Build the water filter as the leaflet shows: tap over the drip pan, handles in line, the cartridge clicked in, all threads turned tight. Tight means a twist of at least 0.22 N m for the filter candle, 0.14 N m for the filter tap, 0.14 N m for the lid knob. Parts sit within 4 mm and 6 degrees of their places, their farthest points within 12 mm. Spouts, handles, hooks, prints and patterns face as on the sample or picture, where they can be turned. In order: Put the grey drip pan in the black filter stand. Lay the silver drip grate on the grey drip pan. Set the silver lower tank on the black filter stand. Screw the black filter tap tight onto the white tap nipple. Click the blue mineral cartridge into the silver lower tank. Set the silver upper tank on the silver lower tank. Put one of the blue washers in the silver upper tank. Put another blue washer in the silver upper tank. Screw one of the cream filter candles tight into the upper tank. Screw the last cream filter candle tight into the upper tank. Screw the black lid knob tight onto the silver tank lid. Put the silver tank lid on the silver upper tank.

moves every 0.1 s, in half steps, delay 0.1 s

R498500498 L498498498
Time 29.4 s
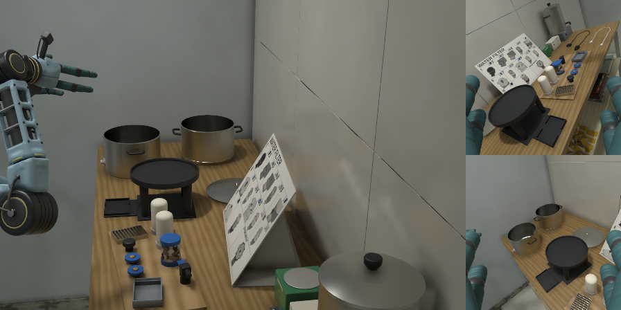C521 R402589634535526590589522459112t519434631i519566631m481566631r481434631e399639547 L353637735573515434434541437112t519566631i519434631m481434631r481566631e246610738

B504501500
B516503500
B530506500
R508502506 B542508501
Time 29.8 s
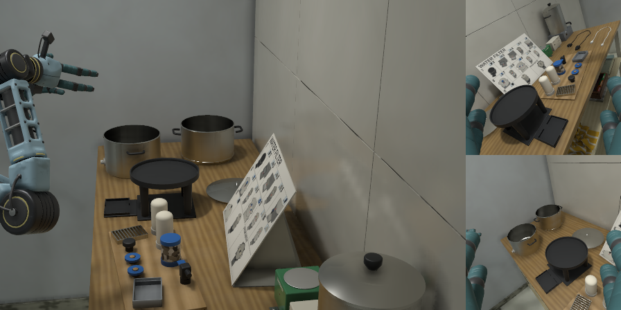C521 R404588635535525590589521460112t519434631i519566631m481566631r481434631e401639549 L354636736573515434435542437112t519566631i519434631m481434631r481566631e248610740

B547509501
B546509501
B538507500
B524505500
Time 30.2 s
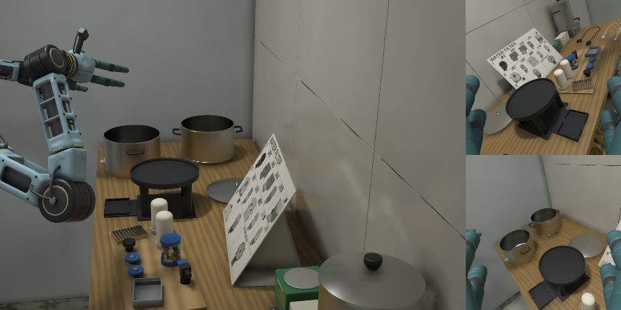C521 R422589652534526590589522460112t519434631i519566631m481566631r481434631e418639564 L372637752573515434434541437112t519566631i519434631m481434631r481566631e264610754

hold
hold
hold
hold
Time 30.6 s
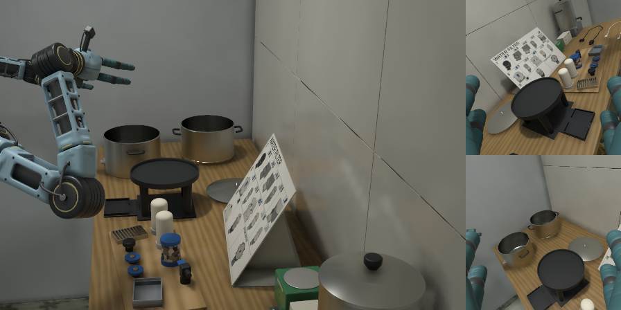C521 R421588651535526590589521460112t519434631i519566631m481566631r481434631e419639565 L372636752573515434435542437112t519566631i519434631m481434631r481566631e265609755

hold
hold
hold
hold
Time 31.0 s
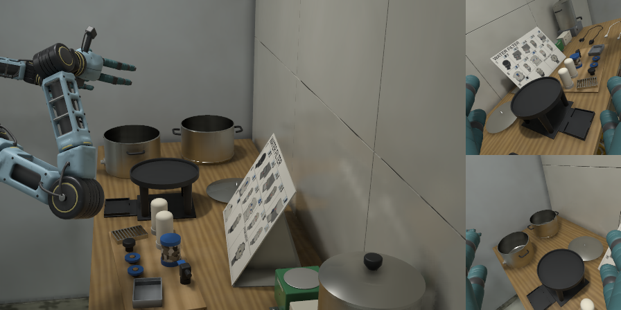C521 R423589652534526590589522460112t519434631i519566631m481566631r481434631e419639565 L373637753573515434434541437112t519566631i519434631m481434631r481566631e266610756

hold
hold
hold
hold
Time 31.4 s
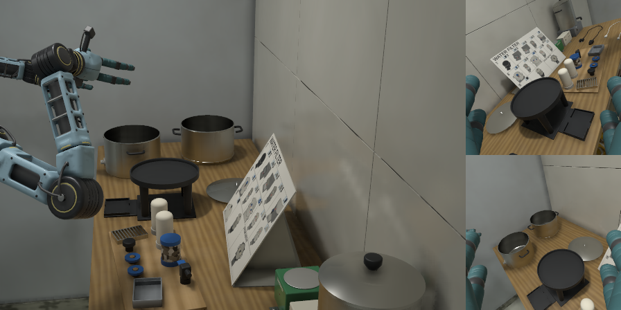C521 R422589652535526590589522460112t519434631i519566631m481566631r481434631e419639565 L373637752573515434435541437112t519566631i519434631m481434631r481566631e266610756

hold
R504508494498502502500t500501500i500499500m500499500r500501500
R516520489496506504500t500505502i500492503m500492503r500508503
R535544481492510506500t500501500i500499500m500499500r500501500
R551566474488516509500
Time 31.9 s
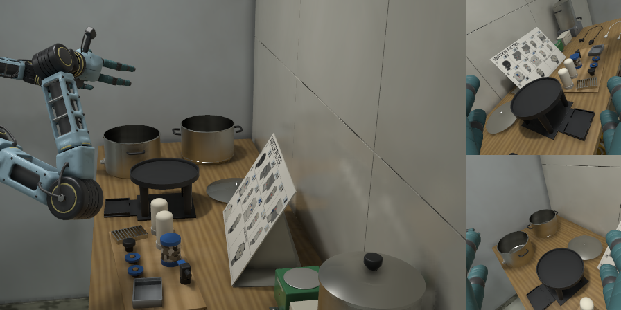C521 R423590651535527590588522459112t519436632i519564632m481564632r481436632e419640565 L372637752573515434435541437112t519566631i519434631m481434631r481566631e266610756

R568590463483522513500
R578608453479528517500
R584622446477530517500e449570478
R583630441475532519500e445568480
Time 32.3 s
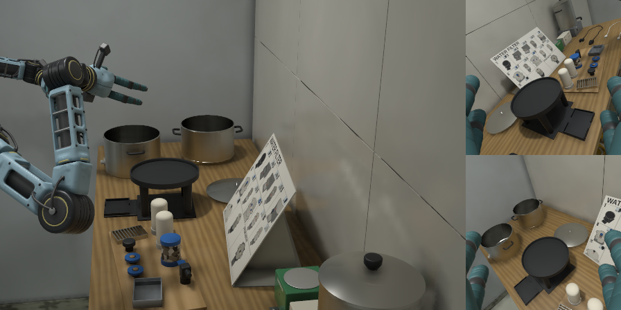C521 R434604646543538582581524447112t519435631i519564631m481564631r481436631e412650560 L372637752573515434435541437112t519566631i519434631m481434631r481566631e266610756

R579634437475534519500e441566481
R573636433473534521500e439556477
R565638427473536521500e437550477
R557640422471536521500e435544477
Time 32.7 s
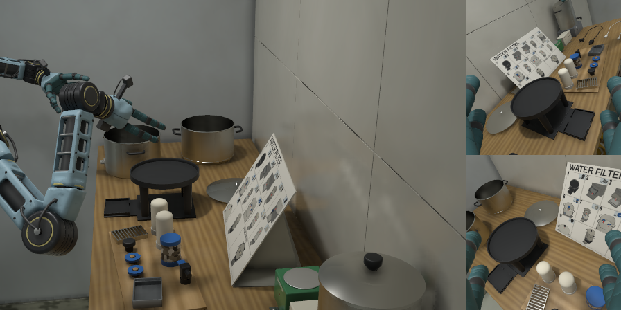C521 R446623637550550571570525433112t519435631i519564631m481564631r481436631e404659558 L373637752573515434435541437112t519566631i519434631m481434631r481566631e266610756

R547640420471536521500
R540640418471536521500
R532640413473536523500
R524642409473536523500
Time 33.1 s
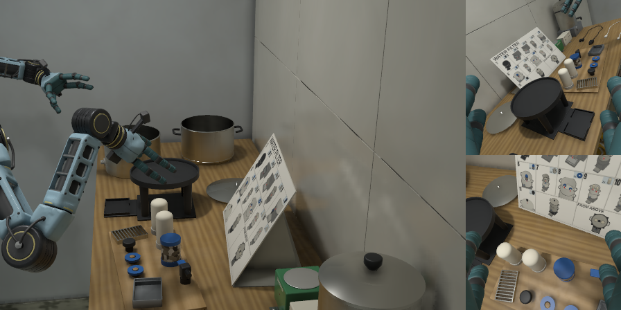C521 R455648624555567550551520417112t519435631i519565631m481565631r481435631e391667554 L373637752573515434435541437112t519566631i519434631m481434631r481566631e266610756

R516642407473534521500
R508640404471534521500e429520483
R500638402471534521500
R492634402473534521500
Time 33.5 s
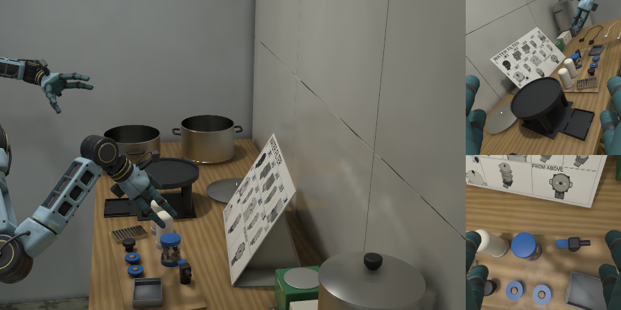C521 R458670609554579530533513406112t519435631i519565631m481565631r481435631e379670551 L372637752573515434435541437112t519566631i519434631m481434631r481566631e266610756

R488622409475530519500
R483606419479526515500
R485580437484520511500
R488556455490516508500
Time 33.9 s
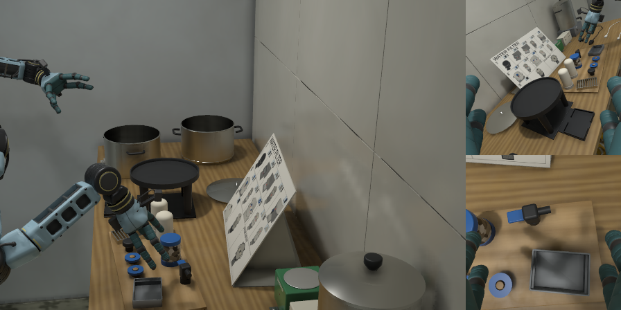C521 R456689595549586511517503402112t519435631i519565631m481565631r481435631e370671549 L372637752573515434435541437112t519566631i519434631m481434631r481566631e266610756

R493530474
R497514486496504504500
hold
hold
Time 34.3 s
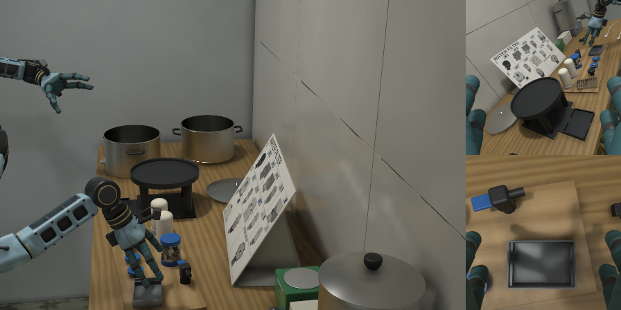C521 R455695590547588506512500401112t519435631i519565631m481565631r481435631e368671548 L373637752573515434435541437112t519566631i519434631m481434631r481566631e266610756

R498500500500500500500
hold
R498504500e496508506
R498516502
R498534504
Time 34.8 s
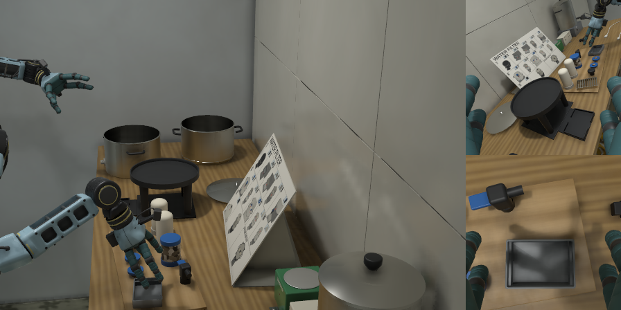C521 R455695590547588505512500401112t519435631i519565631m481565631r481435631e368671548 L373637752573515434435541437112t519566631i519434631m481434631r481566631e266610756

R500554506
R500564506
R498566504
R498554502
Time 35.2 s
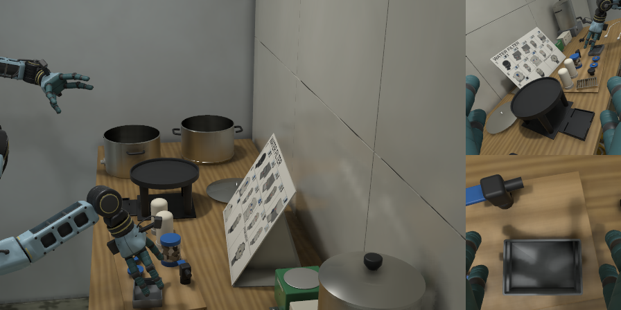C521 R455703591546588505512500401112t519435631i519565631m481565631r481435631e366673550 L373637752573515434435541437112t519566631i519434631m481434631r481566631e266610756

R498536500
R498520500
R498508498500500498500
hold
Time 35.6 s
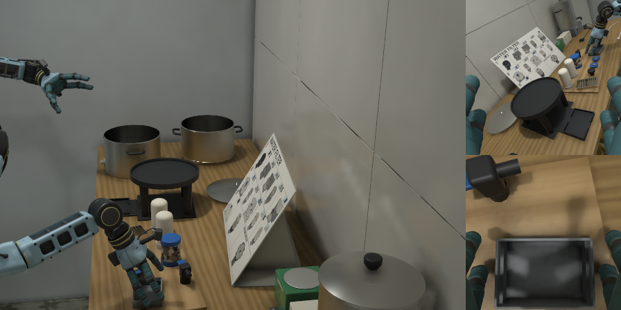C521 R455709592546588505512500401112t519435631i519565631m481565631r481435631e365673550 L373637752573515434435541437112t519566631i519434631m481434631r481566631e266610756

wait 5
R498498498
hold
hold
Rm500497500r500503500
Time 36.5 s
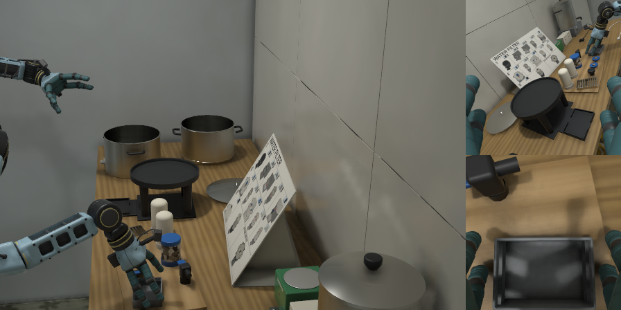C521 R455709591547588505512500401112t519435631i519565631m481564631r481436631e364673550 L373637752573515434435541437112t519566631i519434631m481434631r481566631e266610756

Rm500495501r500505501
Rm500495501r500505501
R498500498m500494501r500506501
hold
Rm500495500r500505500
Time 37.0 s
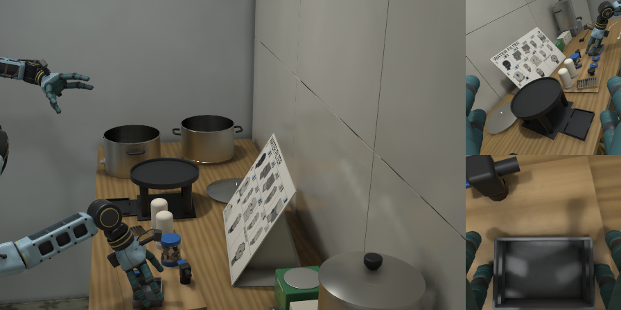C521 R455709591547588505512500401112t519435631i519565631m481558632r481442632e364673550 L373637752573515434435541437112t519566631i519434631m481434631r481566631e266610756

Rm500496500r500504500
Rm500495500r500505500
Rm500493501r500507501
Rm500492501r500508501
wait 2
R498492498
R498484500
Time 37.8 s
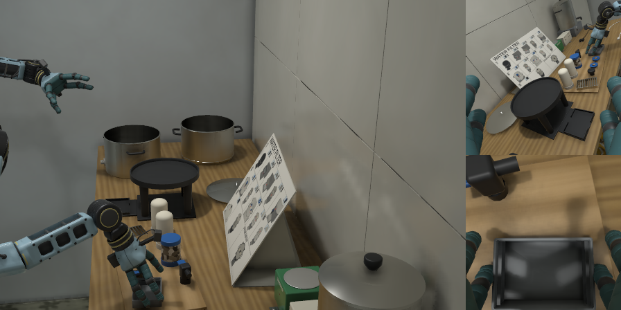C521 R455709591547588505512500401112t519435631i519565631m481556632r481444632e364673550 L373637752573515434435541437112t519566631i519434631m481434631r481566631e266610756

R494470508
R487458519e510502504
R474450545e516506511
R463450571e523510517
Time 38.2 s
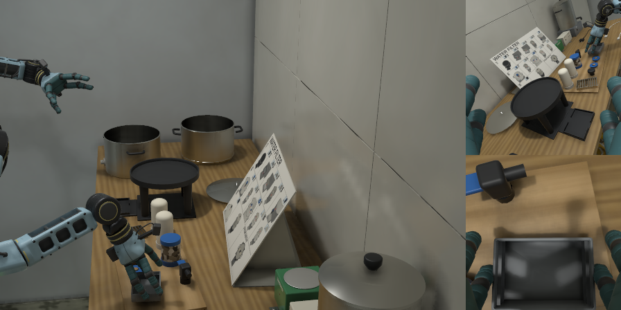C521 R454705593547588505512500401112t519435631i519565631m481556632r481444632e365673550 L373637752573515434435541437112t519566631i519434631m481434631r481566631e266610756

R450458604e548498506
R441466628502498500500e582476495
R434476645e616460495
R434482651e637460518
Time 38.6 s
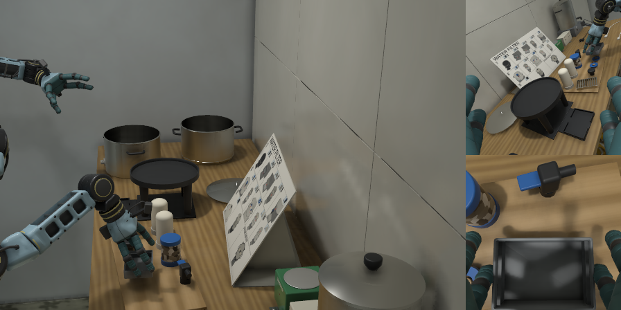C521 R447698610548588505512499401112t519435631i519565631m481556632r481444632e371673551 L372637752573515434435541437112t519566631i519434631m481434631r481566631e266610756

R433488653e642474554
R435490653500498502500e630492592
R437492656e615504619
R437494658e602504638
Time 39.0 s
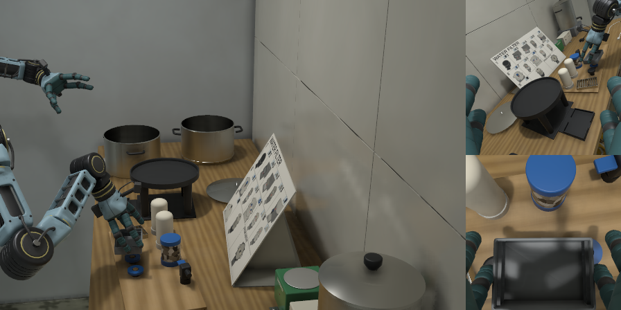C521 R437696634547588505512499401112t519435631i519565631m481556632r481444632e392669557 L373637752573515434435541437112t519566631i519434631m481434631r481566631e266610756

R437498659e592496650
R437502659502496500500e579484657
R435506659e569470661
R435510659e557456665
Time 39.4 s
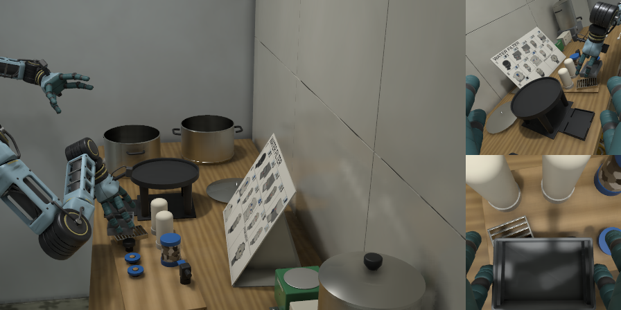C521 R427697659547588505513499401112t519435631i519565631m481556632r481444632e407669580 L373637753573515434435541437112t519566631i519434631m481434631r481566631e266610756

R437516659e543444666
R441520660e527432667
R449522660502496500500e511422667
R459522658e493414662
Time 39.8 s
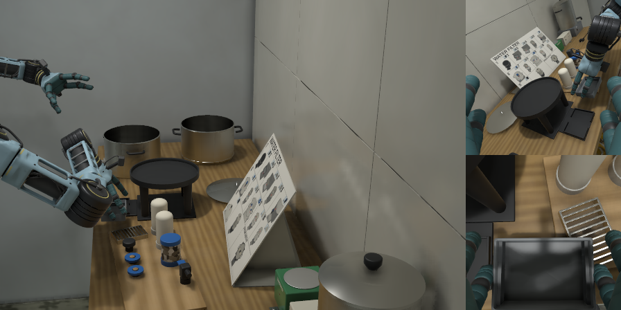C521 R417700688547588506514499401112t519435631i519565631m481556632r481444632e416659613 L372637753573515434435541437112t519566631i519434631m481434631r481566631e265610756

R472520647e476424645
R485516629e461446620
R492510600
R497506570
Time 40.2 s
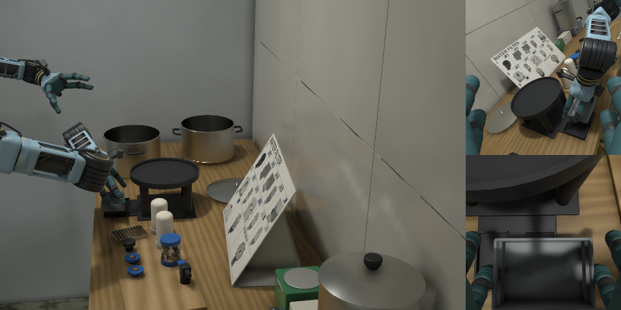C521 R414703707548588506515498401112t519435631i519564631m481556632r481444632e413650630 L372637753573515434435541437112t519566631i519434631m481434631r481566631e265609756

R498502540
hold
R500500506
hold
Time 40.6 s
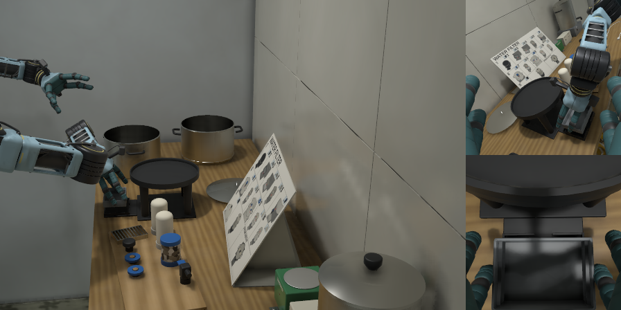C521 R414704714547588507515500401112t519435631i519565631m481556632r481444632e408648637 L372637753573515434435541437112t519566631i519434631m481434631r481566631e265609755

hold
hold
R502508498
R504516496
R506526496500498500500
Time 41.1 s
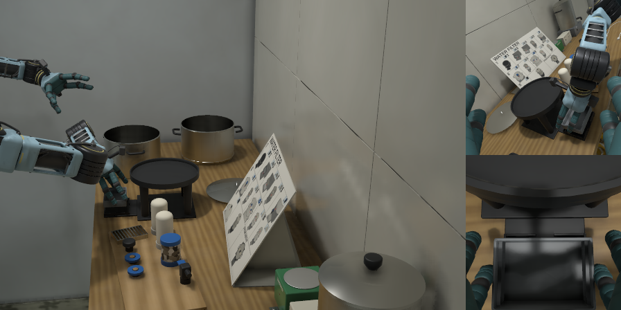C521 R414704715547588507515500401112t519435631i519565631m481556632r481444632e408649637 L372637753573515434435541437112t519566631i519434631m481434631r481566631e265610756

R506532496
R504528496
R502520496
R500512496
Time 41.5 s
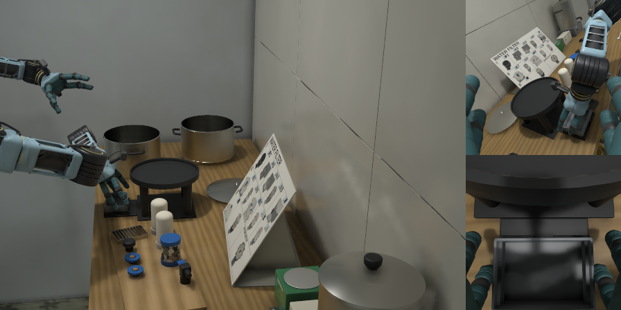C521 R415708714547588507516500401112t519435631i519565631m481556632r481444632e408650637 L372637753573515434435541437112t519566631i519434631m481434631r481566631e265610756

hold
hold
hold
R498498498
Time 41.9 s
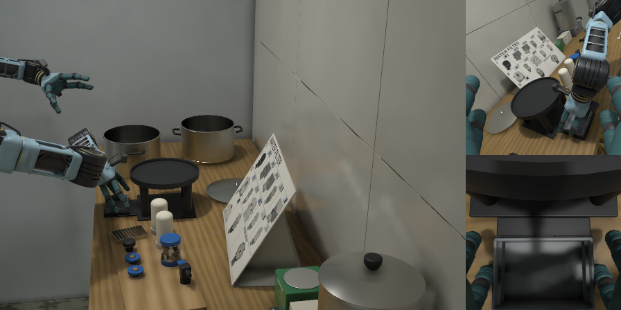C521 R415710714547588507516500401112t519435631i519565631m481556632r481444631e408651636 L372637753573515434435541437112t519566631i519434631m481434631r481566631e265610756

hold
Rm500496501r500504501
Rm500500501r500500501
R500496498t500499500i500501500m500502500r500498500
R500492498t500501500i500499500
R498482496t500501500i500499500
R496468492i500499500
R491452482498504500500m500504500r500496500
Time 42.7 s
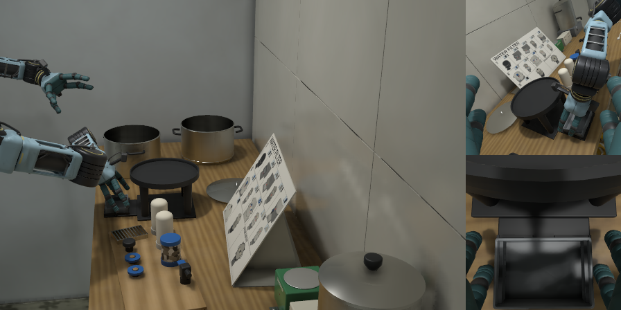C521 R415708714547588507516500401111t519436631i519564631m481558632r481442632e408650636 L372637753573515434435541437112t519566631i519434631m481434631r481566631e265610756

R482442463500510500500m500505500r500495500e522474489
R471440437500520500500t500499500m500505500r500495500e535460481
R464446406500530500500i500501500e545446470
R471454379498542500500e552436460
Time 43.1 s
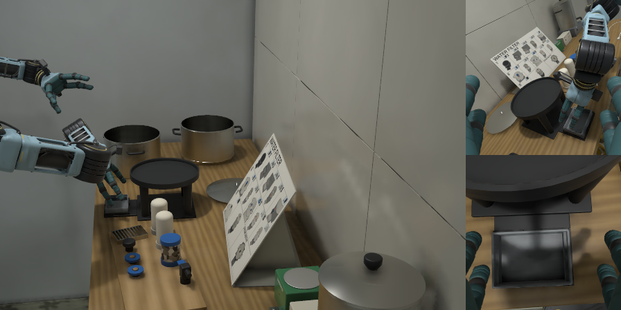C521 R411699707548588504508500400112t519435631i519564631m481564631r481436631e413645633 L372637753573515434435541437112t519566631i519434631m481434631r481566631e265610756

R490462359498556500500e552430452
R514466354498572500500e550424446
R538466361498586502500e544418446
R557464374498598502500e536410449
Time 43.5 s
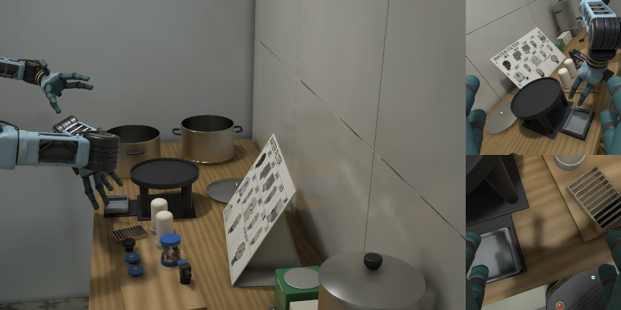C521 R411694685547588489475501403112t519435631i519565631m481564631r481436631e422633625 L372637753573515434435541437112t519566631i519434631m481434631r481566631e265610756

R571460391498606502500e528404451 Le502506502
R576458407498606502500e520408455
R575458425498598502500e514430459
R567464441500580502500e510452464
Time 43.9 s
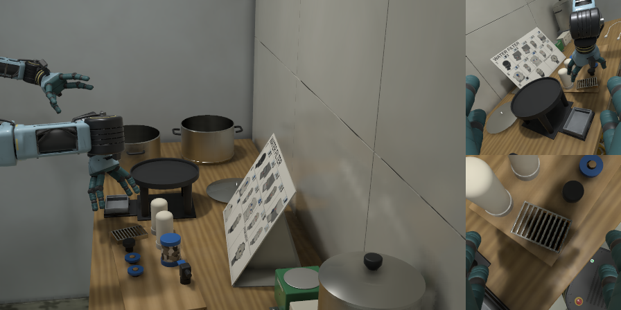C521 R422688669533588466428500430112t519435631i519565631m481564631r481436631e426620617 L372637753573515434435541437112t519566631i519434631m481434631r481566631e265609756

R552474456500560500500e505462472
R535482469500538500500e501468486
Re500482492
R508494490
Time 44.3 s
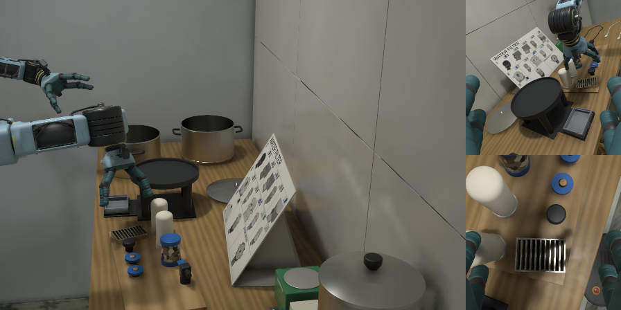C521 R428685664523588459413500451112t519435631i519565631m481564631r481436631e426615613 L373637753573515434435541437112t519566631i519434631m481434631r481566631e265610756

hold
hold
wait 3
Rt500508500i500498499m500499499r500501499
Rt500514502i500492502
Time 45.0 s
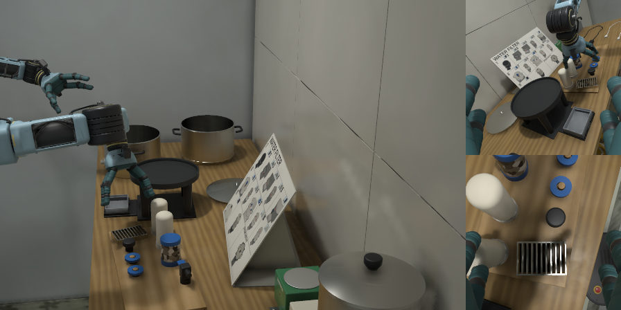C521 R429684663522588458412500453112t519435631i519565631m481564631r481436631e426614613 L372637753573515434435541437112t519566631i519434631m481434631r481566631e265610756

Rt500514502i500491502m500498499r500502499
Rt500515500i500490502m500497500r500503500
Rt500512499i500492501
Rt500511498i500493500
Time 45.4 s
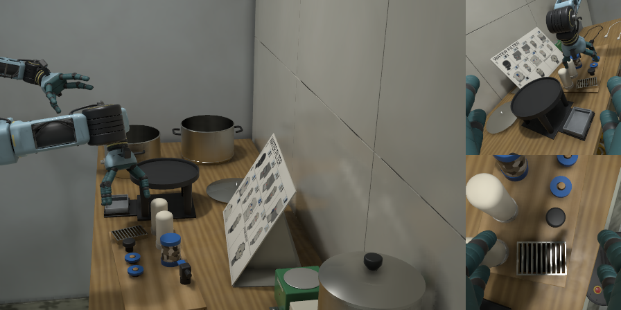C521 R429684663522588458412500453089t519451633i519557633m481562631r481438631e426614613 L372637753573515434435541437112t519566631i519434631m481434631r481566631e265610756

Rt500507498i500494500
Rt500504499i500494500
Ri500494500
Ri500494499
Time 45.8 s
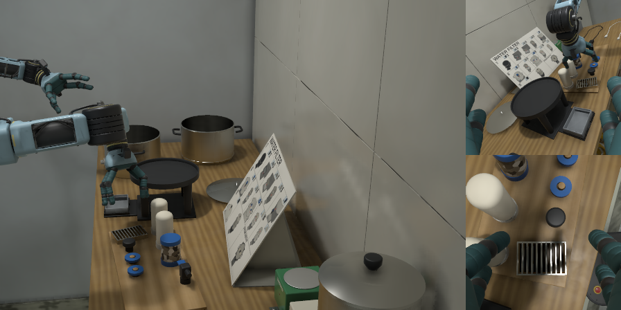C521 R429684663522588458412500453069t519463631i519548633m481561631r481439631e426614613 L372637753573515434435541437112t519566631i519434631m481434631r481566631e265610756

Ri500495499
Ri500495499
Ri500495499
Ri500495499
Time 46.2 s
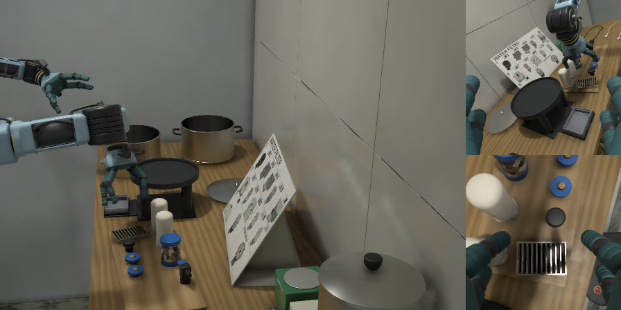C521 R429684663522588458412500453062t519463631i519541632m481561631r481439631e426614613 L372637753573515434435541437112t519566631i519434631m481434631r481566631e265610756

R498506500i500496499
R498518504
R496540508
R495568514
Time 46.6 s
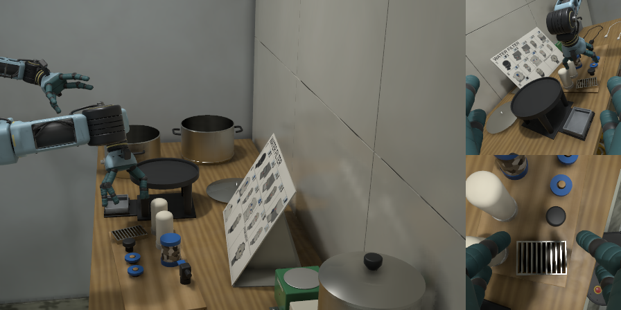C521 R429685664522588458412500453059t519463631i519538631m481561631r481439631e426615613 L372637753573515434435541437112t519566631i519434631m481434631r481566631e265610756

R495592514
R495608512
R498606508
R498592502502500498500
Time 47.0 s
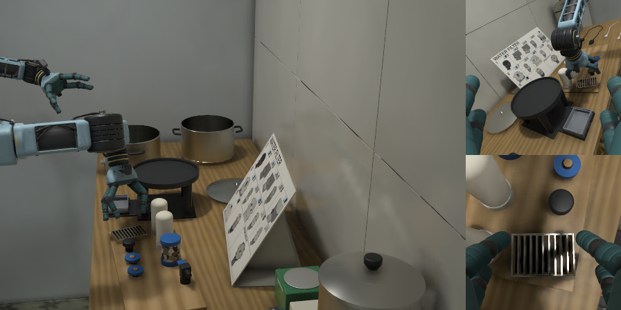C521 R429699666522588458412499453058t519463631i519537631m481561631r481439631e425621618 L372637753573515434435541437112t519566631i519434631m481434631r481566631e265610756

R498568498
R498542498
R498522498
hold
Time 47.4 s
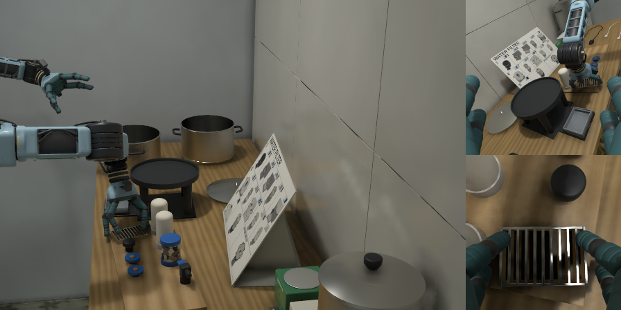C521 R428710666522588458412500453058t519463631i519537631m481561631r481439631e424628621 L372637753573515434435541437112t519566631i519434631m481434631r481566631e265610756

hold
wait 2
Rm500490501r500510501
Rm500483503r500517503
Rm500484502r500516502
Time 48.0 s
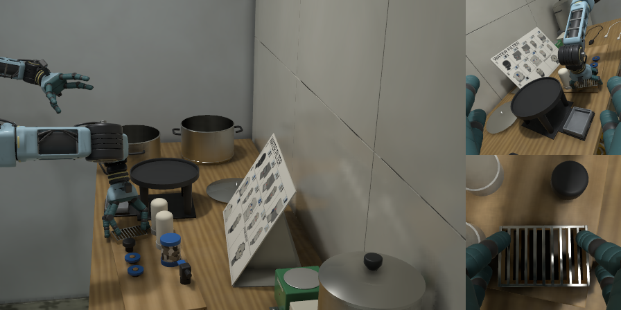C521 R428711667522588459412500453058t519463631i519537631m481559631r481441631e424629621 L372637753573515434435541437112t519566631i519434631m481434631r481566631e265610756

Rm500486501r500514501
Rm500482501r500518501
Rm500480501r500520501
hold
Rm500481501
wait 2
R500494498 L500500498508500494500t500488500i500512500m500512500r500488500
R498486500 L502504500520502489500
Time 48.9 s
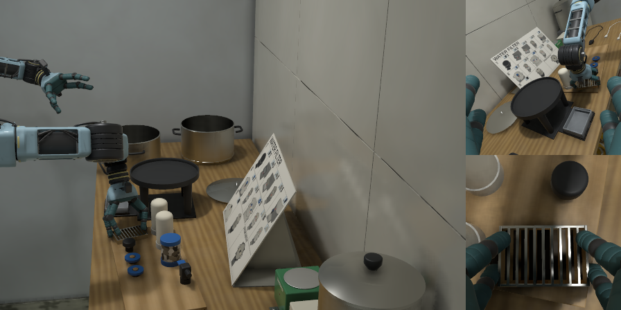C521 R428711667522588459412500453058t519463631i519537631m481551632r481449632e424629621 L372637753574515434435542437111t519563631i519436631m481436631r481564631e265610756

R490474506500492500500 L504508502541506478500t500489500i500511500m500511500r500489500
R479462517500480500500 L508512506559510468500t500489499i500511499m500511499r500489499
R465454535500458500500 L510516510582514457500t500489500i500511500m500511500r500489500
R450450550500440500500 L511520512596518450500t500489500i500511500m500511500r500489500
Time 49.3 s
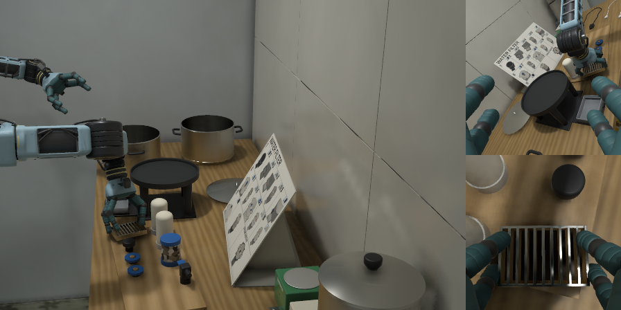C521 R427707668525588460414500448058t519463631i519537631m481551632r481449632e424627621 L373639754573520435439562450084t519549631i519449631m481449631r481551631e266611756

R437452565500418500500 L513522515606522446500t500488500i500512500m500512500r500488500
R429458577500404500500e476462549 L513524515610528445500t500488500i500511500m500511500r500489500
R430468589500396500500 L515524515612532447500t500488500i500511500m500511500r500489500
R436478599500396500500 L515524515612536449500t500488500i500512500m500512500r500488500
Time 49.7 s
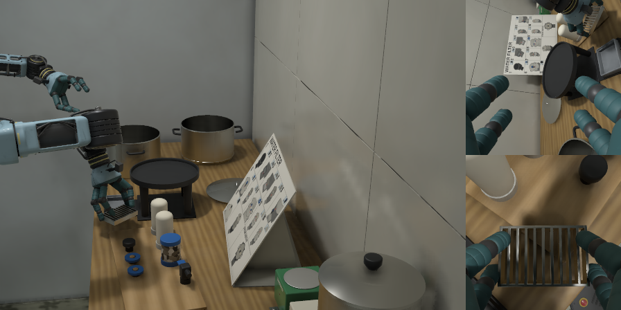C521 R416699681541588477451500413058t519463631i519537631m481551632r481449632e420620629 L376643757574535442463592509053t519533631i519464631m481464631r481536631e266614757

R449490614500402500500 L515524515612540453500t500488500i500512500m500512500r500488500
R463500625500412500500 L515524515612546455500t500495500i500512500m500512500r500488500
R481510625502428500500 L515524515612550459500t500495500i500506500m500506500r500494500
R493516614502444500500 L515524515610554461500i500506500m500506500r500494500
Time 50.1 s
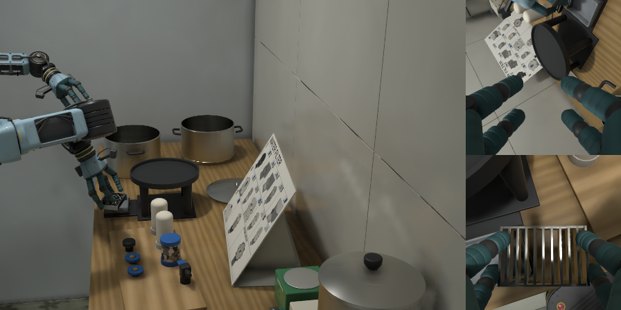C521 R410699700547588498498499400058t519463631i519537631m481551632r481449632e414620638 L379648760572549451495574567031t519523631i519476631m481476631r481524631e268617758

R502516590504462500500 L515522515608558462500t500489497i500514496m500514496r500486496
R505514562502476500500 L515524513608560464500t500498499i500502499m500502499r500498499
R507508534 L515524513605564468500t500501500i500499500m500499500r500501500
R505504514 L515524513605568472500
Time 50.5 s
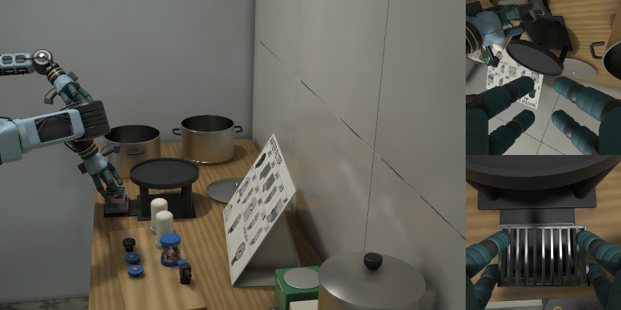C521 R410701712547588506515499401058t519463631i519537631m481551632r481449632e411622643 L381651762569560459528530591018t519517630i519483630m481483630r481517630e270621759

L515524515603572476500
R500500498502500500500 L515524515603574478500
L515526515601578482500
R500498498502500500500 L515524515599582486500
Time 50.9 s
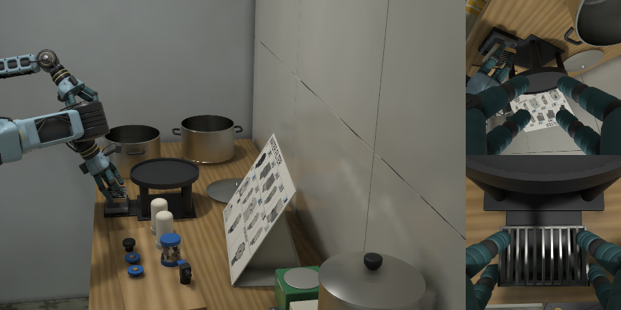C521 R411701714547588508516500401058t519463631i519537631m481551632r481449632e410623643 L384657766563572471566469569024t519520631i519480631m481480631r481520631e276628761

R500498498 L517524515597584490500
L517524513594586494500
L517526513592590496500e544524508
L515524513590592500500
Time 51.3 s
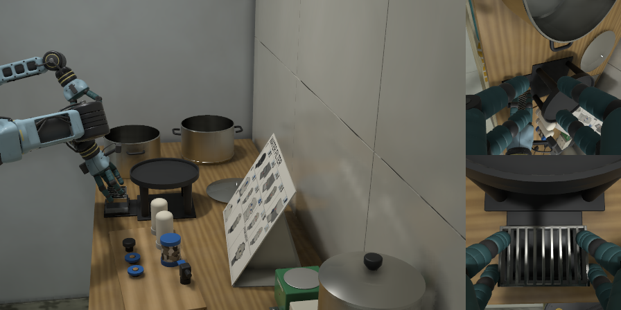C521 R411701714547588508516500401058t519463631i519537631m481551632r481449632e410623643 L386660768557580481582445518024t519520631i519479631m481479631r481521631e281633762

L515524515586596504500
L515524513584596508500
L517526515582598511500
L517526515579600515500
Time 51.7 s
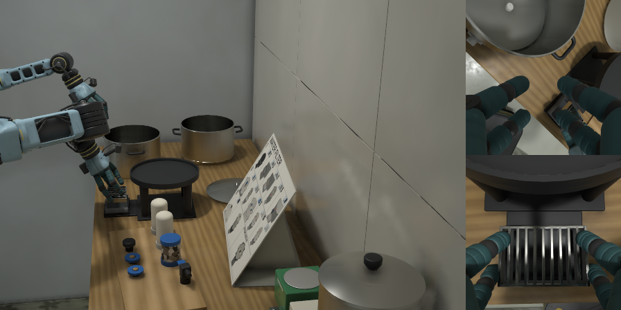C521 R411701714547588508516500401058t519463631i519537631m481551632r481449632e410623643 L388665771549587493574454451024t519520631i519479631m481479631r481521631e287636763

L517526515575602519500
L515524513573604523500
L515524513569606527500
L515524513567606531500
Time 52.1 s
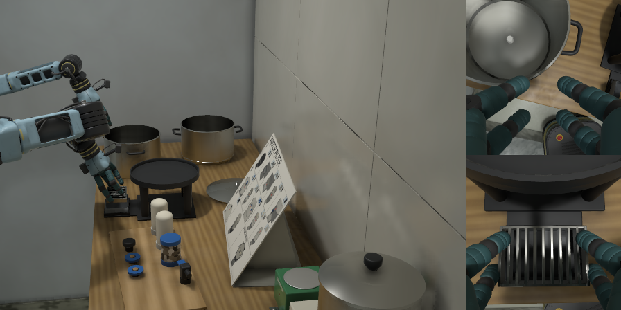C521 R411701714547588508516500401058t519463631i519537631m481551632r481449632e410623643 L391669774540592505536490407024t519520631i519479631m481479631r481521631e295638764

L517526513563608535500
L517526515559606536500
L515524513553600536500
L514520511545588534500
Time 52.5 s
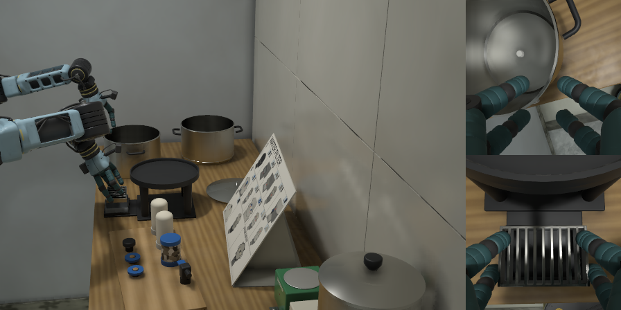C521 R411701714547588508516500401058t519463631i519537631m481551632r481449632e410623643 L394674777529594517477524406024t519520631i519479631m481479631r481521631e302639764

L510514506533568527500
L506508504523546521500
L504504500513526513500
hold
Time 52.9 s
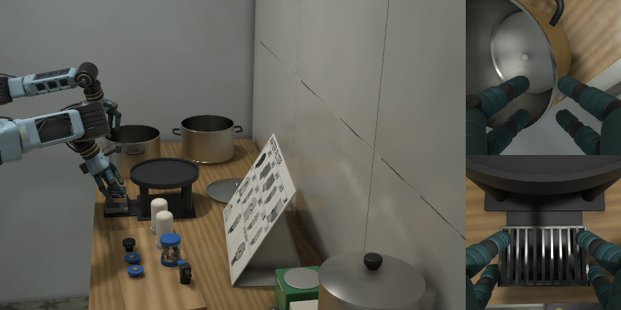C521 R411701714547588508516500401058t519463631i519537631m481551632r481449632e410623643 L395676779523594525442533426024t519520631i519479631m481479631r481521631e307638764

L500500498
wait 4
L498496496
L498496494
hold
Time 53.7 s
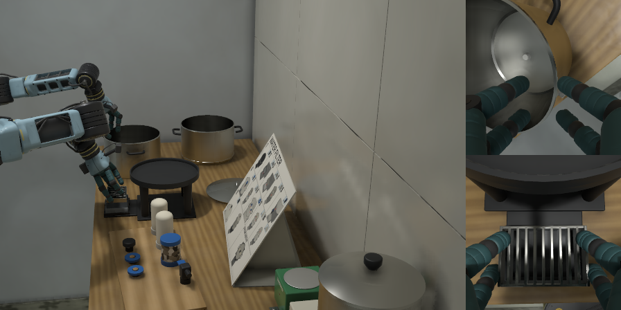C521 R411701714547588508516500401058t519463631i519537631m481551632r481449632e410623643 L395677779522594526439534428024t519520631i519479631m481479631r481521631e308638764

hold
hold
R498506496
R500512496
R500522496
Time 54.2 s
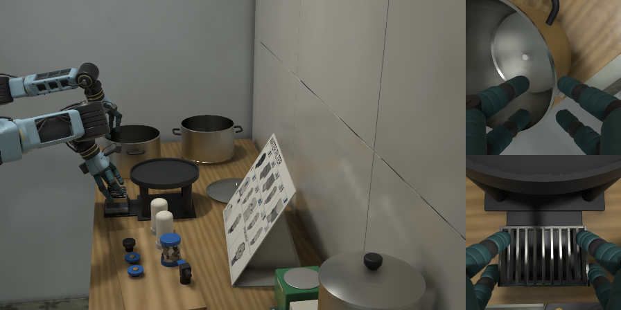C521 R411702714547588508516500401058t519463631i519537631m481551632r481449632e410623643 L395676779522594526439534428024t519520631i519479631m481479631r481521631e308638764

R500526496
R498524496
R498518496
hold
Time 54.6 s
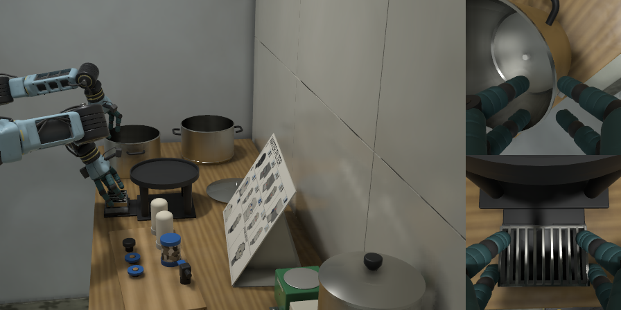C521 R411705714546588508516500401058t519463631i519537631m481551632r481449632e409625644 L395676779522594526439534428024t519520631i519479631m481479631r481521631e308638764

R500504498
hold
L498498498
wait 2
Rm500490501r500510501 L500510498
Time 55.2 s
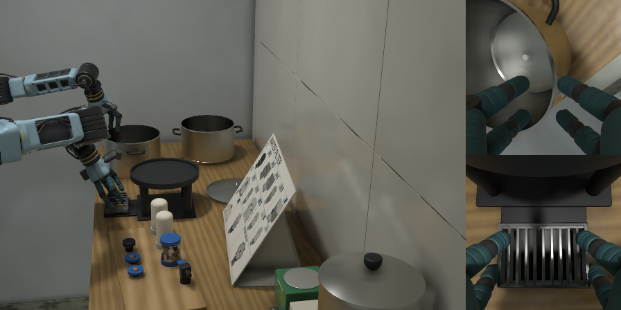C521 R411707714546588508516500401058t519463631i519537631m481551632r481449632e409626644 L395676779522594526439534428024t519520631i519479631m481479631r481521631e308638764

Rm500499500r500499500 L500524496
Rt500498500i500502500m500502500r500498500 L500550496
Rt500495500i500505500m500504500r500496500 L500572498
Rt500483500i500517500m500511500r500490500 L502588498
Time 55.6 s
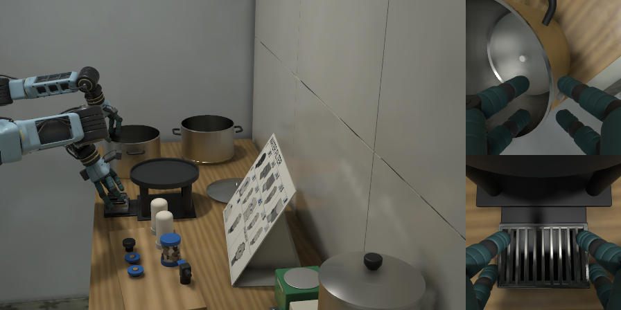C521 R411707714546588508516500401060t519462631i519538631m481553632r481447632e409626644 L395681778522594526439534428024t519520631i519479631m481479631r481521631e308639763

Rt500479500i500521500m500513499r500488499 L500596498502500498500
Rm500509499 L500584496
L498568496
Rm500500499r500500499 L498544496
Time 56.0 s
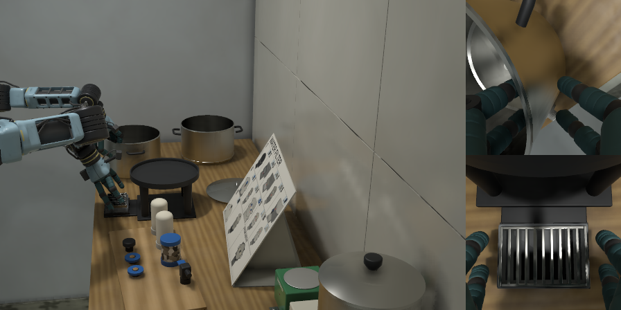C521 R411707714547588508516500401101t519441631i519558631m481565632r481435631e409626644 L396696779522594526439534429024t519520631i519479631m481479631r481521631e307644762

Rm500496500r500504500 L498526496
Ri500501500m500495500r500505500
L500504498
hold
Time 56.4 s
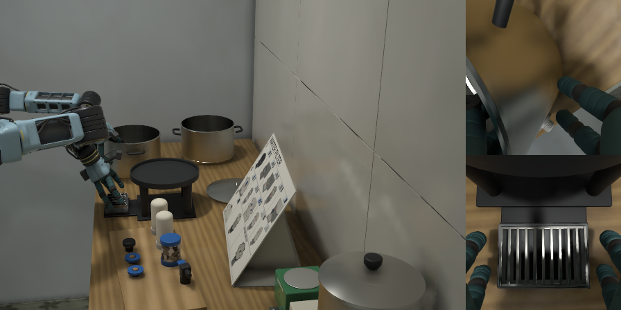C521 R411707714547588508516500401103t519440631i519560631m481561632r481439631e409626644 L395700779522594526439535429024t519520631i519479631m481479631r481521631e307645762

hold
hold
R498492496 Lt500496500i500504500m500504500r500496500
R498484496
R494468496 L500500498t500496500i500504500m500504500r500496500
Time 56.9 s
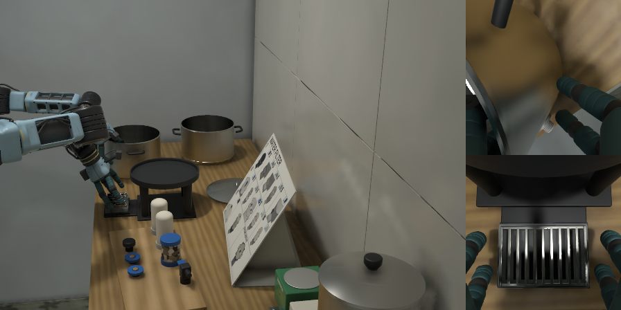C521 R411706714547588508516500401104t519440631i519560631m481560632r481440631e409626644 L396700779522594526439535429021t519518631i519481631m481481631r481519631e307645762

R488456495 Lt500496500i500504500m500504500r500496500
R480446495 Lt500496500i500504500m500504500r500496500
R476444495 L498500496t500496500i500504500m500504500r500496500
R476454493 Lt500496500i500504500m500504500r500496500
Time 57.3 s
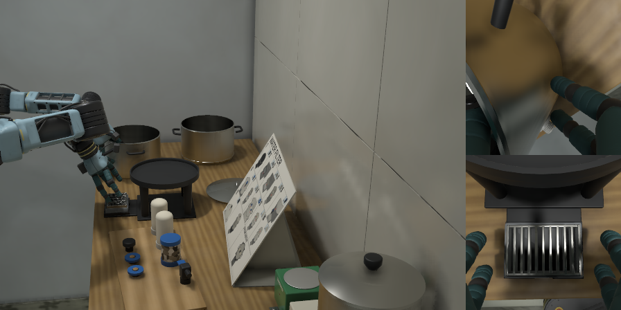C521 R409700713546588508516501401104t519440631i519560631m481560632r481440631e410622643 L396700779522594526439535429012t519513631i519486631m481485631r481515631e307646761

R480466493 Lt500496500i500504500m500504500r500496500
R486480495 Lt500496500i500504500m500504500r500496500
Lt500496500i500502500m500499500r500496500
Lt500501500i500499500r500496500
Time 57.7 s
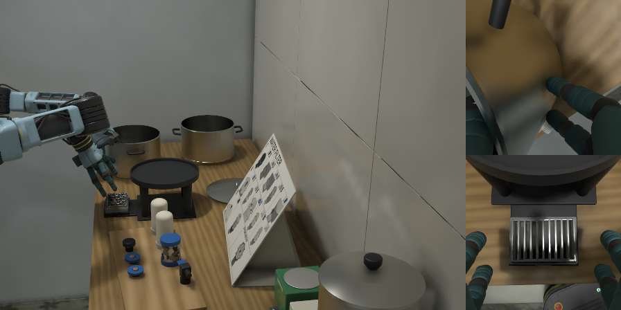C521 R406695713547588508516501401104t519440631i519560631m481560632r481440631e410619643 L396701779522594526439534429003t519509631i519490631m481489631r481510631e307646761

L498500498500500500500r500495500
R500498496 Lt500499500i500501500m500501500r500499500
Lt500484492i500523488m500523488r500478487
Lt500471481i500541469m500541470r500462468
L500498498t500465471i500547452m500546453r500455450
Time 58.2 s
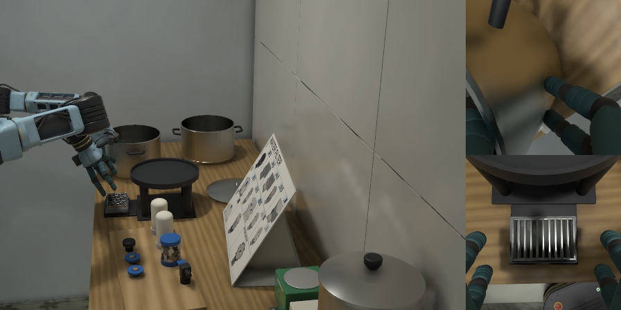C521 R406694713547588508516500401104t519440631i519560631m481560632r481440631e410619643 L396701779522594526439534428000t519506630i519492630m481491630r481505630e307646761

Lt500466473i500545454m500545455r500456453
Lt500468475
Lt499468475i500545453r500457454
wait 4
L498494496
hold
hold
hold
R507494484498494502500t500512500i500488500m500489500r500511500 L500486498
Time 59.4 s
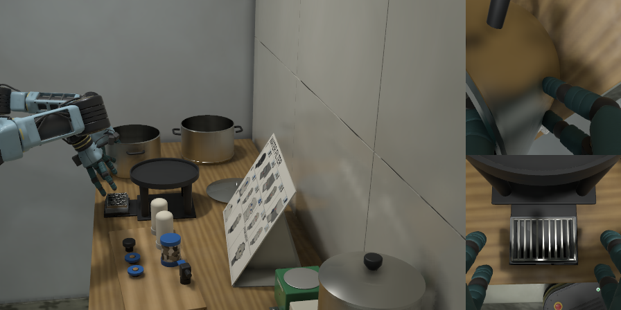C521 R406694713547588508516500401104t519440631i519560631m481560632r481440631e410619643 L396701779521594525439533428000t519505629i519493630m481492630r481505629e307646761

R515488469496486504500t500513500 L500476496
R536480441492474506500t500512500i500489500m500490500r500511500 L505454486
R554470414490460506500t500512500i500489500m500490499r500510499 L511432474
R573460385486448507500t500512500i500489500m500490500r500511500 L520402455502502498500
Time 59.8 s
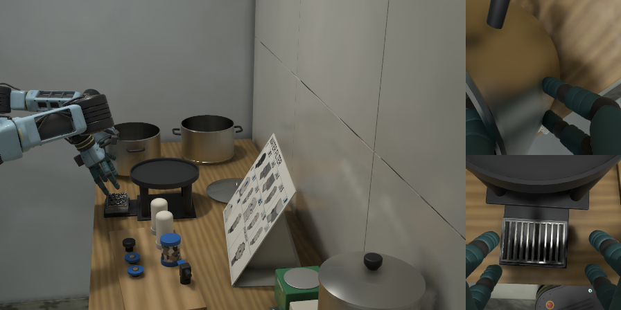C521 R409693708544589510525498403079t519453631i519549631m481549632r481451632e413617639 L396697778521594525439533428000t519505629i519493630m481492630r481505629e307645762

R586454363482438509500t500512500i500489500m500489500r500511500 L527382435
R592450352480432511500t500512500i500489500m500489500r500512500e558450314 L536366417502504498500
R594448348480428511500t500511500i500488500m500489500r500512500e538460303 L542362404
R594448348480428511500t500505500i500488500m500488500r500512500e516470305 L549368390502506498500
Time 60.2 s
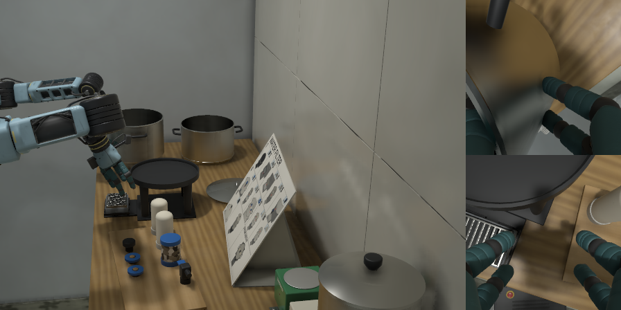C521 R422686688536592515555492417051t519468631i519536631m481537631r481464631e425609615 L400680769522594525438533429000t519505629i519493630m481492630r481505629e312641762

R594448348478428511500t500504500i500495500m500495500r500505500 L555380380502506500500
R596448348478428511500i500495500m500494500r500505500 L562400366502506500500t500468476i500545452m500545454r500457455e605460468
R596448348478428511500t500505499i500494498m500494498r500506498 L566422357502506500500e610444461
R598448348480428511500t500512497i500482495m500482495r500518495 L571450347502506498500e606440452
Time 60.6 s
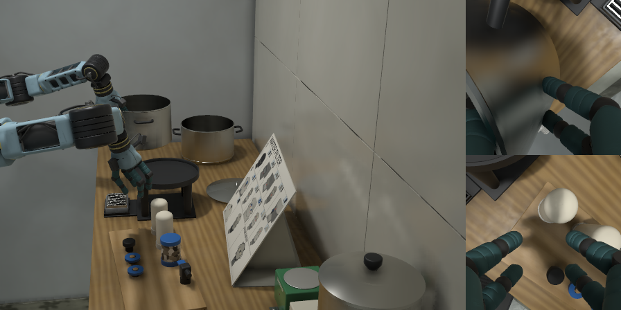C521 R437678665524596516583488445038t519474631i519528631m481529632r481472631e426606585 L409662750522595524436532431000t519505629i519493630m481492630r481505629e326636759

R598448348480428511500t500499500i500499500m500499500r500501500 L571472343502506498500e600442444
R596448348480428511500t500496501i500504501 L571494341502506498500
R596450348478428511500m500507502 L571510343502506498500
R596448350478428511500 L566520353
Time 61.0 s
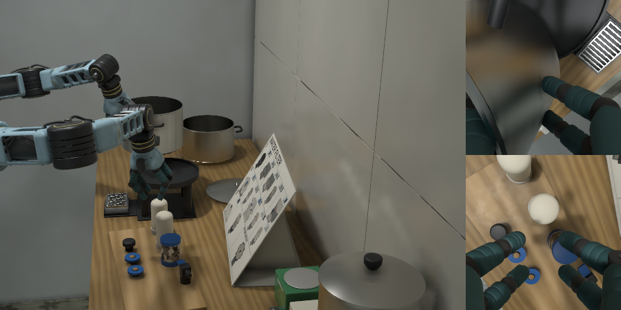C521 R452670641513598513598490482032t519475631i519523631m481524631r481477631e419608564 L421659726522595524433532433000t519505629i519493630m481492629r481505629e342627751

R594450352478428511500 L558524368500504498500
R586452361480432511500 L544520400500504496500
R575456377482440509500 L529514429
R556464406486454505500 L516506463
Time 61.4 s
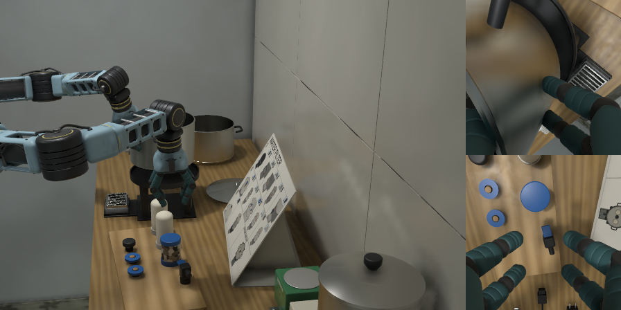C521 R469662616502600505597497525036t519474631i519526631m481526631r481474631e415611556 L431663704522595523432532434000t519505629i519493630m481492630r481505629e357626735

R539474434488468503500e504486510 L505502482
R522482461492480502500e504486510
Re504492508
R502494492
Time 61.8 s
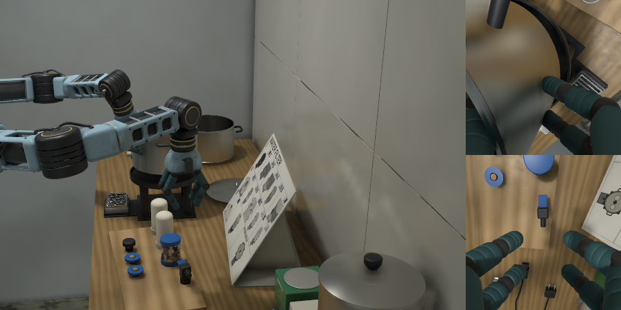C521 R474659608500600500592500538036t519474631i519526631m481526631r481474631e415610557 L432663702523595522432532434000t519505629i519493630m481492629r481505629e358627734

L496496500502500496500
hold
L496496502504500496500
hold
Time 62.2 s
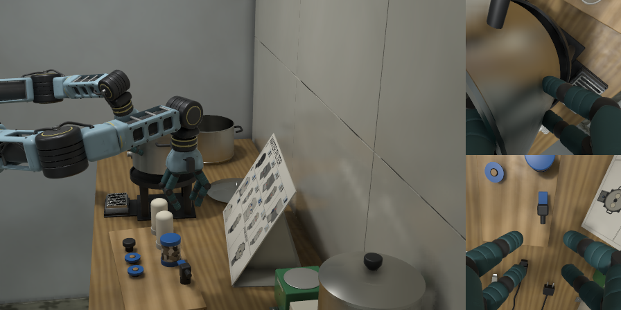C521 R474659607500600500592500539036t519474631i519526631m481526631r481474631e416609557 L432663702523595523432532435000t519505629i519493630m481492629r481505629e358627734

L496496500t498469476i500545451m500544453r500457456
hold
hold
R494496502 L494498502
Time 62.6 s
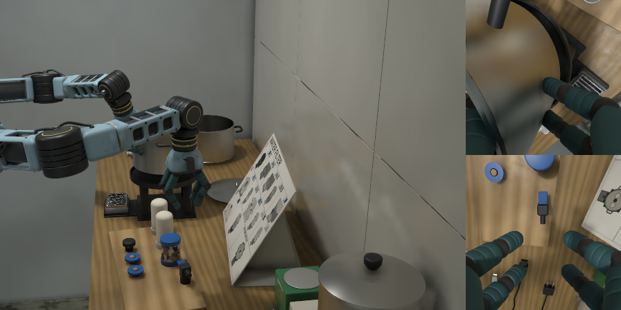C521 R474659607500600500592500539036t519474631i519526631m481526631r481474631e416609557 L432663702523594523432533435000t518505629i519493630m481492629r481505629e358627734

hold
hold
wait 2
L496504500
L494510500
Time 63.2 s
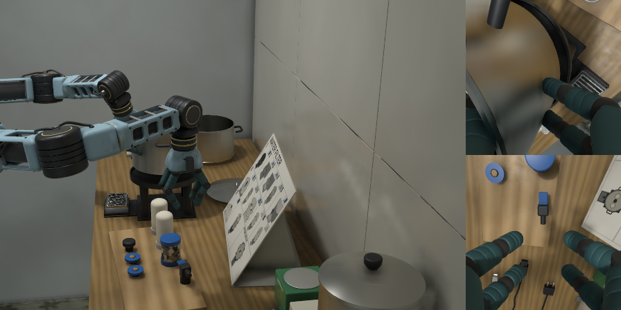C521 R474659607500600500592500539036t519474631i519526631m481526631r481474631e415609557 L431664702523594523432533435000t518505629i519493630m481492629r481505629e357627734

L494520500500500498500
L494526500
L496528500
L496526500
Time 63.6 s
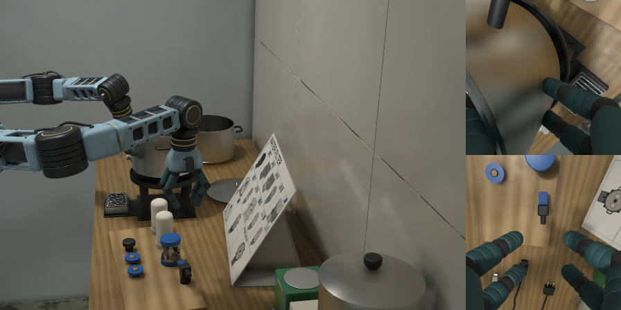C521 R474659607500600500592500539036t519474631i519526631m481526631r481474631e415609557 L431667702523595523432533435000t518505629i519493630m481492629r481505629e357628734

L496518502502498498500t500469477i500545450r500457457
L496510502
L496504500
L496500500502500498500
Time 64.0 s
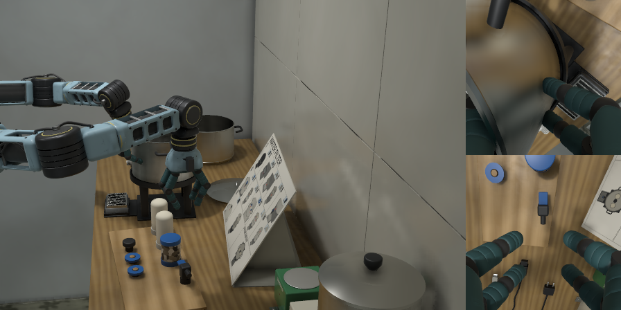C521 R474659607500600500592500539036t519474631i519526631m481526631r481474631e415609557 L431671702523595523432532434000t518506629i519493630m481492629r481505629e357630735

hold
hold
R496512500 L496498500500500500500t500475484i500539465m500538467r500464470
R496532500 Lt500491496i500516492m500516492r500486493
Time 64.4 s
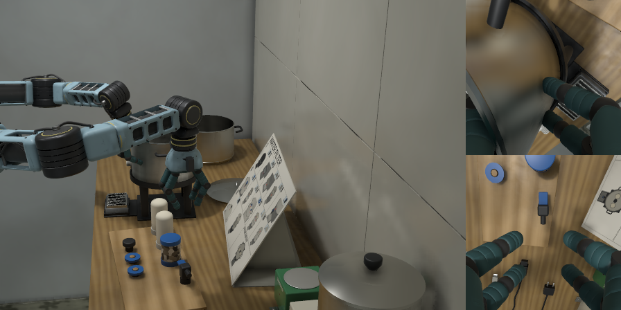C521 R474659607500600500592500539036t519474631i519526631m481526631r481474631e415609557 L431671702523595523432532434000t519506629i519493630m481492629r481505629e357630735

R496566500 Lt500501500i500499500m500499500r500501500
R496594502500502500500 Lt500503500i500497500m500497500r500503500
R496616502 Lt500504500i500495500m500495500r500504500
R496620502 Lt500512501i500489500m500489500r500513500
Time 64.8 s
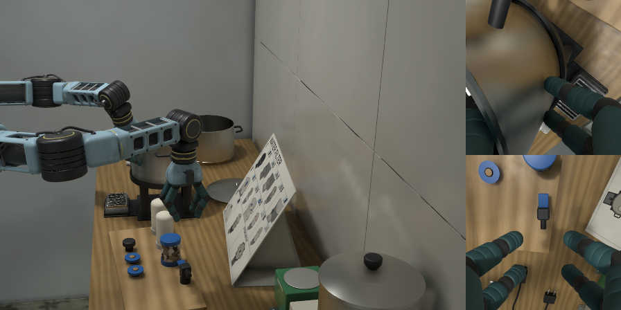C521 R474669607500600499592500539036t519474631i519526631m481526631r481474631e416612557 L431671702522595522432532434003t519509629i519490630m481489630r481508630e357630734

R496602502 Lt500513501i500488500m500488500r500514500
R496576502e506510508 Lt500509501i500492501m500493501r500510501
R496542500
R496518500
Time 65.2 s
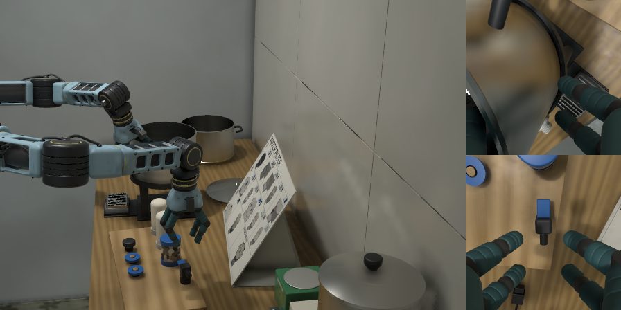C521 R474686607500600499592500539036t519474631i519526631m481526631r481474631e417615558 L431671702523595523432532434026t519521631i519479631m481479631r481520631e357630735

L498496502
L498492502
L498472500
L496448500
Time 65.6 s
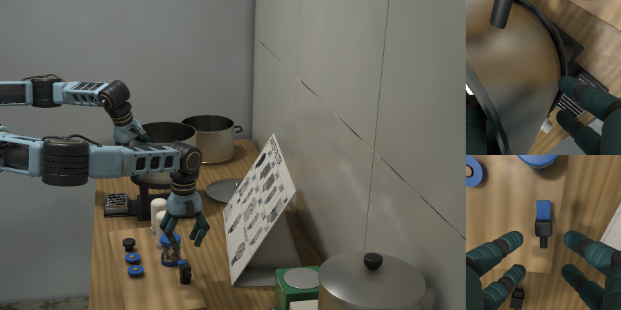C521 R474687607500600500592500539036t519474631i519526631m481526631r481474631e417615558 L431671702523595523432532434026t519521631i519479631m481479631r481521631e357630734

L496410500
Re504500504 L496380504e506426492
L495364516e498398498
L493364534500498500500e490392504
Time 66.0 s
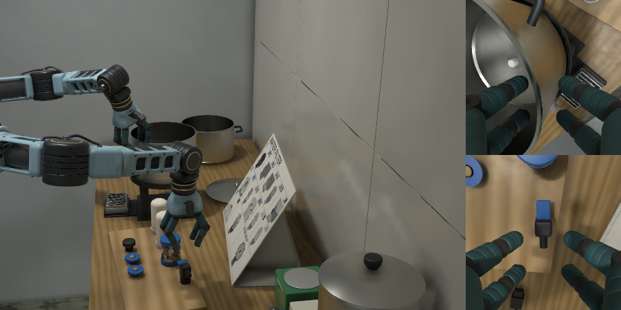C521 R474687607500600500592500539036t519474631i519526631m481526631r481474631e417615558 L431654703523595523432532434026t519521631i519479631m481479631r481521631e358620734

L487386568500496500500e473406521
L482410599500494500500
L476442633500492500500
L473462657500490498500
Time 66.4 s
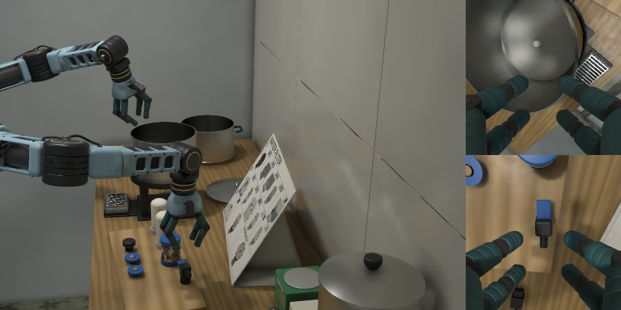C521 R474687607500600500592500538036t519474631i519526631m481526631r481474631e417615558 L430640713522595523433532433026t519521631i519479631m481479631r481521631e354609737

L471476669502488498500
L471482675502488498500
L469484675502488498500
L469484677502488500500
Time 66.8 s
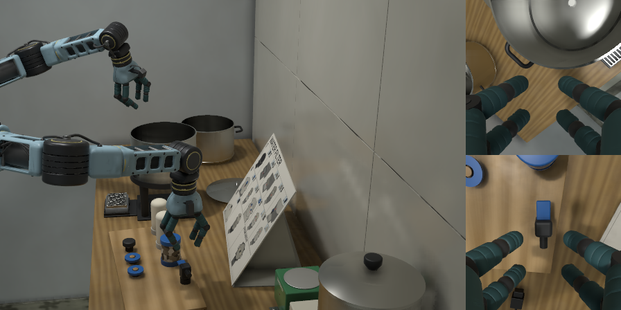C521 R474687607500600500592500538036t519474631i519526631m481526631r481474631e417615558 L426636739522594525438533429026t519521631i519479631m481479631r481521631e345607747

L469484677502488500500
L471484675502488500500
L473484661502488498500
L476486643502490498500
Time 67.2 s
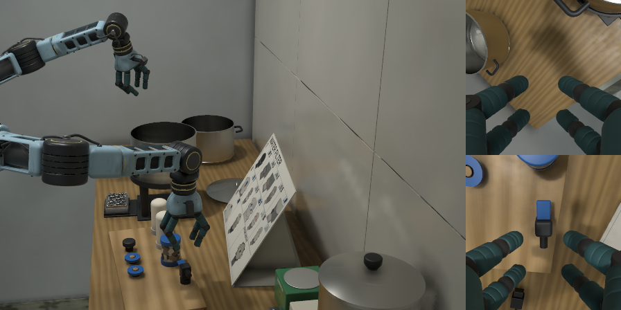C521 R474687607500600500592500538036t519474631i519526631m481526631r481474631e417615558 L422633767520595526442533425026t519521631i519479631m481479631r481521631e339607752

L479490609502492498500
L485492577
L490496544
hold
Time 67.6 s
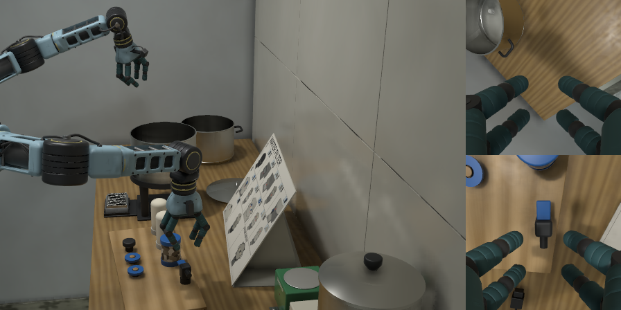C521 R473687607500600500592500538036t519474631i519526631m481526631r481474631e417615558 L419632785519594527446533423026t519521631i519479631m481479631r481521631e338606752

hold
L496498500502498500500
hold
hold
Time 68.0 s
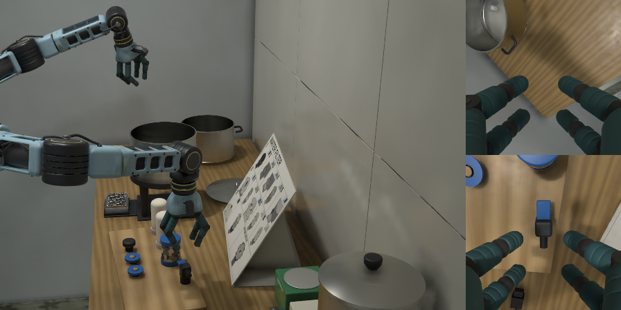C521 R474687607500600500592500538036t519474631i519526631m481526631r481474631e417615558 L419632786519594528446534423026t519521631i519479631m481479631r481521631e338606752

hold
R498502500e502506502 L498504500e504506496
R498514500e502518502 L498516500e504518496
R498526500e502530502 L498528500e504530496
R498532500e502534502 L496532500e504536496
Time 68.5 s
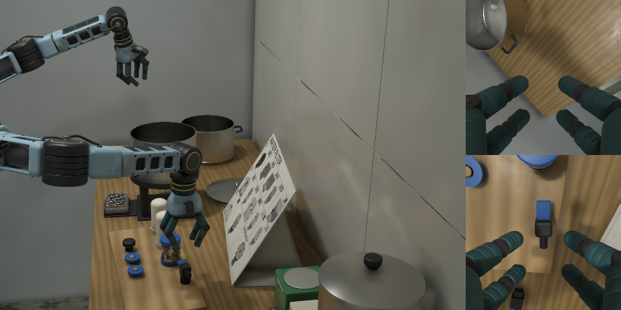C521 R473687607500600500592500539036t519474631i519526631m481526631r481474631e417616558 L419632786519594528446534423026t519521631i519479631m481479631r481521631e338606752

L496524500e504526496
hold
hold
hold
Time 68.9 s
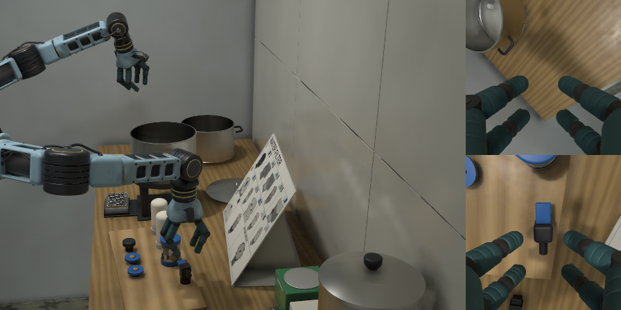C521 R474692607500600500592500538036t519474631i519526631m481526631r481474631e417621558 L419636786519594528446534423026t519521631i519479631m481479631r481521631e338611752

hold
R498500500
hold
R498504500
R498514500
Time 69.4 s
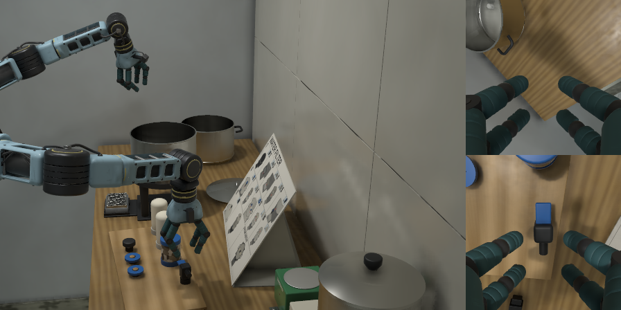C521 R474692607500600500592500538036t519474631i519526631m481526631r481474631e417621558 L419637786519594528446534423026t519521631i519479631m481479631r481521631e338611752

R496532502
R496554502502502500500
R496566502
R498566500
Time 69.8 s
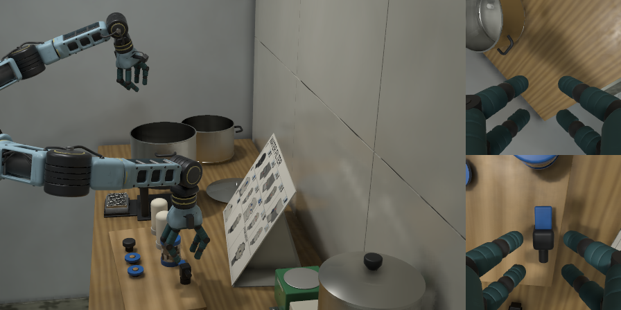C521 R473697608500600500592500538036t519474631i519526631m481526631r481474631e418622558 L419637786519594528446534423026t519521631i519479631m481479631r481521631e338611752

R498554500500500498500
R498536500
R498520500
hold
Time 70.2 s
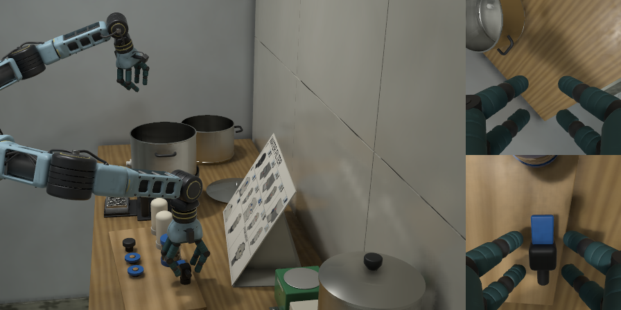C521 R474706608500600500593500538036t519474631i519526631m481526631r481474631e419624560 L419637786519594528446534423026t519521631i519479631m481479631r481521631e338611752

hold
hold
hold
Rt500511500i500490500m500489500r500511500
Rt500512500i500488500m500488500r500512500
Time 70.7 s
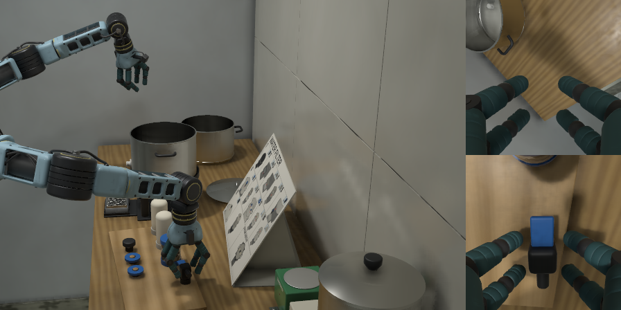C521 R474707608500600500593500538032t519476631i519525631m481524631r481476631e419624560 L419637786519594528446534423026t519521631i519479631m481479631r481521631e338611752

Rt500512500i500488500m500488500r500512500
Rt500503499i500496499m500495499r500505499
Rt500508496i500487495m500487495r500512495
Rt500513494i500480491m500481491r500518491
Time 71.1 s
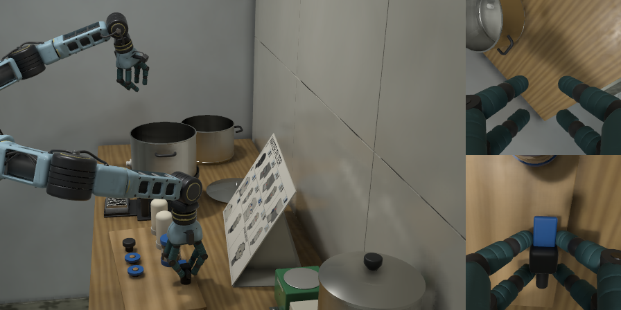C521 R474706608500600500593500538017t519484631i519517631m481516631r481485631e419624560 L419637786519594528446534423026t519521631i519479631m481479631r481521631e338611752

Rt500513494
Rt500514495i500479491r500515494
R496498500r500514494
hold
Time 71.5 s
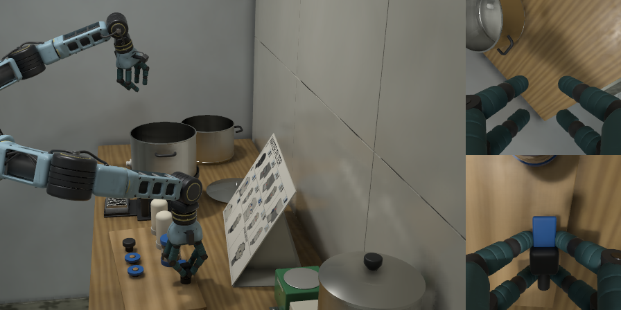C521 R474707608500600500593500538015t519485630i519516631m481513630r481488629e419624560 L419637786519594528446534423026t519521631i519479631m481479631r481521631e338611752

hold
hold
R498494500
R498488500
R498480500
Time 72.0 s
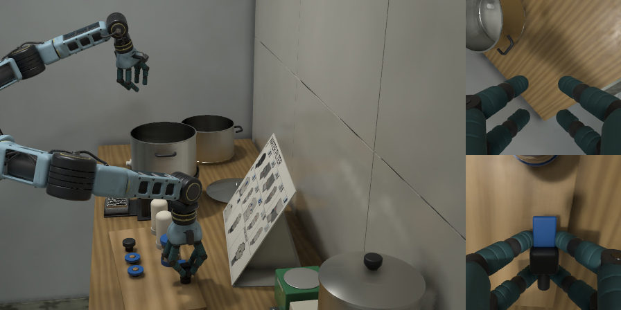C521 R474706608500600500593500538015t519486630i519516631m481512630r481488630e419624560 L419637786519594528446534423026t519521631i519479631m481479631r481521631e338611752

R498472500
R498468500
R496466500
R496470502
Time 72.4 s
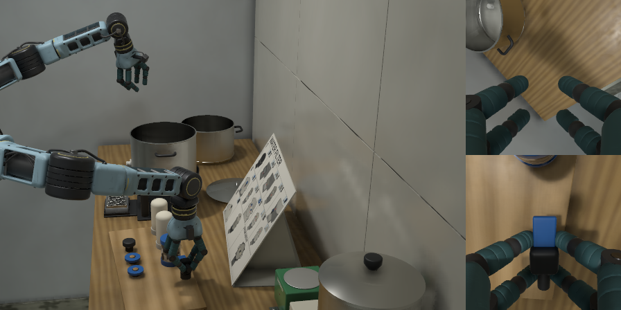C521 R474702607501600500593499538015t519486630i519516631m481512630r481488630e418624559 L419637786519594528446534423026t519521631i519479631m481479631r481521631e338611752

R496476502i500478490
hold
hold
R498496500
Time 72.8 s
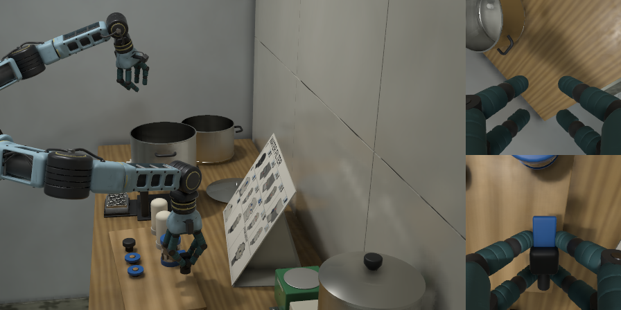C521 R473699608500600500593499538015t519486630i519516631m481512630r481488630e418623558 L419637786519594528446534423026t519521631i519479631m481479631r481521631e338611752

hold
hold
B500502497
B499508488
Rm501486494r501513495 B499518475
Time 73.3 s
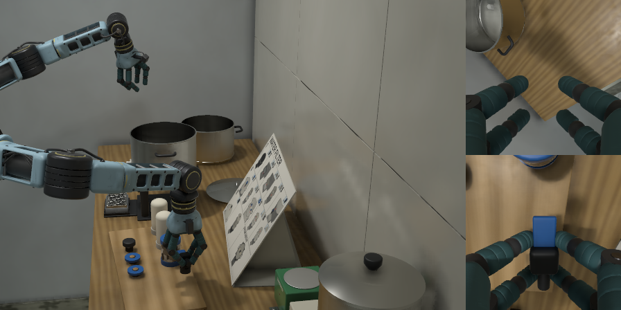C521 R473699607500600500593500537015t519486630i519516631m481512630r481488630e417623558 L420636785519594528446534423026t519521631i519479631m481479631r481521631e339611752

B499528460
B499537448
B498544438
B498550431
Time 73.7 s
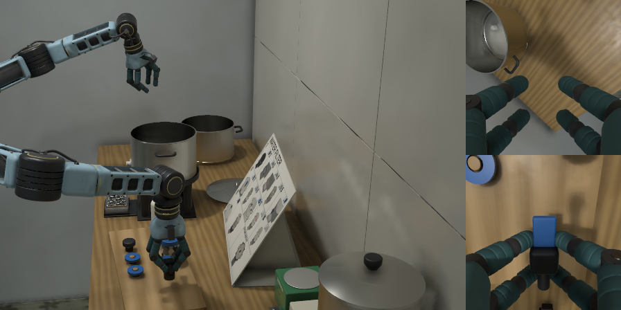C521 R462699599500600500597500526015t519486630i519516631m481512630r481488630e403623557 L430636782522594525437534430026t519521631i519479631m481479631r481521631e344611758

B499553424
B500555421
B499556420
B499555423
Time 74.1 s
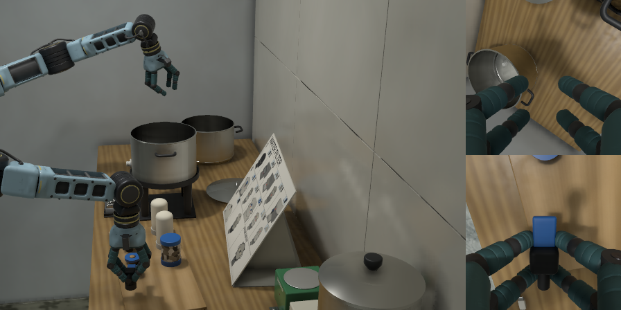C521 R436699586500600500600500502015t519486630i519516631m481512630r481488630e366623560 L450637772528594519422534448026t519521631i519479631m481479631r481521631e363611769

B499551427
B499546434
B499540444
B499532455
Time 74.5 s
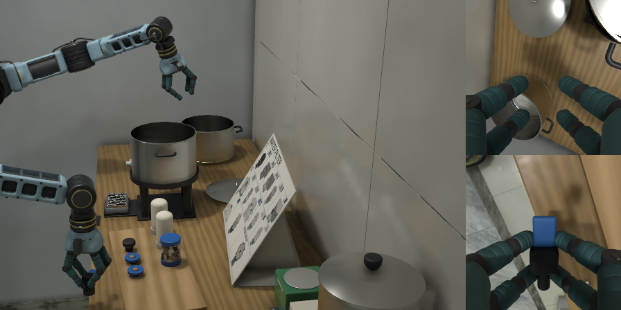C521 R416699581501600500599499484015t519486630i519516631m481512630r481488630e346623567 L462637762531594514414534462026t519521631i519479631m481479631r481521631e374611773

Rt499513494i501478489m501486494r501513494 B499522468
R498500498 B499513481
hold
Ri501478490m501486495r501513495
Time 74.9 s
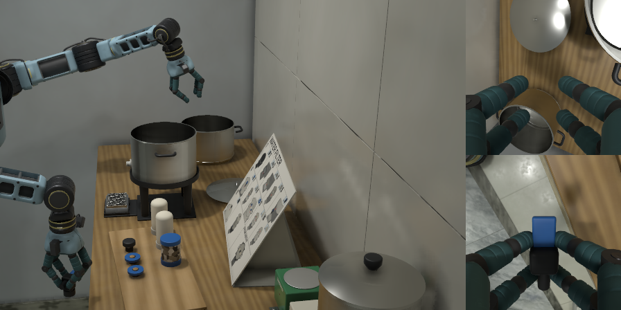C521 R407699580500600500597499476015t519485630i519516630m481512630r481488630e333623572 L467637756532594511411534469026t519521631i519479631m481479631r481521631e382611775

hold
hold
hold
hold
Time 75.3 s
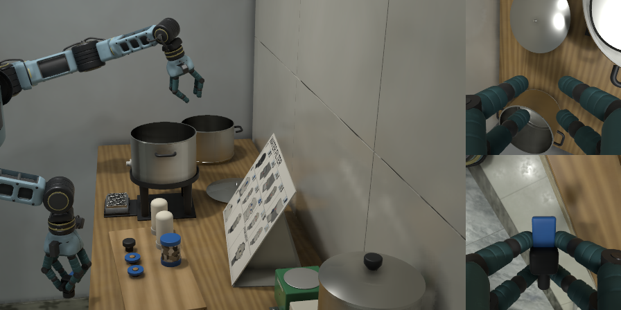C521 R407699579500600500597500476015t519485630i519516630m481512630r481488630e333623573 L467636756532594512411534469026t519521631i519479631m481479631r481521631e382611775

R498490502 L486500507500496500500
R498482502500500498500 L471500513500492500500
R498470510506500492500 L445500526500484500500
R495460520513500483500 L418498539500476500500
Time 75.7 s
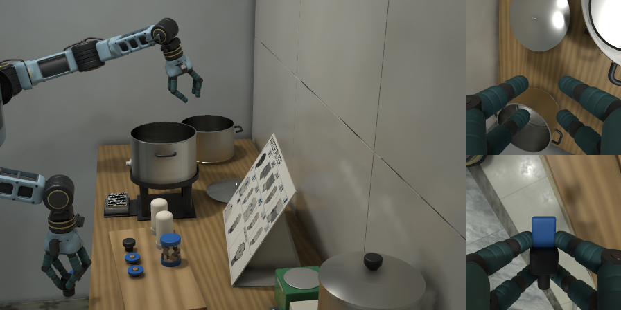C521 R407698579501600500597499476015t519485630i519516630m481512630r481488630e332623572 L465637757532594512412534467026t519521631i519479631m481479631r481521631e381611777

R492456536523502467500 L390498551500468500500
R492458550534506453500t499515494i501477489m501485493r501514494 L367500562500460500500
R491464564546510442500t499516493i501474487m501482491r501517492 L353500568500456500500
R491470576555516434500t500518492i501472485m501479490r501520491 L347500572500452502500e416508599
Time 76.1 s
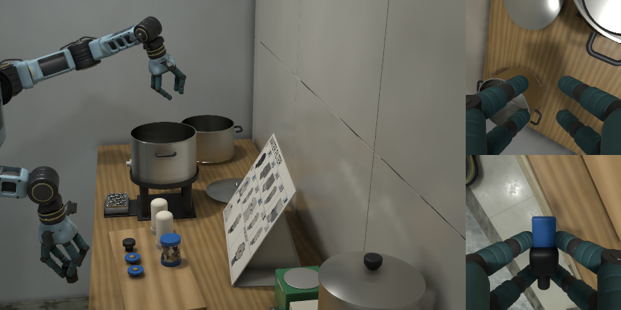C521 R407692585518598512595485474014t519485630i519516630m481512630r481488630e323624570 L449636764530594518419535453026t519521631i519479631m481479631r481521631e374613792

R490476584561522433500t500519491i501471483m501478488r501521489 L345500572498452502500e410502588
R490480590565528433500i501471484m501478489r501520490 L349502570498452504500
R492482598571534437500i501471484m501478489r501520490 L359502564500456504500
R492482604575540441500 L377500557500462504500e424508551
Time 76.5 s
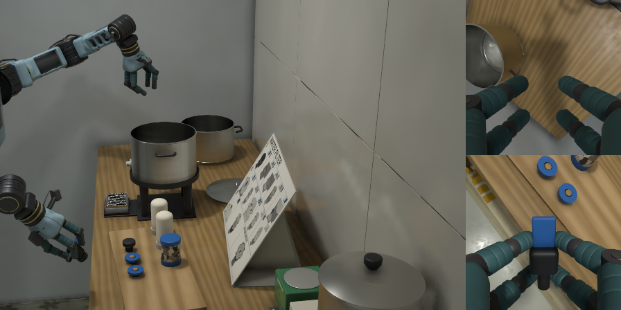C521 R406687601557573538580463452014t519486630i519516630m481512630r481488630e301630568 L423637777525594525436535432026t519521631i519479631m481479631r481521631e357615810

R493482614578546449500 L408500544500470502500e436500537
R493486620578550457500 L435500531500478502500e453492524
R492488636576550465500 L461500516
R494486650573548471500
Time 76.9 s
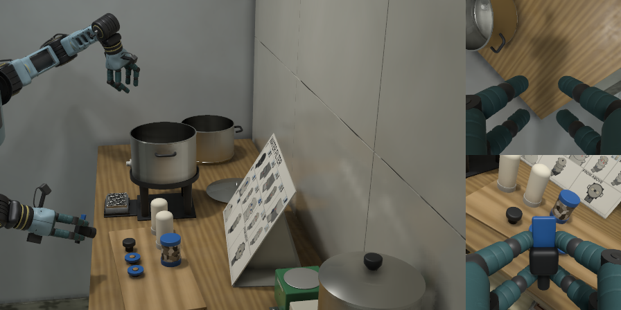C521 R407685617580541544558469424014t519486630i519516630m481512630r481488630e296633569 L411637782521594528445535424026t519521631i519479631m481479631r481521631e349616815

R491484666565540479500e674474497 L492500504e496498502
R491486676555532486500e723486523
R488492682542524492500t499516493i501474486m501481491r501518492e740512556
R488494686530518495500t499515494i501476488m501484492r501515493
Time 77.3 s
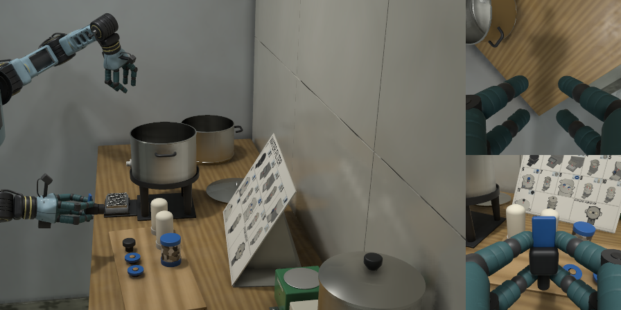C521 R407682642592517535537492407014t519486630i519516630m481512630r481488630e316630568 L410637783520594528446535423026t519521631i519479631m481479631r481521631e347615815

R488496686518514493500t499513495i501479490m501487494r501512495
R488494686510512492500i501478489m501487494r501512495
R490496686506514490500i501478490m501486494r501512495
R490494684503516488500t500516493i501476487m501484492r501515493e620592689
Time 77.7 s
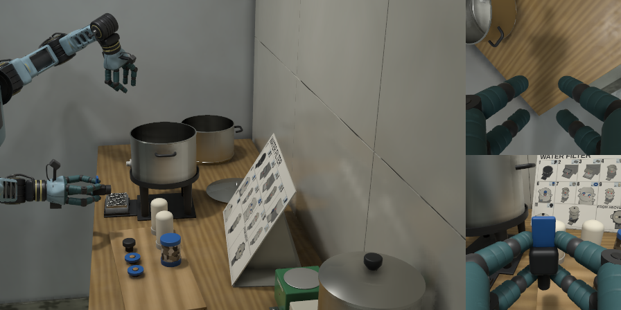C521 R406681674595509528528501404014t519485630i519516630m481512630r481488630e357642591 L410637783520594528446535423026t519521631i519479631m481479631r481521631e347615816

R491496674503518486500t500517492i501473485m501481490r501518491
R491494656501518486500t500519491i501471484m501478489r501520490
R493496622501516488500t499519491i501471483m501479489r501521489
R494496586500512492500t499518492i501471484m501479489r501520490
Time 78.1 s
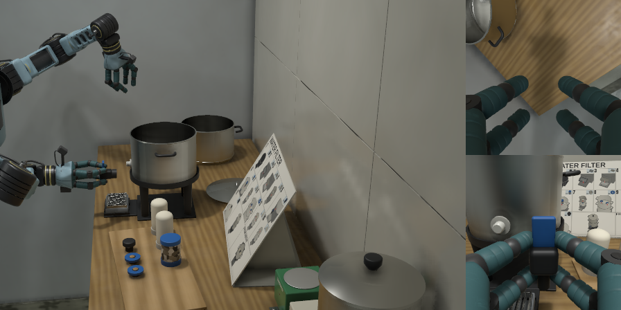C521 R406681698598503520520501402014t519485630i519515630m481512630r481488630e367653613 L410637783520594528446534423026t519521631i519479631m481479631r481521631e347615816

R496496548500508494500i501471484m501479489r501520490
hold
Rt500514495i501477489m501486494r501513494
Rt500513495i501479490m501487495r501512495
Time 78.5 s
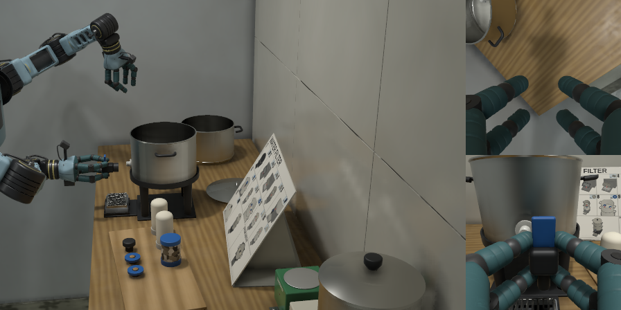C521 R405680706599500515515500401014t519485630i519515630m481512630r481488630e369658627 L410637783520594528446534423026t519521631i519479631m481479631r481521631e347615816

Ri501478490m501487495r501512495
Rt499514494i501478489m501487494r501513494
Ri501478489m501487494r501513494
Ri501478489m501487494r501513494 L498498498
R500500496i501478489m501487494r501512494 L498498496
R500500494i501478489m501487494r501512494 L498498494
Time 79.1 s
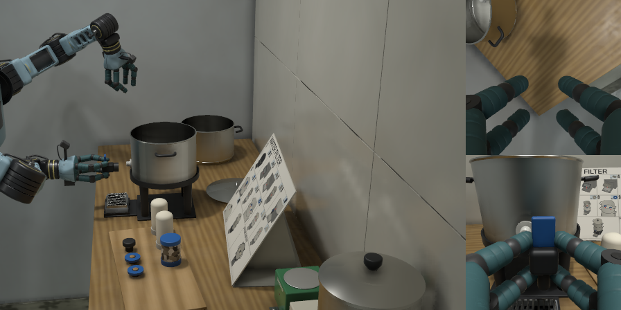C521 R405680706599500515515500401014t518485630i519516630m481512630r481488630e369658627 L410637783520594528446534423026t519521631i519479631m481479631r481521631e347615816

Ri501478489m501487494r501512495
Ri501478489m501487494r501512495 L498498496
Ri501478489m501487494r501512495
Ri501478489m501487494r501512495
Ri501478489m501487494r501512495
R498500500i501478489m501487494r501512495
R500500508i501478489m501487494r501512495
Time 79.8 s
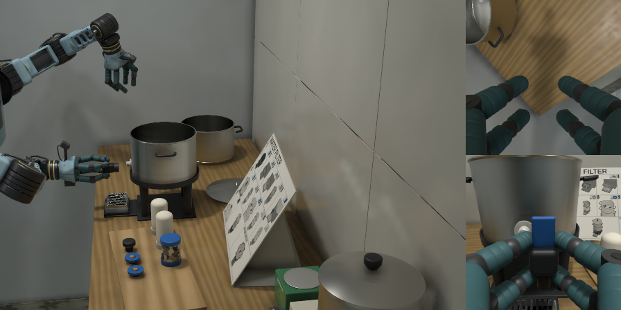C521 R406680706599500515515500401014t519485630i519516630m481512630r481488630e369658627 L410637783520594528446534423026t519521631i519479631m481479631r481521631e348615815

R501500518i501478489m501487494r501512495
R503500530i501478489m501487494r501512495
R506500538i501478489m501487494r501512495
R513500535i501478489m501487494r501512495
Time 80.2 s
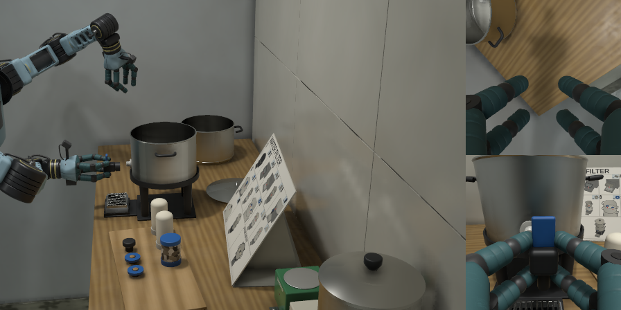C521 R406681709599500515515500401014t519485630i519516630m481512630r481488630e369658629 L410637783520594528446534423026t519521631i519479631m481479631r481521631e348615815

R517500527i501478489m501487494r501512495
R519500515i501478489m501487494r501512495
R520498507i501478489m501487494r501512495
R518498503i501478489m501487494r501512495
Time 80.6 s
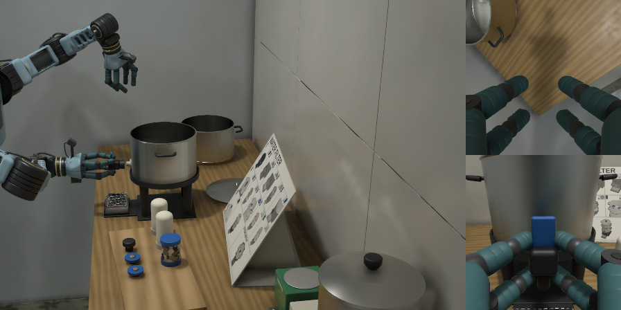C521 R410681713599500515515500401014t519485630i519516630m481512630r481488630e369658633 L410637783520594528446534423026t519521631i519479631m481479631r481521631e348615815

R516498503i501478489m501487494r501512495
R512498501i501478489m501487494r501512495
R508498500i501478489m501487494r501512495
Ri501477489m501486494r501513495
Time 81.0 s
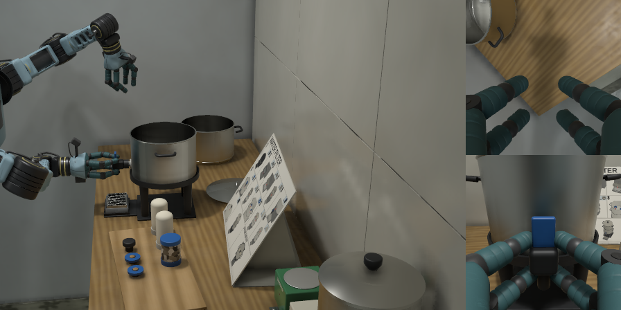C521 R412681714599500515515500401014t519485630i519516630m481512630r481488630e369658633 L410637783520594528446534423026t519521631i519479631m481479631r481521631e348615815

R500498498506500502500i501478489m501487494r501512495
R500498498528500505500i501478489m501487494r501512495
R498498498556500510500i501478489m501487494r501512495 L498498498
R498498498593500516500i501478489m501487494r501512495
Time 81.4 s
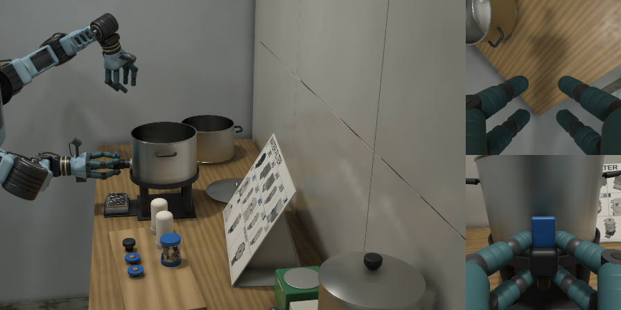C521 R412681714599500515515511402014t518485630i519515630m481512630r481488630e368659633 L410637783520594528446534423026t519521631i519479631m481479631r481521631e348615815

R498498498623500521500i501478489m501487494r501512495
R498498498641500524500t500515494i501476488m501485494r501514494
R498498498649500524500t500517493i501473486m501482492r501517493
R498498496651500526500t500519492i501471484m501479490r501520491
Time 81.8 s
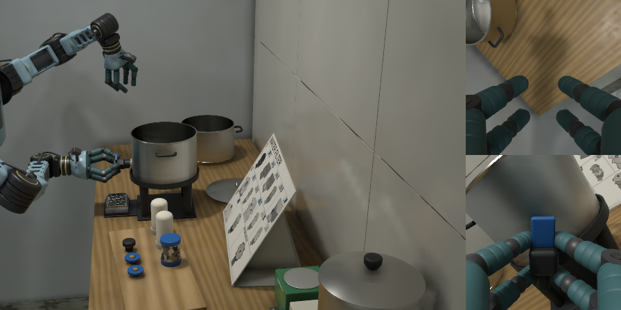C521 R412681714599501516511566426014t519485630i519515630m481512630r481488630e364666630 L410637783520594528446534423026t519521631i519479631m481479631r481521631e348615815

R498500498651500526500t499519491i501471483m501479489r501520490e454552490
R498500496651500526500i501471483m501479489r501520490
R498500498651500524500i501471483m501479489r501520490
R498500498653500524500
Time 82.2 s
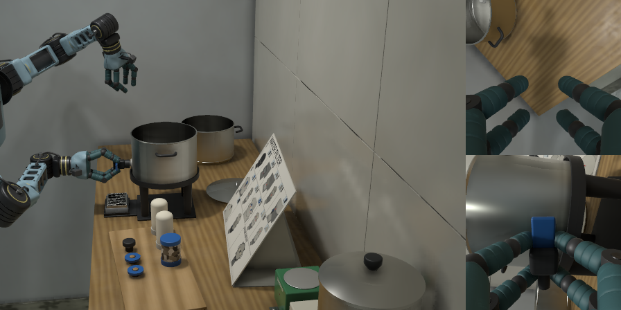C521 R412681714599501517497600508014t518485630i519515630m481512630r481489630e355677628 L410637783520594528446534423026t519521631i519479631m481479631r481521631e348615815

R498500498653500524500e450542502
R498500498653500526500
R498500498651500526500
R498500498651500526500
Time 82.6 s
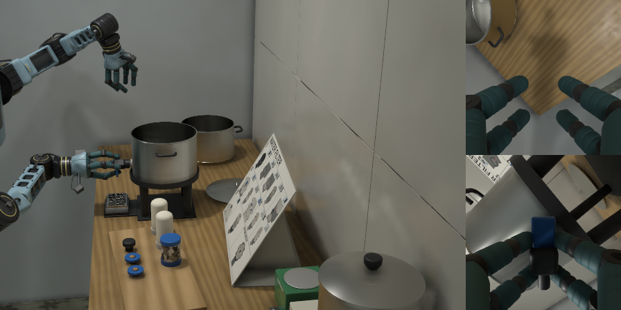C521 R413681714599501517486560579014t518485630i519515630m481512630r481489630e347683629 L410637783520594528446534423026t519521631i519479631m481479631r481521631e348615815

R498500498653500526500e452530510
R498500498653500524500
R498500498653500524500
R498500498653500524500
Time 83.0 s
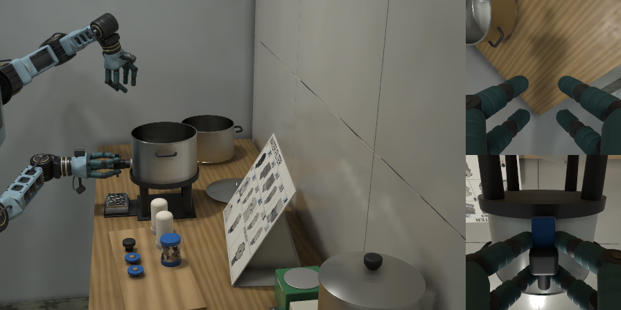C521 R413681714599500517483491598014t518485630i519515630m481512630r481489630e341687630 L410637783520594528446534423026t519521631i519479631m481479631r481521631e348615815

R498500498653500524500e453522518
R498500498653500524500
R498500498651500524500
R498500498651500526500
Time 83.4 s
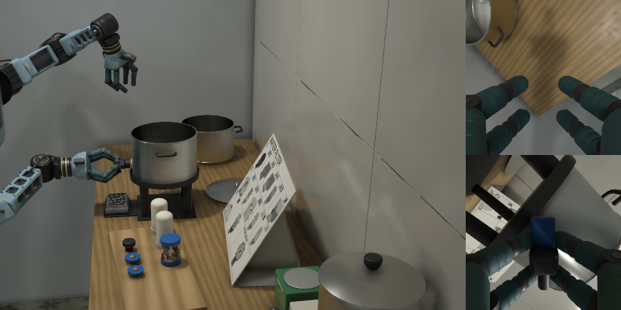C521 R413681714599499516491414551014t518485630i519515630m481512630r481489630e331692634 L410637783520594528446534423026t519521631i519479631m481479631r481521631e348615815

R498500498653500526500e459514522
R498498498653500524500
R498498498653500524500
R498498498653500524500
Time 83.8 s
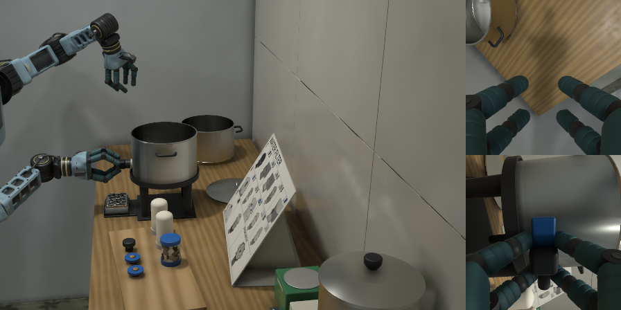C521 R413681714599499516502402481014t518485630i519515630m481512630r481489630e326693637 L410637783520594528446534423026t519521631i519479631m481479631r481521631e348615815

R498498498653500524500e463506526
R498498498653502524500
R498498498645502524500
R498498498625502521500
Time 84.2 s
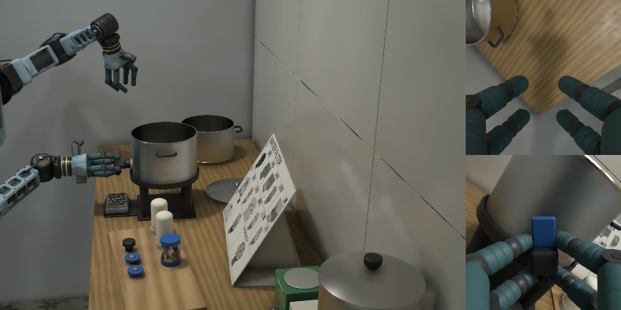C521 R413681714599500515513448415014t518485630i519515630m481512630r481489630e319695641 L410637783520594528446534423026t519521631i519479631m481479631r481521631e348615815

R498498498595500516500
R498498498560500509500
Rt500518492i501472485m501480490r501519491
Rt500513495i501478490m501487495r501511495
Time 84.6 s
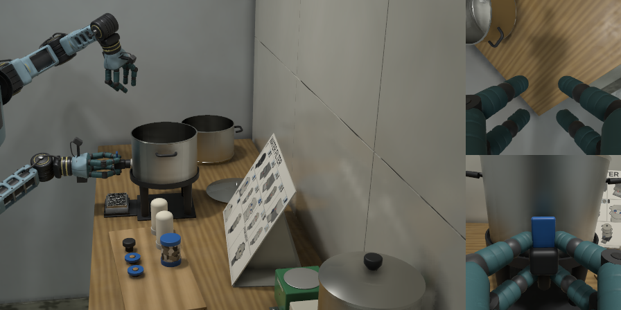C521 R413681714599500515515497401014t518485630i519515630m481512630r481489630e315695644 L410637783520594528446534423026t519521631i519479631m481479631r481521631e348615815

Ri501478490m501487495r501511495
Ri501478489m501486494r501512495
Rt500514494i501477489m501485493r501513494
Rt500507498i500489496m500493498r500506498
Rt500499500i500501500m500501500r500499500
Rt500497500i500503500m500503500r500497500
Rt500495500i500504500m500505500r500495500
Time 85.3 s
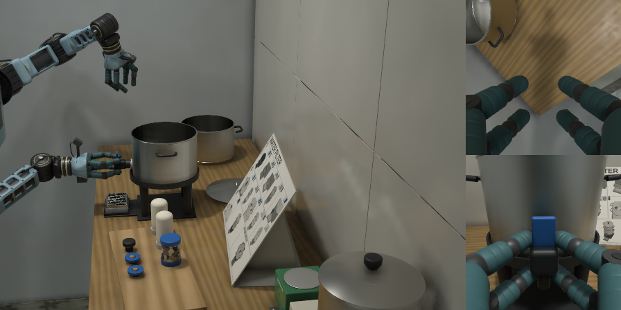C521 R413681714599500515515500401017t519484631i519517630m481513631r481487630e314695644 L410637783520594528446534423026t519521631i519479631m481479631r481521631e348615815

Rt500490500i500510500m500513500r500487500
Rt500489500i500511500m500515500r500484500
Rt500494500i500507500m500514500r500486500
Rt500499500i500502500m500505500r500495500
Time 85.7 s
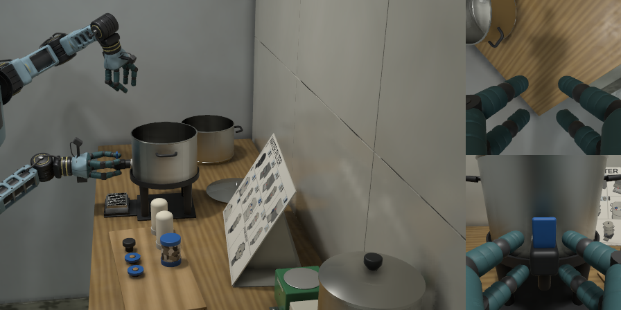C521 R413681714599500515515500401038t519473631i519527631m481527631r481473630e315695644 L410637783520594528446534423026t519521631i519479631m481479631r481521631e348615815

Ri500499501m500500501r500500501
R496500498r500502501
R492500498i500499500m500498500e502500496
R484500497e498500492
R476498495494500500500m500499500r500501500
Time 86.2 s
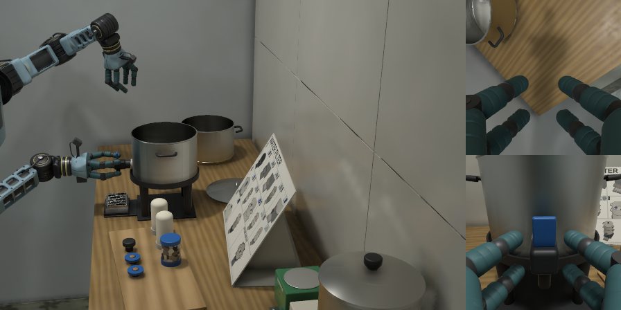C521 R412681714599500515515500401036t519474631i519526631m481527631r481473631e314695644 L410637783520594528446534423026t519521631i519479631m481479631r481521631e348615815

R470498495486500497500
R472498493456500494500
R478498495422500489500
R486498497391500483500
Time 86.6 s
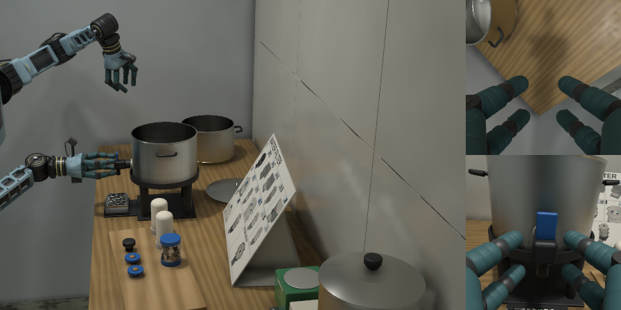C521 R409681713599501515515487402036t519474631i519526631m481526631r481474631e313695642 L410637783520594528446534423026t519521631i519479631m481479631r481521631e348615815

R494500498369500478500e531498479
R496500498357500476500
R498500498351498476500
R498498498349498478500e541494478
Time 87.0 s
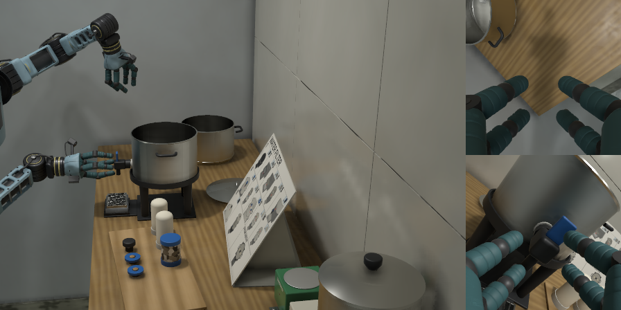C521 R408681713599500515510426433036t519474631i519526631m481526631r481474631e316695639 L410637783520594528446534423026t519521631i519479631m481479631r481521631e348615815

R498498498349500478500
R498498498349500476500
R498500498349500476500
R498498498349500476500e545488480
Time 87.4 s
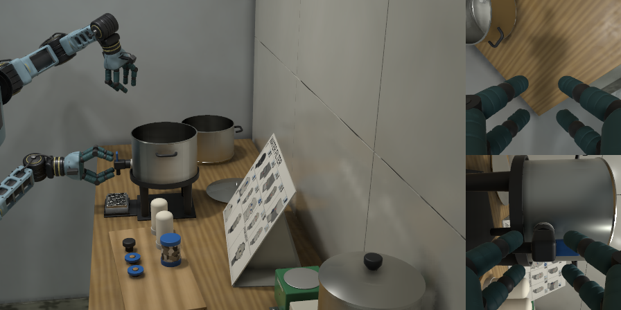C521 R408681713599500515497402519036t519474631i519526631m481526631r481474631e324694635 L410637783520594528446534423026t519521631i519479631m481479631r481521631e348615815

R498500498349500478500
R498498498347500478500
R498500498349500478500e549482482
R498498498349498476500
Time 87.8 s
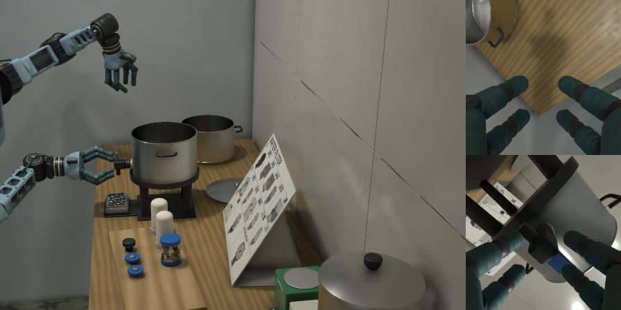C521 R407681713599500515488440579036t519474631i519526631m481526631r481474631e329692633 L410637783520594528446534423026t519521631i519479631m481479631r481521631e348615815

R498498498349498476500
R498498498349500476500
R498498498349500476500e550476490
R498500498349500476500
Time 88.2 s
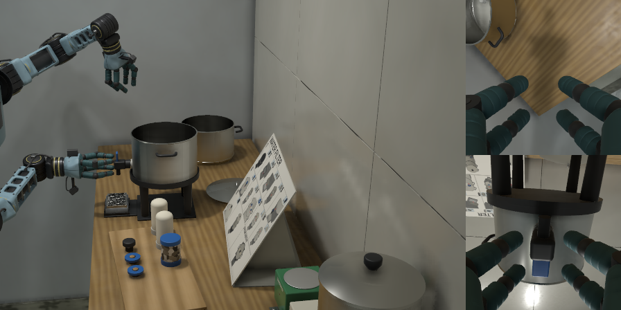C521 R407681713599500515485518597036t519474631i519526631m481526631r481474631e336689630 L410637783520594528446534423026t519521631i519479631m481479631r481521631e348615815

R498500498349500476500
R498498498349500476500
R498498498349500476500e552464494
R498498498347500476500
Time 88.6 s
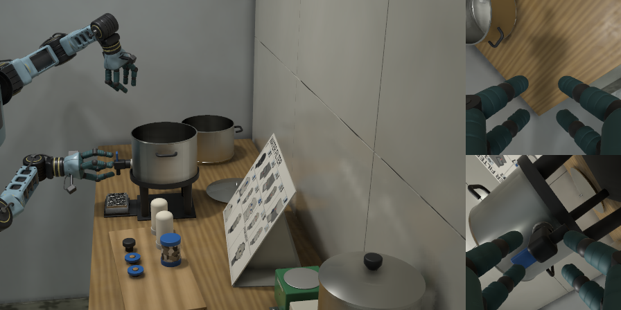C521 R407681713599500516493590543036t519474631i519526631m481526631r481474631e346684628 L410637783520594528446534423026t519521631i519479631m481479631r481521631e348615815

R498498498347500476500
R498500498349500476500
R498500498349500476500e552454504
R498500498349500476500
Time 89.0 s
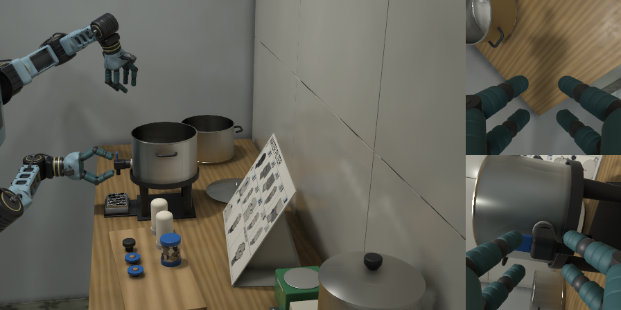C521 R407681713599500516506593463036t519474631i519526631m481526631r481474631e354677628 L410637783520594528446534423026t519521631i519479631m481479631r481521631e348615815

R498498498349500476500
R498498498353500476500
R498498498361500478500
R502498498389500483500
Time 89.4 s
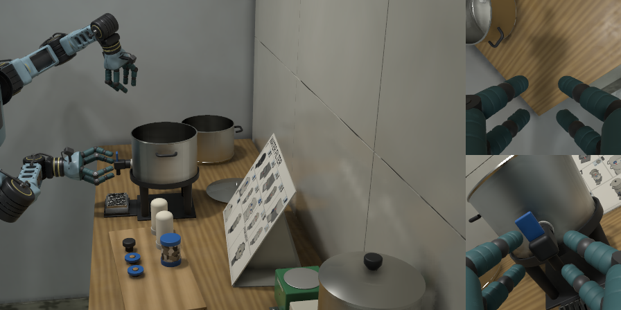C521 R407681713599500516514545412036t519474631i519526631m481526631r481474631e360671629 L410637783520594528446534423026t519521631i519479631m481479631r481521631e348615815

R506498498420500489500
R514498501454500492500e522470509
R522498503e520472511
R524498503e518474511
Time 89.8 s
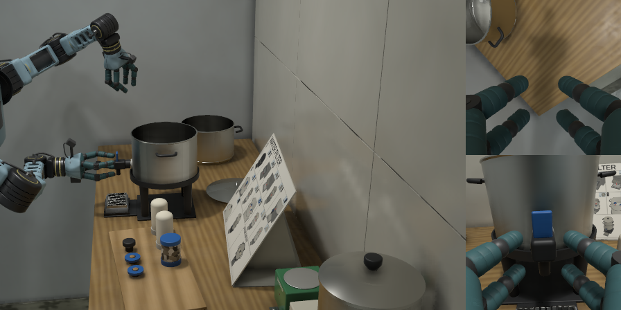C521 R409681713599500516516502401036t519474631i519526631m481526631r481474631e365665630 L410637783520594528446534423026t519521631i519479631m481479631r481521631e348615815

R522498503e516476509
R514500501e512482506
hold
hold
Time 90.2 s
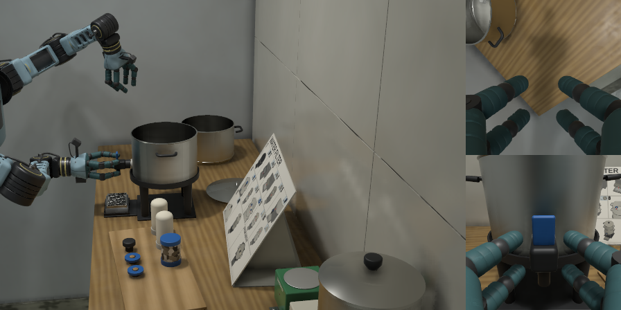C521 R412681714599500516516500401036t519474631i519526631m481526631r481474631e367661632 L410637783520594528446534423026t519521631i519479631m481479631r481521631e348615815

hold
Rt500501501i500498501m500497500r500503500
Rt500511501i500489501m500488500r500513500
Ri500488500m500488500
Rt500509500m500491500r500509500
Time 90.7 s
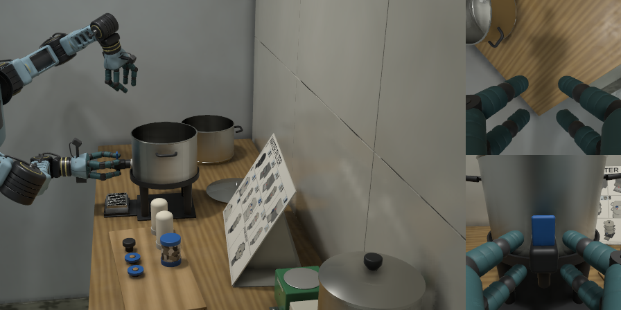C521 R412681714599500516516500401031t519477631i519524632m481523631r481477631e368661632 L410637783520594528446534423026t519521631i519479631m481479631r481521631e348615815

Rt500506498i500490497m500491497r500509497
Rt500510495i500482493m500484493r500516493
Rt500513494i500478490m500481491r500519491
Rm500484492r500516492
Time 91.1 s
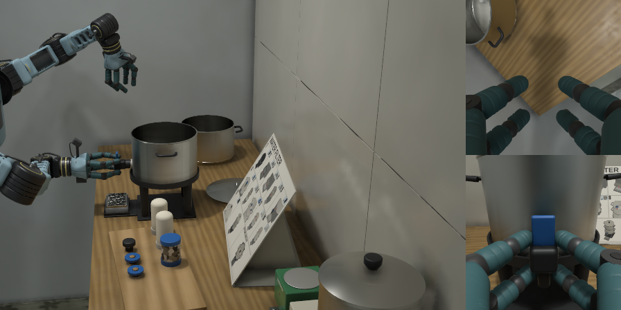C521 R413681714599500516516500401016t519484631i519516631m481513630r481488630e368661632 L410637783520594528446534423026t519521631i519479631m481479631r481521631e348615815

Ri500479490m500485493
Rt499513495i500479490m500485493
Rt499513494i500478489r500516492
Rm500484492r500517492
Rt500514494i500477489m500483492
R496498498508500502500r500518491
R496498498528500505500i500476488m500482491
R498498498558500510500t499515494r500519491
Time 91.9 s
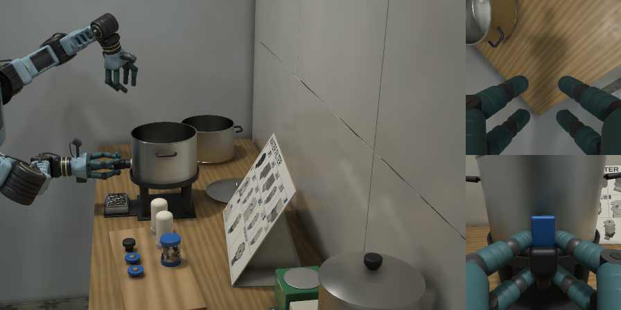C521 R413681714599500516516504401015t519485630i519516631m481512630r481488630e367661632 L410637783520594528446534423026t519521631i519479631m481479631r481521631e348615815

R498498498595500516500t499515493i500475487m500481490r500519490
R498498498625500519500
R498498498645500524500t500517492i500473485m500479489r500521488
R496498498653500524500
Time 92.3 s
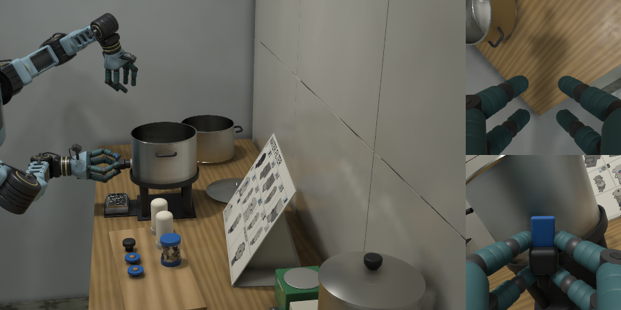C521 R413681714599501516513551415014t519485630i519515631m481512629r481488630e364666630 L410637783520594528446534423026t519521631i519479631m481479631r481521631e348615815

R496498498657500525500
R496498498657500525500r500521489e450550496
R496500498657500525500
R498500498655500525500
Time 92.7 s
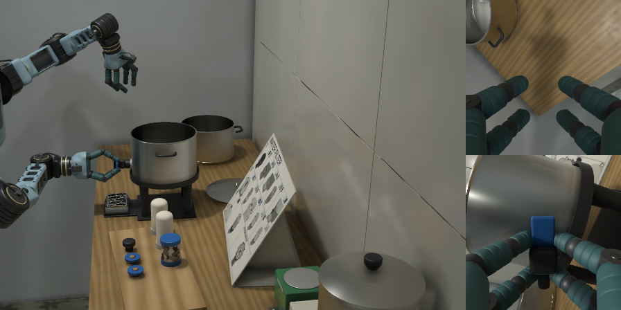C521 R413681714599501516502598482014t519485630i519515631m481512629r481489629e356675628 L410637783520594528446534423026t519521631i519479631m481479631r481521631e348615815

R498500498655500527500
R498500498657500527500e450540506
R498500498657500527500
R496500498657502527500
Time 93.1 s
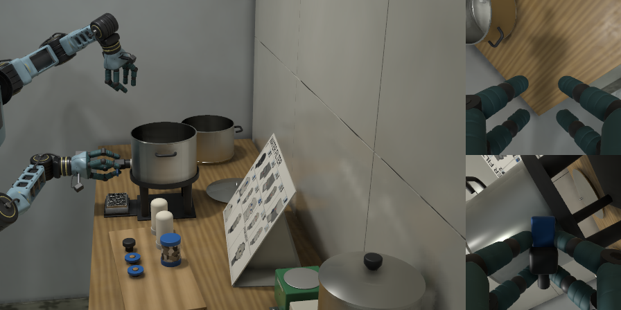C521 R413681714599500517489578562014t519485630i519515630m481512629r481488630e348682629 L410637783520594528446534423026t519521631i519479631m481479631r481521631e348615815

R496500498657502527500e449532514
R496500498657500527500
R496502498657500525500
R498502498657500525500
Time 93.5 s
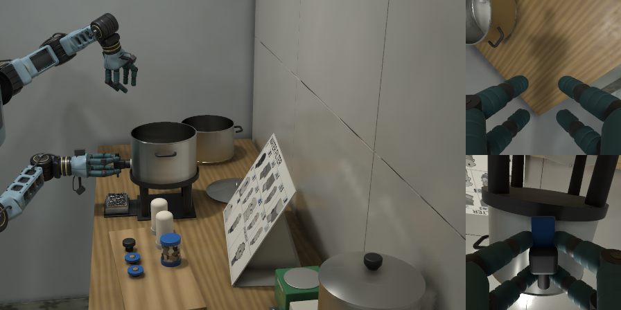C521 R413681714599500516484493598014t519485630i519515630m481512629r481488630e338689631 L410637783520594528446534423026t519521631i519479631m481479631r481521631e348615815

R498502500657500527500e453520520
R496500500657500527500
R496500500655500527500
R496500500655500527500
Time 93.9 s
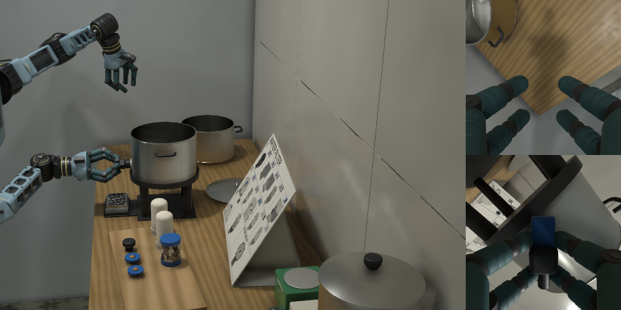C521 R413681714599500516490420559014t519485630i519515630m481512629r481488629e330692635 L410637783520594528446534423026t519521631i519479631m481479631r481521631e348615815

R498500500657500527500e457514524
R496500500657500527500
R498500500657500525500
R498500500657500525500e461506524
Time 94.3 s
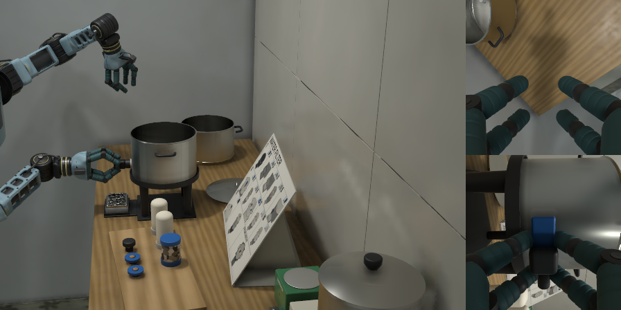C521 R413681714599500516502401489014t519485630i519515630m481512629r481488630e325694638 L410637783520594528446534423026t519521631i519479631m481479631r481521631e348615815

R498498500657500525500
R498498498649500524500
R496498498629500521500
R496498498603500516500
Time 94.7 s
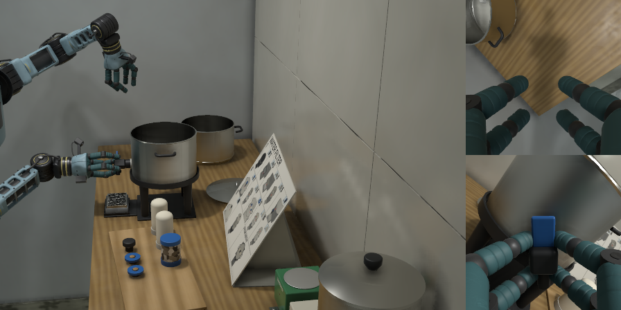C521 R413681714599500515513442419014t519485630i519515630m481512629r481488630e318695642 L410637783520594528446534423026t519521631i519479631m481479631r481521631e348615815

R496498498576500513500
R498498498558500508500
R498498498548500508500e496500506
R498498498542500506500
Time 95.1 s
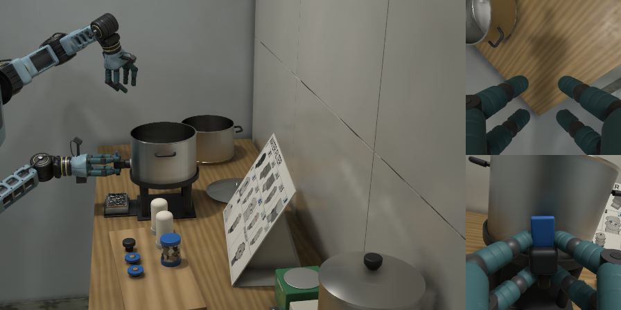C521 R413681714599500515515482403014t519485630i519515630m481512629r481489629e314695644 L410637783520594528446534423026t519521631i519479631m481479631r481521631e348615815

R498498498534500505500
R498498498526500503500
R498498498516500503500
hold
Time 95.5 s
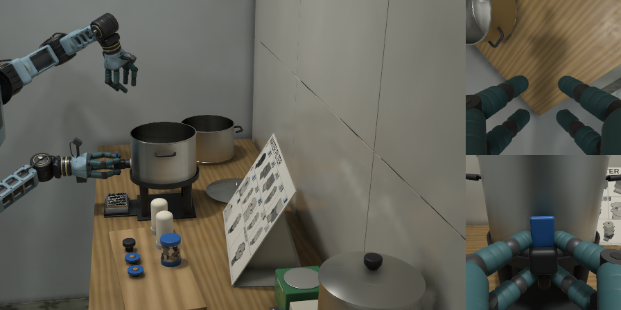C521 R413681714599500515515500401014t519485630i519515630m481512629r481489629e314695645 L410637783520594528446534423026t519521631i519479631m481479631r481521631e348615815

hold
R498498498500500500500t500515494i500475487m500481491r500519491
R498498498498500500500t500507497i500488495m500491496r500509496
R496498498496500498500t500499500i500501500m500501500r500499500
R496498498494500498500t500497500i500503500m500503500r500498500
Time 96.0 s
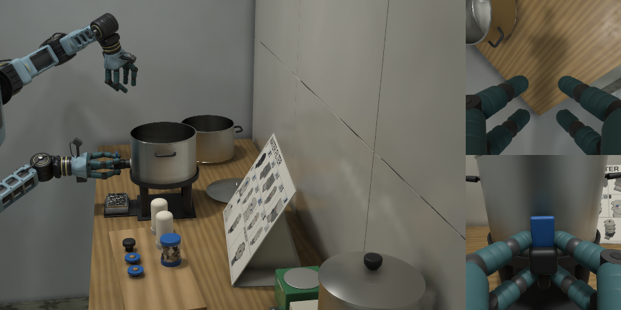C521 R413681714599501515515500401015t519484630i519515630m481512629r481488630e313695645 L410637783520594528446534423026t519521631i519479631m481479631r481521631e348615815

Rt500496500i500504500m500505500r500496500
Rt500486501i500513500m500516501r500484501
R492498498498500500500t500480501i500521500m500526501r500473501
R484498497t500485500i500522499m500528500
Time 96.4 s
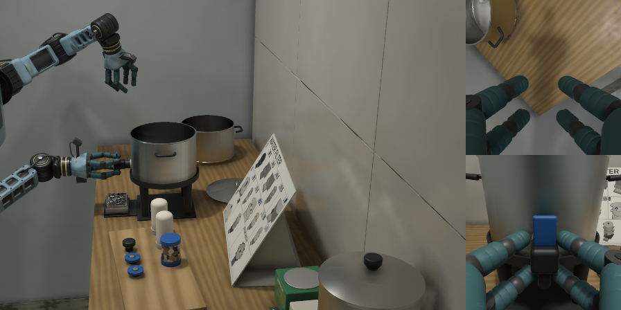C521 R413681714599500515515498401027t519478630i519521631m481517630r481483630e313695645 L410637783520594528446534423026t519521631i519479631m481479631r481521631e348615815

R472498495t499493500i500513500r500488500
R460498490i500503500m500504500r500498500
R453498484500500502500i500497501m500496501
R453494474502498508500
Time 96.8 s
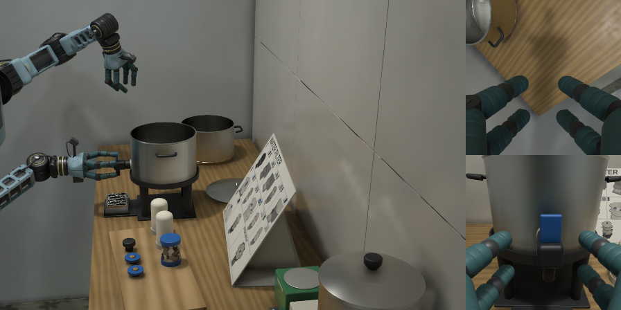C521 R408681713599501516516497401059t518464631i519539631m481541630r481463631e310695643 L410637783520594528446534423026t519521631i519479631m481479631r481521631e348615815

R468488451499496520500
R489482423497494534500i500499500m500498500e482502461
R517476389492492552500e516502451
R534478361487488568500e554498444
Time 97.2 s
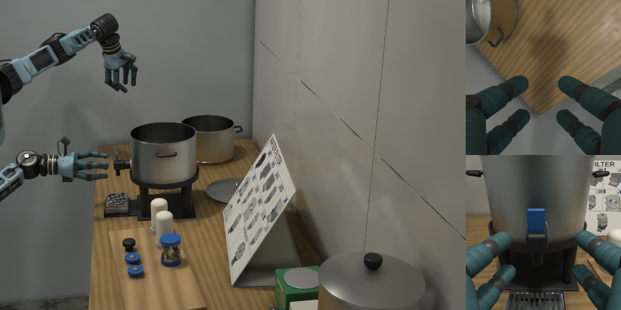C521 R404680707598509517517499402056t518464631i519536631m481537631r481464631e305695639 L410637783520594528446534423026t519521631i519479631m481479631r481521631e348615815

R541484344483484575500e585492442
R535496337479480579500e599486442
R523510335479482579500e596480448
R515524332481488577500e588476452
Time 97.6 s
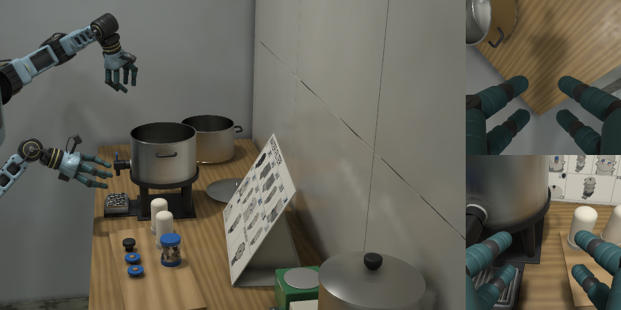C521 R410679684586546520524499403056t518464631i519536631m481536631r481464631e315695629 L410637783520594528446534423026t519521631i519479631m481479631r481521631e348615815

R505540332485498575500
R497556332487506572500
R489570333489516568500
R483580337489522564500
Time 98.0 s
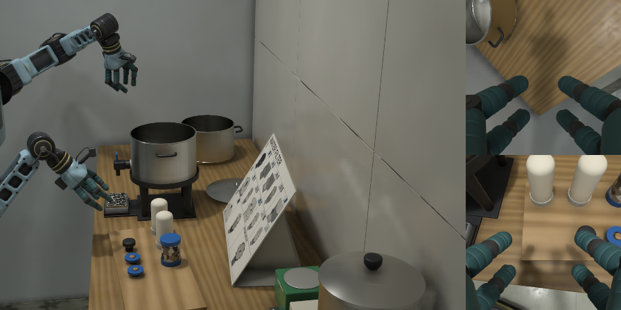C521 R411685658560578518529501404056t518464631i519536631m481536631r481464631e326691622 L410637783520594528446534423026t519521631i519479631m481479631r481521631e348615815

R477588341489524560500
R470596347490526556500
R466602350490524554500
R462606356490524552500
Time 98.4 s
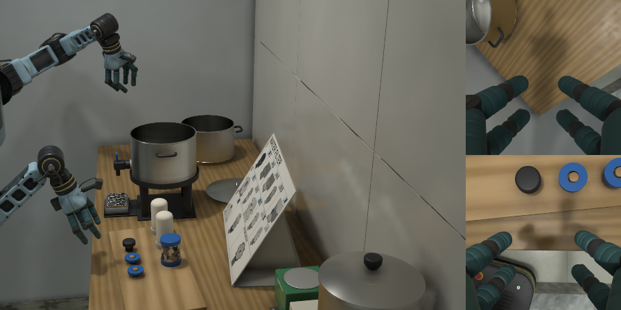C521 R408698633534594509518503402056t518464631i519536631m481536631r481464631e327689615 L410637783520594528446534423026t519521631i519479631m481479631r481521631e348615815

R462602368490522546500e490484456
R463594384490520540500
R470574411493514530500
R477552437495510520500
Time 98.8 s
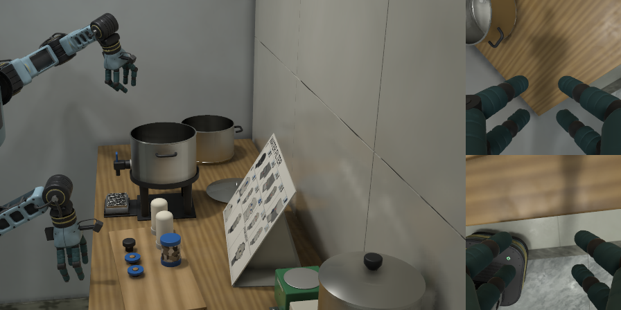C521 R402714612509600503506502400056t518464631i519536631m481536631r481464631e325687608 L410637783520594528446534423026t519521631i519479631m481479631r481521631e348615815

R486530463
R491514482498504506500
hold
hold
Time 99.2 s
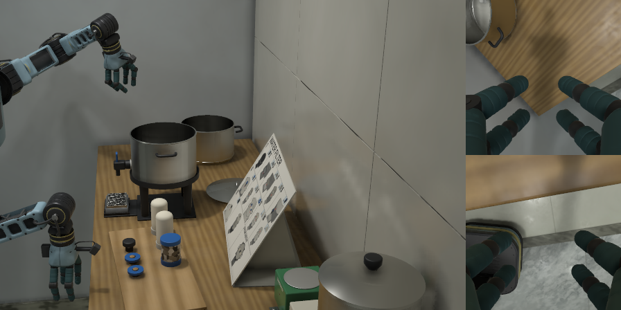C521 R399721604500600501501501400056t518464631i519536631m481536631r481464631e325686606 L410637783520594528446534423026t519521631i519479631m481479631r481521631e348615815

hold
hold
hold
R500500502
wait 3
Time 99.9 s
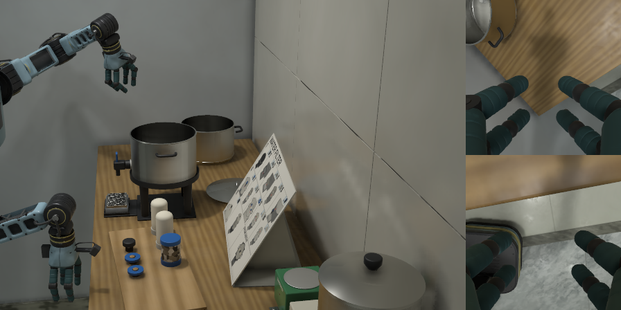C521 R399721604500600500501500400056t518464631i519536631m481536631r481464631e325686606 L410637783520594528446534423026t519521631i519479631m481479631r481521631e348615815

hold
R498496500 L498496500
R498488500e500488500 L498488500e502490498
R498474500e500474500 L498474500e502476498
R498460500e500458500 L498458500e502460500
R498446500e500448500 L496444500e502448498
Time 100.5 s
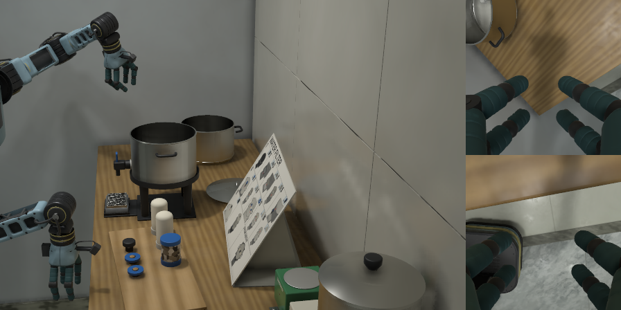C521 R399719604500600500501500400056t518464631i519536631m481536631r481464631e325683606 L410634783520594528446534423026t519521631i519479631m481479631r481521631e348612815

R498432500e502442498 L496432500e504440498
R498430500e504440498 L496430498e504438496
R498434500e502442500 L498434498e504440498
R498438500e502442500 L498440498e504442498
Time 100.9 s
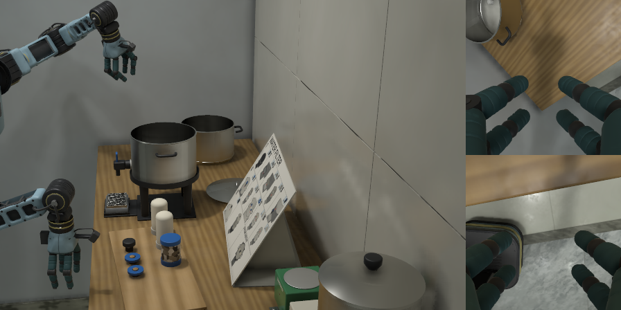C521 R399709604500600500501500400056t518464631i519536631m481536631r481464631e325674606 L410624783520594528446534423026t519521631i519479631m481479631r481521631e348603815

R498440500e502442500 L498442500e502442498
R498444500e500442500 L498444500e502442500
R498444500e500442500 L498442500e500442500
R498444500e500442500 L498442500e502442500
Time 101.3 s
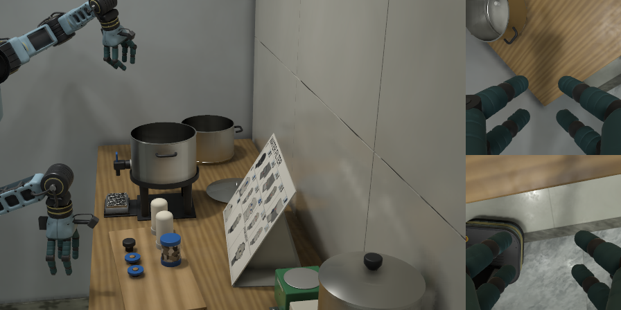C521 R399700604500600500501500400056t518464631i519536631m481536631r481464631e325667606 L410616783520594528446534423026t519521631i519479631m481479631r481521631e348596815

R498442500e500442500 L498442500e502442500
R498440500e502442500 L498440500e502442498
R498442498e502444500 L498442500e502442500
R498442498e502444500 L496442500e502444498
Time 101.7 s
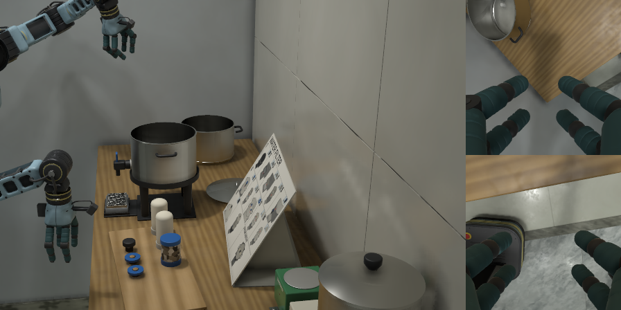C521 R399692604500600500501500400056t518464631i519536631m481536631r481464631e325658606 L410607783520594528446534423026t519521631i519479631m481479631r481521631e348587815

R498444498e502444502 L496444498e502444500
R498444500e500442502 L496442498e502442500
R498448500e500442502 L498446500e500442500
R498456500e498446502 L498456500e498448502
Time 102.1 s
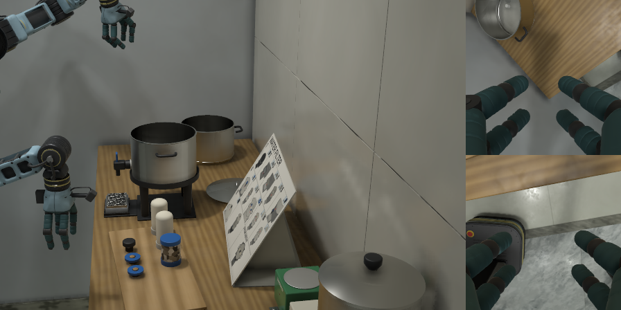C521 R399683604500600500501500400056t518464631i519536631m481536631r481464631e325649606 L410598783520594528446534423026t519521631i519479631m481479631r481521631e348578815

R498470500e498462502 L498472500e498462502
Le500480500
hold
hold
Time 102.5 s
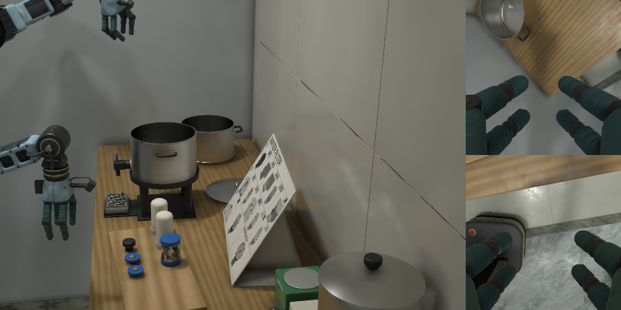C521 R399677604500600500501500400056t518464631i519536631m481536631r481464631e325642606 L410593783520594528446534423026t519521631i519479631m481479631r481521631e348571815

hold
B503499503
B512498512
B525498525
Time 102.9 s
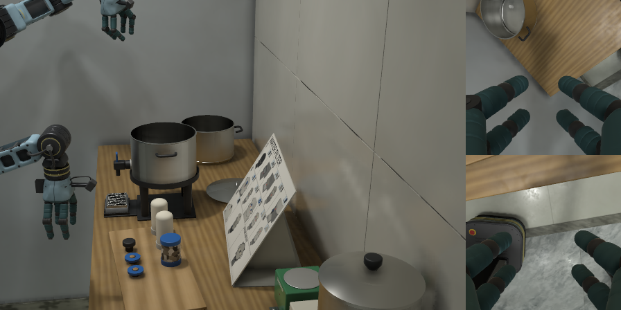C521 R400677604500600500501500400056t518464631i519536631m481536631r481464631e325642606 L410593783520594528446535423026t519521631i519479631m481479631r481521631e348571815

B538497537
B546496545
B551496548
B550496548
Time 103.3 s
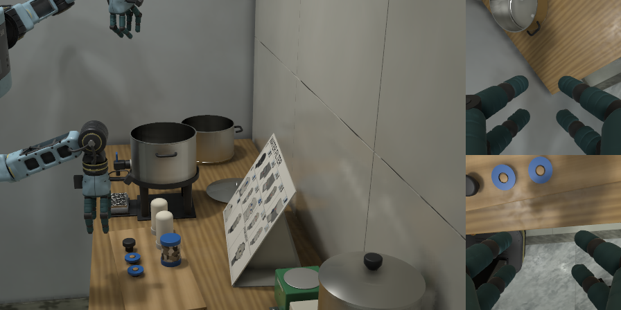C521 R425677614500600500512500401056t518464631i519536631m481536631r481464631e347642607 L416593792517594530455535418026t519521631i519479631m481479631r481521631e350571817

B545497544
B535497536
B524498523
B511499510
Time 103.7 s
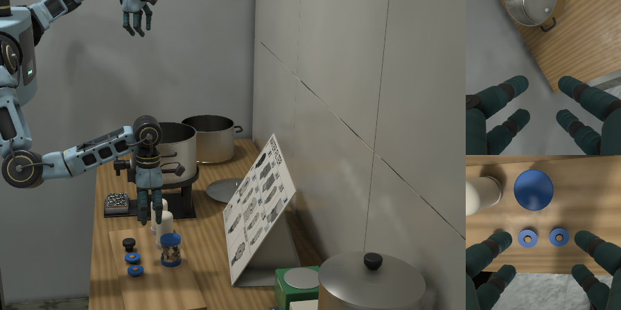C521 R453677628499600500524500403056t518464631i519536631m481536631r481464631e379642612 L422593804513594532465534413026t519521631i519479631m481479631r481521631e353571821

hold
hold
hold
hold
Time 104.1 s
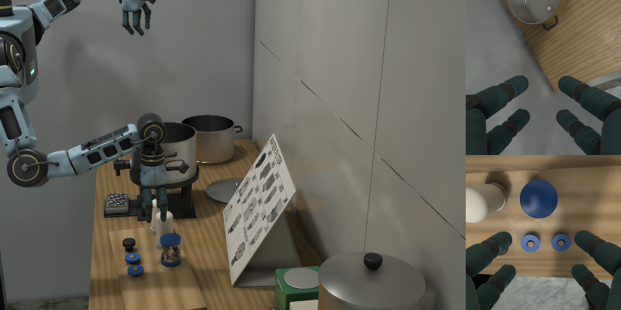C521 R452677628500600500524500403056t518464631i519536631m481536631r481464631e380642612 L421593804513594532466535413026t519521631i519479631m481479631r481521631e353571821

hold
hold
hold
L492496498
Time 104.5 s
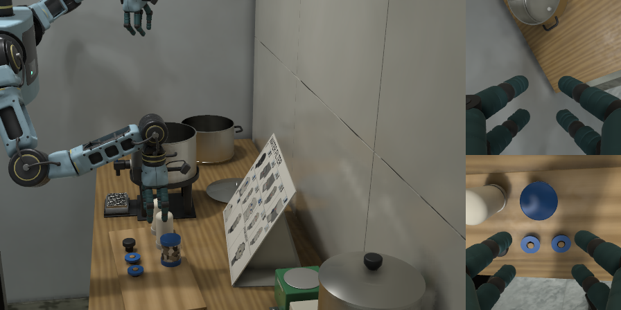C521 R453677628499600500525500403056t518464631i519536631m481536631r481464631e381642612 L422593804513594532465534413026t519521631i519479631m481479631r481521631e353571821

hold
hold
hold
hold
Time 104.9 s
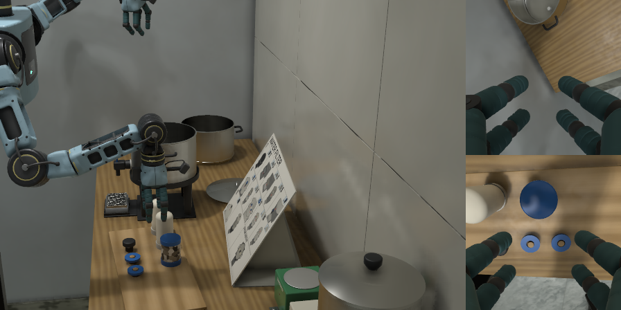C521 R453677628500600500524500403056t518464631i519536631m481536631r481464631e381642612 L421593804513594532466534413026t519521631i519479631m481479631r481521631e353571821

hold
R506506502
R516516509
R529528515
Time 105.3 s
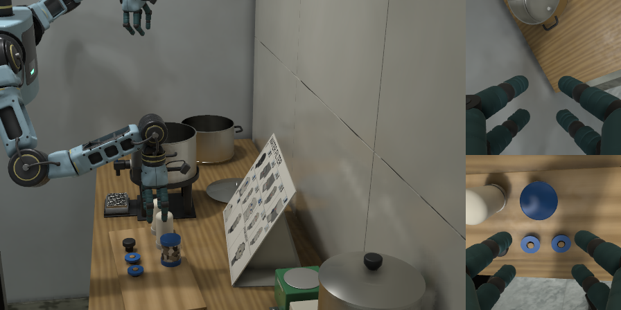C521 R453677628499600500524500403056t518464631i519536631m481536631r481464631e381642613 L421593804513594532466534413026t519521631i519479631m481479631r481521631e353571821

R537534518
R537534518500498498500
R531530515
R520520511
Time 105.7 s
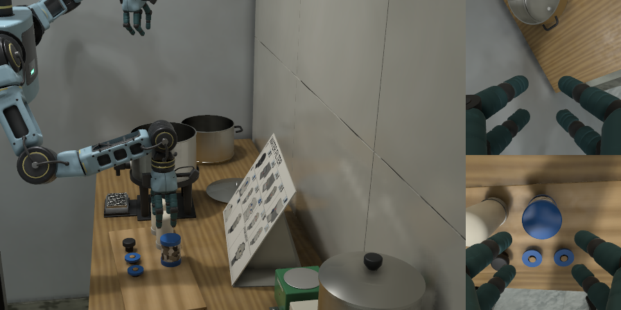C521 R459683631499600500525500403056t518464631i519536631m481536631r481464631e385642615 L422593804513594532465534413026t519521631i519479631m481479631r481521631e353571821

hold
hold
hold
hold
R498510498
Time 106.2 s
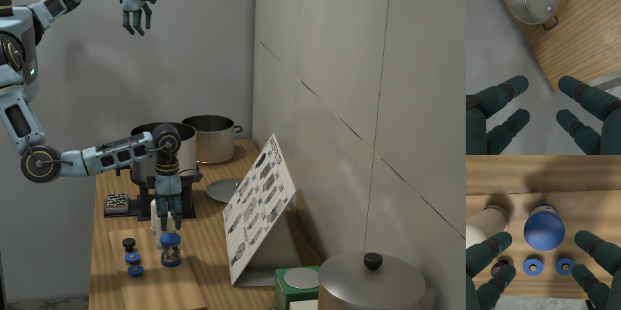C521 R461685632500600500525500403056t518464631i519536631m481536631r481464631e387641617 L421593804513594532466534413026t519521631i519479631m481479631r481521631e353571821

R498524498
R498546498
R498562500
R498566500
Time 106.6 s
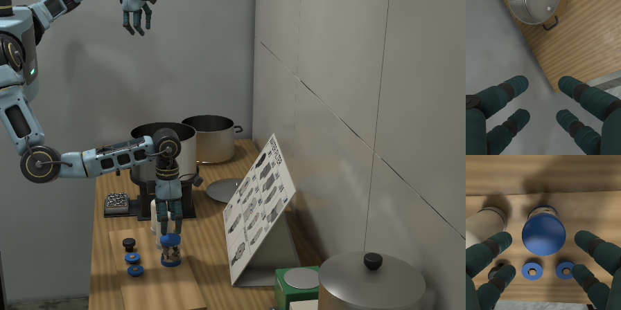C521 R461689632500600500525500403056t518464631i519536631m481536631r481464631e386642617 L421593804513594532466534413026t519521631i519479631m481479631r481521631e353571821

R498560500
R498544498
R498528498
hold
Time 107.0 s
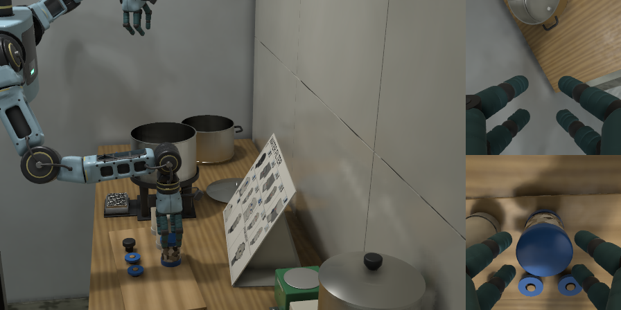C521 R461698632500600500525500403056t518464631i519536631m481536631r481464631e386643619 L421593804513594532465534413026t519521631i519479631m481479631r481521631e353571821

hold
hold
hold
Rt500506500i500494500m500494500r500506500
Rt500512500i500488500m500488500r500512500
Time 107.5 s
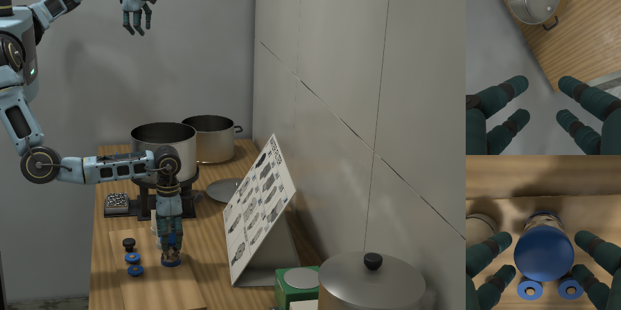C521 R461699632500600500525500403056t518464631i519536631m481536631r481464631e385643619 L421593804513594532466534413026t519521631i519479631m481479631r481521631e353571821

Rt500512500i500488500m500488500r500512500
Rt500502500i500498500m500498500r500502500
Rt500515495i500475492m500479493r500522493
Rt500527488i500458479m500462481r500538481
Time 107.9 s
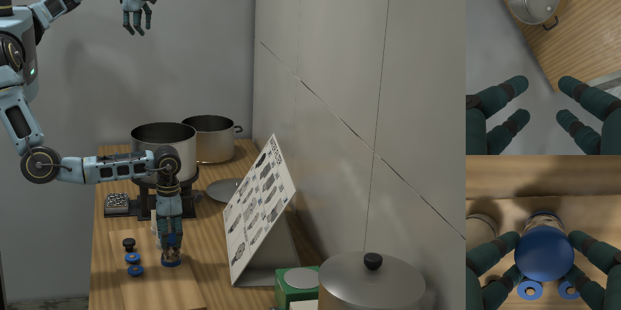C521 R461699632500600500525500403043t518471631i519530632m481528631r481473631e385643619 L421593804513594532466534413026t519521631i519479631m481479631r481521631e353571821

Rt500529487i500456477m500460479r500539479
Rm500462480r500536480
Rt500527489m500463481r500535481
hold
hold
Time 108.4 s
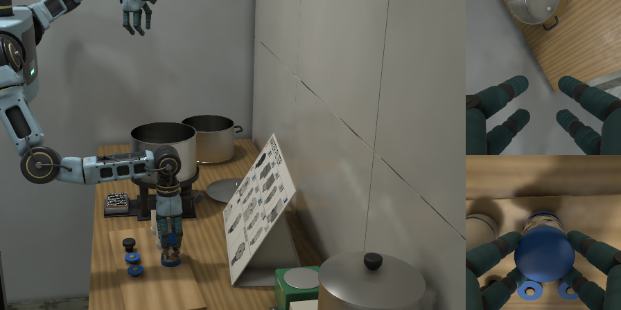C521 R461699632500600500525500403038t519474630i519528631m481524630r481478630e385643619 L421593804513594532465534413026t519521631i519479631m481479631r481521631e353571821

R498492500 L504510500i500501500
R500482500 L510526500500502500500
R502460500 L524554503500504500500
R508436502 L538580504500508500500
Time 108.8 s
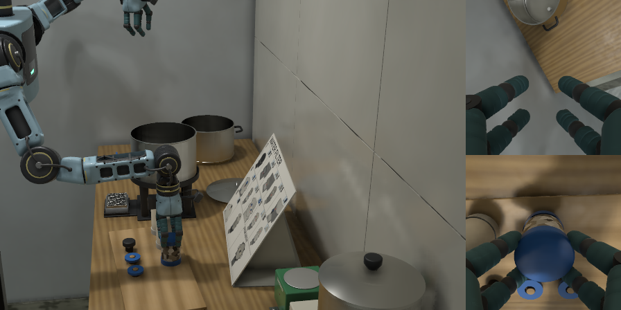C521 R461699632500600500525500403038t519474630i519528631m481524630r481478630e385643619 L422594804513594532465535413025t519521631i519479631m481479631r481521631e353572821

R513404513500498500500 L552610506500510500500
R517378523t499530486i500452471m500459475r500540476 L562632507500512500500
R518362543500496500500t499534483i500448465m500455470r500544471 L570646509500512498500
R513354561500494500500t499537480i500445459m500451464r500547465e559470521 L572652509500512498500
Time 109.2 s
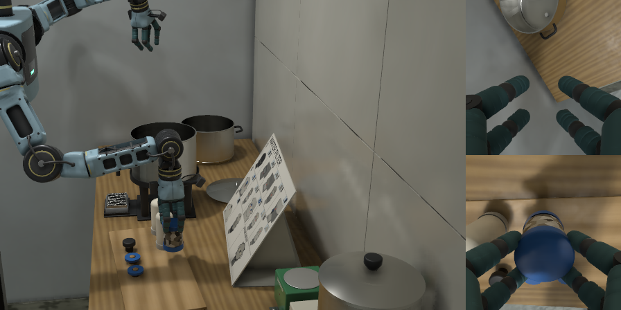C521 R463686633500600500526500403038t519474630i519528631m481524630r481478630e388641619 L430609805513594532461534414025t519521631i519479631m481479631r481521631e356575821

R509354582500494500500e570450493 L574654509500514498500
R498358598500492500500m500452465r500546466e580422461 L572656511500514498500
R487366610t499536481e586402450 L574654509500514498500
R477376615500494502500e588392462 L574654509500514496500
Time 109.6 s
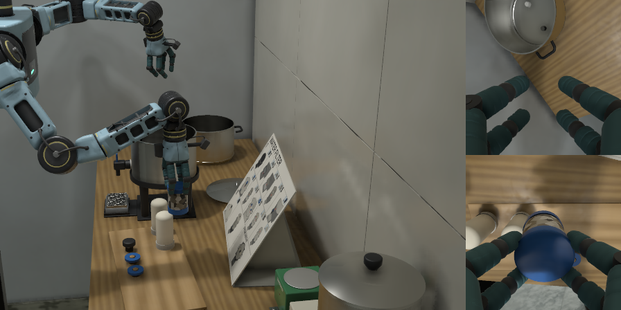C521 R466664645501600500529500404037t519474629i519528631m481523630r481479629e398635618 L442633807515594530456534417025t519521631i519479631m481479631r481521631e362580820

R469384619500494504500e585392488 L574654509500514496500e571540467
R465390625502494504500e580396513 L572652509500514496500
R462396633502494502500e574402539 L566640509500512498500
R460406638502494502500e568408559 L556622508500512498500
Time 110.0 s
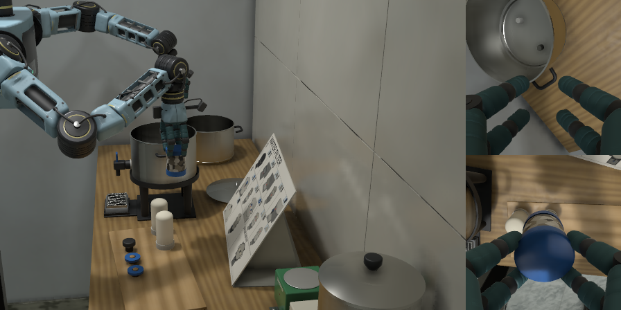C521 R462643666501600499533499406037t519474629i519528631m481523630r481479629e414615616 L455660808517594529450534421025t519521631i519479631m481479631r481521631e376588813

R458422646502492502500e561410575 L542592506
R456440652502492502500e553406582 L530564503500506496500
R453464658502492500500e544404592 L516536501
R455486658502492500500e532412597
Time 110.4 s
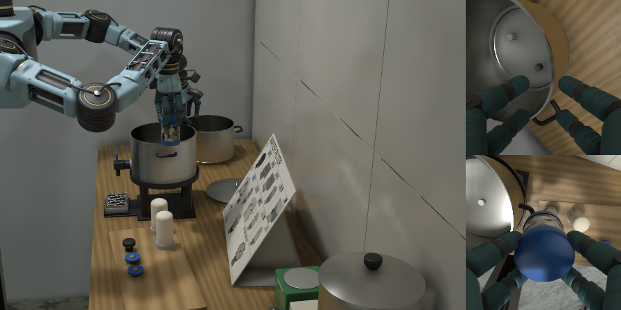C521 R457632686500600499537499407037t519474629i519528631m481523630r481479629e421605624 L462674809518594528446534423025t519521631i519479631m481479631r481521631e382593808

R460504648e520434607
R466514631502496500500e506462602
R474516599502496500500
R481514569
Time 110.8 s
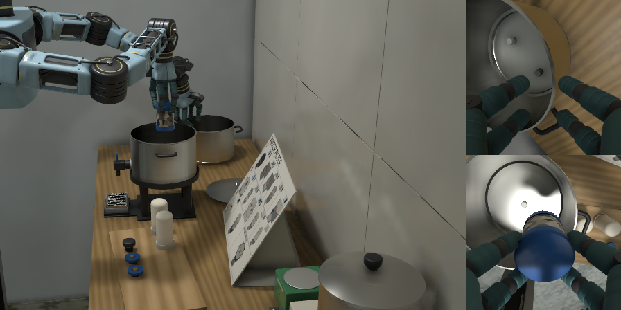C521 R450632712500600499540499408037t519474629i519528631m481523630r481479629e425593644 L463677810520594528446534423025t519521631i519479631m481479631r481521631e382594807

R488508540
R493502518
hold
R496498500502500498500
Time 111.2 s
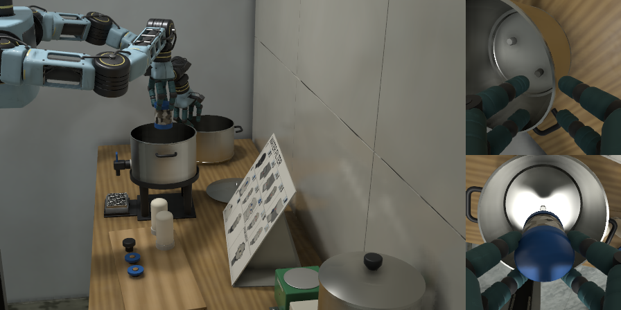C521 R449633719500600499541500409037t519474629i519528631m481523630r481479629e424593648 L463677810520594528446534423025t519521631i519479631m481479631r481521631e382594807

L498498498
hold
hold
R498514496
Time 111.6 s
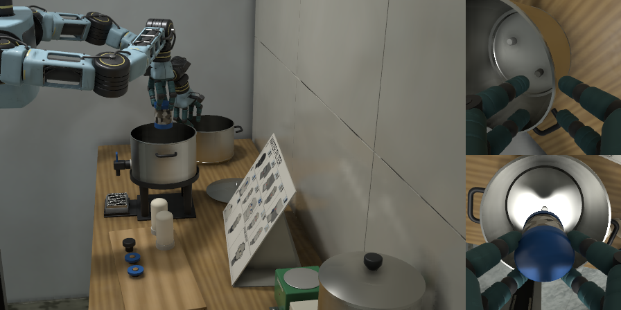C521 R448633720500600500541500409037t519474629i519528631m481523630r481479629e424593648 L463677810520594528446534423025t519521631i519479631m481479631r481521631e382594807

R498532494i501446458m501452465r501546467
R496566494498500500500
R496596494
R496622494i501446460m501452465r501546467
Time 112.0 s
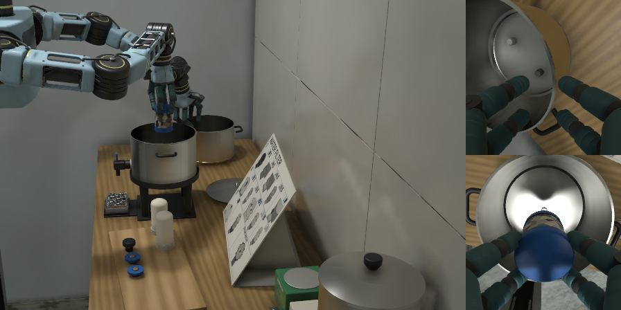C521 R448640719500600500541500409037t519474629i519528631m481523630r481479630e424597647 L463677810520594528446534423025t519521631i519479631m481479631r481521631e383594807

R496634496i501446460m501452465r501546467e486554499
R496626496i501446460m501452465r501546467e486548503
R496608496500500498500i501446459m501452465r501546467
R496580496i501446459m501452465r501546467
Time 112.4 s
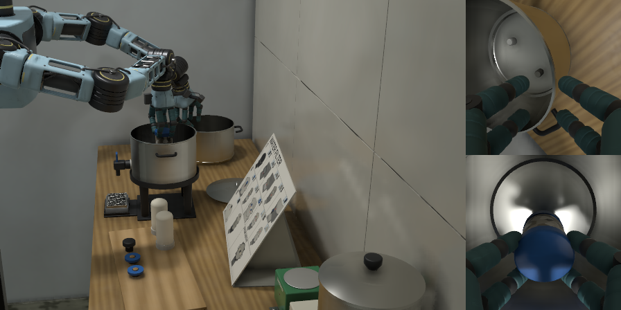C521 R448660719500600499541499409037t519474629i519528631m481523630r481479630e421605647 L463677810520594528446534423025t519521631i519479631m481479631r481521631e382594807

R498554496i501446459m501452465r501546467
R498536498i501446459m501452465r501546467
R498526498i501446459m501452465r501546467
R498522498i501446459m501452465r502546467
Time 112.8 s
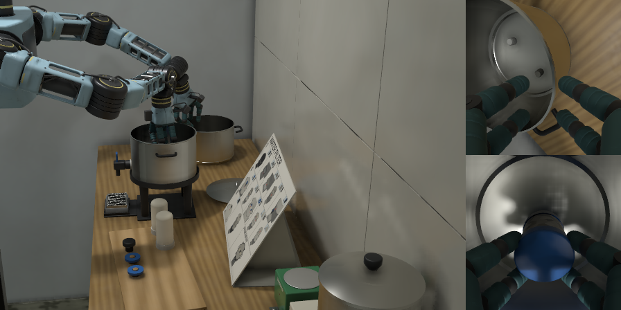C521 R448669719501600499541499409037t519474629i519528631m481523630r481479630e420608648 L463677810520594528446534423025t519521631i519479631m481479631r481521631e382594807

R498522498i501446459m501452465r502546467
R498524498i501446459m502452465r502546467
Ri501446459m502452465r502546467
R500516498i501446459m502452465r502546467
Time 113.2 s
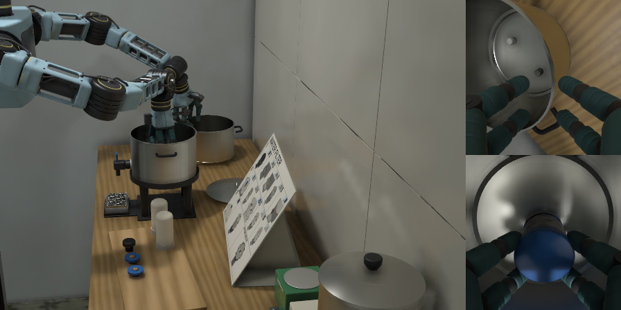C521 R448671719501600499541499409037t519474629i519528631m481523630r481479630e420609648 L463676810520594528446535423025t519521631i519479631m481479631r481521631e383594807

Ri500446462m500451464r500547465
hold
hold
R500508496
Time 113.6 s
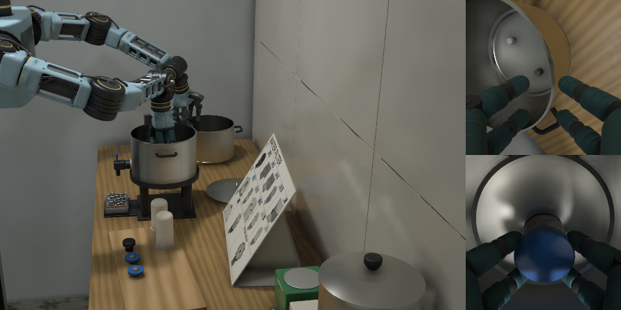C521 R448671719501600499541499409037t519474629i519528631m481523630r481479629e420609649 L462676810520594528446534423025t519521631i519479631m481479631r481521631e383594807

R500500496
R500496496
R498492498
R498492498500504500500
R496492500500506500500
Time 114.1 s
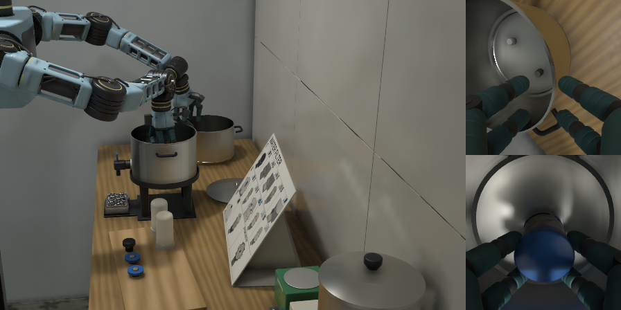C521 R448671719501600499541499409037t519474629i519528631m481523630r481479629e420609648 L463677810520594528446534423025t519521631i519479631m481479631r481521631e383594807

R496494500500506500500
hold
R496494500
hold
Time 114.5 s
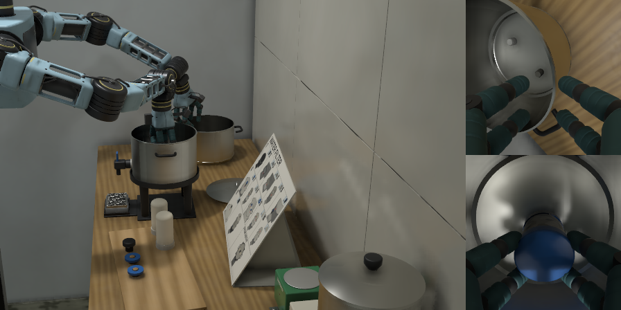C521 R448671719501600499539498408037t519474629i519528631m481523630r481479629e420609648 L463677810520594528446534423025t519521631i519479631m481479631r481521631e382594807

hold
hold
R498498496t500520493i500467487m500471487r500528487 L498508496
Rt500499500i500499500m500499500r500499500 L498522498500502500500
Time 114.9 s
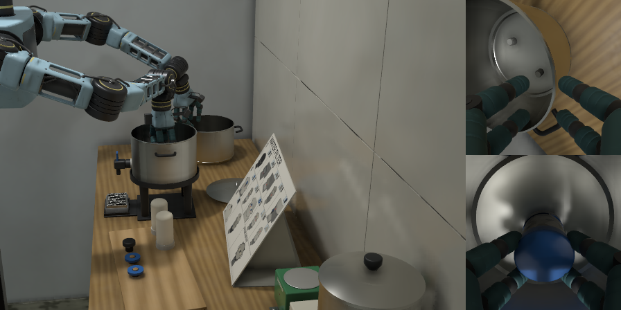C521 R448671719501600499539498408037t519474629i519528631m481523630r481479629e420609649 L463677810520594528446534423025t519521631i519479631m481479631r481521631e382594807

R498500496t500498500i500502500m500502500r500498500 L498548498
Rt500496500i500504500m500504500r500497500 L498572498
R498500498t499493500i500508499m500510500r500490500 L500588498
Rt499491501i500508500m500512501r500487501 L500594496
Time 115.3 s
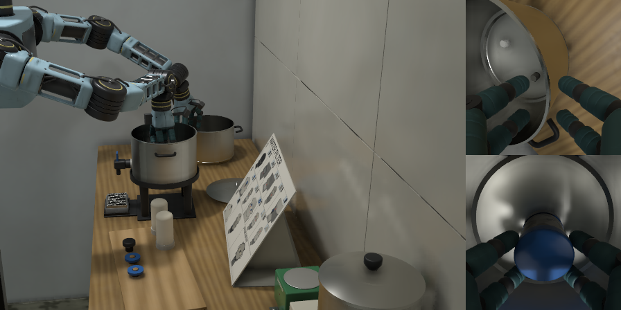C521 R448671719501600499539498408045t520470630i519532631m481527630r481475630e420609649 L463685810520594528446534423025t519521631i519479631m481479631r481521631e384597805

R498500498t499494501i500504500m500509501r500489501 L498584498
Rt500498501m500504500r500495501 L496568498500500500500
Ri500499500m500501500 L496544498
L496526498
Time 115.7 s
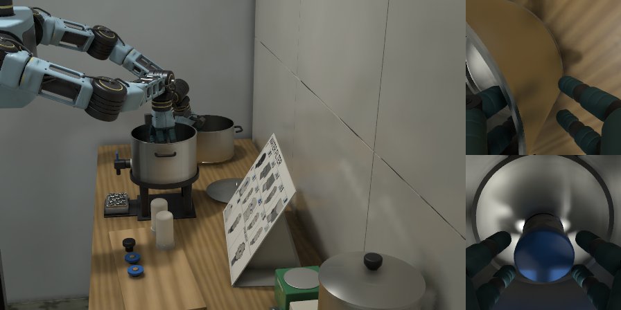C521 R448671719501600499539498408057t519463631i519537631m481536631r481464631e420609649 L463698810519594528446534423025t519521631i519479631m481479631r481521631e387604800

hold
hold
hold
hold
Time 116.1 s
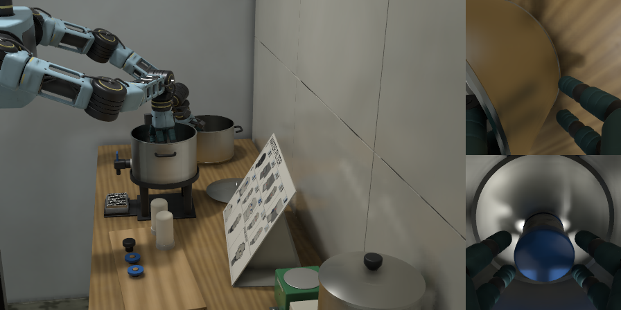C521 R448671719501600499539498408057t519464631i519537631m481536631r481464631e420609649 L463700810519594528446534423025t519521631i519479631m481479631r481521631e388607798

hold
hold
R496498496
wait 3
R498486496 Lt500496500i500506500m500505500r500495500
R498472496
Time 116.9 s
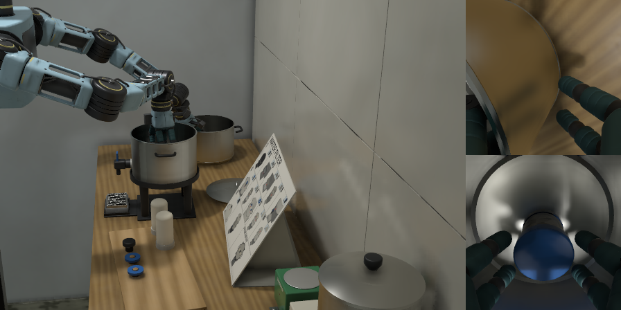C521 R448671719501600499539498408057t519464631i519537631m481536631r481464631e420609648 L463700810519594528446534423025t519521631i519479631m481479631r481521631e388607798

R498444498 L498500498t500496500i500506500m500505500
R498420498e514464497 Lt500496500i500506500m500505500r500495500
R498400498e516454499 Lt500496500i500506500m500505500r500495500
R498396498 L496500496t500496500i500506500m500505500
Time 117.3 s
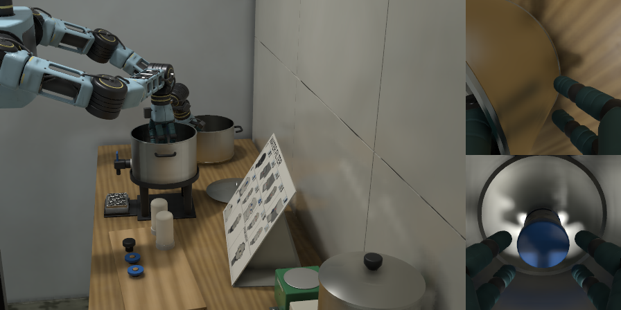C521 R448662719501600499539499408057t519464631i519536631m481536631r481464631e422605647 L463701810519594528446534423012t519515631i519487631m481485631r481515631e388607797

R498412498 Lt500496500i500506500m500505500r500495500
R496436498 Lt500496500i500501500m500505500r500495500
R498462496 Lt500496500m500505500r500495500
Lt500496500m500503500r500495500
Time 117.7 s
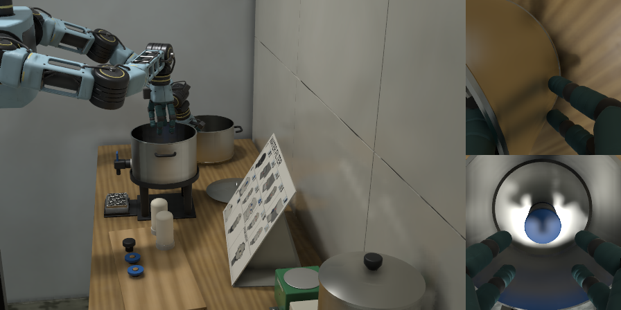C521 R448650719501600499539498408057t519464631i519536631m481536631r481464631e423600647 L463701810519594527446534423004t519511631i519491632m481490631r481510631e388607797

R498492496 L498498498t500496501m500499500r500501500
Lt500494497i500512495m500511495r500489495
Lt500480488i500533478m500533478r500468479
Lt500469476i500546457m500546457r500455458
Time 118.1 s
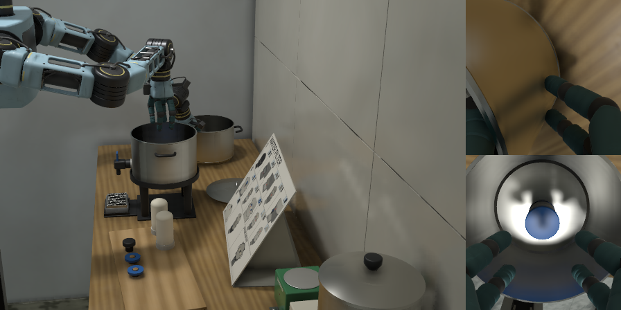C521 R448648719501600499539498408057t519464631i519536631m481536631r481464631e423599647 L463701810519594527445533423000t519507631i519492631m481492631r481508631e388607797

Lt500467472i500547450m500547450r500453450
Lt499468474
Lr500455452
hold
Lt500469475
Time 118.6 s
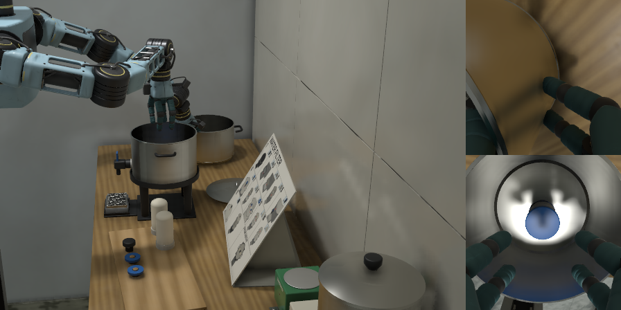C521 R448648719501600499539498408057t519464631i519536631m481536631r481464631e423599647 L463701810519595527445533423000t519505629i519493630m481494630r481506630e388607797

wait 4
L498494498
hold
hold
R497494484500496500500t500505500i500495500m500495500r500505500 L498486498
R493490468500492500500 L496478496
R491484436500484500500t500505500i500495500m500495500r500505500 L493458488504504498500
R488478405500474500500t500505499i500493499m500493499r500507499 L487436477504510498500
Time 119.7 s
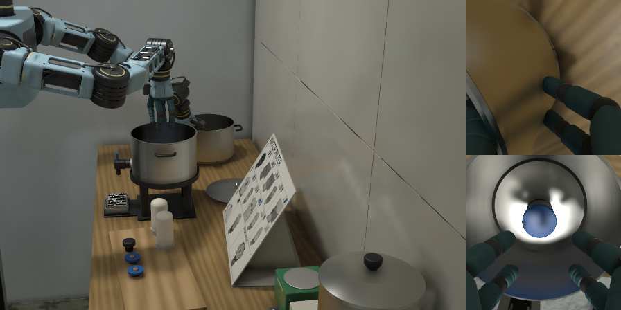C521 R448647717501600499541498409049t519468631i519533631m481533631r481467631e423599645 L463700810519595527445533423000t519505629i519493630m481494630r481506630e388606798

R485478371500464500500t500516496i500475493m500475493r500525493e497496380 L480406461502518498500
R482482347500456502500t500507499i500490498m500490498r500510498e486494357 L472384447502526498500
R479500335500450502500t500496501i500505501m500505501r500495501e470496347 L467366433502536498500
R479520331500448502500 L461356422502542500500
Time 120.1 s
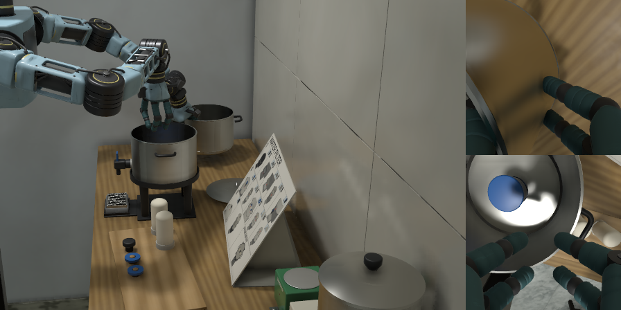C521 R446644695501600499560499420027t519477630i519520629m481520629r481480629e422599622 L460684803522594524436533430000t519505629i519493630m481494630r481506630e381596808

R481546335500448502500 L459350418502548500500t499470476m500546449
R485568339498450502500 L457348418502550500500
R486586347498452502500 L459346418502554500500
R488598353498456502500 L459346420502558500500
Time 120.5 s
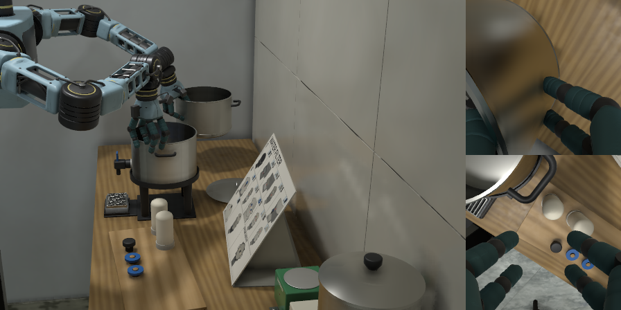C521 R444651673501600500578499437043t519470631i519530631m481529631r481471631e415600604 L455663792527594519422533446000t519506629i519494630m481494630r481506630e375589813

R488606357498458502500 L459348418500562500500
R488610361500460502500 L458350414500566498500
R490612363500460500500 L454360404500572498500
R490612363500462500500 L448376394500578498500e492462500
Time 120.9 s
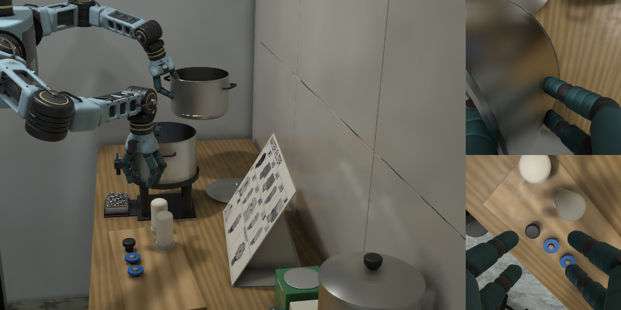C521 R442668651500600500590500457044t519470631i519530631m481530631r481470631e402601589 L449640779531595509409532474000t519506629i519494630m481494630r481506630e369581817

R492612364500462500500 L443404381500584500500e502468496
R490610363500462500500 L439434369500586500500e514474491
R491600374500464498500 L436472361500586500500e527484485
R491586388500466498500 L436504357500580500500
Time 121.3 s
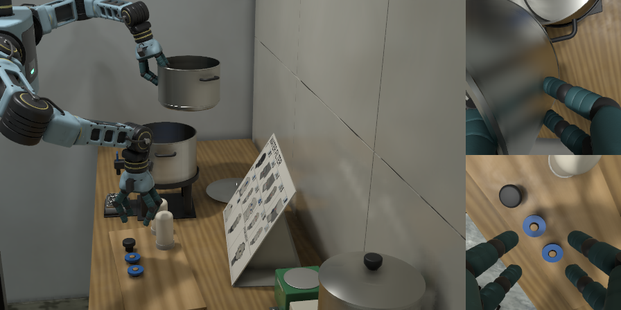C521 R441686630499600500597501476044t519470631i519530631m481530631r481470631e391600581 L440626760531595495407532516000t519506629i519494630m481494630r481506630e368576817

R492564416498474498500 L440528367498568500500
R495544440498482500500 L447538384498556498500
R495524468498490500500 L458536412496540498500
L469528439496528498500
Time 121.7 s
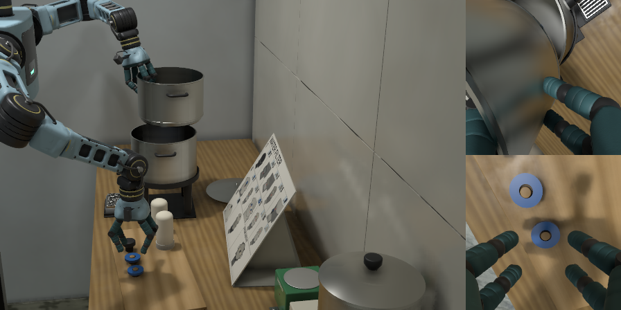C521 R440697615499600500600501490044t519470631i519530631m481530631r481470631e387601579 L431631738526595484419531550000t519506629i519494630m481494630r481506630e376576812

R496502496 L479516465
hold
hold
L496498500
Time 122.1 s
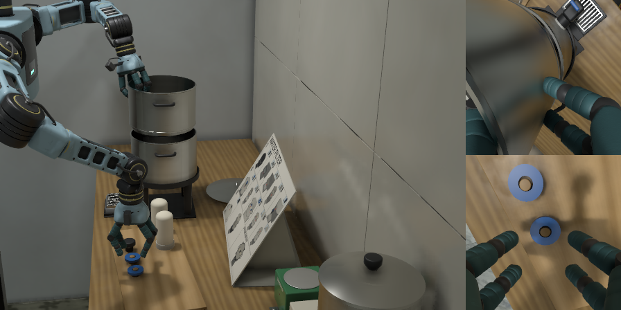C521 R440697615499600500600501491044t519470631i519530631m481530631r481470631e387601579 L429633734525595482422531555000t519506629i519494630m481494630r481506630e378577811

hold
L498498502498500496500
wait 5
R498498504 L496498502
hold
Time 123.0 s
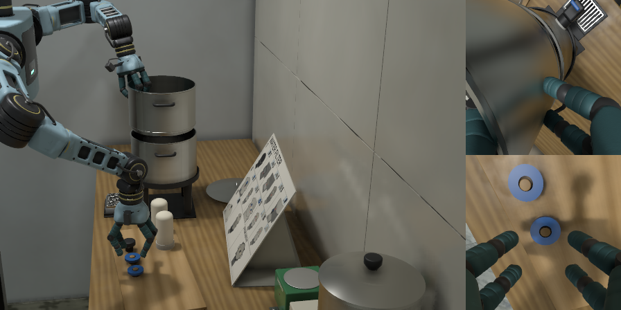C521 R440697615499600500600501491044t519470631i519530631m481530631r481470631e387601579 L429633734526595482423531555000t519506629i519494630m481494630r481506630e378577811

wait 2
L498496502
Lt500470477m500546448
hold
L498500502
L496508500496498496500
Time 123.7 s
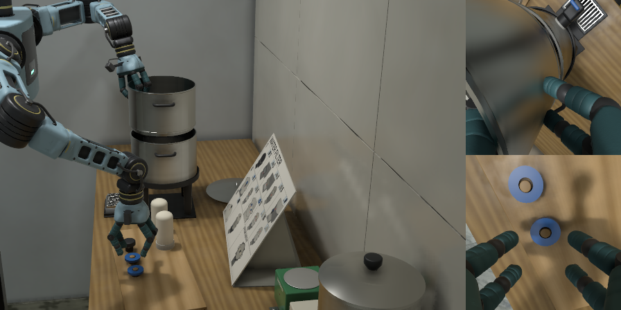C521 R440697615499600500600501491044t519470631i519530631m481530631r481470631e387601579 L429634734525595482423531555000t519506629i519494630m481494630r481506630e378577811

L498518500
L496528500
L498532500498498498500
L496530500
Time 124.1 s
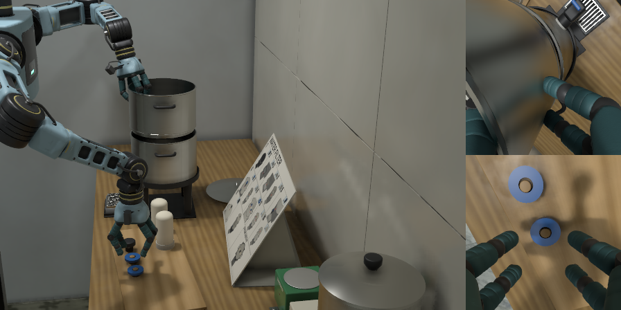C521 R440697615499600500600501491044t519470631i519530631m481530631r481470631e387601579 L429636734526595481422532554000t519506629i519494630m481494630r481506630e378579812

L498524500
L498514500
L498508502498500496500
L496502502
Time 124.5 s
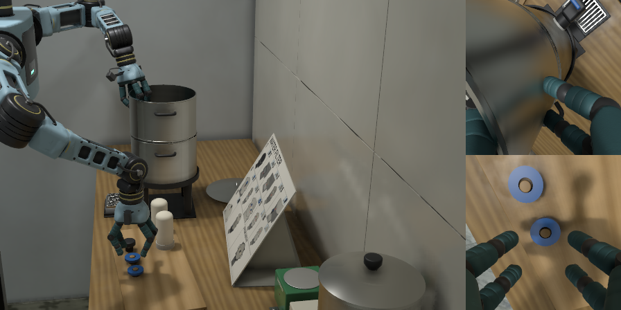C521 R440697615499600500600501491044t519470631i519530631m481530631r481470631e387601579 L429641734526595481422532554000t519506629i519494630m481494630r481506630e379581811

hold
hold
hold
R500510502 L498502500500500500500t499476485i500539466m500540464r500461467
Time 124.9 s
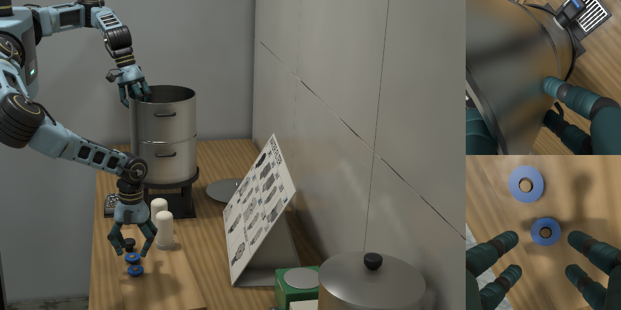C521 R440697615499600500600501491044t519470631i519530631m481530631r481470631e387601579 L429641734527595481422533554000t519506629i519494630m481494630r481506630e379581811

R500524502502498498500 Lt500491496i500516492m500517491r500484492
R500546502e517518515 Lt500501500i500499500m500499500r500501500
R502562502 Lt500503500i500497500m500497500r500503500
R502566502 L498502502498500500500t500505500i500496500m500496500r500505500
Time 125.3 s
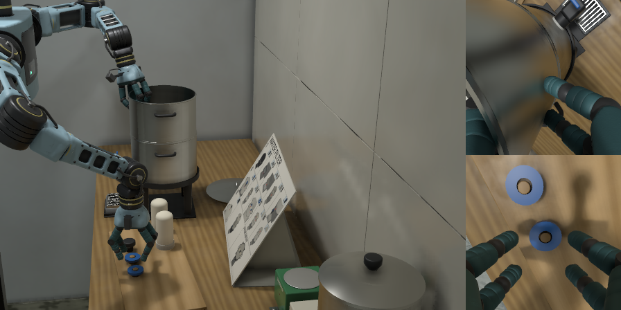C521 R440703615500600500600500492044t519470631i519530631m481530631r481470631e389603580 L429641733526595482422532554001t519508629i519491631m481491631r481508630e379581811

R500562502 Lt500513501i500487500m500487500r500513500
R498544502 Lt500514501i500485499m500485499r500515500
R498526500 Lt500508502i500490500m500488500r500509501
Lt500502501i500497500m500496500
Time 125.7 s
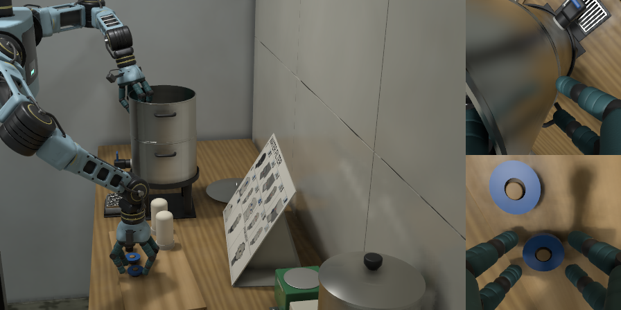C521 R441711616500600501600500492044t519470631i519530631m481530631r481470631e391607583 L429642734526595481422532554024t519521630i519480631m481480631r481520631e379581811

R498504500 Lm500501500
hold
hold
hold
Rt500506500i500494500m500494500r500506500 L498488502
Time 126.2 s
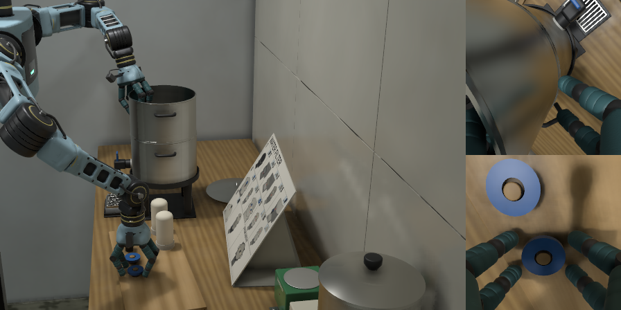C521 R441712615500600501600500492044t519470631i519530631m481530631r481470631e391608584 L429642734526595481422532554025t519521631i519479631m481479631r481522631e379581811

Rt500512500i500488500m500488500r500512500 L498474500
Rt500512500r500512500 L498448500e498474500
Rt500501500i500498500m500498500r500502500 L498424500e496462500
Rt500504499i500493498m500492498r500508498 L498408500
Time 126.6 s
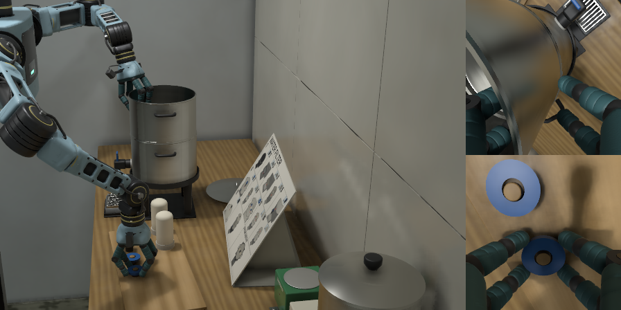C521 R441712615500600501600500492024t519480631i519521631m481521631r481479631e391608584 L429637734526595481422532554025t519521631i519479631m481479631r481521631e378580811

Rt500508497i500486495m500485495r500515495 L496404502
Rt500512496i500481493m500481493r500519493 L496420500
Ri500484494r500517493 L496440502
Rr500517493 L498464500
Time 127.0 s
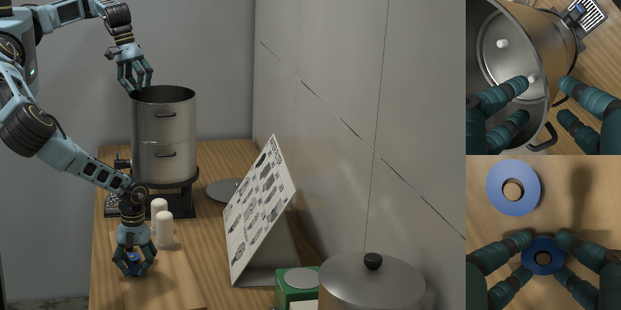C521 R441712615500600501600500492018t520483630i519517630m481517630r481482631e391608584 L429622734526595481422532554025t519521631i519479631m481479631r481521631e377573811

Rm500486495
Rt499508497
hold
hold
R498492500 L497500514494492500500
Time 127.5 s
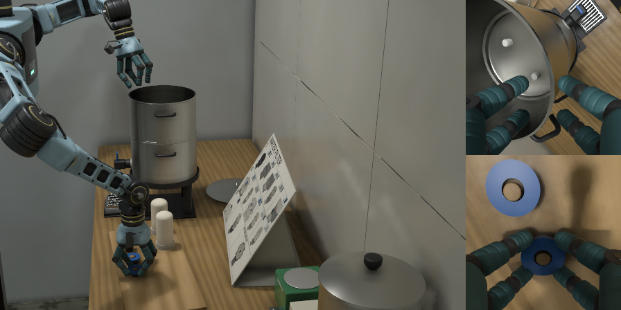C521 R441712615500600501600500492018t520483630i519517630m481517630r481482630e391608584 L429620733526595481422532554025t519521631i519479631m481479631r481521631e378572811

R498482502 L499502532486480501500
R500460510 L499504562472460501500
R501436522498498500500 L498508592460442502500
R502406542498496500500 L499512622446422504500
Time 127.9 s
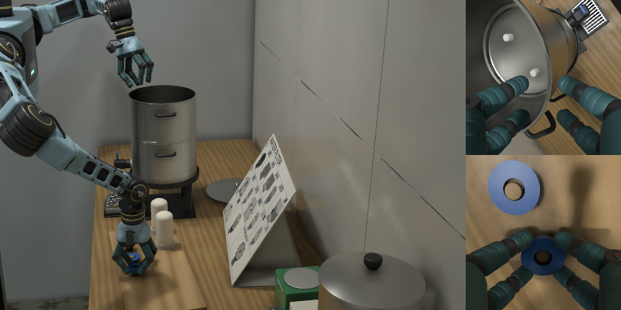C521 R441710616500600501600500492018t520483630i519517630m481517630r481482630e391606583 L429620737527594478418535545025t519521631i519479631m481479631r481521631e373574814

R505384562496494500500 L500516646436408505500
R507368578496492500500 L501522660430398507500
R510360591496490500500 L501526664428396507500
R514354597496490500500 L501528664428394507500
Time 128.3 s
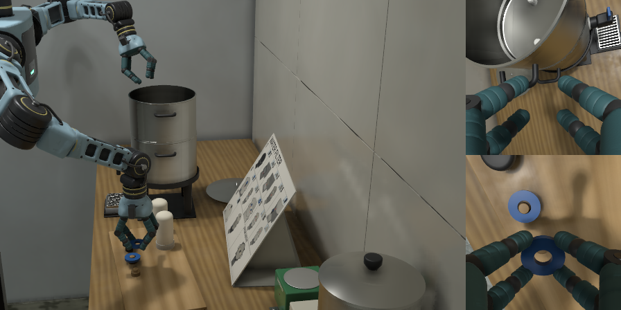C521 R442691625501600499600499495018t520483630i519517630m481517630r481482630e391601581 L430623760540583462409537483025t519521631i519479631m481479631r481521631e341582824

R514354601496490502500e545478524 L501528662430394505500
R514352601496490502500 L502526648436402505500e395510480
R514350601496488502500 L501524630442412506500e423512481
R512350599496488500500 L500520596456432504500e450508488
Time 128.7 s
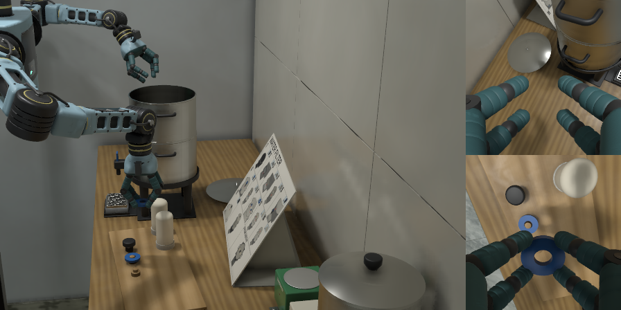C521 R444671639501600497600499500018t520483630i519517630m481517630r481482630e396598583 L431627782557571460429519432025t519521631i519479631m481479631r481521631e325584822

R512348597496490500500 L499512566468452503500e468506491
R510350599496490500500 L498508536482472501500
R510352601498492502500
R508356606498492502500e576450591 L498500504
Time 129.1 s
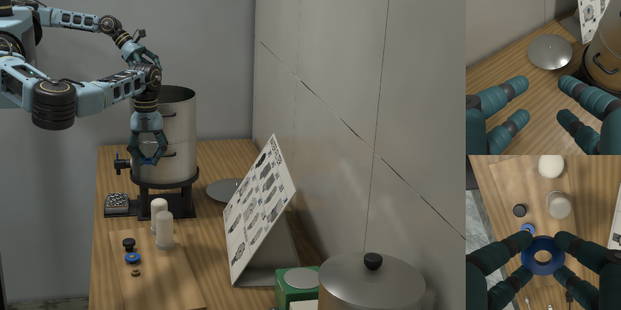C521 R447648654502600495600499506018t520483630i519517630m481517630r481482630e406595591 L432629795568565465454501411025t519521631i519479631m481479631r481521631e318585820

R507362612498492502500e574420599
R507374622496490500500e565398611
R508390632496490500500e555400620
R508416644496492500500e546420640
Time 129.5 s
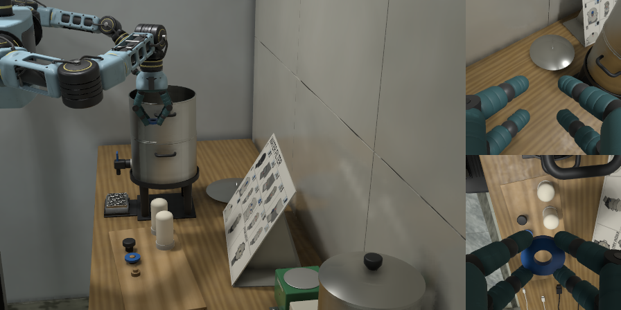C521 R449624674501600493599500511018t520483629i519517630m481517630r481482630e420580611 L432629796569565466456500410025t519521631i519479631m481479631r481521631e318585820

R508444650498492500500e536446650
R506478644498494498500
R505502630500494498500
R502516600
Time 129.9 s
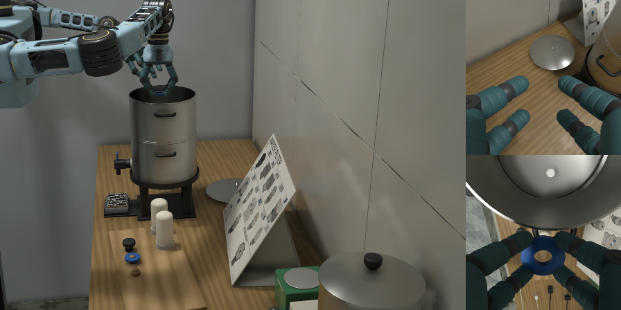C521 R450615695501600491599501515018t520483629i519517630m481517630r481482630e424574628 L432629796569564466456500410025t519521631i519479631m481479631r481521631e318585820

R499520570502496498500
R498516538
hold
hold
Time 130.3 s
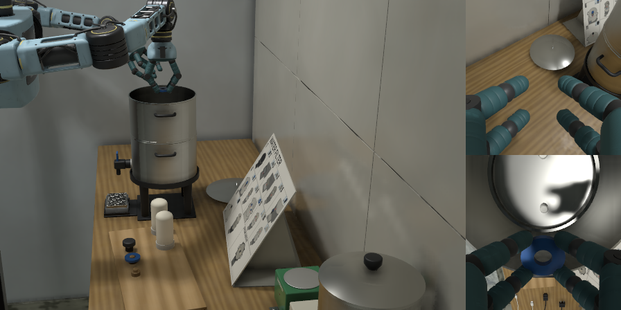C521 R451618709501600490599500517018t520483629i519517630m481517630r481482630e425574642 L432629796569564466456500410025t519521631i519479631m481479631r481521631e318585820

hold
hold
Ri501485494m501486494r501517493
hold
R498498496 L498498496
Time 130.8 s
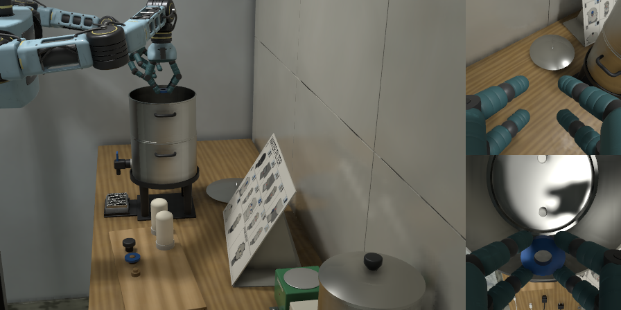C521 R451619709502600491599500517018t520483629i519517630m481517630r481482630e425575642 L432629796569564466456500410025t519521631i519479631m481479631r481521631e318585820

R498498494 L498498494
Ri501485494m501486495r501517493
R498500494i501485494m501486495r501517493
Ri501485494m501486495r501517493
Ri501485494m501486495r501517493
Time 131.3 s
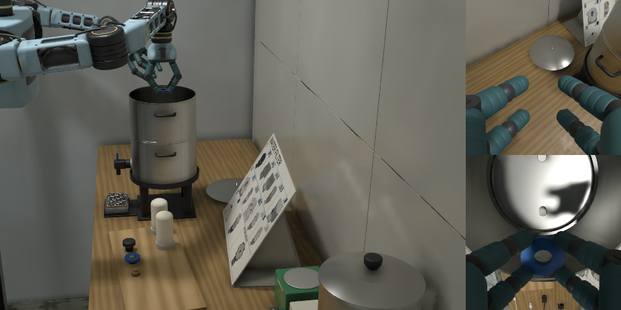C521 R451618709502600491599500517018t520483629i519517630m481517630r481482630e425575642 L432629796569564466456500410025t519521631i519479631m481479631r481521631e318585820

Rt498507498i501485494m501486494r501517493
R498500498i501485494m501486494r501517493
R498512496i501485494m501486494r501517493
R498532496i501485494m501486495r501517493
R498566494t499508497i501485494m501486495r501517493
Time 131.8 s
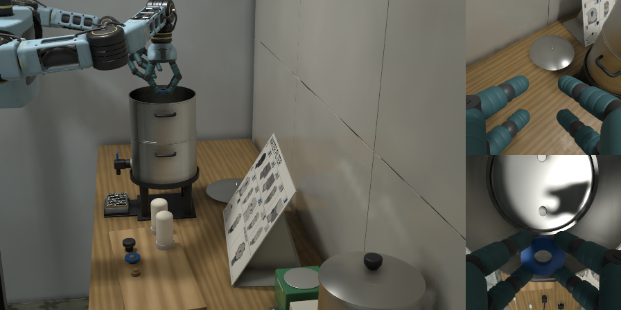C521 R451619709502600491599500517019t519483630i519517630m481517630r481482630e425575642 L432629796569564466456500410025t519521631i519479631m481479631r481521631e318585820

R498596494i501485494m501486495r501517493e504542496
R498620496i501485494m501486494r501517493e502550494
R496630496i501485494m501486494r501517493
R496624496i501485494m501485495r501516493
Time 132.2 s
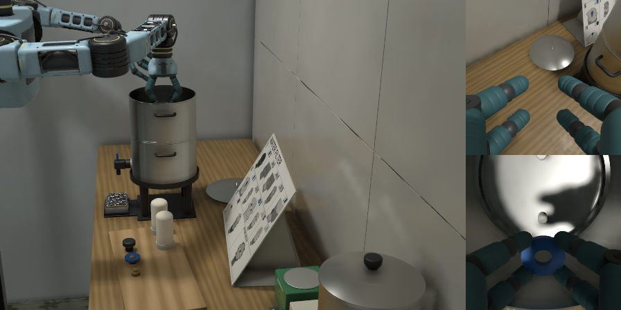C521 R451632708502600491599500517018t519483630i519517630m481517630r481482630e426580641 L432629796569564466456500410025t519521631i519479631m481479631r481521631e318585820

R496606498i501485494m501486495r501517493
R496578498i501485494m501486495r501516493
R498554498i501485494m501485494r501516493
R498532496i501485494m501485494r501516493
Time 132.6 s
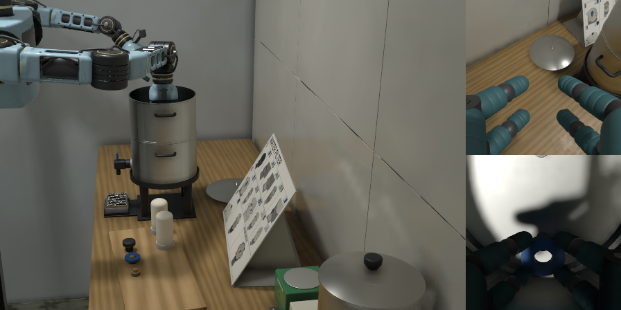C521 R451650708502600491599500517018t519483630i519517630m481517630r481483630e425589641 L432629796569564466456500410025t519521631i519479631m481479631r481521631e318585820

R498520498i501485494m501485494r501516493
Ri501485494m501485494r501516493
Ri501485494m501485494r501516493
Ri501485493m501485494r501516493
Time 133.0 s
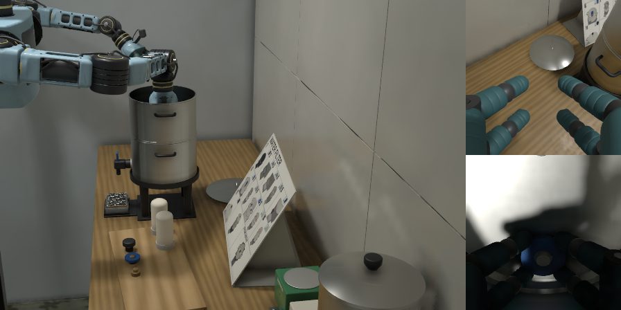C521 R451654708502600491599500517018t519483630i519517630m481517630r481483630e425591641 L432629796569564466456500410025t519521631i519479631m481479631r481521631e318585820

Ri501485493m501485494r501516493
Ri501485494m501485495r501516494
Ri501485494m501485494r501516493
Rt500504499i501492498m501493498r501508497
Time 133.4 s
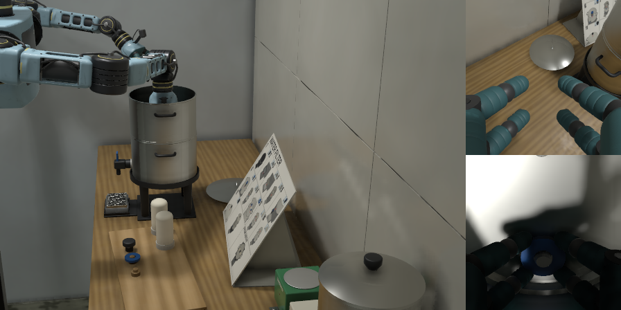C521 R451654709502600491599500517018t519483630i519517629m481517630r481483630e425591641 L432629796569564466456500410025t519521631i519479631m481479631r481521631e318585820

Rt499500500i500500501m500500499r500500499
Rt500498500i500502500m500502500r500498500
Rt500496500i500504500m500504500r500496500
Rt500496500i500504499m500504500r500496500
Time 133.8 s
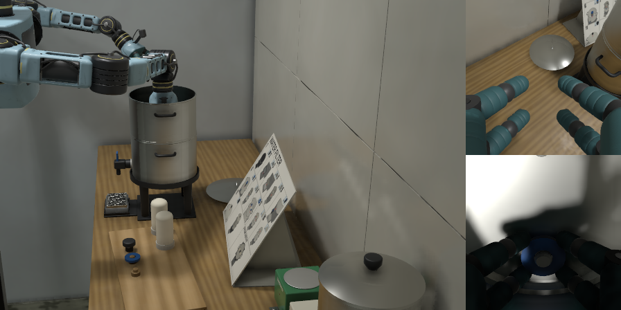C521 R451654709502600491599500517024t519480630i519520630m481520630r481480630e425591641 L432629796569564466456500410025t519521631i519479631m481479631r481521631e318585820

hold
Rt500498500r500498500
Rt500498501i500502501m500502501r500498501
Rt500497501i500502501m500502501r500498501
R498498496i500502501m500502501r500498501
R498488496
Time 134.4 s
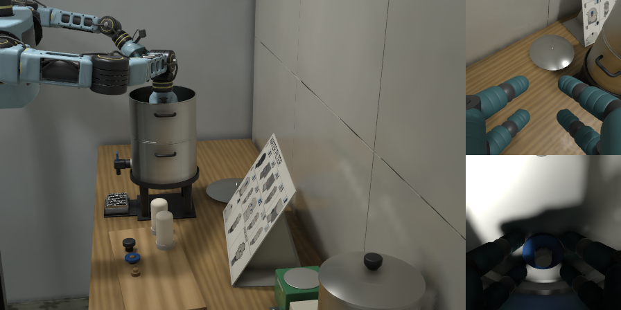C521 R451654709502600491599500517033t519475631i519524630m481525631r481475631e425591641 L432629796569564466456500410025t519521631i519479631m481479631r481521631e318585820

R498472496i500502500m500501500r500499500
R498444498
R498410498e504454502
R498378498
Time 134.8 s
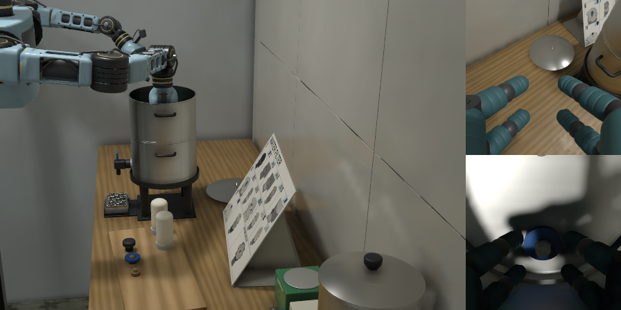C521 R451649708502600491599499517035t519474631i519526631m481525631r481474631e425590640 L432629796569564466456500410025t519521631i519479631m481479631r481521631e318585820

R498350498
R496340490
R497346478i500500501
R496372452500496502500e493432470
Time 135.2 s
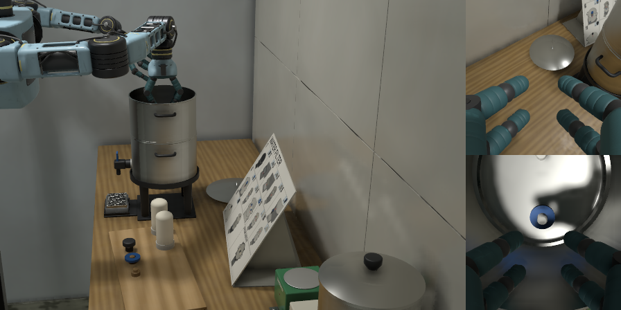C521 R451627708502600492599499517036t519474631i519526631m481526631r481474631e426580640 L432629796569564466456500410025t519521631i519479631m481479631r481521631e318585820

R495408420500492502500e489440431
R493454384500488502500e486464397
R492496356502484502500e478494365
R489536343502480502500
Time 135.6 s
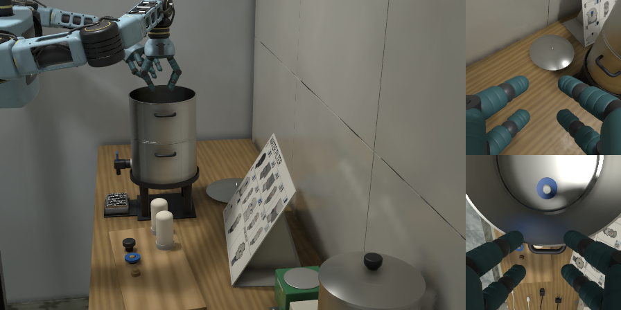C521 R451613696502600492598499521036t519474631i519526631m481526631r481474631e424571631 L432629796569564466456500410025t519521631i519479631m481479631r481521631e318585820

R485568343502478502500
R480596355502478504500
R477616369502476504500
R475634385502478504500
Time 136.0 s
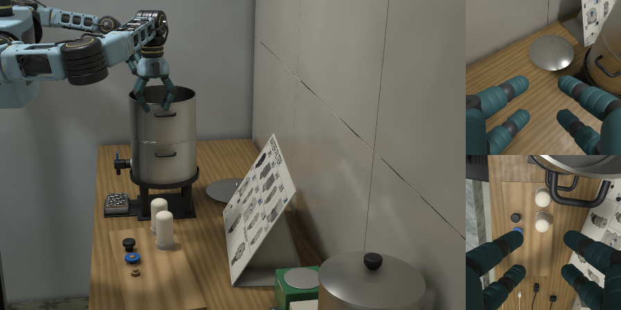C521 R449623673502600494595499532036t519474631i519526631m481526631r481474631e418575608 L432629795569564466456500410025t519521631i519479631m481479631r481521631e318585820

R472646399504478504500
R470654411504478502500
R469656417502478502500
R469658419502480502500
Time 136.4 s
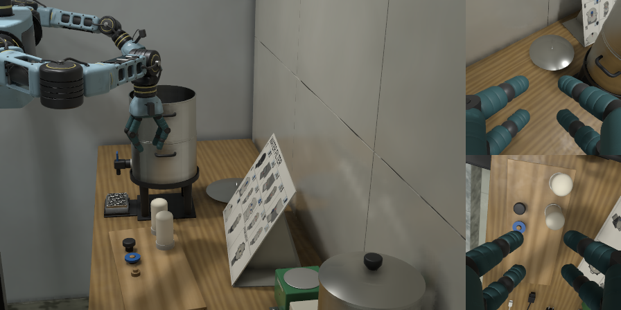C521 R445646657501600496590500544036t519474631i519526631m481526631r481474631e409585593 L432629796569564466456500410025t519521631i519479631m481479631r481521631e318585820

R469658421502480502500
R469658419504480500500
R471656417504480500500
R471648419504480500500e465528479
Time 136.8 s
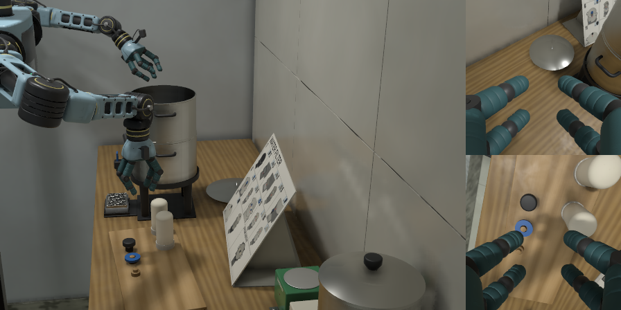C521 R441671645500600498585501553036t519474631i519526631m481526631r481474631e401593586 L432629796568564466456500410025t519521631i519479631m481479631r481521631e318585820

R473634425502482500500e476526489
R479610437502484500500e484520493
R484582453
R489552472502492500500
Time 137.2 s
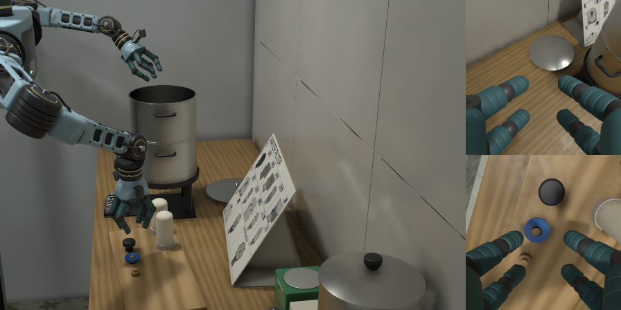C521 R437692633500600499579501561036t519474631i519526631m481526631r481474631e396597583 L432629795568564466456500410025t519521631i519479631m481479631r481521631e318585820

R493526486
R496510494
hold
hold
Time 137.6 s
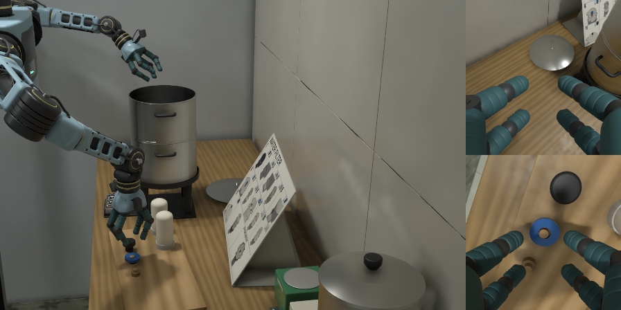C521 R436697631500600500577500563036t519474631i519526631m481526631r481474631e395599583 L432629796569564466456500410025t519521631i519479631m481479631r481521631e318585820

hold
hold
hold
R500500502
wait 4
R498510498t500496500i500504500m500504500r500496500
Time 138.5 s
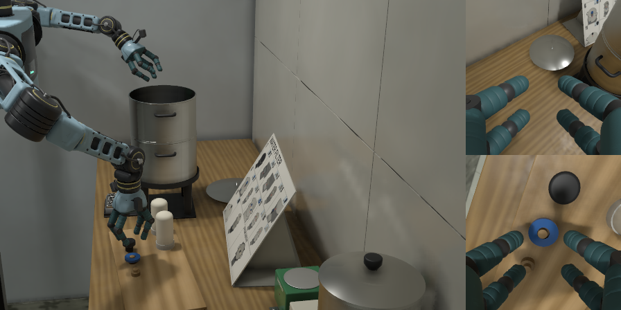C521 R436697631500600500577500563036t519474631i519526631m481526631r481474631e395599583 L432629796569564466456500410025t519521631i519479631m481479631r481521631e318585820

R498524498
R498546500m500504500
R498564500r500498500
R498568500
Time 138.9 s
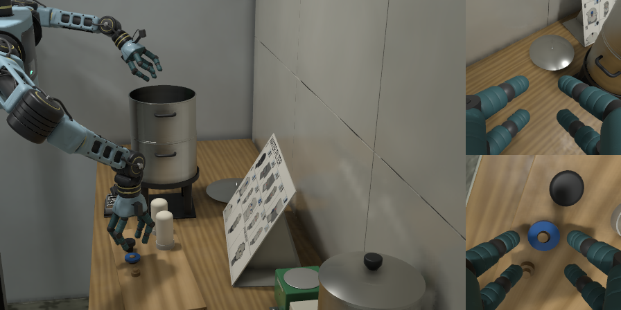C521 R436701631500600500577500563043t519471631i519530631m481529631r481471631e396600584 L432629796569564466456500410025t519521631i519479631m481479631r481521631e318585820

R496562500
R498544498
R498528498
R498514498
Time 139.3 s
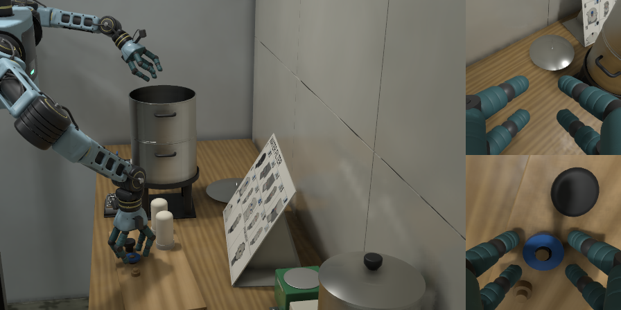C521 R436711631500600500577500563043t519471631i519530631m481530631r481470631e398605588 L432629796568565466456500410025t519521631i519479631m481479631r481521631e318585820

hold
hold
hold
Rt500506500i500493500m500494500r500506500
Rt500512500i500487500m500488500r500512500
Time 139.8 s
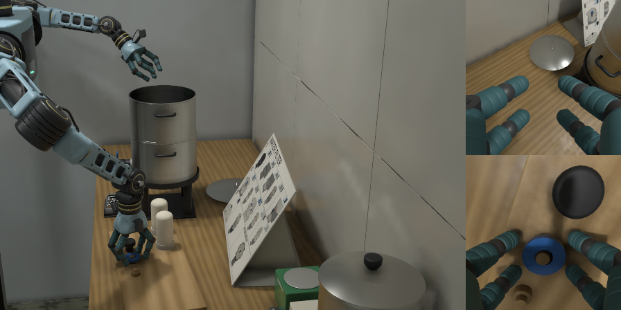C521 R436712631500600500577500563043t519471631i519530631m481530631r481470631e399606588 L432629796569564466456500410025t519521631i519479631m481479631r481521631e318585820

Rt500512500i500487500m500488500
Rt500502500i500496499m500497500r500503500
Rt500505498i500491497m500492497r500508498
Rt500509496i500485493m500485494r500515494
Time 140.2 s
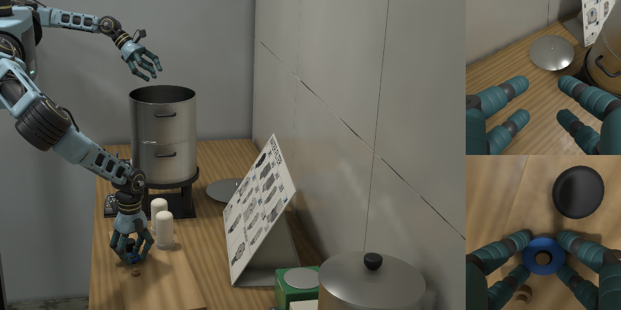C521 R436712631500600500577500563024t519480631i519520631m481521631r481479631e399606588 L432629796569564466456500410025t519521631i519479631m481479631r481521631e318585820

Rt500512495i500481492m500481492r500520492
Ri500483493m500483494
Ri500484494m500485494r500517494
Rt499509497r500516494
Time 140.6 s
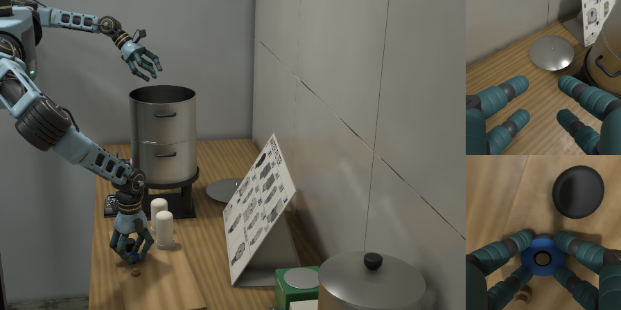C521 R436712631500600500577500563018t520483629i519517630m481517630r481482630e399606588 L432629796569564466456500410025t519521631i519479631m481479631r481521631e318585820

hold
hold
R498492500
R498482502
R498460508500492498500
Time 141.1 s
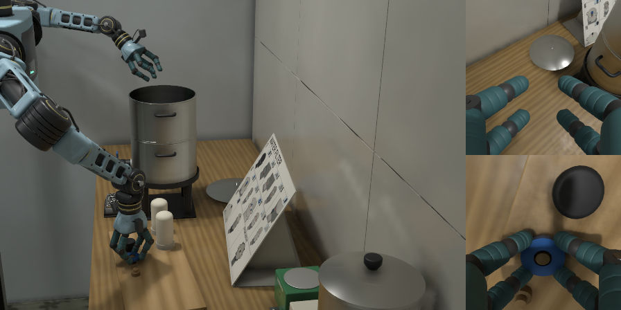C521 R436712631500600500577500563018t520483629i519517630m481517630r481482630e398605588 L432629796569564466456500410025t519521631i519479631m481479631r481521631e318585820

R497438518500480498500
R499410534500462498500e501460486
R498386552500446498500
R497368568500432498500
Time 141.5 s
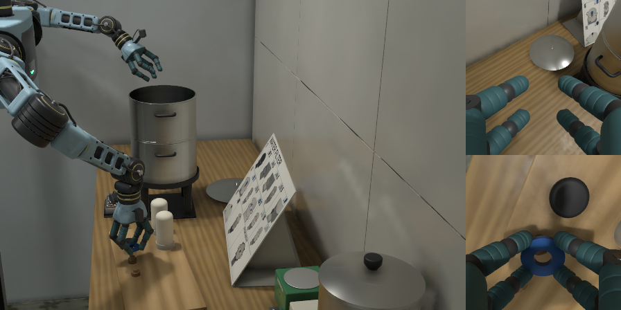C521 R436704633501600500572499570018t520483629i519517630m481517630r481482630e397602586 L432629795569564466456500410025t519521631i519479631m481479631r481521631e318585820

R497356580502422498500
R498350584502418498500
R498346586502416496500
R496344584502416496500
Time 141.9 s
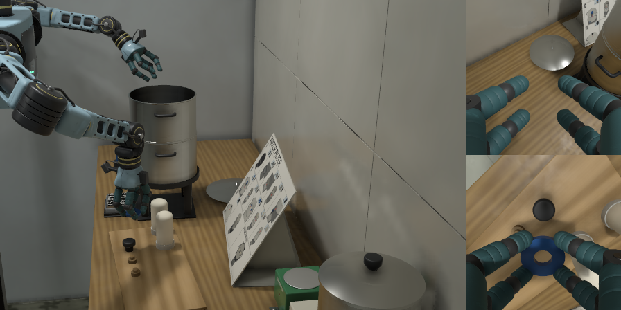C521 R436682645502600501540498591018t520483629i519517630m481517630r481482630e399595585 L432629796569564466456500410025t519521631i519479631m481479631r481521631e318585820

R497344582502416496500e535450523
R495342580500416498500
R495342578500416498500
R495342580500412498500
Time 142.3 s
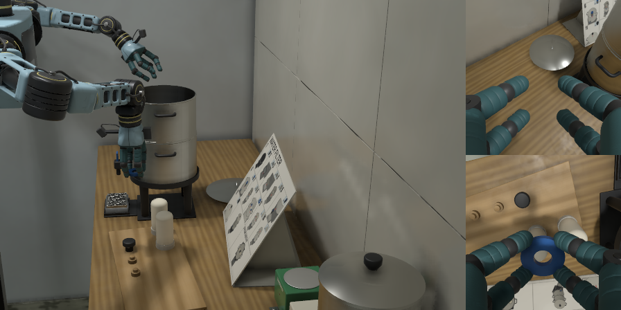C521 R436658658504600504496496600018t520483629i519517630m481517630r481482630e403588588 L432629796569564466456500410025t519521631i519479631m481479631r481521631e318585820

R497344582502410498500
R500350590502404496500
R504358600502398496500
R509378616502394496500e560450603
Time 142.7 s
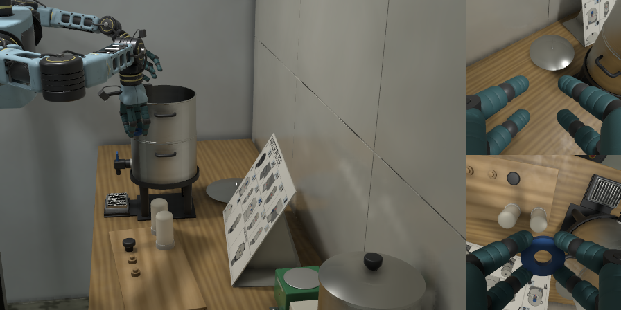C521 R436634671503600505451497587018t520483629i519517630m481517630r481482630e411580595 L432629796569564466456500410025t519521631i519479631m481479631r481521631e318585820

R515400631502392496500e559454621
R520430647504394496500e556466640
R525456657504400496500e548480652
R529484665504408496500e537492664
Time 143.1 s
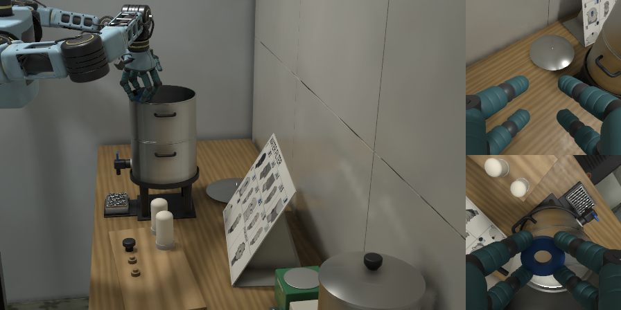C521 R439617690502600508411498546018t520483629i519517630m481517630r481482630e420573612 L432629796569565466456500410025t519521631i519479631m481479631r481521631e318585820

R531502665504420496500i501484494m501486495r501517494e523500667
R529514655504434496500e507504656
R524520635504446496500i501484494m501485495r501516494
R518518603504462496500i501484493m501485494r501516493
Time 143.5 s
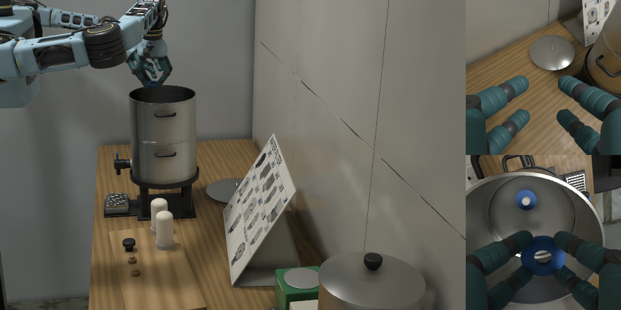C521 R444615716498600508400498502018t520483629i519517630m481517630r481482630e425572638 L432629796568565466456500410025t519521631i519479631m481479631r481521631e318585820

R511514571504474496500i501484493m501485494r501516493
R506508538i501484493m501485494r501516493
Ri501484493m501485494r501516493
R502502504i501484494m501485495r501516494
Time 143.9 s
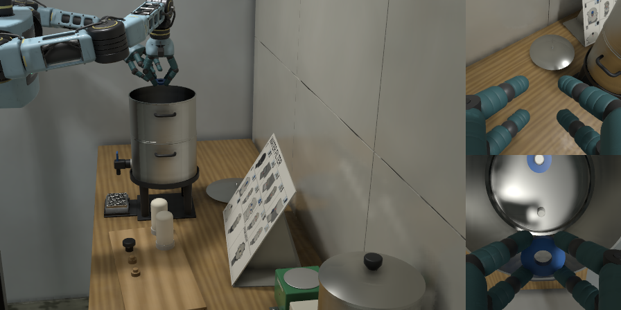C521 R447618730498600509401499483018t520483629i519517630m481517630r481482630e423573653 L432629796569564466456500410025t519521631i519479631m481479631r481521631e318585820

Ri501484494m501485495r501516494
Ri501484494m501485495r501516494
Ri501484493m501485494r501516493
R496508498i501484494m501485494r501516494
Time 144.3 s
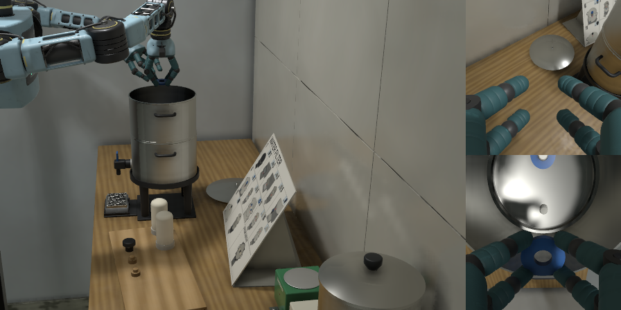C521 R447618731498599510401500483018t520483629i519517630m481517630r481482630e423574653 L432629796569564466456500410025t519521631i519479631m481479631r481521631e318585820

R496522498i501484494m501485494r501516494
R496548496i502484494m502485494r502516494
R496580496i502483494m502485494r502516494
R496610498i502483494m502485494r502516494
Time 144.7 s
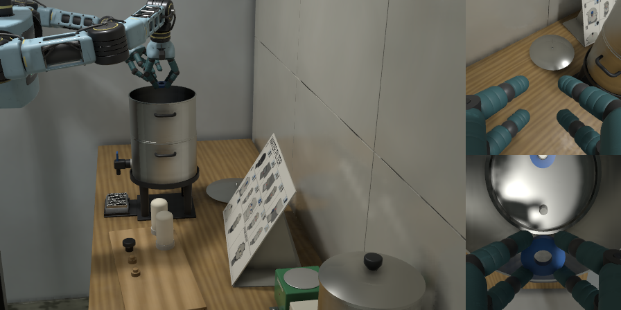C521 R447622731498599510401500483018t520483629i519517630m481517630r481482630e424577653 L432629796569564466456500410025t519521631i519479631m481479631r481521631e318585820

R496630498i502483494m502485494r502516494e504556500
R498632498i502483493m502485494r502516494
R498618496t498508498i502483493m502485494r502516494
R496594496i502483493m502485494r502516494
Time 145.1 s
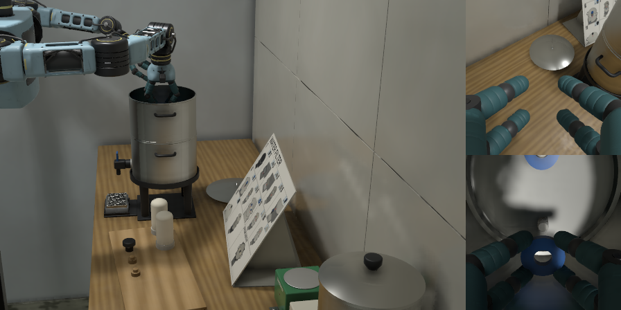C521 R447642731498600510401500483018t520483629i519517630m481517630r481482630e424586653 L432629796569564466456500410025t519521631i519479631m481479631r481521631e318585820

R496568496i502483493m502485494r502516493
R496542496t499509497i502484493m502485494r502516493
R498526498i502484493m502485494r502516494
R498514498i502484493m502485494r502516494
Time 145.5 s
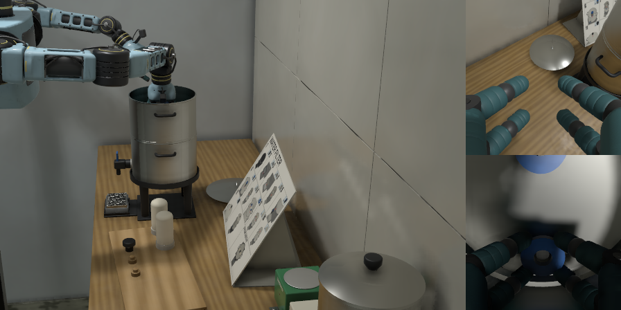C521 R447653731498599510401500483018t519483630i519517630m481517630r481482630e424590653 L432629796569564466456500410025t519521631i519479631m481479631r481521631e318585820

Ri502484493m502485494r502516494
Ri502484493m502485494r502516493
Ri502484493m502485494r502517493
Ri502484493m502485494r502517493
Ri502484493m502485494r502516493
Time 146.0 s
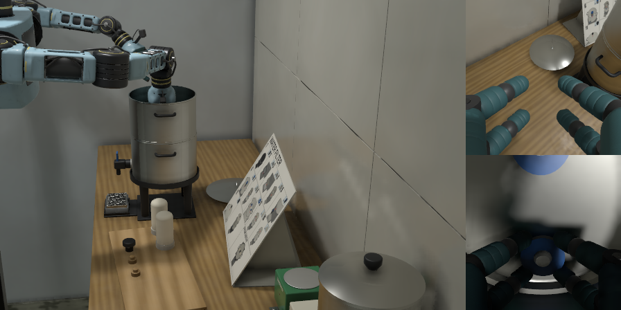C521 R447654731498599510401500483018t519483630i519517630m481517630r481482630e424591653 L432629796569564466456500410025t519521631i519479631m481479631r481521631e318585820

Rt499507498i501488496m501489496r501513496
Rt500502500i500496499m500496499r500504499
Rt500499500i500501500m500501500r500499500
Rt500497500i500503500m500503500r500497500
Rt500495500i500505500m500505500r500495500
Rt499493500i500507500m500507500r500494500
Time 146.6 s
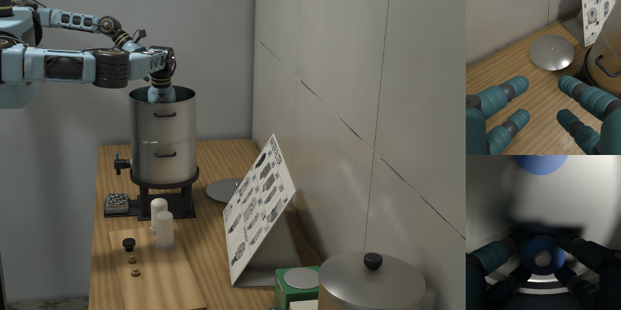C521 R447654731498600510401500483023t519480630i519519630m481520631r481479631e424591653 L432629796569564466456500410025t519521631i519479631m481479631r481521631e318585820

Rt499493500i500508500m500507500r500494500
Rt499494501i500508501m500504501r500497501
Rt499495501i500506501
R498498498t500498501i500501501m500498500r500502500
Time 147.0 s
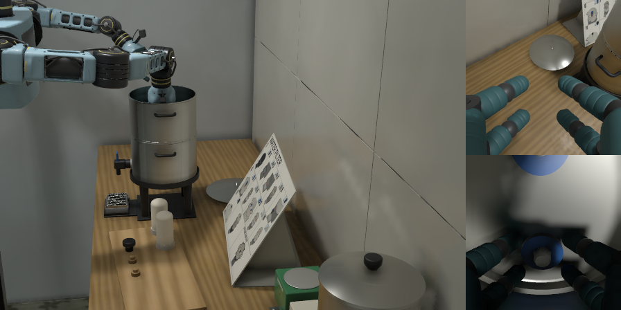C521 R447654731498599510401500483037t518473631i519526631m481526631r481473631e424591653 L432629796569564466456500410025t519521631i519479631m481479631r481521631e318585820

R498494498t500506499i500490498m500490498r500510498
R498480498t500512497i500482495m500483495r500517495
R498458498t500514496i500480494m500482494r500518494
R498424496t500496501i500506501m500508501r500493501
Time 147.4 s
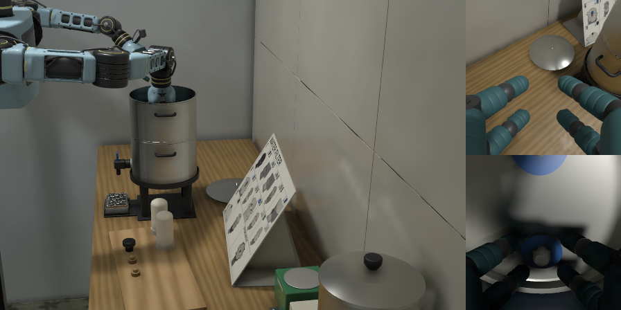C521 R447653731498599510401500483020t518480629i519516628m481515629r481484629e424590653 L432629796568564466456500410025t519521631i519479631m481479631r481521631e318585820

R498392496i500513504e504448498
R498362492i500514504m500514504r500486504e502430500
R499346486
R498354464500506500500
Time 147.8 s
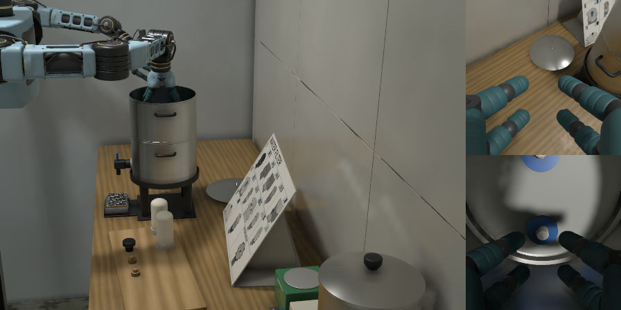C521 R447639731499599510401500483032t518475631i519523631m481523630r481477630e424583652 L432629796569564466456500410025t519521631i519479631m481479631r481521631e318585820

R499372436500510500500
R498406396502518500500m500501500
R498434362502524500500
R495464336502528500500e491494341
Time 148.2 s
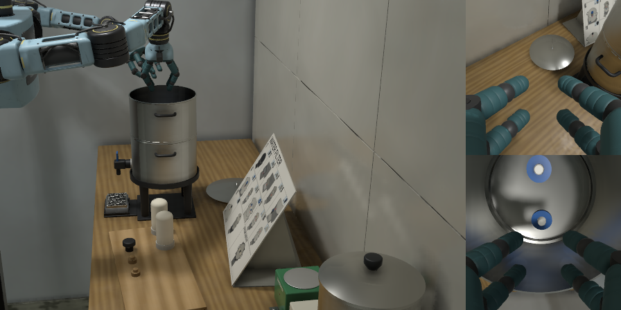C521 R447618723500599511401501488035t518474631i519526631m481525631r481475631e425574644 L432629796569564466456500410025t519521631i519479631m481479631r481521631e318585820

R494486322502530502500e477500335
R490512321502532502500
R485534327502534502500
R483566343502534502500
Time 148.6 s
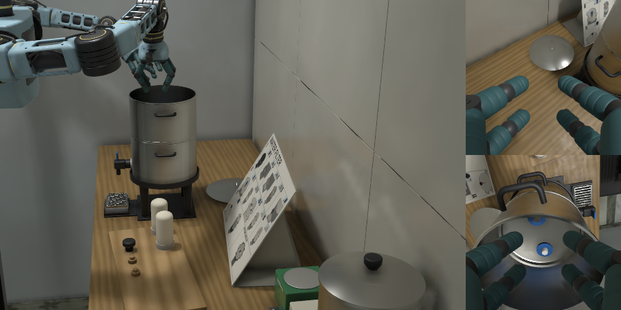C521 R446615694502599513400501506035t518474631i519526631m481526631r481474631e420575612 L432629796569564466456500410025t519521631i519479631m481479631r481521631e318585820

R484596361502532502500
R487626387502530502500
R490648413502528500500e445554426
R494662444502526500500e462554454
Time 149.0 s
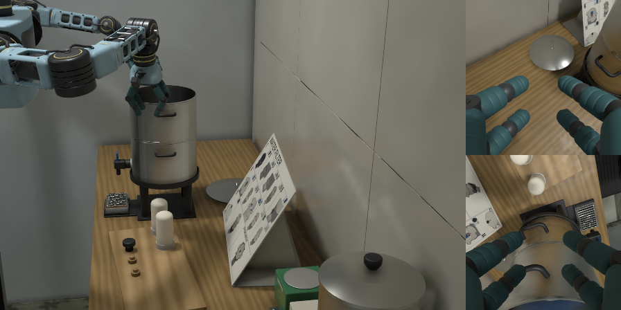C521 R444630673504599515403501523035t518474631i519526631m481526631r481474631e410583595 L432629796569564466456500410025t519521631i519479631m481479631r481521631e318585820

R499672470502524500500e481552481
R506674494502520500500
R514672511502518498500
R519660523502516498500
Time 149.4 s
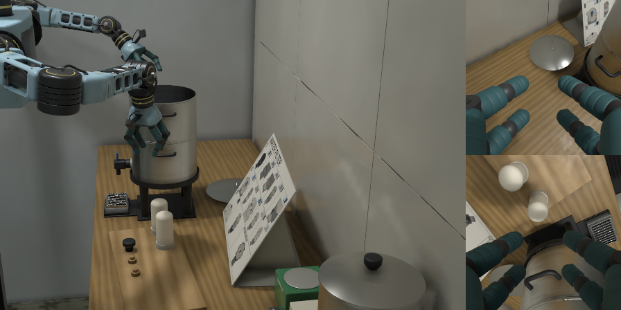C521 R445653669505599515406500534035t518474631i519526631m481526631r481474631e408589592 L432629796569564466456500410025t519521631i519479631m481479631r481521631e318585820

R521642527502514498500
R519608527502510498500
R515576521500508498500
R509542512
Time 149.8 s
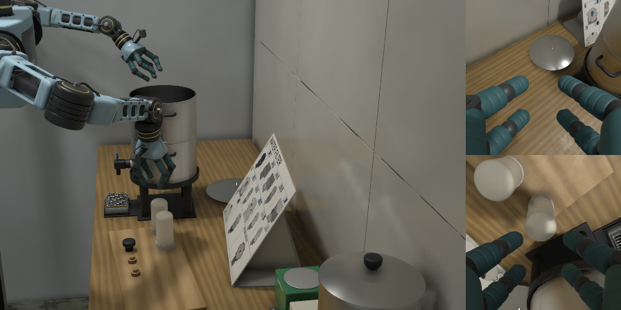C521 R448676672506599515409499541035t518474631i519526631m481526631r481474631e411599599 L432629796568565466456500410025t519521631i519479631m481479631r481521631e318585820

R504520506500502498500
hold
hold
hold
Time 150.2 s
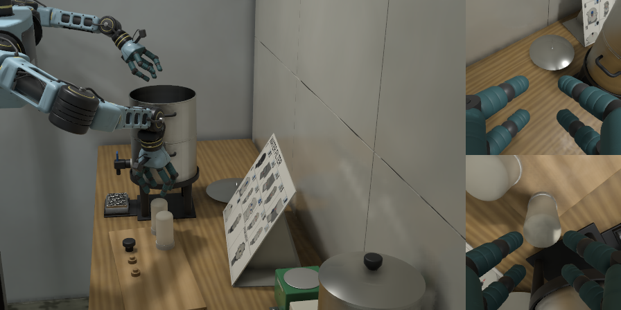C521 R449682674507599515410500543035t518474631i519526631m481526631r481474631e412602602 L432629796569564466456500410025t519521631i519479631m481479631r481521631e318585820

R498508498t500494500i500506500m500506500r500494500
R498520498
R500538498
R500550498502500500500i500503500r500497500
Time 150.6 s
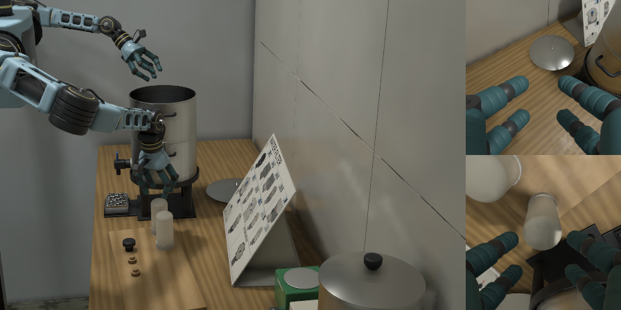C521 R449684674507599515410500543045t518469631i519530631m481530631r481470631e412602602 L432629796569564466456500410025t519521631i519479631m481479631r481521631e318585820

R500554498e503516514
R498550498e501516512
R500536496
R498522498
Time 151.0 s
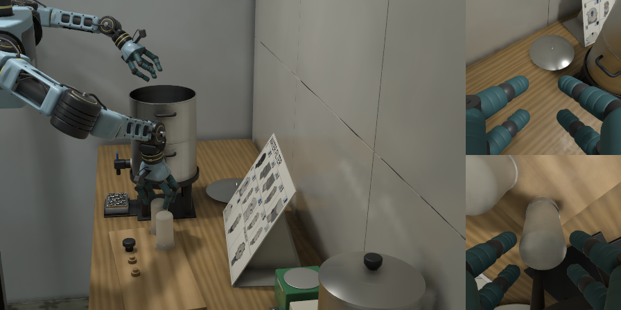C521 R450692674507598516410500543047t518468631i519532631m481532631r481468631e412605604 L432629796569564466456500410025t519521631i519479631m481479631r481521631e318585820

R498512498
hold
hold
hold
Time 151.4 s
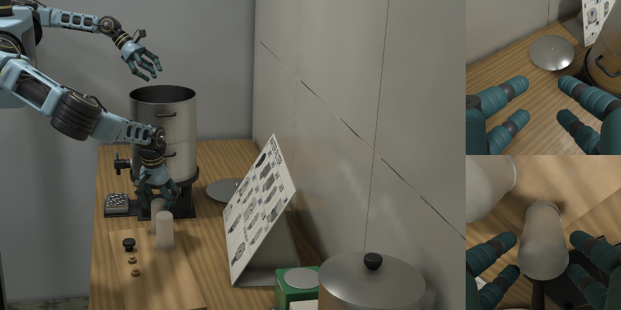C521 R450694674507598516410500543047t518468631i519532631m481532631r481468631e412606605 L432629796569564466456500410025t519521631i519479631m481479631r481521631e318585820

hold
Rt500511500i500489500m500489500r500511500
Rt500510498i500484497m500484497r500516497
Rt500503500i500496500m500496500r500504500
Rt500501500i500498500m500497500r500503500
Rt500518494i500474490m500476490r500525490 L498498498
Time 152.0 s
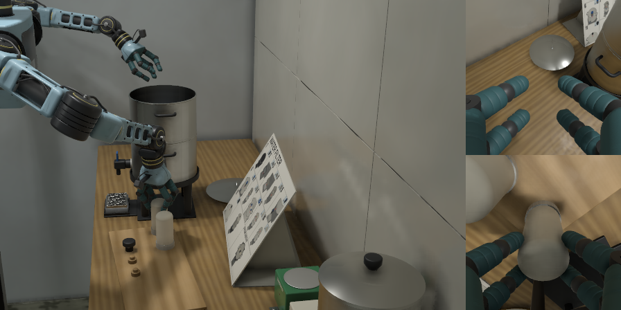C521 R450694674507598516410500543033t518475630i519524631m481523630r481477631e412606605 L432629796569564466456500410025t519521631i519479631m481479631r481521631e318585820

Rt500533484i500454472m500456473r500545472
Rt500539477i500448458m500449459r500552458
Rt500537478i500448458m500450460r500550460
Rt499532484i500452466m500455468r500544469
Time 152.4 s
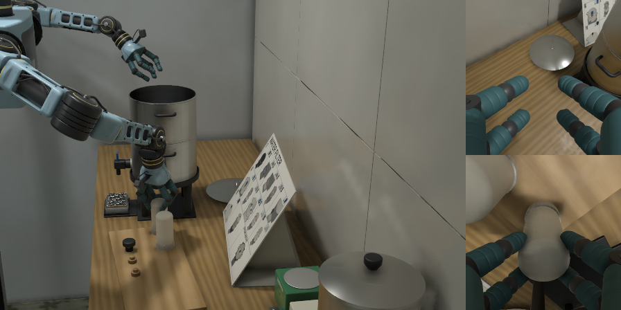C521 R450694674507598516410500543028t519479629i519523630m481520630r481480630e412606605 L432629796569564466456500410025t519521631i519479631m481479631r481521631e318585820

Rt499526488i500458474m500461476r500538477
Rt499525489i500458475m500462478r500537478
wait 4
R498498498
hold
hold
R498490498
R496480496
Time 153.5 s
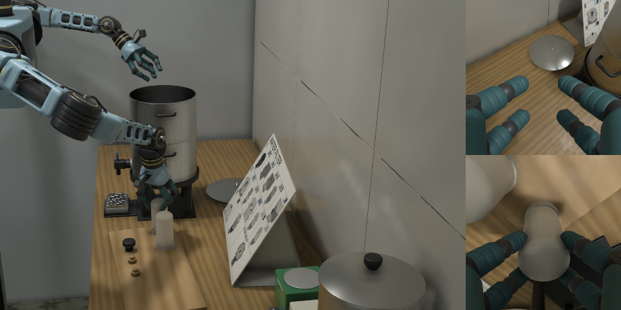C521 R450694674507598516410500543028t519479629i519523631m481520630r481480630e412606605 L432629796569564466456500410025t519521631i519479631m481479631r481521631e318585820

R486460493
R474440489500496500500
R457412482500492500500
R441388479500486500500t499529486i501454469m501457472r501542472
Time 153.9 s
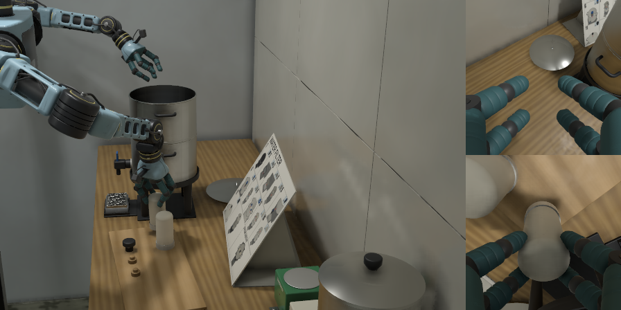C521 R448688673507598516409500542028t519479629i519523631m481520630r481480630e412604602 L432629796568564466456500410025t519521631i519479631m481479631r481521631e318585820

R431366477500482500500t499532483i501451463m501454466r501546467
R427352477500478500500t499535480i501448457m501451460r501548461
R437340483500476500500i501448457m501451460r501548461e470434451
R444334490500474502500i501448457m501451460r501548461e476434461
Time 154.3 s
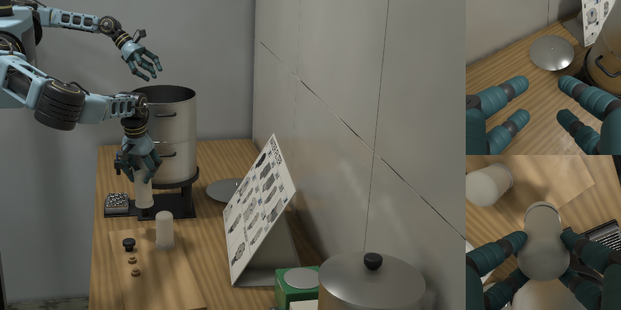C521 R436664669506598517405501532027t520479629i519522630m481520630r481480630e405594591 L432629796569564466456500410025t519521631i519479631m481479631r481521631e318585820

R458330498500474502500i501448457m501451460r501548461e489436482
R470326505500472502500e498438492
R480324511500472502500
R487324519500470502500
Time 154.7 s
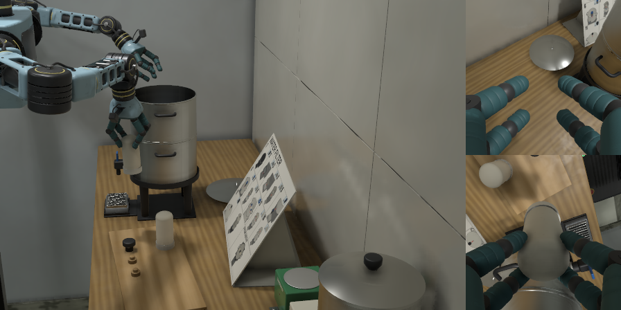C521 R432641670504598518402500521027t520479629i519522630m481520630r481480630e404586588 L432629796569564466456500410025t519521631i519479631m481479631r481521631e318585820

R495324528500466500500
R500326538500464500500
R506332554500458500500e549434570
R511344573500454500500e556432592
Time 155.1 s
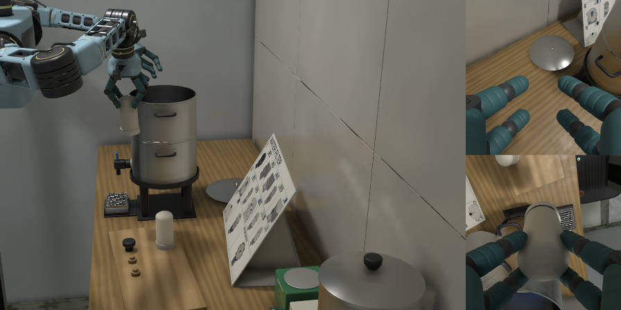C521 R431614674501598518400500503027t520479629i519522630m481520630r481480630e407577592 L432629795569564466456500410025t519521631i519479631m481479631r481521631e318585820

R518368597500448500500e561436617
R525396617500446500500e558444635
R532432637500446500500e554458652
R538464652502448500500i501449457m501452461r501548461e543472662
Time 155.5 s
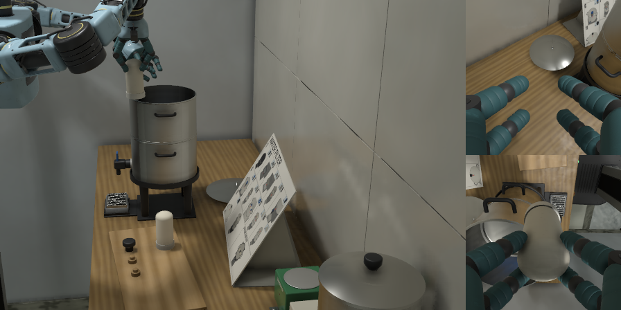C521 R435594689495599517403500476027t520479629i519522630m481520630r481480630e417567608 L432629796569565466456500410025t519521631i519479631m481479631r481521631e318585820

R543496660502452500500i501449456m501452460r501548461e531486667
R545518662502456498500i501449456m501452460r501548461e517496673
R544532648502460498500i501449457m501452461r501548461e503504664
R539536630502466496500i501449457m501452460r501548461e490508648
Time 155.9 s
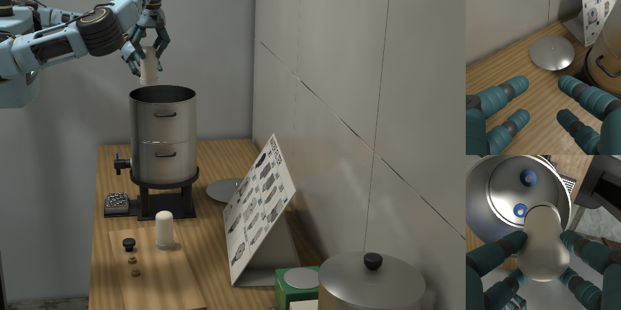C521 R442593714490598514413498451027t520479629i519522630m481520630r481480630e423564634 L432629796569565466456500410025t519521631i519479631m481479631r481521631e318585820

R528532597502474496500i501449457m501452460r501548461
R519524567502484496500i501449457m501452460r501548461
R510516536502492498500i501449457m501452460r501548461
R505508514502496498500t498535481i501449457m501452460r501548461
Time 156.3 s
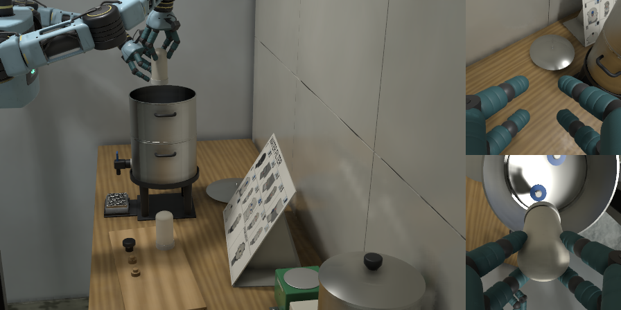C521 R447598730489598513421499439027t520479629i519522630m481520630r481480630e421565656 L432629796569564466456500410025t519521631i519479631m481479631r481521631e318585820

Ri501449457m501452460r502548461
Ri501449457m502452460r502548461
Ri501449457m502452460r502548461
Ri501449457m502452460r502548461
R496506498i502449457m502452460r502548461
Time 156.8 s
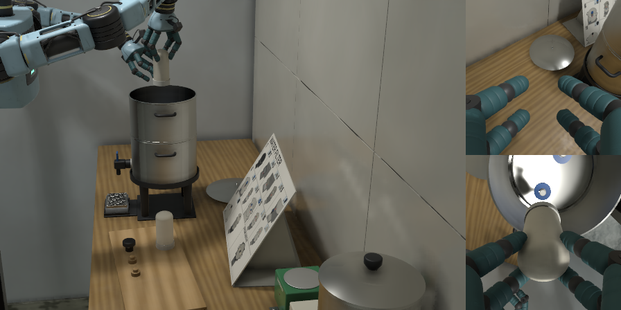C521 R447598731489598514421500439027t519479629i519522630m481520630r481480630e421565657 L432629796568564466456500410025t519521631i519479631m481479631r481521631e318585820

R496518496i502449457m502451460r502548461
R498546496498500500500i502449457m502451460r502548461
R498576496496500500500i502449456m502452460r502548461
R498604498i502449456m502452460r502548461e512546493
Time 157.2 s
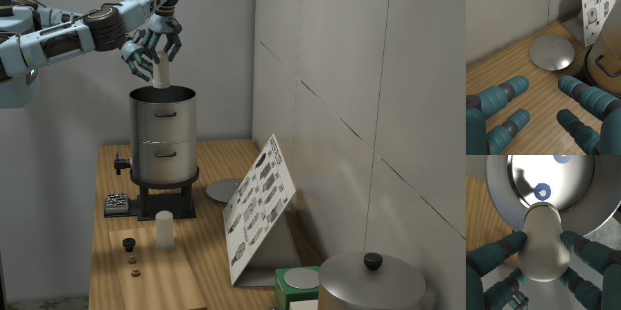C521 R447601731489598513421499439027t519479629i519522630m481520630r481480630e421567657 L432629796569564466456500410025t519521631i519479631m481479631r481521631e318585820

R496622498i502449456m502452460r502548461e514554493
R496620498498500498500i502449457m502452460r502548461e510552490
R496606496i502449456m502452460r502548461e508550494
R496580496i502449456m502452460r502548461e504538496
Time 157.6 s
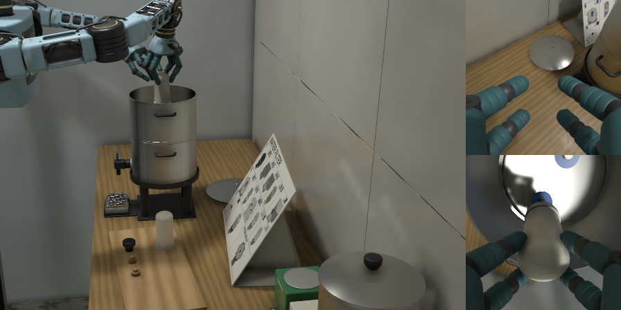C521 R447619731489599512421498439027t519479629i519522630m481520630r481480630e423575655 L432629796568564466456500410025t519521631i519479631m481479631r481521631e318585820

R496556496i502449456m502452460r502548461e502530496
R496538496i502449457m502452460r502548461e502518502
R498526496i502449457m502452460r502548461
R498520498i502449456m502451460r502548461
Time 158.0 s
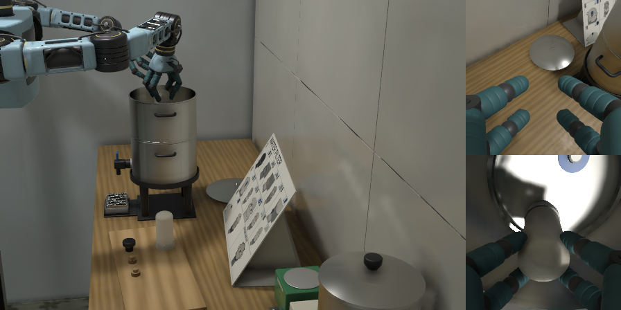C521 R447630731490599511421499439027t519479629i519522630m481520630r481480630e424580654 L432629796569564466456500410025t519521631i519479631m481479631r481521631e318585820

R498514498i502449456m502451460r502548461
R498508498500510500500i502449456m502452460r502548461
R498504496500528500500i502449456m502452460r502548461
R498504496500554500500t499535481i502449456m502452460r502548461
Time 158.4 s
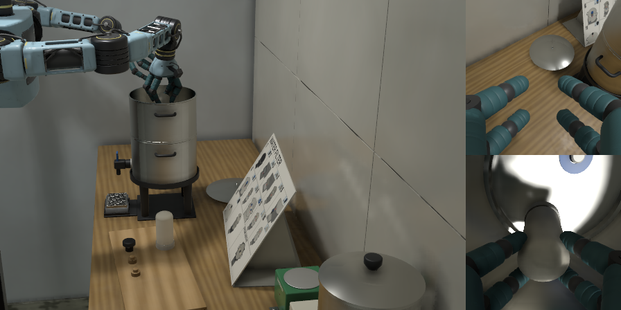C521 R447633731490599511420499440027t519479629i519522630m481520630r481480630e424581654 L432629796569564466456500410025t519521631i519479631m481479631r481521631e318585820

R496504496500582500500i502449456m502452460r502548461
R496504496502602500500i502449456m502452460r502548461e505492476
R496504496502614500500i502449456m502452460r502548461
R496504496502610500500i502449456m502452460r502548461
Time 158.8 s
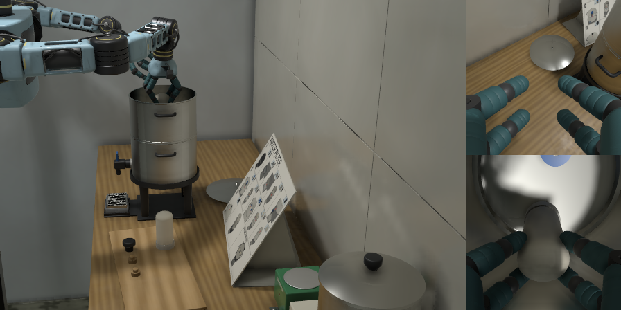C521 R447633731496599515402499478027t519479629i519522630m481520630r481480630e425580650 L432629796569564466456500410025t519521631i519479631m481479631r481521631e318585820

R496504496500594502500i502449457m502452461r502548461
R496504496500568502500i502449457m502452461r502548461
Ri502449456m502452460r502548461
R496504496500518500500i502449456m502452460r502548461
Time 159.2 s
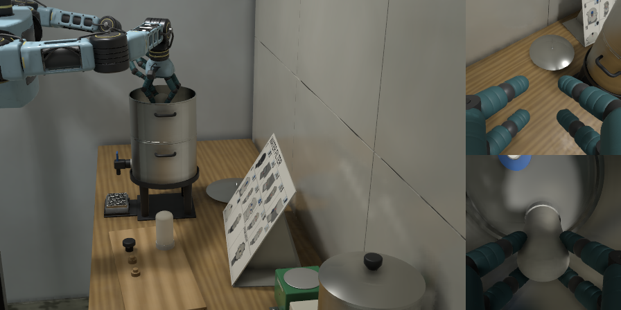C521 R447633731502599515403499523027t519479629i519522630m481520630r481480630e425579649 L432629796569564466456500410025t519521631i519479631m481479631r481521631e318585820

Ri502449456m502452460r502548461
Ri502449456m502452460r502548461
Ri502449456m502452460r502548461
Rt499527488i502457471m502459474r502541474
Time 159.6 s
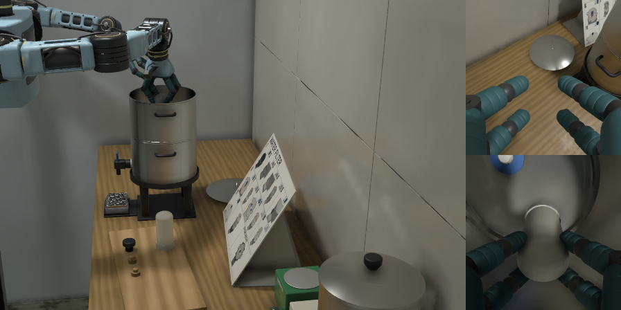C521 R447633731503599515405499531030t520477629i519523630m481521630r481478630e425579649 L432629796569564466456500410025t519521631i519479631m481479631r481521631e318585820

Rt500510497i501483494m501484494r501516494
R498500496t500499500i500501500m500501500r500499500
R498498496t500499500i500501500m500501500r500499500
R498494496
R498488498496500500500
R496482498492500502500
R496476498488500501500
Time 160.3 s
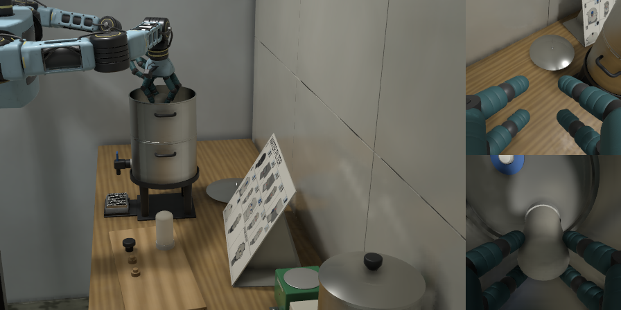C521 R447632731503599513405499531033t520476630i519525631m481523630r481477630e425578650 L432629796568564466456500410025t519521631i519479631m481479631r481521631e318585820

R496474498488498503500m500498499r500502499
R496482498486482501500i500497499
R498490500486460501500t499502499e489488534
R498498500486430499500t499500500i500501500m500502500r500498500e490492538
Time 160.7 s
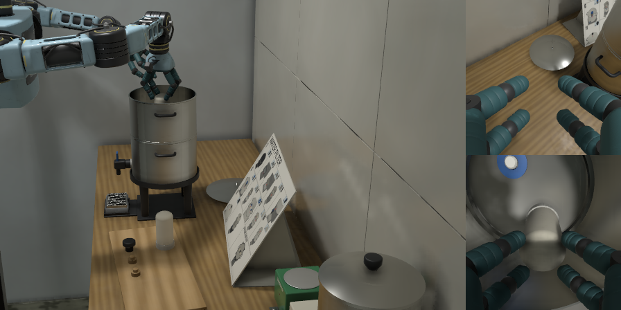C521 R447629731501600507404500527031t519477629i519524630m481521630r481479630e424577653 L432629796569564466456500410025t519521631i519479631m481479631r481521631e318585820

R500500498486406499500t500499501i500502501m500504501r500496501
R498498498490390498500t500497502
R498498496494382498500m500503501r500497501
R496498496498378498500i500501501
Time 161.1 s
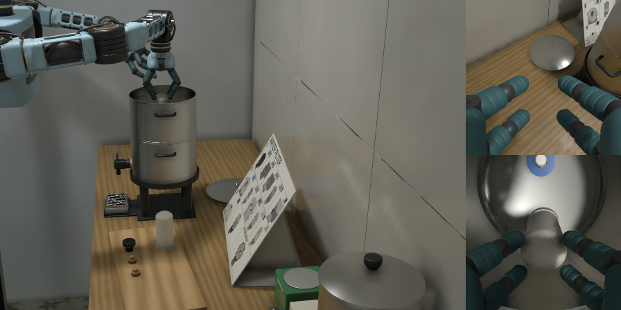C521 R447629731500600500405500470034t519475631i519525631m481525630r481475630e422576658 L432629796569564466456500410025t519521631i519479631m481479631r481521631e318584820

R496500496500380500500i500501500e498500502
R498500496500396500500
R498500498500418500500
R498500498500448500500
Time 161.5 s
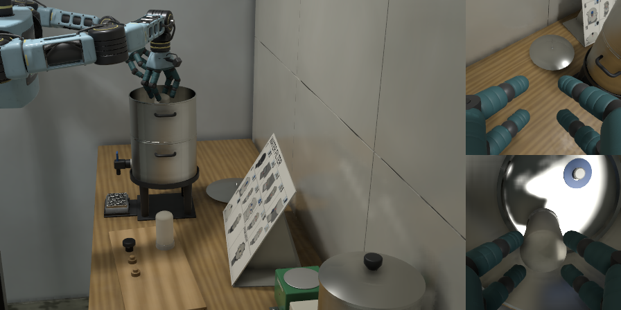C521 R447629731500600500437500422035t519474631i519526631m481525631r481475631e422576658 L432629796569564466456500410025t519521631i519479631m481479631r481521631e318585820

hold
hold
R498498496
hold
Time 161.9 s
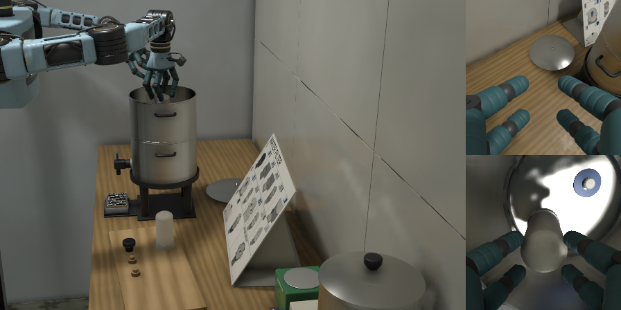C521 R447629731500600500447500415035t519474631i519526631m481525631r481475631e422577658 L432629796569564466456500410025t519521631i519479631m481479631r481521631e318585820

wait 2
Rt500505500i500495500m500496500r500505500
Ri500490500r500509500
Rt500505500i500496500m500496500r500504500
Rt500505500i500495500m500496500r500504500
Rt500505500i500501500m500496500r500503500
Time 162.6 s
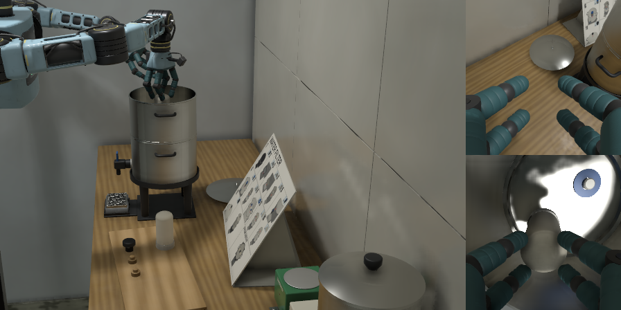C521 R447629731500600500447500415024t519480631i519520631m481522631r481480631e422576658 L432629796569564466456500410025t519521631i519479631m481479631r481521631e318585820

Rm500496500
Rt500501500i500499500m500500501r500501500
Rt500505498i500489497m500493498r500507498
R496500496500502500500t500506498i500488497m500492498r500508498
R496502496500522500500i500490497m500492497
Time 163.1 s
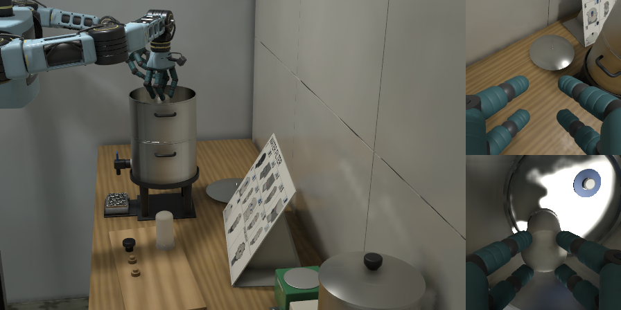C521 R447629731500600500447500415020t519483631i519519631m481518631r481483631e422576658 L432629796569564466456500410025t519521631i519479631m481479631r481521631e318585820

R498504498500550500500t500506498i500490497m500492497r500509497
R498506498500590500500t499507498i500489497m500490497r500510497
R498508498500622500500t499508497i500487496m500489496r500512496e498500502
R498508498500644500500t499509497i500486495m500488496r500513495e498498502
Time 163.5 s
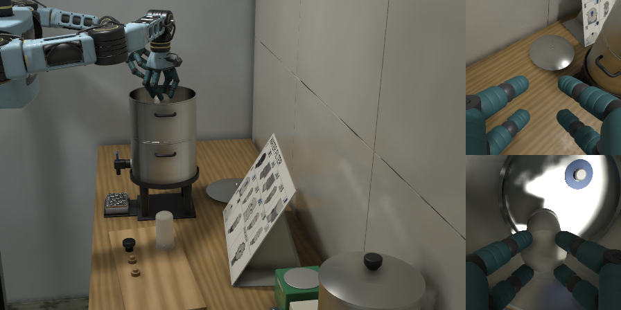C521 R447629731500600500425500434020t519483631i519518631m481518631r481482631e422577658 L432629796569564466456500410025t519521631i519479631m481479631r481521631e318585820

R498508498500654500500t500510497i500485495m500486495r500514495e498496502
R498508498500658500500t500511496i500484494m500485494r500516494e498496502
R496508498500658500500i500482493m500484493r500517493
R496508498500660500500t499512495i500481492m500483493r500518492
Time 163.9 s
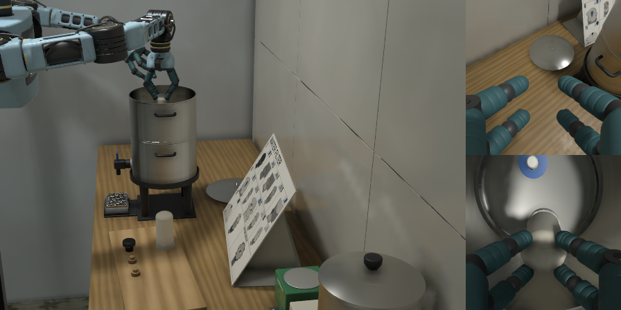C521 R447629731500600500402500520019t519483631i519518631m481518631r481482631e422575658 L432629796569564466456500410025t519521631i519479631m481479631r481521631e318585820

R498508498500660500500t499513495i500480492m500481493r500520492
R498508498500660500500t499514494i500479491m500480492r500521491e498498504
R498508498500658500500t499515494i500478490m500479491r500522490e498496506
R498508498500658500500t499516494i500476490m500478491r500523490e498496504
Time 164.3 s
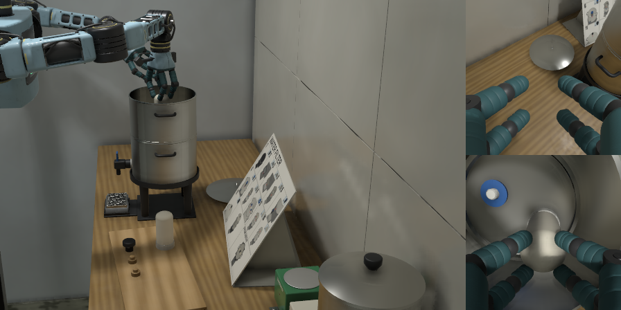C521 R447629731501600500442501582019t519483631i519518631m481518631r481482631e422575659 L432629796569564466456500410025t519521631i519479631m481479631r481521631e318585820

R498508498500658500500t499517493i500475489m500477489r500525489e498496504
R496508498500660500500i500474488m500476489r500526488e498496502
R496508498500660500500t499518492i500473487m500474488r500527487e498496502
R496508498500660500500t499519492i500472486m500473487r500528486e498496500
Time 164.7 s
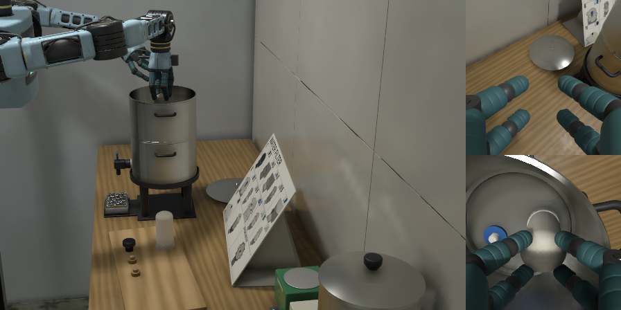C521 R447629731500600499524500597019t519483631i519518631m481518631r481482631e422574659 L432629796569564466456500410025t519521631i519479631m481479631r481521631e318585820

R496508498500658500500t499520491i500471485m500472486r500529485e498494502
R496508498500658500500i500470485r500530485
R498508498500658500500t499521490i500469483m500470484r500531483
R498508498500660500500t499522490i500467483m500469484r500532483
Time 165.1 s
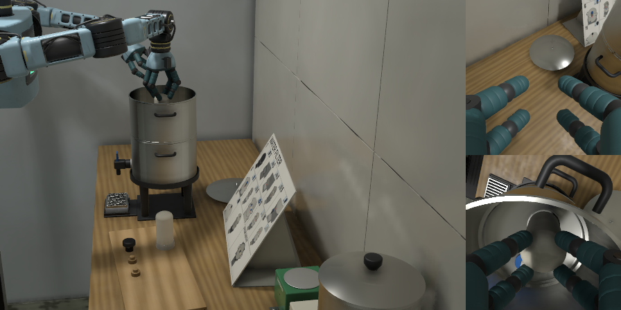C521 R447629731500600500589500546019t519483631i519518631m481518631r481482631e422572659 L432629796569564466456500410025t519521631i519479631m481479631r481521631e318585820

R498506498500660500500i500466482m500468483r500533482e498494502
R498506498500660500500t499523489i500466481m500467482r500534481
R498508498500660500500t499524488i500465480m500466481r500535480
R498506498500658500500t499525488i500464479m500465480r500536479e496488502
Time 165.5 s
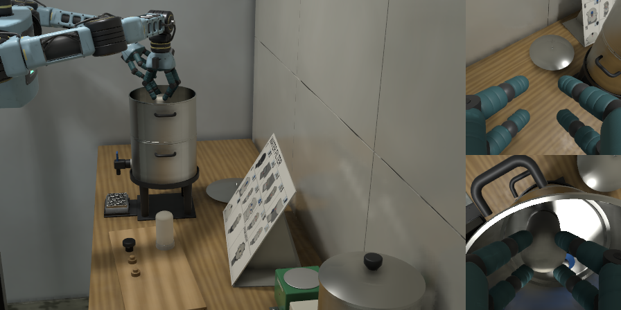C521 R447629731500600500588500453019t519483631i519518631m481518631r481482631e421571659 L432629796569564466456500410025t519521631i519479631m481479631r481521631e318585820

R498506498500654500500t499526487i500463478m500464479r500537478
R498506498500636500500i500462477m500463478r500538477
R498506498500608500500t499527486i500461476m500462477r500539476
R498506498500570500500t499528485i500460474m500461475r500539474
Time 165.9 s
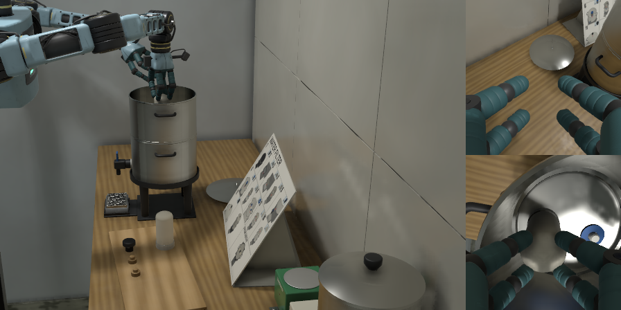C521 R447629731500600500532500405019t519483631i519518631m481518631r481482631e421569659 L432629796569564466456500410025t519521631i519479631m481479631r481521631e318585820

Ri500459473m500461474r500540473
Rt499529484i500458472m500460473r500541472
Rt499530483i500458471m500459472r500542471
hold
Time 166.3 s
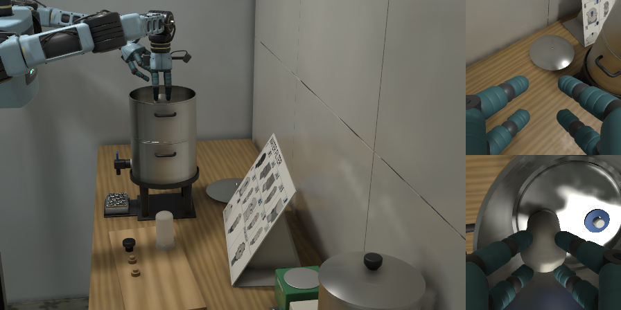C521 R447629731500600500516500401019t519483631i519518631m481518631r481482631e421569659 L432629796569564466456500410025t519521631i519479631m481479631r481521631e318585820

hold
R498504498t499527485i500460474m500461475r500539474
R498502498t499515493i500475488m500476488r500524488
R498500498t499500499i500496498m500497498r500503498
R498498498500496500500t499494501i500505501m500505501r500495501
R498496498502478498500t499493501i500506501m500506501r500494501
R498496498502450498500t499493501i500507501m500507501r500493501e500498502
R496498498502412500500t500497500i500504500m500504500r500496500
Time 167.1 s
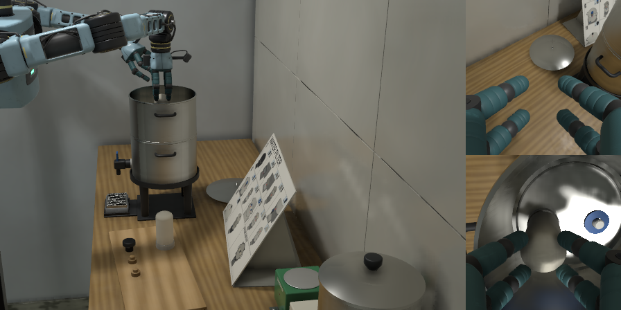C521 R447629731500600500521500402028t519478631i519522631m481521631r481479631e421569659 L432629796569564466456500410025t519521631i519479631m481479631r481521631e318585820

R498498496500380500500t499500500i500501500m500501500r500499500
R498498496500360500500t500501500i500499500e502512504
R498500496500350500500r500501500
R498500498500346500500
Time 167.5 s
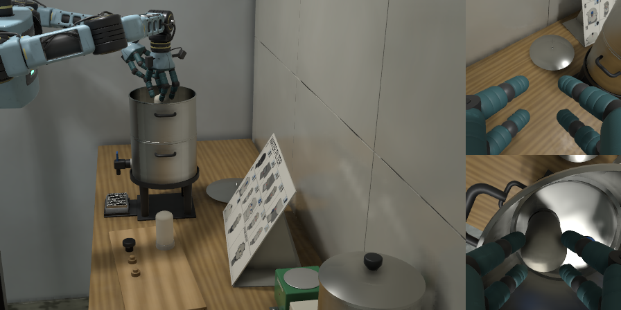C521 R447629731500600500574500433031t518477631i519524631m481524631r481476631e421570659 L432629796569564466456500410025t519521631i519479631m481479631r481521631e318585820

R498500498500344500500e500510504
R498500498500344500500
R498500496500344500500
R496500496500344500500
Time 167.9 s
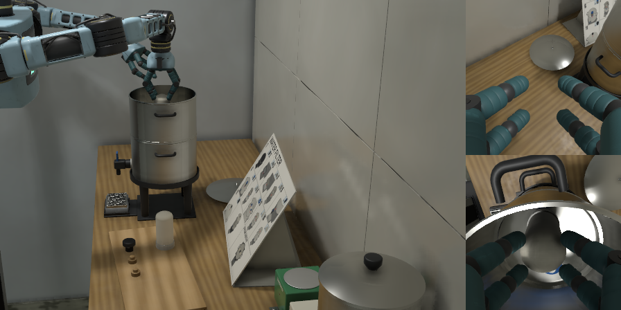C521 R447629731500600500599500511030t518477631i519523631m481523631r481477631e422572659 L432629796569564466456500410025t519521631i519479631m481479631r481521631e318585820

R496498496500344500500e500506500
R498498498500346500500
R498498498500346500500
R498500498500346500500
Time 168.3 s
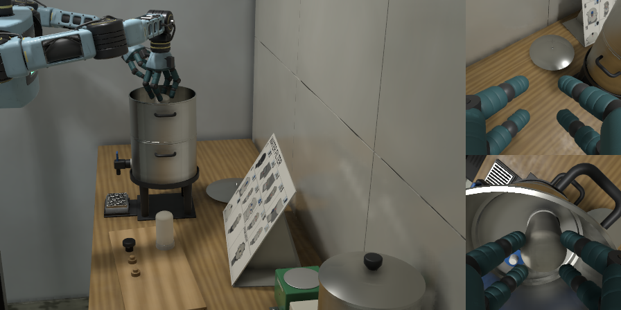C521 R447629731500600500558500581030t518477631i519523631m481523631r481477631e422573658 L432629796569564466456500410025t519521631i519479631m481479631r481521631e318585820

R498500498500344500500e500508504
R498500496500344500500
R498500496500344500500
R498500496500344500500e500504504
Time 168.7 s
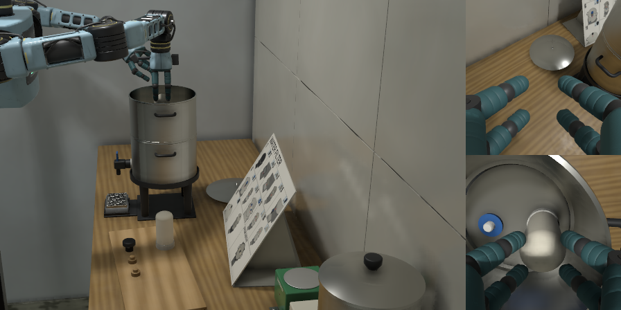C521 R447629731500600500478500598030t518477631i519523631m481523631r481477631e422574658 L432629796569564466456500410025t519521631i519479631m481479631r481521631e318585820

R498500498500344500500
R498498498500344500500
R496498498500344500500
R496498498500346500500e500504506
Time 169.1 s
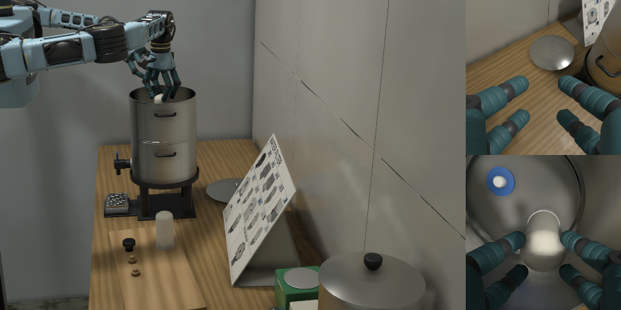C521 R447629731500600500412500548030t518477631i519523631m481523631r481477631e422575658 L432629796569564466456500410025t519521631i519479631m481479631r481521631e318585820

R498500496500346500500
R498500496500344500500
R498500496500348500500
R498500498500368500500e498502502
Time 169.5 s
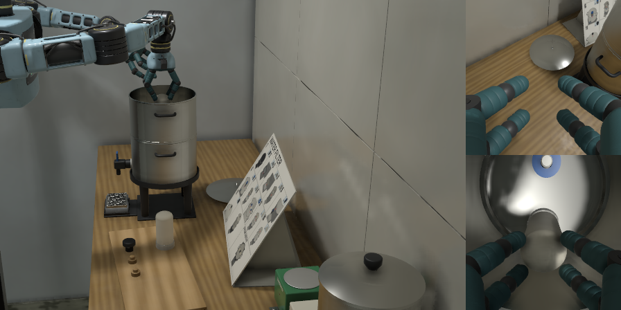C521 R447629731500600500406500467030t518477631i519523631m481523631r481477631e422576658 L432629796569564466456500410025t519521631i519479631m481479631r481521631e318585820

R498498498500394500500
R498498498502432498500
hold
hold
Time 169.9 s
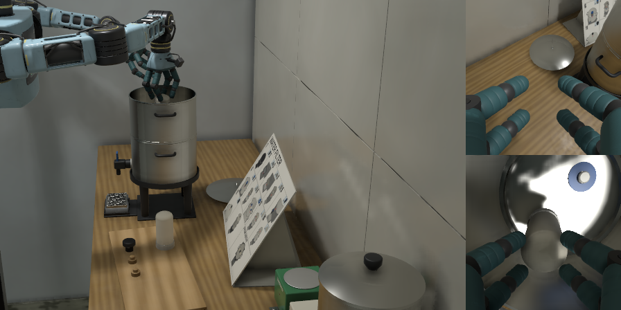C521 R447629731500600500439500421030t518477631i519523631m481523631r481477631e422577658 L432629796569564466456500410025t519521631i519479631m481479631r481521631e318585820

R498500496500496500500
hold
hold
hold
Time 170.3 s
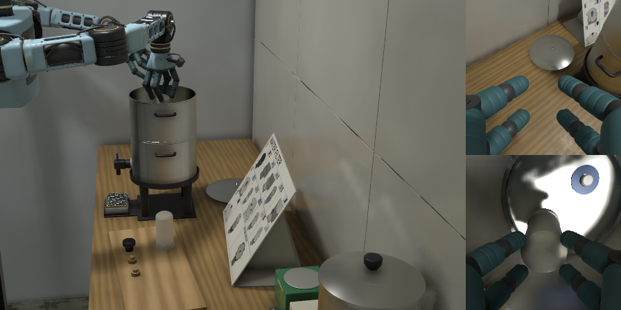C521 R447630731500600500440500420030t518477631i519523631m481523631r481477631e422577658 L432629796569564466456500410025t519521631i519479631m481479631r481521631e318585820

Rt500505500i500495500m500495500r500505500
hold
Rt500505500i500494500m500495500r500505500
Rt500501499i500498499m500498499r500502499
Rt500505498i500491497m500492497r500508497
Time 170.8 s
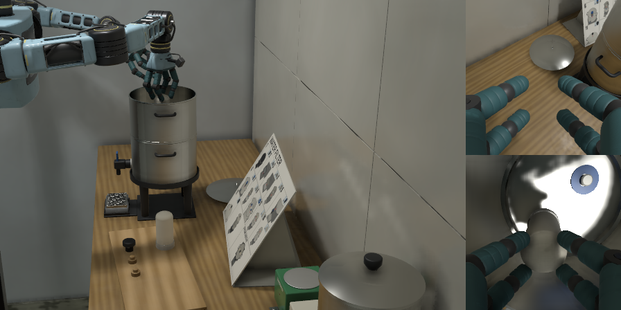C521 R447629731500600500440500420022t518481631i519519631m481519631r481481631e422577658 L432629796569564466456500410025t519521631i519479631m481479631r481521631e318585820

Rt500506498i500490497m500490497r500510497
R496500498500514500500r500508498
R496502498500536500500t500505499r500508498
R496504498500570500500t500506498i500490496m500491497r500509497
R498506498500604500500t500507498i500489496m500490496r500511496e498500502
R498508498500632500500t500508498i500487496m500488496r500512496
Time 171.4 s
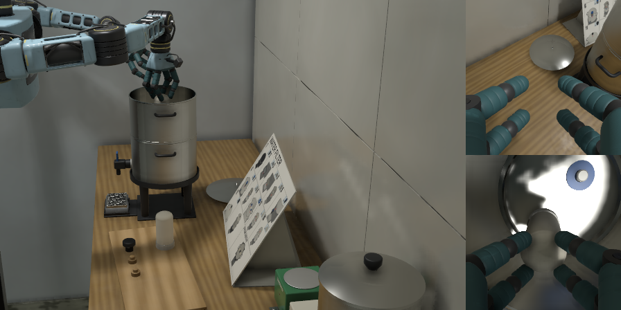C521 R447629731500600500424500435020t519482630i519518631m481518630r481482631e422577658 L432629796569564466456500410025t519521631i519479631m481479631r481521631e318585820

R498506498500648500500i500486495m500487495r500513495
R498506498500654500500t500509497i500485495m500486495r500515495e498498504
R498506498500656500500t500510496i500484494m500484494r500516494
R496506496500656500500t500511496i500482493m500483494r500517493
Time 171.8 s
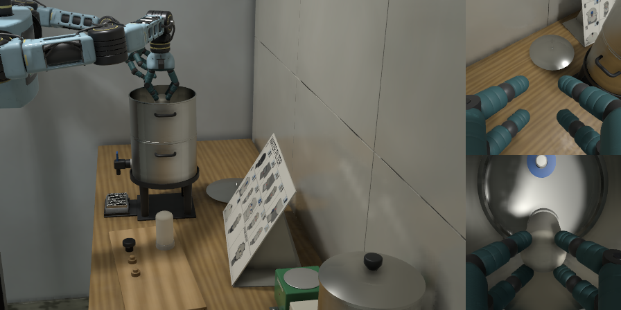C521 R447630731501600500400501496020t519482631i519518631m481518630r481482631e422577658 L432629796569564466456500410025t519521631i519479631m481479631r481521631e318585820

R496506496500658500500t500512496i500481493m500482493r500519493e498494500
R496506496500658500500t500513495i500480492m500481492r500520492
R496506496500658502500i500479491m500480492r500521491
R496506496500656502500t499514494i500478490m500478491r500522490
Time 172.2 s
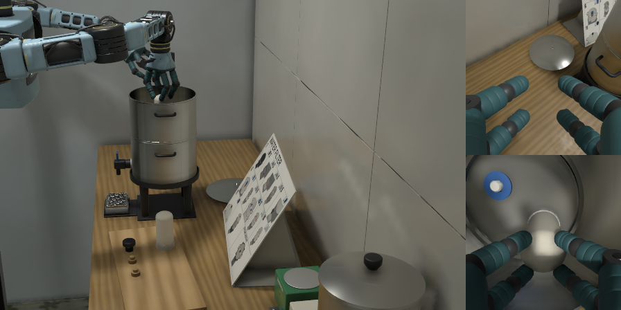C521 R447630731501600500430501572019t519482630i519518631m481517630r481482631e422575658 L432629796569564466456500410025t519521631i519479631m481479631r481521631e318585820

R496506496500656500500t499515494i500476489m500477490r500524489e498496504
R496506496500656500500
R496506498500656500500t499517493i500474488m500475488r500526488
R496506498500656500500i500473487m500474488r500527487e498496504
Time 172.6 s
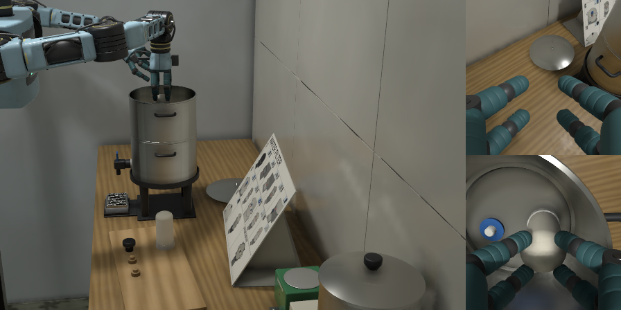C521 R447630731500600500507500600019t519483630i519518631m481518630r481482631e422575658 L432629796569564466456500410025t519521631i519479631m481479631r481521631e318585820

R496506498500658500500t499518492i500472486m500473487r500528486
R496506498500658500500t499519492i500471485m500471486r500529485e498494504
R496506498502658500500t499520491i500470484m500470485r500530484
R496506498502656500500i500468483m500469484r500531483e498490500
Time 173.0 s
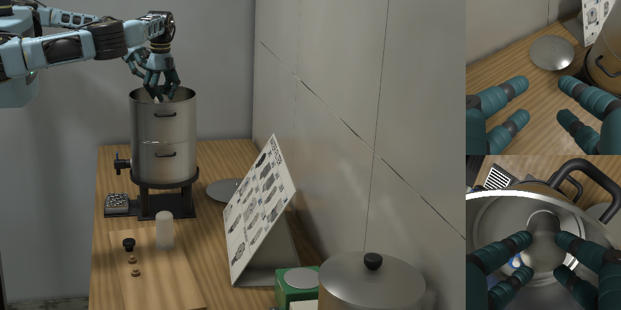C521 R447630731500600499580500561019t519483630i519518631m481518630r481483631e422574659 L432629796569564466456500410025t519521631i519479631m481479631r481521631e318585820

R496506498502656500500t499521490i500467482m500468482r500532482
R496506498500656500500
R496506498500656500500t499523489i500465480m500466481r500534481
R496506498500656500500i500464479m500465480r500535480e496490502
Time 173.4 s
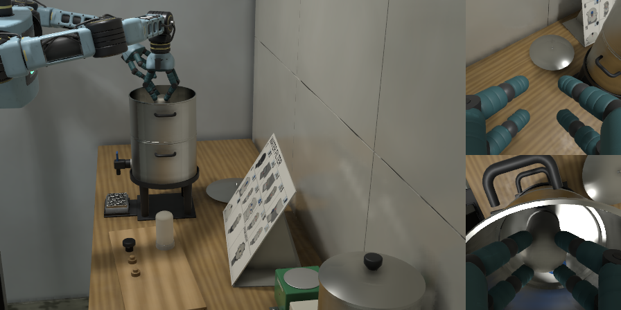C521 R447630731500600500596500471019t519483630i519518631m481518630r481483631e422572659 L432629796569564466456500410025t519521631i519479631m481479631r481521631e318585820

R496506496502658500500t499524488i500463478m500464479r500536479
R496506496502644500500t499525488i500463477m500463478r500537478
R496506496500622500500t499525487i500462476m500462477r500538477
R496506498500588500500t499526486i500461475m500462476r500539475
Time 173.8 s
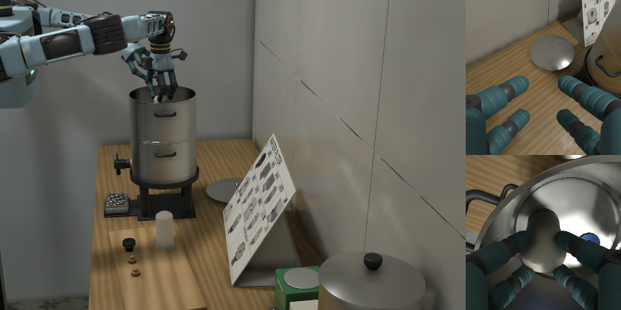C521 R447630731500600500552500415019t519483630i519518631m481518630r481483631e421570658 L432629796569564466456500410025t519521631i519479631m481479631r481521631e318585820

R496506498500552500500t499527486i500460474m500461475
Rt499527485i500459473m500460474r500540473
Rt499528485i500458472m500459473r500541473
Rt499529484i500458471m500458472r500542471
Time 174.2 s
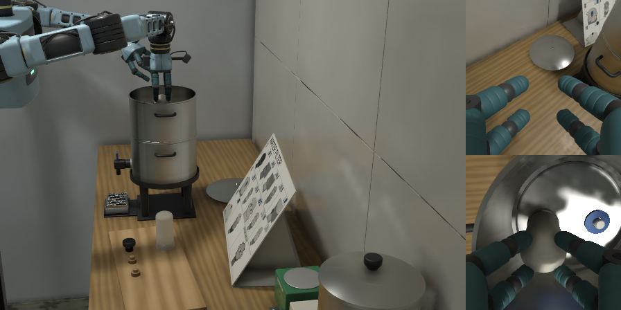C521 R447630731500600500517500401019t519483630i519518631m481518630r481483631e421570659 L432629796569564466456500410025t519521631i519479631m481479631r481521631e318585820

Ri500457469m500458470r500543470
hold
R496504496t499522489i500465480m500466480r500534480
R496500496t499507497i500486494m500487494r500513494
R496498496t499496501i500503500m500503500r500496500
R496496496500496500500t499494501i500506500m500506501r500494501
R496496498500476500500t499493501i500507501m500507501r500493501e498498506
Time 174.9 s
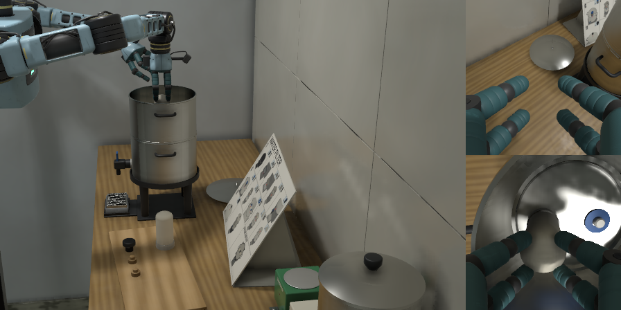C521 R447630731500600500515500401021t519481630i519519631m481518630r481481630e421570658 L432629796568564466456500410025t519521631i519479631m481479631r481521631e318585820

R496496498500450500500t500494501
R496498498502412500500t500498500i500502500m500502500r500498500
R498498498502380500500t500501500e502508502
R498500496502358500500i500499500r500501500
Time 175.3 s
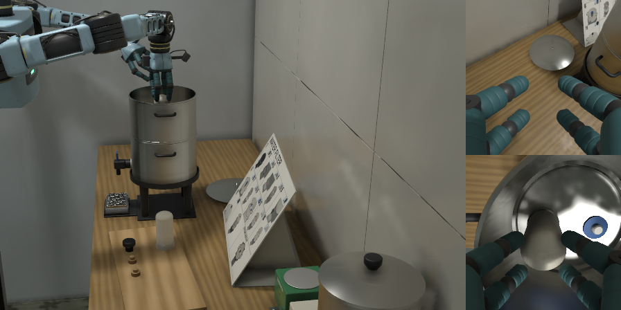C521 R447629731500600500536500407033t518475631i519524631m481524631r481476631e421570658 L432629796569564466456500410025t519521631i519479631m481479631r481521631e318585820

R500500496500350500500
R498500496500346500500e500508504
R498500498500344500500
R498500498500344500500
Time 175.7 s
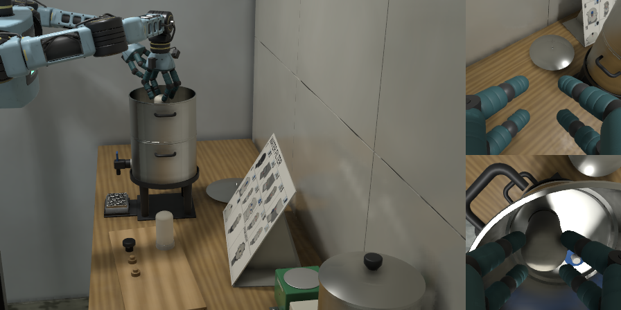C521 R447630731499600500591501459030t518477631i519523631m481523631r481477631e422572658 L432629796568564466456500410025t519521631i519479631m481479631r481521631e318585820

R498498498500344500500
R498498496500344500500e500508502
R498498496500344500500
R498500496500344500500
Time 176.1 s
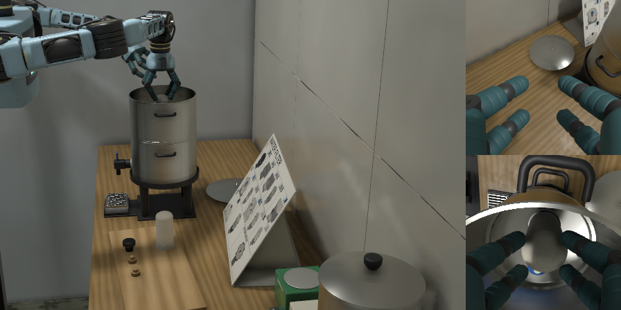C521 R447630731500600500591501541030t518477631i519523631m481523631r481477631e422573658 L432629796569564466456500410025t519521631i519479631m481479631r481521631e318585820

R496500498500344500500
R498500498500344500500e500508506
R498500498500344500500
R498500496500344500500
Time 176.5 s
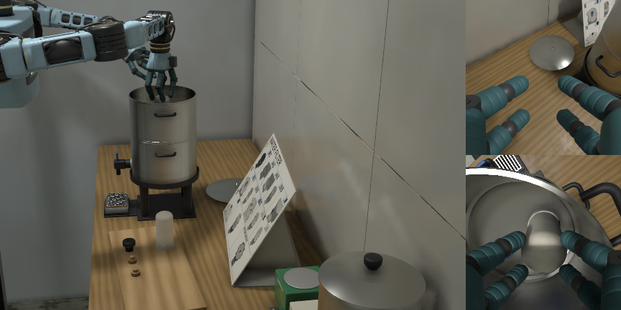C521 R447630731500600500529500596030t518477631i519523631m481523631r481477631e422575658 L432629796569564466456500410025t519521631i519479631m481479631r481521631e318585820

R496500496500344500500e500506500
R496500496500344500500
R498498498500344500500
R498498498500344500500e500506506
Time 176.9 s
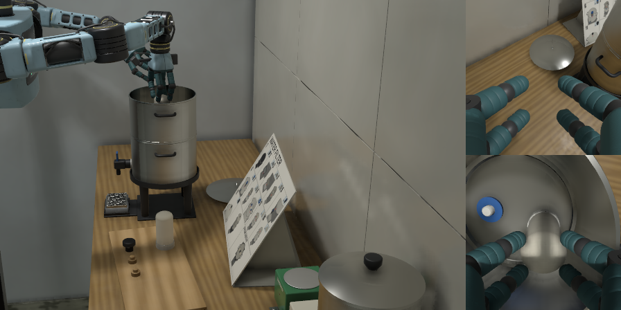C521 R447630731500600500439500579030t518477631i519523631m481523631r481477631e422576658 L432629796569564466456500410025t519521631i519479631m481479631r481521631e318585820

R498498498500344500500
R498500498500344500500
R496500498500344500500e500504504
R496500496500344500500
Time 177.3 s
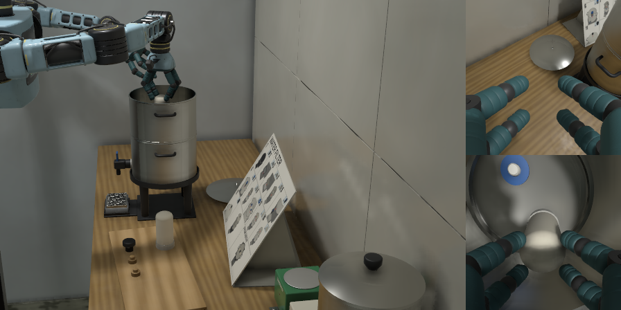C521 R447630731500600500402500518030t518477631i519523631m481523631r481477631e422577658 L432629796569564466456500410025t519521631i519479631m481479631r481521631e318585820

R498500496500348500500
R498500496500368500500
R498498498500394500500e498500504
R498498498502432500500
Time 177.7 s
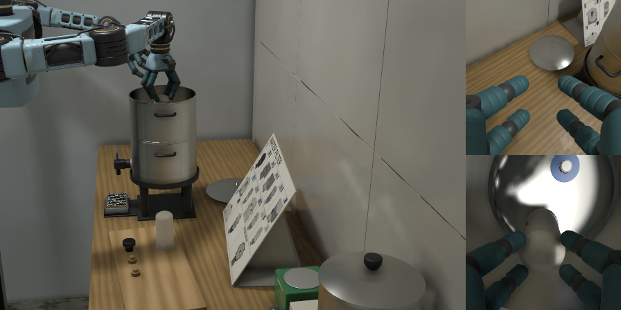C521 R447630731500600500420500440030t518477631i519523631m481523631r481477631e423578658 L432629796569564466456500410025t519521631i519479631m481479631r481521631e318584820

hold
hold
hold
hold
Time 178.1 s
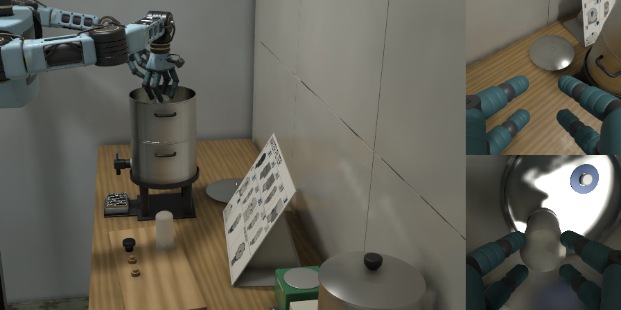C521 R447630731500600500441500420030t518477631i519523631m481523631r481477631e423577658 L432629796569564466456500410025t519521631i519479631m481479631r481521631e318585820

hold
Rt500505500i500495500m500495500r500505500
hold
Rt500505500i500495500r500505500
Rt501500500i500496500m500496500r500504500
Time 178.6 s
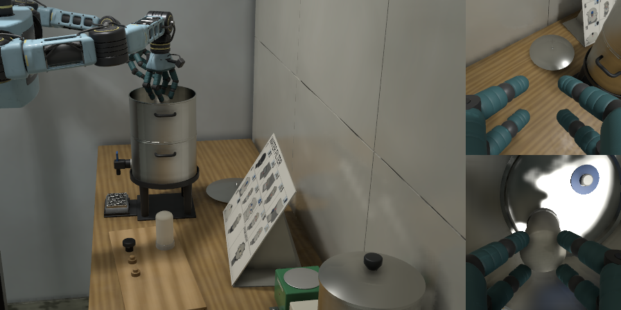C521 R447630731500600500441500419023t519480631i519519632m481519631r481481631e423577658 L432629796569564466456500410025t519521631i519479631m481479631r481521631e318585820

Rt500506498i500491497m500493498r500508497
Rt500507498i500490497m500492498r500509497
R496500498500512500500
R496502496500534500500t500507498i500491497m500493497r500509497
R496504496500568500500t500508498i500489496m500491497r500511496
R496506496500606500500i500488496m500490497r500512496e500500506
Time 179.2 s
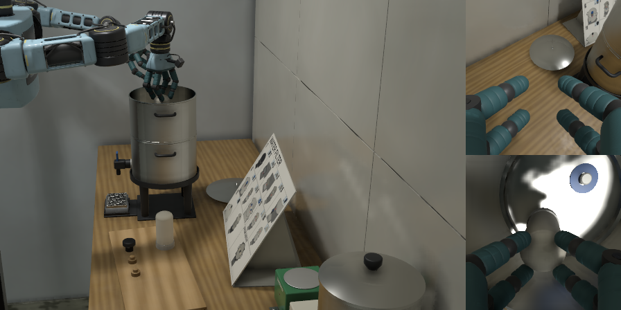C521 R447630731500600500434500425020t519481631i519518631m481517631r481482631e423577658 L432629796569564466456500410025t519521631i519479631m481479631r481521631e318585820

R496508496500632500500t500509497i500487495m500489496r500513495
R496508496500648500500t500510496i500485494m500487495r500515494
R496508496500654500500t499511496i500484494m500486495r500516494e498496504
R498508496500656502500t499512496i500483493m500485494r500518493
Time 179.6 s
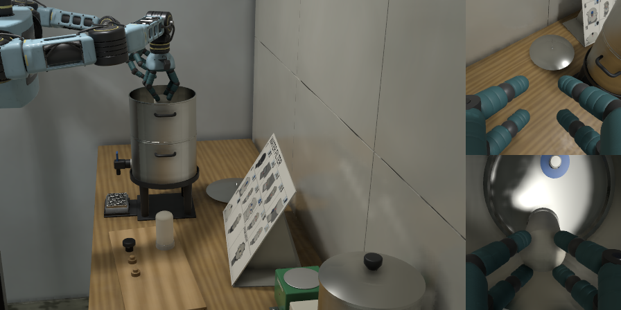C521 R447630731501600500403501474020t519481631i519517631m481517630r481482631e423577658 L432629796569564466456500410025t519521631i519479631m481479631r481521631e318585820

R498508496500658502500t499513496i500482493m500484494r500519493
R496508496500658502500t499514495i500481492m500483493r500520492
R496508494500658502500i500479491m500481492r500521491e500498506
R496508494500658502500t499515494i500478490m500480491r500523490e500498506
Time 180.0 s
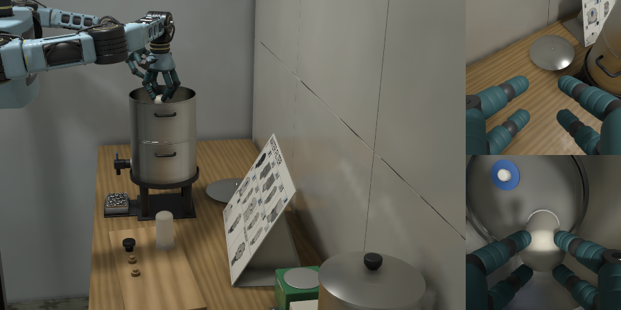C521 R447630731501600500416500555020t519482631i519517631m481517630r481482631e422576658 L432629796569564466456500410025t519521631i519479631m481479631r481521631e318585820

R496506494500656502500e498492502
R494506494500656502500t499517494i500476489m500478490r500525489
R494506494500656502500t499517493i500474488m500476489r500526488
R494506496500658502500t499518492i500473487m500475488r500527487
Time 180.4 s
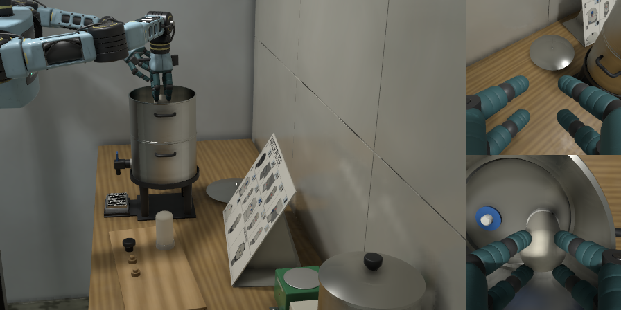C521 R447630731500600500496500600020t519482631i519518631m481517630r481482631e422575658 L432629796568564466456500410025t519521631i519479631m481479631r481521631e318585820

R496506496500658502500t499519492i500472486m500474487r500528486e498496504
R494506496500658502500i500471485m500473486r500529485
R494506496500656502500t499520491i500470484m500472485r500530485
R494506496500656502500t499521491i500469484m500471485r500531484
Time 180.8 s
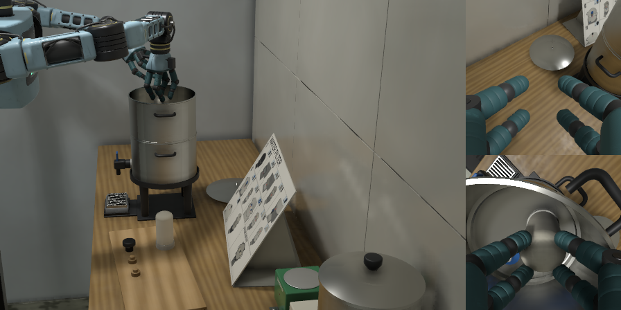C521 R447630731500600500564500577019t519482631i519518631m481517630r481482631e422574658 L432629796569564466456500410025t519521631i519479631m481479631r481521631e318585820

R496506498500656502500t499522490i500468483m500469484r500532483e498496504
R496506498500658502500i500467482m500468483r500533482
R496506498500658502500t499523489i500466481m500467482r500534481
R496506498500658500500t499524489i500465480m500467481r500535480e496490502
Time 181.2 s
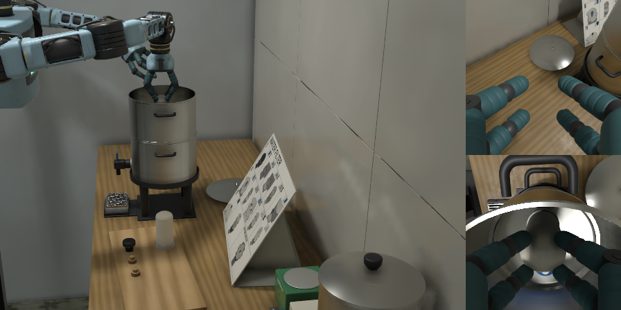C521 R447630731500600500600500492019t519482631i519518631m481517630r481482631e422573658 L432629796569564466456500410025t519521631i519479631m481479631r481521631e318585820

R496506498500656500500t499525488i500464479m500466480r500536479
R496506498502656500500t499525487i500463477m500465479r500537478
R496506498502644500500t499526487i500462477m500464478r500538477
R496506496502622500500t499527486i500461475m500463477r500539476e500494502
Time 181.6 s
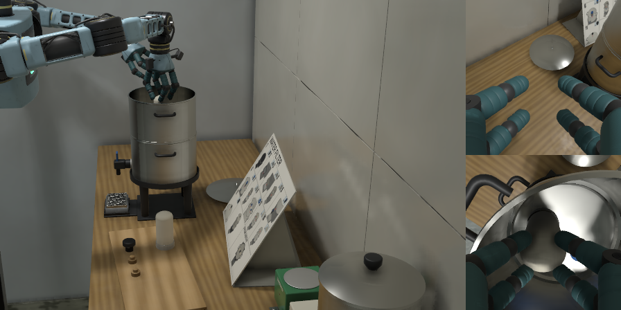C521 R447630731500600500561500421019t519482631i519518631m481517630r481482631e422571658 L432629796569564466456500410025t519521631i519479631m481479631r481521631e318585820

R496506498502588500500i500460474m500462475r500540474
R496506498500552500500t499528485i500459473m500461475
Rt499529484i500459472m500460473r500541472
Ri500458471r500542472
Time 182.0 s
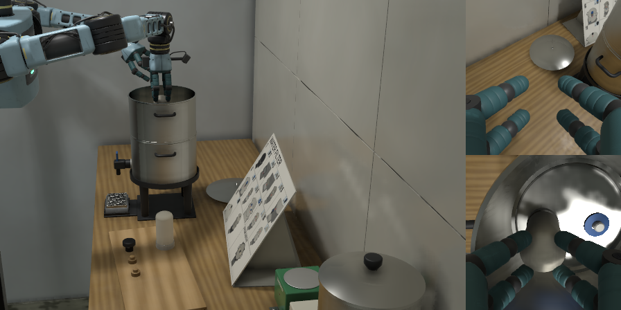C521 R447630731500600500518500402019t519482631i519518631m481517630r481482631e421570658 L432629796569564466456500410025t519521631i519479631m481479631r481521631e318585820

Rt499530483i500457470m500459471r500543470
Rt499531482i500456468m500458470r500543469
R496506496502500500500
R496504496t499523488i500465479m500467480r500535479
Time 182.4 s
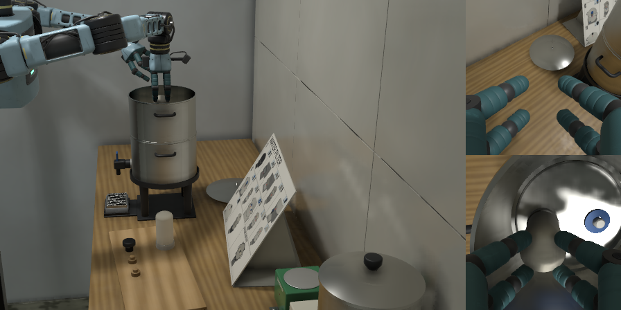C521 R447630731500600500516500401019t519482631i519518631m481517630r481482631e421570658 L432629796569564466456500410025t519521631i519479631m481479631r481521631e318585820

R496502496t499508497i500486494m500487495r500514494
R496498498t499496500i500503500m500504500r500497500
R496496498500496500500t499494500i500506500m500507500r500494500
R496496498500478500500t499494501i500507501m500508501r500494501
R498496498500454500500i500506501
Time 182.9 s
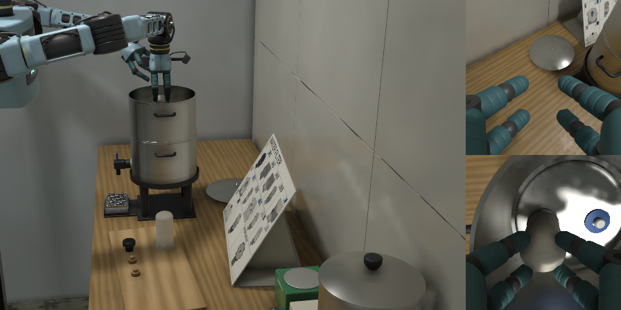C521 R447630731500600500517500401024t519480630i519519631m481519630r481481630e421570658 L432629796568564466456500410025t519521631i519479631m481479631r481521631e318585820

R498498498502418500500t500499500i500502500m500502500r500498500e500502502
R498500496502390500500
R498500496502370500500t500501500i500499500m500499500
R498500496500360500500i500499500r500501500
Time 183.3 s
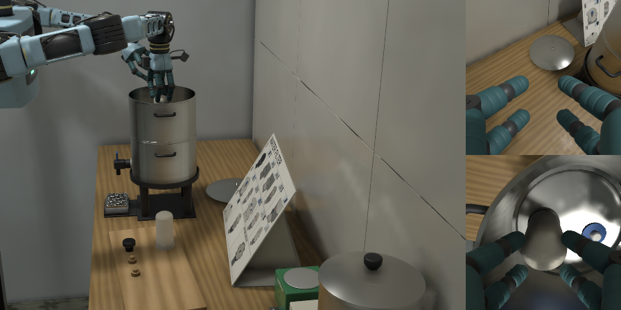C521 R446630731500600500557500418031t518476631i519524631m481524631r481476631e422571658 L432629796569564466456500410025t519521631i519479631m481479631r481521631e318585820

R498500496500356500500
R498500498500356500500e500510504
R498500498500356500500
R498500498500358500500
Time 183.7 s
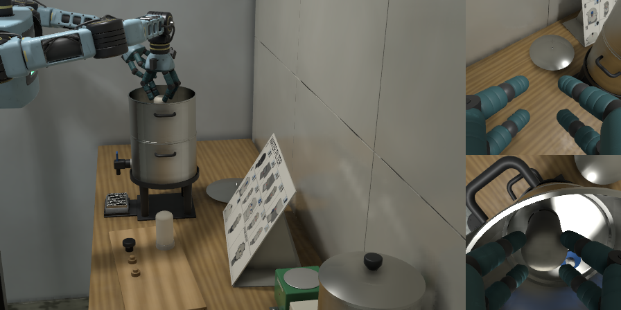C521 R446630731499600500596500472030t518477631i519523631m481523631r481477631e422573658 L432629796569564466456500410025t519521631i519479631m481479631r481521631e318585820

R498500498500376500500
R498500496500402500500
R498498496500438500500
hold
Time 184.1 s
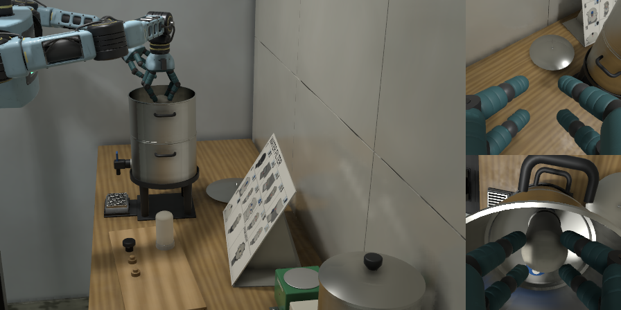C521 R447630731500600500590501544030t518477631i519523631m481523631r481477631e422574658 L432629796569564466456500410025t519521631i519479631m481479631r481521631e318585820

hold
hold
hold
hold
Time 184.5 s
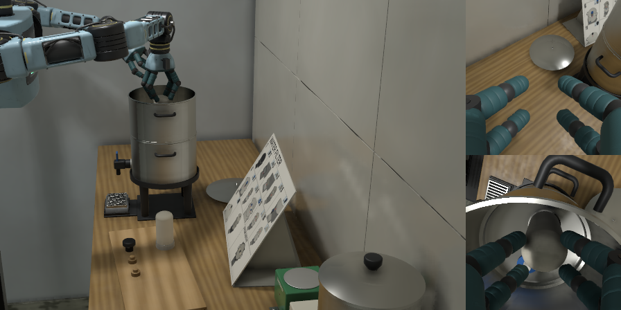C521 R446630731500600499585501552030t518477631i519523631m481523631r481477631e422574658 L432629796569564466456500410025t519521631i519479631m481479631r481521631e318585820

Rt500505500i500495500m500495500r500505500
hold
Rt500505500i500495500m500495500r500505500
Rt500501500i500498500m500499500r500501500
Rt500505498i500491497m500492497r500507497
hold
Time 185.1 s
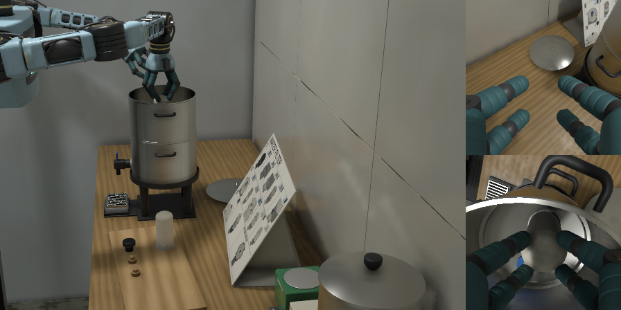C521 R447630731500600499585501552020t518482631i519519631m481519631r481483631e422574658 L432629796569564466456500410025t519521631i519479631m481479631r481521631e318585820

R496502498502510500500t500506498i500491497m500491497r500508498e498492502
R496504496502530500500i500489497m500490497r500508498
R496506496500562500500t500507498i500488496m500489496r500510497
R498510496500596500500i500487496m500488496
R498512498500622500500t500508498i500486495m500486496r500511497
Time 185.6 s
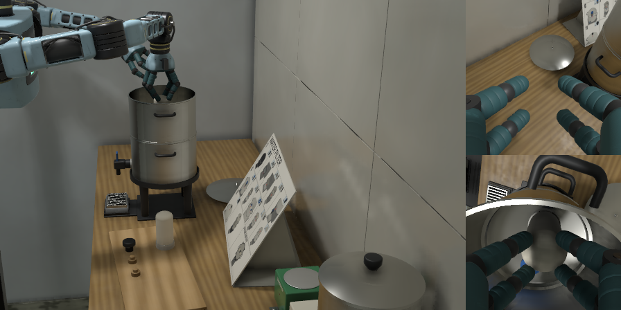C521 R446630731499600500591500541020t519483630i519519631m481519631r481484630e422573658 L432629796569564466456500410025t519521631i519479631m481479631r481521631e318585820

R498512496500636500500t500508497i500484494m500485495r500512496
R498512496500642500500t500509497i500483494m500484494r500514495e498494502
R498512496500644500500t500510497i500482493m500483494r500515495
R498512496500632500500t500511496i500480492m500481493r500516494
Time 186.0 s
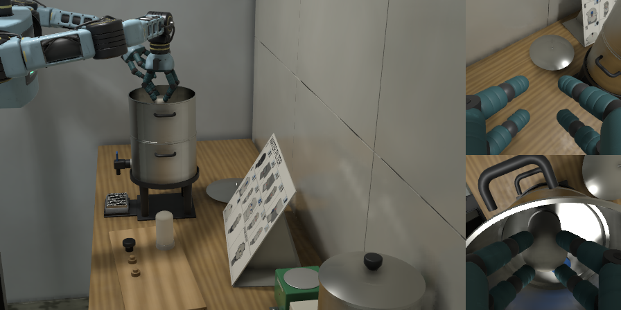C521 R446630731500600500594501466019t519484630i519519631m481519631r481484630e422572658 L432629796569564466456500410025t519521631i519479631m481479631r481521631e318585820

R498512496500612500500i500479491m500480492r500517493
R498512494498588500500t500513495i500478490m500479491r500519492
R498510494498570500500i500477490m500478491r500520492
R498510494498556500500t500514494i500476489m500477490r500521491
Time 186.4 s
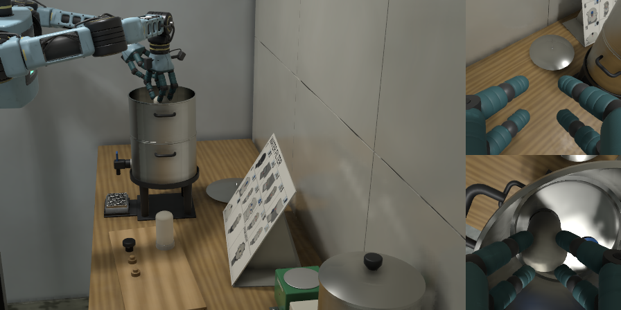C521 R446630731500600501559501419019t519483630i519519631m481519631r481484630e422571658 L432629796569564466456500410025t519521631i519479631m481479631r481521631e318585820

R498510494498544500500t500515494i500474488m500476489r500522490
R498510494500530500500t499516493m500474488r500523489
R498510494500518500500i500472487m500473488r500525489
Rt499517493i500471486m500472487r500526488
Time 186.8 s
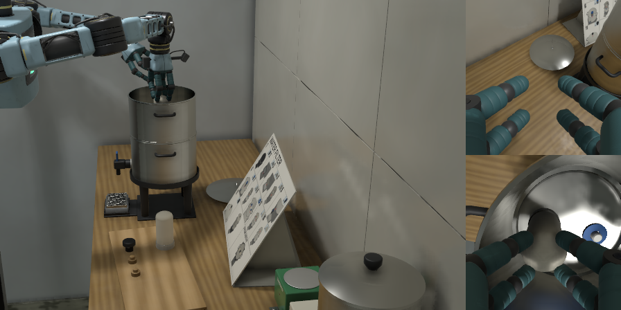C521 R447630731500600501540501408019t519484630i519519631m481518631r481484630e422571658 L432629796569564466456500410025t519521631i519479631m481479631r481521631e318585820

Rt499518492i500470485m500471486r500527487
Rt499519492i500469484m500470485r500528486
Rt499520491i500468483m500469484r500529485
R498510496498502500500
Rt499514494i500476489m500477489r500521490
R498508496t500502499i500492497m500492497r500505498
R498504494t500493501i500504500m500504500r500494501
R498496496t499492501i500506500m500506500r500492501e498494508
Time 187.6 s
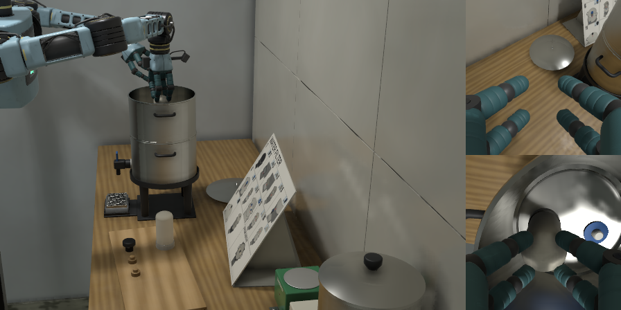C521 R447630731500600501537501407019t519483630i519519631m481518631r481484630e422571658 L432629796569564466456500410025t519521631i519479631m481479631r481521631e318585820

R498476496t499492501i500507500m500508501r500491501e496484506
R496450494t499495501m500505501r500492501e494470504
R497426482500492500500t500499500i500502500m500502500r500497500
R498414462500480500500r500501500
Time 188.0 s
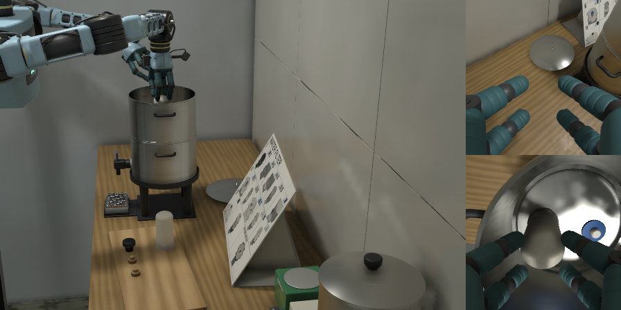C521 R447628731500600501537501407033t518475631i519524631m481524631r481475631e421569658 L432629796568565466456500410025t519521631i519479631m481479631r481521631e318585820

R501418430500460500500i500499500r500502500
R504434396500442500500t500501500
R508456364500422500500
R509476340500408500500e504496356
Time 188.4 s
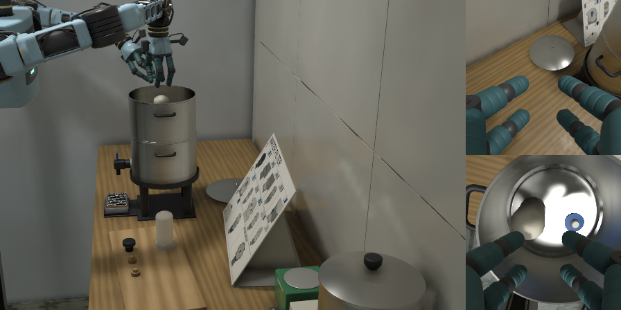C521 R447615723500600501552501414033t518475631i519524631m481524631r481476631e422564649 L432629796569564466456500410025t519521631i519479631m481479631r481521631e318585820

R509494328498398500500e494508348
R507512326498394500500e484520349
R505534332498390502500e476536357
R505556340498390502500e468546367
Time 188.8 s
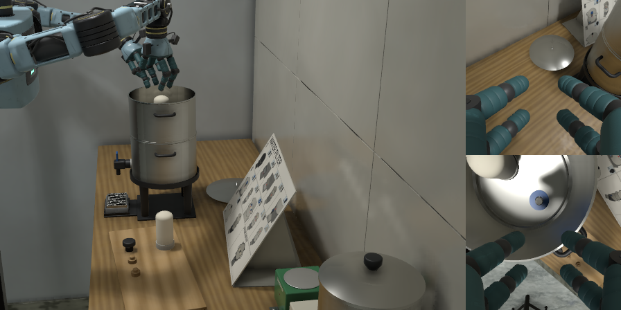C521 R449613694501600501590500457032t518476631i519524631m481524631r481476631e421565619 L432629796569564466456500410025t519521631i519479631m481479631r481521631e318585820

R506584354498392502500e463552382
R506608368498396500500
R505630388498404500500
R504644406498410500500
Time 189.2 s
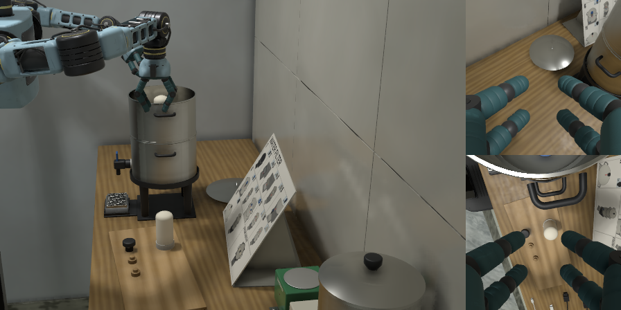C521 R450624674500600501600500507032t518476631i519524631m481524631r481476631e416571605 L432629796569564466456500410025t519521631i519479631m481479631r481521631e318585820

R505654422498418500500
R507660436498424500500e483558473
R512664448500428500500e492556490
R514664457500434500500e498554500
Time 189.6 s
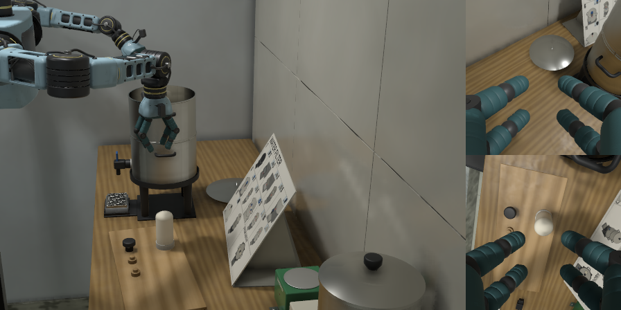C521 R451647661500600500586500551032t518476631i519524631m481525631r481476631e412582596 L432629796569564466456500410025t519521631i519479631m481479631r481521631e318585820

R516654465500442500500e505552512
R515636471500452498500
R513604479500464498500
R509572486500474498500
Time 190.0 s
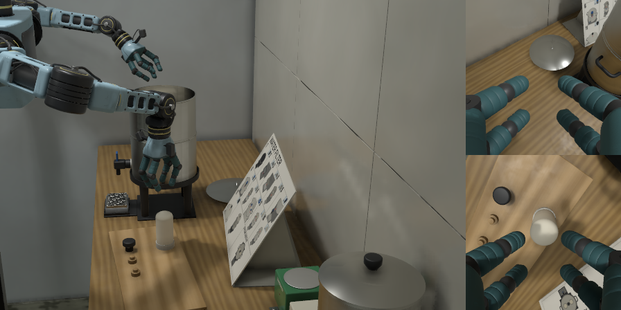C521 R454672655499600500564501577032t518476631i519524631m481525631r481476631e412590597 L432629796568564466456500410025t519521631i519479631m481479631r481521631e318585820

R506540492
R502518496
hold
hold
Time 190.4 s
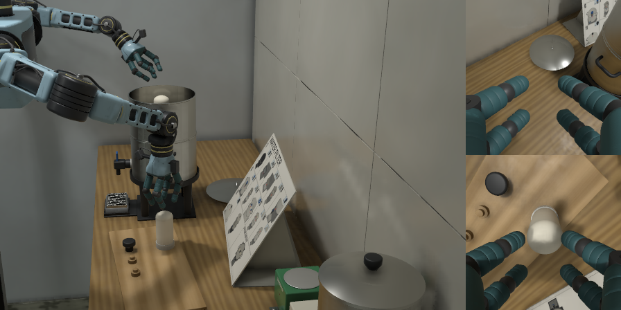C521 R455681653499600500555501583032t518476631i519524631m481525631r481476631e412594599 L432629796569564466456500410025t519521631i519479631m481479631r481521631e318585820

hold
R500510500t500492500i500508500m500508500r500492500
R500522500
R500540500
R500554500502500498500m500503500
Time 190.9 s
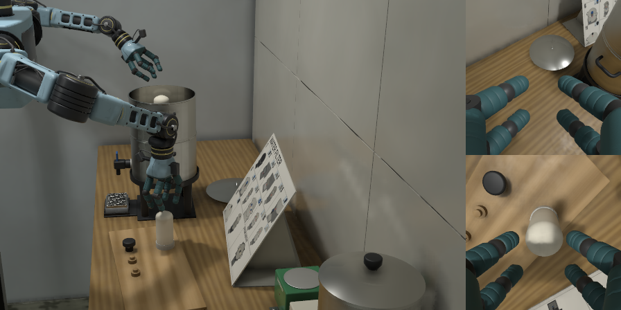C521 R455683653499600500555501583044t518469631i519530631m481530631r481470631e413594599 L432629796569564466456500410025t519521631i519479631m481479631r481521631e318585820

R500558500
R500552498
R498538498
R498524498
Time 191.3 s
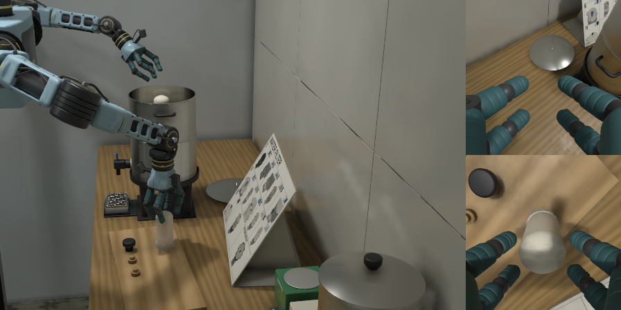C521 R456692654500600500555500583047t518468631i519532631m481532631r481469631e413598602 L432629796569564466456500410025t519521631i519479631m481479631r481521631e318585820

hold
hold
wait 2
Rt500511500i500489500m500489500r500511500
Rt500510498i500485497m500485497r500516497
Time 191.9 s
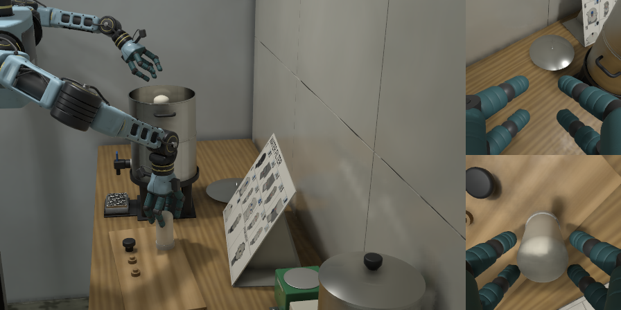C521 R456694654500600500555500583047t518468631i519532631m481532631r481469631e413600603 L432629796569564466456500410025t519521631i519479631m481479631r481521631e318585820

Rt500503500i500496500m500497500r500504500
Rt500501500i500498500m500499500r500502500
Rt500518494i500475491m500475491r500526490
Rt500533484i500455473m500455473r500546472
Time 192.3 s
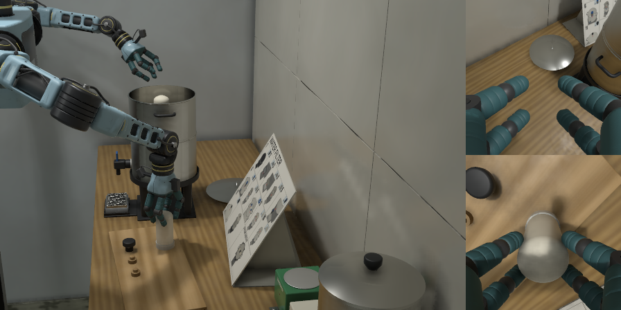C521 R456694654500600500555500583034t518474631i519524631m481525630r481475631e413600603 L432629796569564466456500410025t519521631i519479631m481479631r481521631e318585820

Rt500538477i500448458m500448459r500552458
Rt500536478r500550459
Rt499534480i500450459m500450460r500549460
Rt499533481i500451461m500451461r500548461
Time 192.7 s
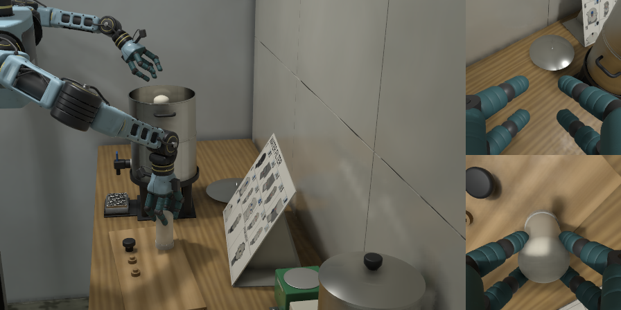C521 R456694654500600500555500583025t520480629i519521630m481521630r481480630e413600603 L432629796569564466456500410025t519521631i519479631m481479631r481521631e318585820

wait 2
R498490500500498500500
R498480500500496500500
R498454504500488500500e502474492
R498428508500476500500
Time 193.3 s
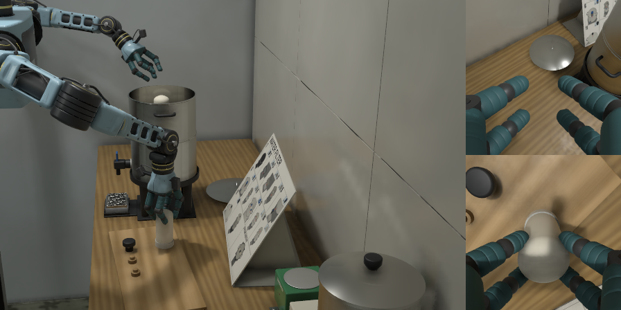C521 R456692654500600500553500585025t520480629i519521630m481521630r481480630e413599602 L432629796568564466456500410025t519521631i519479631m481479631r481521631e318585820

R497392516500458500500
R497362522500440500500
R499338526500426500500
R499326526500418500500e500430490
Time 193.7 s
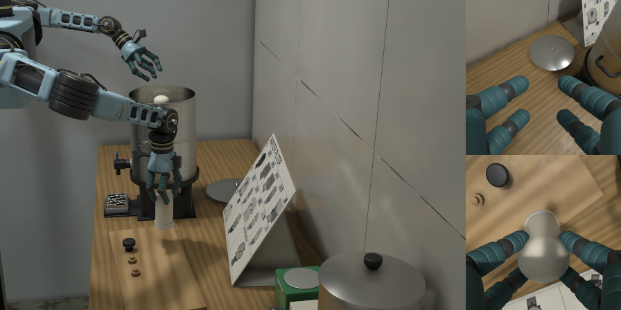C521 R456676656500600500534499594025t520480629i519521630m481521630r481480630e413593600 L432629796569564466456500410025t519521631i519479631m481479631r481521631e318585820

R501320526500414500500t498532482r501548462e500428496
R503316524500412502500e502430502
R501316524500410502500e505434512
R501316528500406502500e507436518
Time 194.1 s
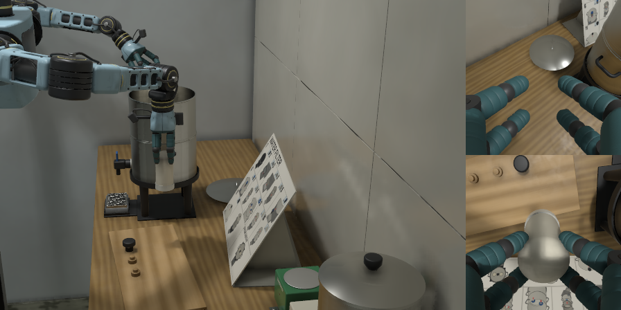C521 R456645661500600501482499598025t519480629i519521630m481521630r481480630e413580598 L432629796569564466456500410025t519521631i519479631m481479631r481521631e318585820

R501318534500400500500t499533482i501450460m501451460r501549461e511436528
R500320542500394500500e516436543
R495328560500388500500e523438561
R491338578500380500500e527440577
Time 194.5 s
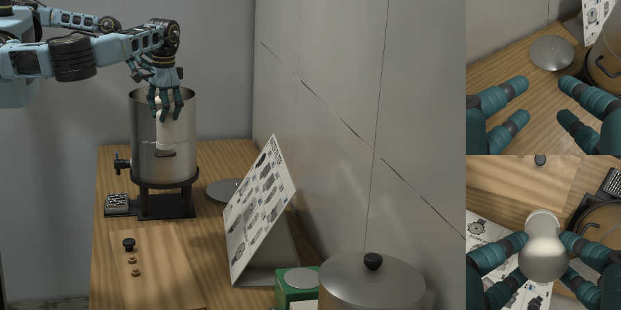C521 R457621666500600501439499579025t519480629i519521630m481521630r481480630e414572601 L432629795569564466456500410025t519521631i519479631m481479631r481521631e318585820

R486360601500374500500e532446597
R479384621500368500500m501451460r501548461e531452613
R474418637500366500500i501451461m501451461r501548462e531464629
R472450645500366500500e524478633
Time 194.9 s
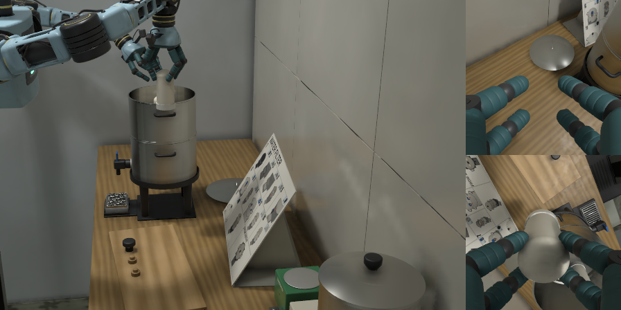C521 R455598685499600500401499514025t519480629i519521630m481521630r481480630e420562619 L432629796569565466456500410025t519521631i519479631m481479631r481521631e318585820

R472482637502374500500e517492623
R477506619502386500500e512504607
R482520585502412500500e507510576
R490522556502438498500
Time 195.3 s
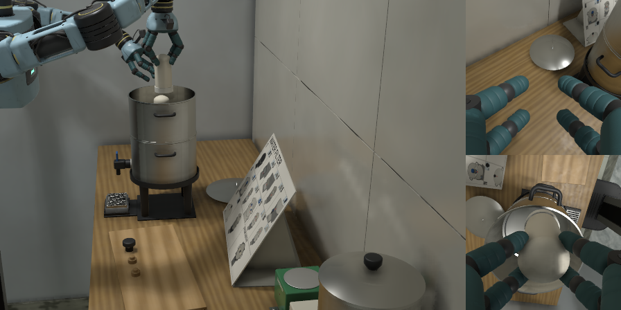C521 R452596703498600499410498457025t519480629i519521630m481521630r481480630e422561634 L432629796569564466456500410025t519521631i519479631m481479631r481521631e318585820

R495516526502464498500
R498508510
hold
hold
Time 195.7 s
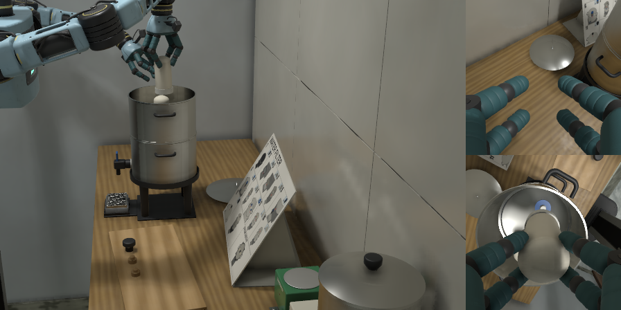C521 R451598709499600499421499439025t519480629i519521630m481521630r481480630e422562640 L432629796568564466456500410025t519521631i519479631m481479631r481521631e318585820

Rt498532483i501451461m501451461r501548462
Ri501451461m501451461r501548462
R496506496i501451461m501451460r501548462
R496520494i501451461m501451461r501548462
R496546494500500502500i501451460m501451460r501548461
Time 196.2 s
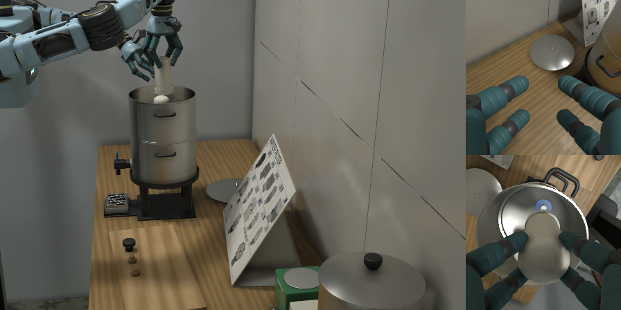C521 R451600709499600499421499439025t519480629i519521630m481521630r481480630e423563640 L432629796569564466456500410025t519521631i519479631m481479631r481521631e318585820

R496578494t499533483i501451460m501451460r501548461
R496604494502500504500i501451460m501451460r501548461
R498622494i501451461m501451460r501548462e513554485
R496618496i501451461m501451460r501548462e510550490
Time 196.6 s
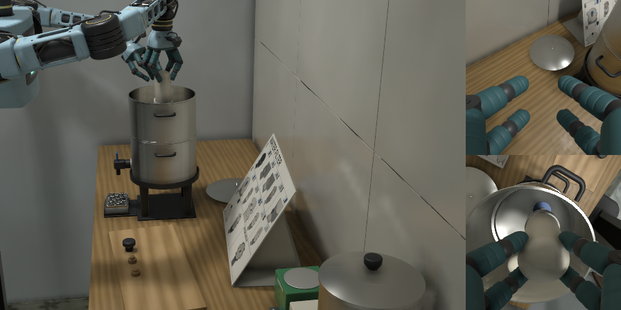C521 R451614708498600500421498439025t519480629i519521630m481521630r481480630e424570637 L432629796568564466456500410025t519521631i519479631m481479631r481521631e318585820

R496604496t499532483i501451461m501452461r501548462e506540492
R496580496i501452461m501452461r501548462e504534494
R496556498i501452462m501452461r501548463
R496538498i501452461m501452461r501548462
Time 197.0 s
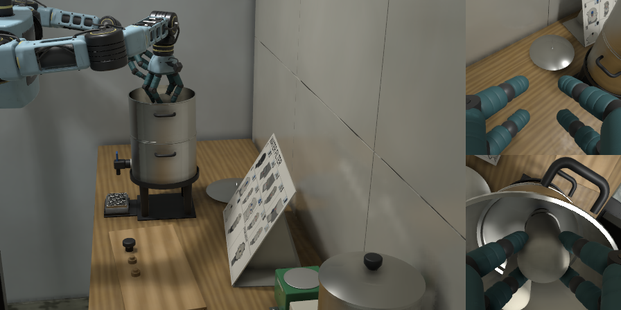C521 R451629708497600500421498439025t519480629i519521630m481521630r481480630e425576636 L432629796569564466456500410025t519521631i519479631m481479631r481521631e318585820

R498526498i501451461m501452461r502548462
R498520496i502451461m501452460r502548461
R498514496i502451461m502452460r502548461
R498508496500510500500i502451461m502452461r502548462
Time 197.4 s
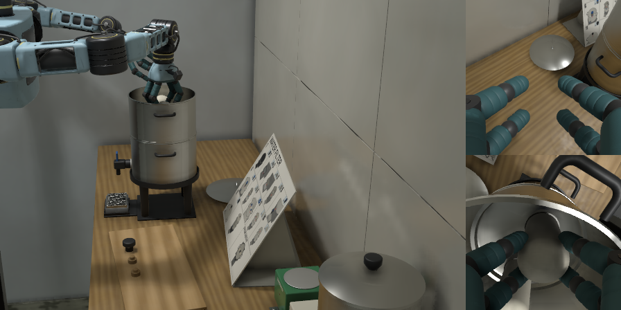C521 R451633708497600500421498439025t519480629i519521630m481521630r481480630e425577636 L432629796569564466456500410025t519521631i519479631m481479631r481521631e318585820

R498504498500528500500i502451460m502452460r502548461
R498504498500554500500t498533483i502451460m502452460r502549461
R498504498500582500500i502451460m502451460r502549461
R498504498500602500500i502451460m502451460r502549461e500496500
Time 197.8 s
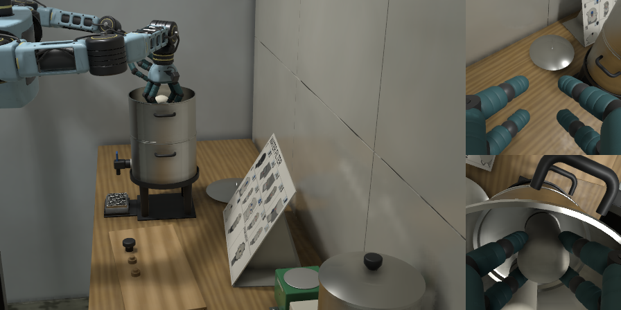C521 R451633708498600501409498458025t519479629i519521630m481521630r481480630e425578636 L432629796569564466456500410025t519521631i519479631m481479631r481521631e318585820

R498504498500614500500i502451460m502451460r502549461
R498504498500610500500i502451460m502451460r502549461
R498504498500594500500i502451460m502451460r502549461
R498504498500568500500i502451460m502452460r502549461
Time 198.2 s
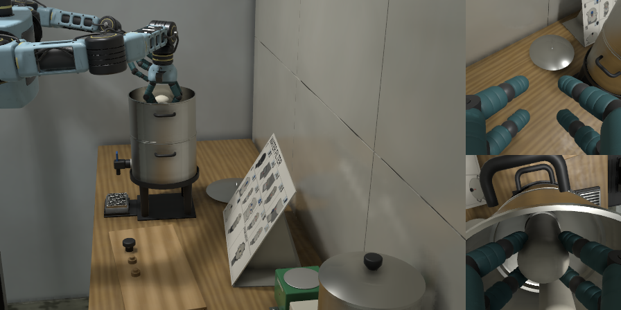C521 R451633708499600502400498508025t519479629i519521630m481521630r481480630e425577635 L432629796569564466456500410025t519521631i519479631m481479631r481521631e318585820

R498504498500540500500i502451460m502452460r502549461
Ri502451460m502452460r502548461
Ri502451460m502452460r502548461
Rt499533483i502451460m502452460r502549461
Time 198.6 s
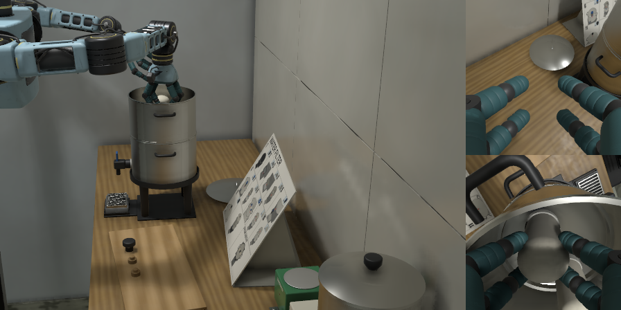C521 R451633708499600502405499531025t519479629i519521630m481521630r481480630e425577635 L432629796569564466456500410025t519521631i519479631m481479631r481521631e318585820

Ri502451460m502451460r502549461
R498506498t499526489i502459474m502459473r502541474
R498504498t499509497i501484494m501484494r501516494
R498502498t500499500i500501500m500501500r500499500
R498500498t500498500i500502500m500502500r500498500
R498496498
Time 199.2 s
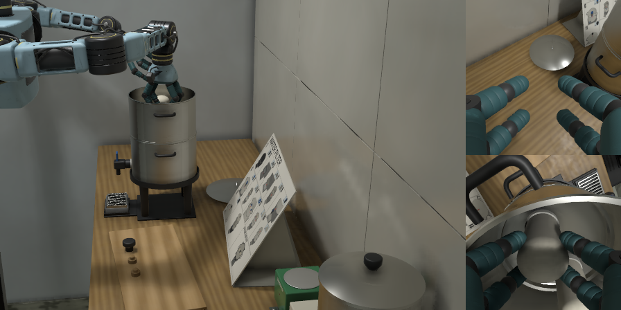C521 R451633708499600502405499531029t519477630i519522630m481522630r481477630e425577635 L432629796569564466456500410025t519521631i519479631m481479631r481521631e318585820

R498490496r500501500
R498482496
R498476498500500500500t499501500
R498474498498496500500i500498500
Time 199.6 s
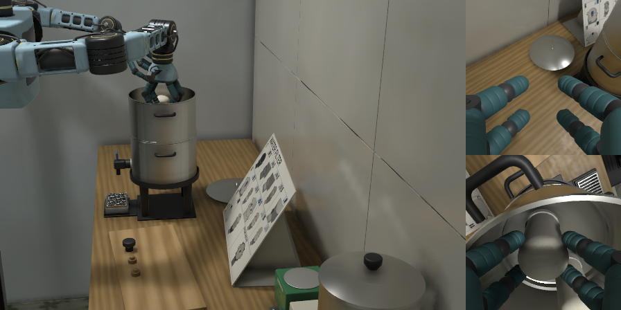C521 R451632708499600502405498531032t519476630i519524630m481524630r481476631e425577635 L432629796568564466456500410025t519521631i519479631m481479631r481521631e318585820

R498482498498478498500t499502499m500498499r500502499e500486510
R498490498498450498500e500492508
R498496498498412498500t500499500i500501500m500501500r500498500e500496506
R498500496500382498500t500497502i500502501m500502501r500497501
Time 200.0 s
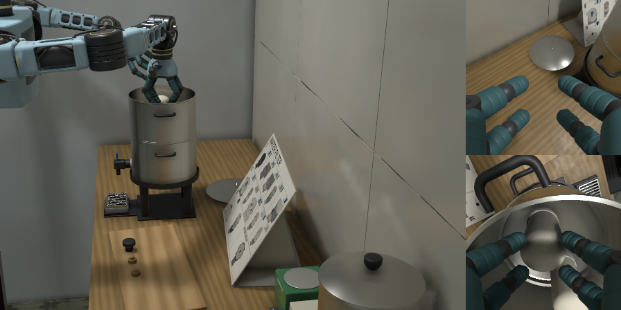C521 R451629708500600501401500517029t518478629i519523630m481523629r481478630e425575636 L432629796569564466456500410025t519521631i519479631m481479631r481521631e318585820

R498500496500360500500i500503501m500503502
R498500496500354500500m500502501r500498501e500506500
R498500496500370500500
R498500498500396498500t500499500i500501500m500501500
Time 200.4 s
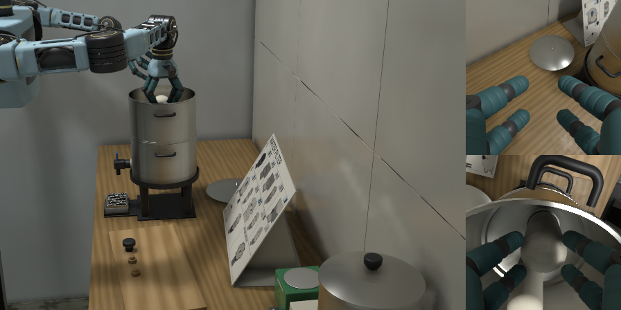C521 R451629708499600500415500447034t518475631i519525631m481525631r481475631e425576636 L432629796568564466456500410025t519521631i519479631m481479631r481521631e318585820

R498500498500434498500r500499500
R498500498500464500500
R496500496500486500500
hold
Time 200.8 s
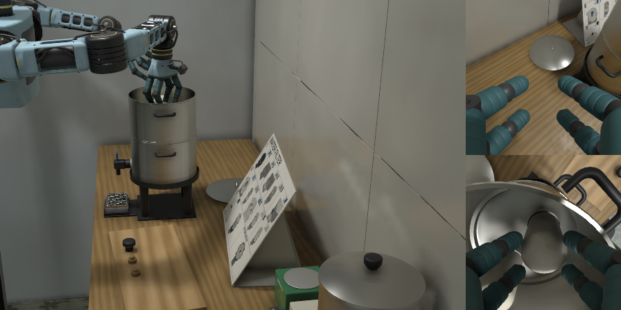C521 R451629708500600500440500420036t518474631i519526631m481526631r481474631e425576636 L432629796569564466456500410025t519521631i519479631m481479631r481521631e318585820

hold
R498498498
R498498498t500510500i500495500m500490500r500505500
hold
Rt500505500i500495500m500495500r500505500
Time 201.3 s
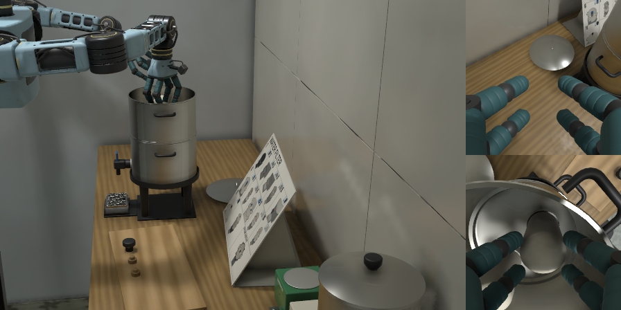C521 R451629708500600500441500419033t518476631i519525631m481525631r481475631e425576636 L432629796569564466456500410025t519521631i519479631m481479631r481521631e318585820

Rt500499500i500495500r500505500
Ri500495500m500501500r500505500
Rt500501500i500499500m500498500r500501500
Rt500507498i500492497m500490497r500508497
hold
R498502498500512500500i500492497r500508497
R498502498500534500500t500506499
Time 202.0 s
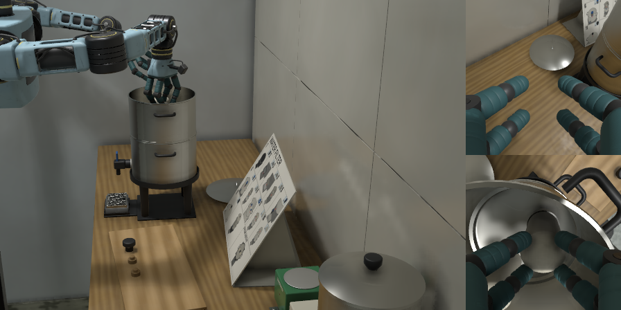C521 R451629708500600500441500419019t519482631i519518630m481518631r481482630e425576636 L432629796569564466456500410025t519521631i519479631m481479631r481521631e318585820

R498504496500570500500t500506498i500491497m500490497r500509497
R498506496500606500500t500507498i500490497m500489496r500510497e500498502
R498508496500634500500t500508497i500489496m500487495r500511496
R498508498500648500500t500509497i500487496m500486495r500513496e500494504
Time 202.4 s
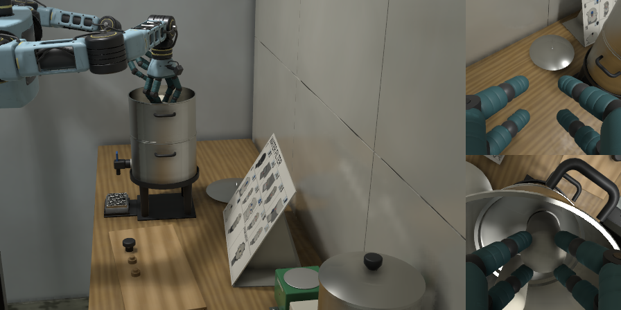C521 R451629708500600500420500440019t519482631i519518630m481518631r481482630e425576636 L432629796569564466456500410025t519521631i519479631m481479631r481521631e318585820

R498508498500654500500t500510497i500486495m500485495r500514495e500496504
R498508498500656500500t500511496i500485494m500484494r500515494e500494504
R498508496500658500500t500512496i500484494m500482493r500517494e500492504
R498508496500658500500i500482493m500481492r500518493
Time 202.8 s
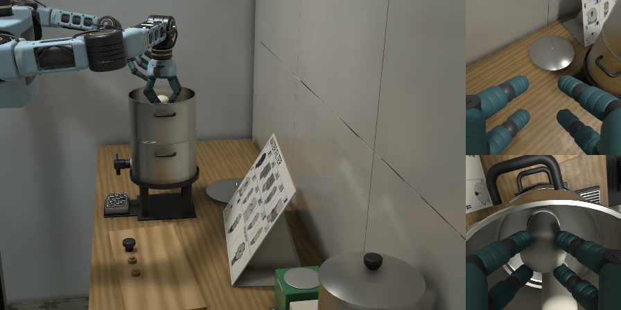C521 R451629708500600500403500526019t519482631i519518630m481518631r481482630e425575636 L432629796569564466456500410025t519521631i519479631m481479631r481521631e318585820

R498508496500658500500t500513495i500481492m500480492r500519492
R500508496500658500500t499514495i500480492m500479491r500520492
R498508496500658500500t499515494i500479491m500478490r500522491e500494504
R498508496500658500500t499516494i500478490m500476490r500523490e500490506
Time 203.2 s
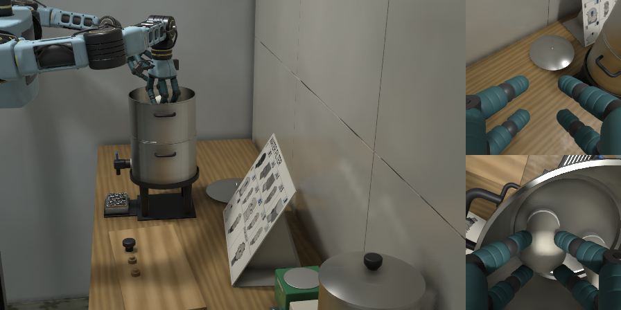C521 R451629708500600500446500584019t519482631i519517630m481517631r481482630e425574636 L432629796569564466456500410025t519521631i519479631m481479631r481521631e318585820

R498508496500658500500t500517493i500476489m500475488r500524489e498486502
R498508496500658500500
R498508496500658500500t499518493i500474488m500473487r500526488
R498508496500656500500t499519492i500473487m500472486r500527487
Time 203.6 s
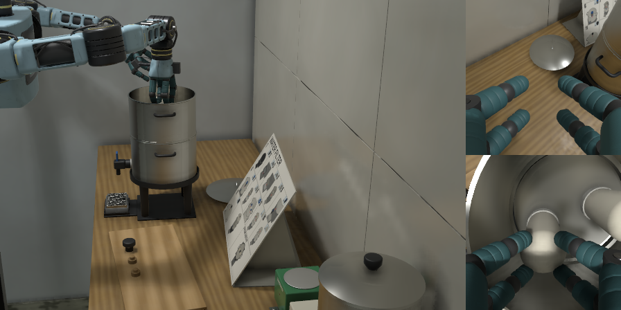C521 R451629708500600500528500596019t519483630i519518630m481518631r481482630e425572636 L432629796569564466456500410025t519521631i519479631m481479631r481521631e318585820

R498506496500656500500i500472486m500471485r500528486e498490502
R498506496500656500500t499520491i500471485m500470484r500529485
R498506496500658500500t499521490i500470484m500469483r500530484
R498506496500658500500t499522490i500469483m500468482r500531483e498490504
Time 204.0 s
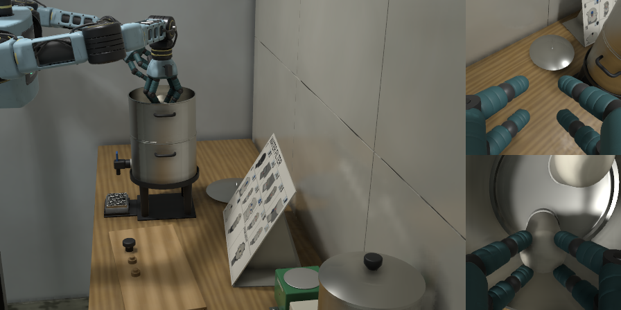C521 R451629708500600500590500543019t519483630i519518630m481517631r481482630e425571636 L432629796569564466456500410025t519521631i519479631m481479631r481521631e318585820

R498506496500658500500t499523489i500468482m500467481r500533482
R498506498500658500500i500467481m500466480r500533481
R498506498500658500500t499524488i500466480m500465479r500534480e498490506
R498506498500658500500i500465479m500464478r500535479
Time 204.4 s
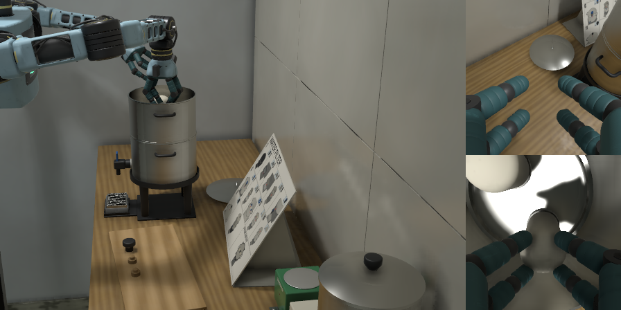C521 R451629708500600500592500461019t519483630i519518630m481518631r481482630e424569636 L432629796569564466456500410025t519521631i519479631m481479631r481521631e318585820

R498506496500644500500t499525487i500464478m500463477r500536478e496482506
R498506498500622500500t499526486i500463477m500462476r500537477
R498506496500588500500t499527486i500462476m500461475r500538476
R498506496502552500500
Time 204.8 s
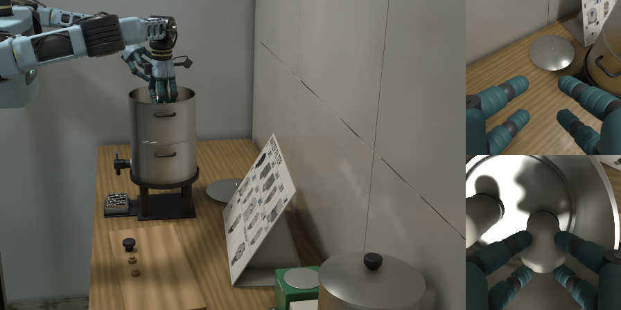C521 R451630708500600499530499405019t519483630i519518630m481518631r481482630e423566637 L432629796569564466456500410025t519521631i519479631m481479631r481521631e318585820

Rt499528485i500460474m500459473r500540474
hold
Rt499529484i500459472m500458471r500541472
Rt499530483i500458471m500457470r500542471
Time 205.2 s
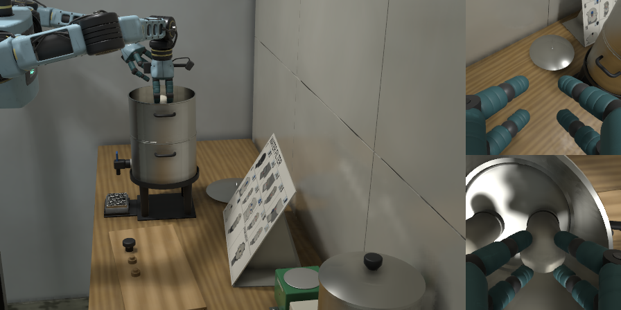C521 R451630708500600500515500401019t519483630i519517630m481517631r481482630e423566637 L432629796569564466456500410025t519521631i519479631m481479631r481521631e318585820

hold
R498504498t499523489i500467481m500466480r500534481
R498502498t499507497i500487495m500487495r500513495
R498500498t499496500i500503500m500503500r500497500
R498496498500496500500t499494501i500506501m500506501r500494501
R498496498500478500500t499493501i500507501m500507501r500494501
R498496498500450500500i500507501m500507501r500495501
R498498496500412500500t500499500i500502500m500503500r500498500
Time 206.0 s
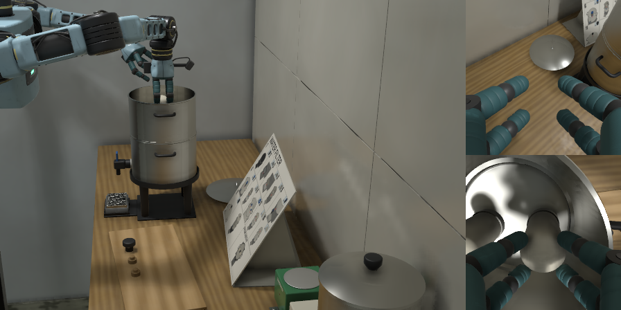C521 R451629708500600500517500402028t518478631i519522631m481521631r481478631e423566637 L432629796569564466456500410025t519521631i519479631m481479631r481521631e318585820

R498500496502380500500m500500499e504512500
R498500496502360500500i500499500m500499500r500501500
R498500496502350500500m500499500
R498500498500346500500i500499500e502514498
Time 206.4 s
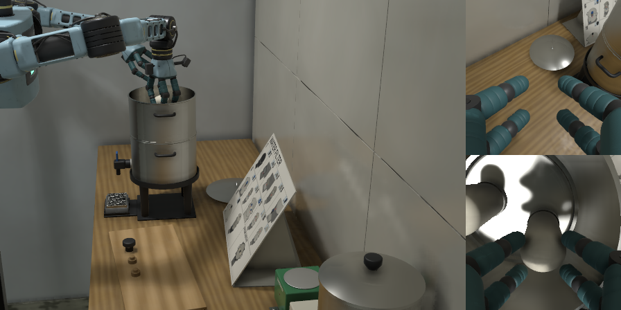C521 R451629708500600500574500432031t518476631i519524631m481524631r481477631e424568636 L432629796569564466456500410025t519521631i519479631m481479631r481521631e318585820

R498500498500344500500
R498498498500344500500
R498500498500344500500e502512502
R498500496500346500500
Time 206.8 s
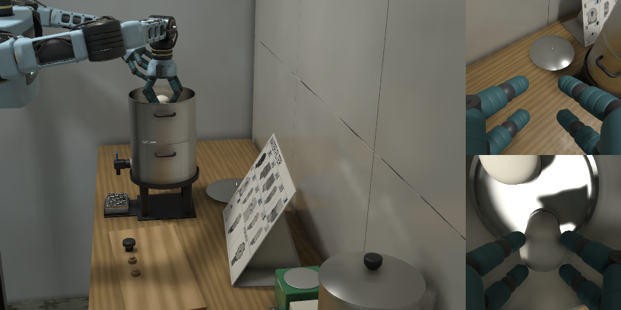C521 R451629708500600500600500510031t518476631i519523631m481523631r481477631e424570636 L432629796569564466456500410025t519521631i519479631m481479631r481521631e318585820

R498500498500344500500
R498498498500344500500e502510502
R498500498500344500500
R498500498500344500500
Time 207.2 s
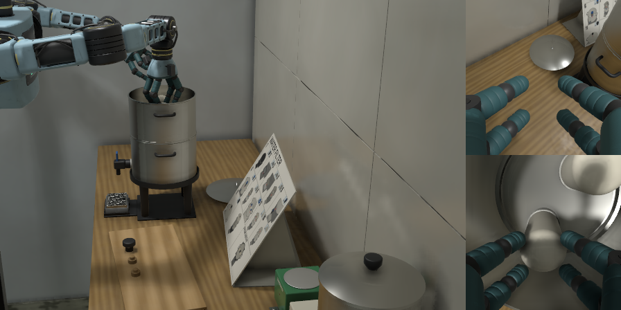C521 R451629708500600500567500574031t518476631i519523631m481523631r481477631e425572636 L432629796569564466456500410025t519521631i519479631m481479631r481521631e318585820

R498500496500346500500e502510502
R498500496500346500500
R498500498500346500500
R496500498500344500500e502508504
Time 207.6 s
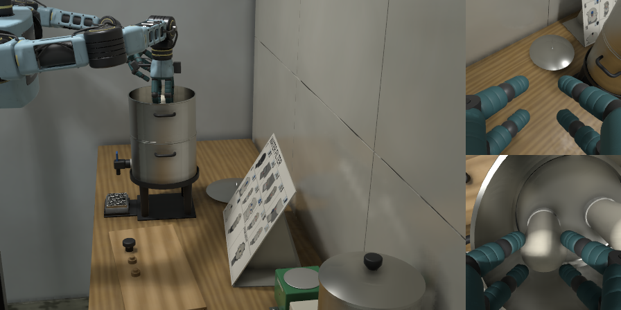C521 R451629708500600500490500599031t518476631i519523631m481523631r481477631e425573636 L432629796569564466456500410025t519521631i519479631m481479631r481521631e318585820

R498500498500344500500
R496498498500344500500
R498498498500344500500e500506500
R498498498500344500500
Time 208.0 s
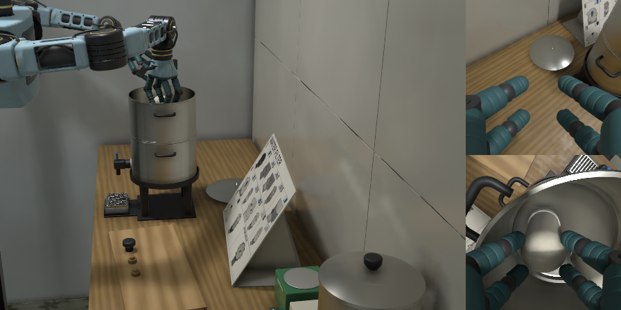C521 R451629708500600500419500558031t518476631i519523631m481523631r481477631e425575636 L432629796569564466456500410025t519521631i519479631m481479631r481521631e318585820

R498500496500344500500
R498500496500344500500e500506500
R498500496500348500500
R498500498500368500500
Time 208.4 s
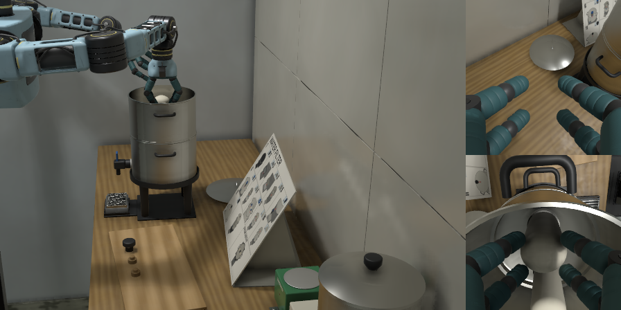C521 R451630708500600500405500468031t518476631i519523631m481523631r481477631e425576636 L432629796569564466456500410025t519521631i519479631m481479631r481521631e318585820

R498498498500396500500
R498498498500434500500
hold
R498500498502486500500
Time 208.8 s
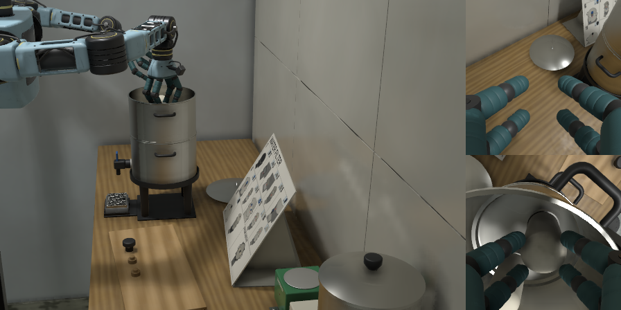C521 R451629708500600500434499425031t518476631i519523631m481523631r481477631e425577636 L432629796569564466456500410025t519521631i519479631m481479631r481521631e318585820

hold
hold
hold
Rt500505500i500495500m500495500r500505500
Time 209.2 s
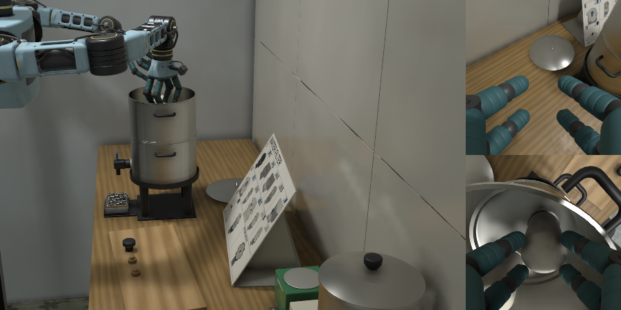C521 R451630708500600500439500421031t518476631i519523631m481523631r481477631e425577636 L432629796569564466456500410025t519521631i519479631m481479631r481521631e318585820

hold
Rt500505500i500495500m500495500r500505500
Rt500501500i500499500m500498500r500502500
Rt500505498i500492497m500491497r500509497
Rt500506498i500490497m500490497r500511497
R498500496500512500500r500510497
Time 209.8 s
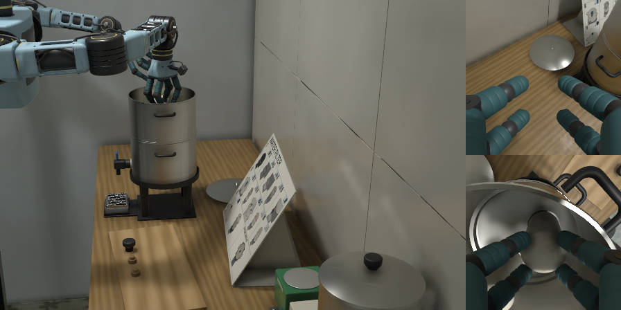C521 R451629708500600500439500421020t518482630i519518631m481519631r481482631e425577636 L432629796569564466456500410025t519521631i519479631m481479631r481521631e318585820

R498502496500534500500e500494502
R498504496500570500500t500505499i500491497m500490497r500509497
R498506496500606500500t500506498i500489496m500489496r500511496
R498508496500632500500t500507498i500488496m500488496r500512496e500496502
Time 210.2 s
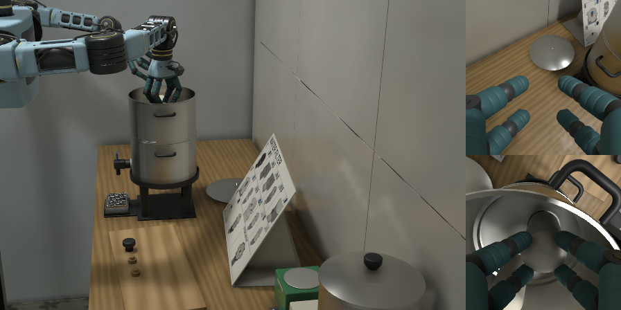C521 R451629708500600500423500436019t518483631i519518631m481518631r481482631e425577636 L432629796569564466456500410025t519521631i519479631m481479631r481521631e318585820

R498508498500648500500t500508497i500487495m500486495r500514495e500496504
R498508498500654500500t500509497i500485495m500485495r500515494e500496504
R498508498500656500500t500510497i500484494m500484494r500516494e500496504
R498508498500656502500t500510496i500483493m500483493r500518493e500496504
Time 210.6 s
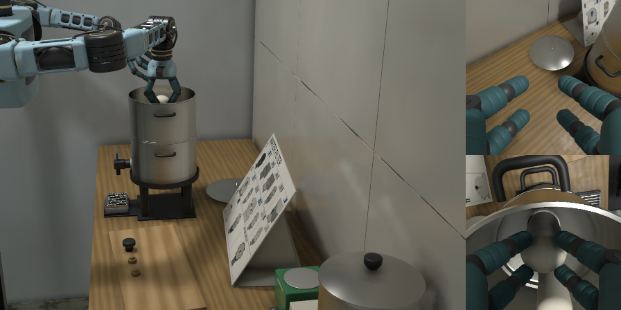C521 R451630708500600500402500518019t519483630i519518631m481518631r481482631e425575636 L432629796569564466456500410025t519521631i519479631m481479631r481521631e318585820

R498508498500656502500t500511496i500482493m500481493r500519492e500496504
R498508498500656502500t500512495i500480492m500480492r500520491e500496504
R498508498500656500500t500513495i500479491m500479491r500521490e500496504
R498508498500656500500i500478491m500478491r500523490e500496504
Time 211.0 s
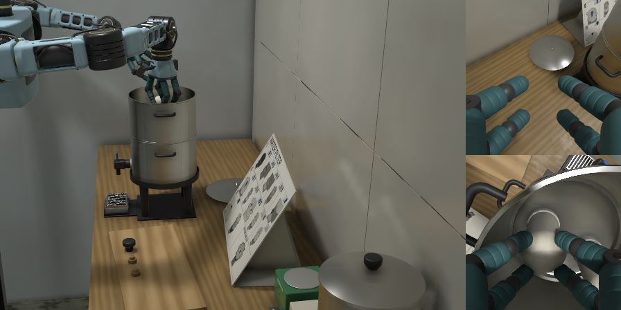C521 R451630708500600500439500580019t519483630i519518631m481518631r481482631e425574636 L432629796569564466456500410025t519521631i519479631m481479631r481521631e318585820

R498506498500656500500t499514495i500477490m500477490e500494504
R498506498500656500500t499515494i500476489m500475489r500525488
R498506498500658502500t499516493i500475488m500474488r500526487
R498506498500658500500i500473487m500473487r500527487e500494506
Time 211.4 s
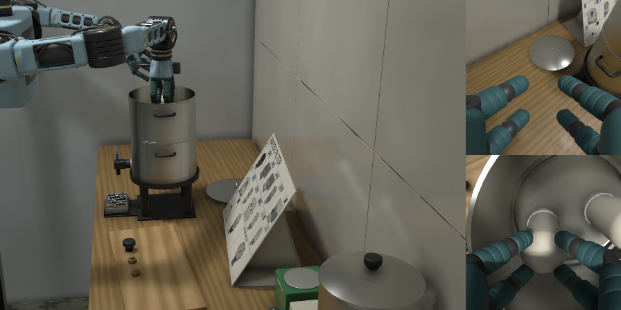C521 R451630708500600500519500598018t519483630i519518630m481518631r481482631e425573636 L432629796569564466456500410025t519521631i519479631m481479631r481521631e318585820

R498506496500656500500t499517493i500472487m500472487r500528486
R498506496500656500500t499518492i500471486m500471486r500530485e498488502
R498506496500656500500t499519492i500470485m500470485r500531484
R500506496500656500500t499520491i500469484m500469484r500532483
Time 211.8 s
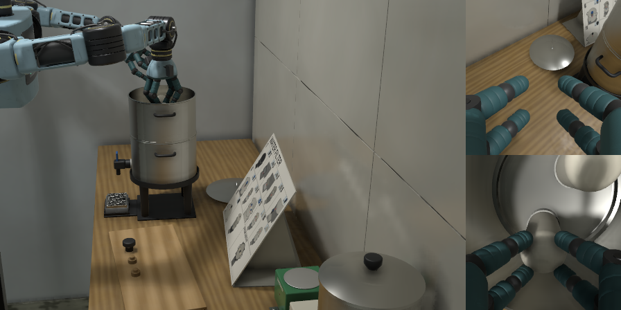C521 R451630708500600500586500551018t519483630i519518631m481518631r481482631e425572636 L432629796569564466456500410025t519521631i519479631m481479631r481521631e318585820

R498506496500656500500i500468483m500468483r500533482e498490504
R498506496502656500500t499521490i500467482m500467482r500534481
R498506496500656500500t499522490i500466481m500466481r500535480
R498506496500656500500t499523489i500465480m500465480r500536479e498488504
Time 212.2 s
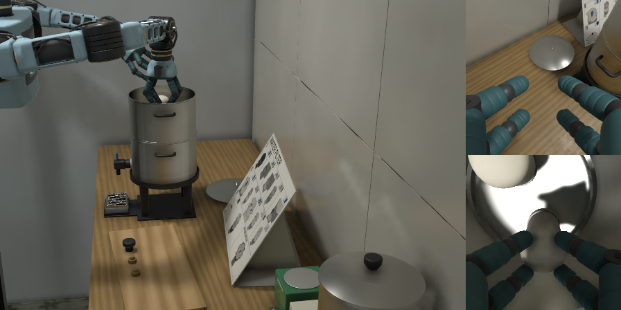C521 R451630708500600500595500470018t519483630i519518631m481518631r481482631e424570636 L432629796569564466456500410025t519521631i519479631m481479631r481521631e318585820

R498506496500658500500t499523488i500464479m500464479r500536478
R498506496500644500500t499524488i500463478m500463478r500537477
R498506496500622500500t499525487i500462477m500462477r500538476e498490504
R498506496500588500500i500461476m500461476r500539475
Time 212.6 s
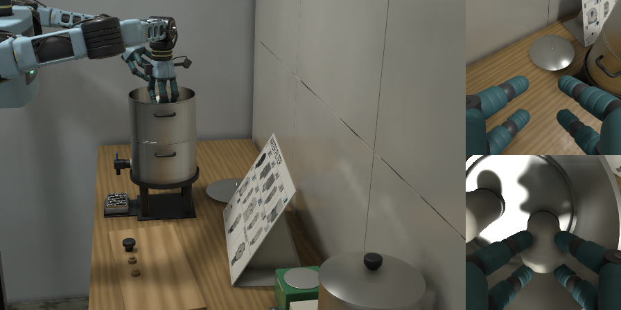C521 R451630708500600500543500410018t519483630i519518631m481518631r481482631e424568637 L432629796569564466456500410025t519521631i519479631m481479631r481521631e318585820

Rt499526486i500461475m500460475r500540474
R498506496500524500500t499527486i500460474m500460474r500541473
Rt499527485i500459473m500459473r500542472
Rt499528484i500458471m500458471r500542470
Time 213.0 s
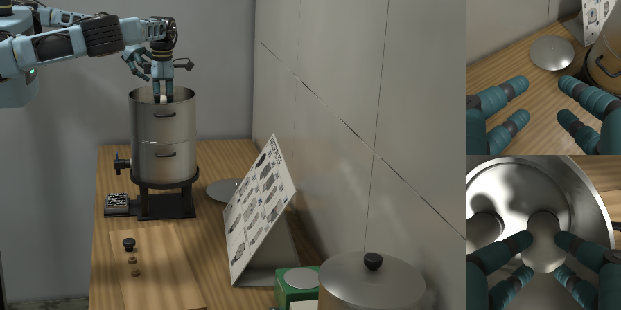C521 R451630708500600500515500401018t519483630i519518631m481518631r481482631e424567637 L432629796569564466456500410025t519521631i519479631m481479631r481521631e318585820

hold
Rt499529484m500457471r500543470
R498504496t499521489i500466480m500466480r500535480
R498502496t499506497i500486494m500486494r500514494
R498498496t499495501i500503500m500503500r500497500
R498496496500496500500t499493501i500506500m500506500r500494500
R498496498502476498500t499493502i500507501m500507501r500494501
R498498498502450498500t500495501r500494501
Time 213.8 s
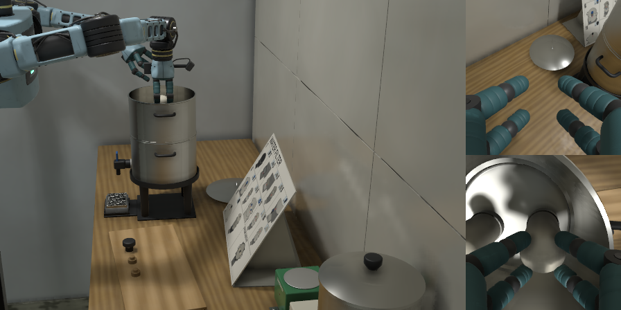C521 R451630708499600500515500401023t519480630i519519630m481519630r481480631e424567637 L432629796568564466456500410025t519521631i519479631m481479631r481521631e318585820

R498498498500412500500t500499500i500502500m500502500r500498500e500504500
R498498498500380500500
R498498498500358500500t500501500i500499500m500499500r500501500
R498500498500350500500r500501500
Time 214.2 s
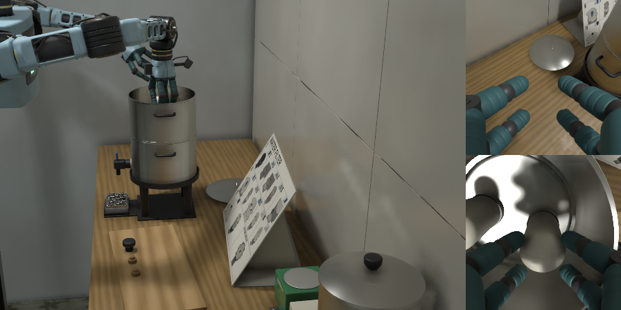C521 R451630708500600500550500414031t518476631i519524631m481524631r481476631e424567637 L432629796569564466456500410025t519521631i519479631m481479631r481521631e318585820

R498500496500346500500e502514498
R498500496500344500500
R496500496500344500500
R496500498500344500500e502512500
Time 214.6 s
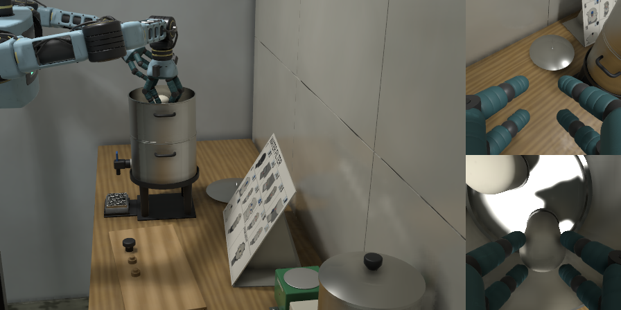C521 R451630708500600500598500478030t518477631i519523631m481523631r481477631e424570636 L432629796569564466456500410025t519521631i519479631m481479631r481521631e318585820

R498500498500344500500
R498500498500344500500
R498500498500344500500e502510502
R498498498500344500500
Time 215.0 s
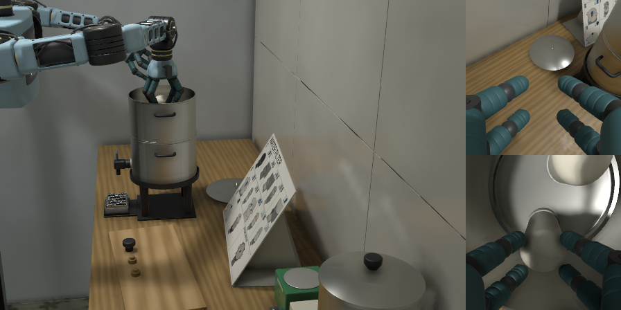C521 R451630708500600500581500558030t518477631i519523631m481523631r481477631e425572636 L432629796569564466456500410025t519521631i519479631m481479631r481521631e318585820

R498500498500344500500
R498500498500344500500e502510504
R498500498500346500500
R498498496500344500500
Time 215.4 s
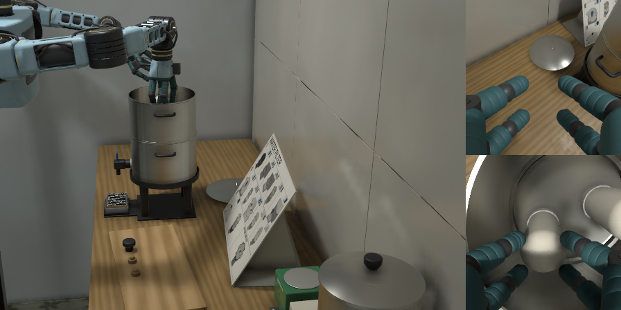C521 R451630708500600500500500600030t518477631i519523631m481523631r481477631e425574636 L432629796569564466456500410025t519521631i519479631m481479631r481521631e318585820

R498500496500344500500e500504500
R498500496500344500500
R498500498500344500500
R496500498500344500500
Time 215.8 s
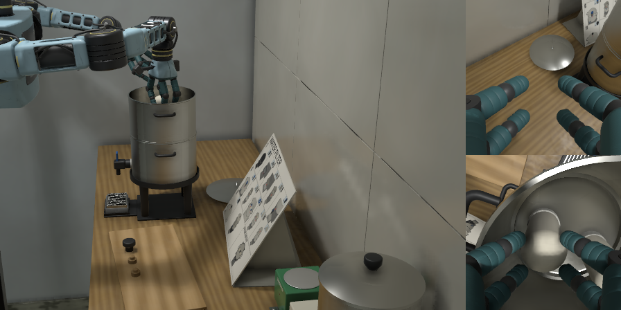C521 R451630708500600500432500574030t518477631i519523631m481523631r481477631e425575636 L432629796569564466456500410025t519521631i519479631m481479631r481521631e318585820

R496500498500344500500e502508506
R498500498500344500500
R498498498500346500500
R498498498500348500500e500504502
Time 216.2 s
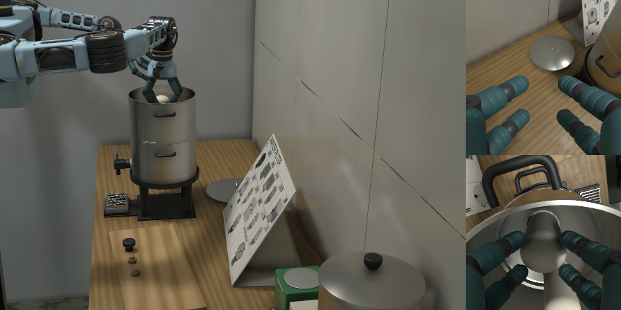C521 R451630708500600500401500488030t518477631i519523631m481523631r481477631e425576636 L432629796569564466456500410025t519521631i519479631m481479631r481521631e318585820

R498498496502368500500
R498500496502394500500
R498500496502432498500
hold
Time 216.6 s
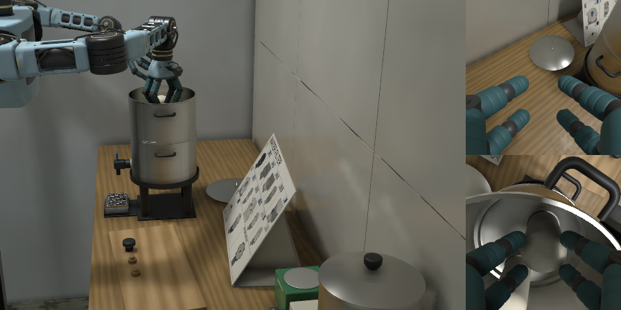C521 R451630708499600500428500431030t518477631i519523631m481523631r481477631e425577636 L432629796569564466456500410025t519521631i519479631m481479631r481521631e318585820

hold
hold
hold
hold
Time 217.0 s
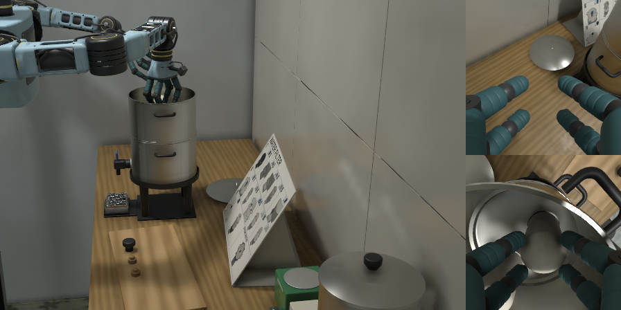C521 R451630708500600500439500420030t518477631i519523631m481523631r481477631e425577635 L432629796569564466456500410025t519521631i519479631m481479631r481521631e318585820

Rt500506500i500495500m500495500r500505500
hold
Rt500506500m500495500r500505500
Rt500502499i500499499m500498499r500502499
Rt500506498i500492498m500491497r500509497
Rt500507498i500491498m500489497r500510497
R498500498500512500500i500492498
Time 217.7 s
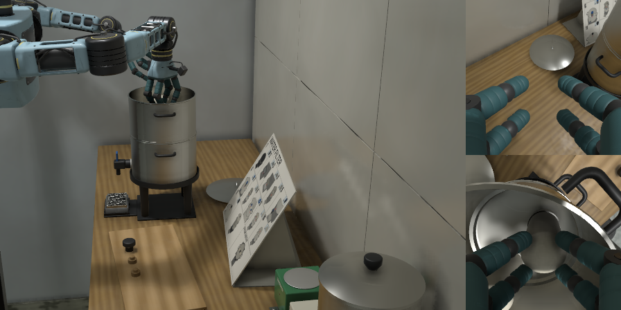C521 R451630708500600500439500421019t519483631i519518630m481519631r481482631e425577635 L432629796569564466456500410025t519521631i519479631m481479631r481521631e318585820

R498502498500536500500t500506498i500492497
R498504498500570500500t500507498i500490497m500489497r500510497e500498504
R498508498500606500500t500508497i500489496m500488496r500512496
R498508498500632500500t500509497i500488496m500487496r500513496e500496504
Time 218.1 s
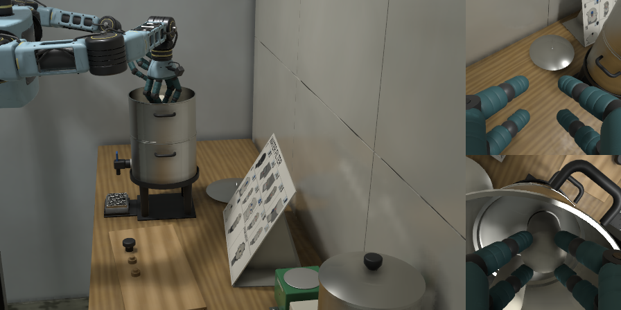C521 R451630708500600500419500441019t519483631i519518631m481518631r481482631e425577636 L432629796569564466456500410025t519521631i519479631m481479631r481521631e318585820

R498508498500648500500i500486495m500485495r500514495e500496504
R498508498500654502500t500510496i500485494m500484494r500515494e500496504
R498508498500656502500t500511496i500484494m500483494r500517494e500498504
R498508498500656500500t500512495i500482493m500482493r500518493e500496504
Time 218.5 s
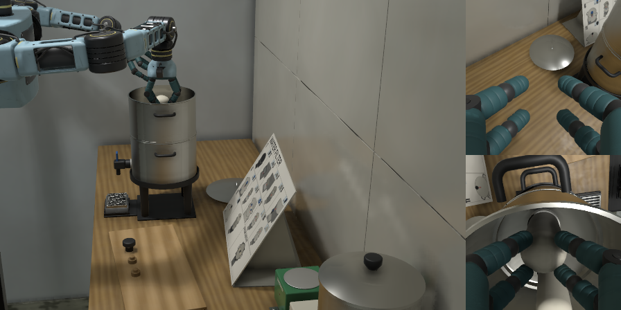C521 R451630708500600500400500507019t519483631i519518631m481518631r481482631e425576636 L432629796569564466456500410025t519521631i519479631m481479631r481521631e318585820

R498508498500656500500t500513495i500481492m500480492r500519492e500498502
R498508498500658500500t499514494i500480491m500479491r500520491e500498502
R498508498500658500500i500479491m500478491r500522491e500496504
R498508498500658500500t499515494i500478490m500477490r500523490e500496504
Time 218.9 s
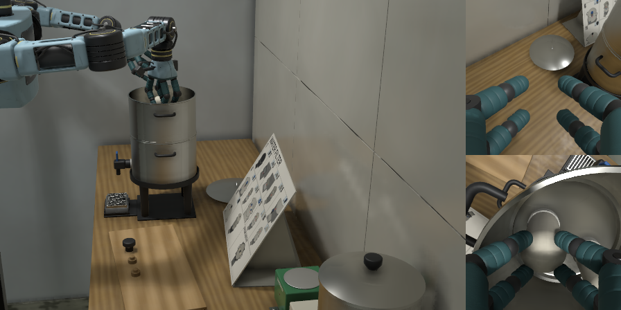C521 R451630708500600500439500579019t519483631i519518631m481518631r481482631e425575636 L432629796569564466456500410025t519521631i519479631m481479631r481521631e318585820

R498508498500656500500t499516493i500476489m500476489r500524489e500496504
R500508498500656500500t499517493i500475489m500475488r500525488e500496504
R500508498500656500500t499518492i500474487m500473487r500526487e500496504
R500508498500658500500t499519492i500473487r500527487e498490502
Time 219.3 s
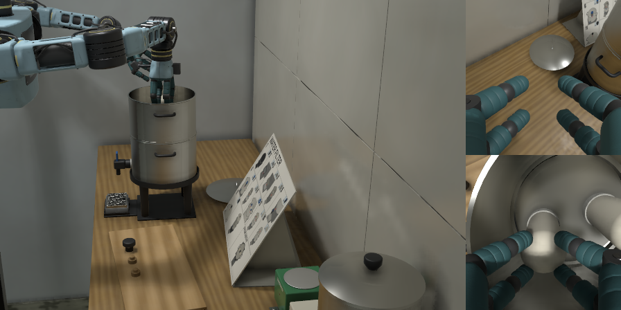C521 R451630708500600500529500596018t519483631i519518631m481518631r481482631e425574636 L432629796569564466456500410025t519521631i519479631m481479631r481521631e318585820

R500508496500658500500i500472486m500471486r500529486
R500508496500658500500t499520491i500471485m500470485r500530485
R500508496500656500500t499521490i500470484m500469484r500531484
R498508496500656500500t499522490i500469483m500468483r500532483e498490500
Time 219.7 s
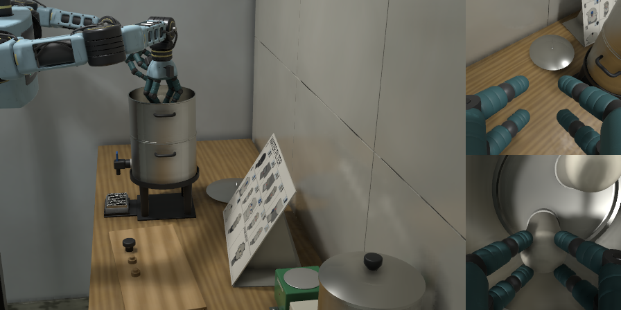C521 R451630708500600500586500551018t519483631i519518631m481518631r481482631e425572636 L432629796569564466456500410025t519521631i519479631m481479631r481521631e318585820

R498506496500656500500t499522489i500468482m500467482r500533482
R498506496500658500500t499523489i500467481m500466481r500534481
R498506496500658500500t499524488i500466480m500465480r500535480
R498506496500658500500t499525488i500465480m500464479r500536479e498490504
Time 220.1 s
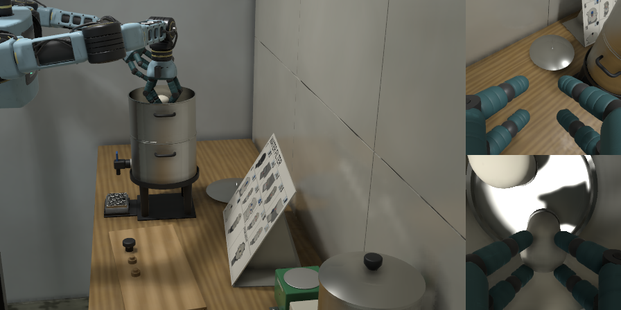C521 R451630708500600500592500460018t519483631i519518631m481518631r481482631e425571636 L432629796569564466456500410025t519521631i519479631m481479631r481521631e318585820

R498506496500656500500t499525487i500464478m500463478r500537478
R498506496500644500500t499526486i500463477m500462477r500537477
R498506496500622500500t499527486i500462476m500461476r500538476
R498506496500588500500t499527485i500461475m500461475r500539475e498492502
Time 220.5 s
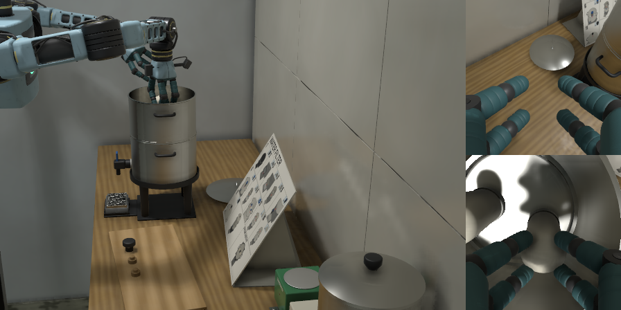C521 R451630708500600500544500410018t519483631i519518631m481518631r481482631e424569636 L432629796569564466456500410025t519521631i519479631m481479631r481521631e318585820

R498506496500552500500t499528485i500460474m500460474r500540474
hold
hold
hold
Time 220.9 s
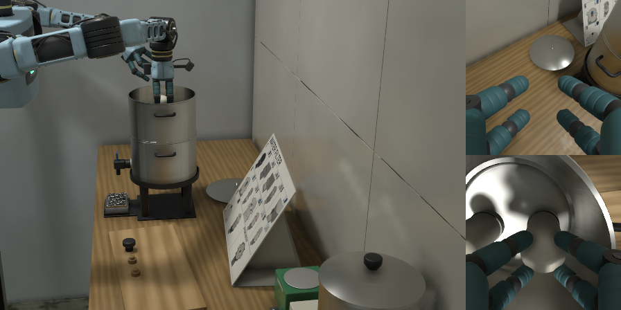C521 R451630708500600500515500401018t519483631i519518631m481518631r481482631e424568637 L432629796569564466456500410025t519521631i519479631m481479631r481521631e318585820

hold
R498504496i500461475
R498502496t499521490i500469483m500469483r500531483
R498500496t499506497i500488495m500488495r500512495
R498498496500496500500t499495500i500504500m500503500r500497500
R498496496500478500500t499494500i500506500m500506500r500494500
R498496498500452500500t499493501i500507501r500494501
R498498498500416500500t500496501
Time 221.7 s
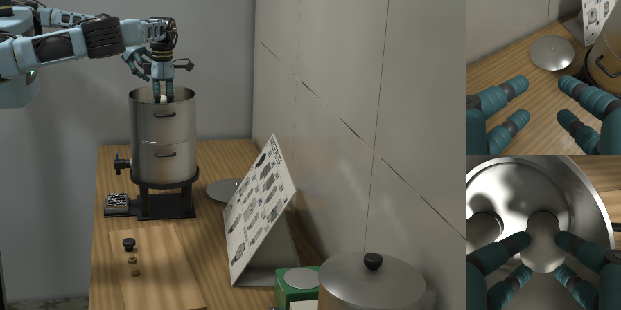C521 R451630708500600500520500402026t518479630i519521630m481521631r481479631e424568636 L432629796569564466456500410025t519521631i519479631m481479631r481521631e318585820

R498500498500384500500t500499500i500502500r500499500e502510502
R498500498500364500500m500500501
R498500498502354500500i500499500m500499500
R498500498502352500500e502510498
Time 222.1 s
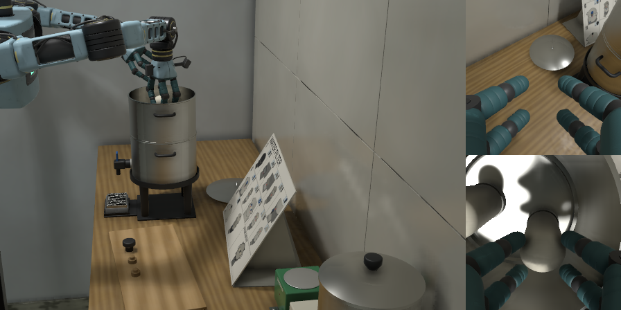C521 R451630708500600499572500431031t518477631i519524631m481524631r481477631e424570636 L432629796569564466456500410025t519521631i519479631m481479631r481521631e318585820

R496500498502350500500
R498500496500350500500
R498500498500354500500
R498500498500372500500
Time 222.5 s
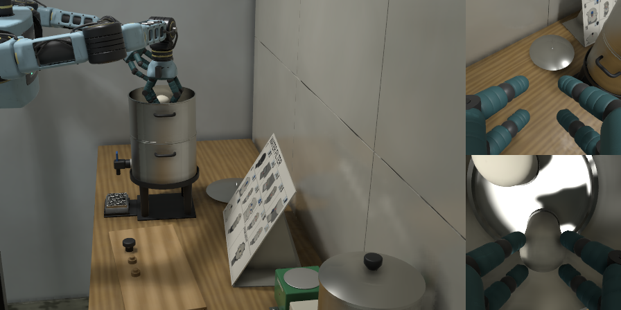C521 R451630708500600500600500494030t518477631i519523631m481523631r481477631e425571636 L432629796569564466456500410025t519521631i519479631m481479631r481521631e318585820

R498500498500398500500e500506500
R498498496500436500500
R496500496500466500500
hold
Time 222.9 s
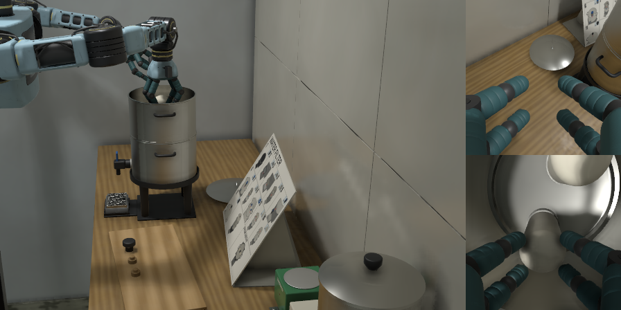C521 R451630708500600500585500553030t518477631i519523631m481523631r481477631e425573636 L432629796568564466456500410025t519521631i519479631m481479631r481521631e318585820

hold
R498498498
hold
Rt500504500i500495500m500495500r500505500
hold
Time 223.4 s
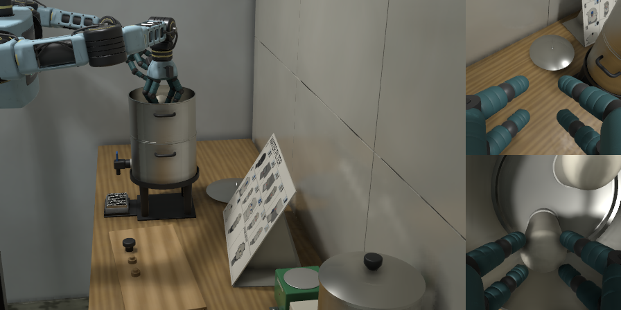C521 R451630708500600500582500557030t518477631i519523631m481523631r481477631e425572636 L432629796569564466456500410025t519521631i519479631m481479631r481521631e318585820

Rt500504500i500495500m500495500
Rt500504500i500496500m500496500r500504500
Rt500505498i500491497m500492497r500508497
Rm500492497
R498502496500512500500t500505498i500491497m500491497r500509497
R498504496500534500500t500506499i500490497m500490497r500510497
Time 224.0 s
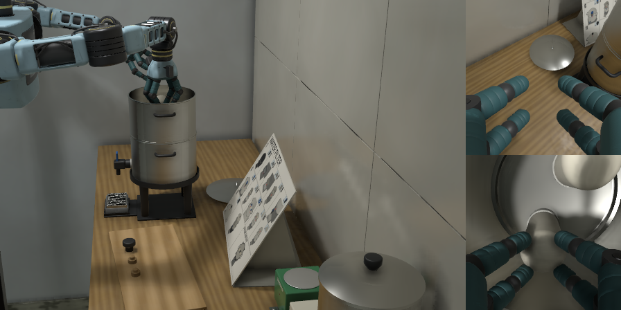C521 R451630708500600500582500557020t518482630i519518631m481518631r481482631e425572636 L432629796569564466456500410025t519521631i519479631m481479631r481521631e318585820

R498506496500566500500i500488496m500488496r500512496
R498510496500600500500t500507498i500487496m500487496r500513496e500496504
R498510498500626500500t500508498i500486495m500486495r500514495e500494506
R498512498500642500500t500509497i500484494m500484494r500515494e498490502
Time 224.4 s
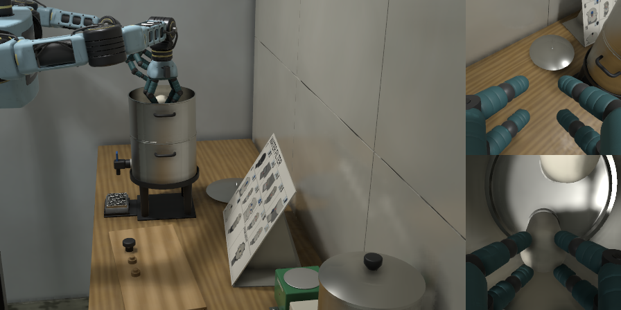C521 R451630708500600500597500525019t518482630i519518631m481518631r481482631e425572636 L432629796569564466456500410025t519521631i519479631m481479631r481521631e318585820

R498512498500648500500t500510497i500483494m500483494r500516494
R498512498500650500500i500482493m500482493r500518494
R498510498498638500500t500511496i500480492m500480492r500519493
R498510498498616500500t500512496i500479492m500479492r500520492
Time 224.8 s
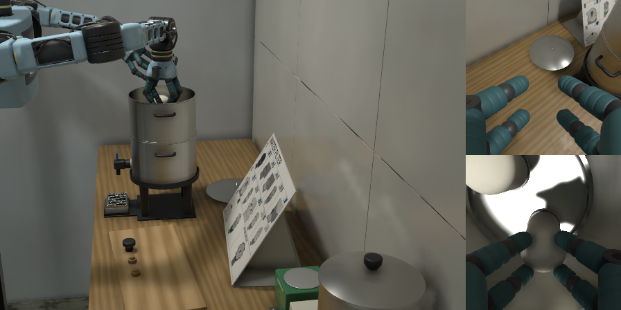C521 R451630708500600501586500449019t519482630i519518631m481518631r481482631e424570636 L432629796569564466456500410025t519521631i519479631m481479631r481521631e318585820

R498510498498592500500t500513496i500478491m500478491r500521491e498494504
R500510496500574500500t500514495i500477490m500477490r500523490e500494506
R500510496500558500500i500475489m500476489
R500510496500544500500t500515494i500474488m500474488r500525488
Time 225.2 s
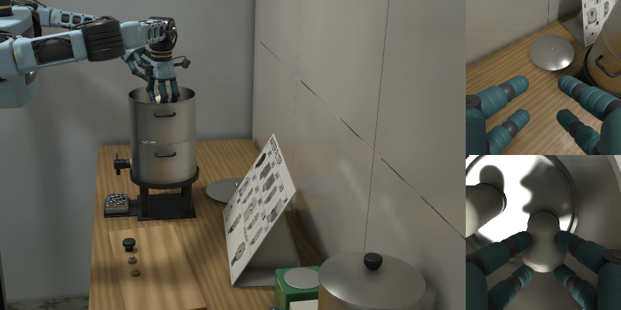C521 R451630708500600500554500416019t519483630i519518631m481518631r481483631e424569636 L432629796569564466456500410025t519521631i519479631m481479631r481521631e318585820

R498510496500530500500t500516494i500473487m500473487r500526488
Rt500516493i500472486m500472486r500527486
hold
Rt499518493i500470485m500470485r500529485
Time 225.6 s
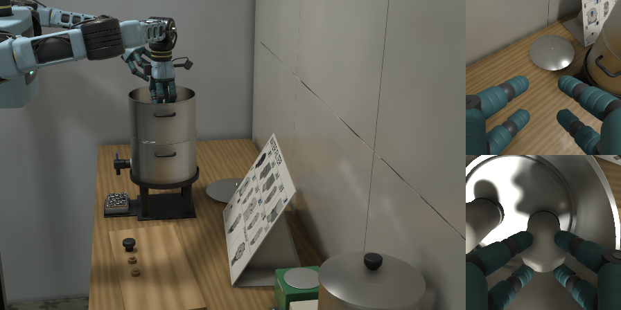C521 R451630708500600501537500407018t519484630i519518631m481518631r481482631e424569636 L432629796569564466456500410025t519521631i519479631m481479631r481521631e318585820

Rt499518493i500469484m500469484r500530484
Rt499518492i500468483m500468483r500531483
R500500498500500500500t499519492i500467482m500467482r500532483
Rt499520491i500466481m500466481r500534481
Ri500465480m500465480
Rt499521490i500464479m500464479r500535479
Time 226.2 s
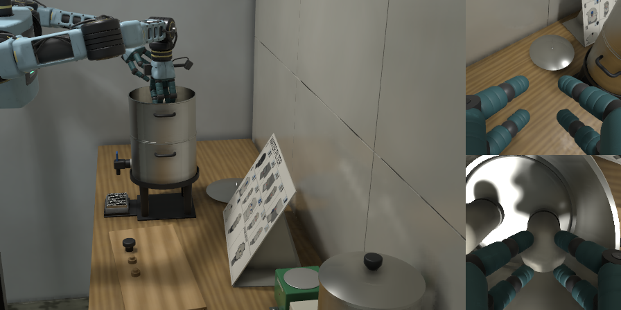C521 R451630708500600501537501407018t519484629i519518631m481518631r481482631e424569636 L432629796569564466456500410025t519521631i519479631m481479631r481521631e318585820

R498500498500500500500t499522489i500463477m500463477r500536478
Rt499523489i500462477m500462477r500537477
Rt499523488i500461475m500461475r500538476
Rt499524488r500539475
R498500498500500500500t499525487i500459473m500460473r500540474
Ri500459472m500459472r500541473
Rt499526486i500458471m500458471r500542472
Ri500457470m500457470r500542471
Rt499527485i500456469m500456469r500543469
Rt499525487i500459472m500459472r500541472 L502500494t500498500i500502500m500502500r500497499
R498506498498504500500t499514494i500473486m500473486r500527486 L512504489t500494498i500509498m500508498r500490497
R498506498498506500500t499498501i500496498m500496498r500504498 L531508477t500498499i500503499m500502499r500496499
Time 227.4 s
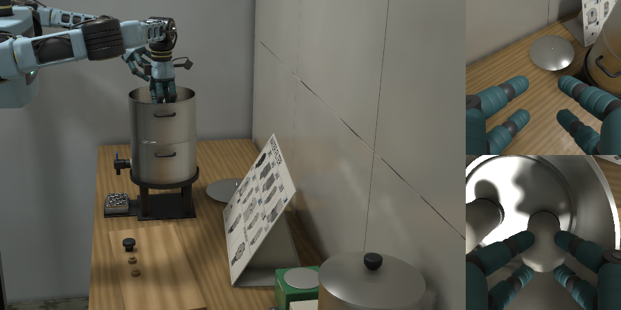C521 R451630708500600501537501407017t520485629i519518631m481518631r481483631e424569636 L432629796569564466456500410025t519520631i519479631m481479631r481521631e318585820

R500504496t499491502i500506500m500506500r500494500 L556516462500502498500t500501500i500500501m500500501r500500501
R500492496t499490502i500507500m500507500r500492500 L582524445i500497501
R500470496t499490502i500508500m500508500r500491500 L609532429500504496500r500503501
R496442492500496502500t500497501m500505501r500494501 L626538417500504496500
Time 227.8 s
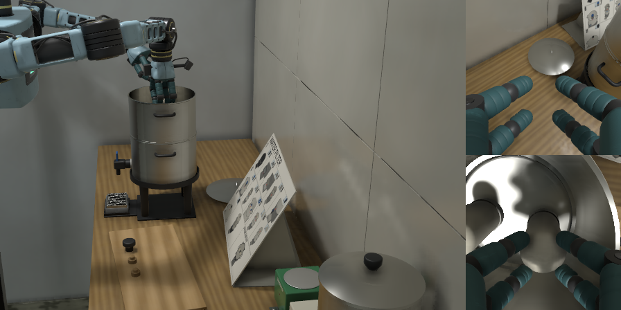C521 R451630708500600500535500406026t519478630i519521631m481521631r481479631e424569636 L439631791569564466455500411020t519519631i519482631m481481631r481518631e327584822

R493420480500488500500i500501500m500501500r500499500 L634540410500504496500
R486414459500470500500t500502500 L636540406498504496500
R479422431500448500500r500502500 L636540404498504496500e664512463
R472444405500424502500 L636540404498504496500e664512445
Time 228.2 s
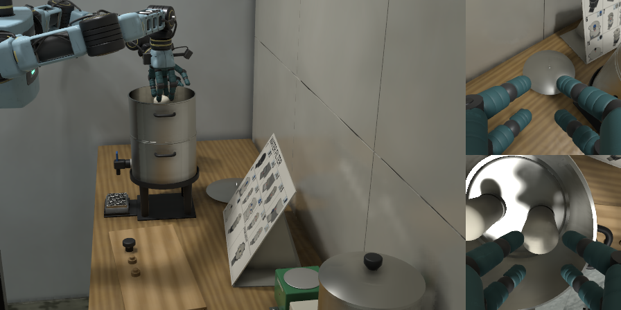C521 R450620706500600500540500408034t519475631i519525631m481525631r481475631e423565634 L460638779568563464453500412022t519519631i519481631m481481631r481519631e351586823

R467474383500402502500e477500391 L638540406500504496500e655520428
R463502372500386502500e471516381 L638540408500504496500e648530414
R463528370498376500500e465528380 L638540408500504496500
R463548376498372500500e461542386 L632538411
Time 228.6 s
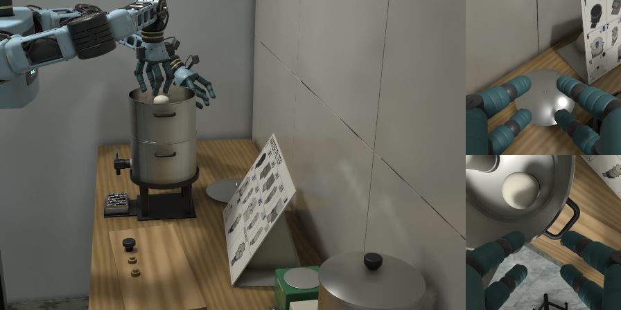C521 R445614688500600501582500443032t519476631i519524631m481525631r481476631e418565613 L484646762568562461450499413022t519519631i519481631m481481631r481519631e381590809

R463568384498372502500e456548394 L619534421500502496500
R463584390498372502500 L599528434500502496500
R462596396498370502500 L570522451
R462604400498370502500 L543514468
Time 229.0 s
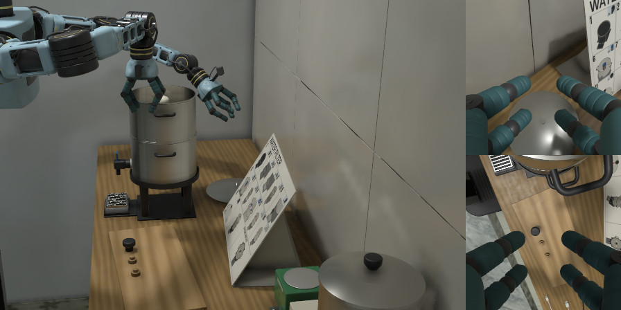C521 R440625670501600500600499508032t519476631i519524631m481525631r481476631e411573596 L503651750568561459448500414022t519519631i519481631m481481631r481519631e395598792

R462606402498372500500 L521508483
R462602408498378500500
R465592418498388500500 L500500500
R471574433500406500500e446522460
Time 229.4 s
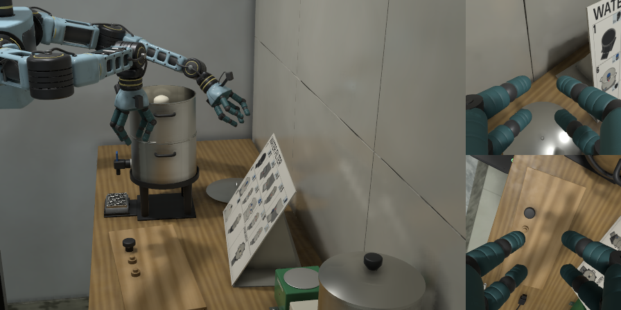C521 R436640656500600500577499564032t519476631i519524631m481525631r481476631e403579587 L507653747568561459448500414022t519519631i519481631m481481631r481519631e397599788

R478554451500430500500
R485534467500454500500
R491518484
hold
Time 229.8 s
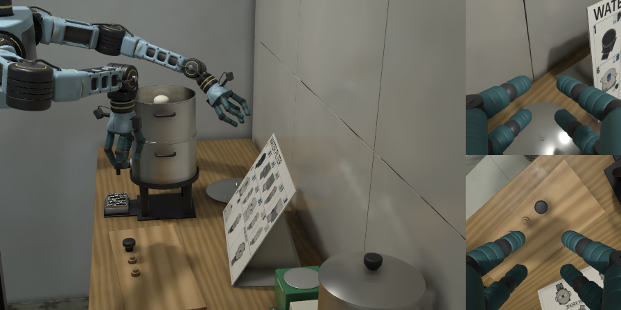C521 R432650647500600501541499591032t519476631i519524631m481525631r481476631e394583580 L507653747568561459448500414022t519519631i519481631m481481631r481519631e397599788

hold
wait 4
R498500502 L496498502
L496498504
hold
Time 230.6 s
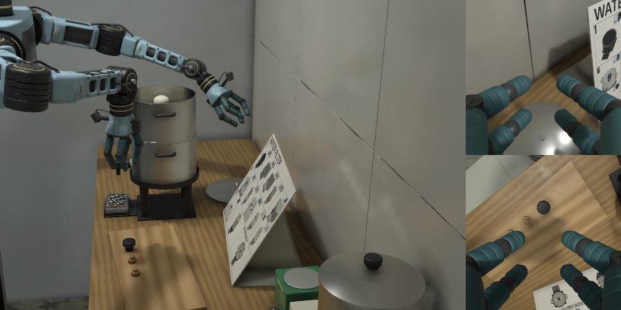C521 R431651646500600500539500592032t519476631i519524631m481525631r481476631e394583580 L507653747568561459448500414022t519519631i519481631m481481631r481519631e397599788

hold
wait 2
R496500502 L496500500
R498508502e504510502 L496508500e500514498
R498520502e504524502 L496520500e500526498
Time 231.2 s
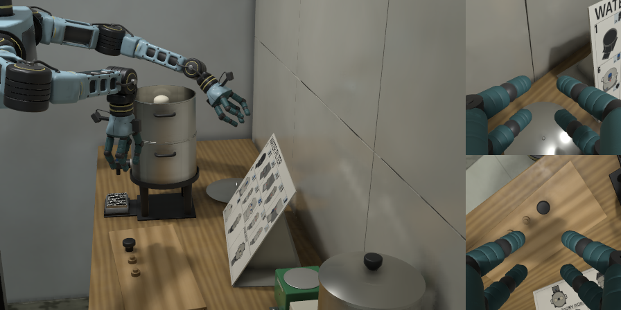C521 R431651646500600500539500592032t519476631i519524631m481525631r481476631e394583580 L507653748568561459448500414022t519519631i519481631m481481631r481519631e397599788

R498536500e504540502 L496536500e502542498
R498550500e504552502 L498550500e502554496
R498564500e504562502 L498564500e502566494
R498574500e506566504 L496572500e502572492
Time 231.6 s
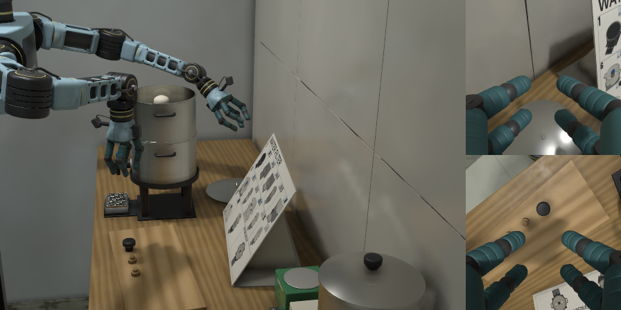C521 R431656646500600500539500592032t519476631i519524631m481525631r481476631e394588580 L507658748568561459448500414022t519519631i519481631m481481631r481519631e397604788

R498574500e506566504 L496572500e500572492
R498566500e504562502 L496566500e500568494
R496560502e504562502 L496560500e500564496
R496558502e504562502 L496556500e502562496
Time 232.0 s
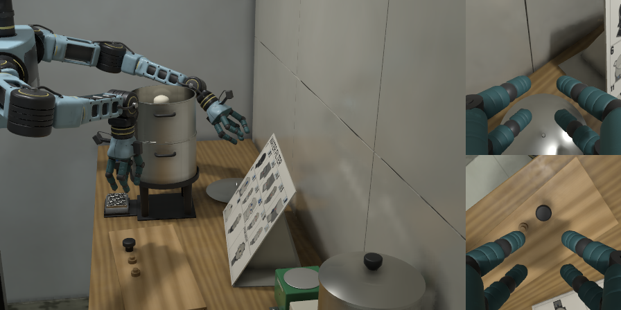C521 R431667646500600500539500592032t519476631i519524631m481525631r481476631e395598581 L507669747568561459448500414022t519519631i519481631m481481631r481519631e397615788

R496558502e504560502 L496556502e502560496
R498554500e504558502 L498552502e502558496
R498556500e504558502 L498556500e502560496
R498558500e504560502 L498556500e502562496
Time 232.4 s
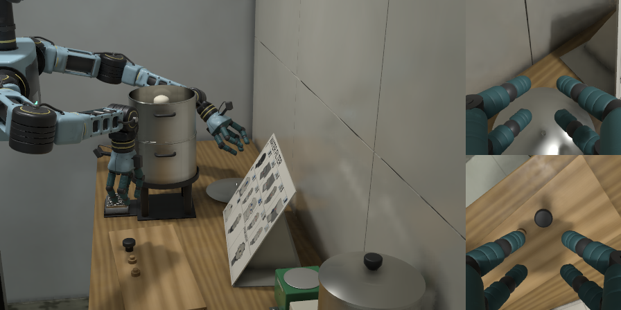C521 R431677646500600500539500592032t519476631i519524631m481525631r481476631e395607581 L507678748568561459448500414022t519519631i519481631m481481631r481519631e397624788

R498562500e504562502 L496560500e500564496
R498558500e504560502 L496556500e500562498
R498558500e504560502 L496558500e500562498
R498552502e504560502 L496554500e502560498
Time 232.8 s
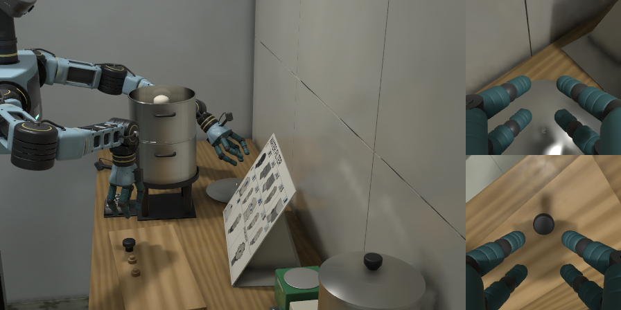C521 R431686646500600500539500592032t519476631i519524631m481525631r481476631e395617581 L507688748568561459448500414022t519519631i519481631m481481631r481519631e397634788

R498546502e502558502 L496546500e502554502
R498532500e502542502 L498530502
Re502524502 L498516502
hold
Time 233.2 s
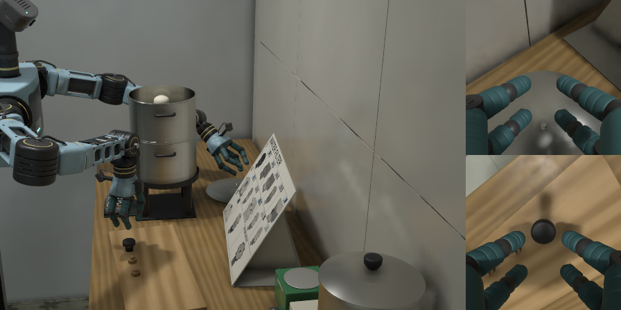C521 R431694646500600500539500592032t519476631i519524631m481525631r481476631e394626580 L507696748568561459448500414022t519519631i519481631m481481631r481519631e397643788

hold
hold
hold
R498512502 L496510500
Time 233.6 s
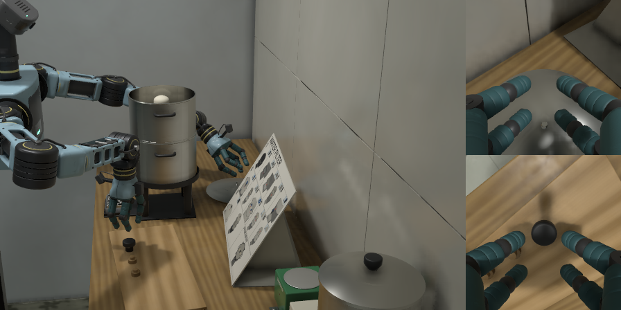C521 R431695646500600500539500592032t519476631i519524631m481525631r481476631e394626580 L507696748568561459448500414022t519519631i519481631m481481631r481519631e397643788

R498524502 L494522500
R498546502498498500500 L494538500498500498500
R500564502 L494546500
R500568502 L496542498
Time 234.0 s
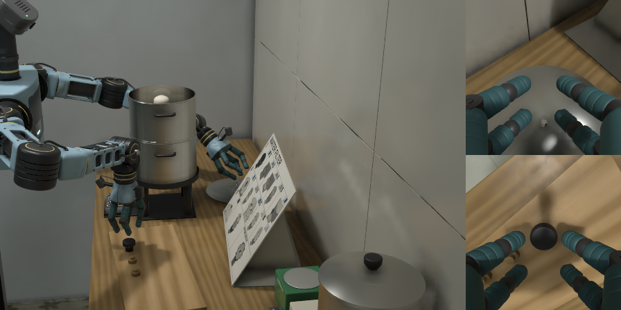C521 R431699646500600500538500592032t519476631i519524631m481525631r481476631e395627581 L507700748568560459448500414022t519519631i519481631m481481631r481519631e397645787

R498562502500500500500 L496528500500500500500
R498544500 L496514498
R496528500
R496514500
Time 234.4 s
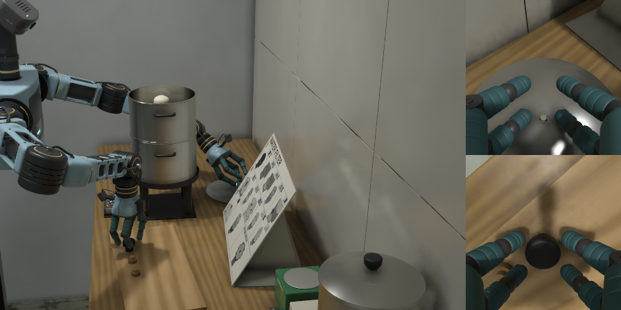C521 R432708647500600499538501592032t519476631i519524631m481525631r481476631e397630582 L507705747568560459448500414022t519519631i519481631m481481631r481519631e397649785

hold
hold
hold
Rt500506500i500495500m500494500r500506500
Rt500512500i500488500m500488500r500512500
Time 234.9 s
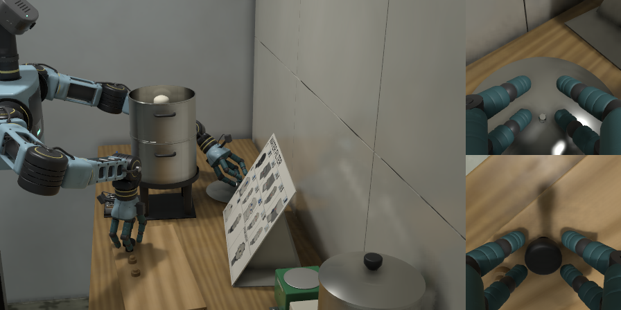C521 R431710647500600500538500592032t519476631i519524631m481525631r481476631e397631582 L507705747568560459448500414022t519519631i519481631m481481631r481519631e397649785

Rm500488500
Rt500504499i500495499m500495499r500505499
Rt500506497i500490496m500490496r500511496
Rt500510495i500485493m500484493r500516493
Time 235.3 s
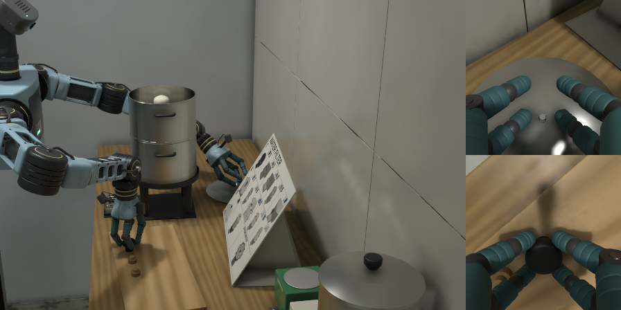C521 R431710647500600500538500592013t519486631i519515631m481516631r481485631e397631582 L507705747568560459448500414022t519519631i519481631m481481631r481519631e397649785

hold
hold
Ri500487494r500515493 Lm500508499r500493499
Rt500508497i500486494m500485493
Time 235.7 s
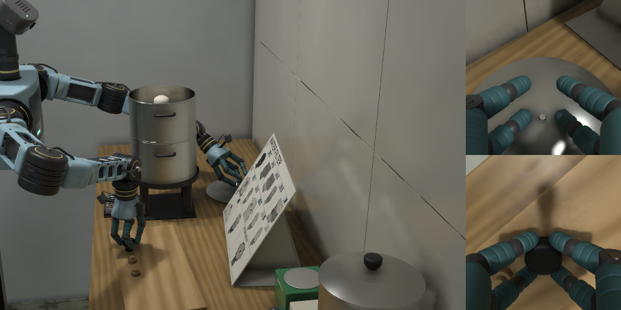C521 R431710647500600500538500592008t519488629i519513629m481514630r481487630e397631582 L507705747568560459448500414022t519519631i519481631m481482631r481518631e397649785

Rr500516493 Lm500508499r500493499
Rm500484493 Lm500508498r500493499
Rt499508497i500486494 Lm500508498r500493499
Ri500485493r500517492 Lm500508498r500493499
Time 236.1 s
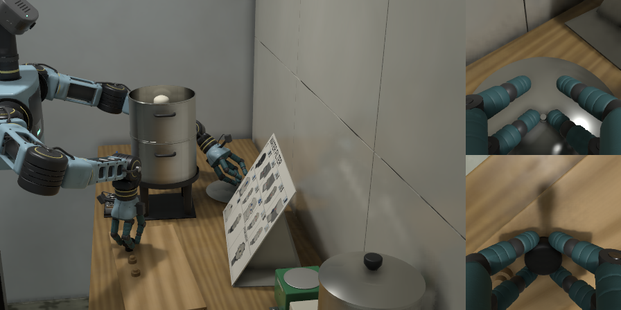C521 R431710647500600500538500592008t519489629i519513629m481514630r481487630e397631582 L507705747568560459448500414022t519519631i519481631m481490630r481511630e397649785

Lm500508498r500493498
Lm500508498r500492498
Lm500509497r500491497
Lm500511495r500490496
Lr500489495
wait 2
R498496502 L498496502
R498486502e504486502 L498486502e502490496
R498472502e504470502 L498470502e502474496
R498454500e504456502 L496452500e502456498
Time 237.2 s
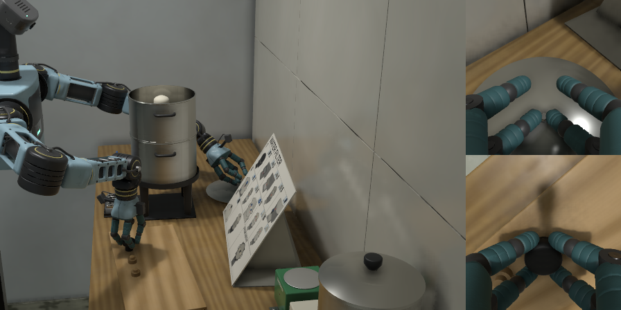C521 R431709647500600500538500592007t519489629i519512629m481514630r481487630e397629582 L507704747568560459448500414022t519519631i519481631m481491631r481510631e397647785

R498438500e502446500 L496436500e500444500
R496434500e500444500 L494430500e500440502
R498434500e502442502 L496430500e502440500
R498442500e504444502 L496438500e502444498
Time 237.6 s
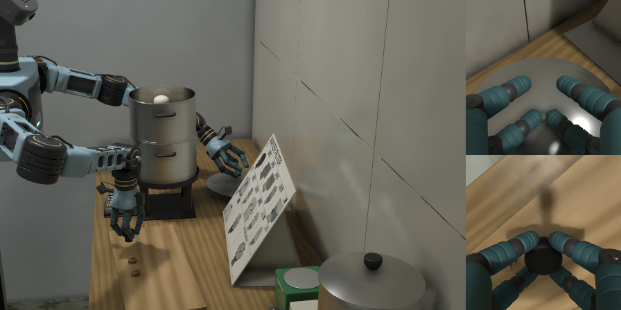C521 R431700647500600500538500592007t519489629i519512629m481514630r481487630e397621582 L507695747568560459448500414022t519519631i519481631m481491631r481510631e397638786

R498444500e504446502 L496442500e502446496
R498444502e504444502 L496442500e502446496
R498442502e504444502 L496440500e502446496
R498444502e504444502 L496440500e502446496
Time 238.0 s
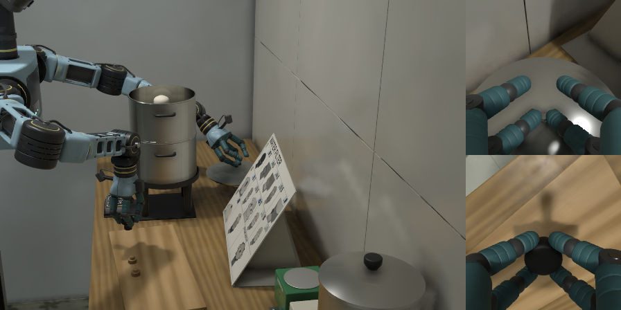C521 R432691647500600500538500592007t519489629i519512629m481514630r481487630e397612582 L507686747568560459448500414022t519519631i519481631m481491631r481510631e397629786

R498446500e504446502 L496444500e502448494
R498444500e502446502 L496442500e502446494
R498442500e502442502 L496440500e502444494
R496442500e504442502 L496440502e502444494
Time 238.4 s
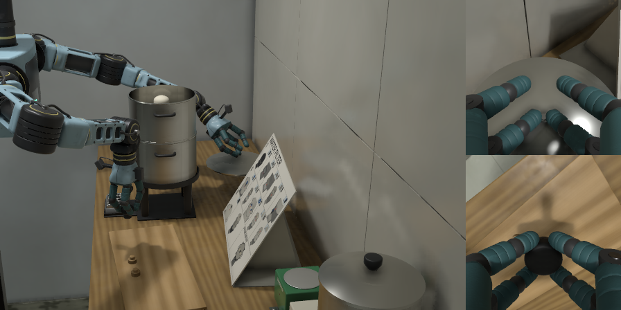C521 R432683647500600500538500592007t519489629i519512629m481514630r481487630e397605582 L507679747568560459448500414022t519519631i519481631m481491631r481510631e397623786

R496452500e506442504 L496450502e502450490
R496466500e506458504 L496464502e502464490
hold
R498492500 L496492500
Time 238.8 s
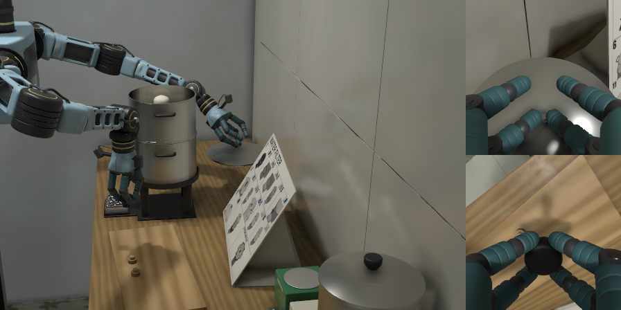C521 R431675647500600500538500592007t519489629i519512629m481514630r481487630e397596583 L507670747568560459448500414022t519519631i519481631m481491631r481510631e397614785

hold
hold
R500488504500490500500 L494484502
R504478508500476500500 L492466504
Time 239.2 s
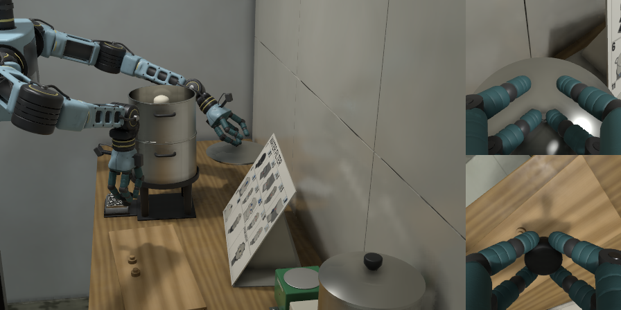C521 R432675647500600500538500592007t519489629i519512629m481514630r481487630e397595583 L507670747568560459448500414022t519519631i519481631m481491631r481510631e397614785

R509460514500454500500 L490438508
R515442521500432500500 L488410509
R521422527500406500500 L487378513
R525408531500388500500 L487354513
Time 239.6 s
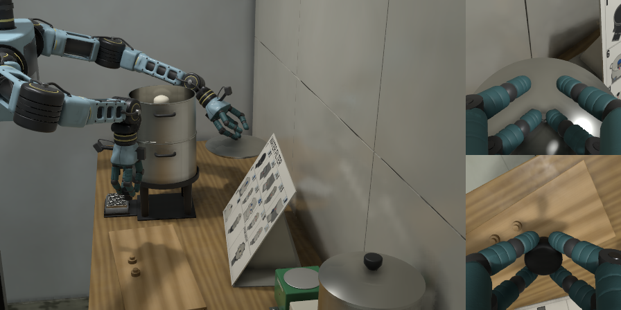C521 R433670648500600500519500598007t519489629i519512629m481514630r481487630e398594583 L506663748569560459448500414022t519519631i519481631m481491631r481510631e396609789

R527398535500376500500e529464525 L489338516
R528394537500372500500e533460531 L491330514
R528392537500368500500 L494328510
R528394537500368500500 L492330504
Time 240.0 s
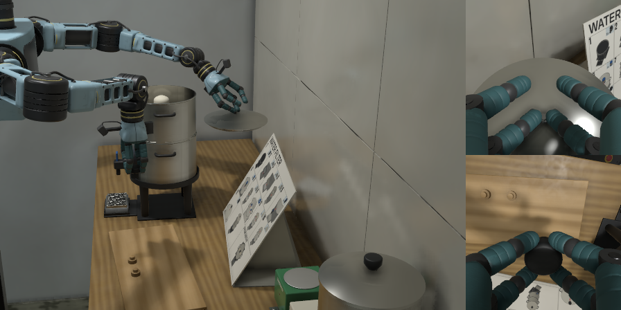C521 R438653654500600500450500587007t519489629i519512629m481514630r481487630e403588587 L505636751569560459448500414022t519519631i519481631m481491631r481510631e394594797

R528392537500368500500 L480334493
R528394537500368500500 L465342481e484426509
R528392537500368500500 L439364463
R528392537500368500500e530460545 L416386448
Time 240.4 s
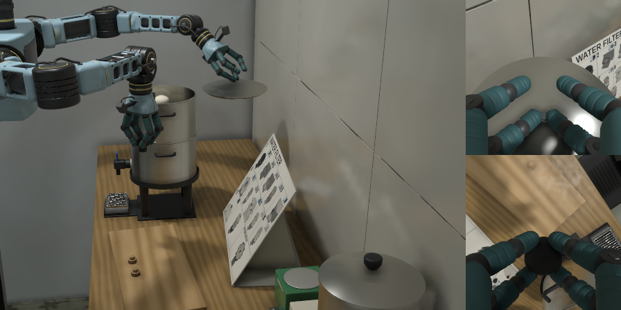C521 R443637660500600500406500533007t519489629i519512629m481514630r481487630e408583593 L502611750569560459448500414022t519519631i519481631m481491631r481510631e391582799

R526392537500368500500e530460549 L391418435
R526394537500370500500e528460551 L373448427
R525404535500380498500e526466549 L359478420
R523416529500394498500e522472545 L353500418
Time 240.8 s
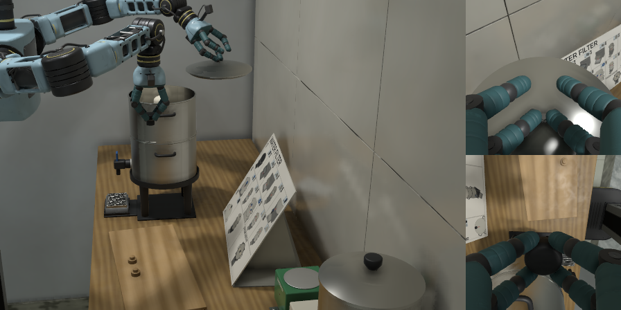C521 R448622665499600500404499471007t519489629i519512629m481514630r481487630e411578598 L489599742569560459449501414022t519519631i519481631m481491631r481510631e385576803

R517436523500418498500e516478537 L353516416
R511454514500442500500 L357530416
R506474508500468500500 L371536423
L387538431
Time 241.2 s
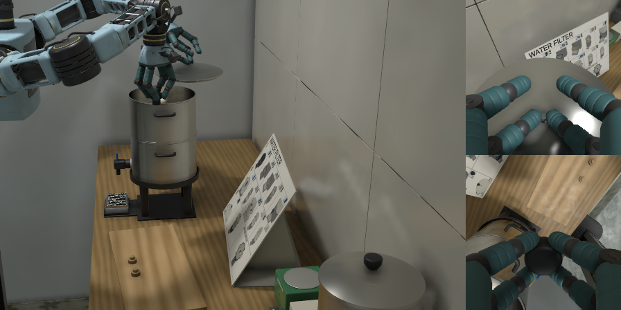C521 R451610669500600499430500429007t519489629i519512629m481514630r481487630e414574605 L467600729569559459449501414022t519519631i519481631m481491631r481510631e378572809

L414532446
L440524461
L465514479
L480508489
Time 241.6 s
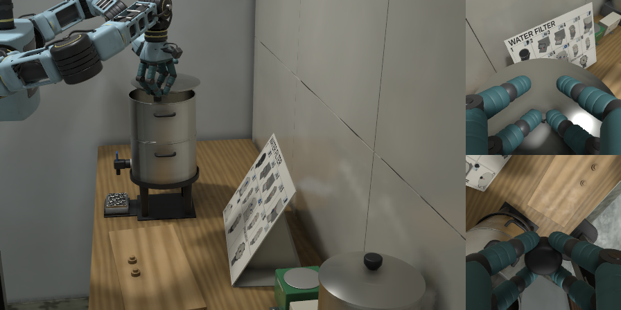C521 R452609670500600500435500424007t519489629i519512629m481514630r481487630e415573606 L452605720569560459449500414022t519519631i519481631m481491631r481510631e377573809

L490502496
R496498500
hold
hold
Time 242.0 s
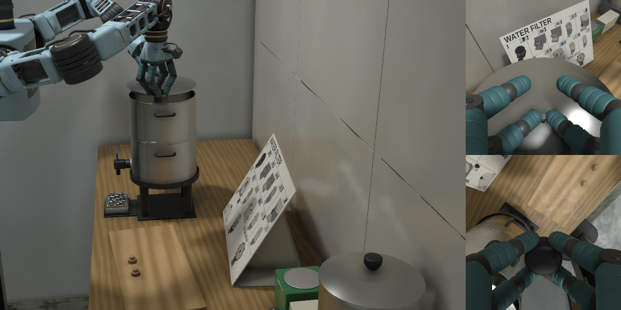C521 R452609670500600500434500424007t519489629i519512629m481514630r481487630e415573605 L450606719569560459448500414022t519519631i519481631m481491631r481510631e377573809

hold
hold
L498500498
hold
hold
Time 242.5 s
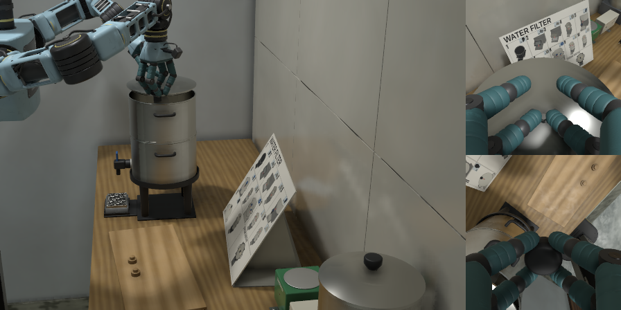C521 R452609670500600500434500424007t519489629i519512629m481514630r481487630e415573605 L450606718568560459448500414022t519519631i519481631m481491631r481510631e377573809

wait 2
L496508502
L496518502
L496530502500500498500
R498498500500498500500 L496536502
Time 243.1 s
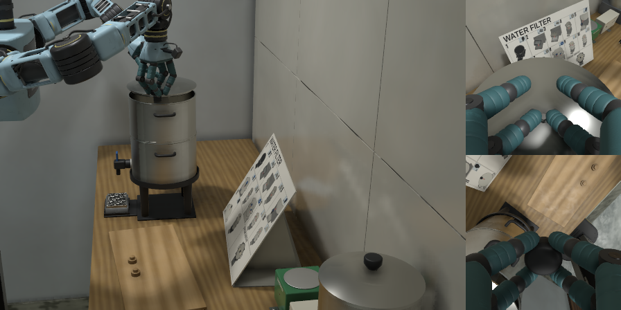C521 R452609669500600500434500424007t519489629i519512629m481514630r481487630e415573605 L450607719568560459448500414022t519519631i519481631m481491631r481510631e377573809

L496532502
L496524500
hold
hold
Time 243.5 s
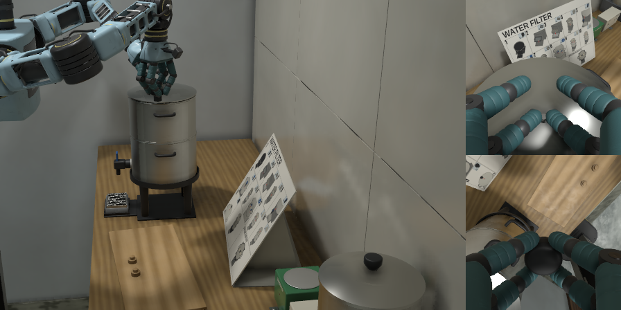C521 R452609670500600500435500424007t519489629i519512629m481514630r481487630e415573606 L450613719569559459448500414022t519519631i519481631m481491631r481510631e378576810

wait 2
L498500500
Lm500502499r500497499
Lm500499500r500500501
Lt500502500i500498500m500498500r500502500
Lm500498500r500503500
Lt500499500i500499500
Lt500499500
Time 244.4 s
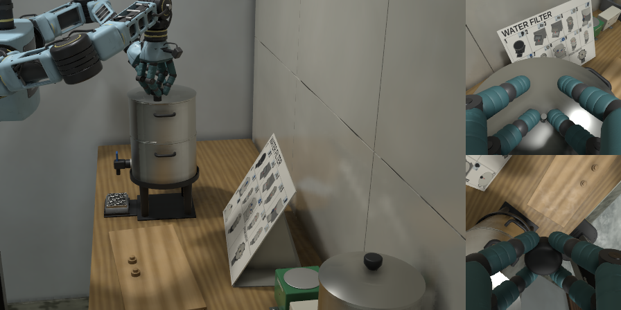C521 R452609670500600500435500424007t519489629i519512629m481514630r481487630e415573606 L450614719569560459448500414024t519520631i519479631m481488631r481513631e378576810

Lm500492500r500507500
Lm500492500
Lm500493500
hold
R496496500
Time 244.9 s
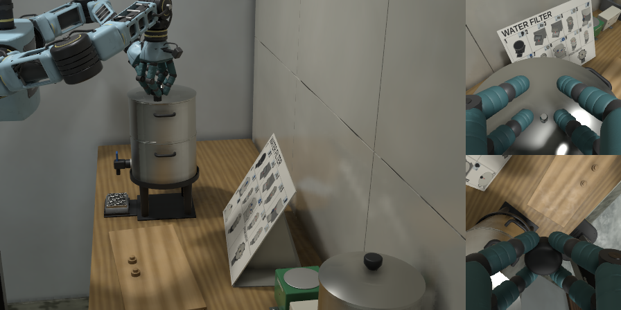C521 R452609670500600500435500424007t519489629i519512629m481514630r481487630e415573606 L450613719569559459448500414024t519520631i519479631m481482631r481519631e378576810

R496490500
R496482508 L498496500
R495474520 L496490500
R494470544 L496482506
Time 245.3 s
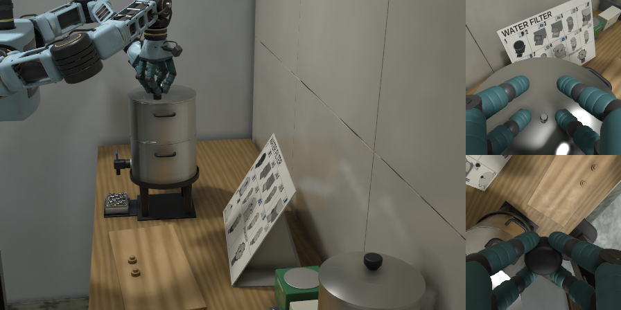C521 R451607670500600500435500424007t519489629i519512629m481514630r481487630e415573606 L450613719569560459448500414024t519520631i519479631m481480631r481520631e378576810

R493470574 L491472520
R492474606 L484470545e457492522
R488482634 L475472575500498502500
R486490654e523476629 L467488609500496502500
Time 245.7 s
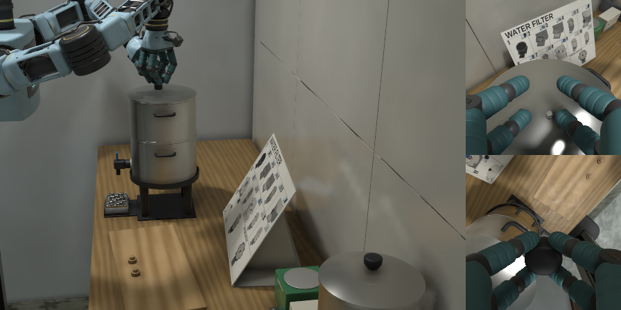C521 R451603681500600499435499424007t519489629i519512629m481514630r481487630e418570614 L449610722569560459448501414024t519520631i519479631m481480631r481520631e375576811

R483494661502500498500e516480641 L460506634502496504500
R483498655e506484640 L460526652502494504500
R486498640e496490632 L459540660
R487498612 L459550660502494504500
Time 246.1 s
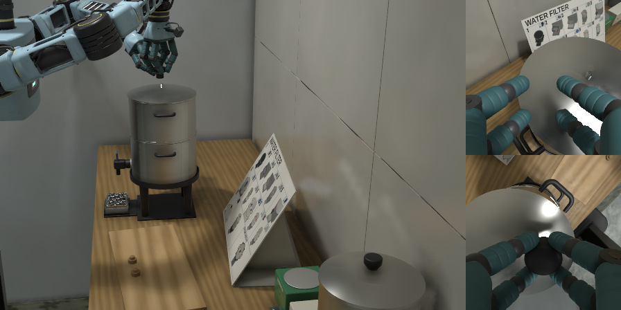C521 R449602709500600499435499424007t519489629i519512629m481514630r481487630e421566640 L443611747569561461451500413024t519520631i519479631m481480631r481520631e351584822

R491498580 L459554660
R494500548 L459556660504494504500
R497500522t500509496i499486494r499516493 L459558658504494504500
L462558651504494504500
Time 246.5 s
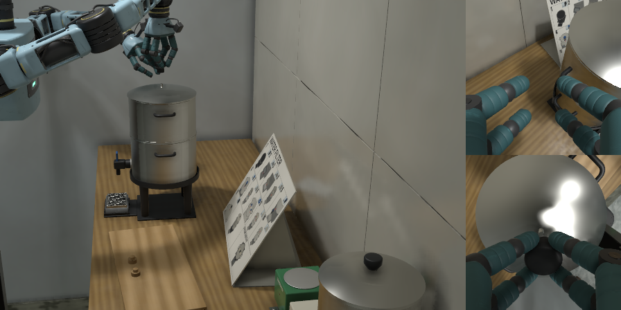C521 R448602720500600500435500424007t519489629i519512629m481514630r481487630e419566651 L437620772569562463453500412024t519520631i519479631m481480631r481520631e329594823

L466554639502494504500
L471544615502496504500e447526484
L476532585
L484520553502498502500
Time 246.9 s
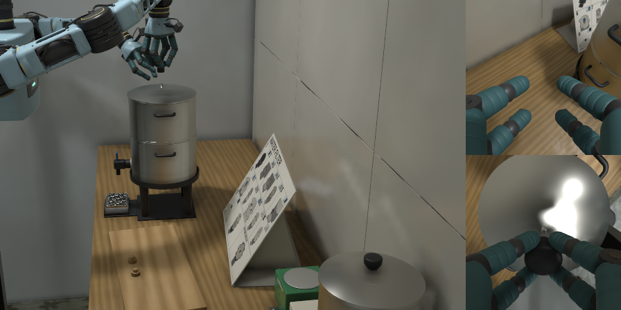C521 R448602720500600500435500424007t520489629i519512629m481514630r481487630e419566651 L433627790569563465455500411024t519520631i519479631m481480631r481520631e320597821

hold
hold
hold
hold
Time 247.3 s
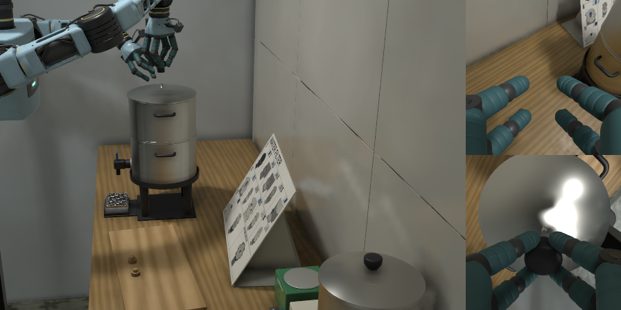C521 R448602720500600500435500424007t520490629i519512629m481514630r481487630e419566651 L432629795569564465455500411024t519520631i519479631m481480631r481520631e317599819

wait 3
R498498496
R498498494 L500498496
hold
hold
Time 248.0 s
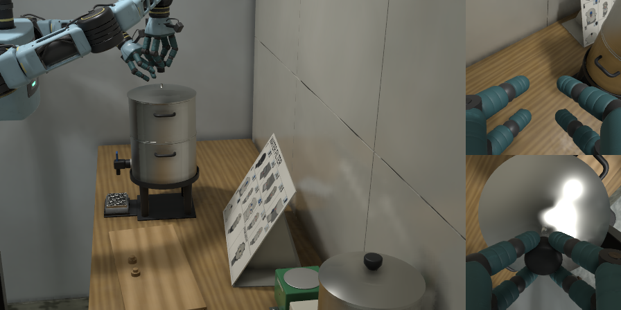C521 R448602720500600500435500424007t520490629i519512629m481514630r481487630e419566651 L432629795569564466455500410024t519520631i519479631m481480631r481520631e317599820

L498498496
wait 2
R498510496
R498522496
R498536496
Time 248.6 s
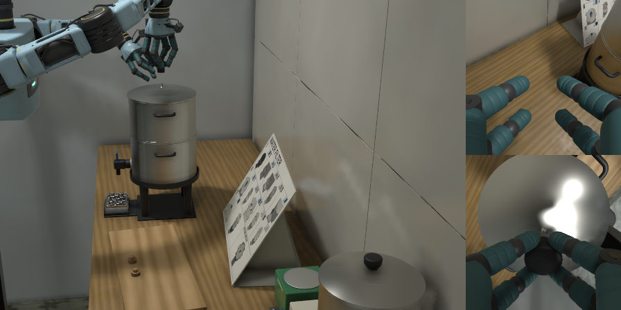C521 R448602720500600500435500424007t520490629i519512629m481514630r481487630e419566651 L432629795569564466455500410024t519520631i519479631m481480631r481520631e318599820

R498542496
R498540496
R498534496
R498528496
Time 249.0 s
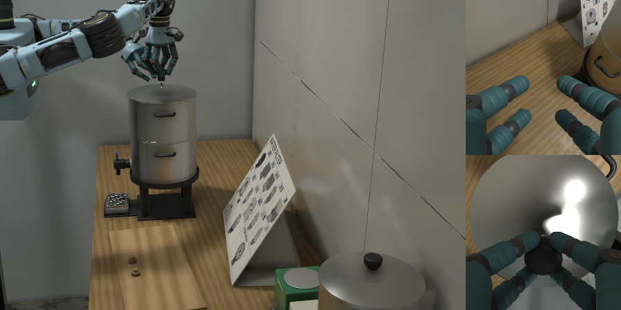C521 R449609720500600500435500424007t520490629i519512629m481514630r481487630e421570649 L432629795569564466455500410024t519520631i519479631m481480631r481520631e318599820

R498524496
R498518498
R498512498500504500500
R498506498500522500500e498496504
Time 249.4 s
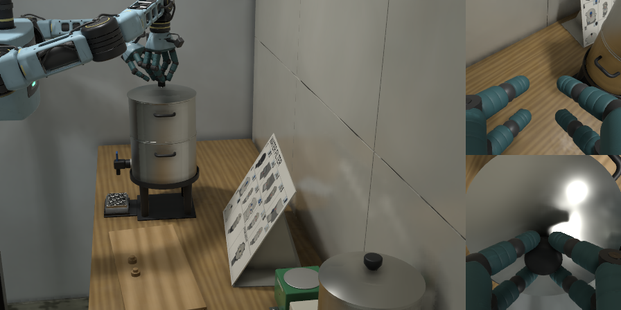C521 R449613719500600500435500424007t520490629i519513629m481514630r481487630e422571648 L432629795569564466455500410024t519520631i519479631m481480631r481520631e318599820

R498504498500550500500
R498504498500588500500
R498504498500620502500e496490504
R498504498500642502500
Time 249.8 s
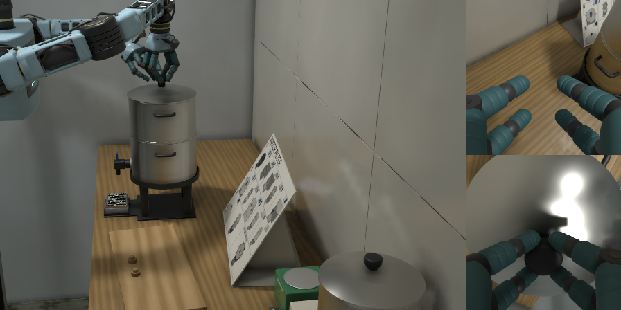C521 R449613719500600500412500453007t520490629i519512629m481513630r481487630e421570648 L432629795569564466455500410024t519520631i519479631m481480631r481520631e318599820

R498504498500652502500
R496504498498656500500e494486502
R496504498498658500500
R496504498498658500500e492480504
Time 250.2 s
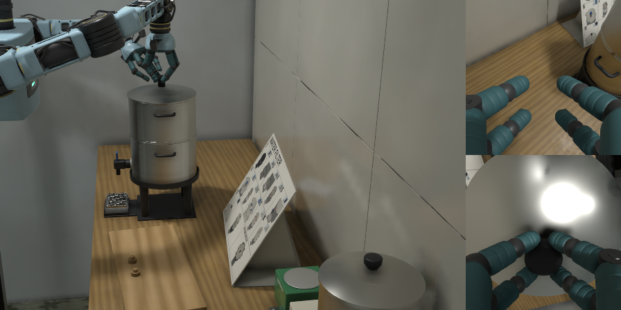C521 R449613719500600500406500533007t520490629i519512629m481513630r481487630e420568648 L432629795569564466455500410024t519520631i519479631m481480631r481520631e318599820

R498504498500658500500
R498504496500658500500
R498504498500658502500e490482502
R498504498500656502500
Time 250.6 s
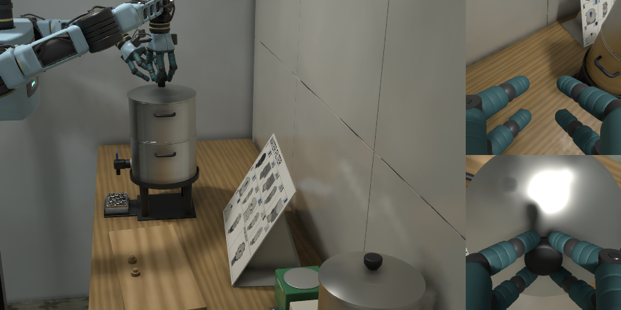C521 R448613719500600500452500588007t520490629i519512629m481513630r481487630e420566648 L432629795569564466455500410024t519520631i519479631m481480631r481520631e318599820

R498504498500656502500
R498504498500658500500e490480506
R498504498500658500500
R498504496500658500500e488478505
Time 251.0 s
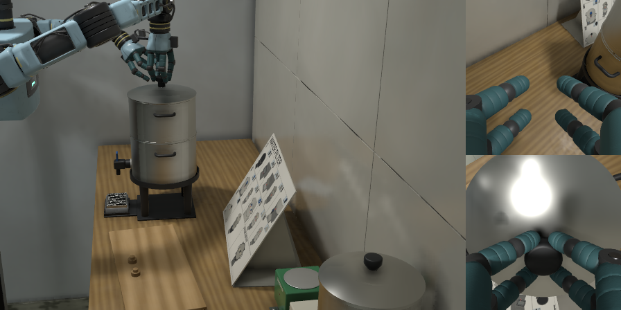C521 R448613719500600500534500594007t520490629i519512629m481513630r481487630e418563649 L432629795569564466455500410024t519520631i519479631m481480631r481520631e318599820

R498504498500658500500
R498504496500658500500e486478507
R498504498500658500500
R498504496502658500500e484476509
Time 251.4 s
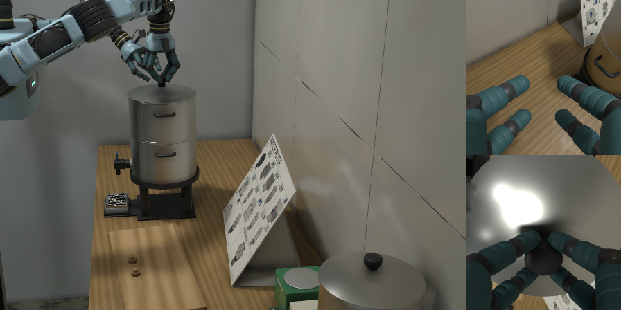C521 R448613720500600500593500537007t520490629i519512629m481513630r481487630e416559650 L432629795569564466455500410024t519520631i519479631m481480631r481520631e318599820

R498504496502658500500
R498504498502658500500
R498504498500656500500e481476513
R498504498500656500500
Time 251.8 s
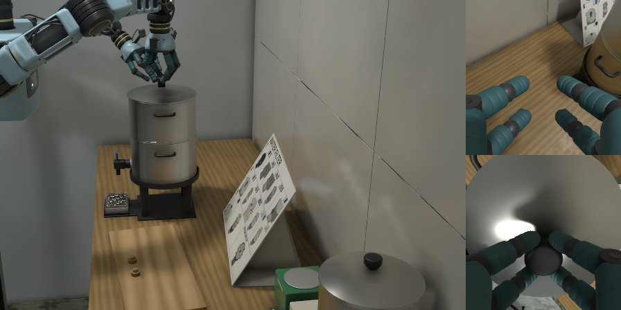C521 R448613720500600500589500455007t520490629i519512629m481513630r481487630e414555651 L432629795569564466455500410024t519520631i519479631m481480631r481520631e318599820

R498504496500654500500e490486510
R498504496500634500500
R498504496500608500500
R496504496500570500500
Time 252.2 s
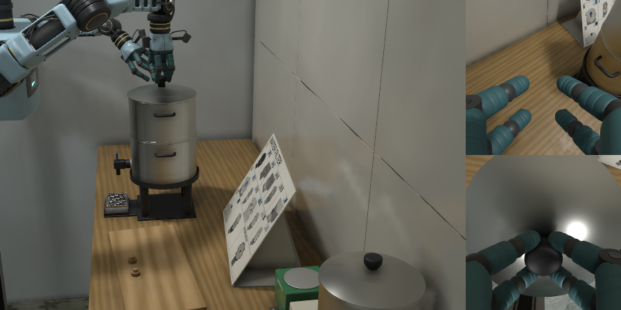C521 R449613720500600500531500405007t520490629i519512629m481513630r481487630e412553652 L432629795569564466455500410024t519520631i519479631m481480631r481520631e318599820

hold
hold
hold
hold
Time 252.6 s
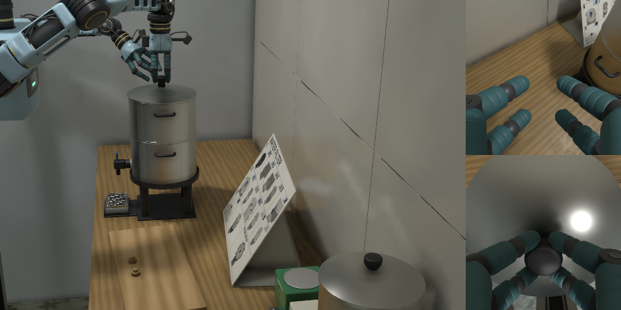C521 R449613720500600500509500400007t520490629i519512629m481513630r481487630e411552652 L432629795569564466455500410024t519520631i519479631m481480631r481520631e318599820

hold
R498500498t499504499i500492497m500492497r500508497
R498498498t499500500i500499500m500501500r500499500
R496494498t500498500i500502500m500502500r500498500
R496492498500496500500t500496500i500504500m500504500r500496500
R496492498500478500500t500493500i500507500m500506500r500494500
R498494496500452500500t499491501i500508500m500507500r500493500
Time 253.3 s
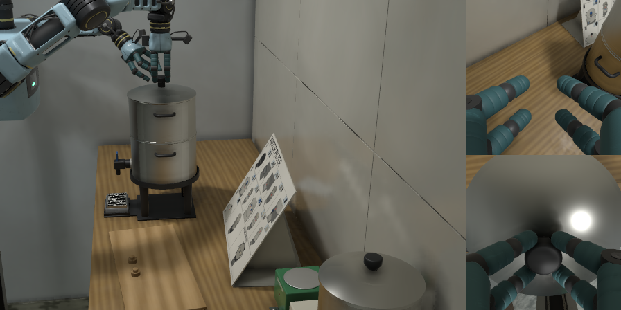C521 R448612720500600500511500401015t520485629i519517630m481518630r481483630e411552652 L432629795569564466455500410024t519520631i519479631m481480631r481520631e318599820

R498498496500414500500i500506501m500504501r500495501e510514496
R498500496500382500500t499496501i500503501
R498500496500362500500
R498500498500352500500e514522493
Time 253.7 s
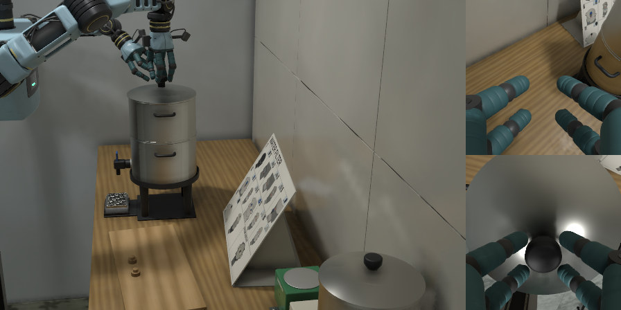C521 R448612719500600499561500421028t519478630i519522631m481522631r481478631e413554651 L432629795569564466455500410024t519520631i519479631m481480631r481520631e318599820

R498500498502350500500
R498500498502348500500
R498498498502348500500e514524495
R498500496500348500500
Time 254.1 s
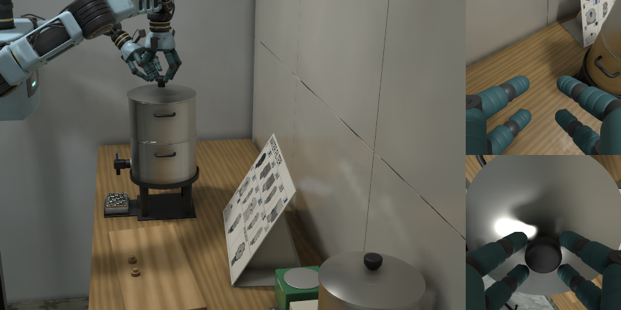C521 R448612720500600500598500480028t518478631i519522631m481522631r481478631e415557650 L432629795569564466455500410024t519520631i519479631m481480631r481520631e318599820

R498500496500348500500
R498500496500348500500e512522499
R498498498500348500500
R498498498500348500500
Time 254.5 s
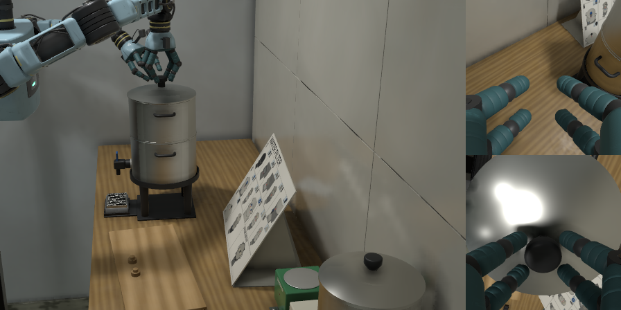C521 R449612720500600500581500558028t518478631i519522631m481522631r481478631e417561649 L432629795569564466455500410024t519520631i519479631m481480631r481520631e318599820

R496500498500348500500e510520500
R498500496500348500500
R498500496500348500500
R498500496500348500500e506518502
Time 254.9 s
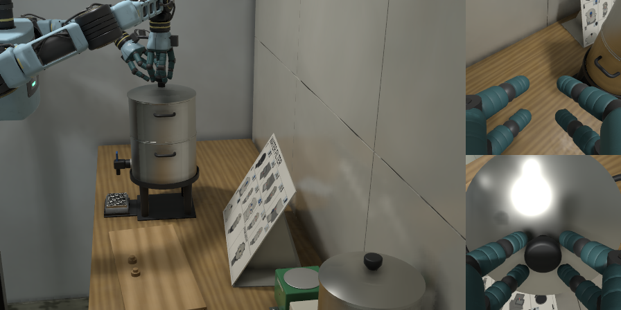C521 R448612720500600500502500600028t518478631i519522631m481522631r481478631e419565649 L432629795569564466455500410024t519520631i519479631m481480631r481520631e318599820

R498500498500348500500
R498500498500348500500
R496498498500348500500e506514504
R496500498500348500500
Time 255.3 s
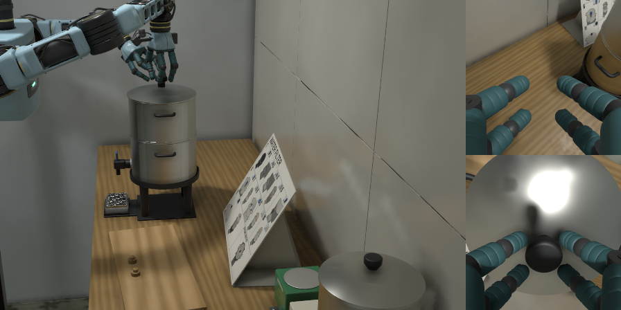C521 R449612720500600500435500576028t518478631i519522631m481522631r481478631e420567649 L432629795569564466455500410024t519520631i519479631m481480631r481520631e318599820

R496500496500348500500
R498500496500348500500e504514502
R498500496500346500500
R498500498500350500500
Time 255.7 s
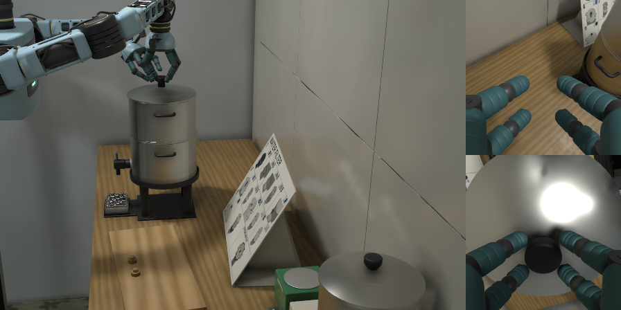C521 R449612719500600500400500494028t518478631i519522631m481522631r481478631e421570649 L432629795569564466455500410024t519520631i519479631m481480631r481520631e318599820

R498500498500370500500e502510504
R498500498502396500500
R498498496502434500500
hold
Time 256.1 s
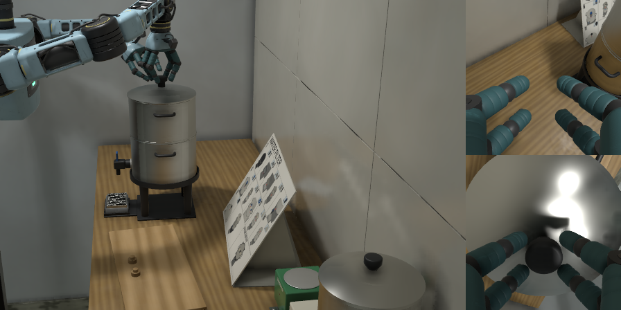C521 R449612720499600500423499437028t518478631i519522631m481522631r481478631e422571649 L432629795569564466455500410024t519520631i519479631m481480631r481520631e318599820

hold
hold
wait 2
Rt500504501i500496500m500495500r500505500
hold
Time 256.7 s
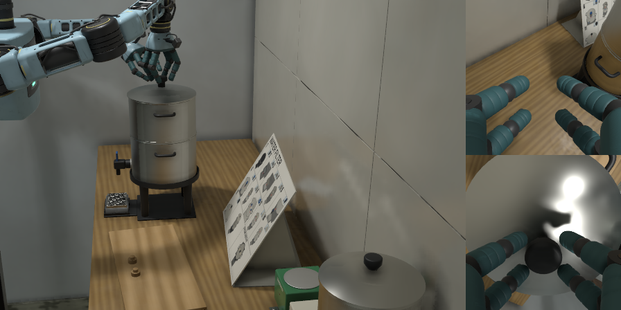C521 R449612719499600500426500432027t518479631i519522631m481521631r481479631e422571649 L432629795569564466455500410024t519520631i519479631m481480631r481520631e318599820

Rt500504500i500496500m500495500r500505500
Rt500506500i500496500m500495500r500505500
Ri500496500r500504500
Ri500496500
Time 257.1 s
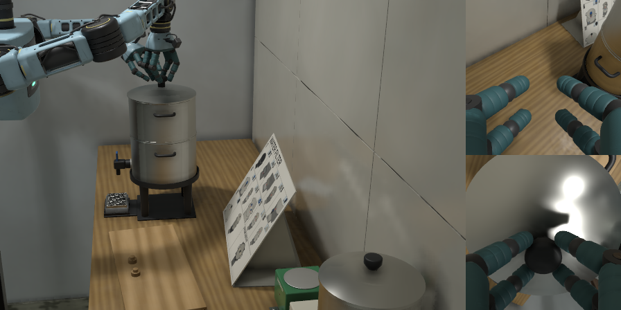C521 R448612719499600500426500432017t518484631i519517631m481516631r481484631e422571649 L432629795569564466455500410024t519520631i519479631m481480631r481520631e318599820

Rt500502499i500496499m500494498r500506498
Rt500505497i500492497m500489496r500511496
Rt500507496i500490495m500486494r500513494
Ri500490496r500512495
R498500498500512498500t500506498i500490496r500512495
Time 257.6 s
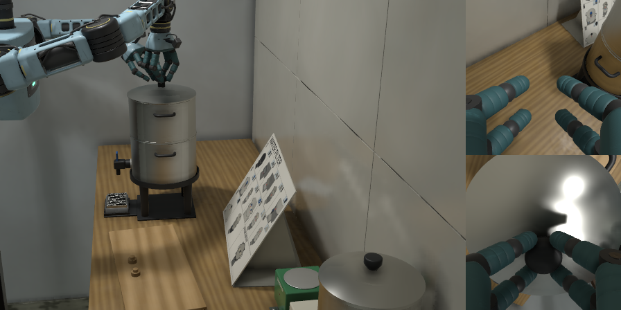C521 R449612719499600500426500433010t519487630i519513630m481514631r481486631e422571649 L432629795569564466455500410024t519520631i519479631m481480631r481520631e318599820

R498500498500534498500t500506498m500487495r500512495
R496502498500566500500
R496504498500602500500e496492502
R498506498500628500500t500505498m500489495
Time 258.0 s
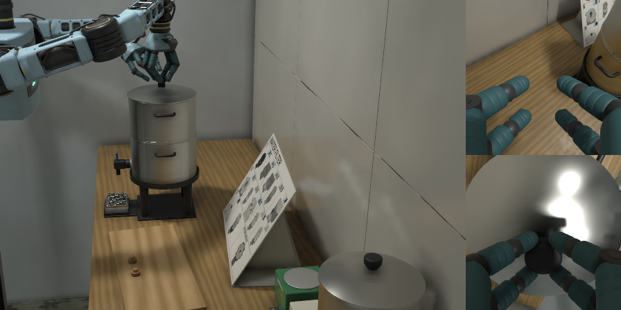C521 R448613719500600500410500456009t519488630i519513630m481513630r481487630e422571649 L432629795569564466455500410024t519520631i519479631m481480631r481520631e318599820

R498504498500644500500t500506497i500490495m500487494r500513494
R498504498500650500500t500508497i500488495m500485494r500515494e496488502
R498504498500652500500t499509496i500486494m500484493r500517492
R498504498500652500500i500487494e494484502
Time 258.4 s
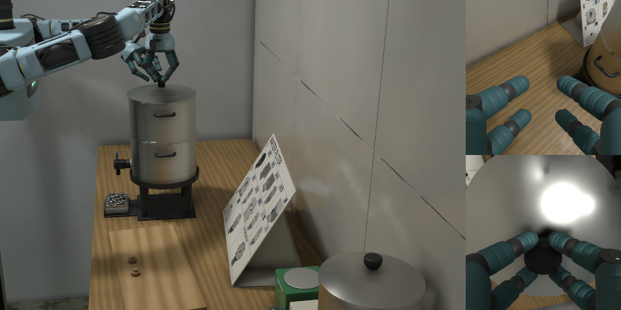C521 R448613719500600500405500532007t519488629i519512629m481513630r481487630e421569648 L432629795569564466455500410024t519520631i519479631m481480631r481520631e318599820

R498504498500652500500t499508497
R498504498500652500500e494484504
R498504498500652500500
R498504498500652500500e492482504
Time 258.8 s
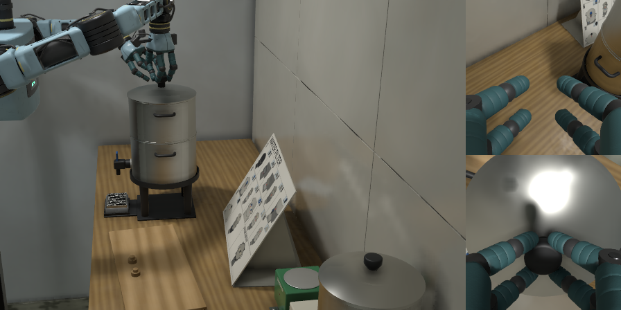C521 R448613720500600500450500587007t519488629i519512629m481513630r481487630e420567648 L432629795569564466455500410024t519520631i519479631m481480631r481520631e318599820

R498504498500652502500
R498504496500652500500
R498504496502652500500e492482504
R498504496500652500500
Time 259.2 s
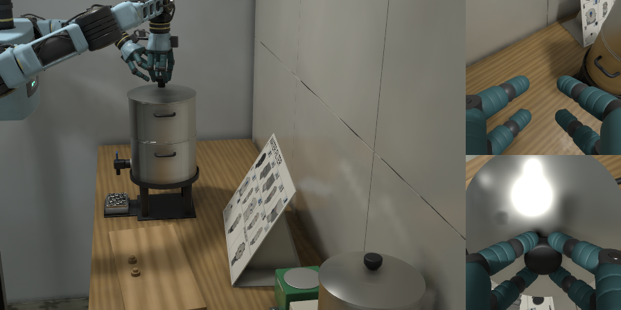C521 R448613720500600500529500596007t519488629i519512629m481513630r481487630e419564649 L432629795569564466455500410024t519520631i519479631m481480631r481520631e318599820

R498504498500652500500
R498504496500652500500e490480506
R498504496500652500500
R498504496502652500500e488476505
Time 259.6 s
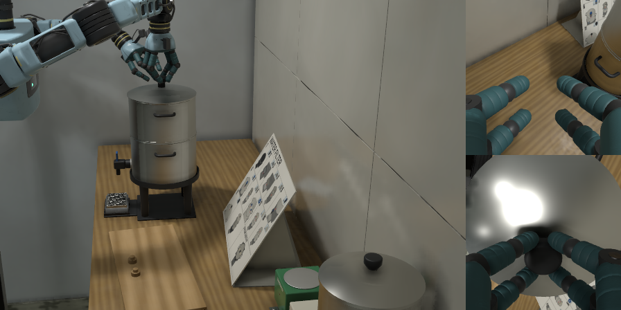C521 R448613720500600500590500544007t519488629i519512629m481513630r481487630e418562649 L432629795569564466455500410024t519520631i519479631m481480631r481520631e318599820

R498504496500652500500
R498504498500652500500
R498504498500652500500e484478511
R498504496500652500500
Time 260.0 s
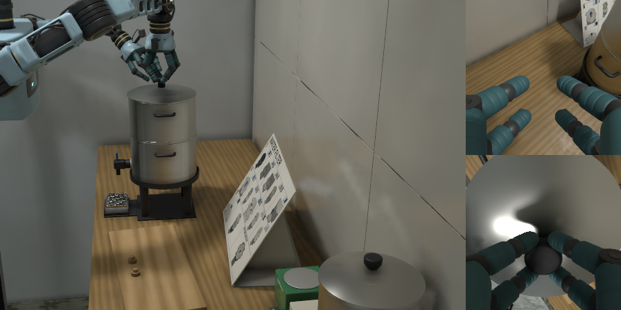C521 R448613720500600500593500464007t519489629i519512629m481513630r481487630e416558650 L432629795569564466455500410024t519520631i519479631m481480631r481520631e318599820

R498504496500652500500
R498504498500640500500e484480511
R498504498500618500500
R498504498500584500500
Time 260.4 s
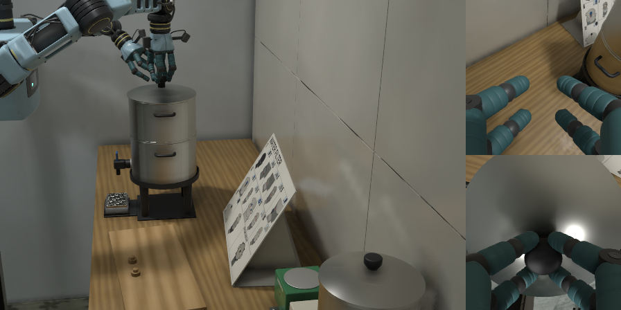C521 R448613720500600500533500406007t519488629i519512629m481513630r481487630e412554652 L432629795569564466455500410024t519520631i519479631m481480631r481520631e318599820

R498504498500550500500
hold
hold
hold
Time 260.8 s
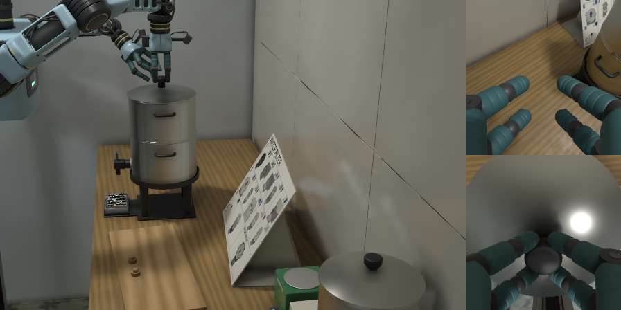C521 R448613720500600500512500401007t519488629i519512629m481513630r481487630e412553652 L432629795569564466455500410024t519520631i519479631m481480631r481520631e318599820

hold
R498502498t500506497i500490496m500488495r500512495
R498498498t500502500i500497499m500496499r500504499
R498496498t500499500i500501500m500501500r500499500
R498494498500496500500t500497500i500503500m500503500r500497500
R498496496500476500500t500495500i500505500m500505500r500495500
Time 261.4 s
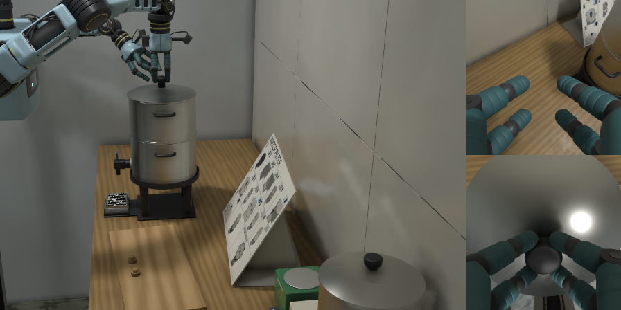C521 R449613720500600500512500401010t519487630i519514629m481514630r481486630e412553652 L432629795569564466455500410024t519520631i519479631m481480631r481520631e318599820

R496496496500450498500t499492501i500507501m500507500r500493500
R496498496500414498500t499492501i500508501m500507500r500493500e508510496
R498498496500384500500t500495501i500505501r500496500
R498500496500362500500t500498501m500502501r500498501
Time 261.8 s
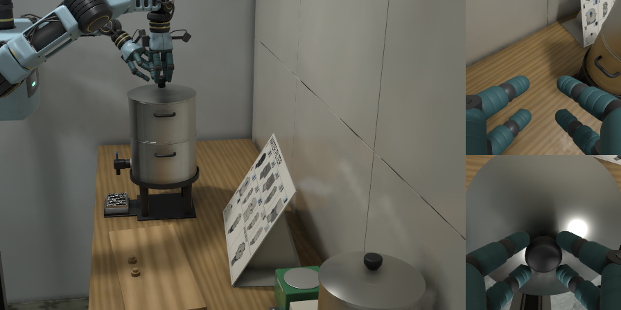C521 R448612720500600500539500408025t518479630i519521630m481521630r481479630e412553652 L432629795569564466455500410024t519520631i519479631m481480631r481520631e318599820

R498500498500354500500e516524495
R498500498500350500500
R498500496500348500500
R498500496500348500500e514524497
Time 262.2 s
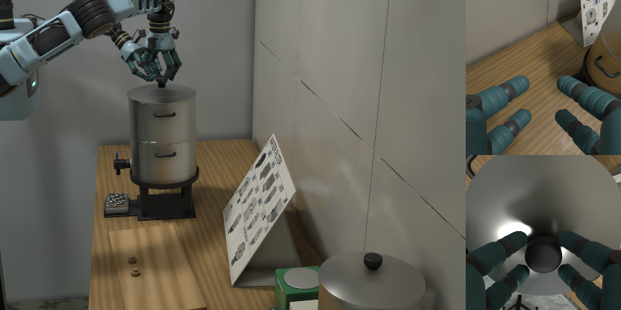C521 R449612720500600500593499463028t519478631i519522630m481522631r481478631e415557650 L432629795569564466455500410024t519520631i519479631m481480631r481520631e318599820

R498500496500348500500
R498500498500348500500e510520498
R496498498500348500500
R498500498500348502500
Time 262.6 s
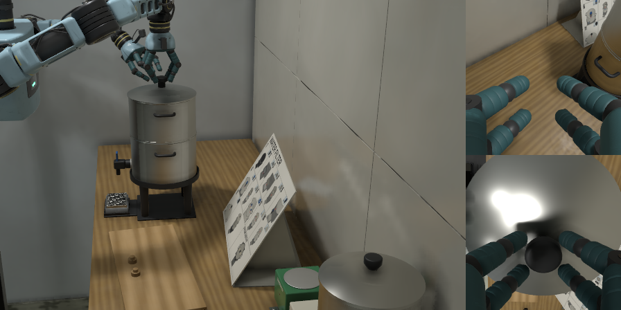C521 R449612720500600500590500543028t519478631i519522631m481522631r481478631e417560649 L432629795569564466455500410024t519520631i519479631m481480631r481520631e318599820

R498500496500348500500e510520500
R498500496500348500500
R498498496500348500500
R498500498500350500500e508518502
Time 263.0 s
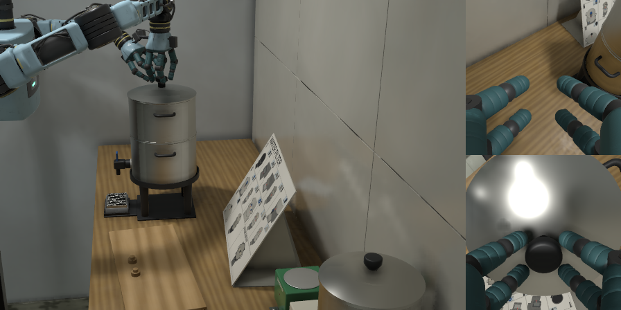C521 R449612719500600500530500596028t519478631i519522631m481522631r481478631e419564649 L432629795569564466455500410024t519520631i519479631m481480631r481520631e318599820

R498500498500350500500
R496500498500348500500
R498500496500348500500e506516504
R496500496500348500500
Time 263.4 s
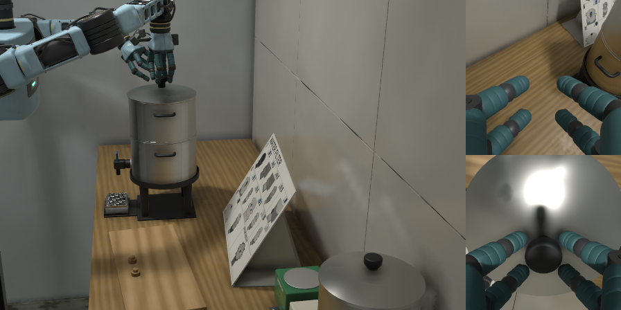C521 R448613719500600500442500581028t519478631i519522631m481522631r481478631e420567648 L432629795569564466455500410024t519520631i519479631m481480631r481520631e318599820

R498498498500348500500
R496498498500348500500e504514506
R498500498500348500500
R498500498500348500500
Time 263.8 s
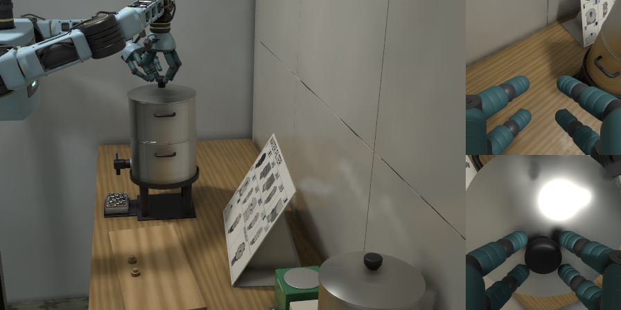C521 R448612720499600500401499512028t519478631i519522631m481522631r481478631e421570649 L432629795569564466455500410024t519520631i519479631m481480631r481520631e318599820

R498500496500352500500e504512504
R498500496500372500500
R498498496502398498500
R498498498502434498500
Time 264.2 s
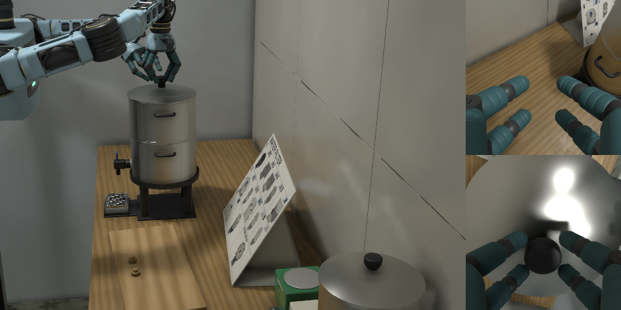C521 R449613719499600499414499449028t519478631i519522631m481522631r481478631e422571649 L432629795569564466455500410024t519520631i519479631m481480631r481520631e318599820

hold
R496500498500486500500
hold
hold
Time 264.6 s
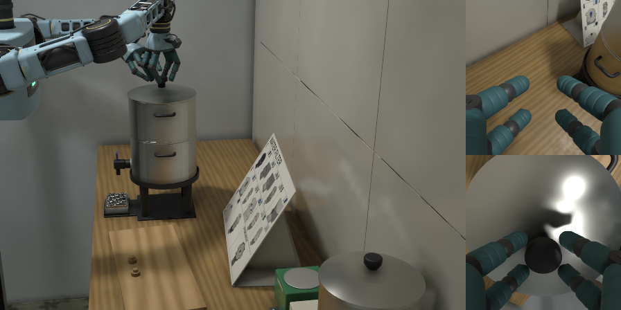C521 R448613720500600500427500431028t519478631i519522631m481522631r481478631e422572649 L432629795569564466455500410024t519520631i519479631m481480631r481520631e318599820

hold
Rt500505500i500496501m500494500r500505500
hold
Rt500505500m500494500r500506500
Rt500505500i500495500m500495500r500506500
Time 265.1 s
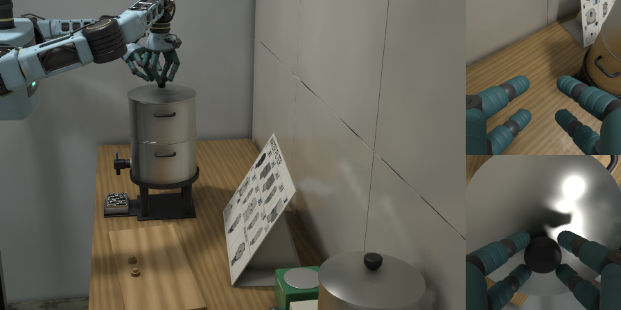C521 R448613720500600500427500431021t519482631i519519631m481518631r481482631e422572649 L432629795569564466455500410024t519520631i519479631m481480631r481520631e318599820

Rt500502499i500497499m500497499r500503499
Rt500505498i500491497m500492497r500508497
Rt500508497i500487495m500487495r500512495
R498498496t500508497m500487495r500512495
R498500496500512500500
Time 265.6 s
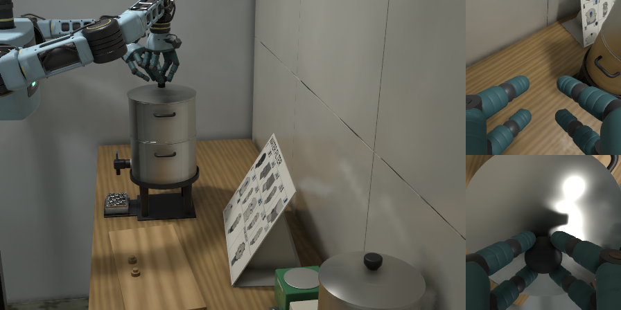C521 R448613720500600500427500431012t519486630i519514630m481512630r481487630e422572649 L432629795569564466455500410024t519520631i519479631m481480631r481520631e318599820

R498500496500534500500t500507497i500489495m500489495
R498502496500568500500e496492500
R498504496500602500500
R498506498500630500500i500490496
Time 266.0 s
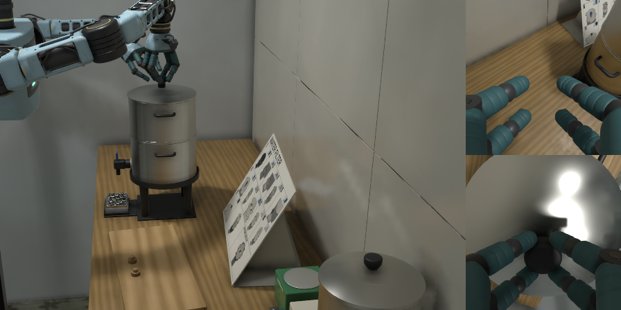C521 R448613720500600500415500448010t519487630i519513630m481512630r481487630e422572649 L432629795569564466455500410024t519520631i519479631m481480631r481520631e318599820

R498504498500644500500t499507497i500488495m500488494r500513494e496488502
R498504496500650500500t499509497i500487495m500486494r500515494
R498504496500652500500i500486493r500515493
R498504496500652500500i500486494e494486502
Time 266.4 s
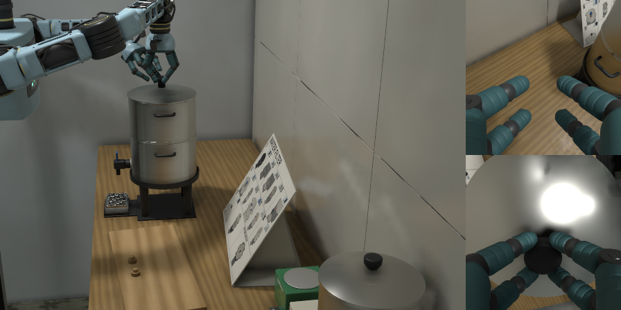C521 R449613720500600500405500531009t519487630i519513630m481512630r481488630e421569648 L432629795569564466455500410024t519520631i519479631m481480631r481520631e318599820

R498504496500652500500
R496504498500652500500
R496504498500652500500e494486504
R496504496500652500500
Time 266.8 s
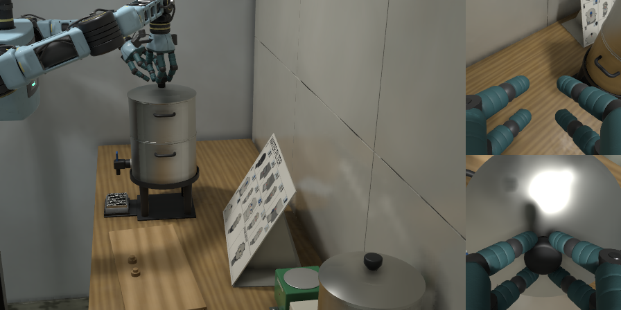C521 R449613720500600500458500591009t519487630i519513630m481512630r481488630e420567648 L432629795569564466455500410024t519520631i519479631m481480631r481520631e318599820

R496504496500652500500e492482504
R496504498500652500500
R496504498502652500500e492482504
R496504498502652500500
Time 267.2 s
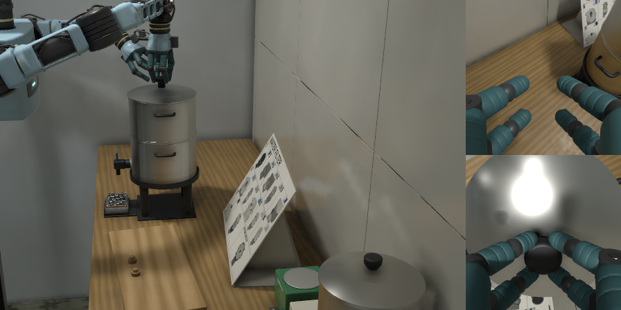C521 R449613719500600500528500596009t519487630i519513630m481512630r481488629e419565649 L432629795569564466455500410024t519520631i519479631m481480631r481520631e318599820

R498504498502652500500e490480504
R498504498500652500500
R498504498500652500500
R498504498500652500500e490482508
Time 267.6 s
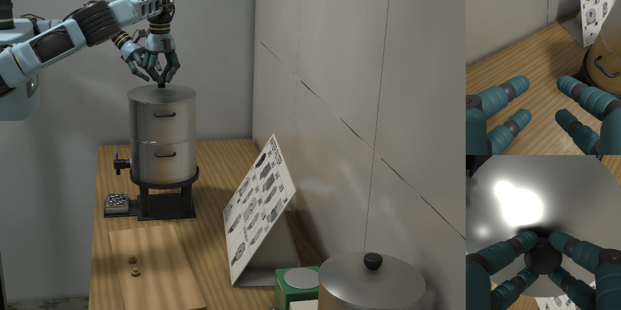C521 R449613719500600500594500535009t519487630i519513630m481512630r481488629e417561649 L432629795569564466455500410024t519520631i519479631m481480631r481520631e318599820

R498504498500652500500
R498504498500652500500e486476509
R498504498500652500500
R498504498500652500500
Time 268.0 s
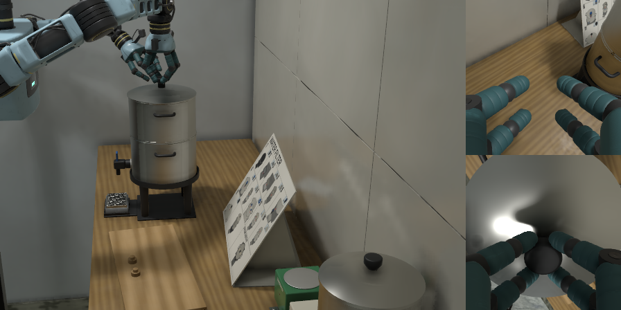C521 R448613719500600500589500455009t519487630i519513630m481512630r481488629e415558650 L432629795569564466455500410024t519520631i519479631m481480631r481520631e318599820

R498504498500652500500e484478511
R498504498500640500500
R498504498500618500500
R498504498500584500500
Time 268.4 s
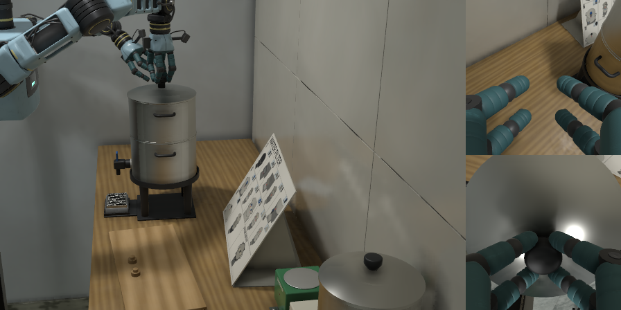C521 R448613719500600500540500408009t519487630i519513630m481512630r481488629e414555651 L432629795569564466455500410024t519520631i519479631m481480631r481520631e318599820

R498504498500550500500
hold
hold
hold
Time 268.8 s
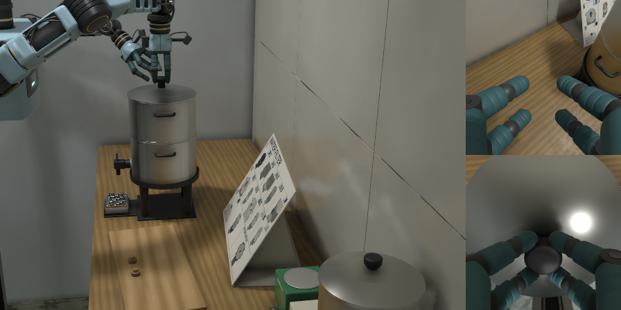C521 R448613719500600500512500401009t519487630i519513630m481512630r481488629e413554652 L432629795569564466455500410024t519520631i519479631m481480631r481520631e318599820

hold
R498502498t500507497i500489495m500489495r500511495
R498500498t500502499i500496499m500496499r500504499
R498496498t500499500i500501500m500501500r500499500
R498496498500494500500t500497500i500503500m500503500r500497500
R498496498500476500500t500495500i500505500m500505500r500495500
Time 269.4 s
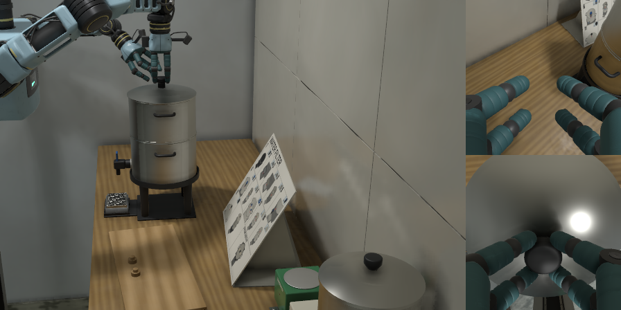C521 R448613719500600500512500401012t519486630i519514630m481513630r481487630e412553652 L432629795569564466455500410024t519520631i519479631m481480631r481520631e318599820

R498496498500450500500t499493501i500507501m500508501r500493501e502504500
R498496496500412500500t499493501i500508501m500509501r500492501
R498498496500380500500t500496501i500504501m500506501r500495501
R498500496502358500500m500502500e514522493
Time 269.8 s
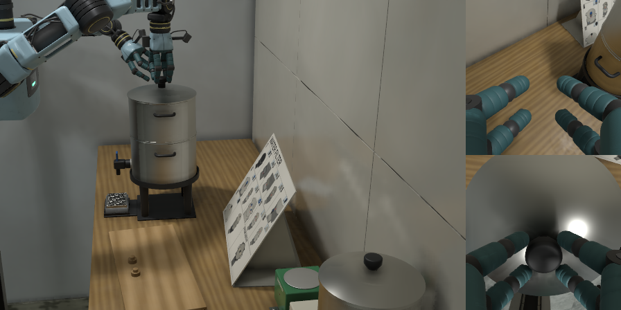C521 R448613720500600499548500412028t518478631i519522631m481522631r481479631e414555651 L432629795569564466455500410024t519520631i519479631m481480631r481520631e318599820

R498500498502348500500
R498500496500346500500
R496498498500344500500e514524497
R498500498500344500500
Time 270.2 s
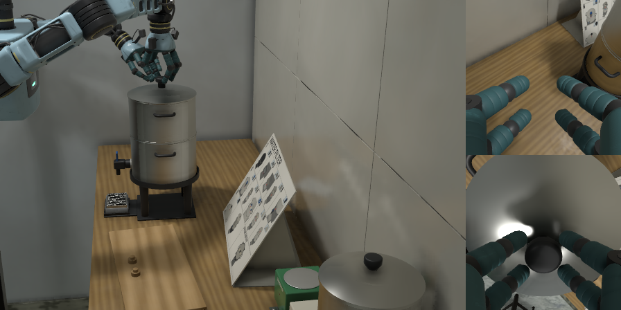C521 R449613719500600500597500476028t519478631i519522631m481522631r481478631e416559650 L432629795569564466455500410024t519520631i519479631m481480631r481520631e318599820

R498500498500344500500e510520496
R498500498502346500500
R498500496500346500500
R498500496500344500500e510522498
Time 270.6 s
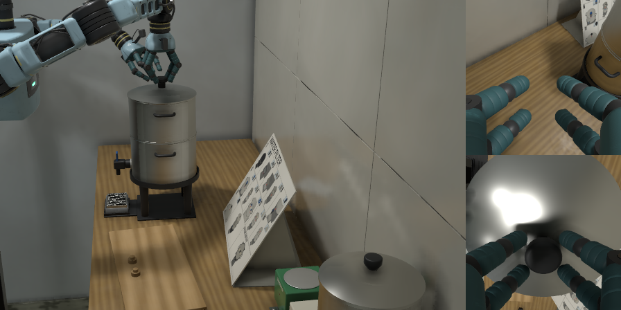C521 R448613720500600500588500548028t519478631i519522631m481522631r481478631e417561649 L432629795569564466455500410024t519520631i519479631m481480631r481520631e318599820

R498500496500348500500
R496500498500368500500
R496500498500394500500
R496498498500432500500
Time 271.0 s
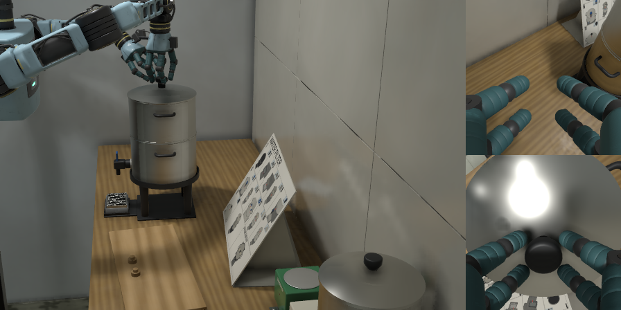C521 R448613720500600500522500598028t519478631i519522631m481522631r481478631e419565648 L432629795569564466455500410024t519520631i519479631m481480631r481520631e318599820

hold
hold
hold
hold
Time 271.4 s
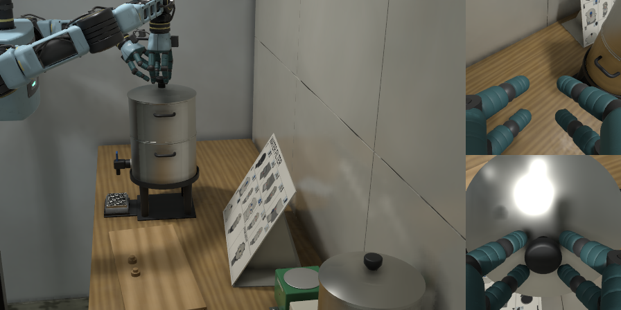C521 R448613720500600500507500600028t519478631i519522631m481522631r481478631e420566648 L432629795569564466455500410024t519520631i519479631m481480631r481520631e318599820

hold
Rt500505500i500495500m500496500r500505500
hold
Ri500495500m500496500
Rt500505500i500495500m500496500r500505500
Ri500496500m500496500
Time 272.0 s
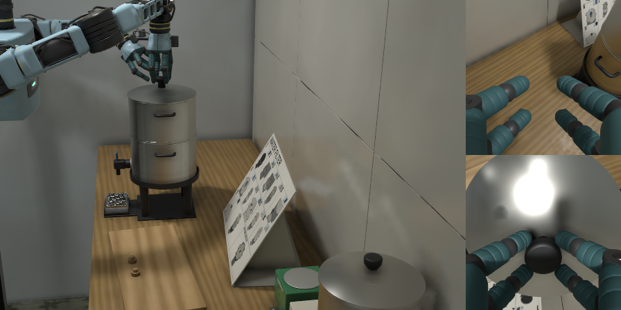C521 R448613720500600500507500600018t519483631i519517631m481518631r481483631e420566648 L432629795569564466455500410024t519520631i519479631m481480631r481520631e318599820

Rm500496500
Rt500502499i500495498m500496499r500505498
Rt500505498i500490496m500491497r500510496
Rt500507497i500487495m500488495r500514495
Rm500488495r500513494
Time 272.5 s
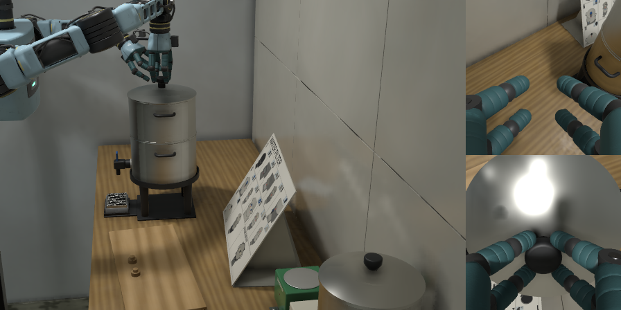C521 R448613720500600500507500600011t519487630i519513630m481515631r481485631e420566648 L432629795569564466455500410024t519520631i519479631m481480631r481520631e318599820

R498500496500512500500e498494504
R498504496500534500500i500491496m500490496r500512495
R498506496500568500500
R498508498500606500500e494490504
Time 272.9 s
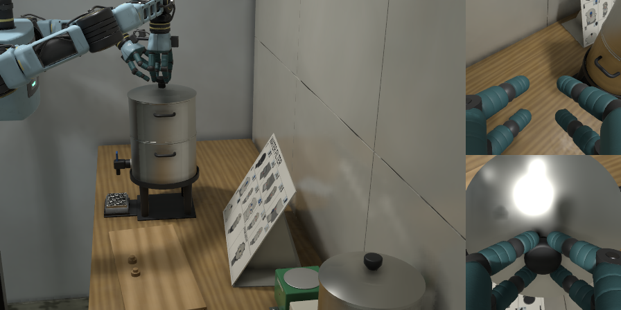C521 R448613720500600500516500599006t519489629i519511630m481514630r481486630e419565648 L432629795569564466455500410024t519520631i519479631m481480631r481520631e318599820

R498508496500632500500t499505498i500490495m500488495r500514494e492486504
R498508496500648500500t499506497i500488494m500486494r500515493e490482506
R498508496500654500500t499507497i500486494m500484493r500517493e490482504
R498508496500656500500r500517493e490482506
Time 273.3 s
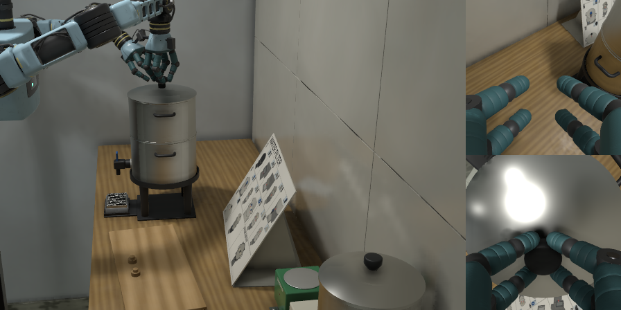C521 R449613720500600500568500574005t519489629i519511629m481514630r481486630e418563649 L432629795569564466455500410024t519520631i519479631m481480631r481520631e318599820

R498508496500658500500e490482506
R496508496500658500500e490482508
R496508496500658500500e488482507
R496508496500656500500e486480507
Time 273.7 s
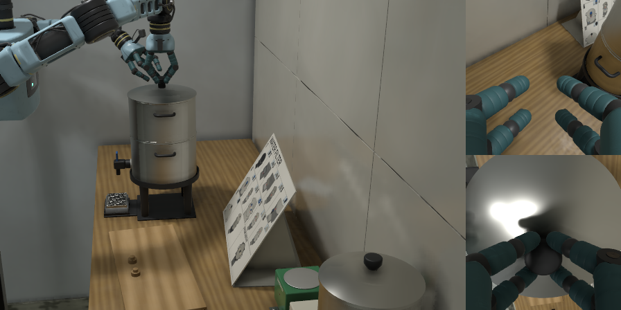C521 R449613720500600500600500498005t519490629i519511629m481514630r481487630e417559650 L432629795569564466455500410024t519520631i519479631m481480631r481520631e318599820

R496508496500644500500e488482509
R496508496500622500500e490486508
R496508496500596500500e492490508
R496508498500574500500
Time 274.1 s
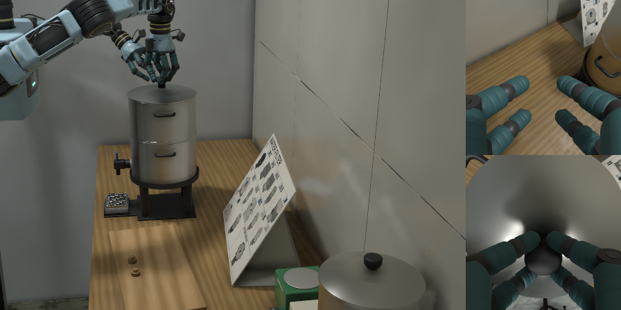C521 R449613720500600500569499428005t519490629i519511629m481514630r481487630e414556651 L432629795569564466455500410024t519520631i519479631m481480631r481520631e318599820

R496508498500558500500
R496508498500544500500
R496508498500530500500
R496506498500518500500
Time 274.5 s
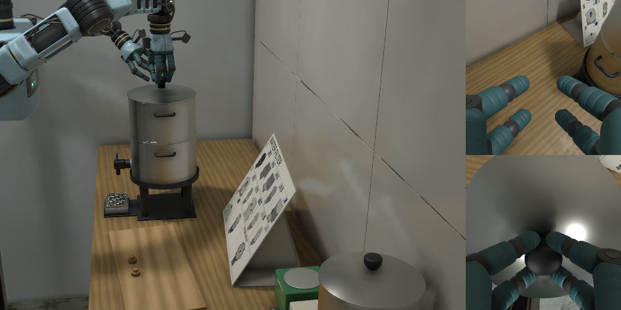C521 R449613719500600500540500408005t519489629i519510629m481514630r481487630e413555651 L432629795569564466455500410024t519520631i519479631m481480631r481520631e318599820

hold
hold
hold
hold
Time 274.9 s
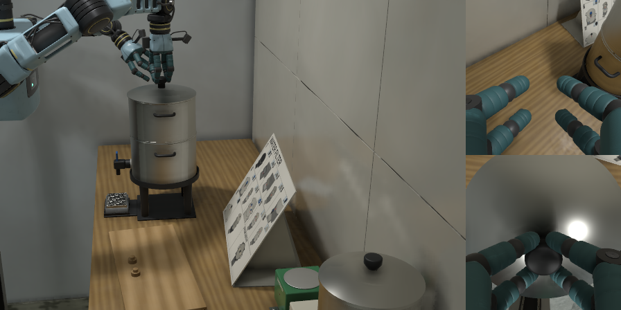C521 R449613720500600500533500406005t519489629i519510629m481514630r481487630e413554651 L432629795569564466455500410024t519520631i519479631m481480631r481520631e318599820

R498500498500500500500
hold
hold
hold
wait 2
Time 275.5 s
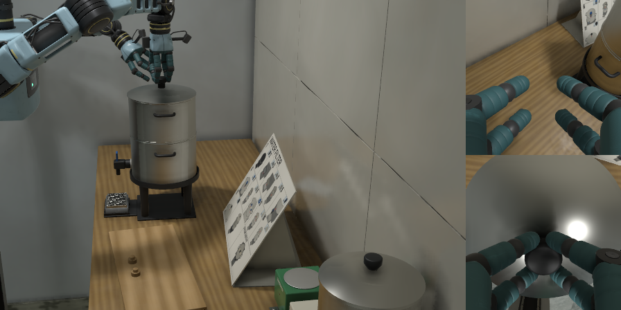C521 R449613720500600500533499406005t519489629i519510629m481514630r481487630e413555652 L432629795569564466455500410024t519520631i519479631m481480631r481520631e318599820

hold
R498500498
Rt500505498i500491496m500489496r500511496 Lt500508500i500493500m500493500r500507500
R498502496t500501500i500497499m500497499r500503499 Lt500519500i500481500m500481500r500519500
R496506496t500499500i500501500m500501500r500499500 Lt500529500i500471500m500470500r500530500
Rt500497500i500503500m500503500r500497500
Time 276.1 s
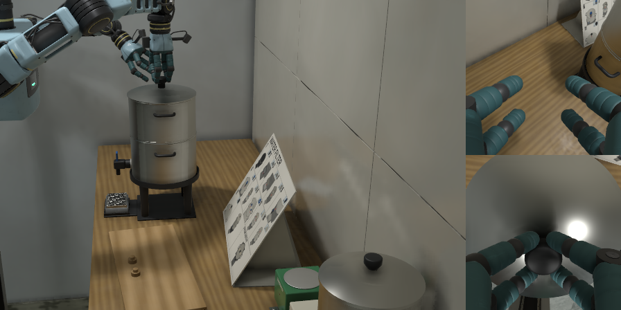C521 R449613720500600500533500406006t519488629i519511629m481515630r481486630e413554651 L432629795569564466455500410056t519537631i519465632m481465632r481535632e318599820

Rt500495500i500507500m500505500r500495500
Rt500479501i500523501m500520500r500479500
Rt500465501i500541500m500536499r500463499
Rt500468501i500540499m500533499r500464499
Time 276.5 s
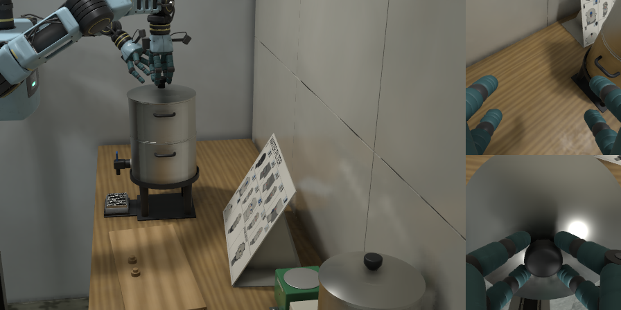C521 R449614719500600499533499406045t519469631i519530631m481532631r481469631e413555651 L432629795569564466455500410083t519550631i519450631m481450631r481550632e318599820

Ri500523500m500520500r500479500
Ri500507500m500507500r500493500
Ri500499501m500501501r500500501
hold
hold
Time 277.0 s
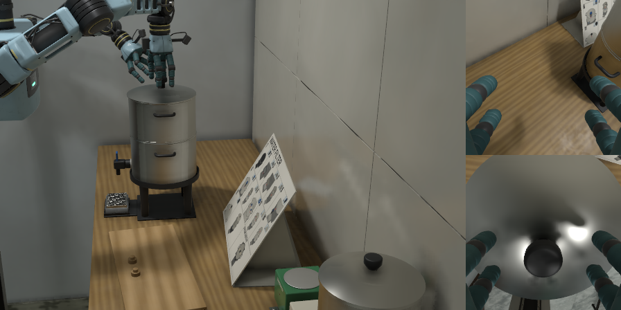C521 R448614719500600500533499406086t519449631i519551631m481551631r481449631e413555651 L432629795569564466455500410084t519550631i519450631m481449631r481551632e318599820

R498496498
R498488496
R498474494
R499460488
R501450470
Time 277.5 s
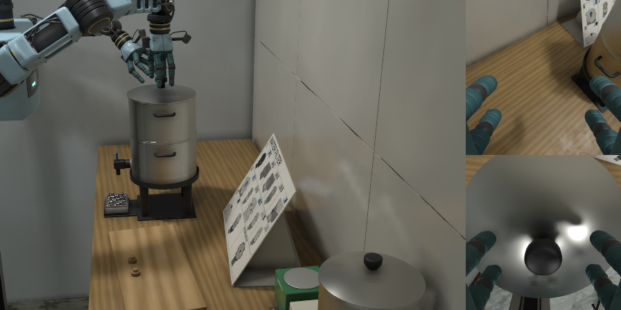C521 R449613719500600500533499406085t519449631i519550631m481551631r481449631e413554651 L432629795569564466455500410084t519550631i519450631m481449631r481551632e318599820

R504448446
R508458412e493476430
R511472382e492478404
R514488356e489486381
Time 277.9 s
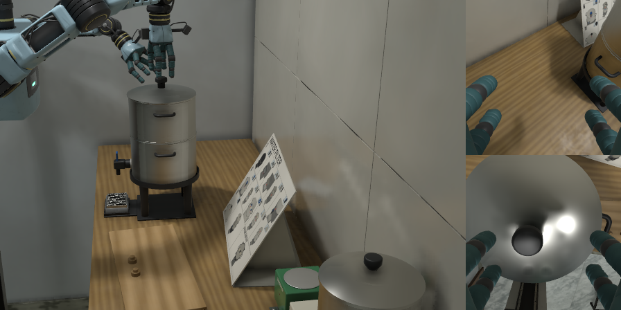C521 R449605713501600500533500406085t519449631i519550631m481551631r481449631e412551645 L432629795569564466455500410084t519550631i519450631m481449631r481551632e318599820

R515502342e485496371
R517510335e481506369
R515514336e477514377
R514512352e475518391
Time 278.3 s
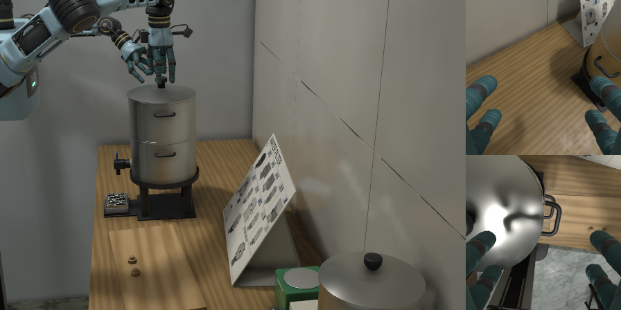C521 R452605687501600500533500406085t519449631i519550631m481551631r481449631e409550620 L432629795569564466455500411084t519550631i519450631m481449631r481551632e318599820

R511512372e476520411
R508508402
R505506432
R502504460
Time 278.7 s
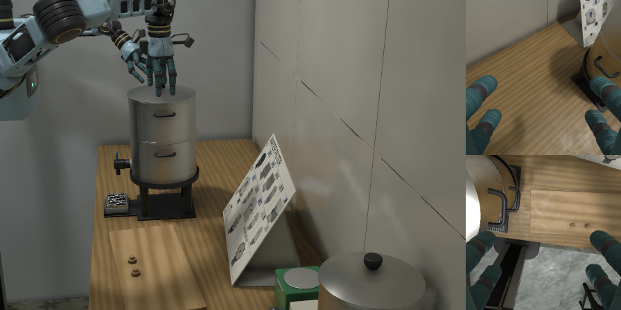C521 R454606669500600500533500406085t519449631i519550631m481551631r481449631e406552610 L432629795569564466455500411084t519550631i519450631m481449631r481551632e318599820

hold
hold
hold
hold
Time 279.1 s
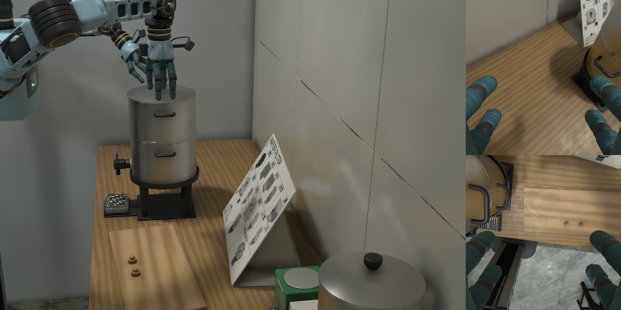C521 R455607665500600500533500406085t519449631i519550631m481551631r481449631e404553606 L432629795569564466455500410084t519550631i519450631m481449631r481551632e318599820

hold
hold
hold
hold
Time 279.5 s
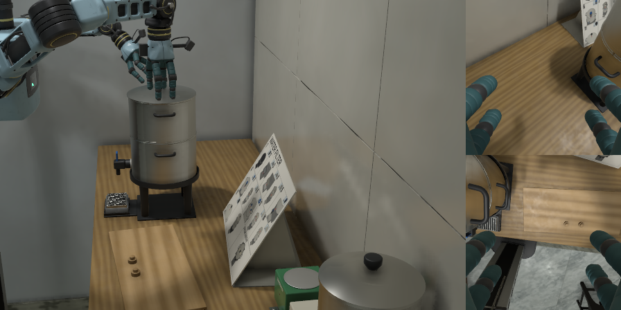C521 R455607665500600500533499406085t519449631i519550631m481551631r481449631e404553606 L432629795569564466455500410084t519550631i519450631m481449631r481551632e318599820

hold
hold
hold
hold
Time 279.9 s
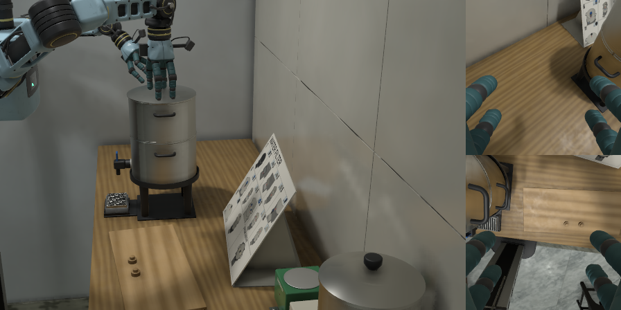C521 R455607665500600500533499406085t519449631i519550631m481551631r481449631e404553606 L432629795569564466455500410084t519550631i519450631m481449631r481551632e318599820

done
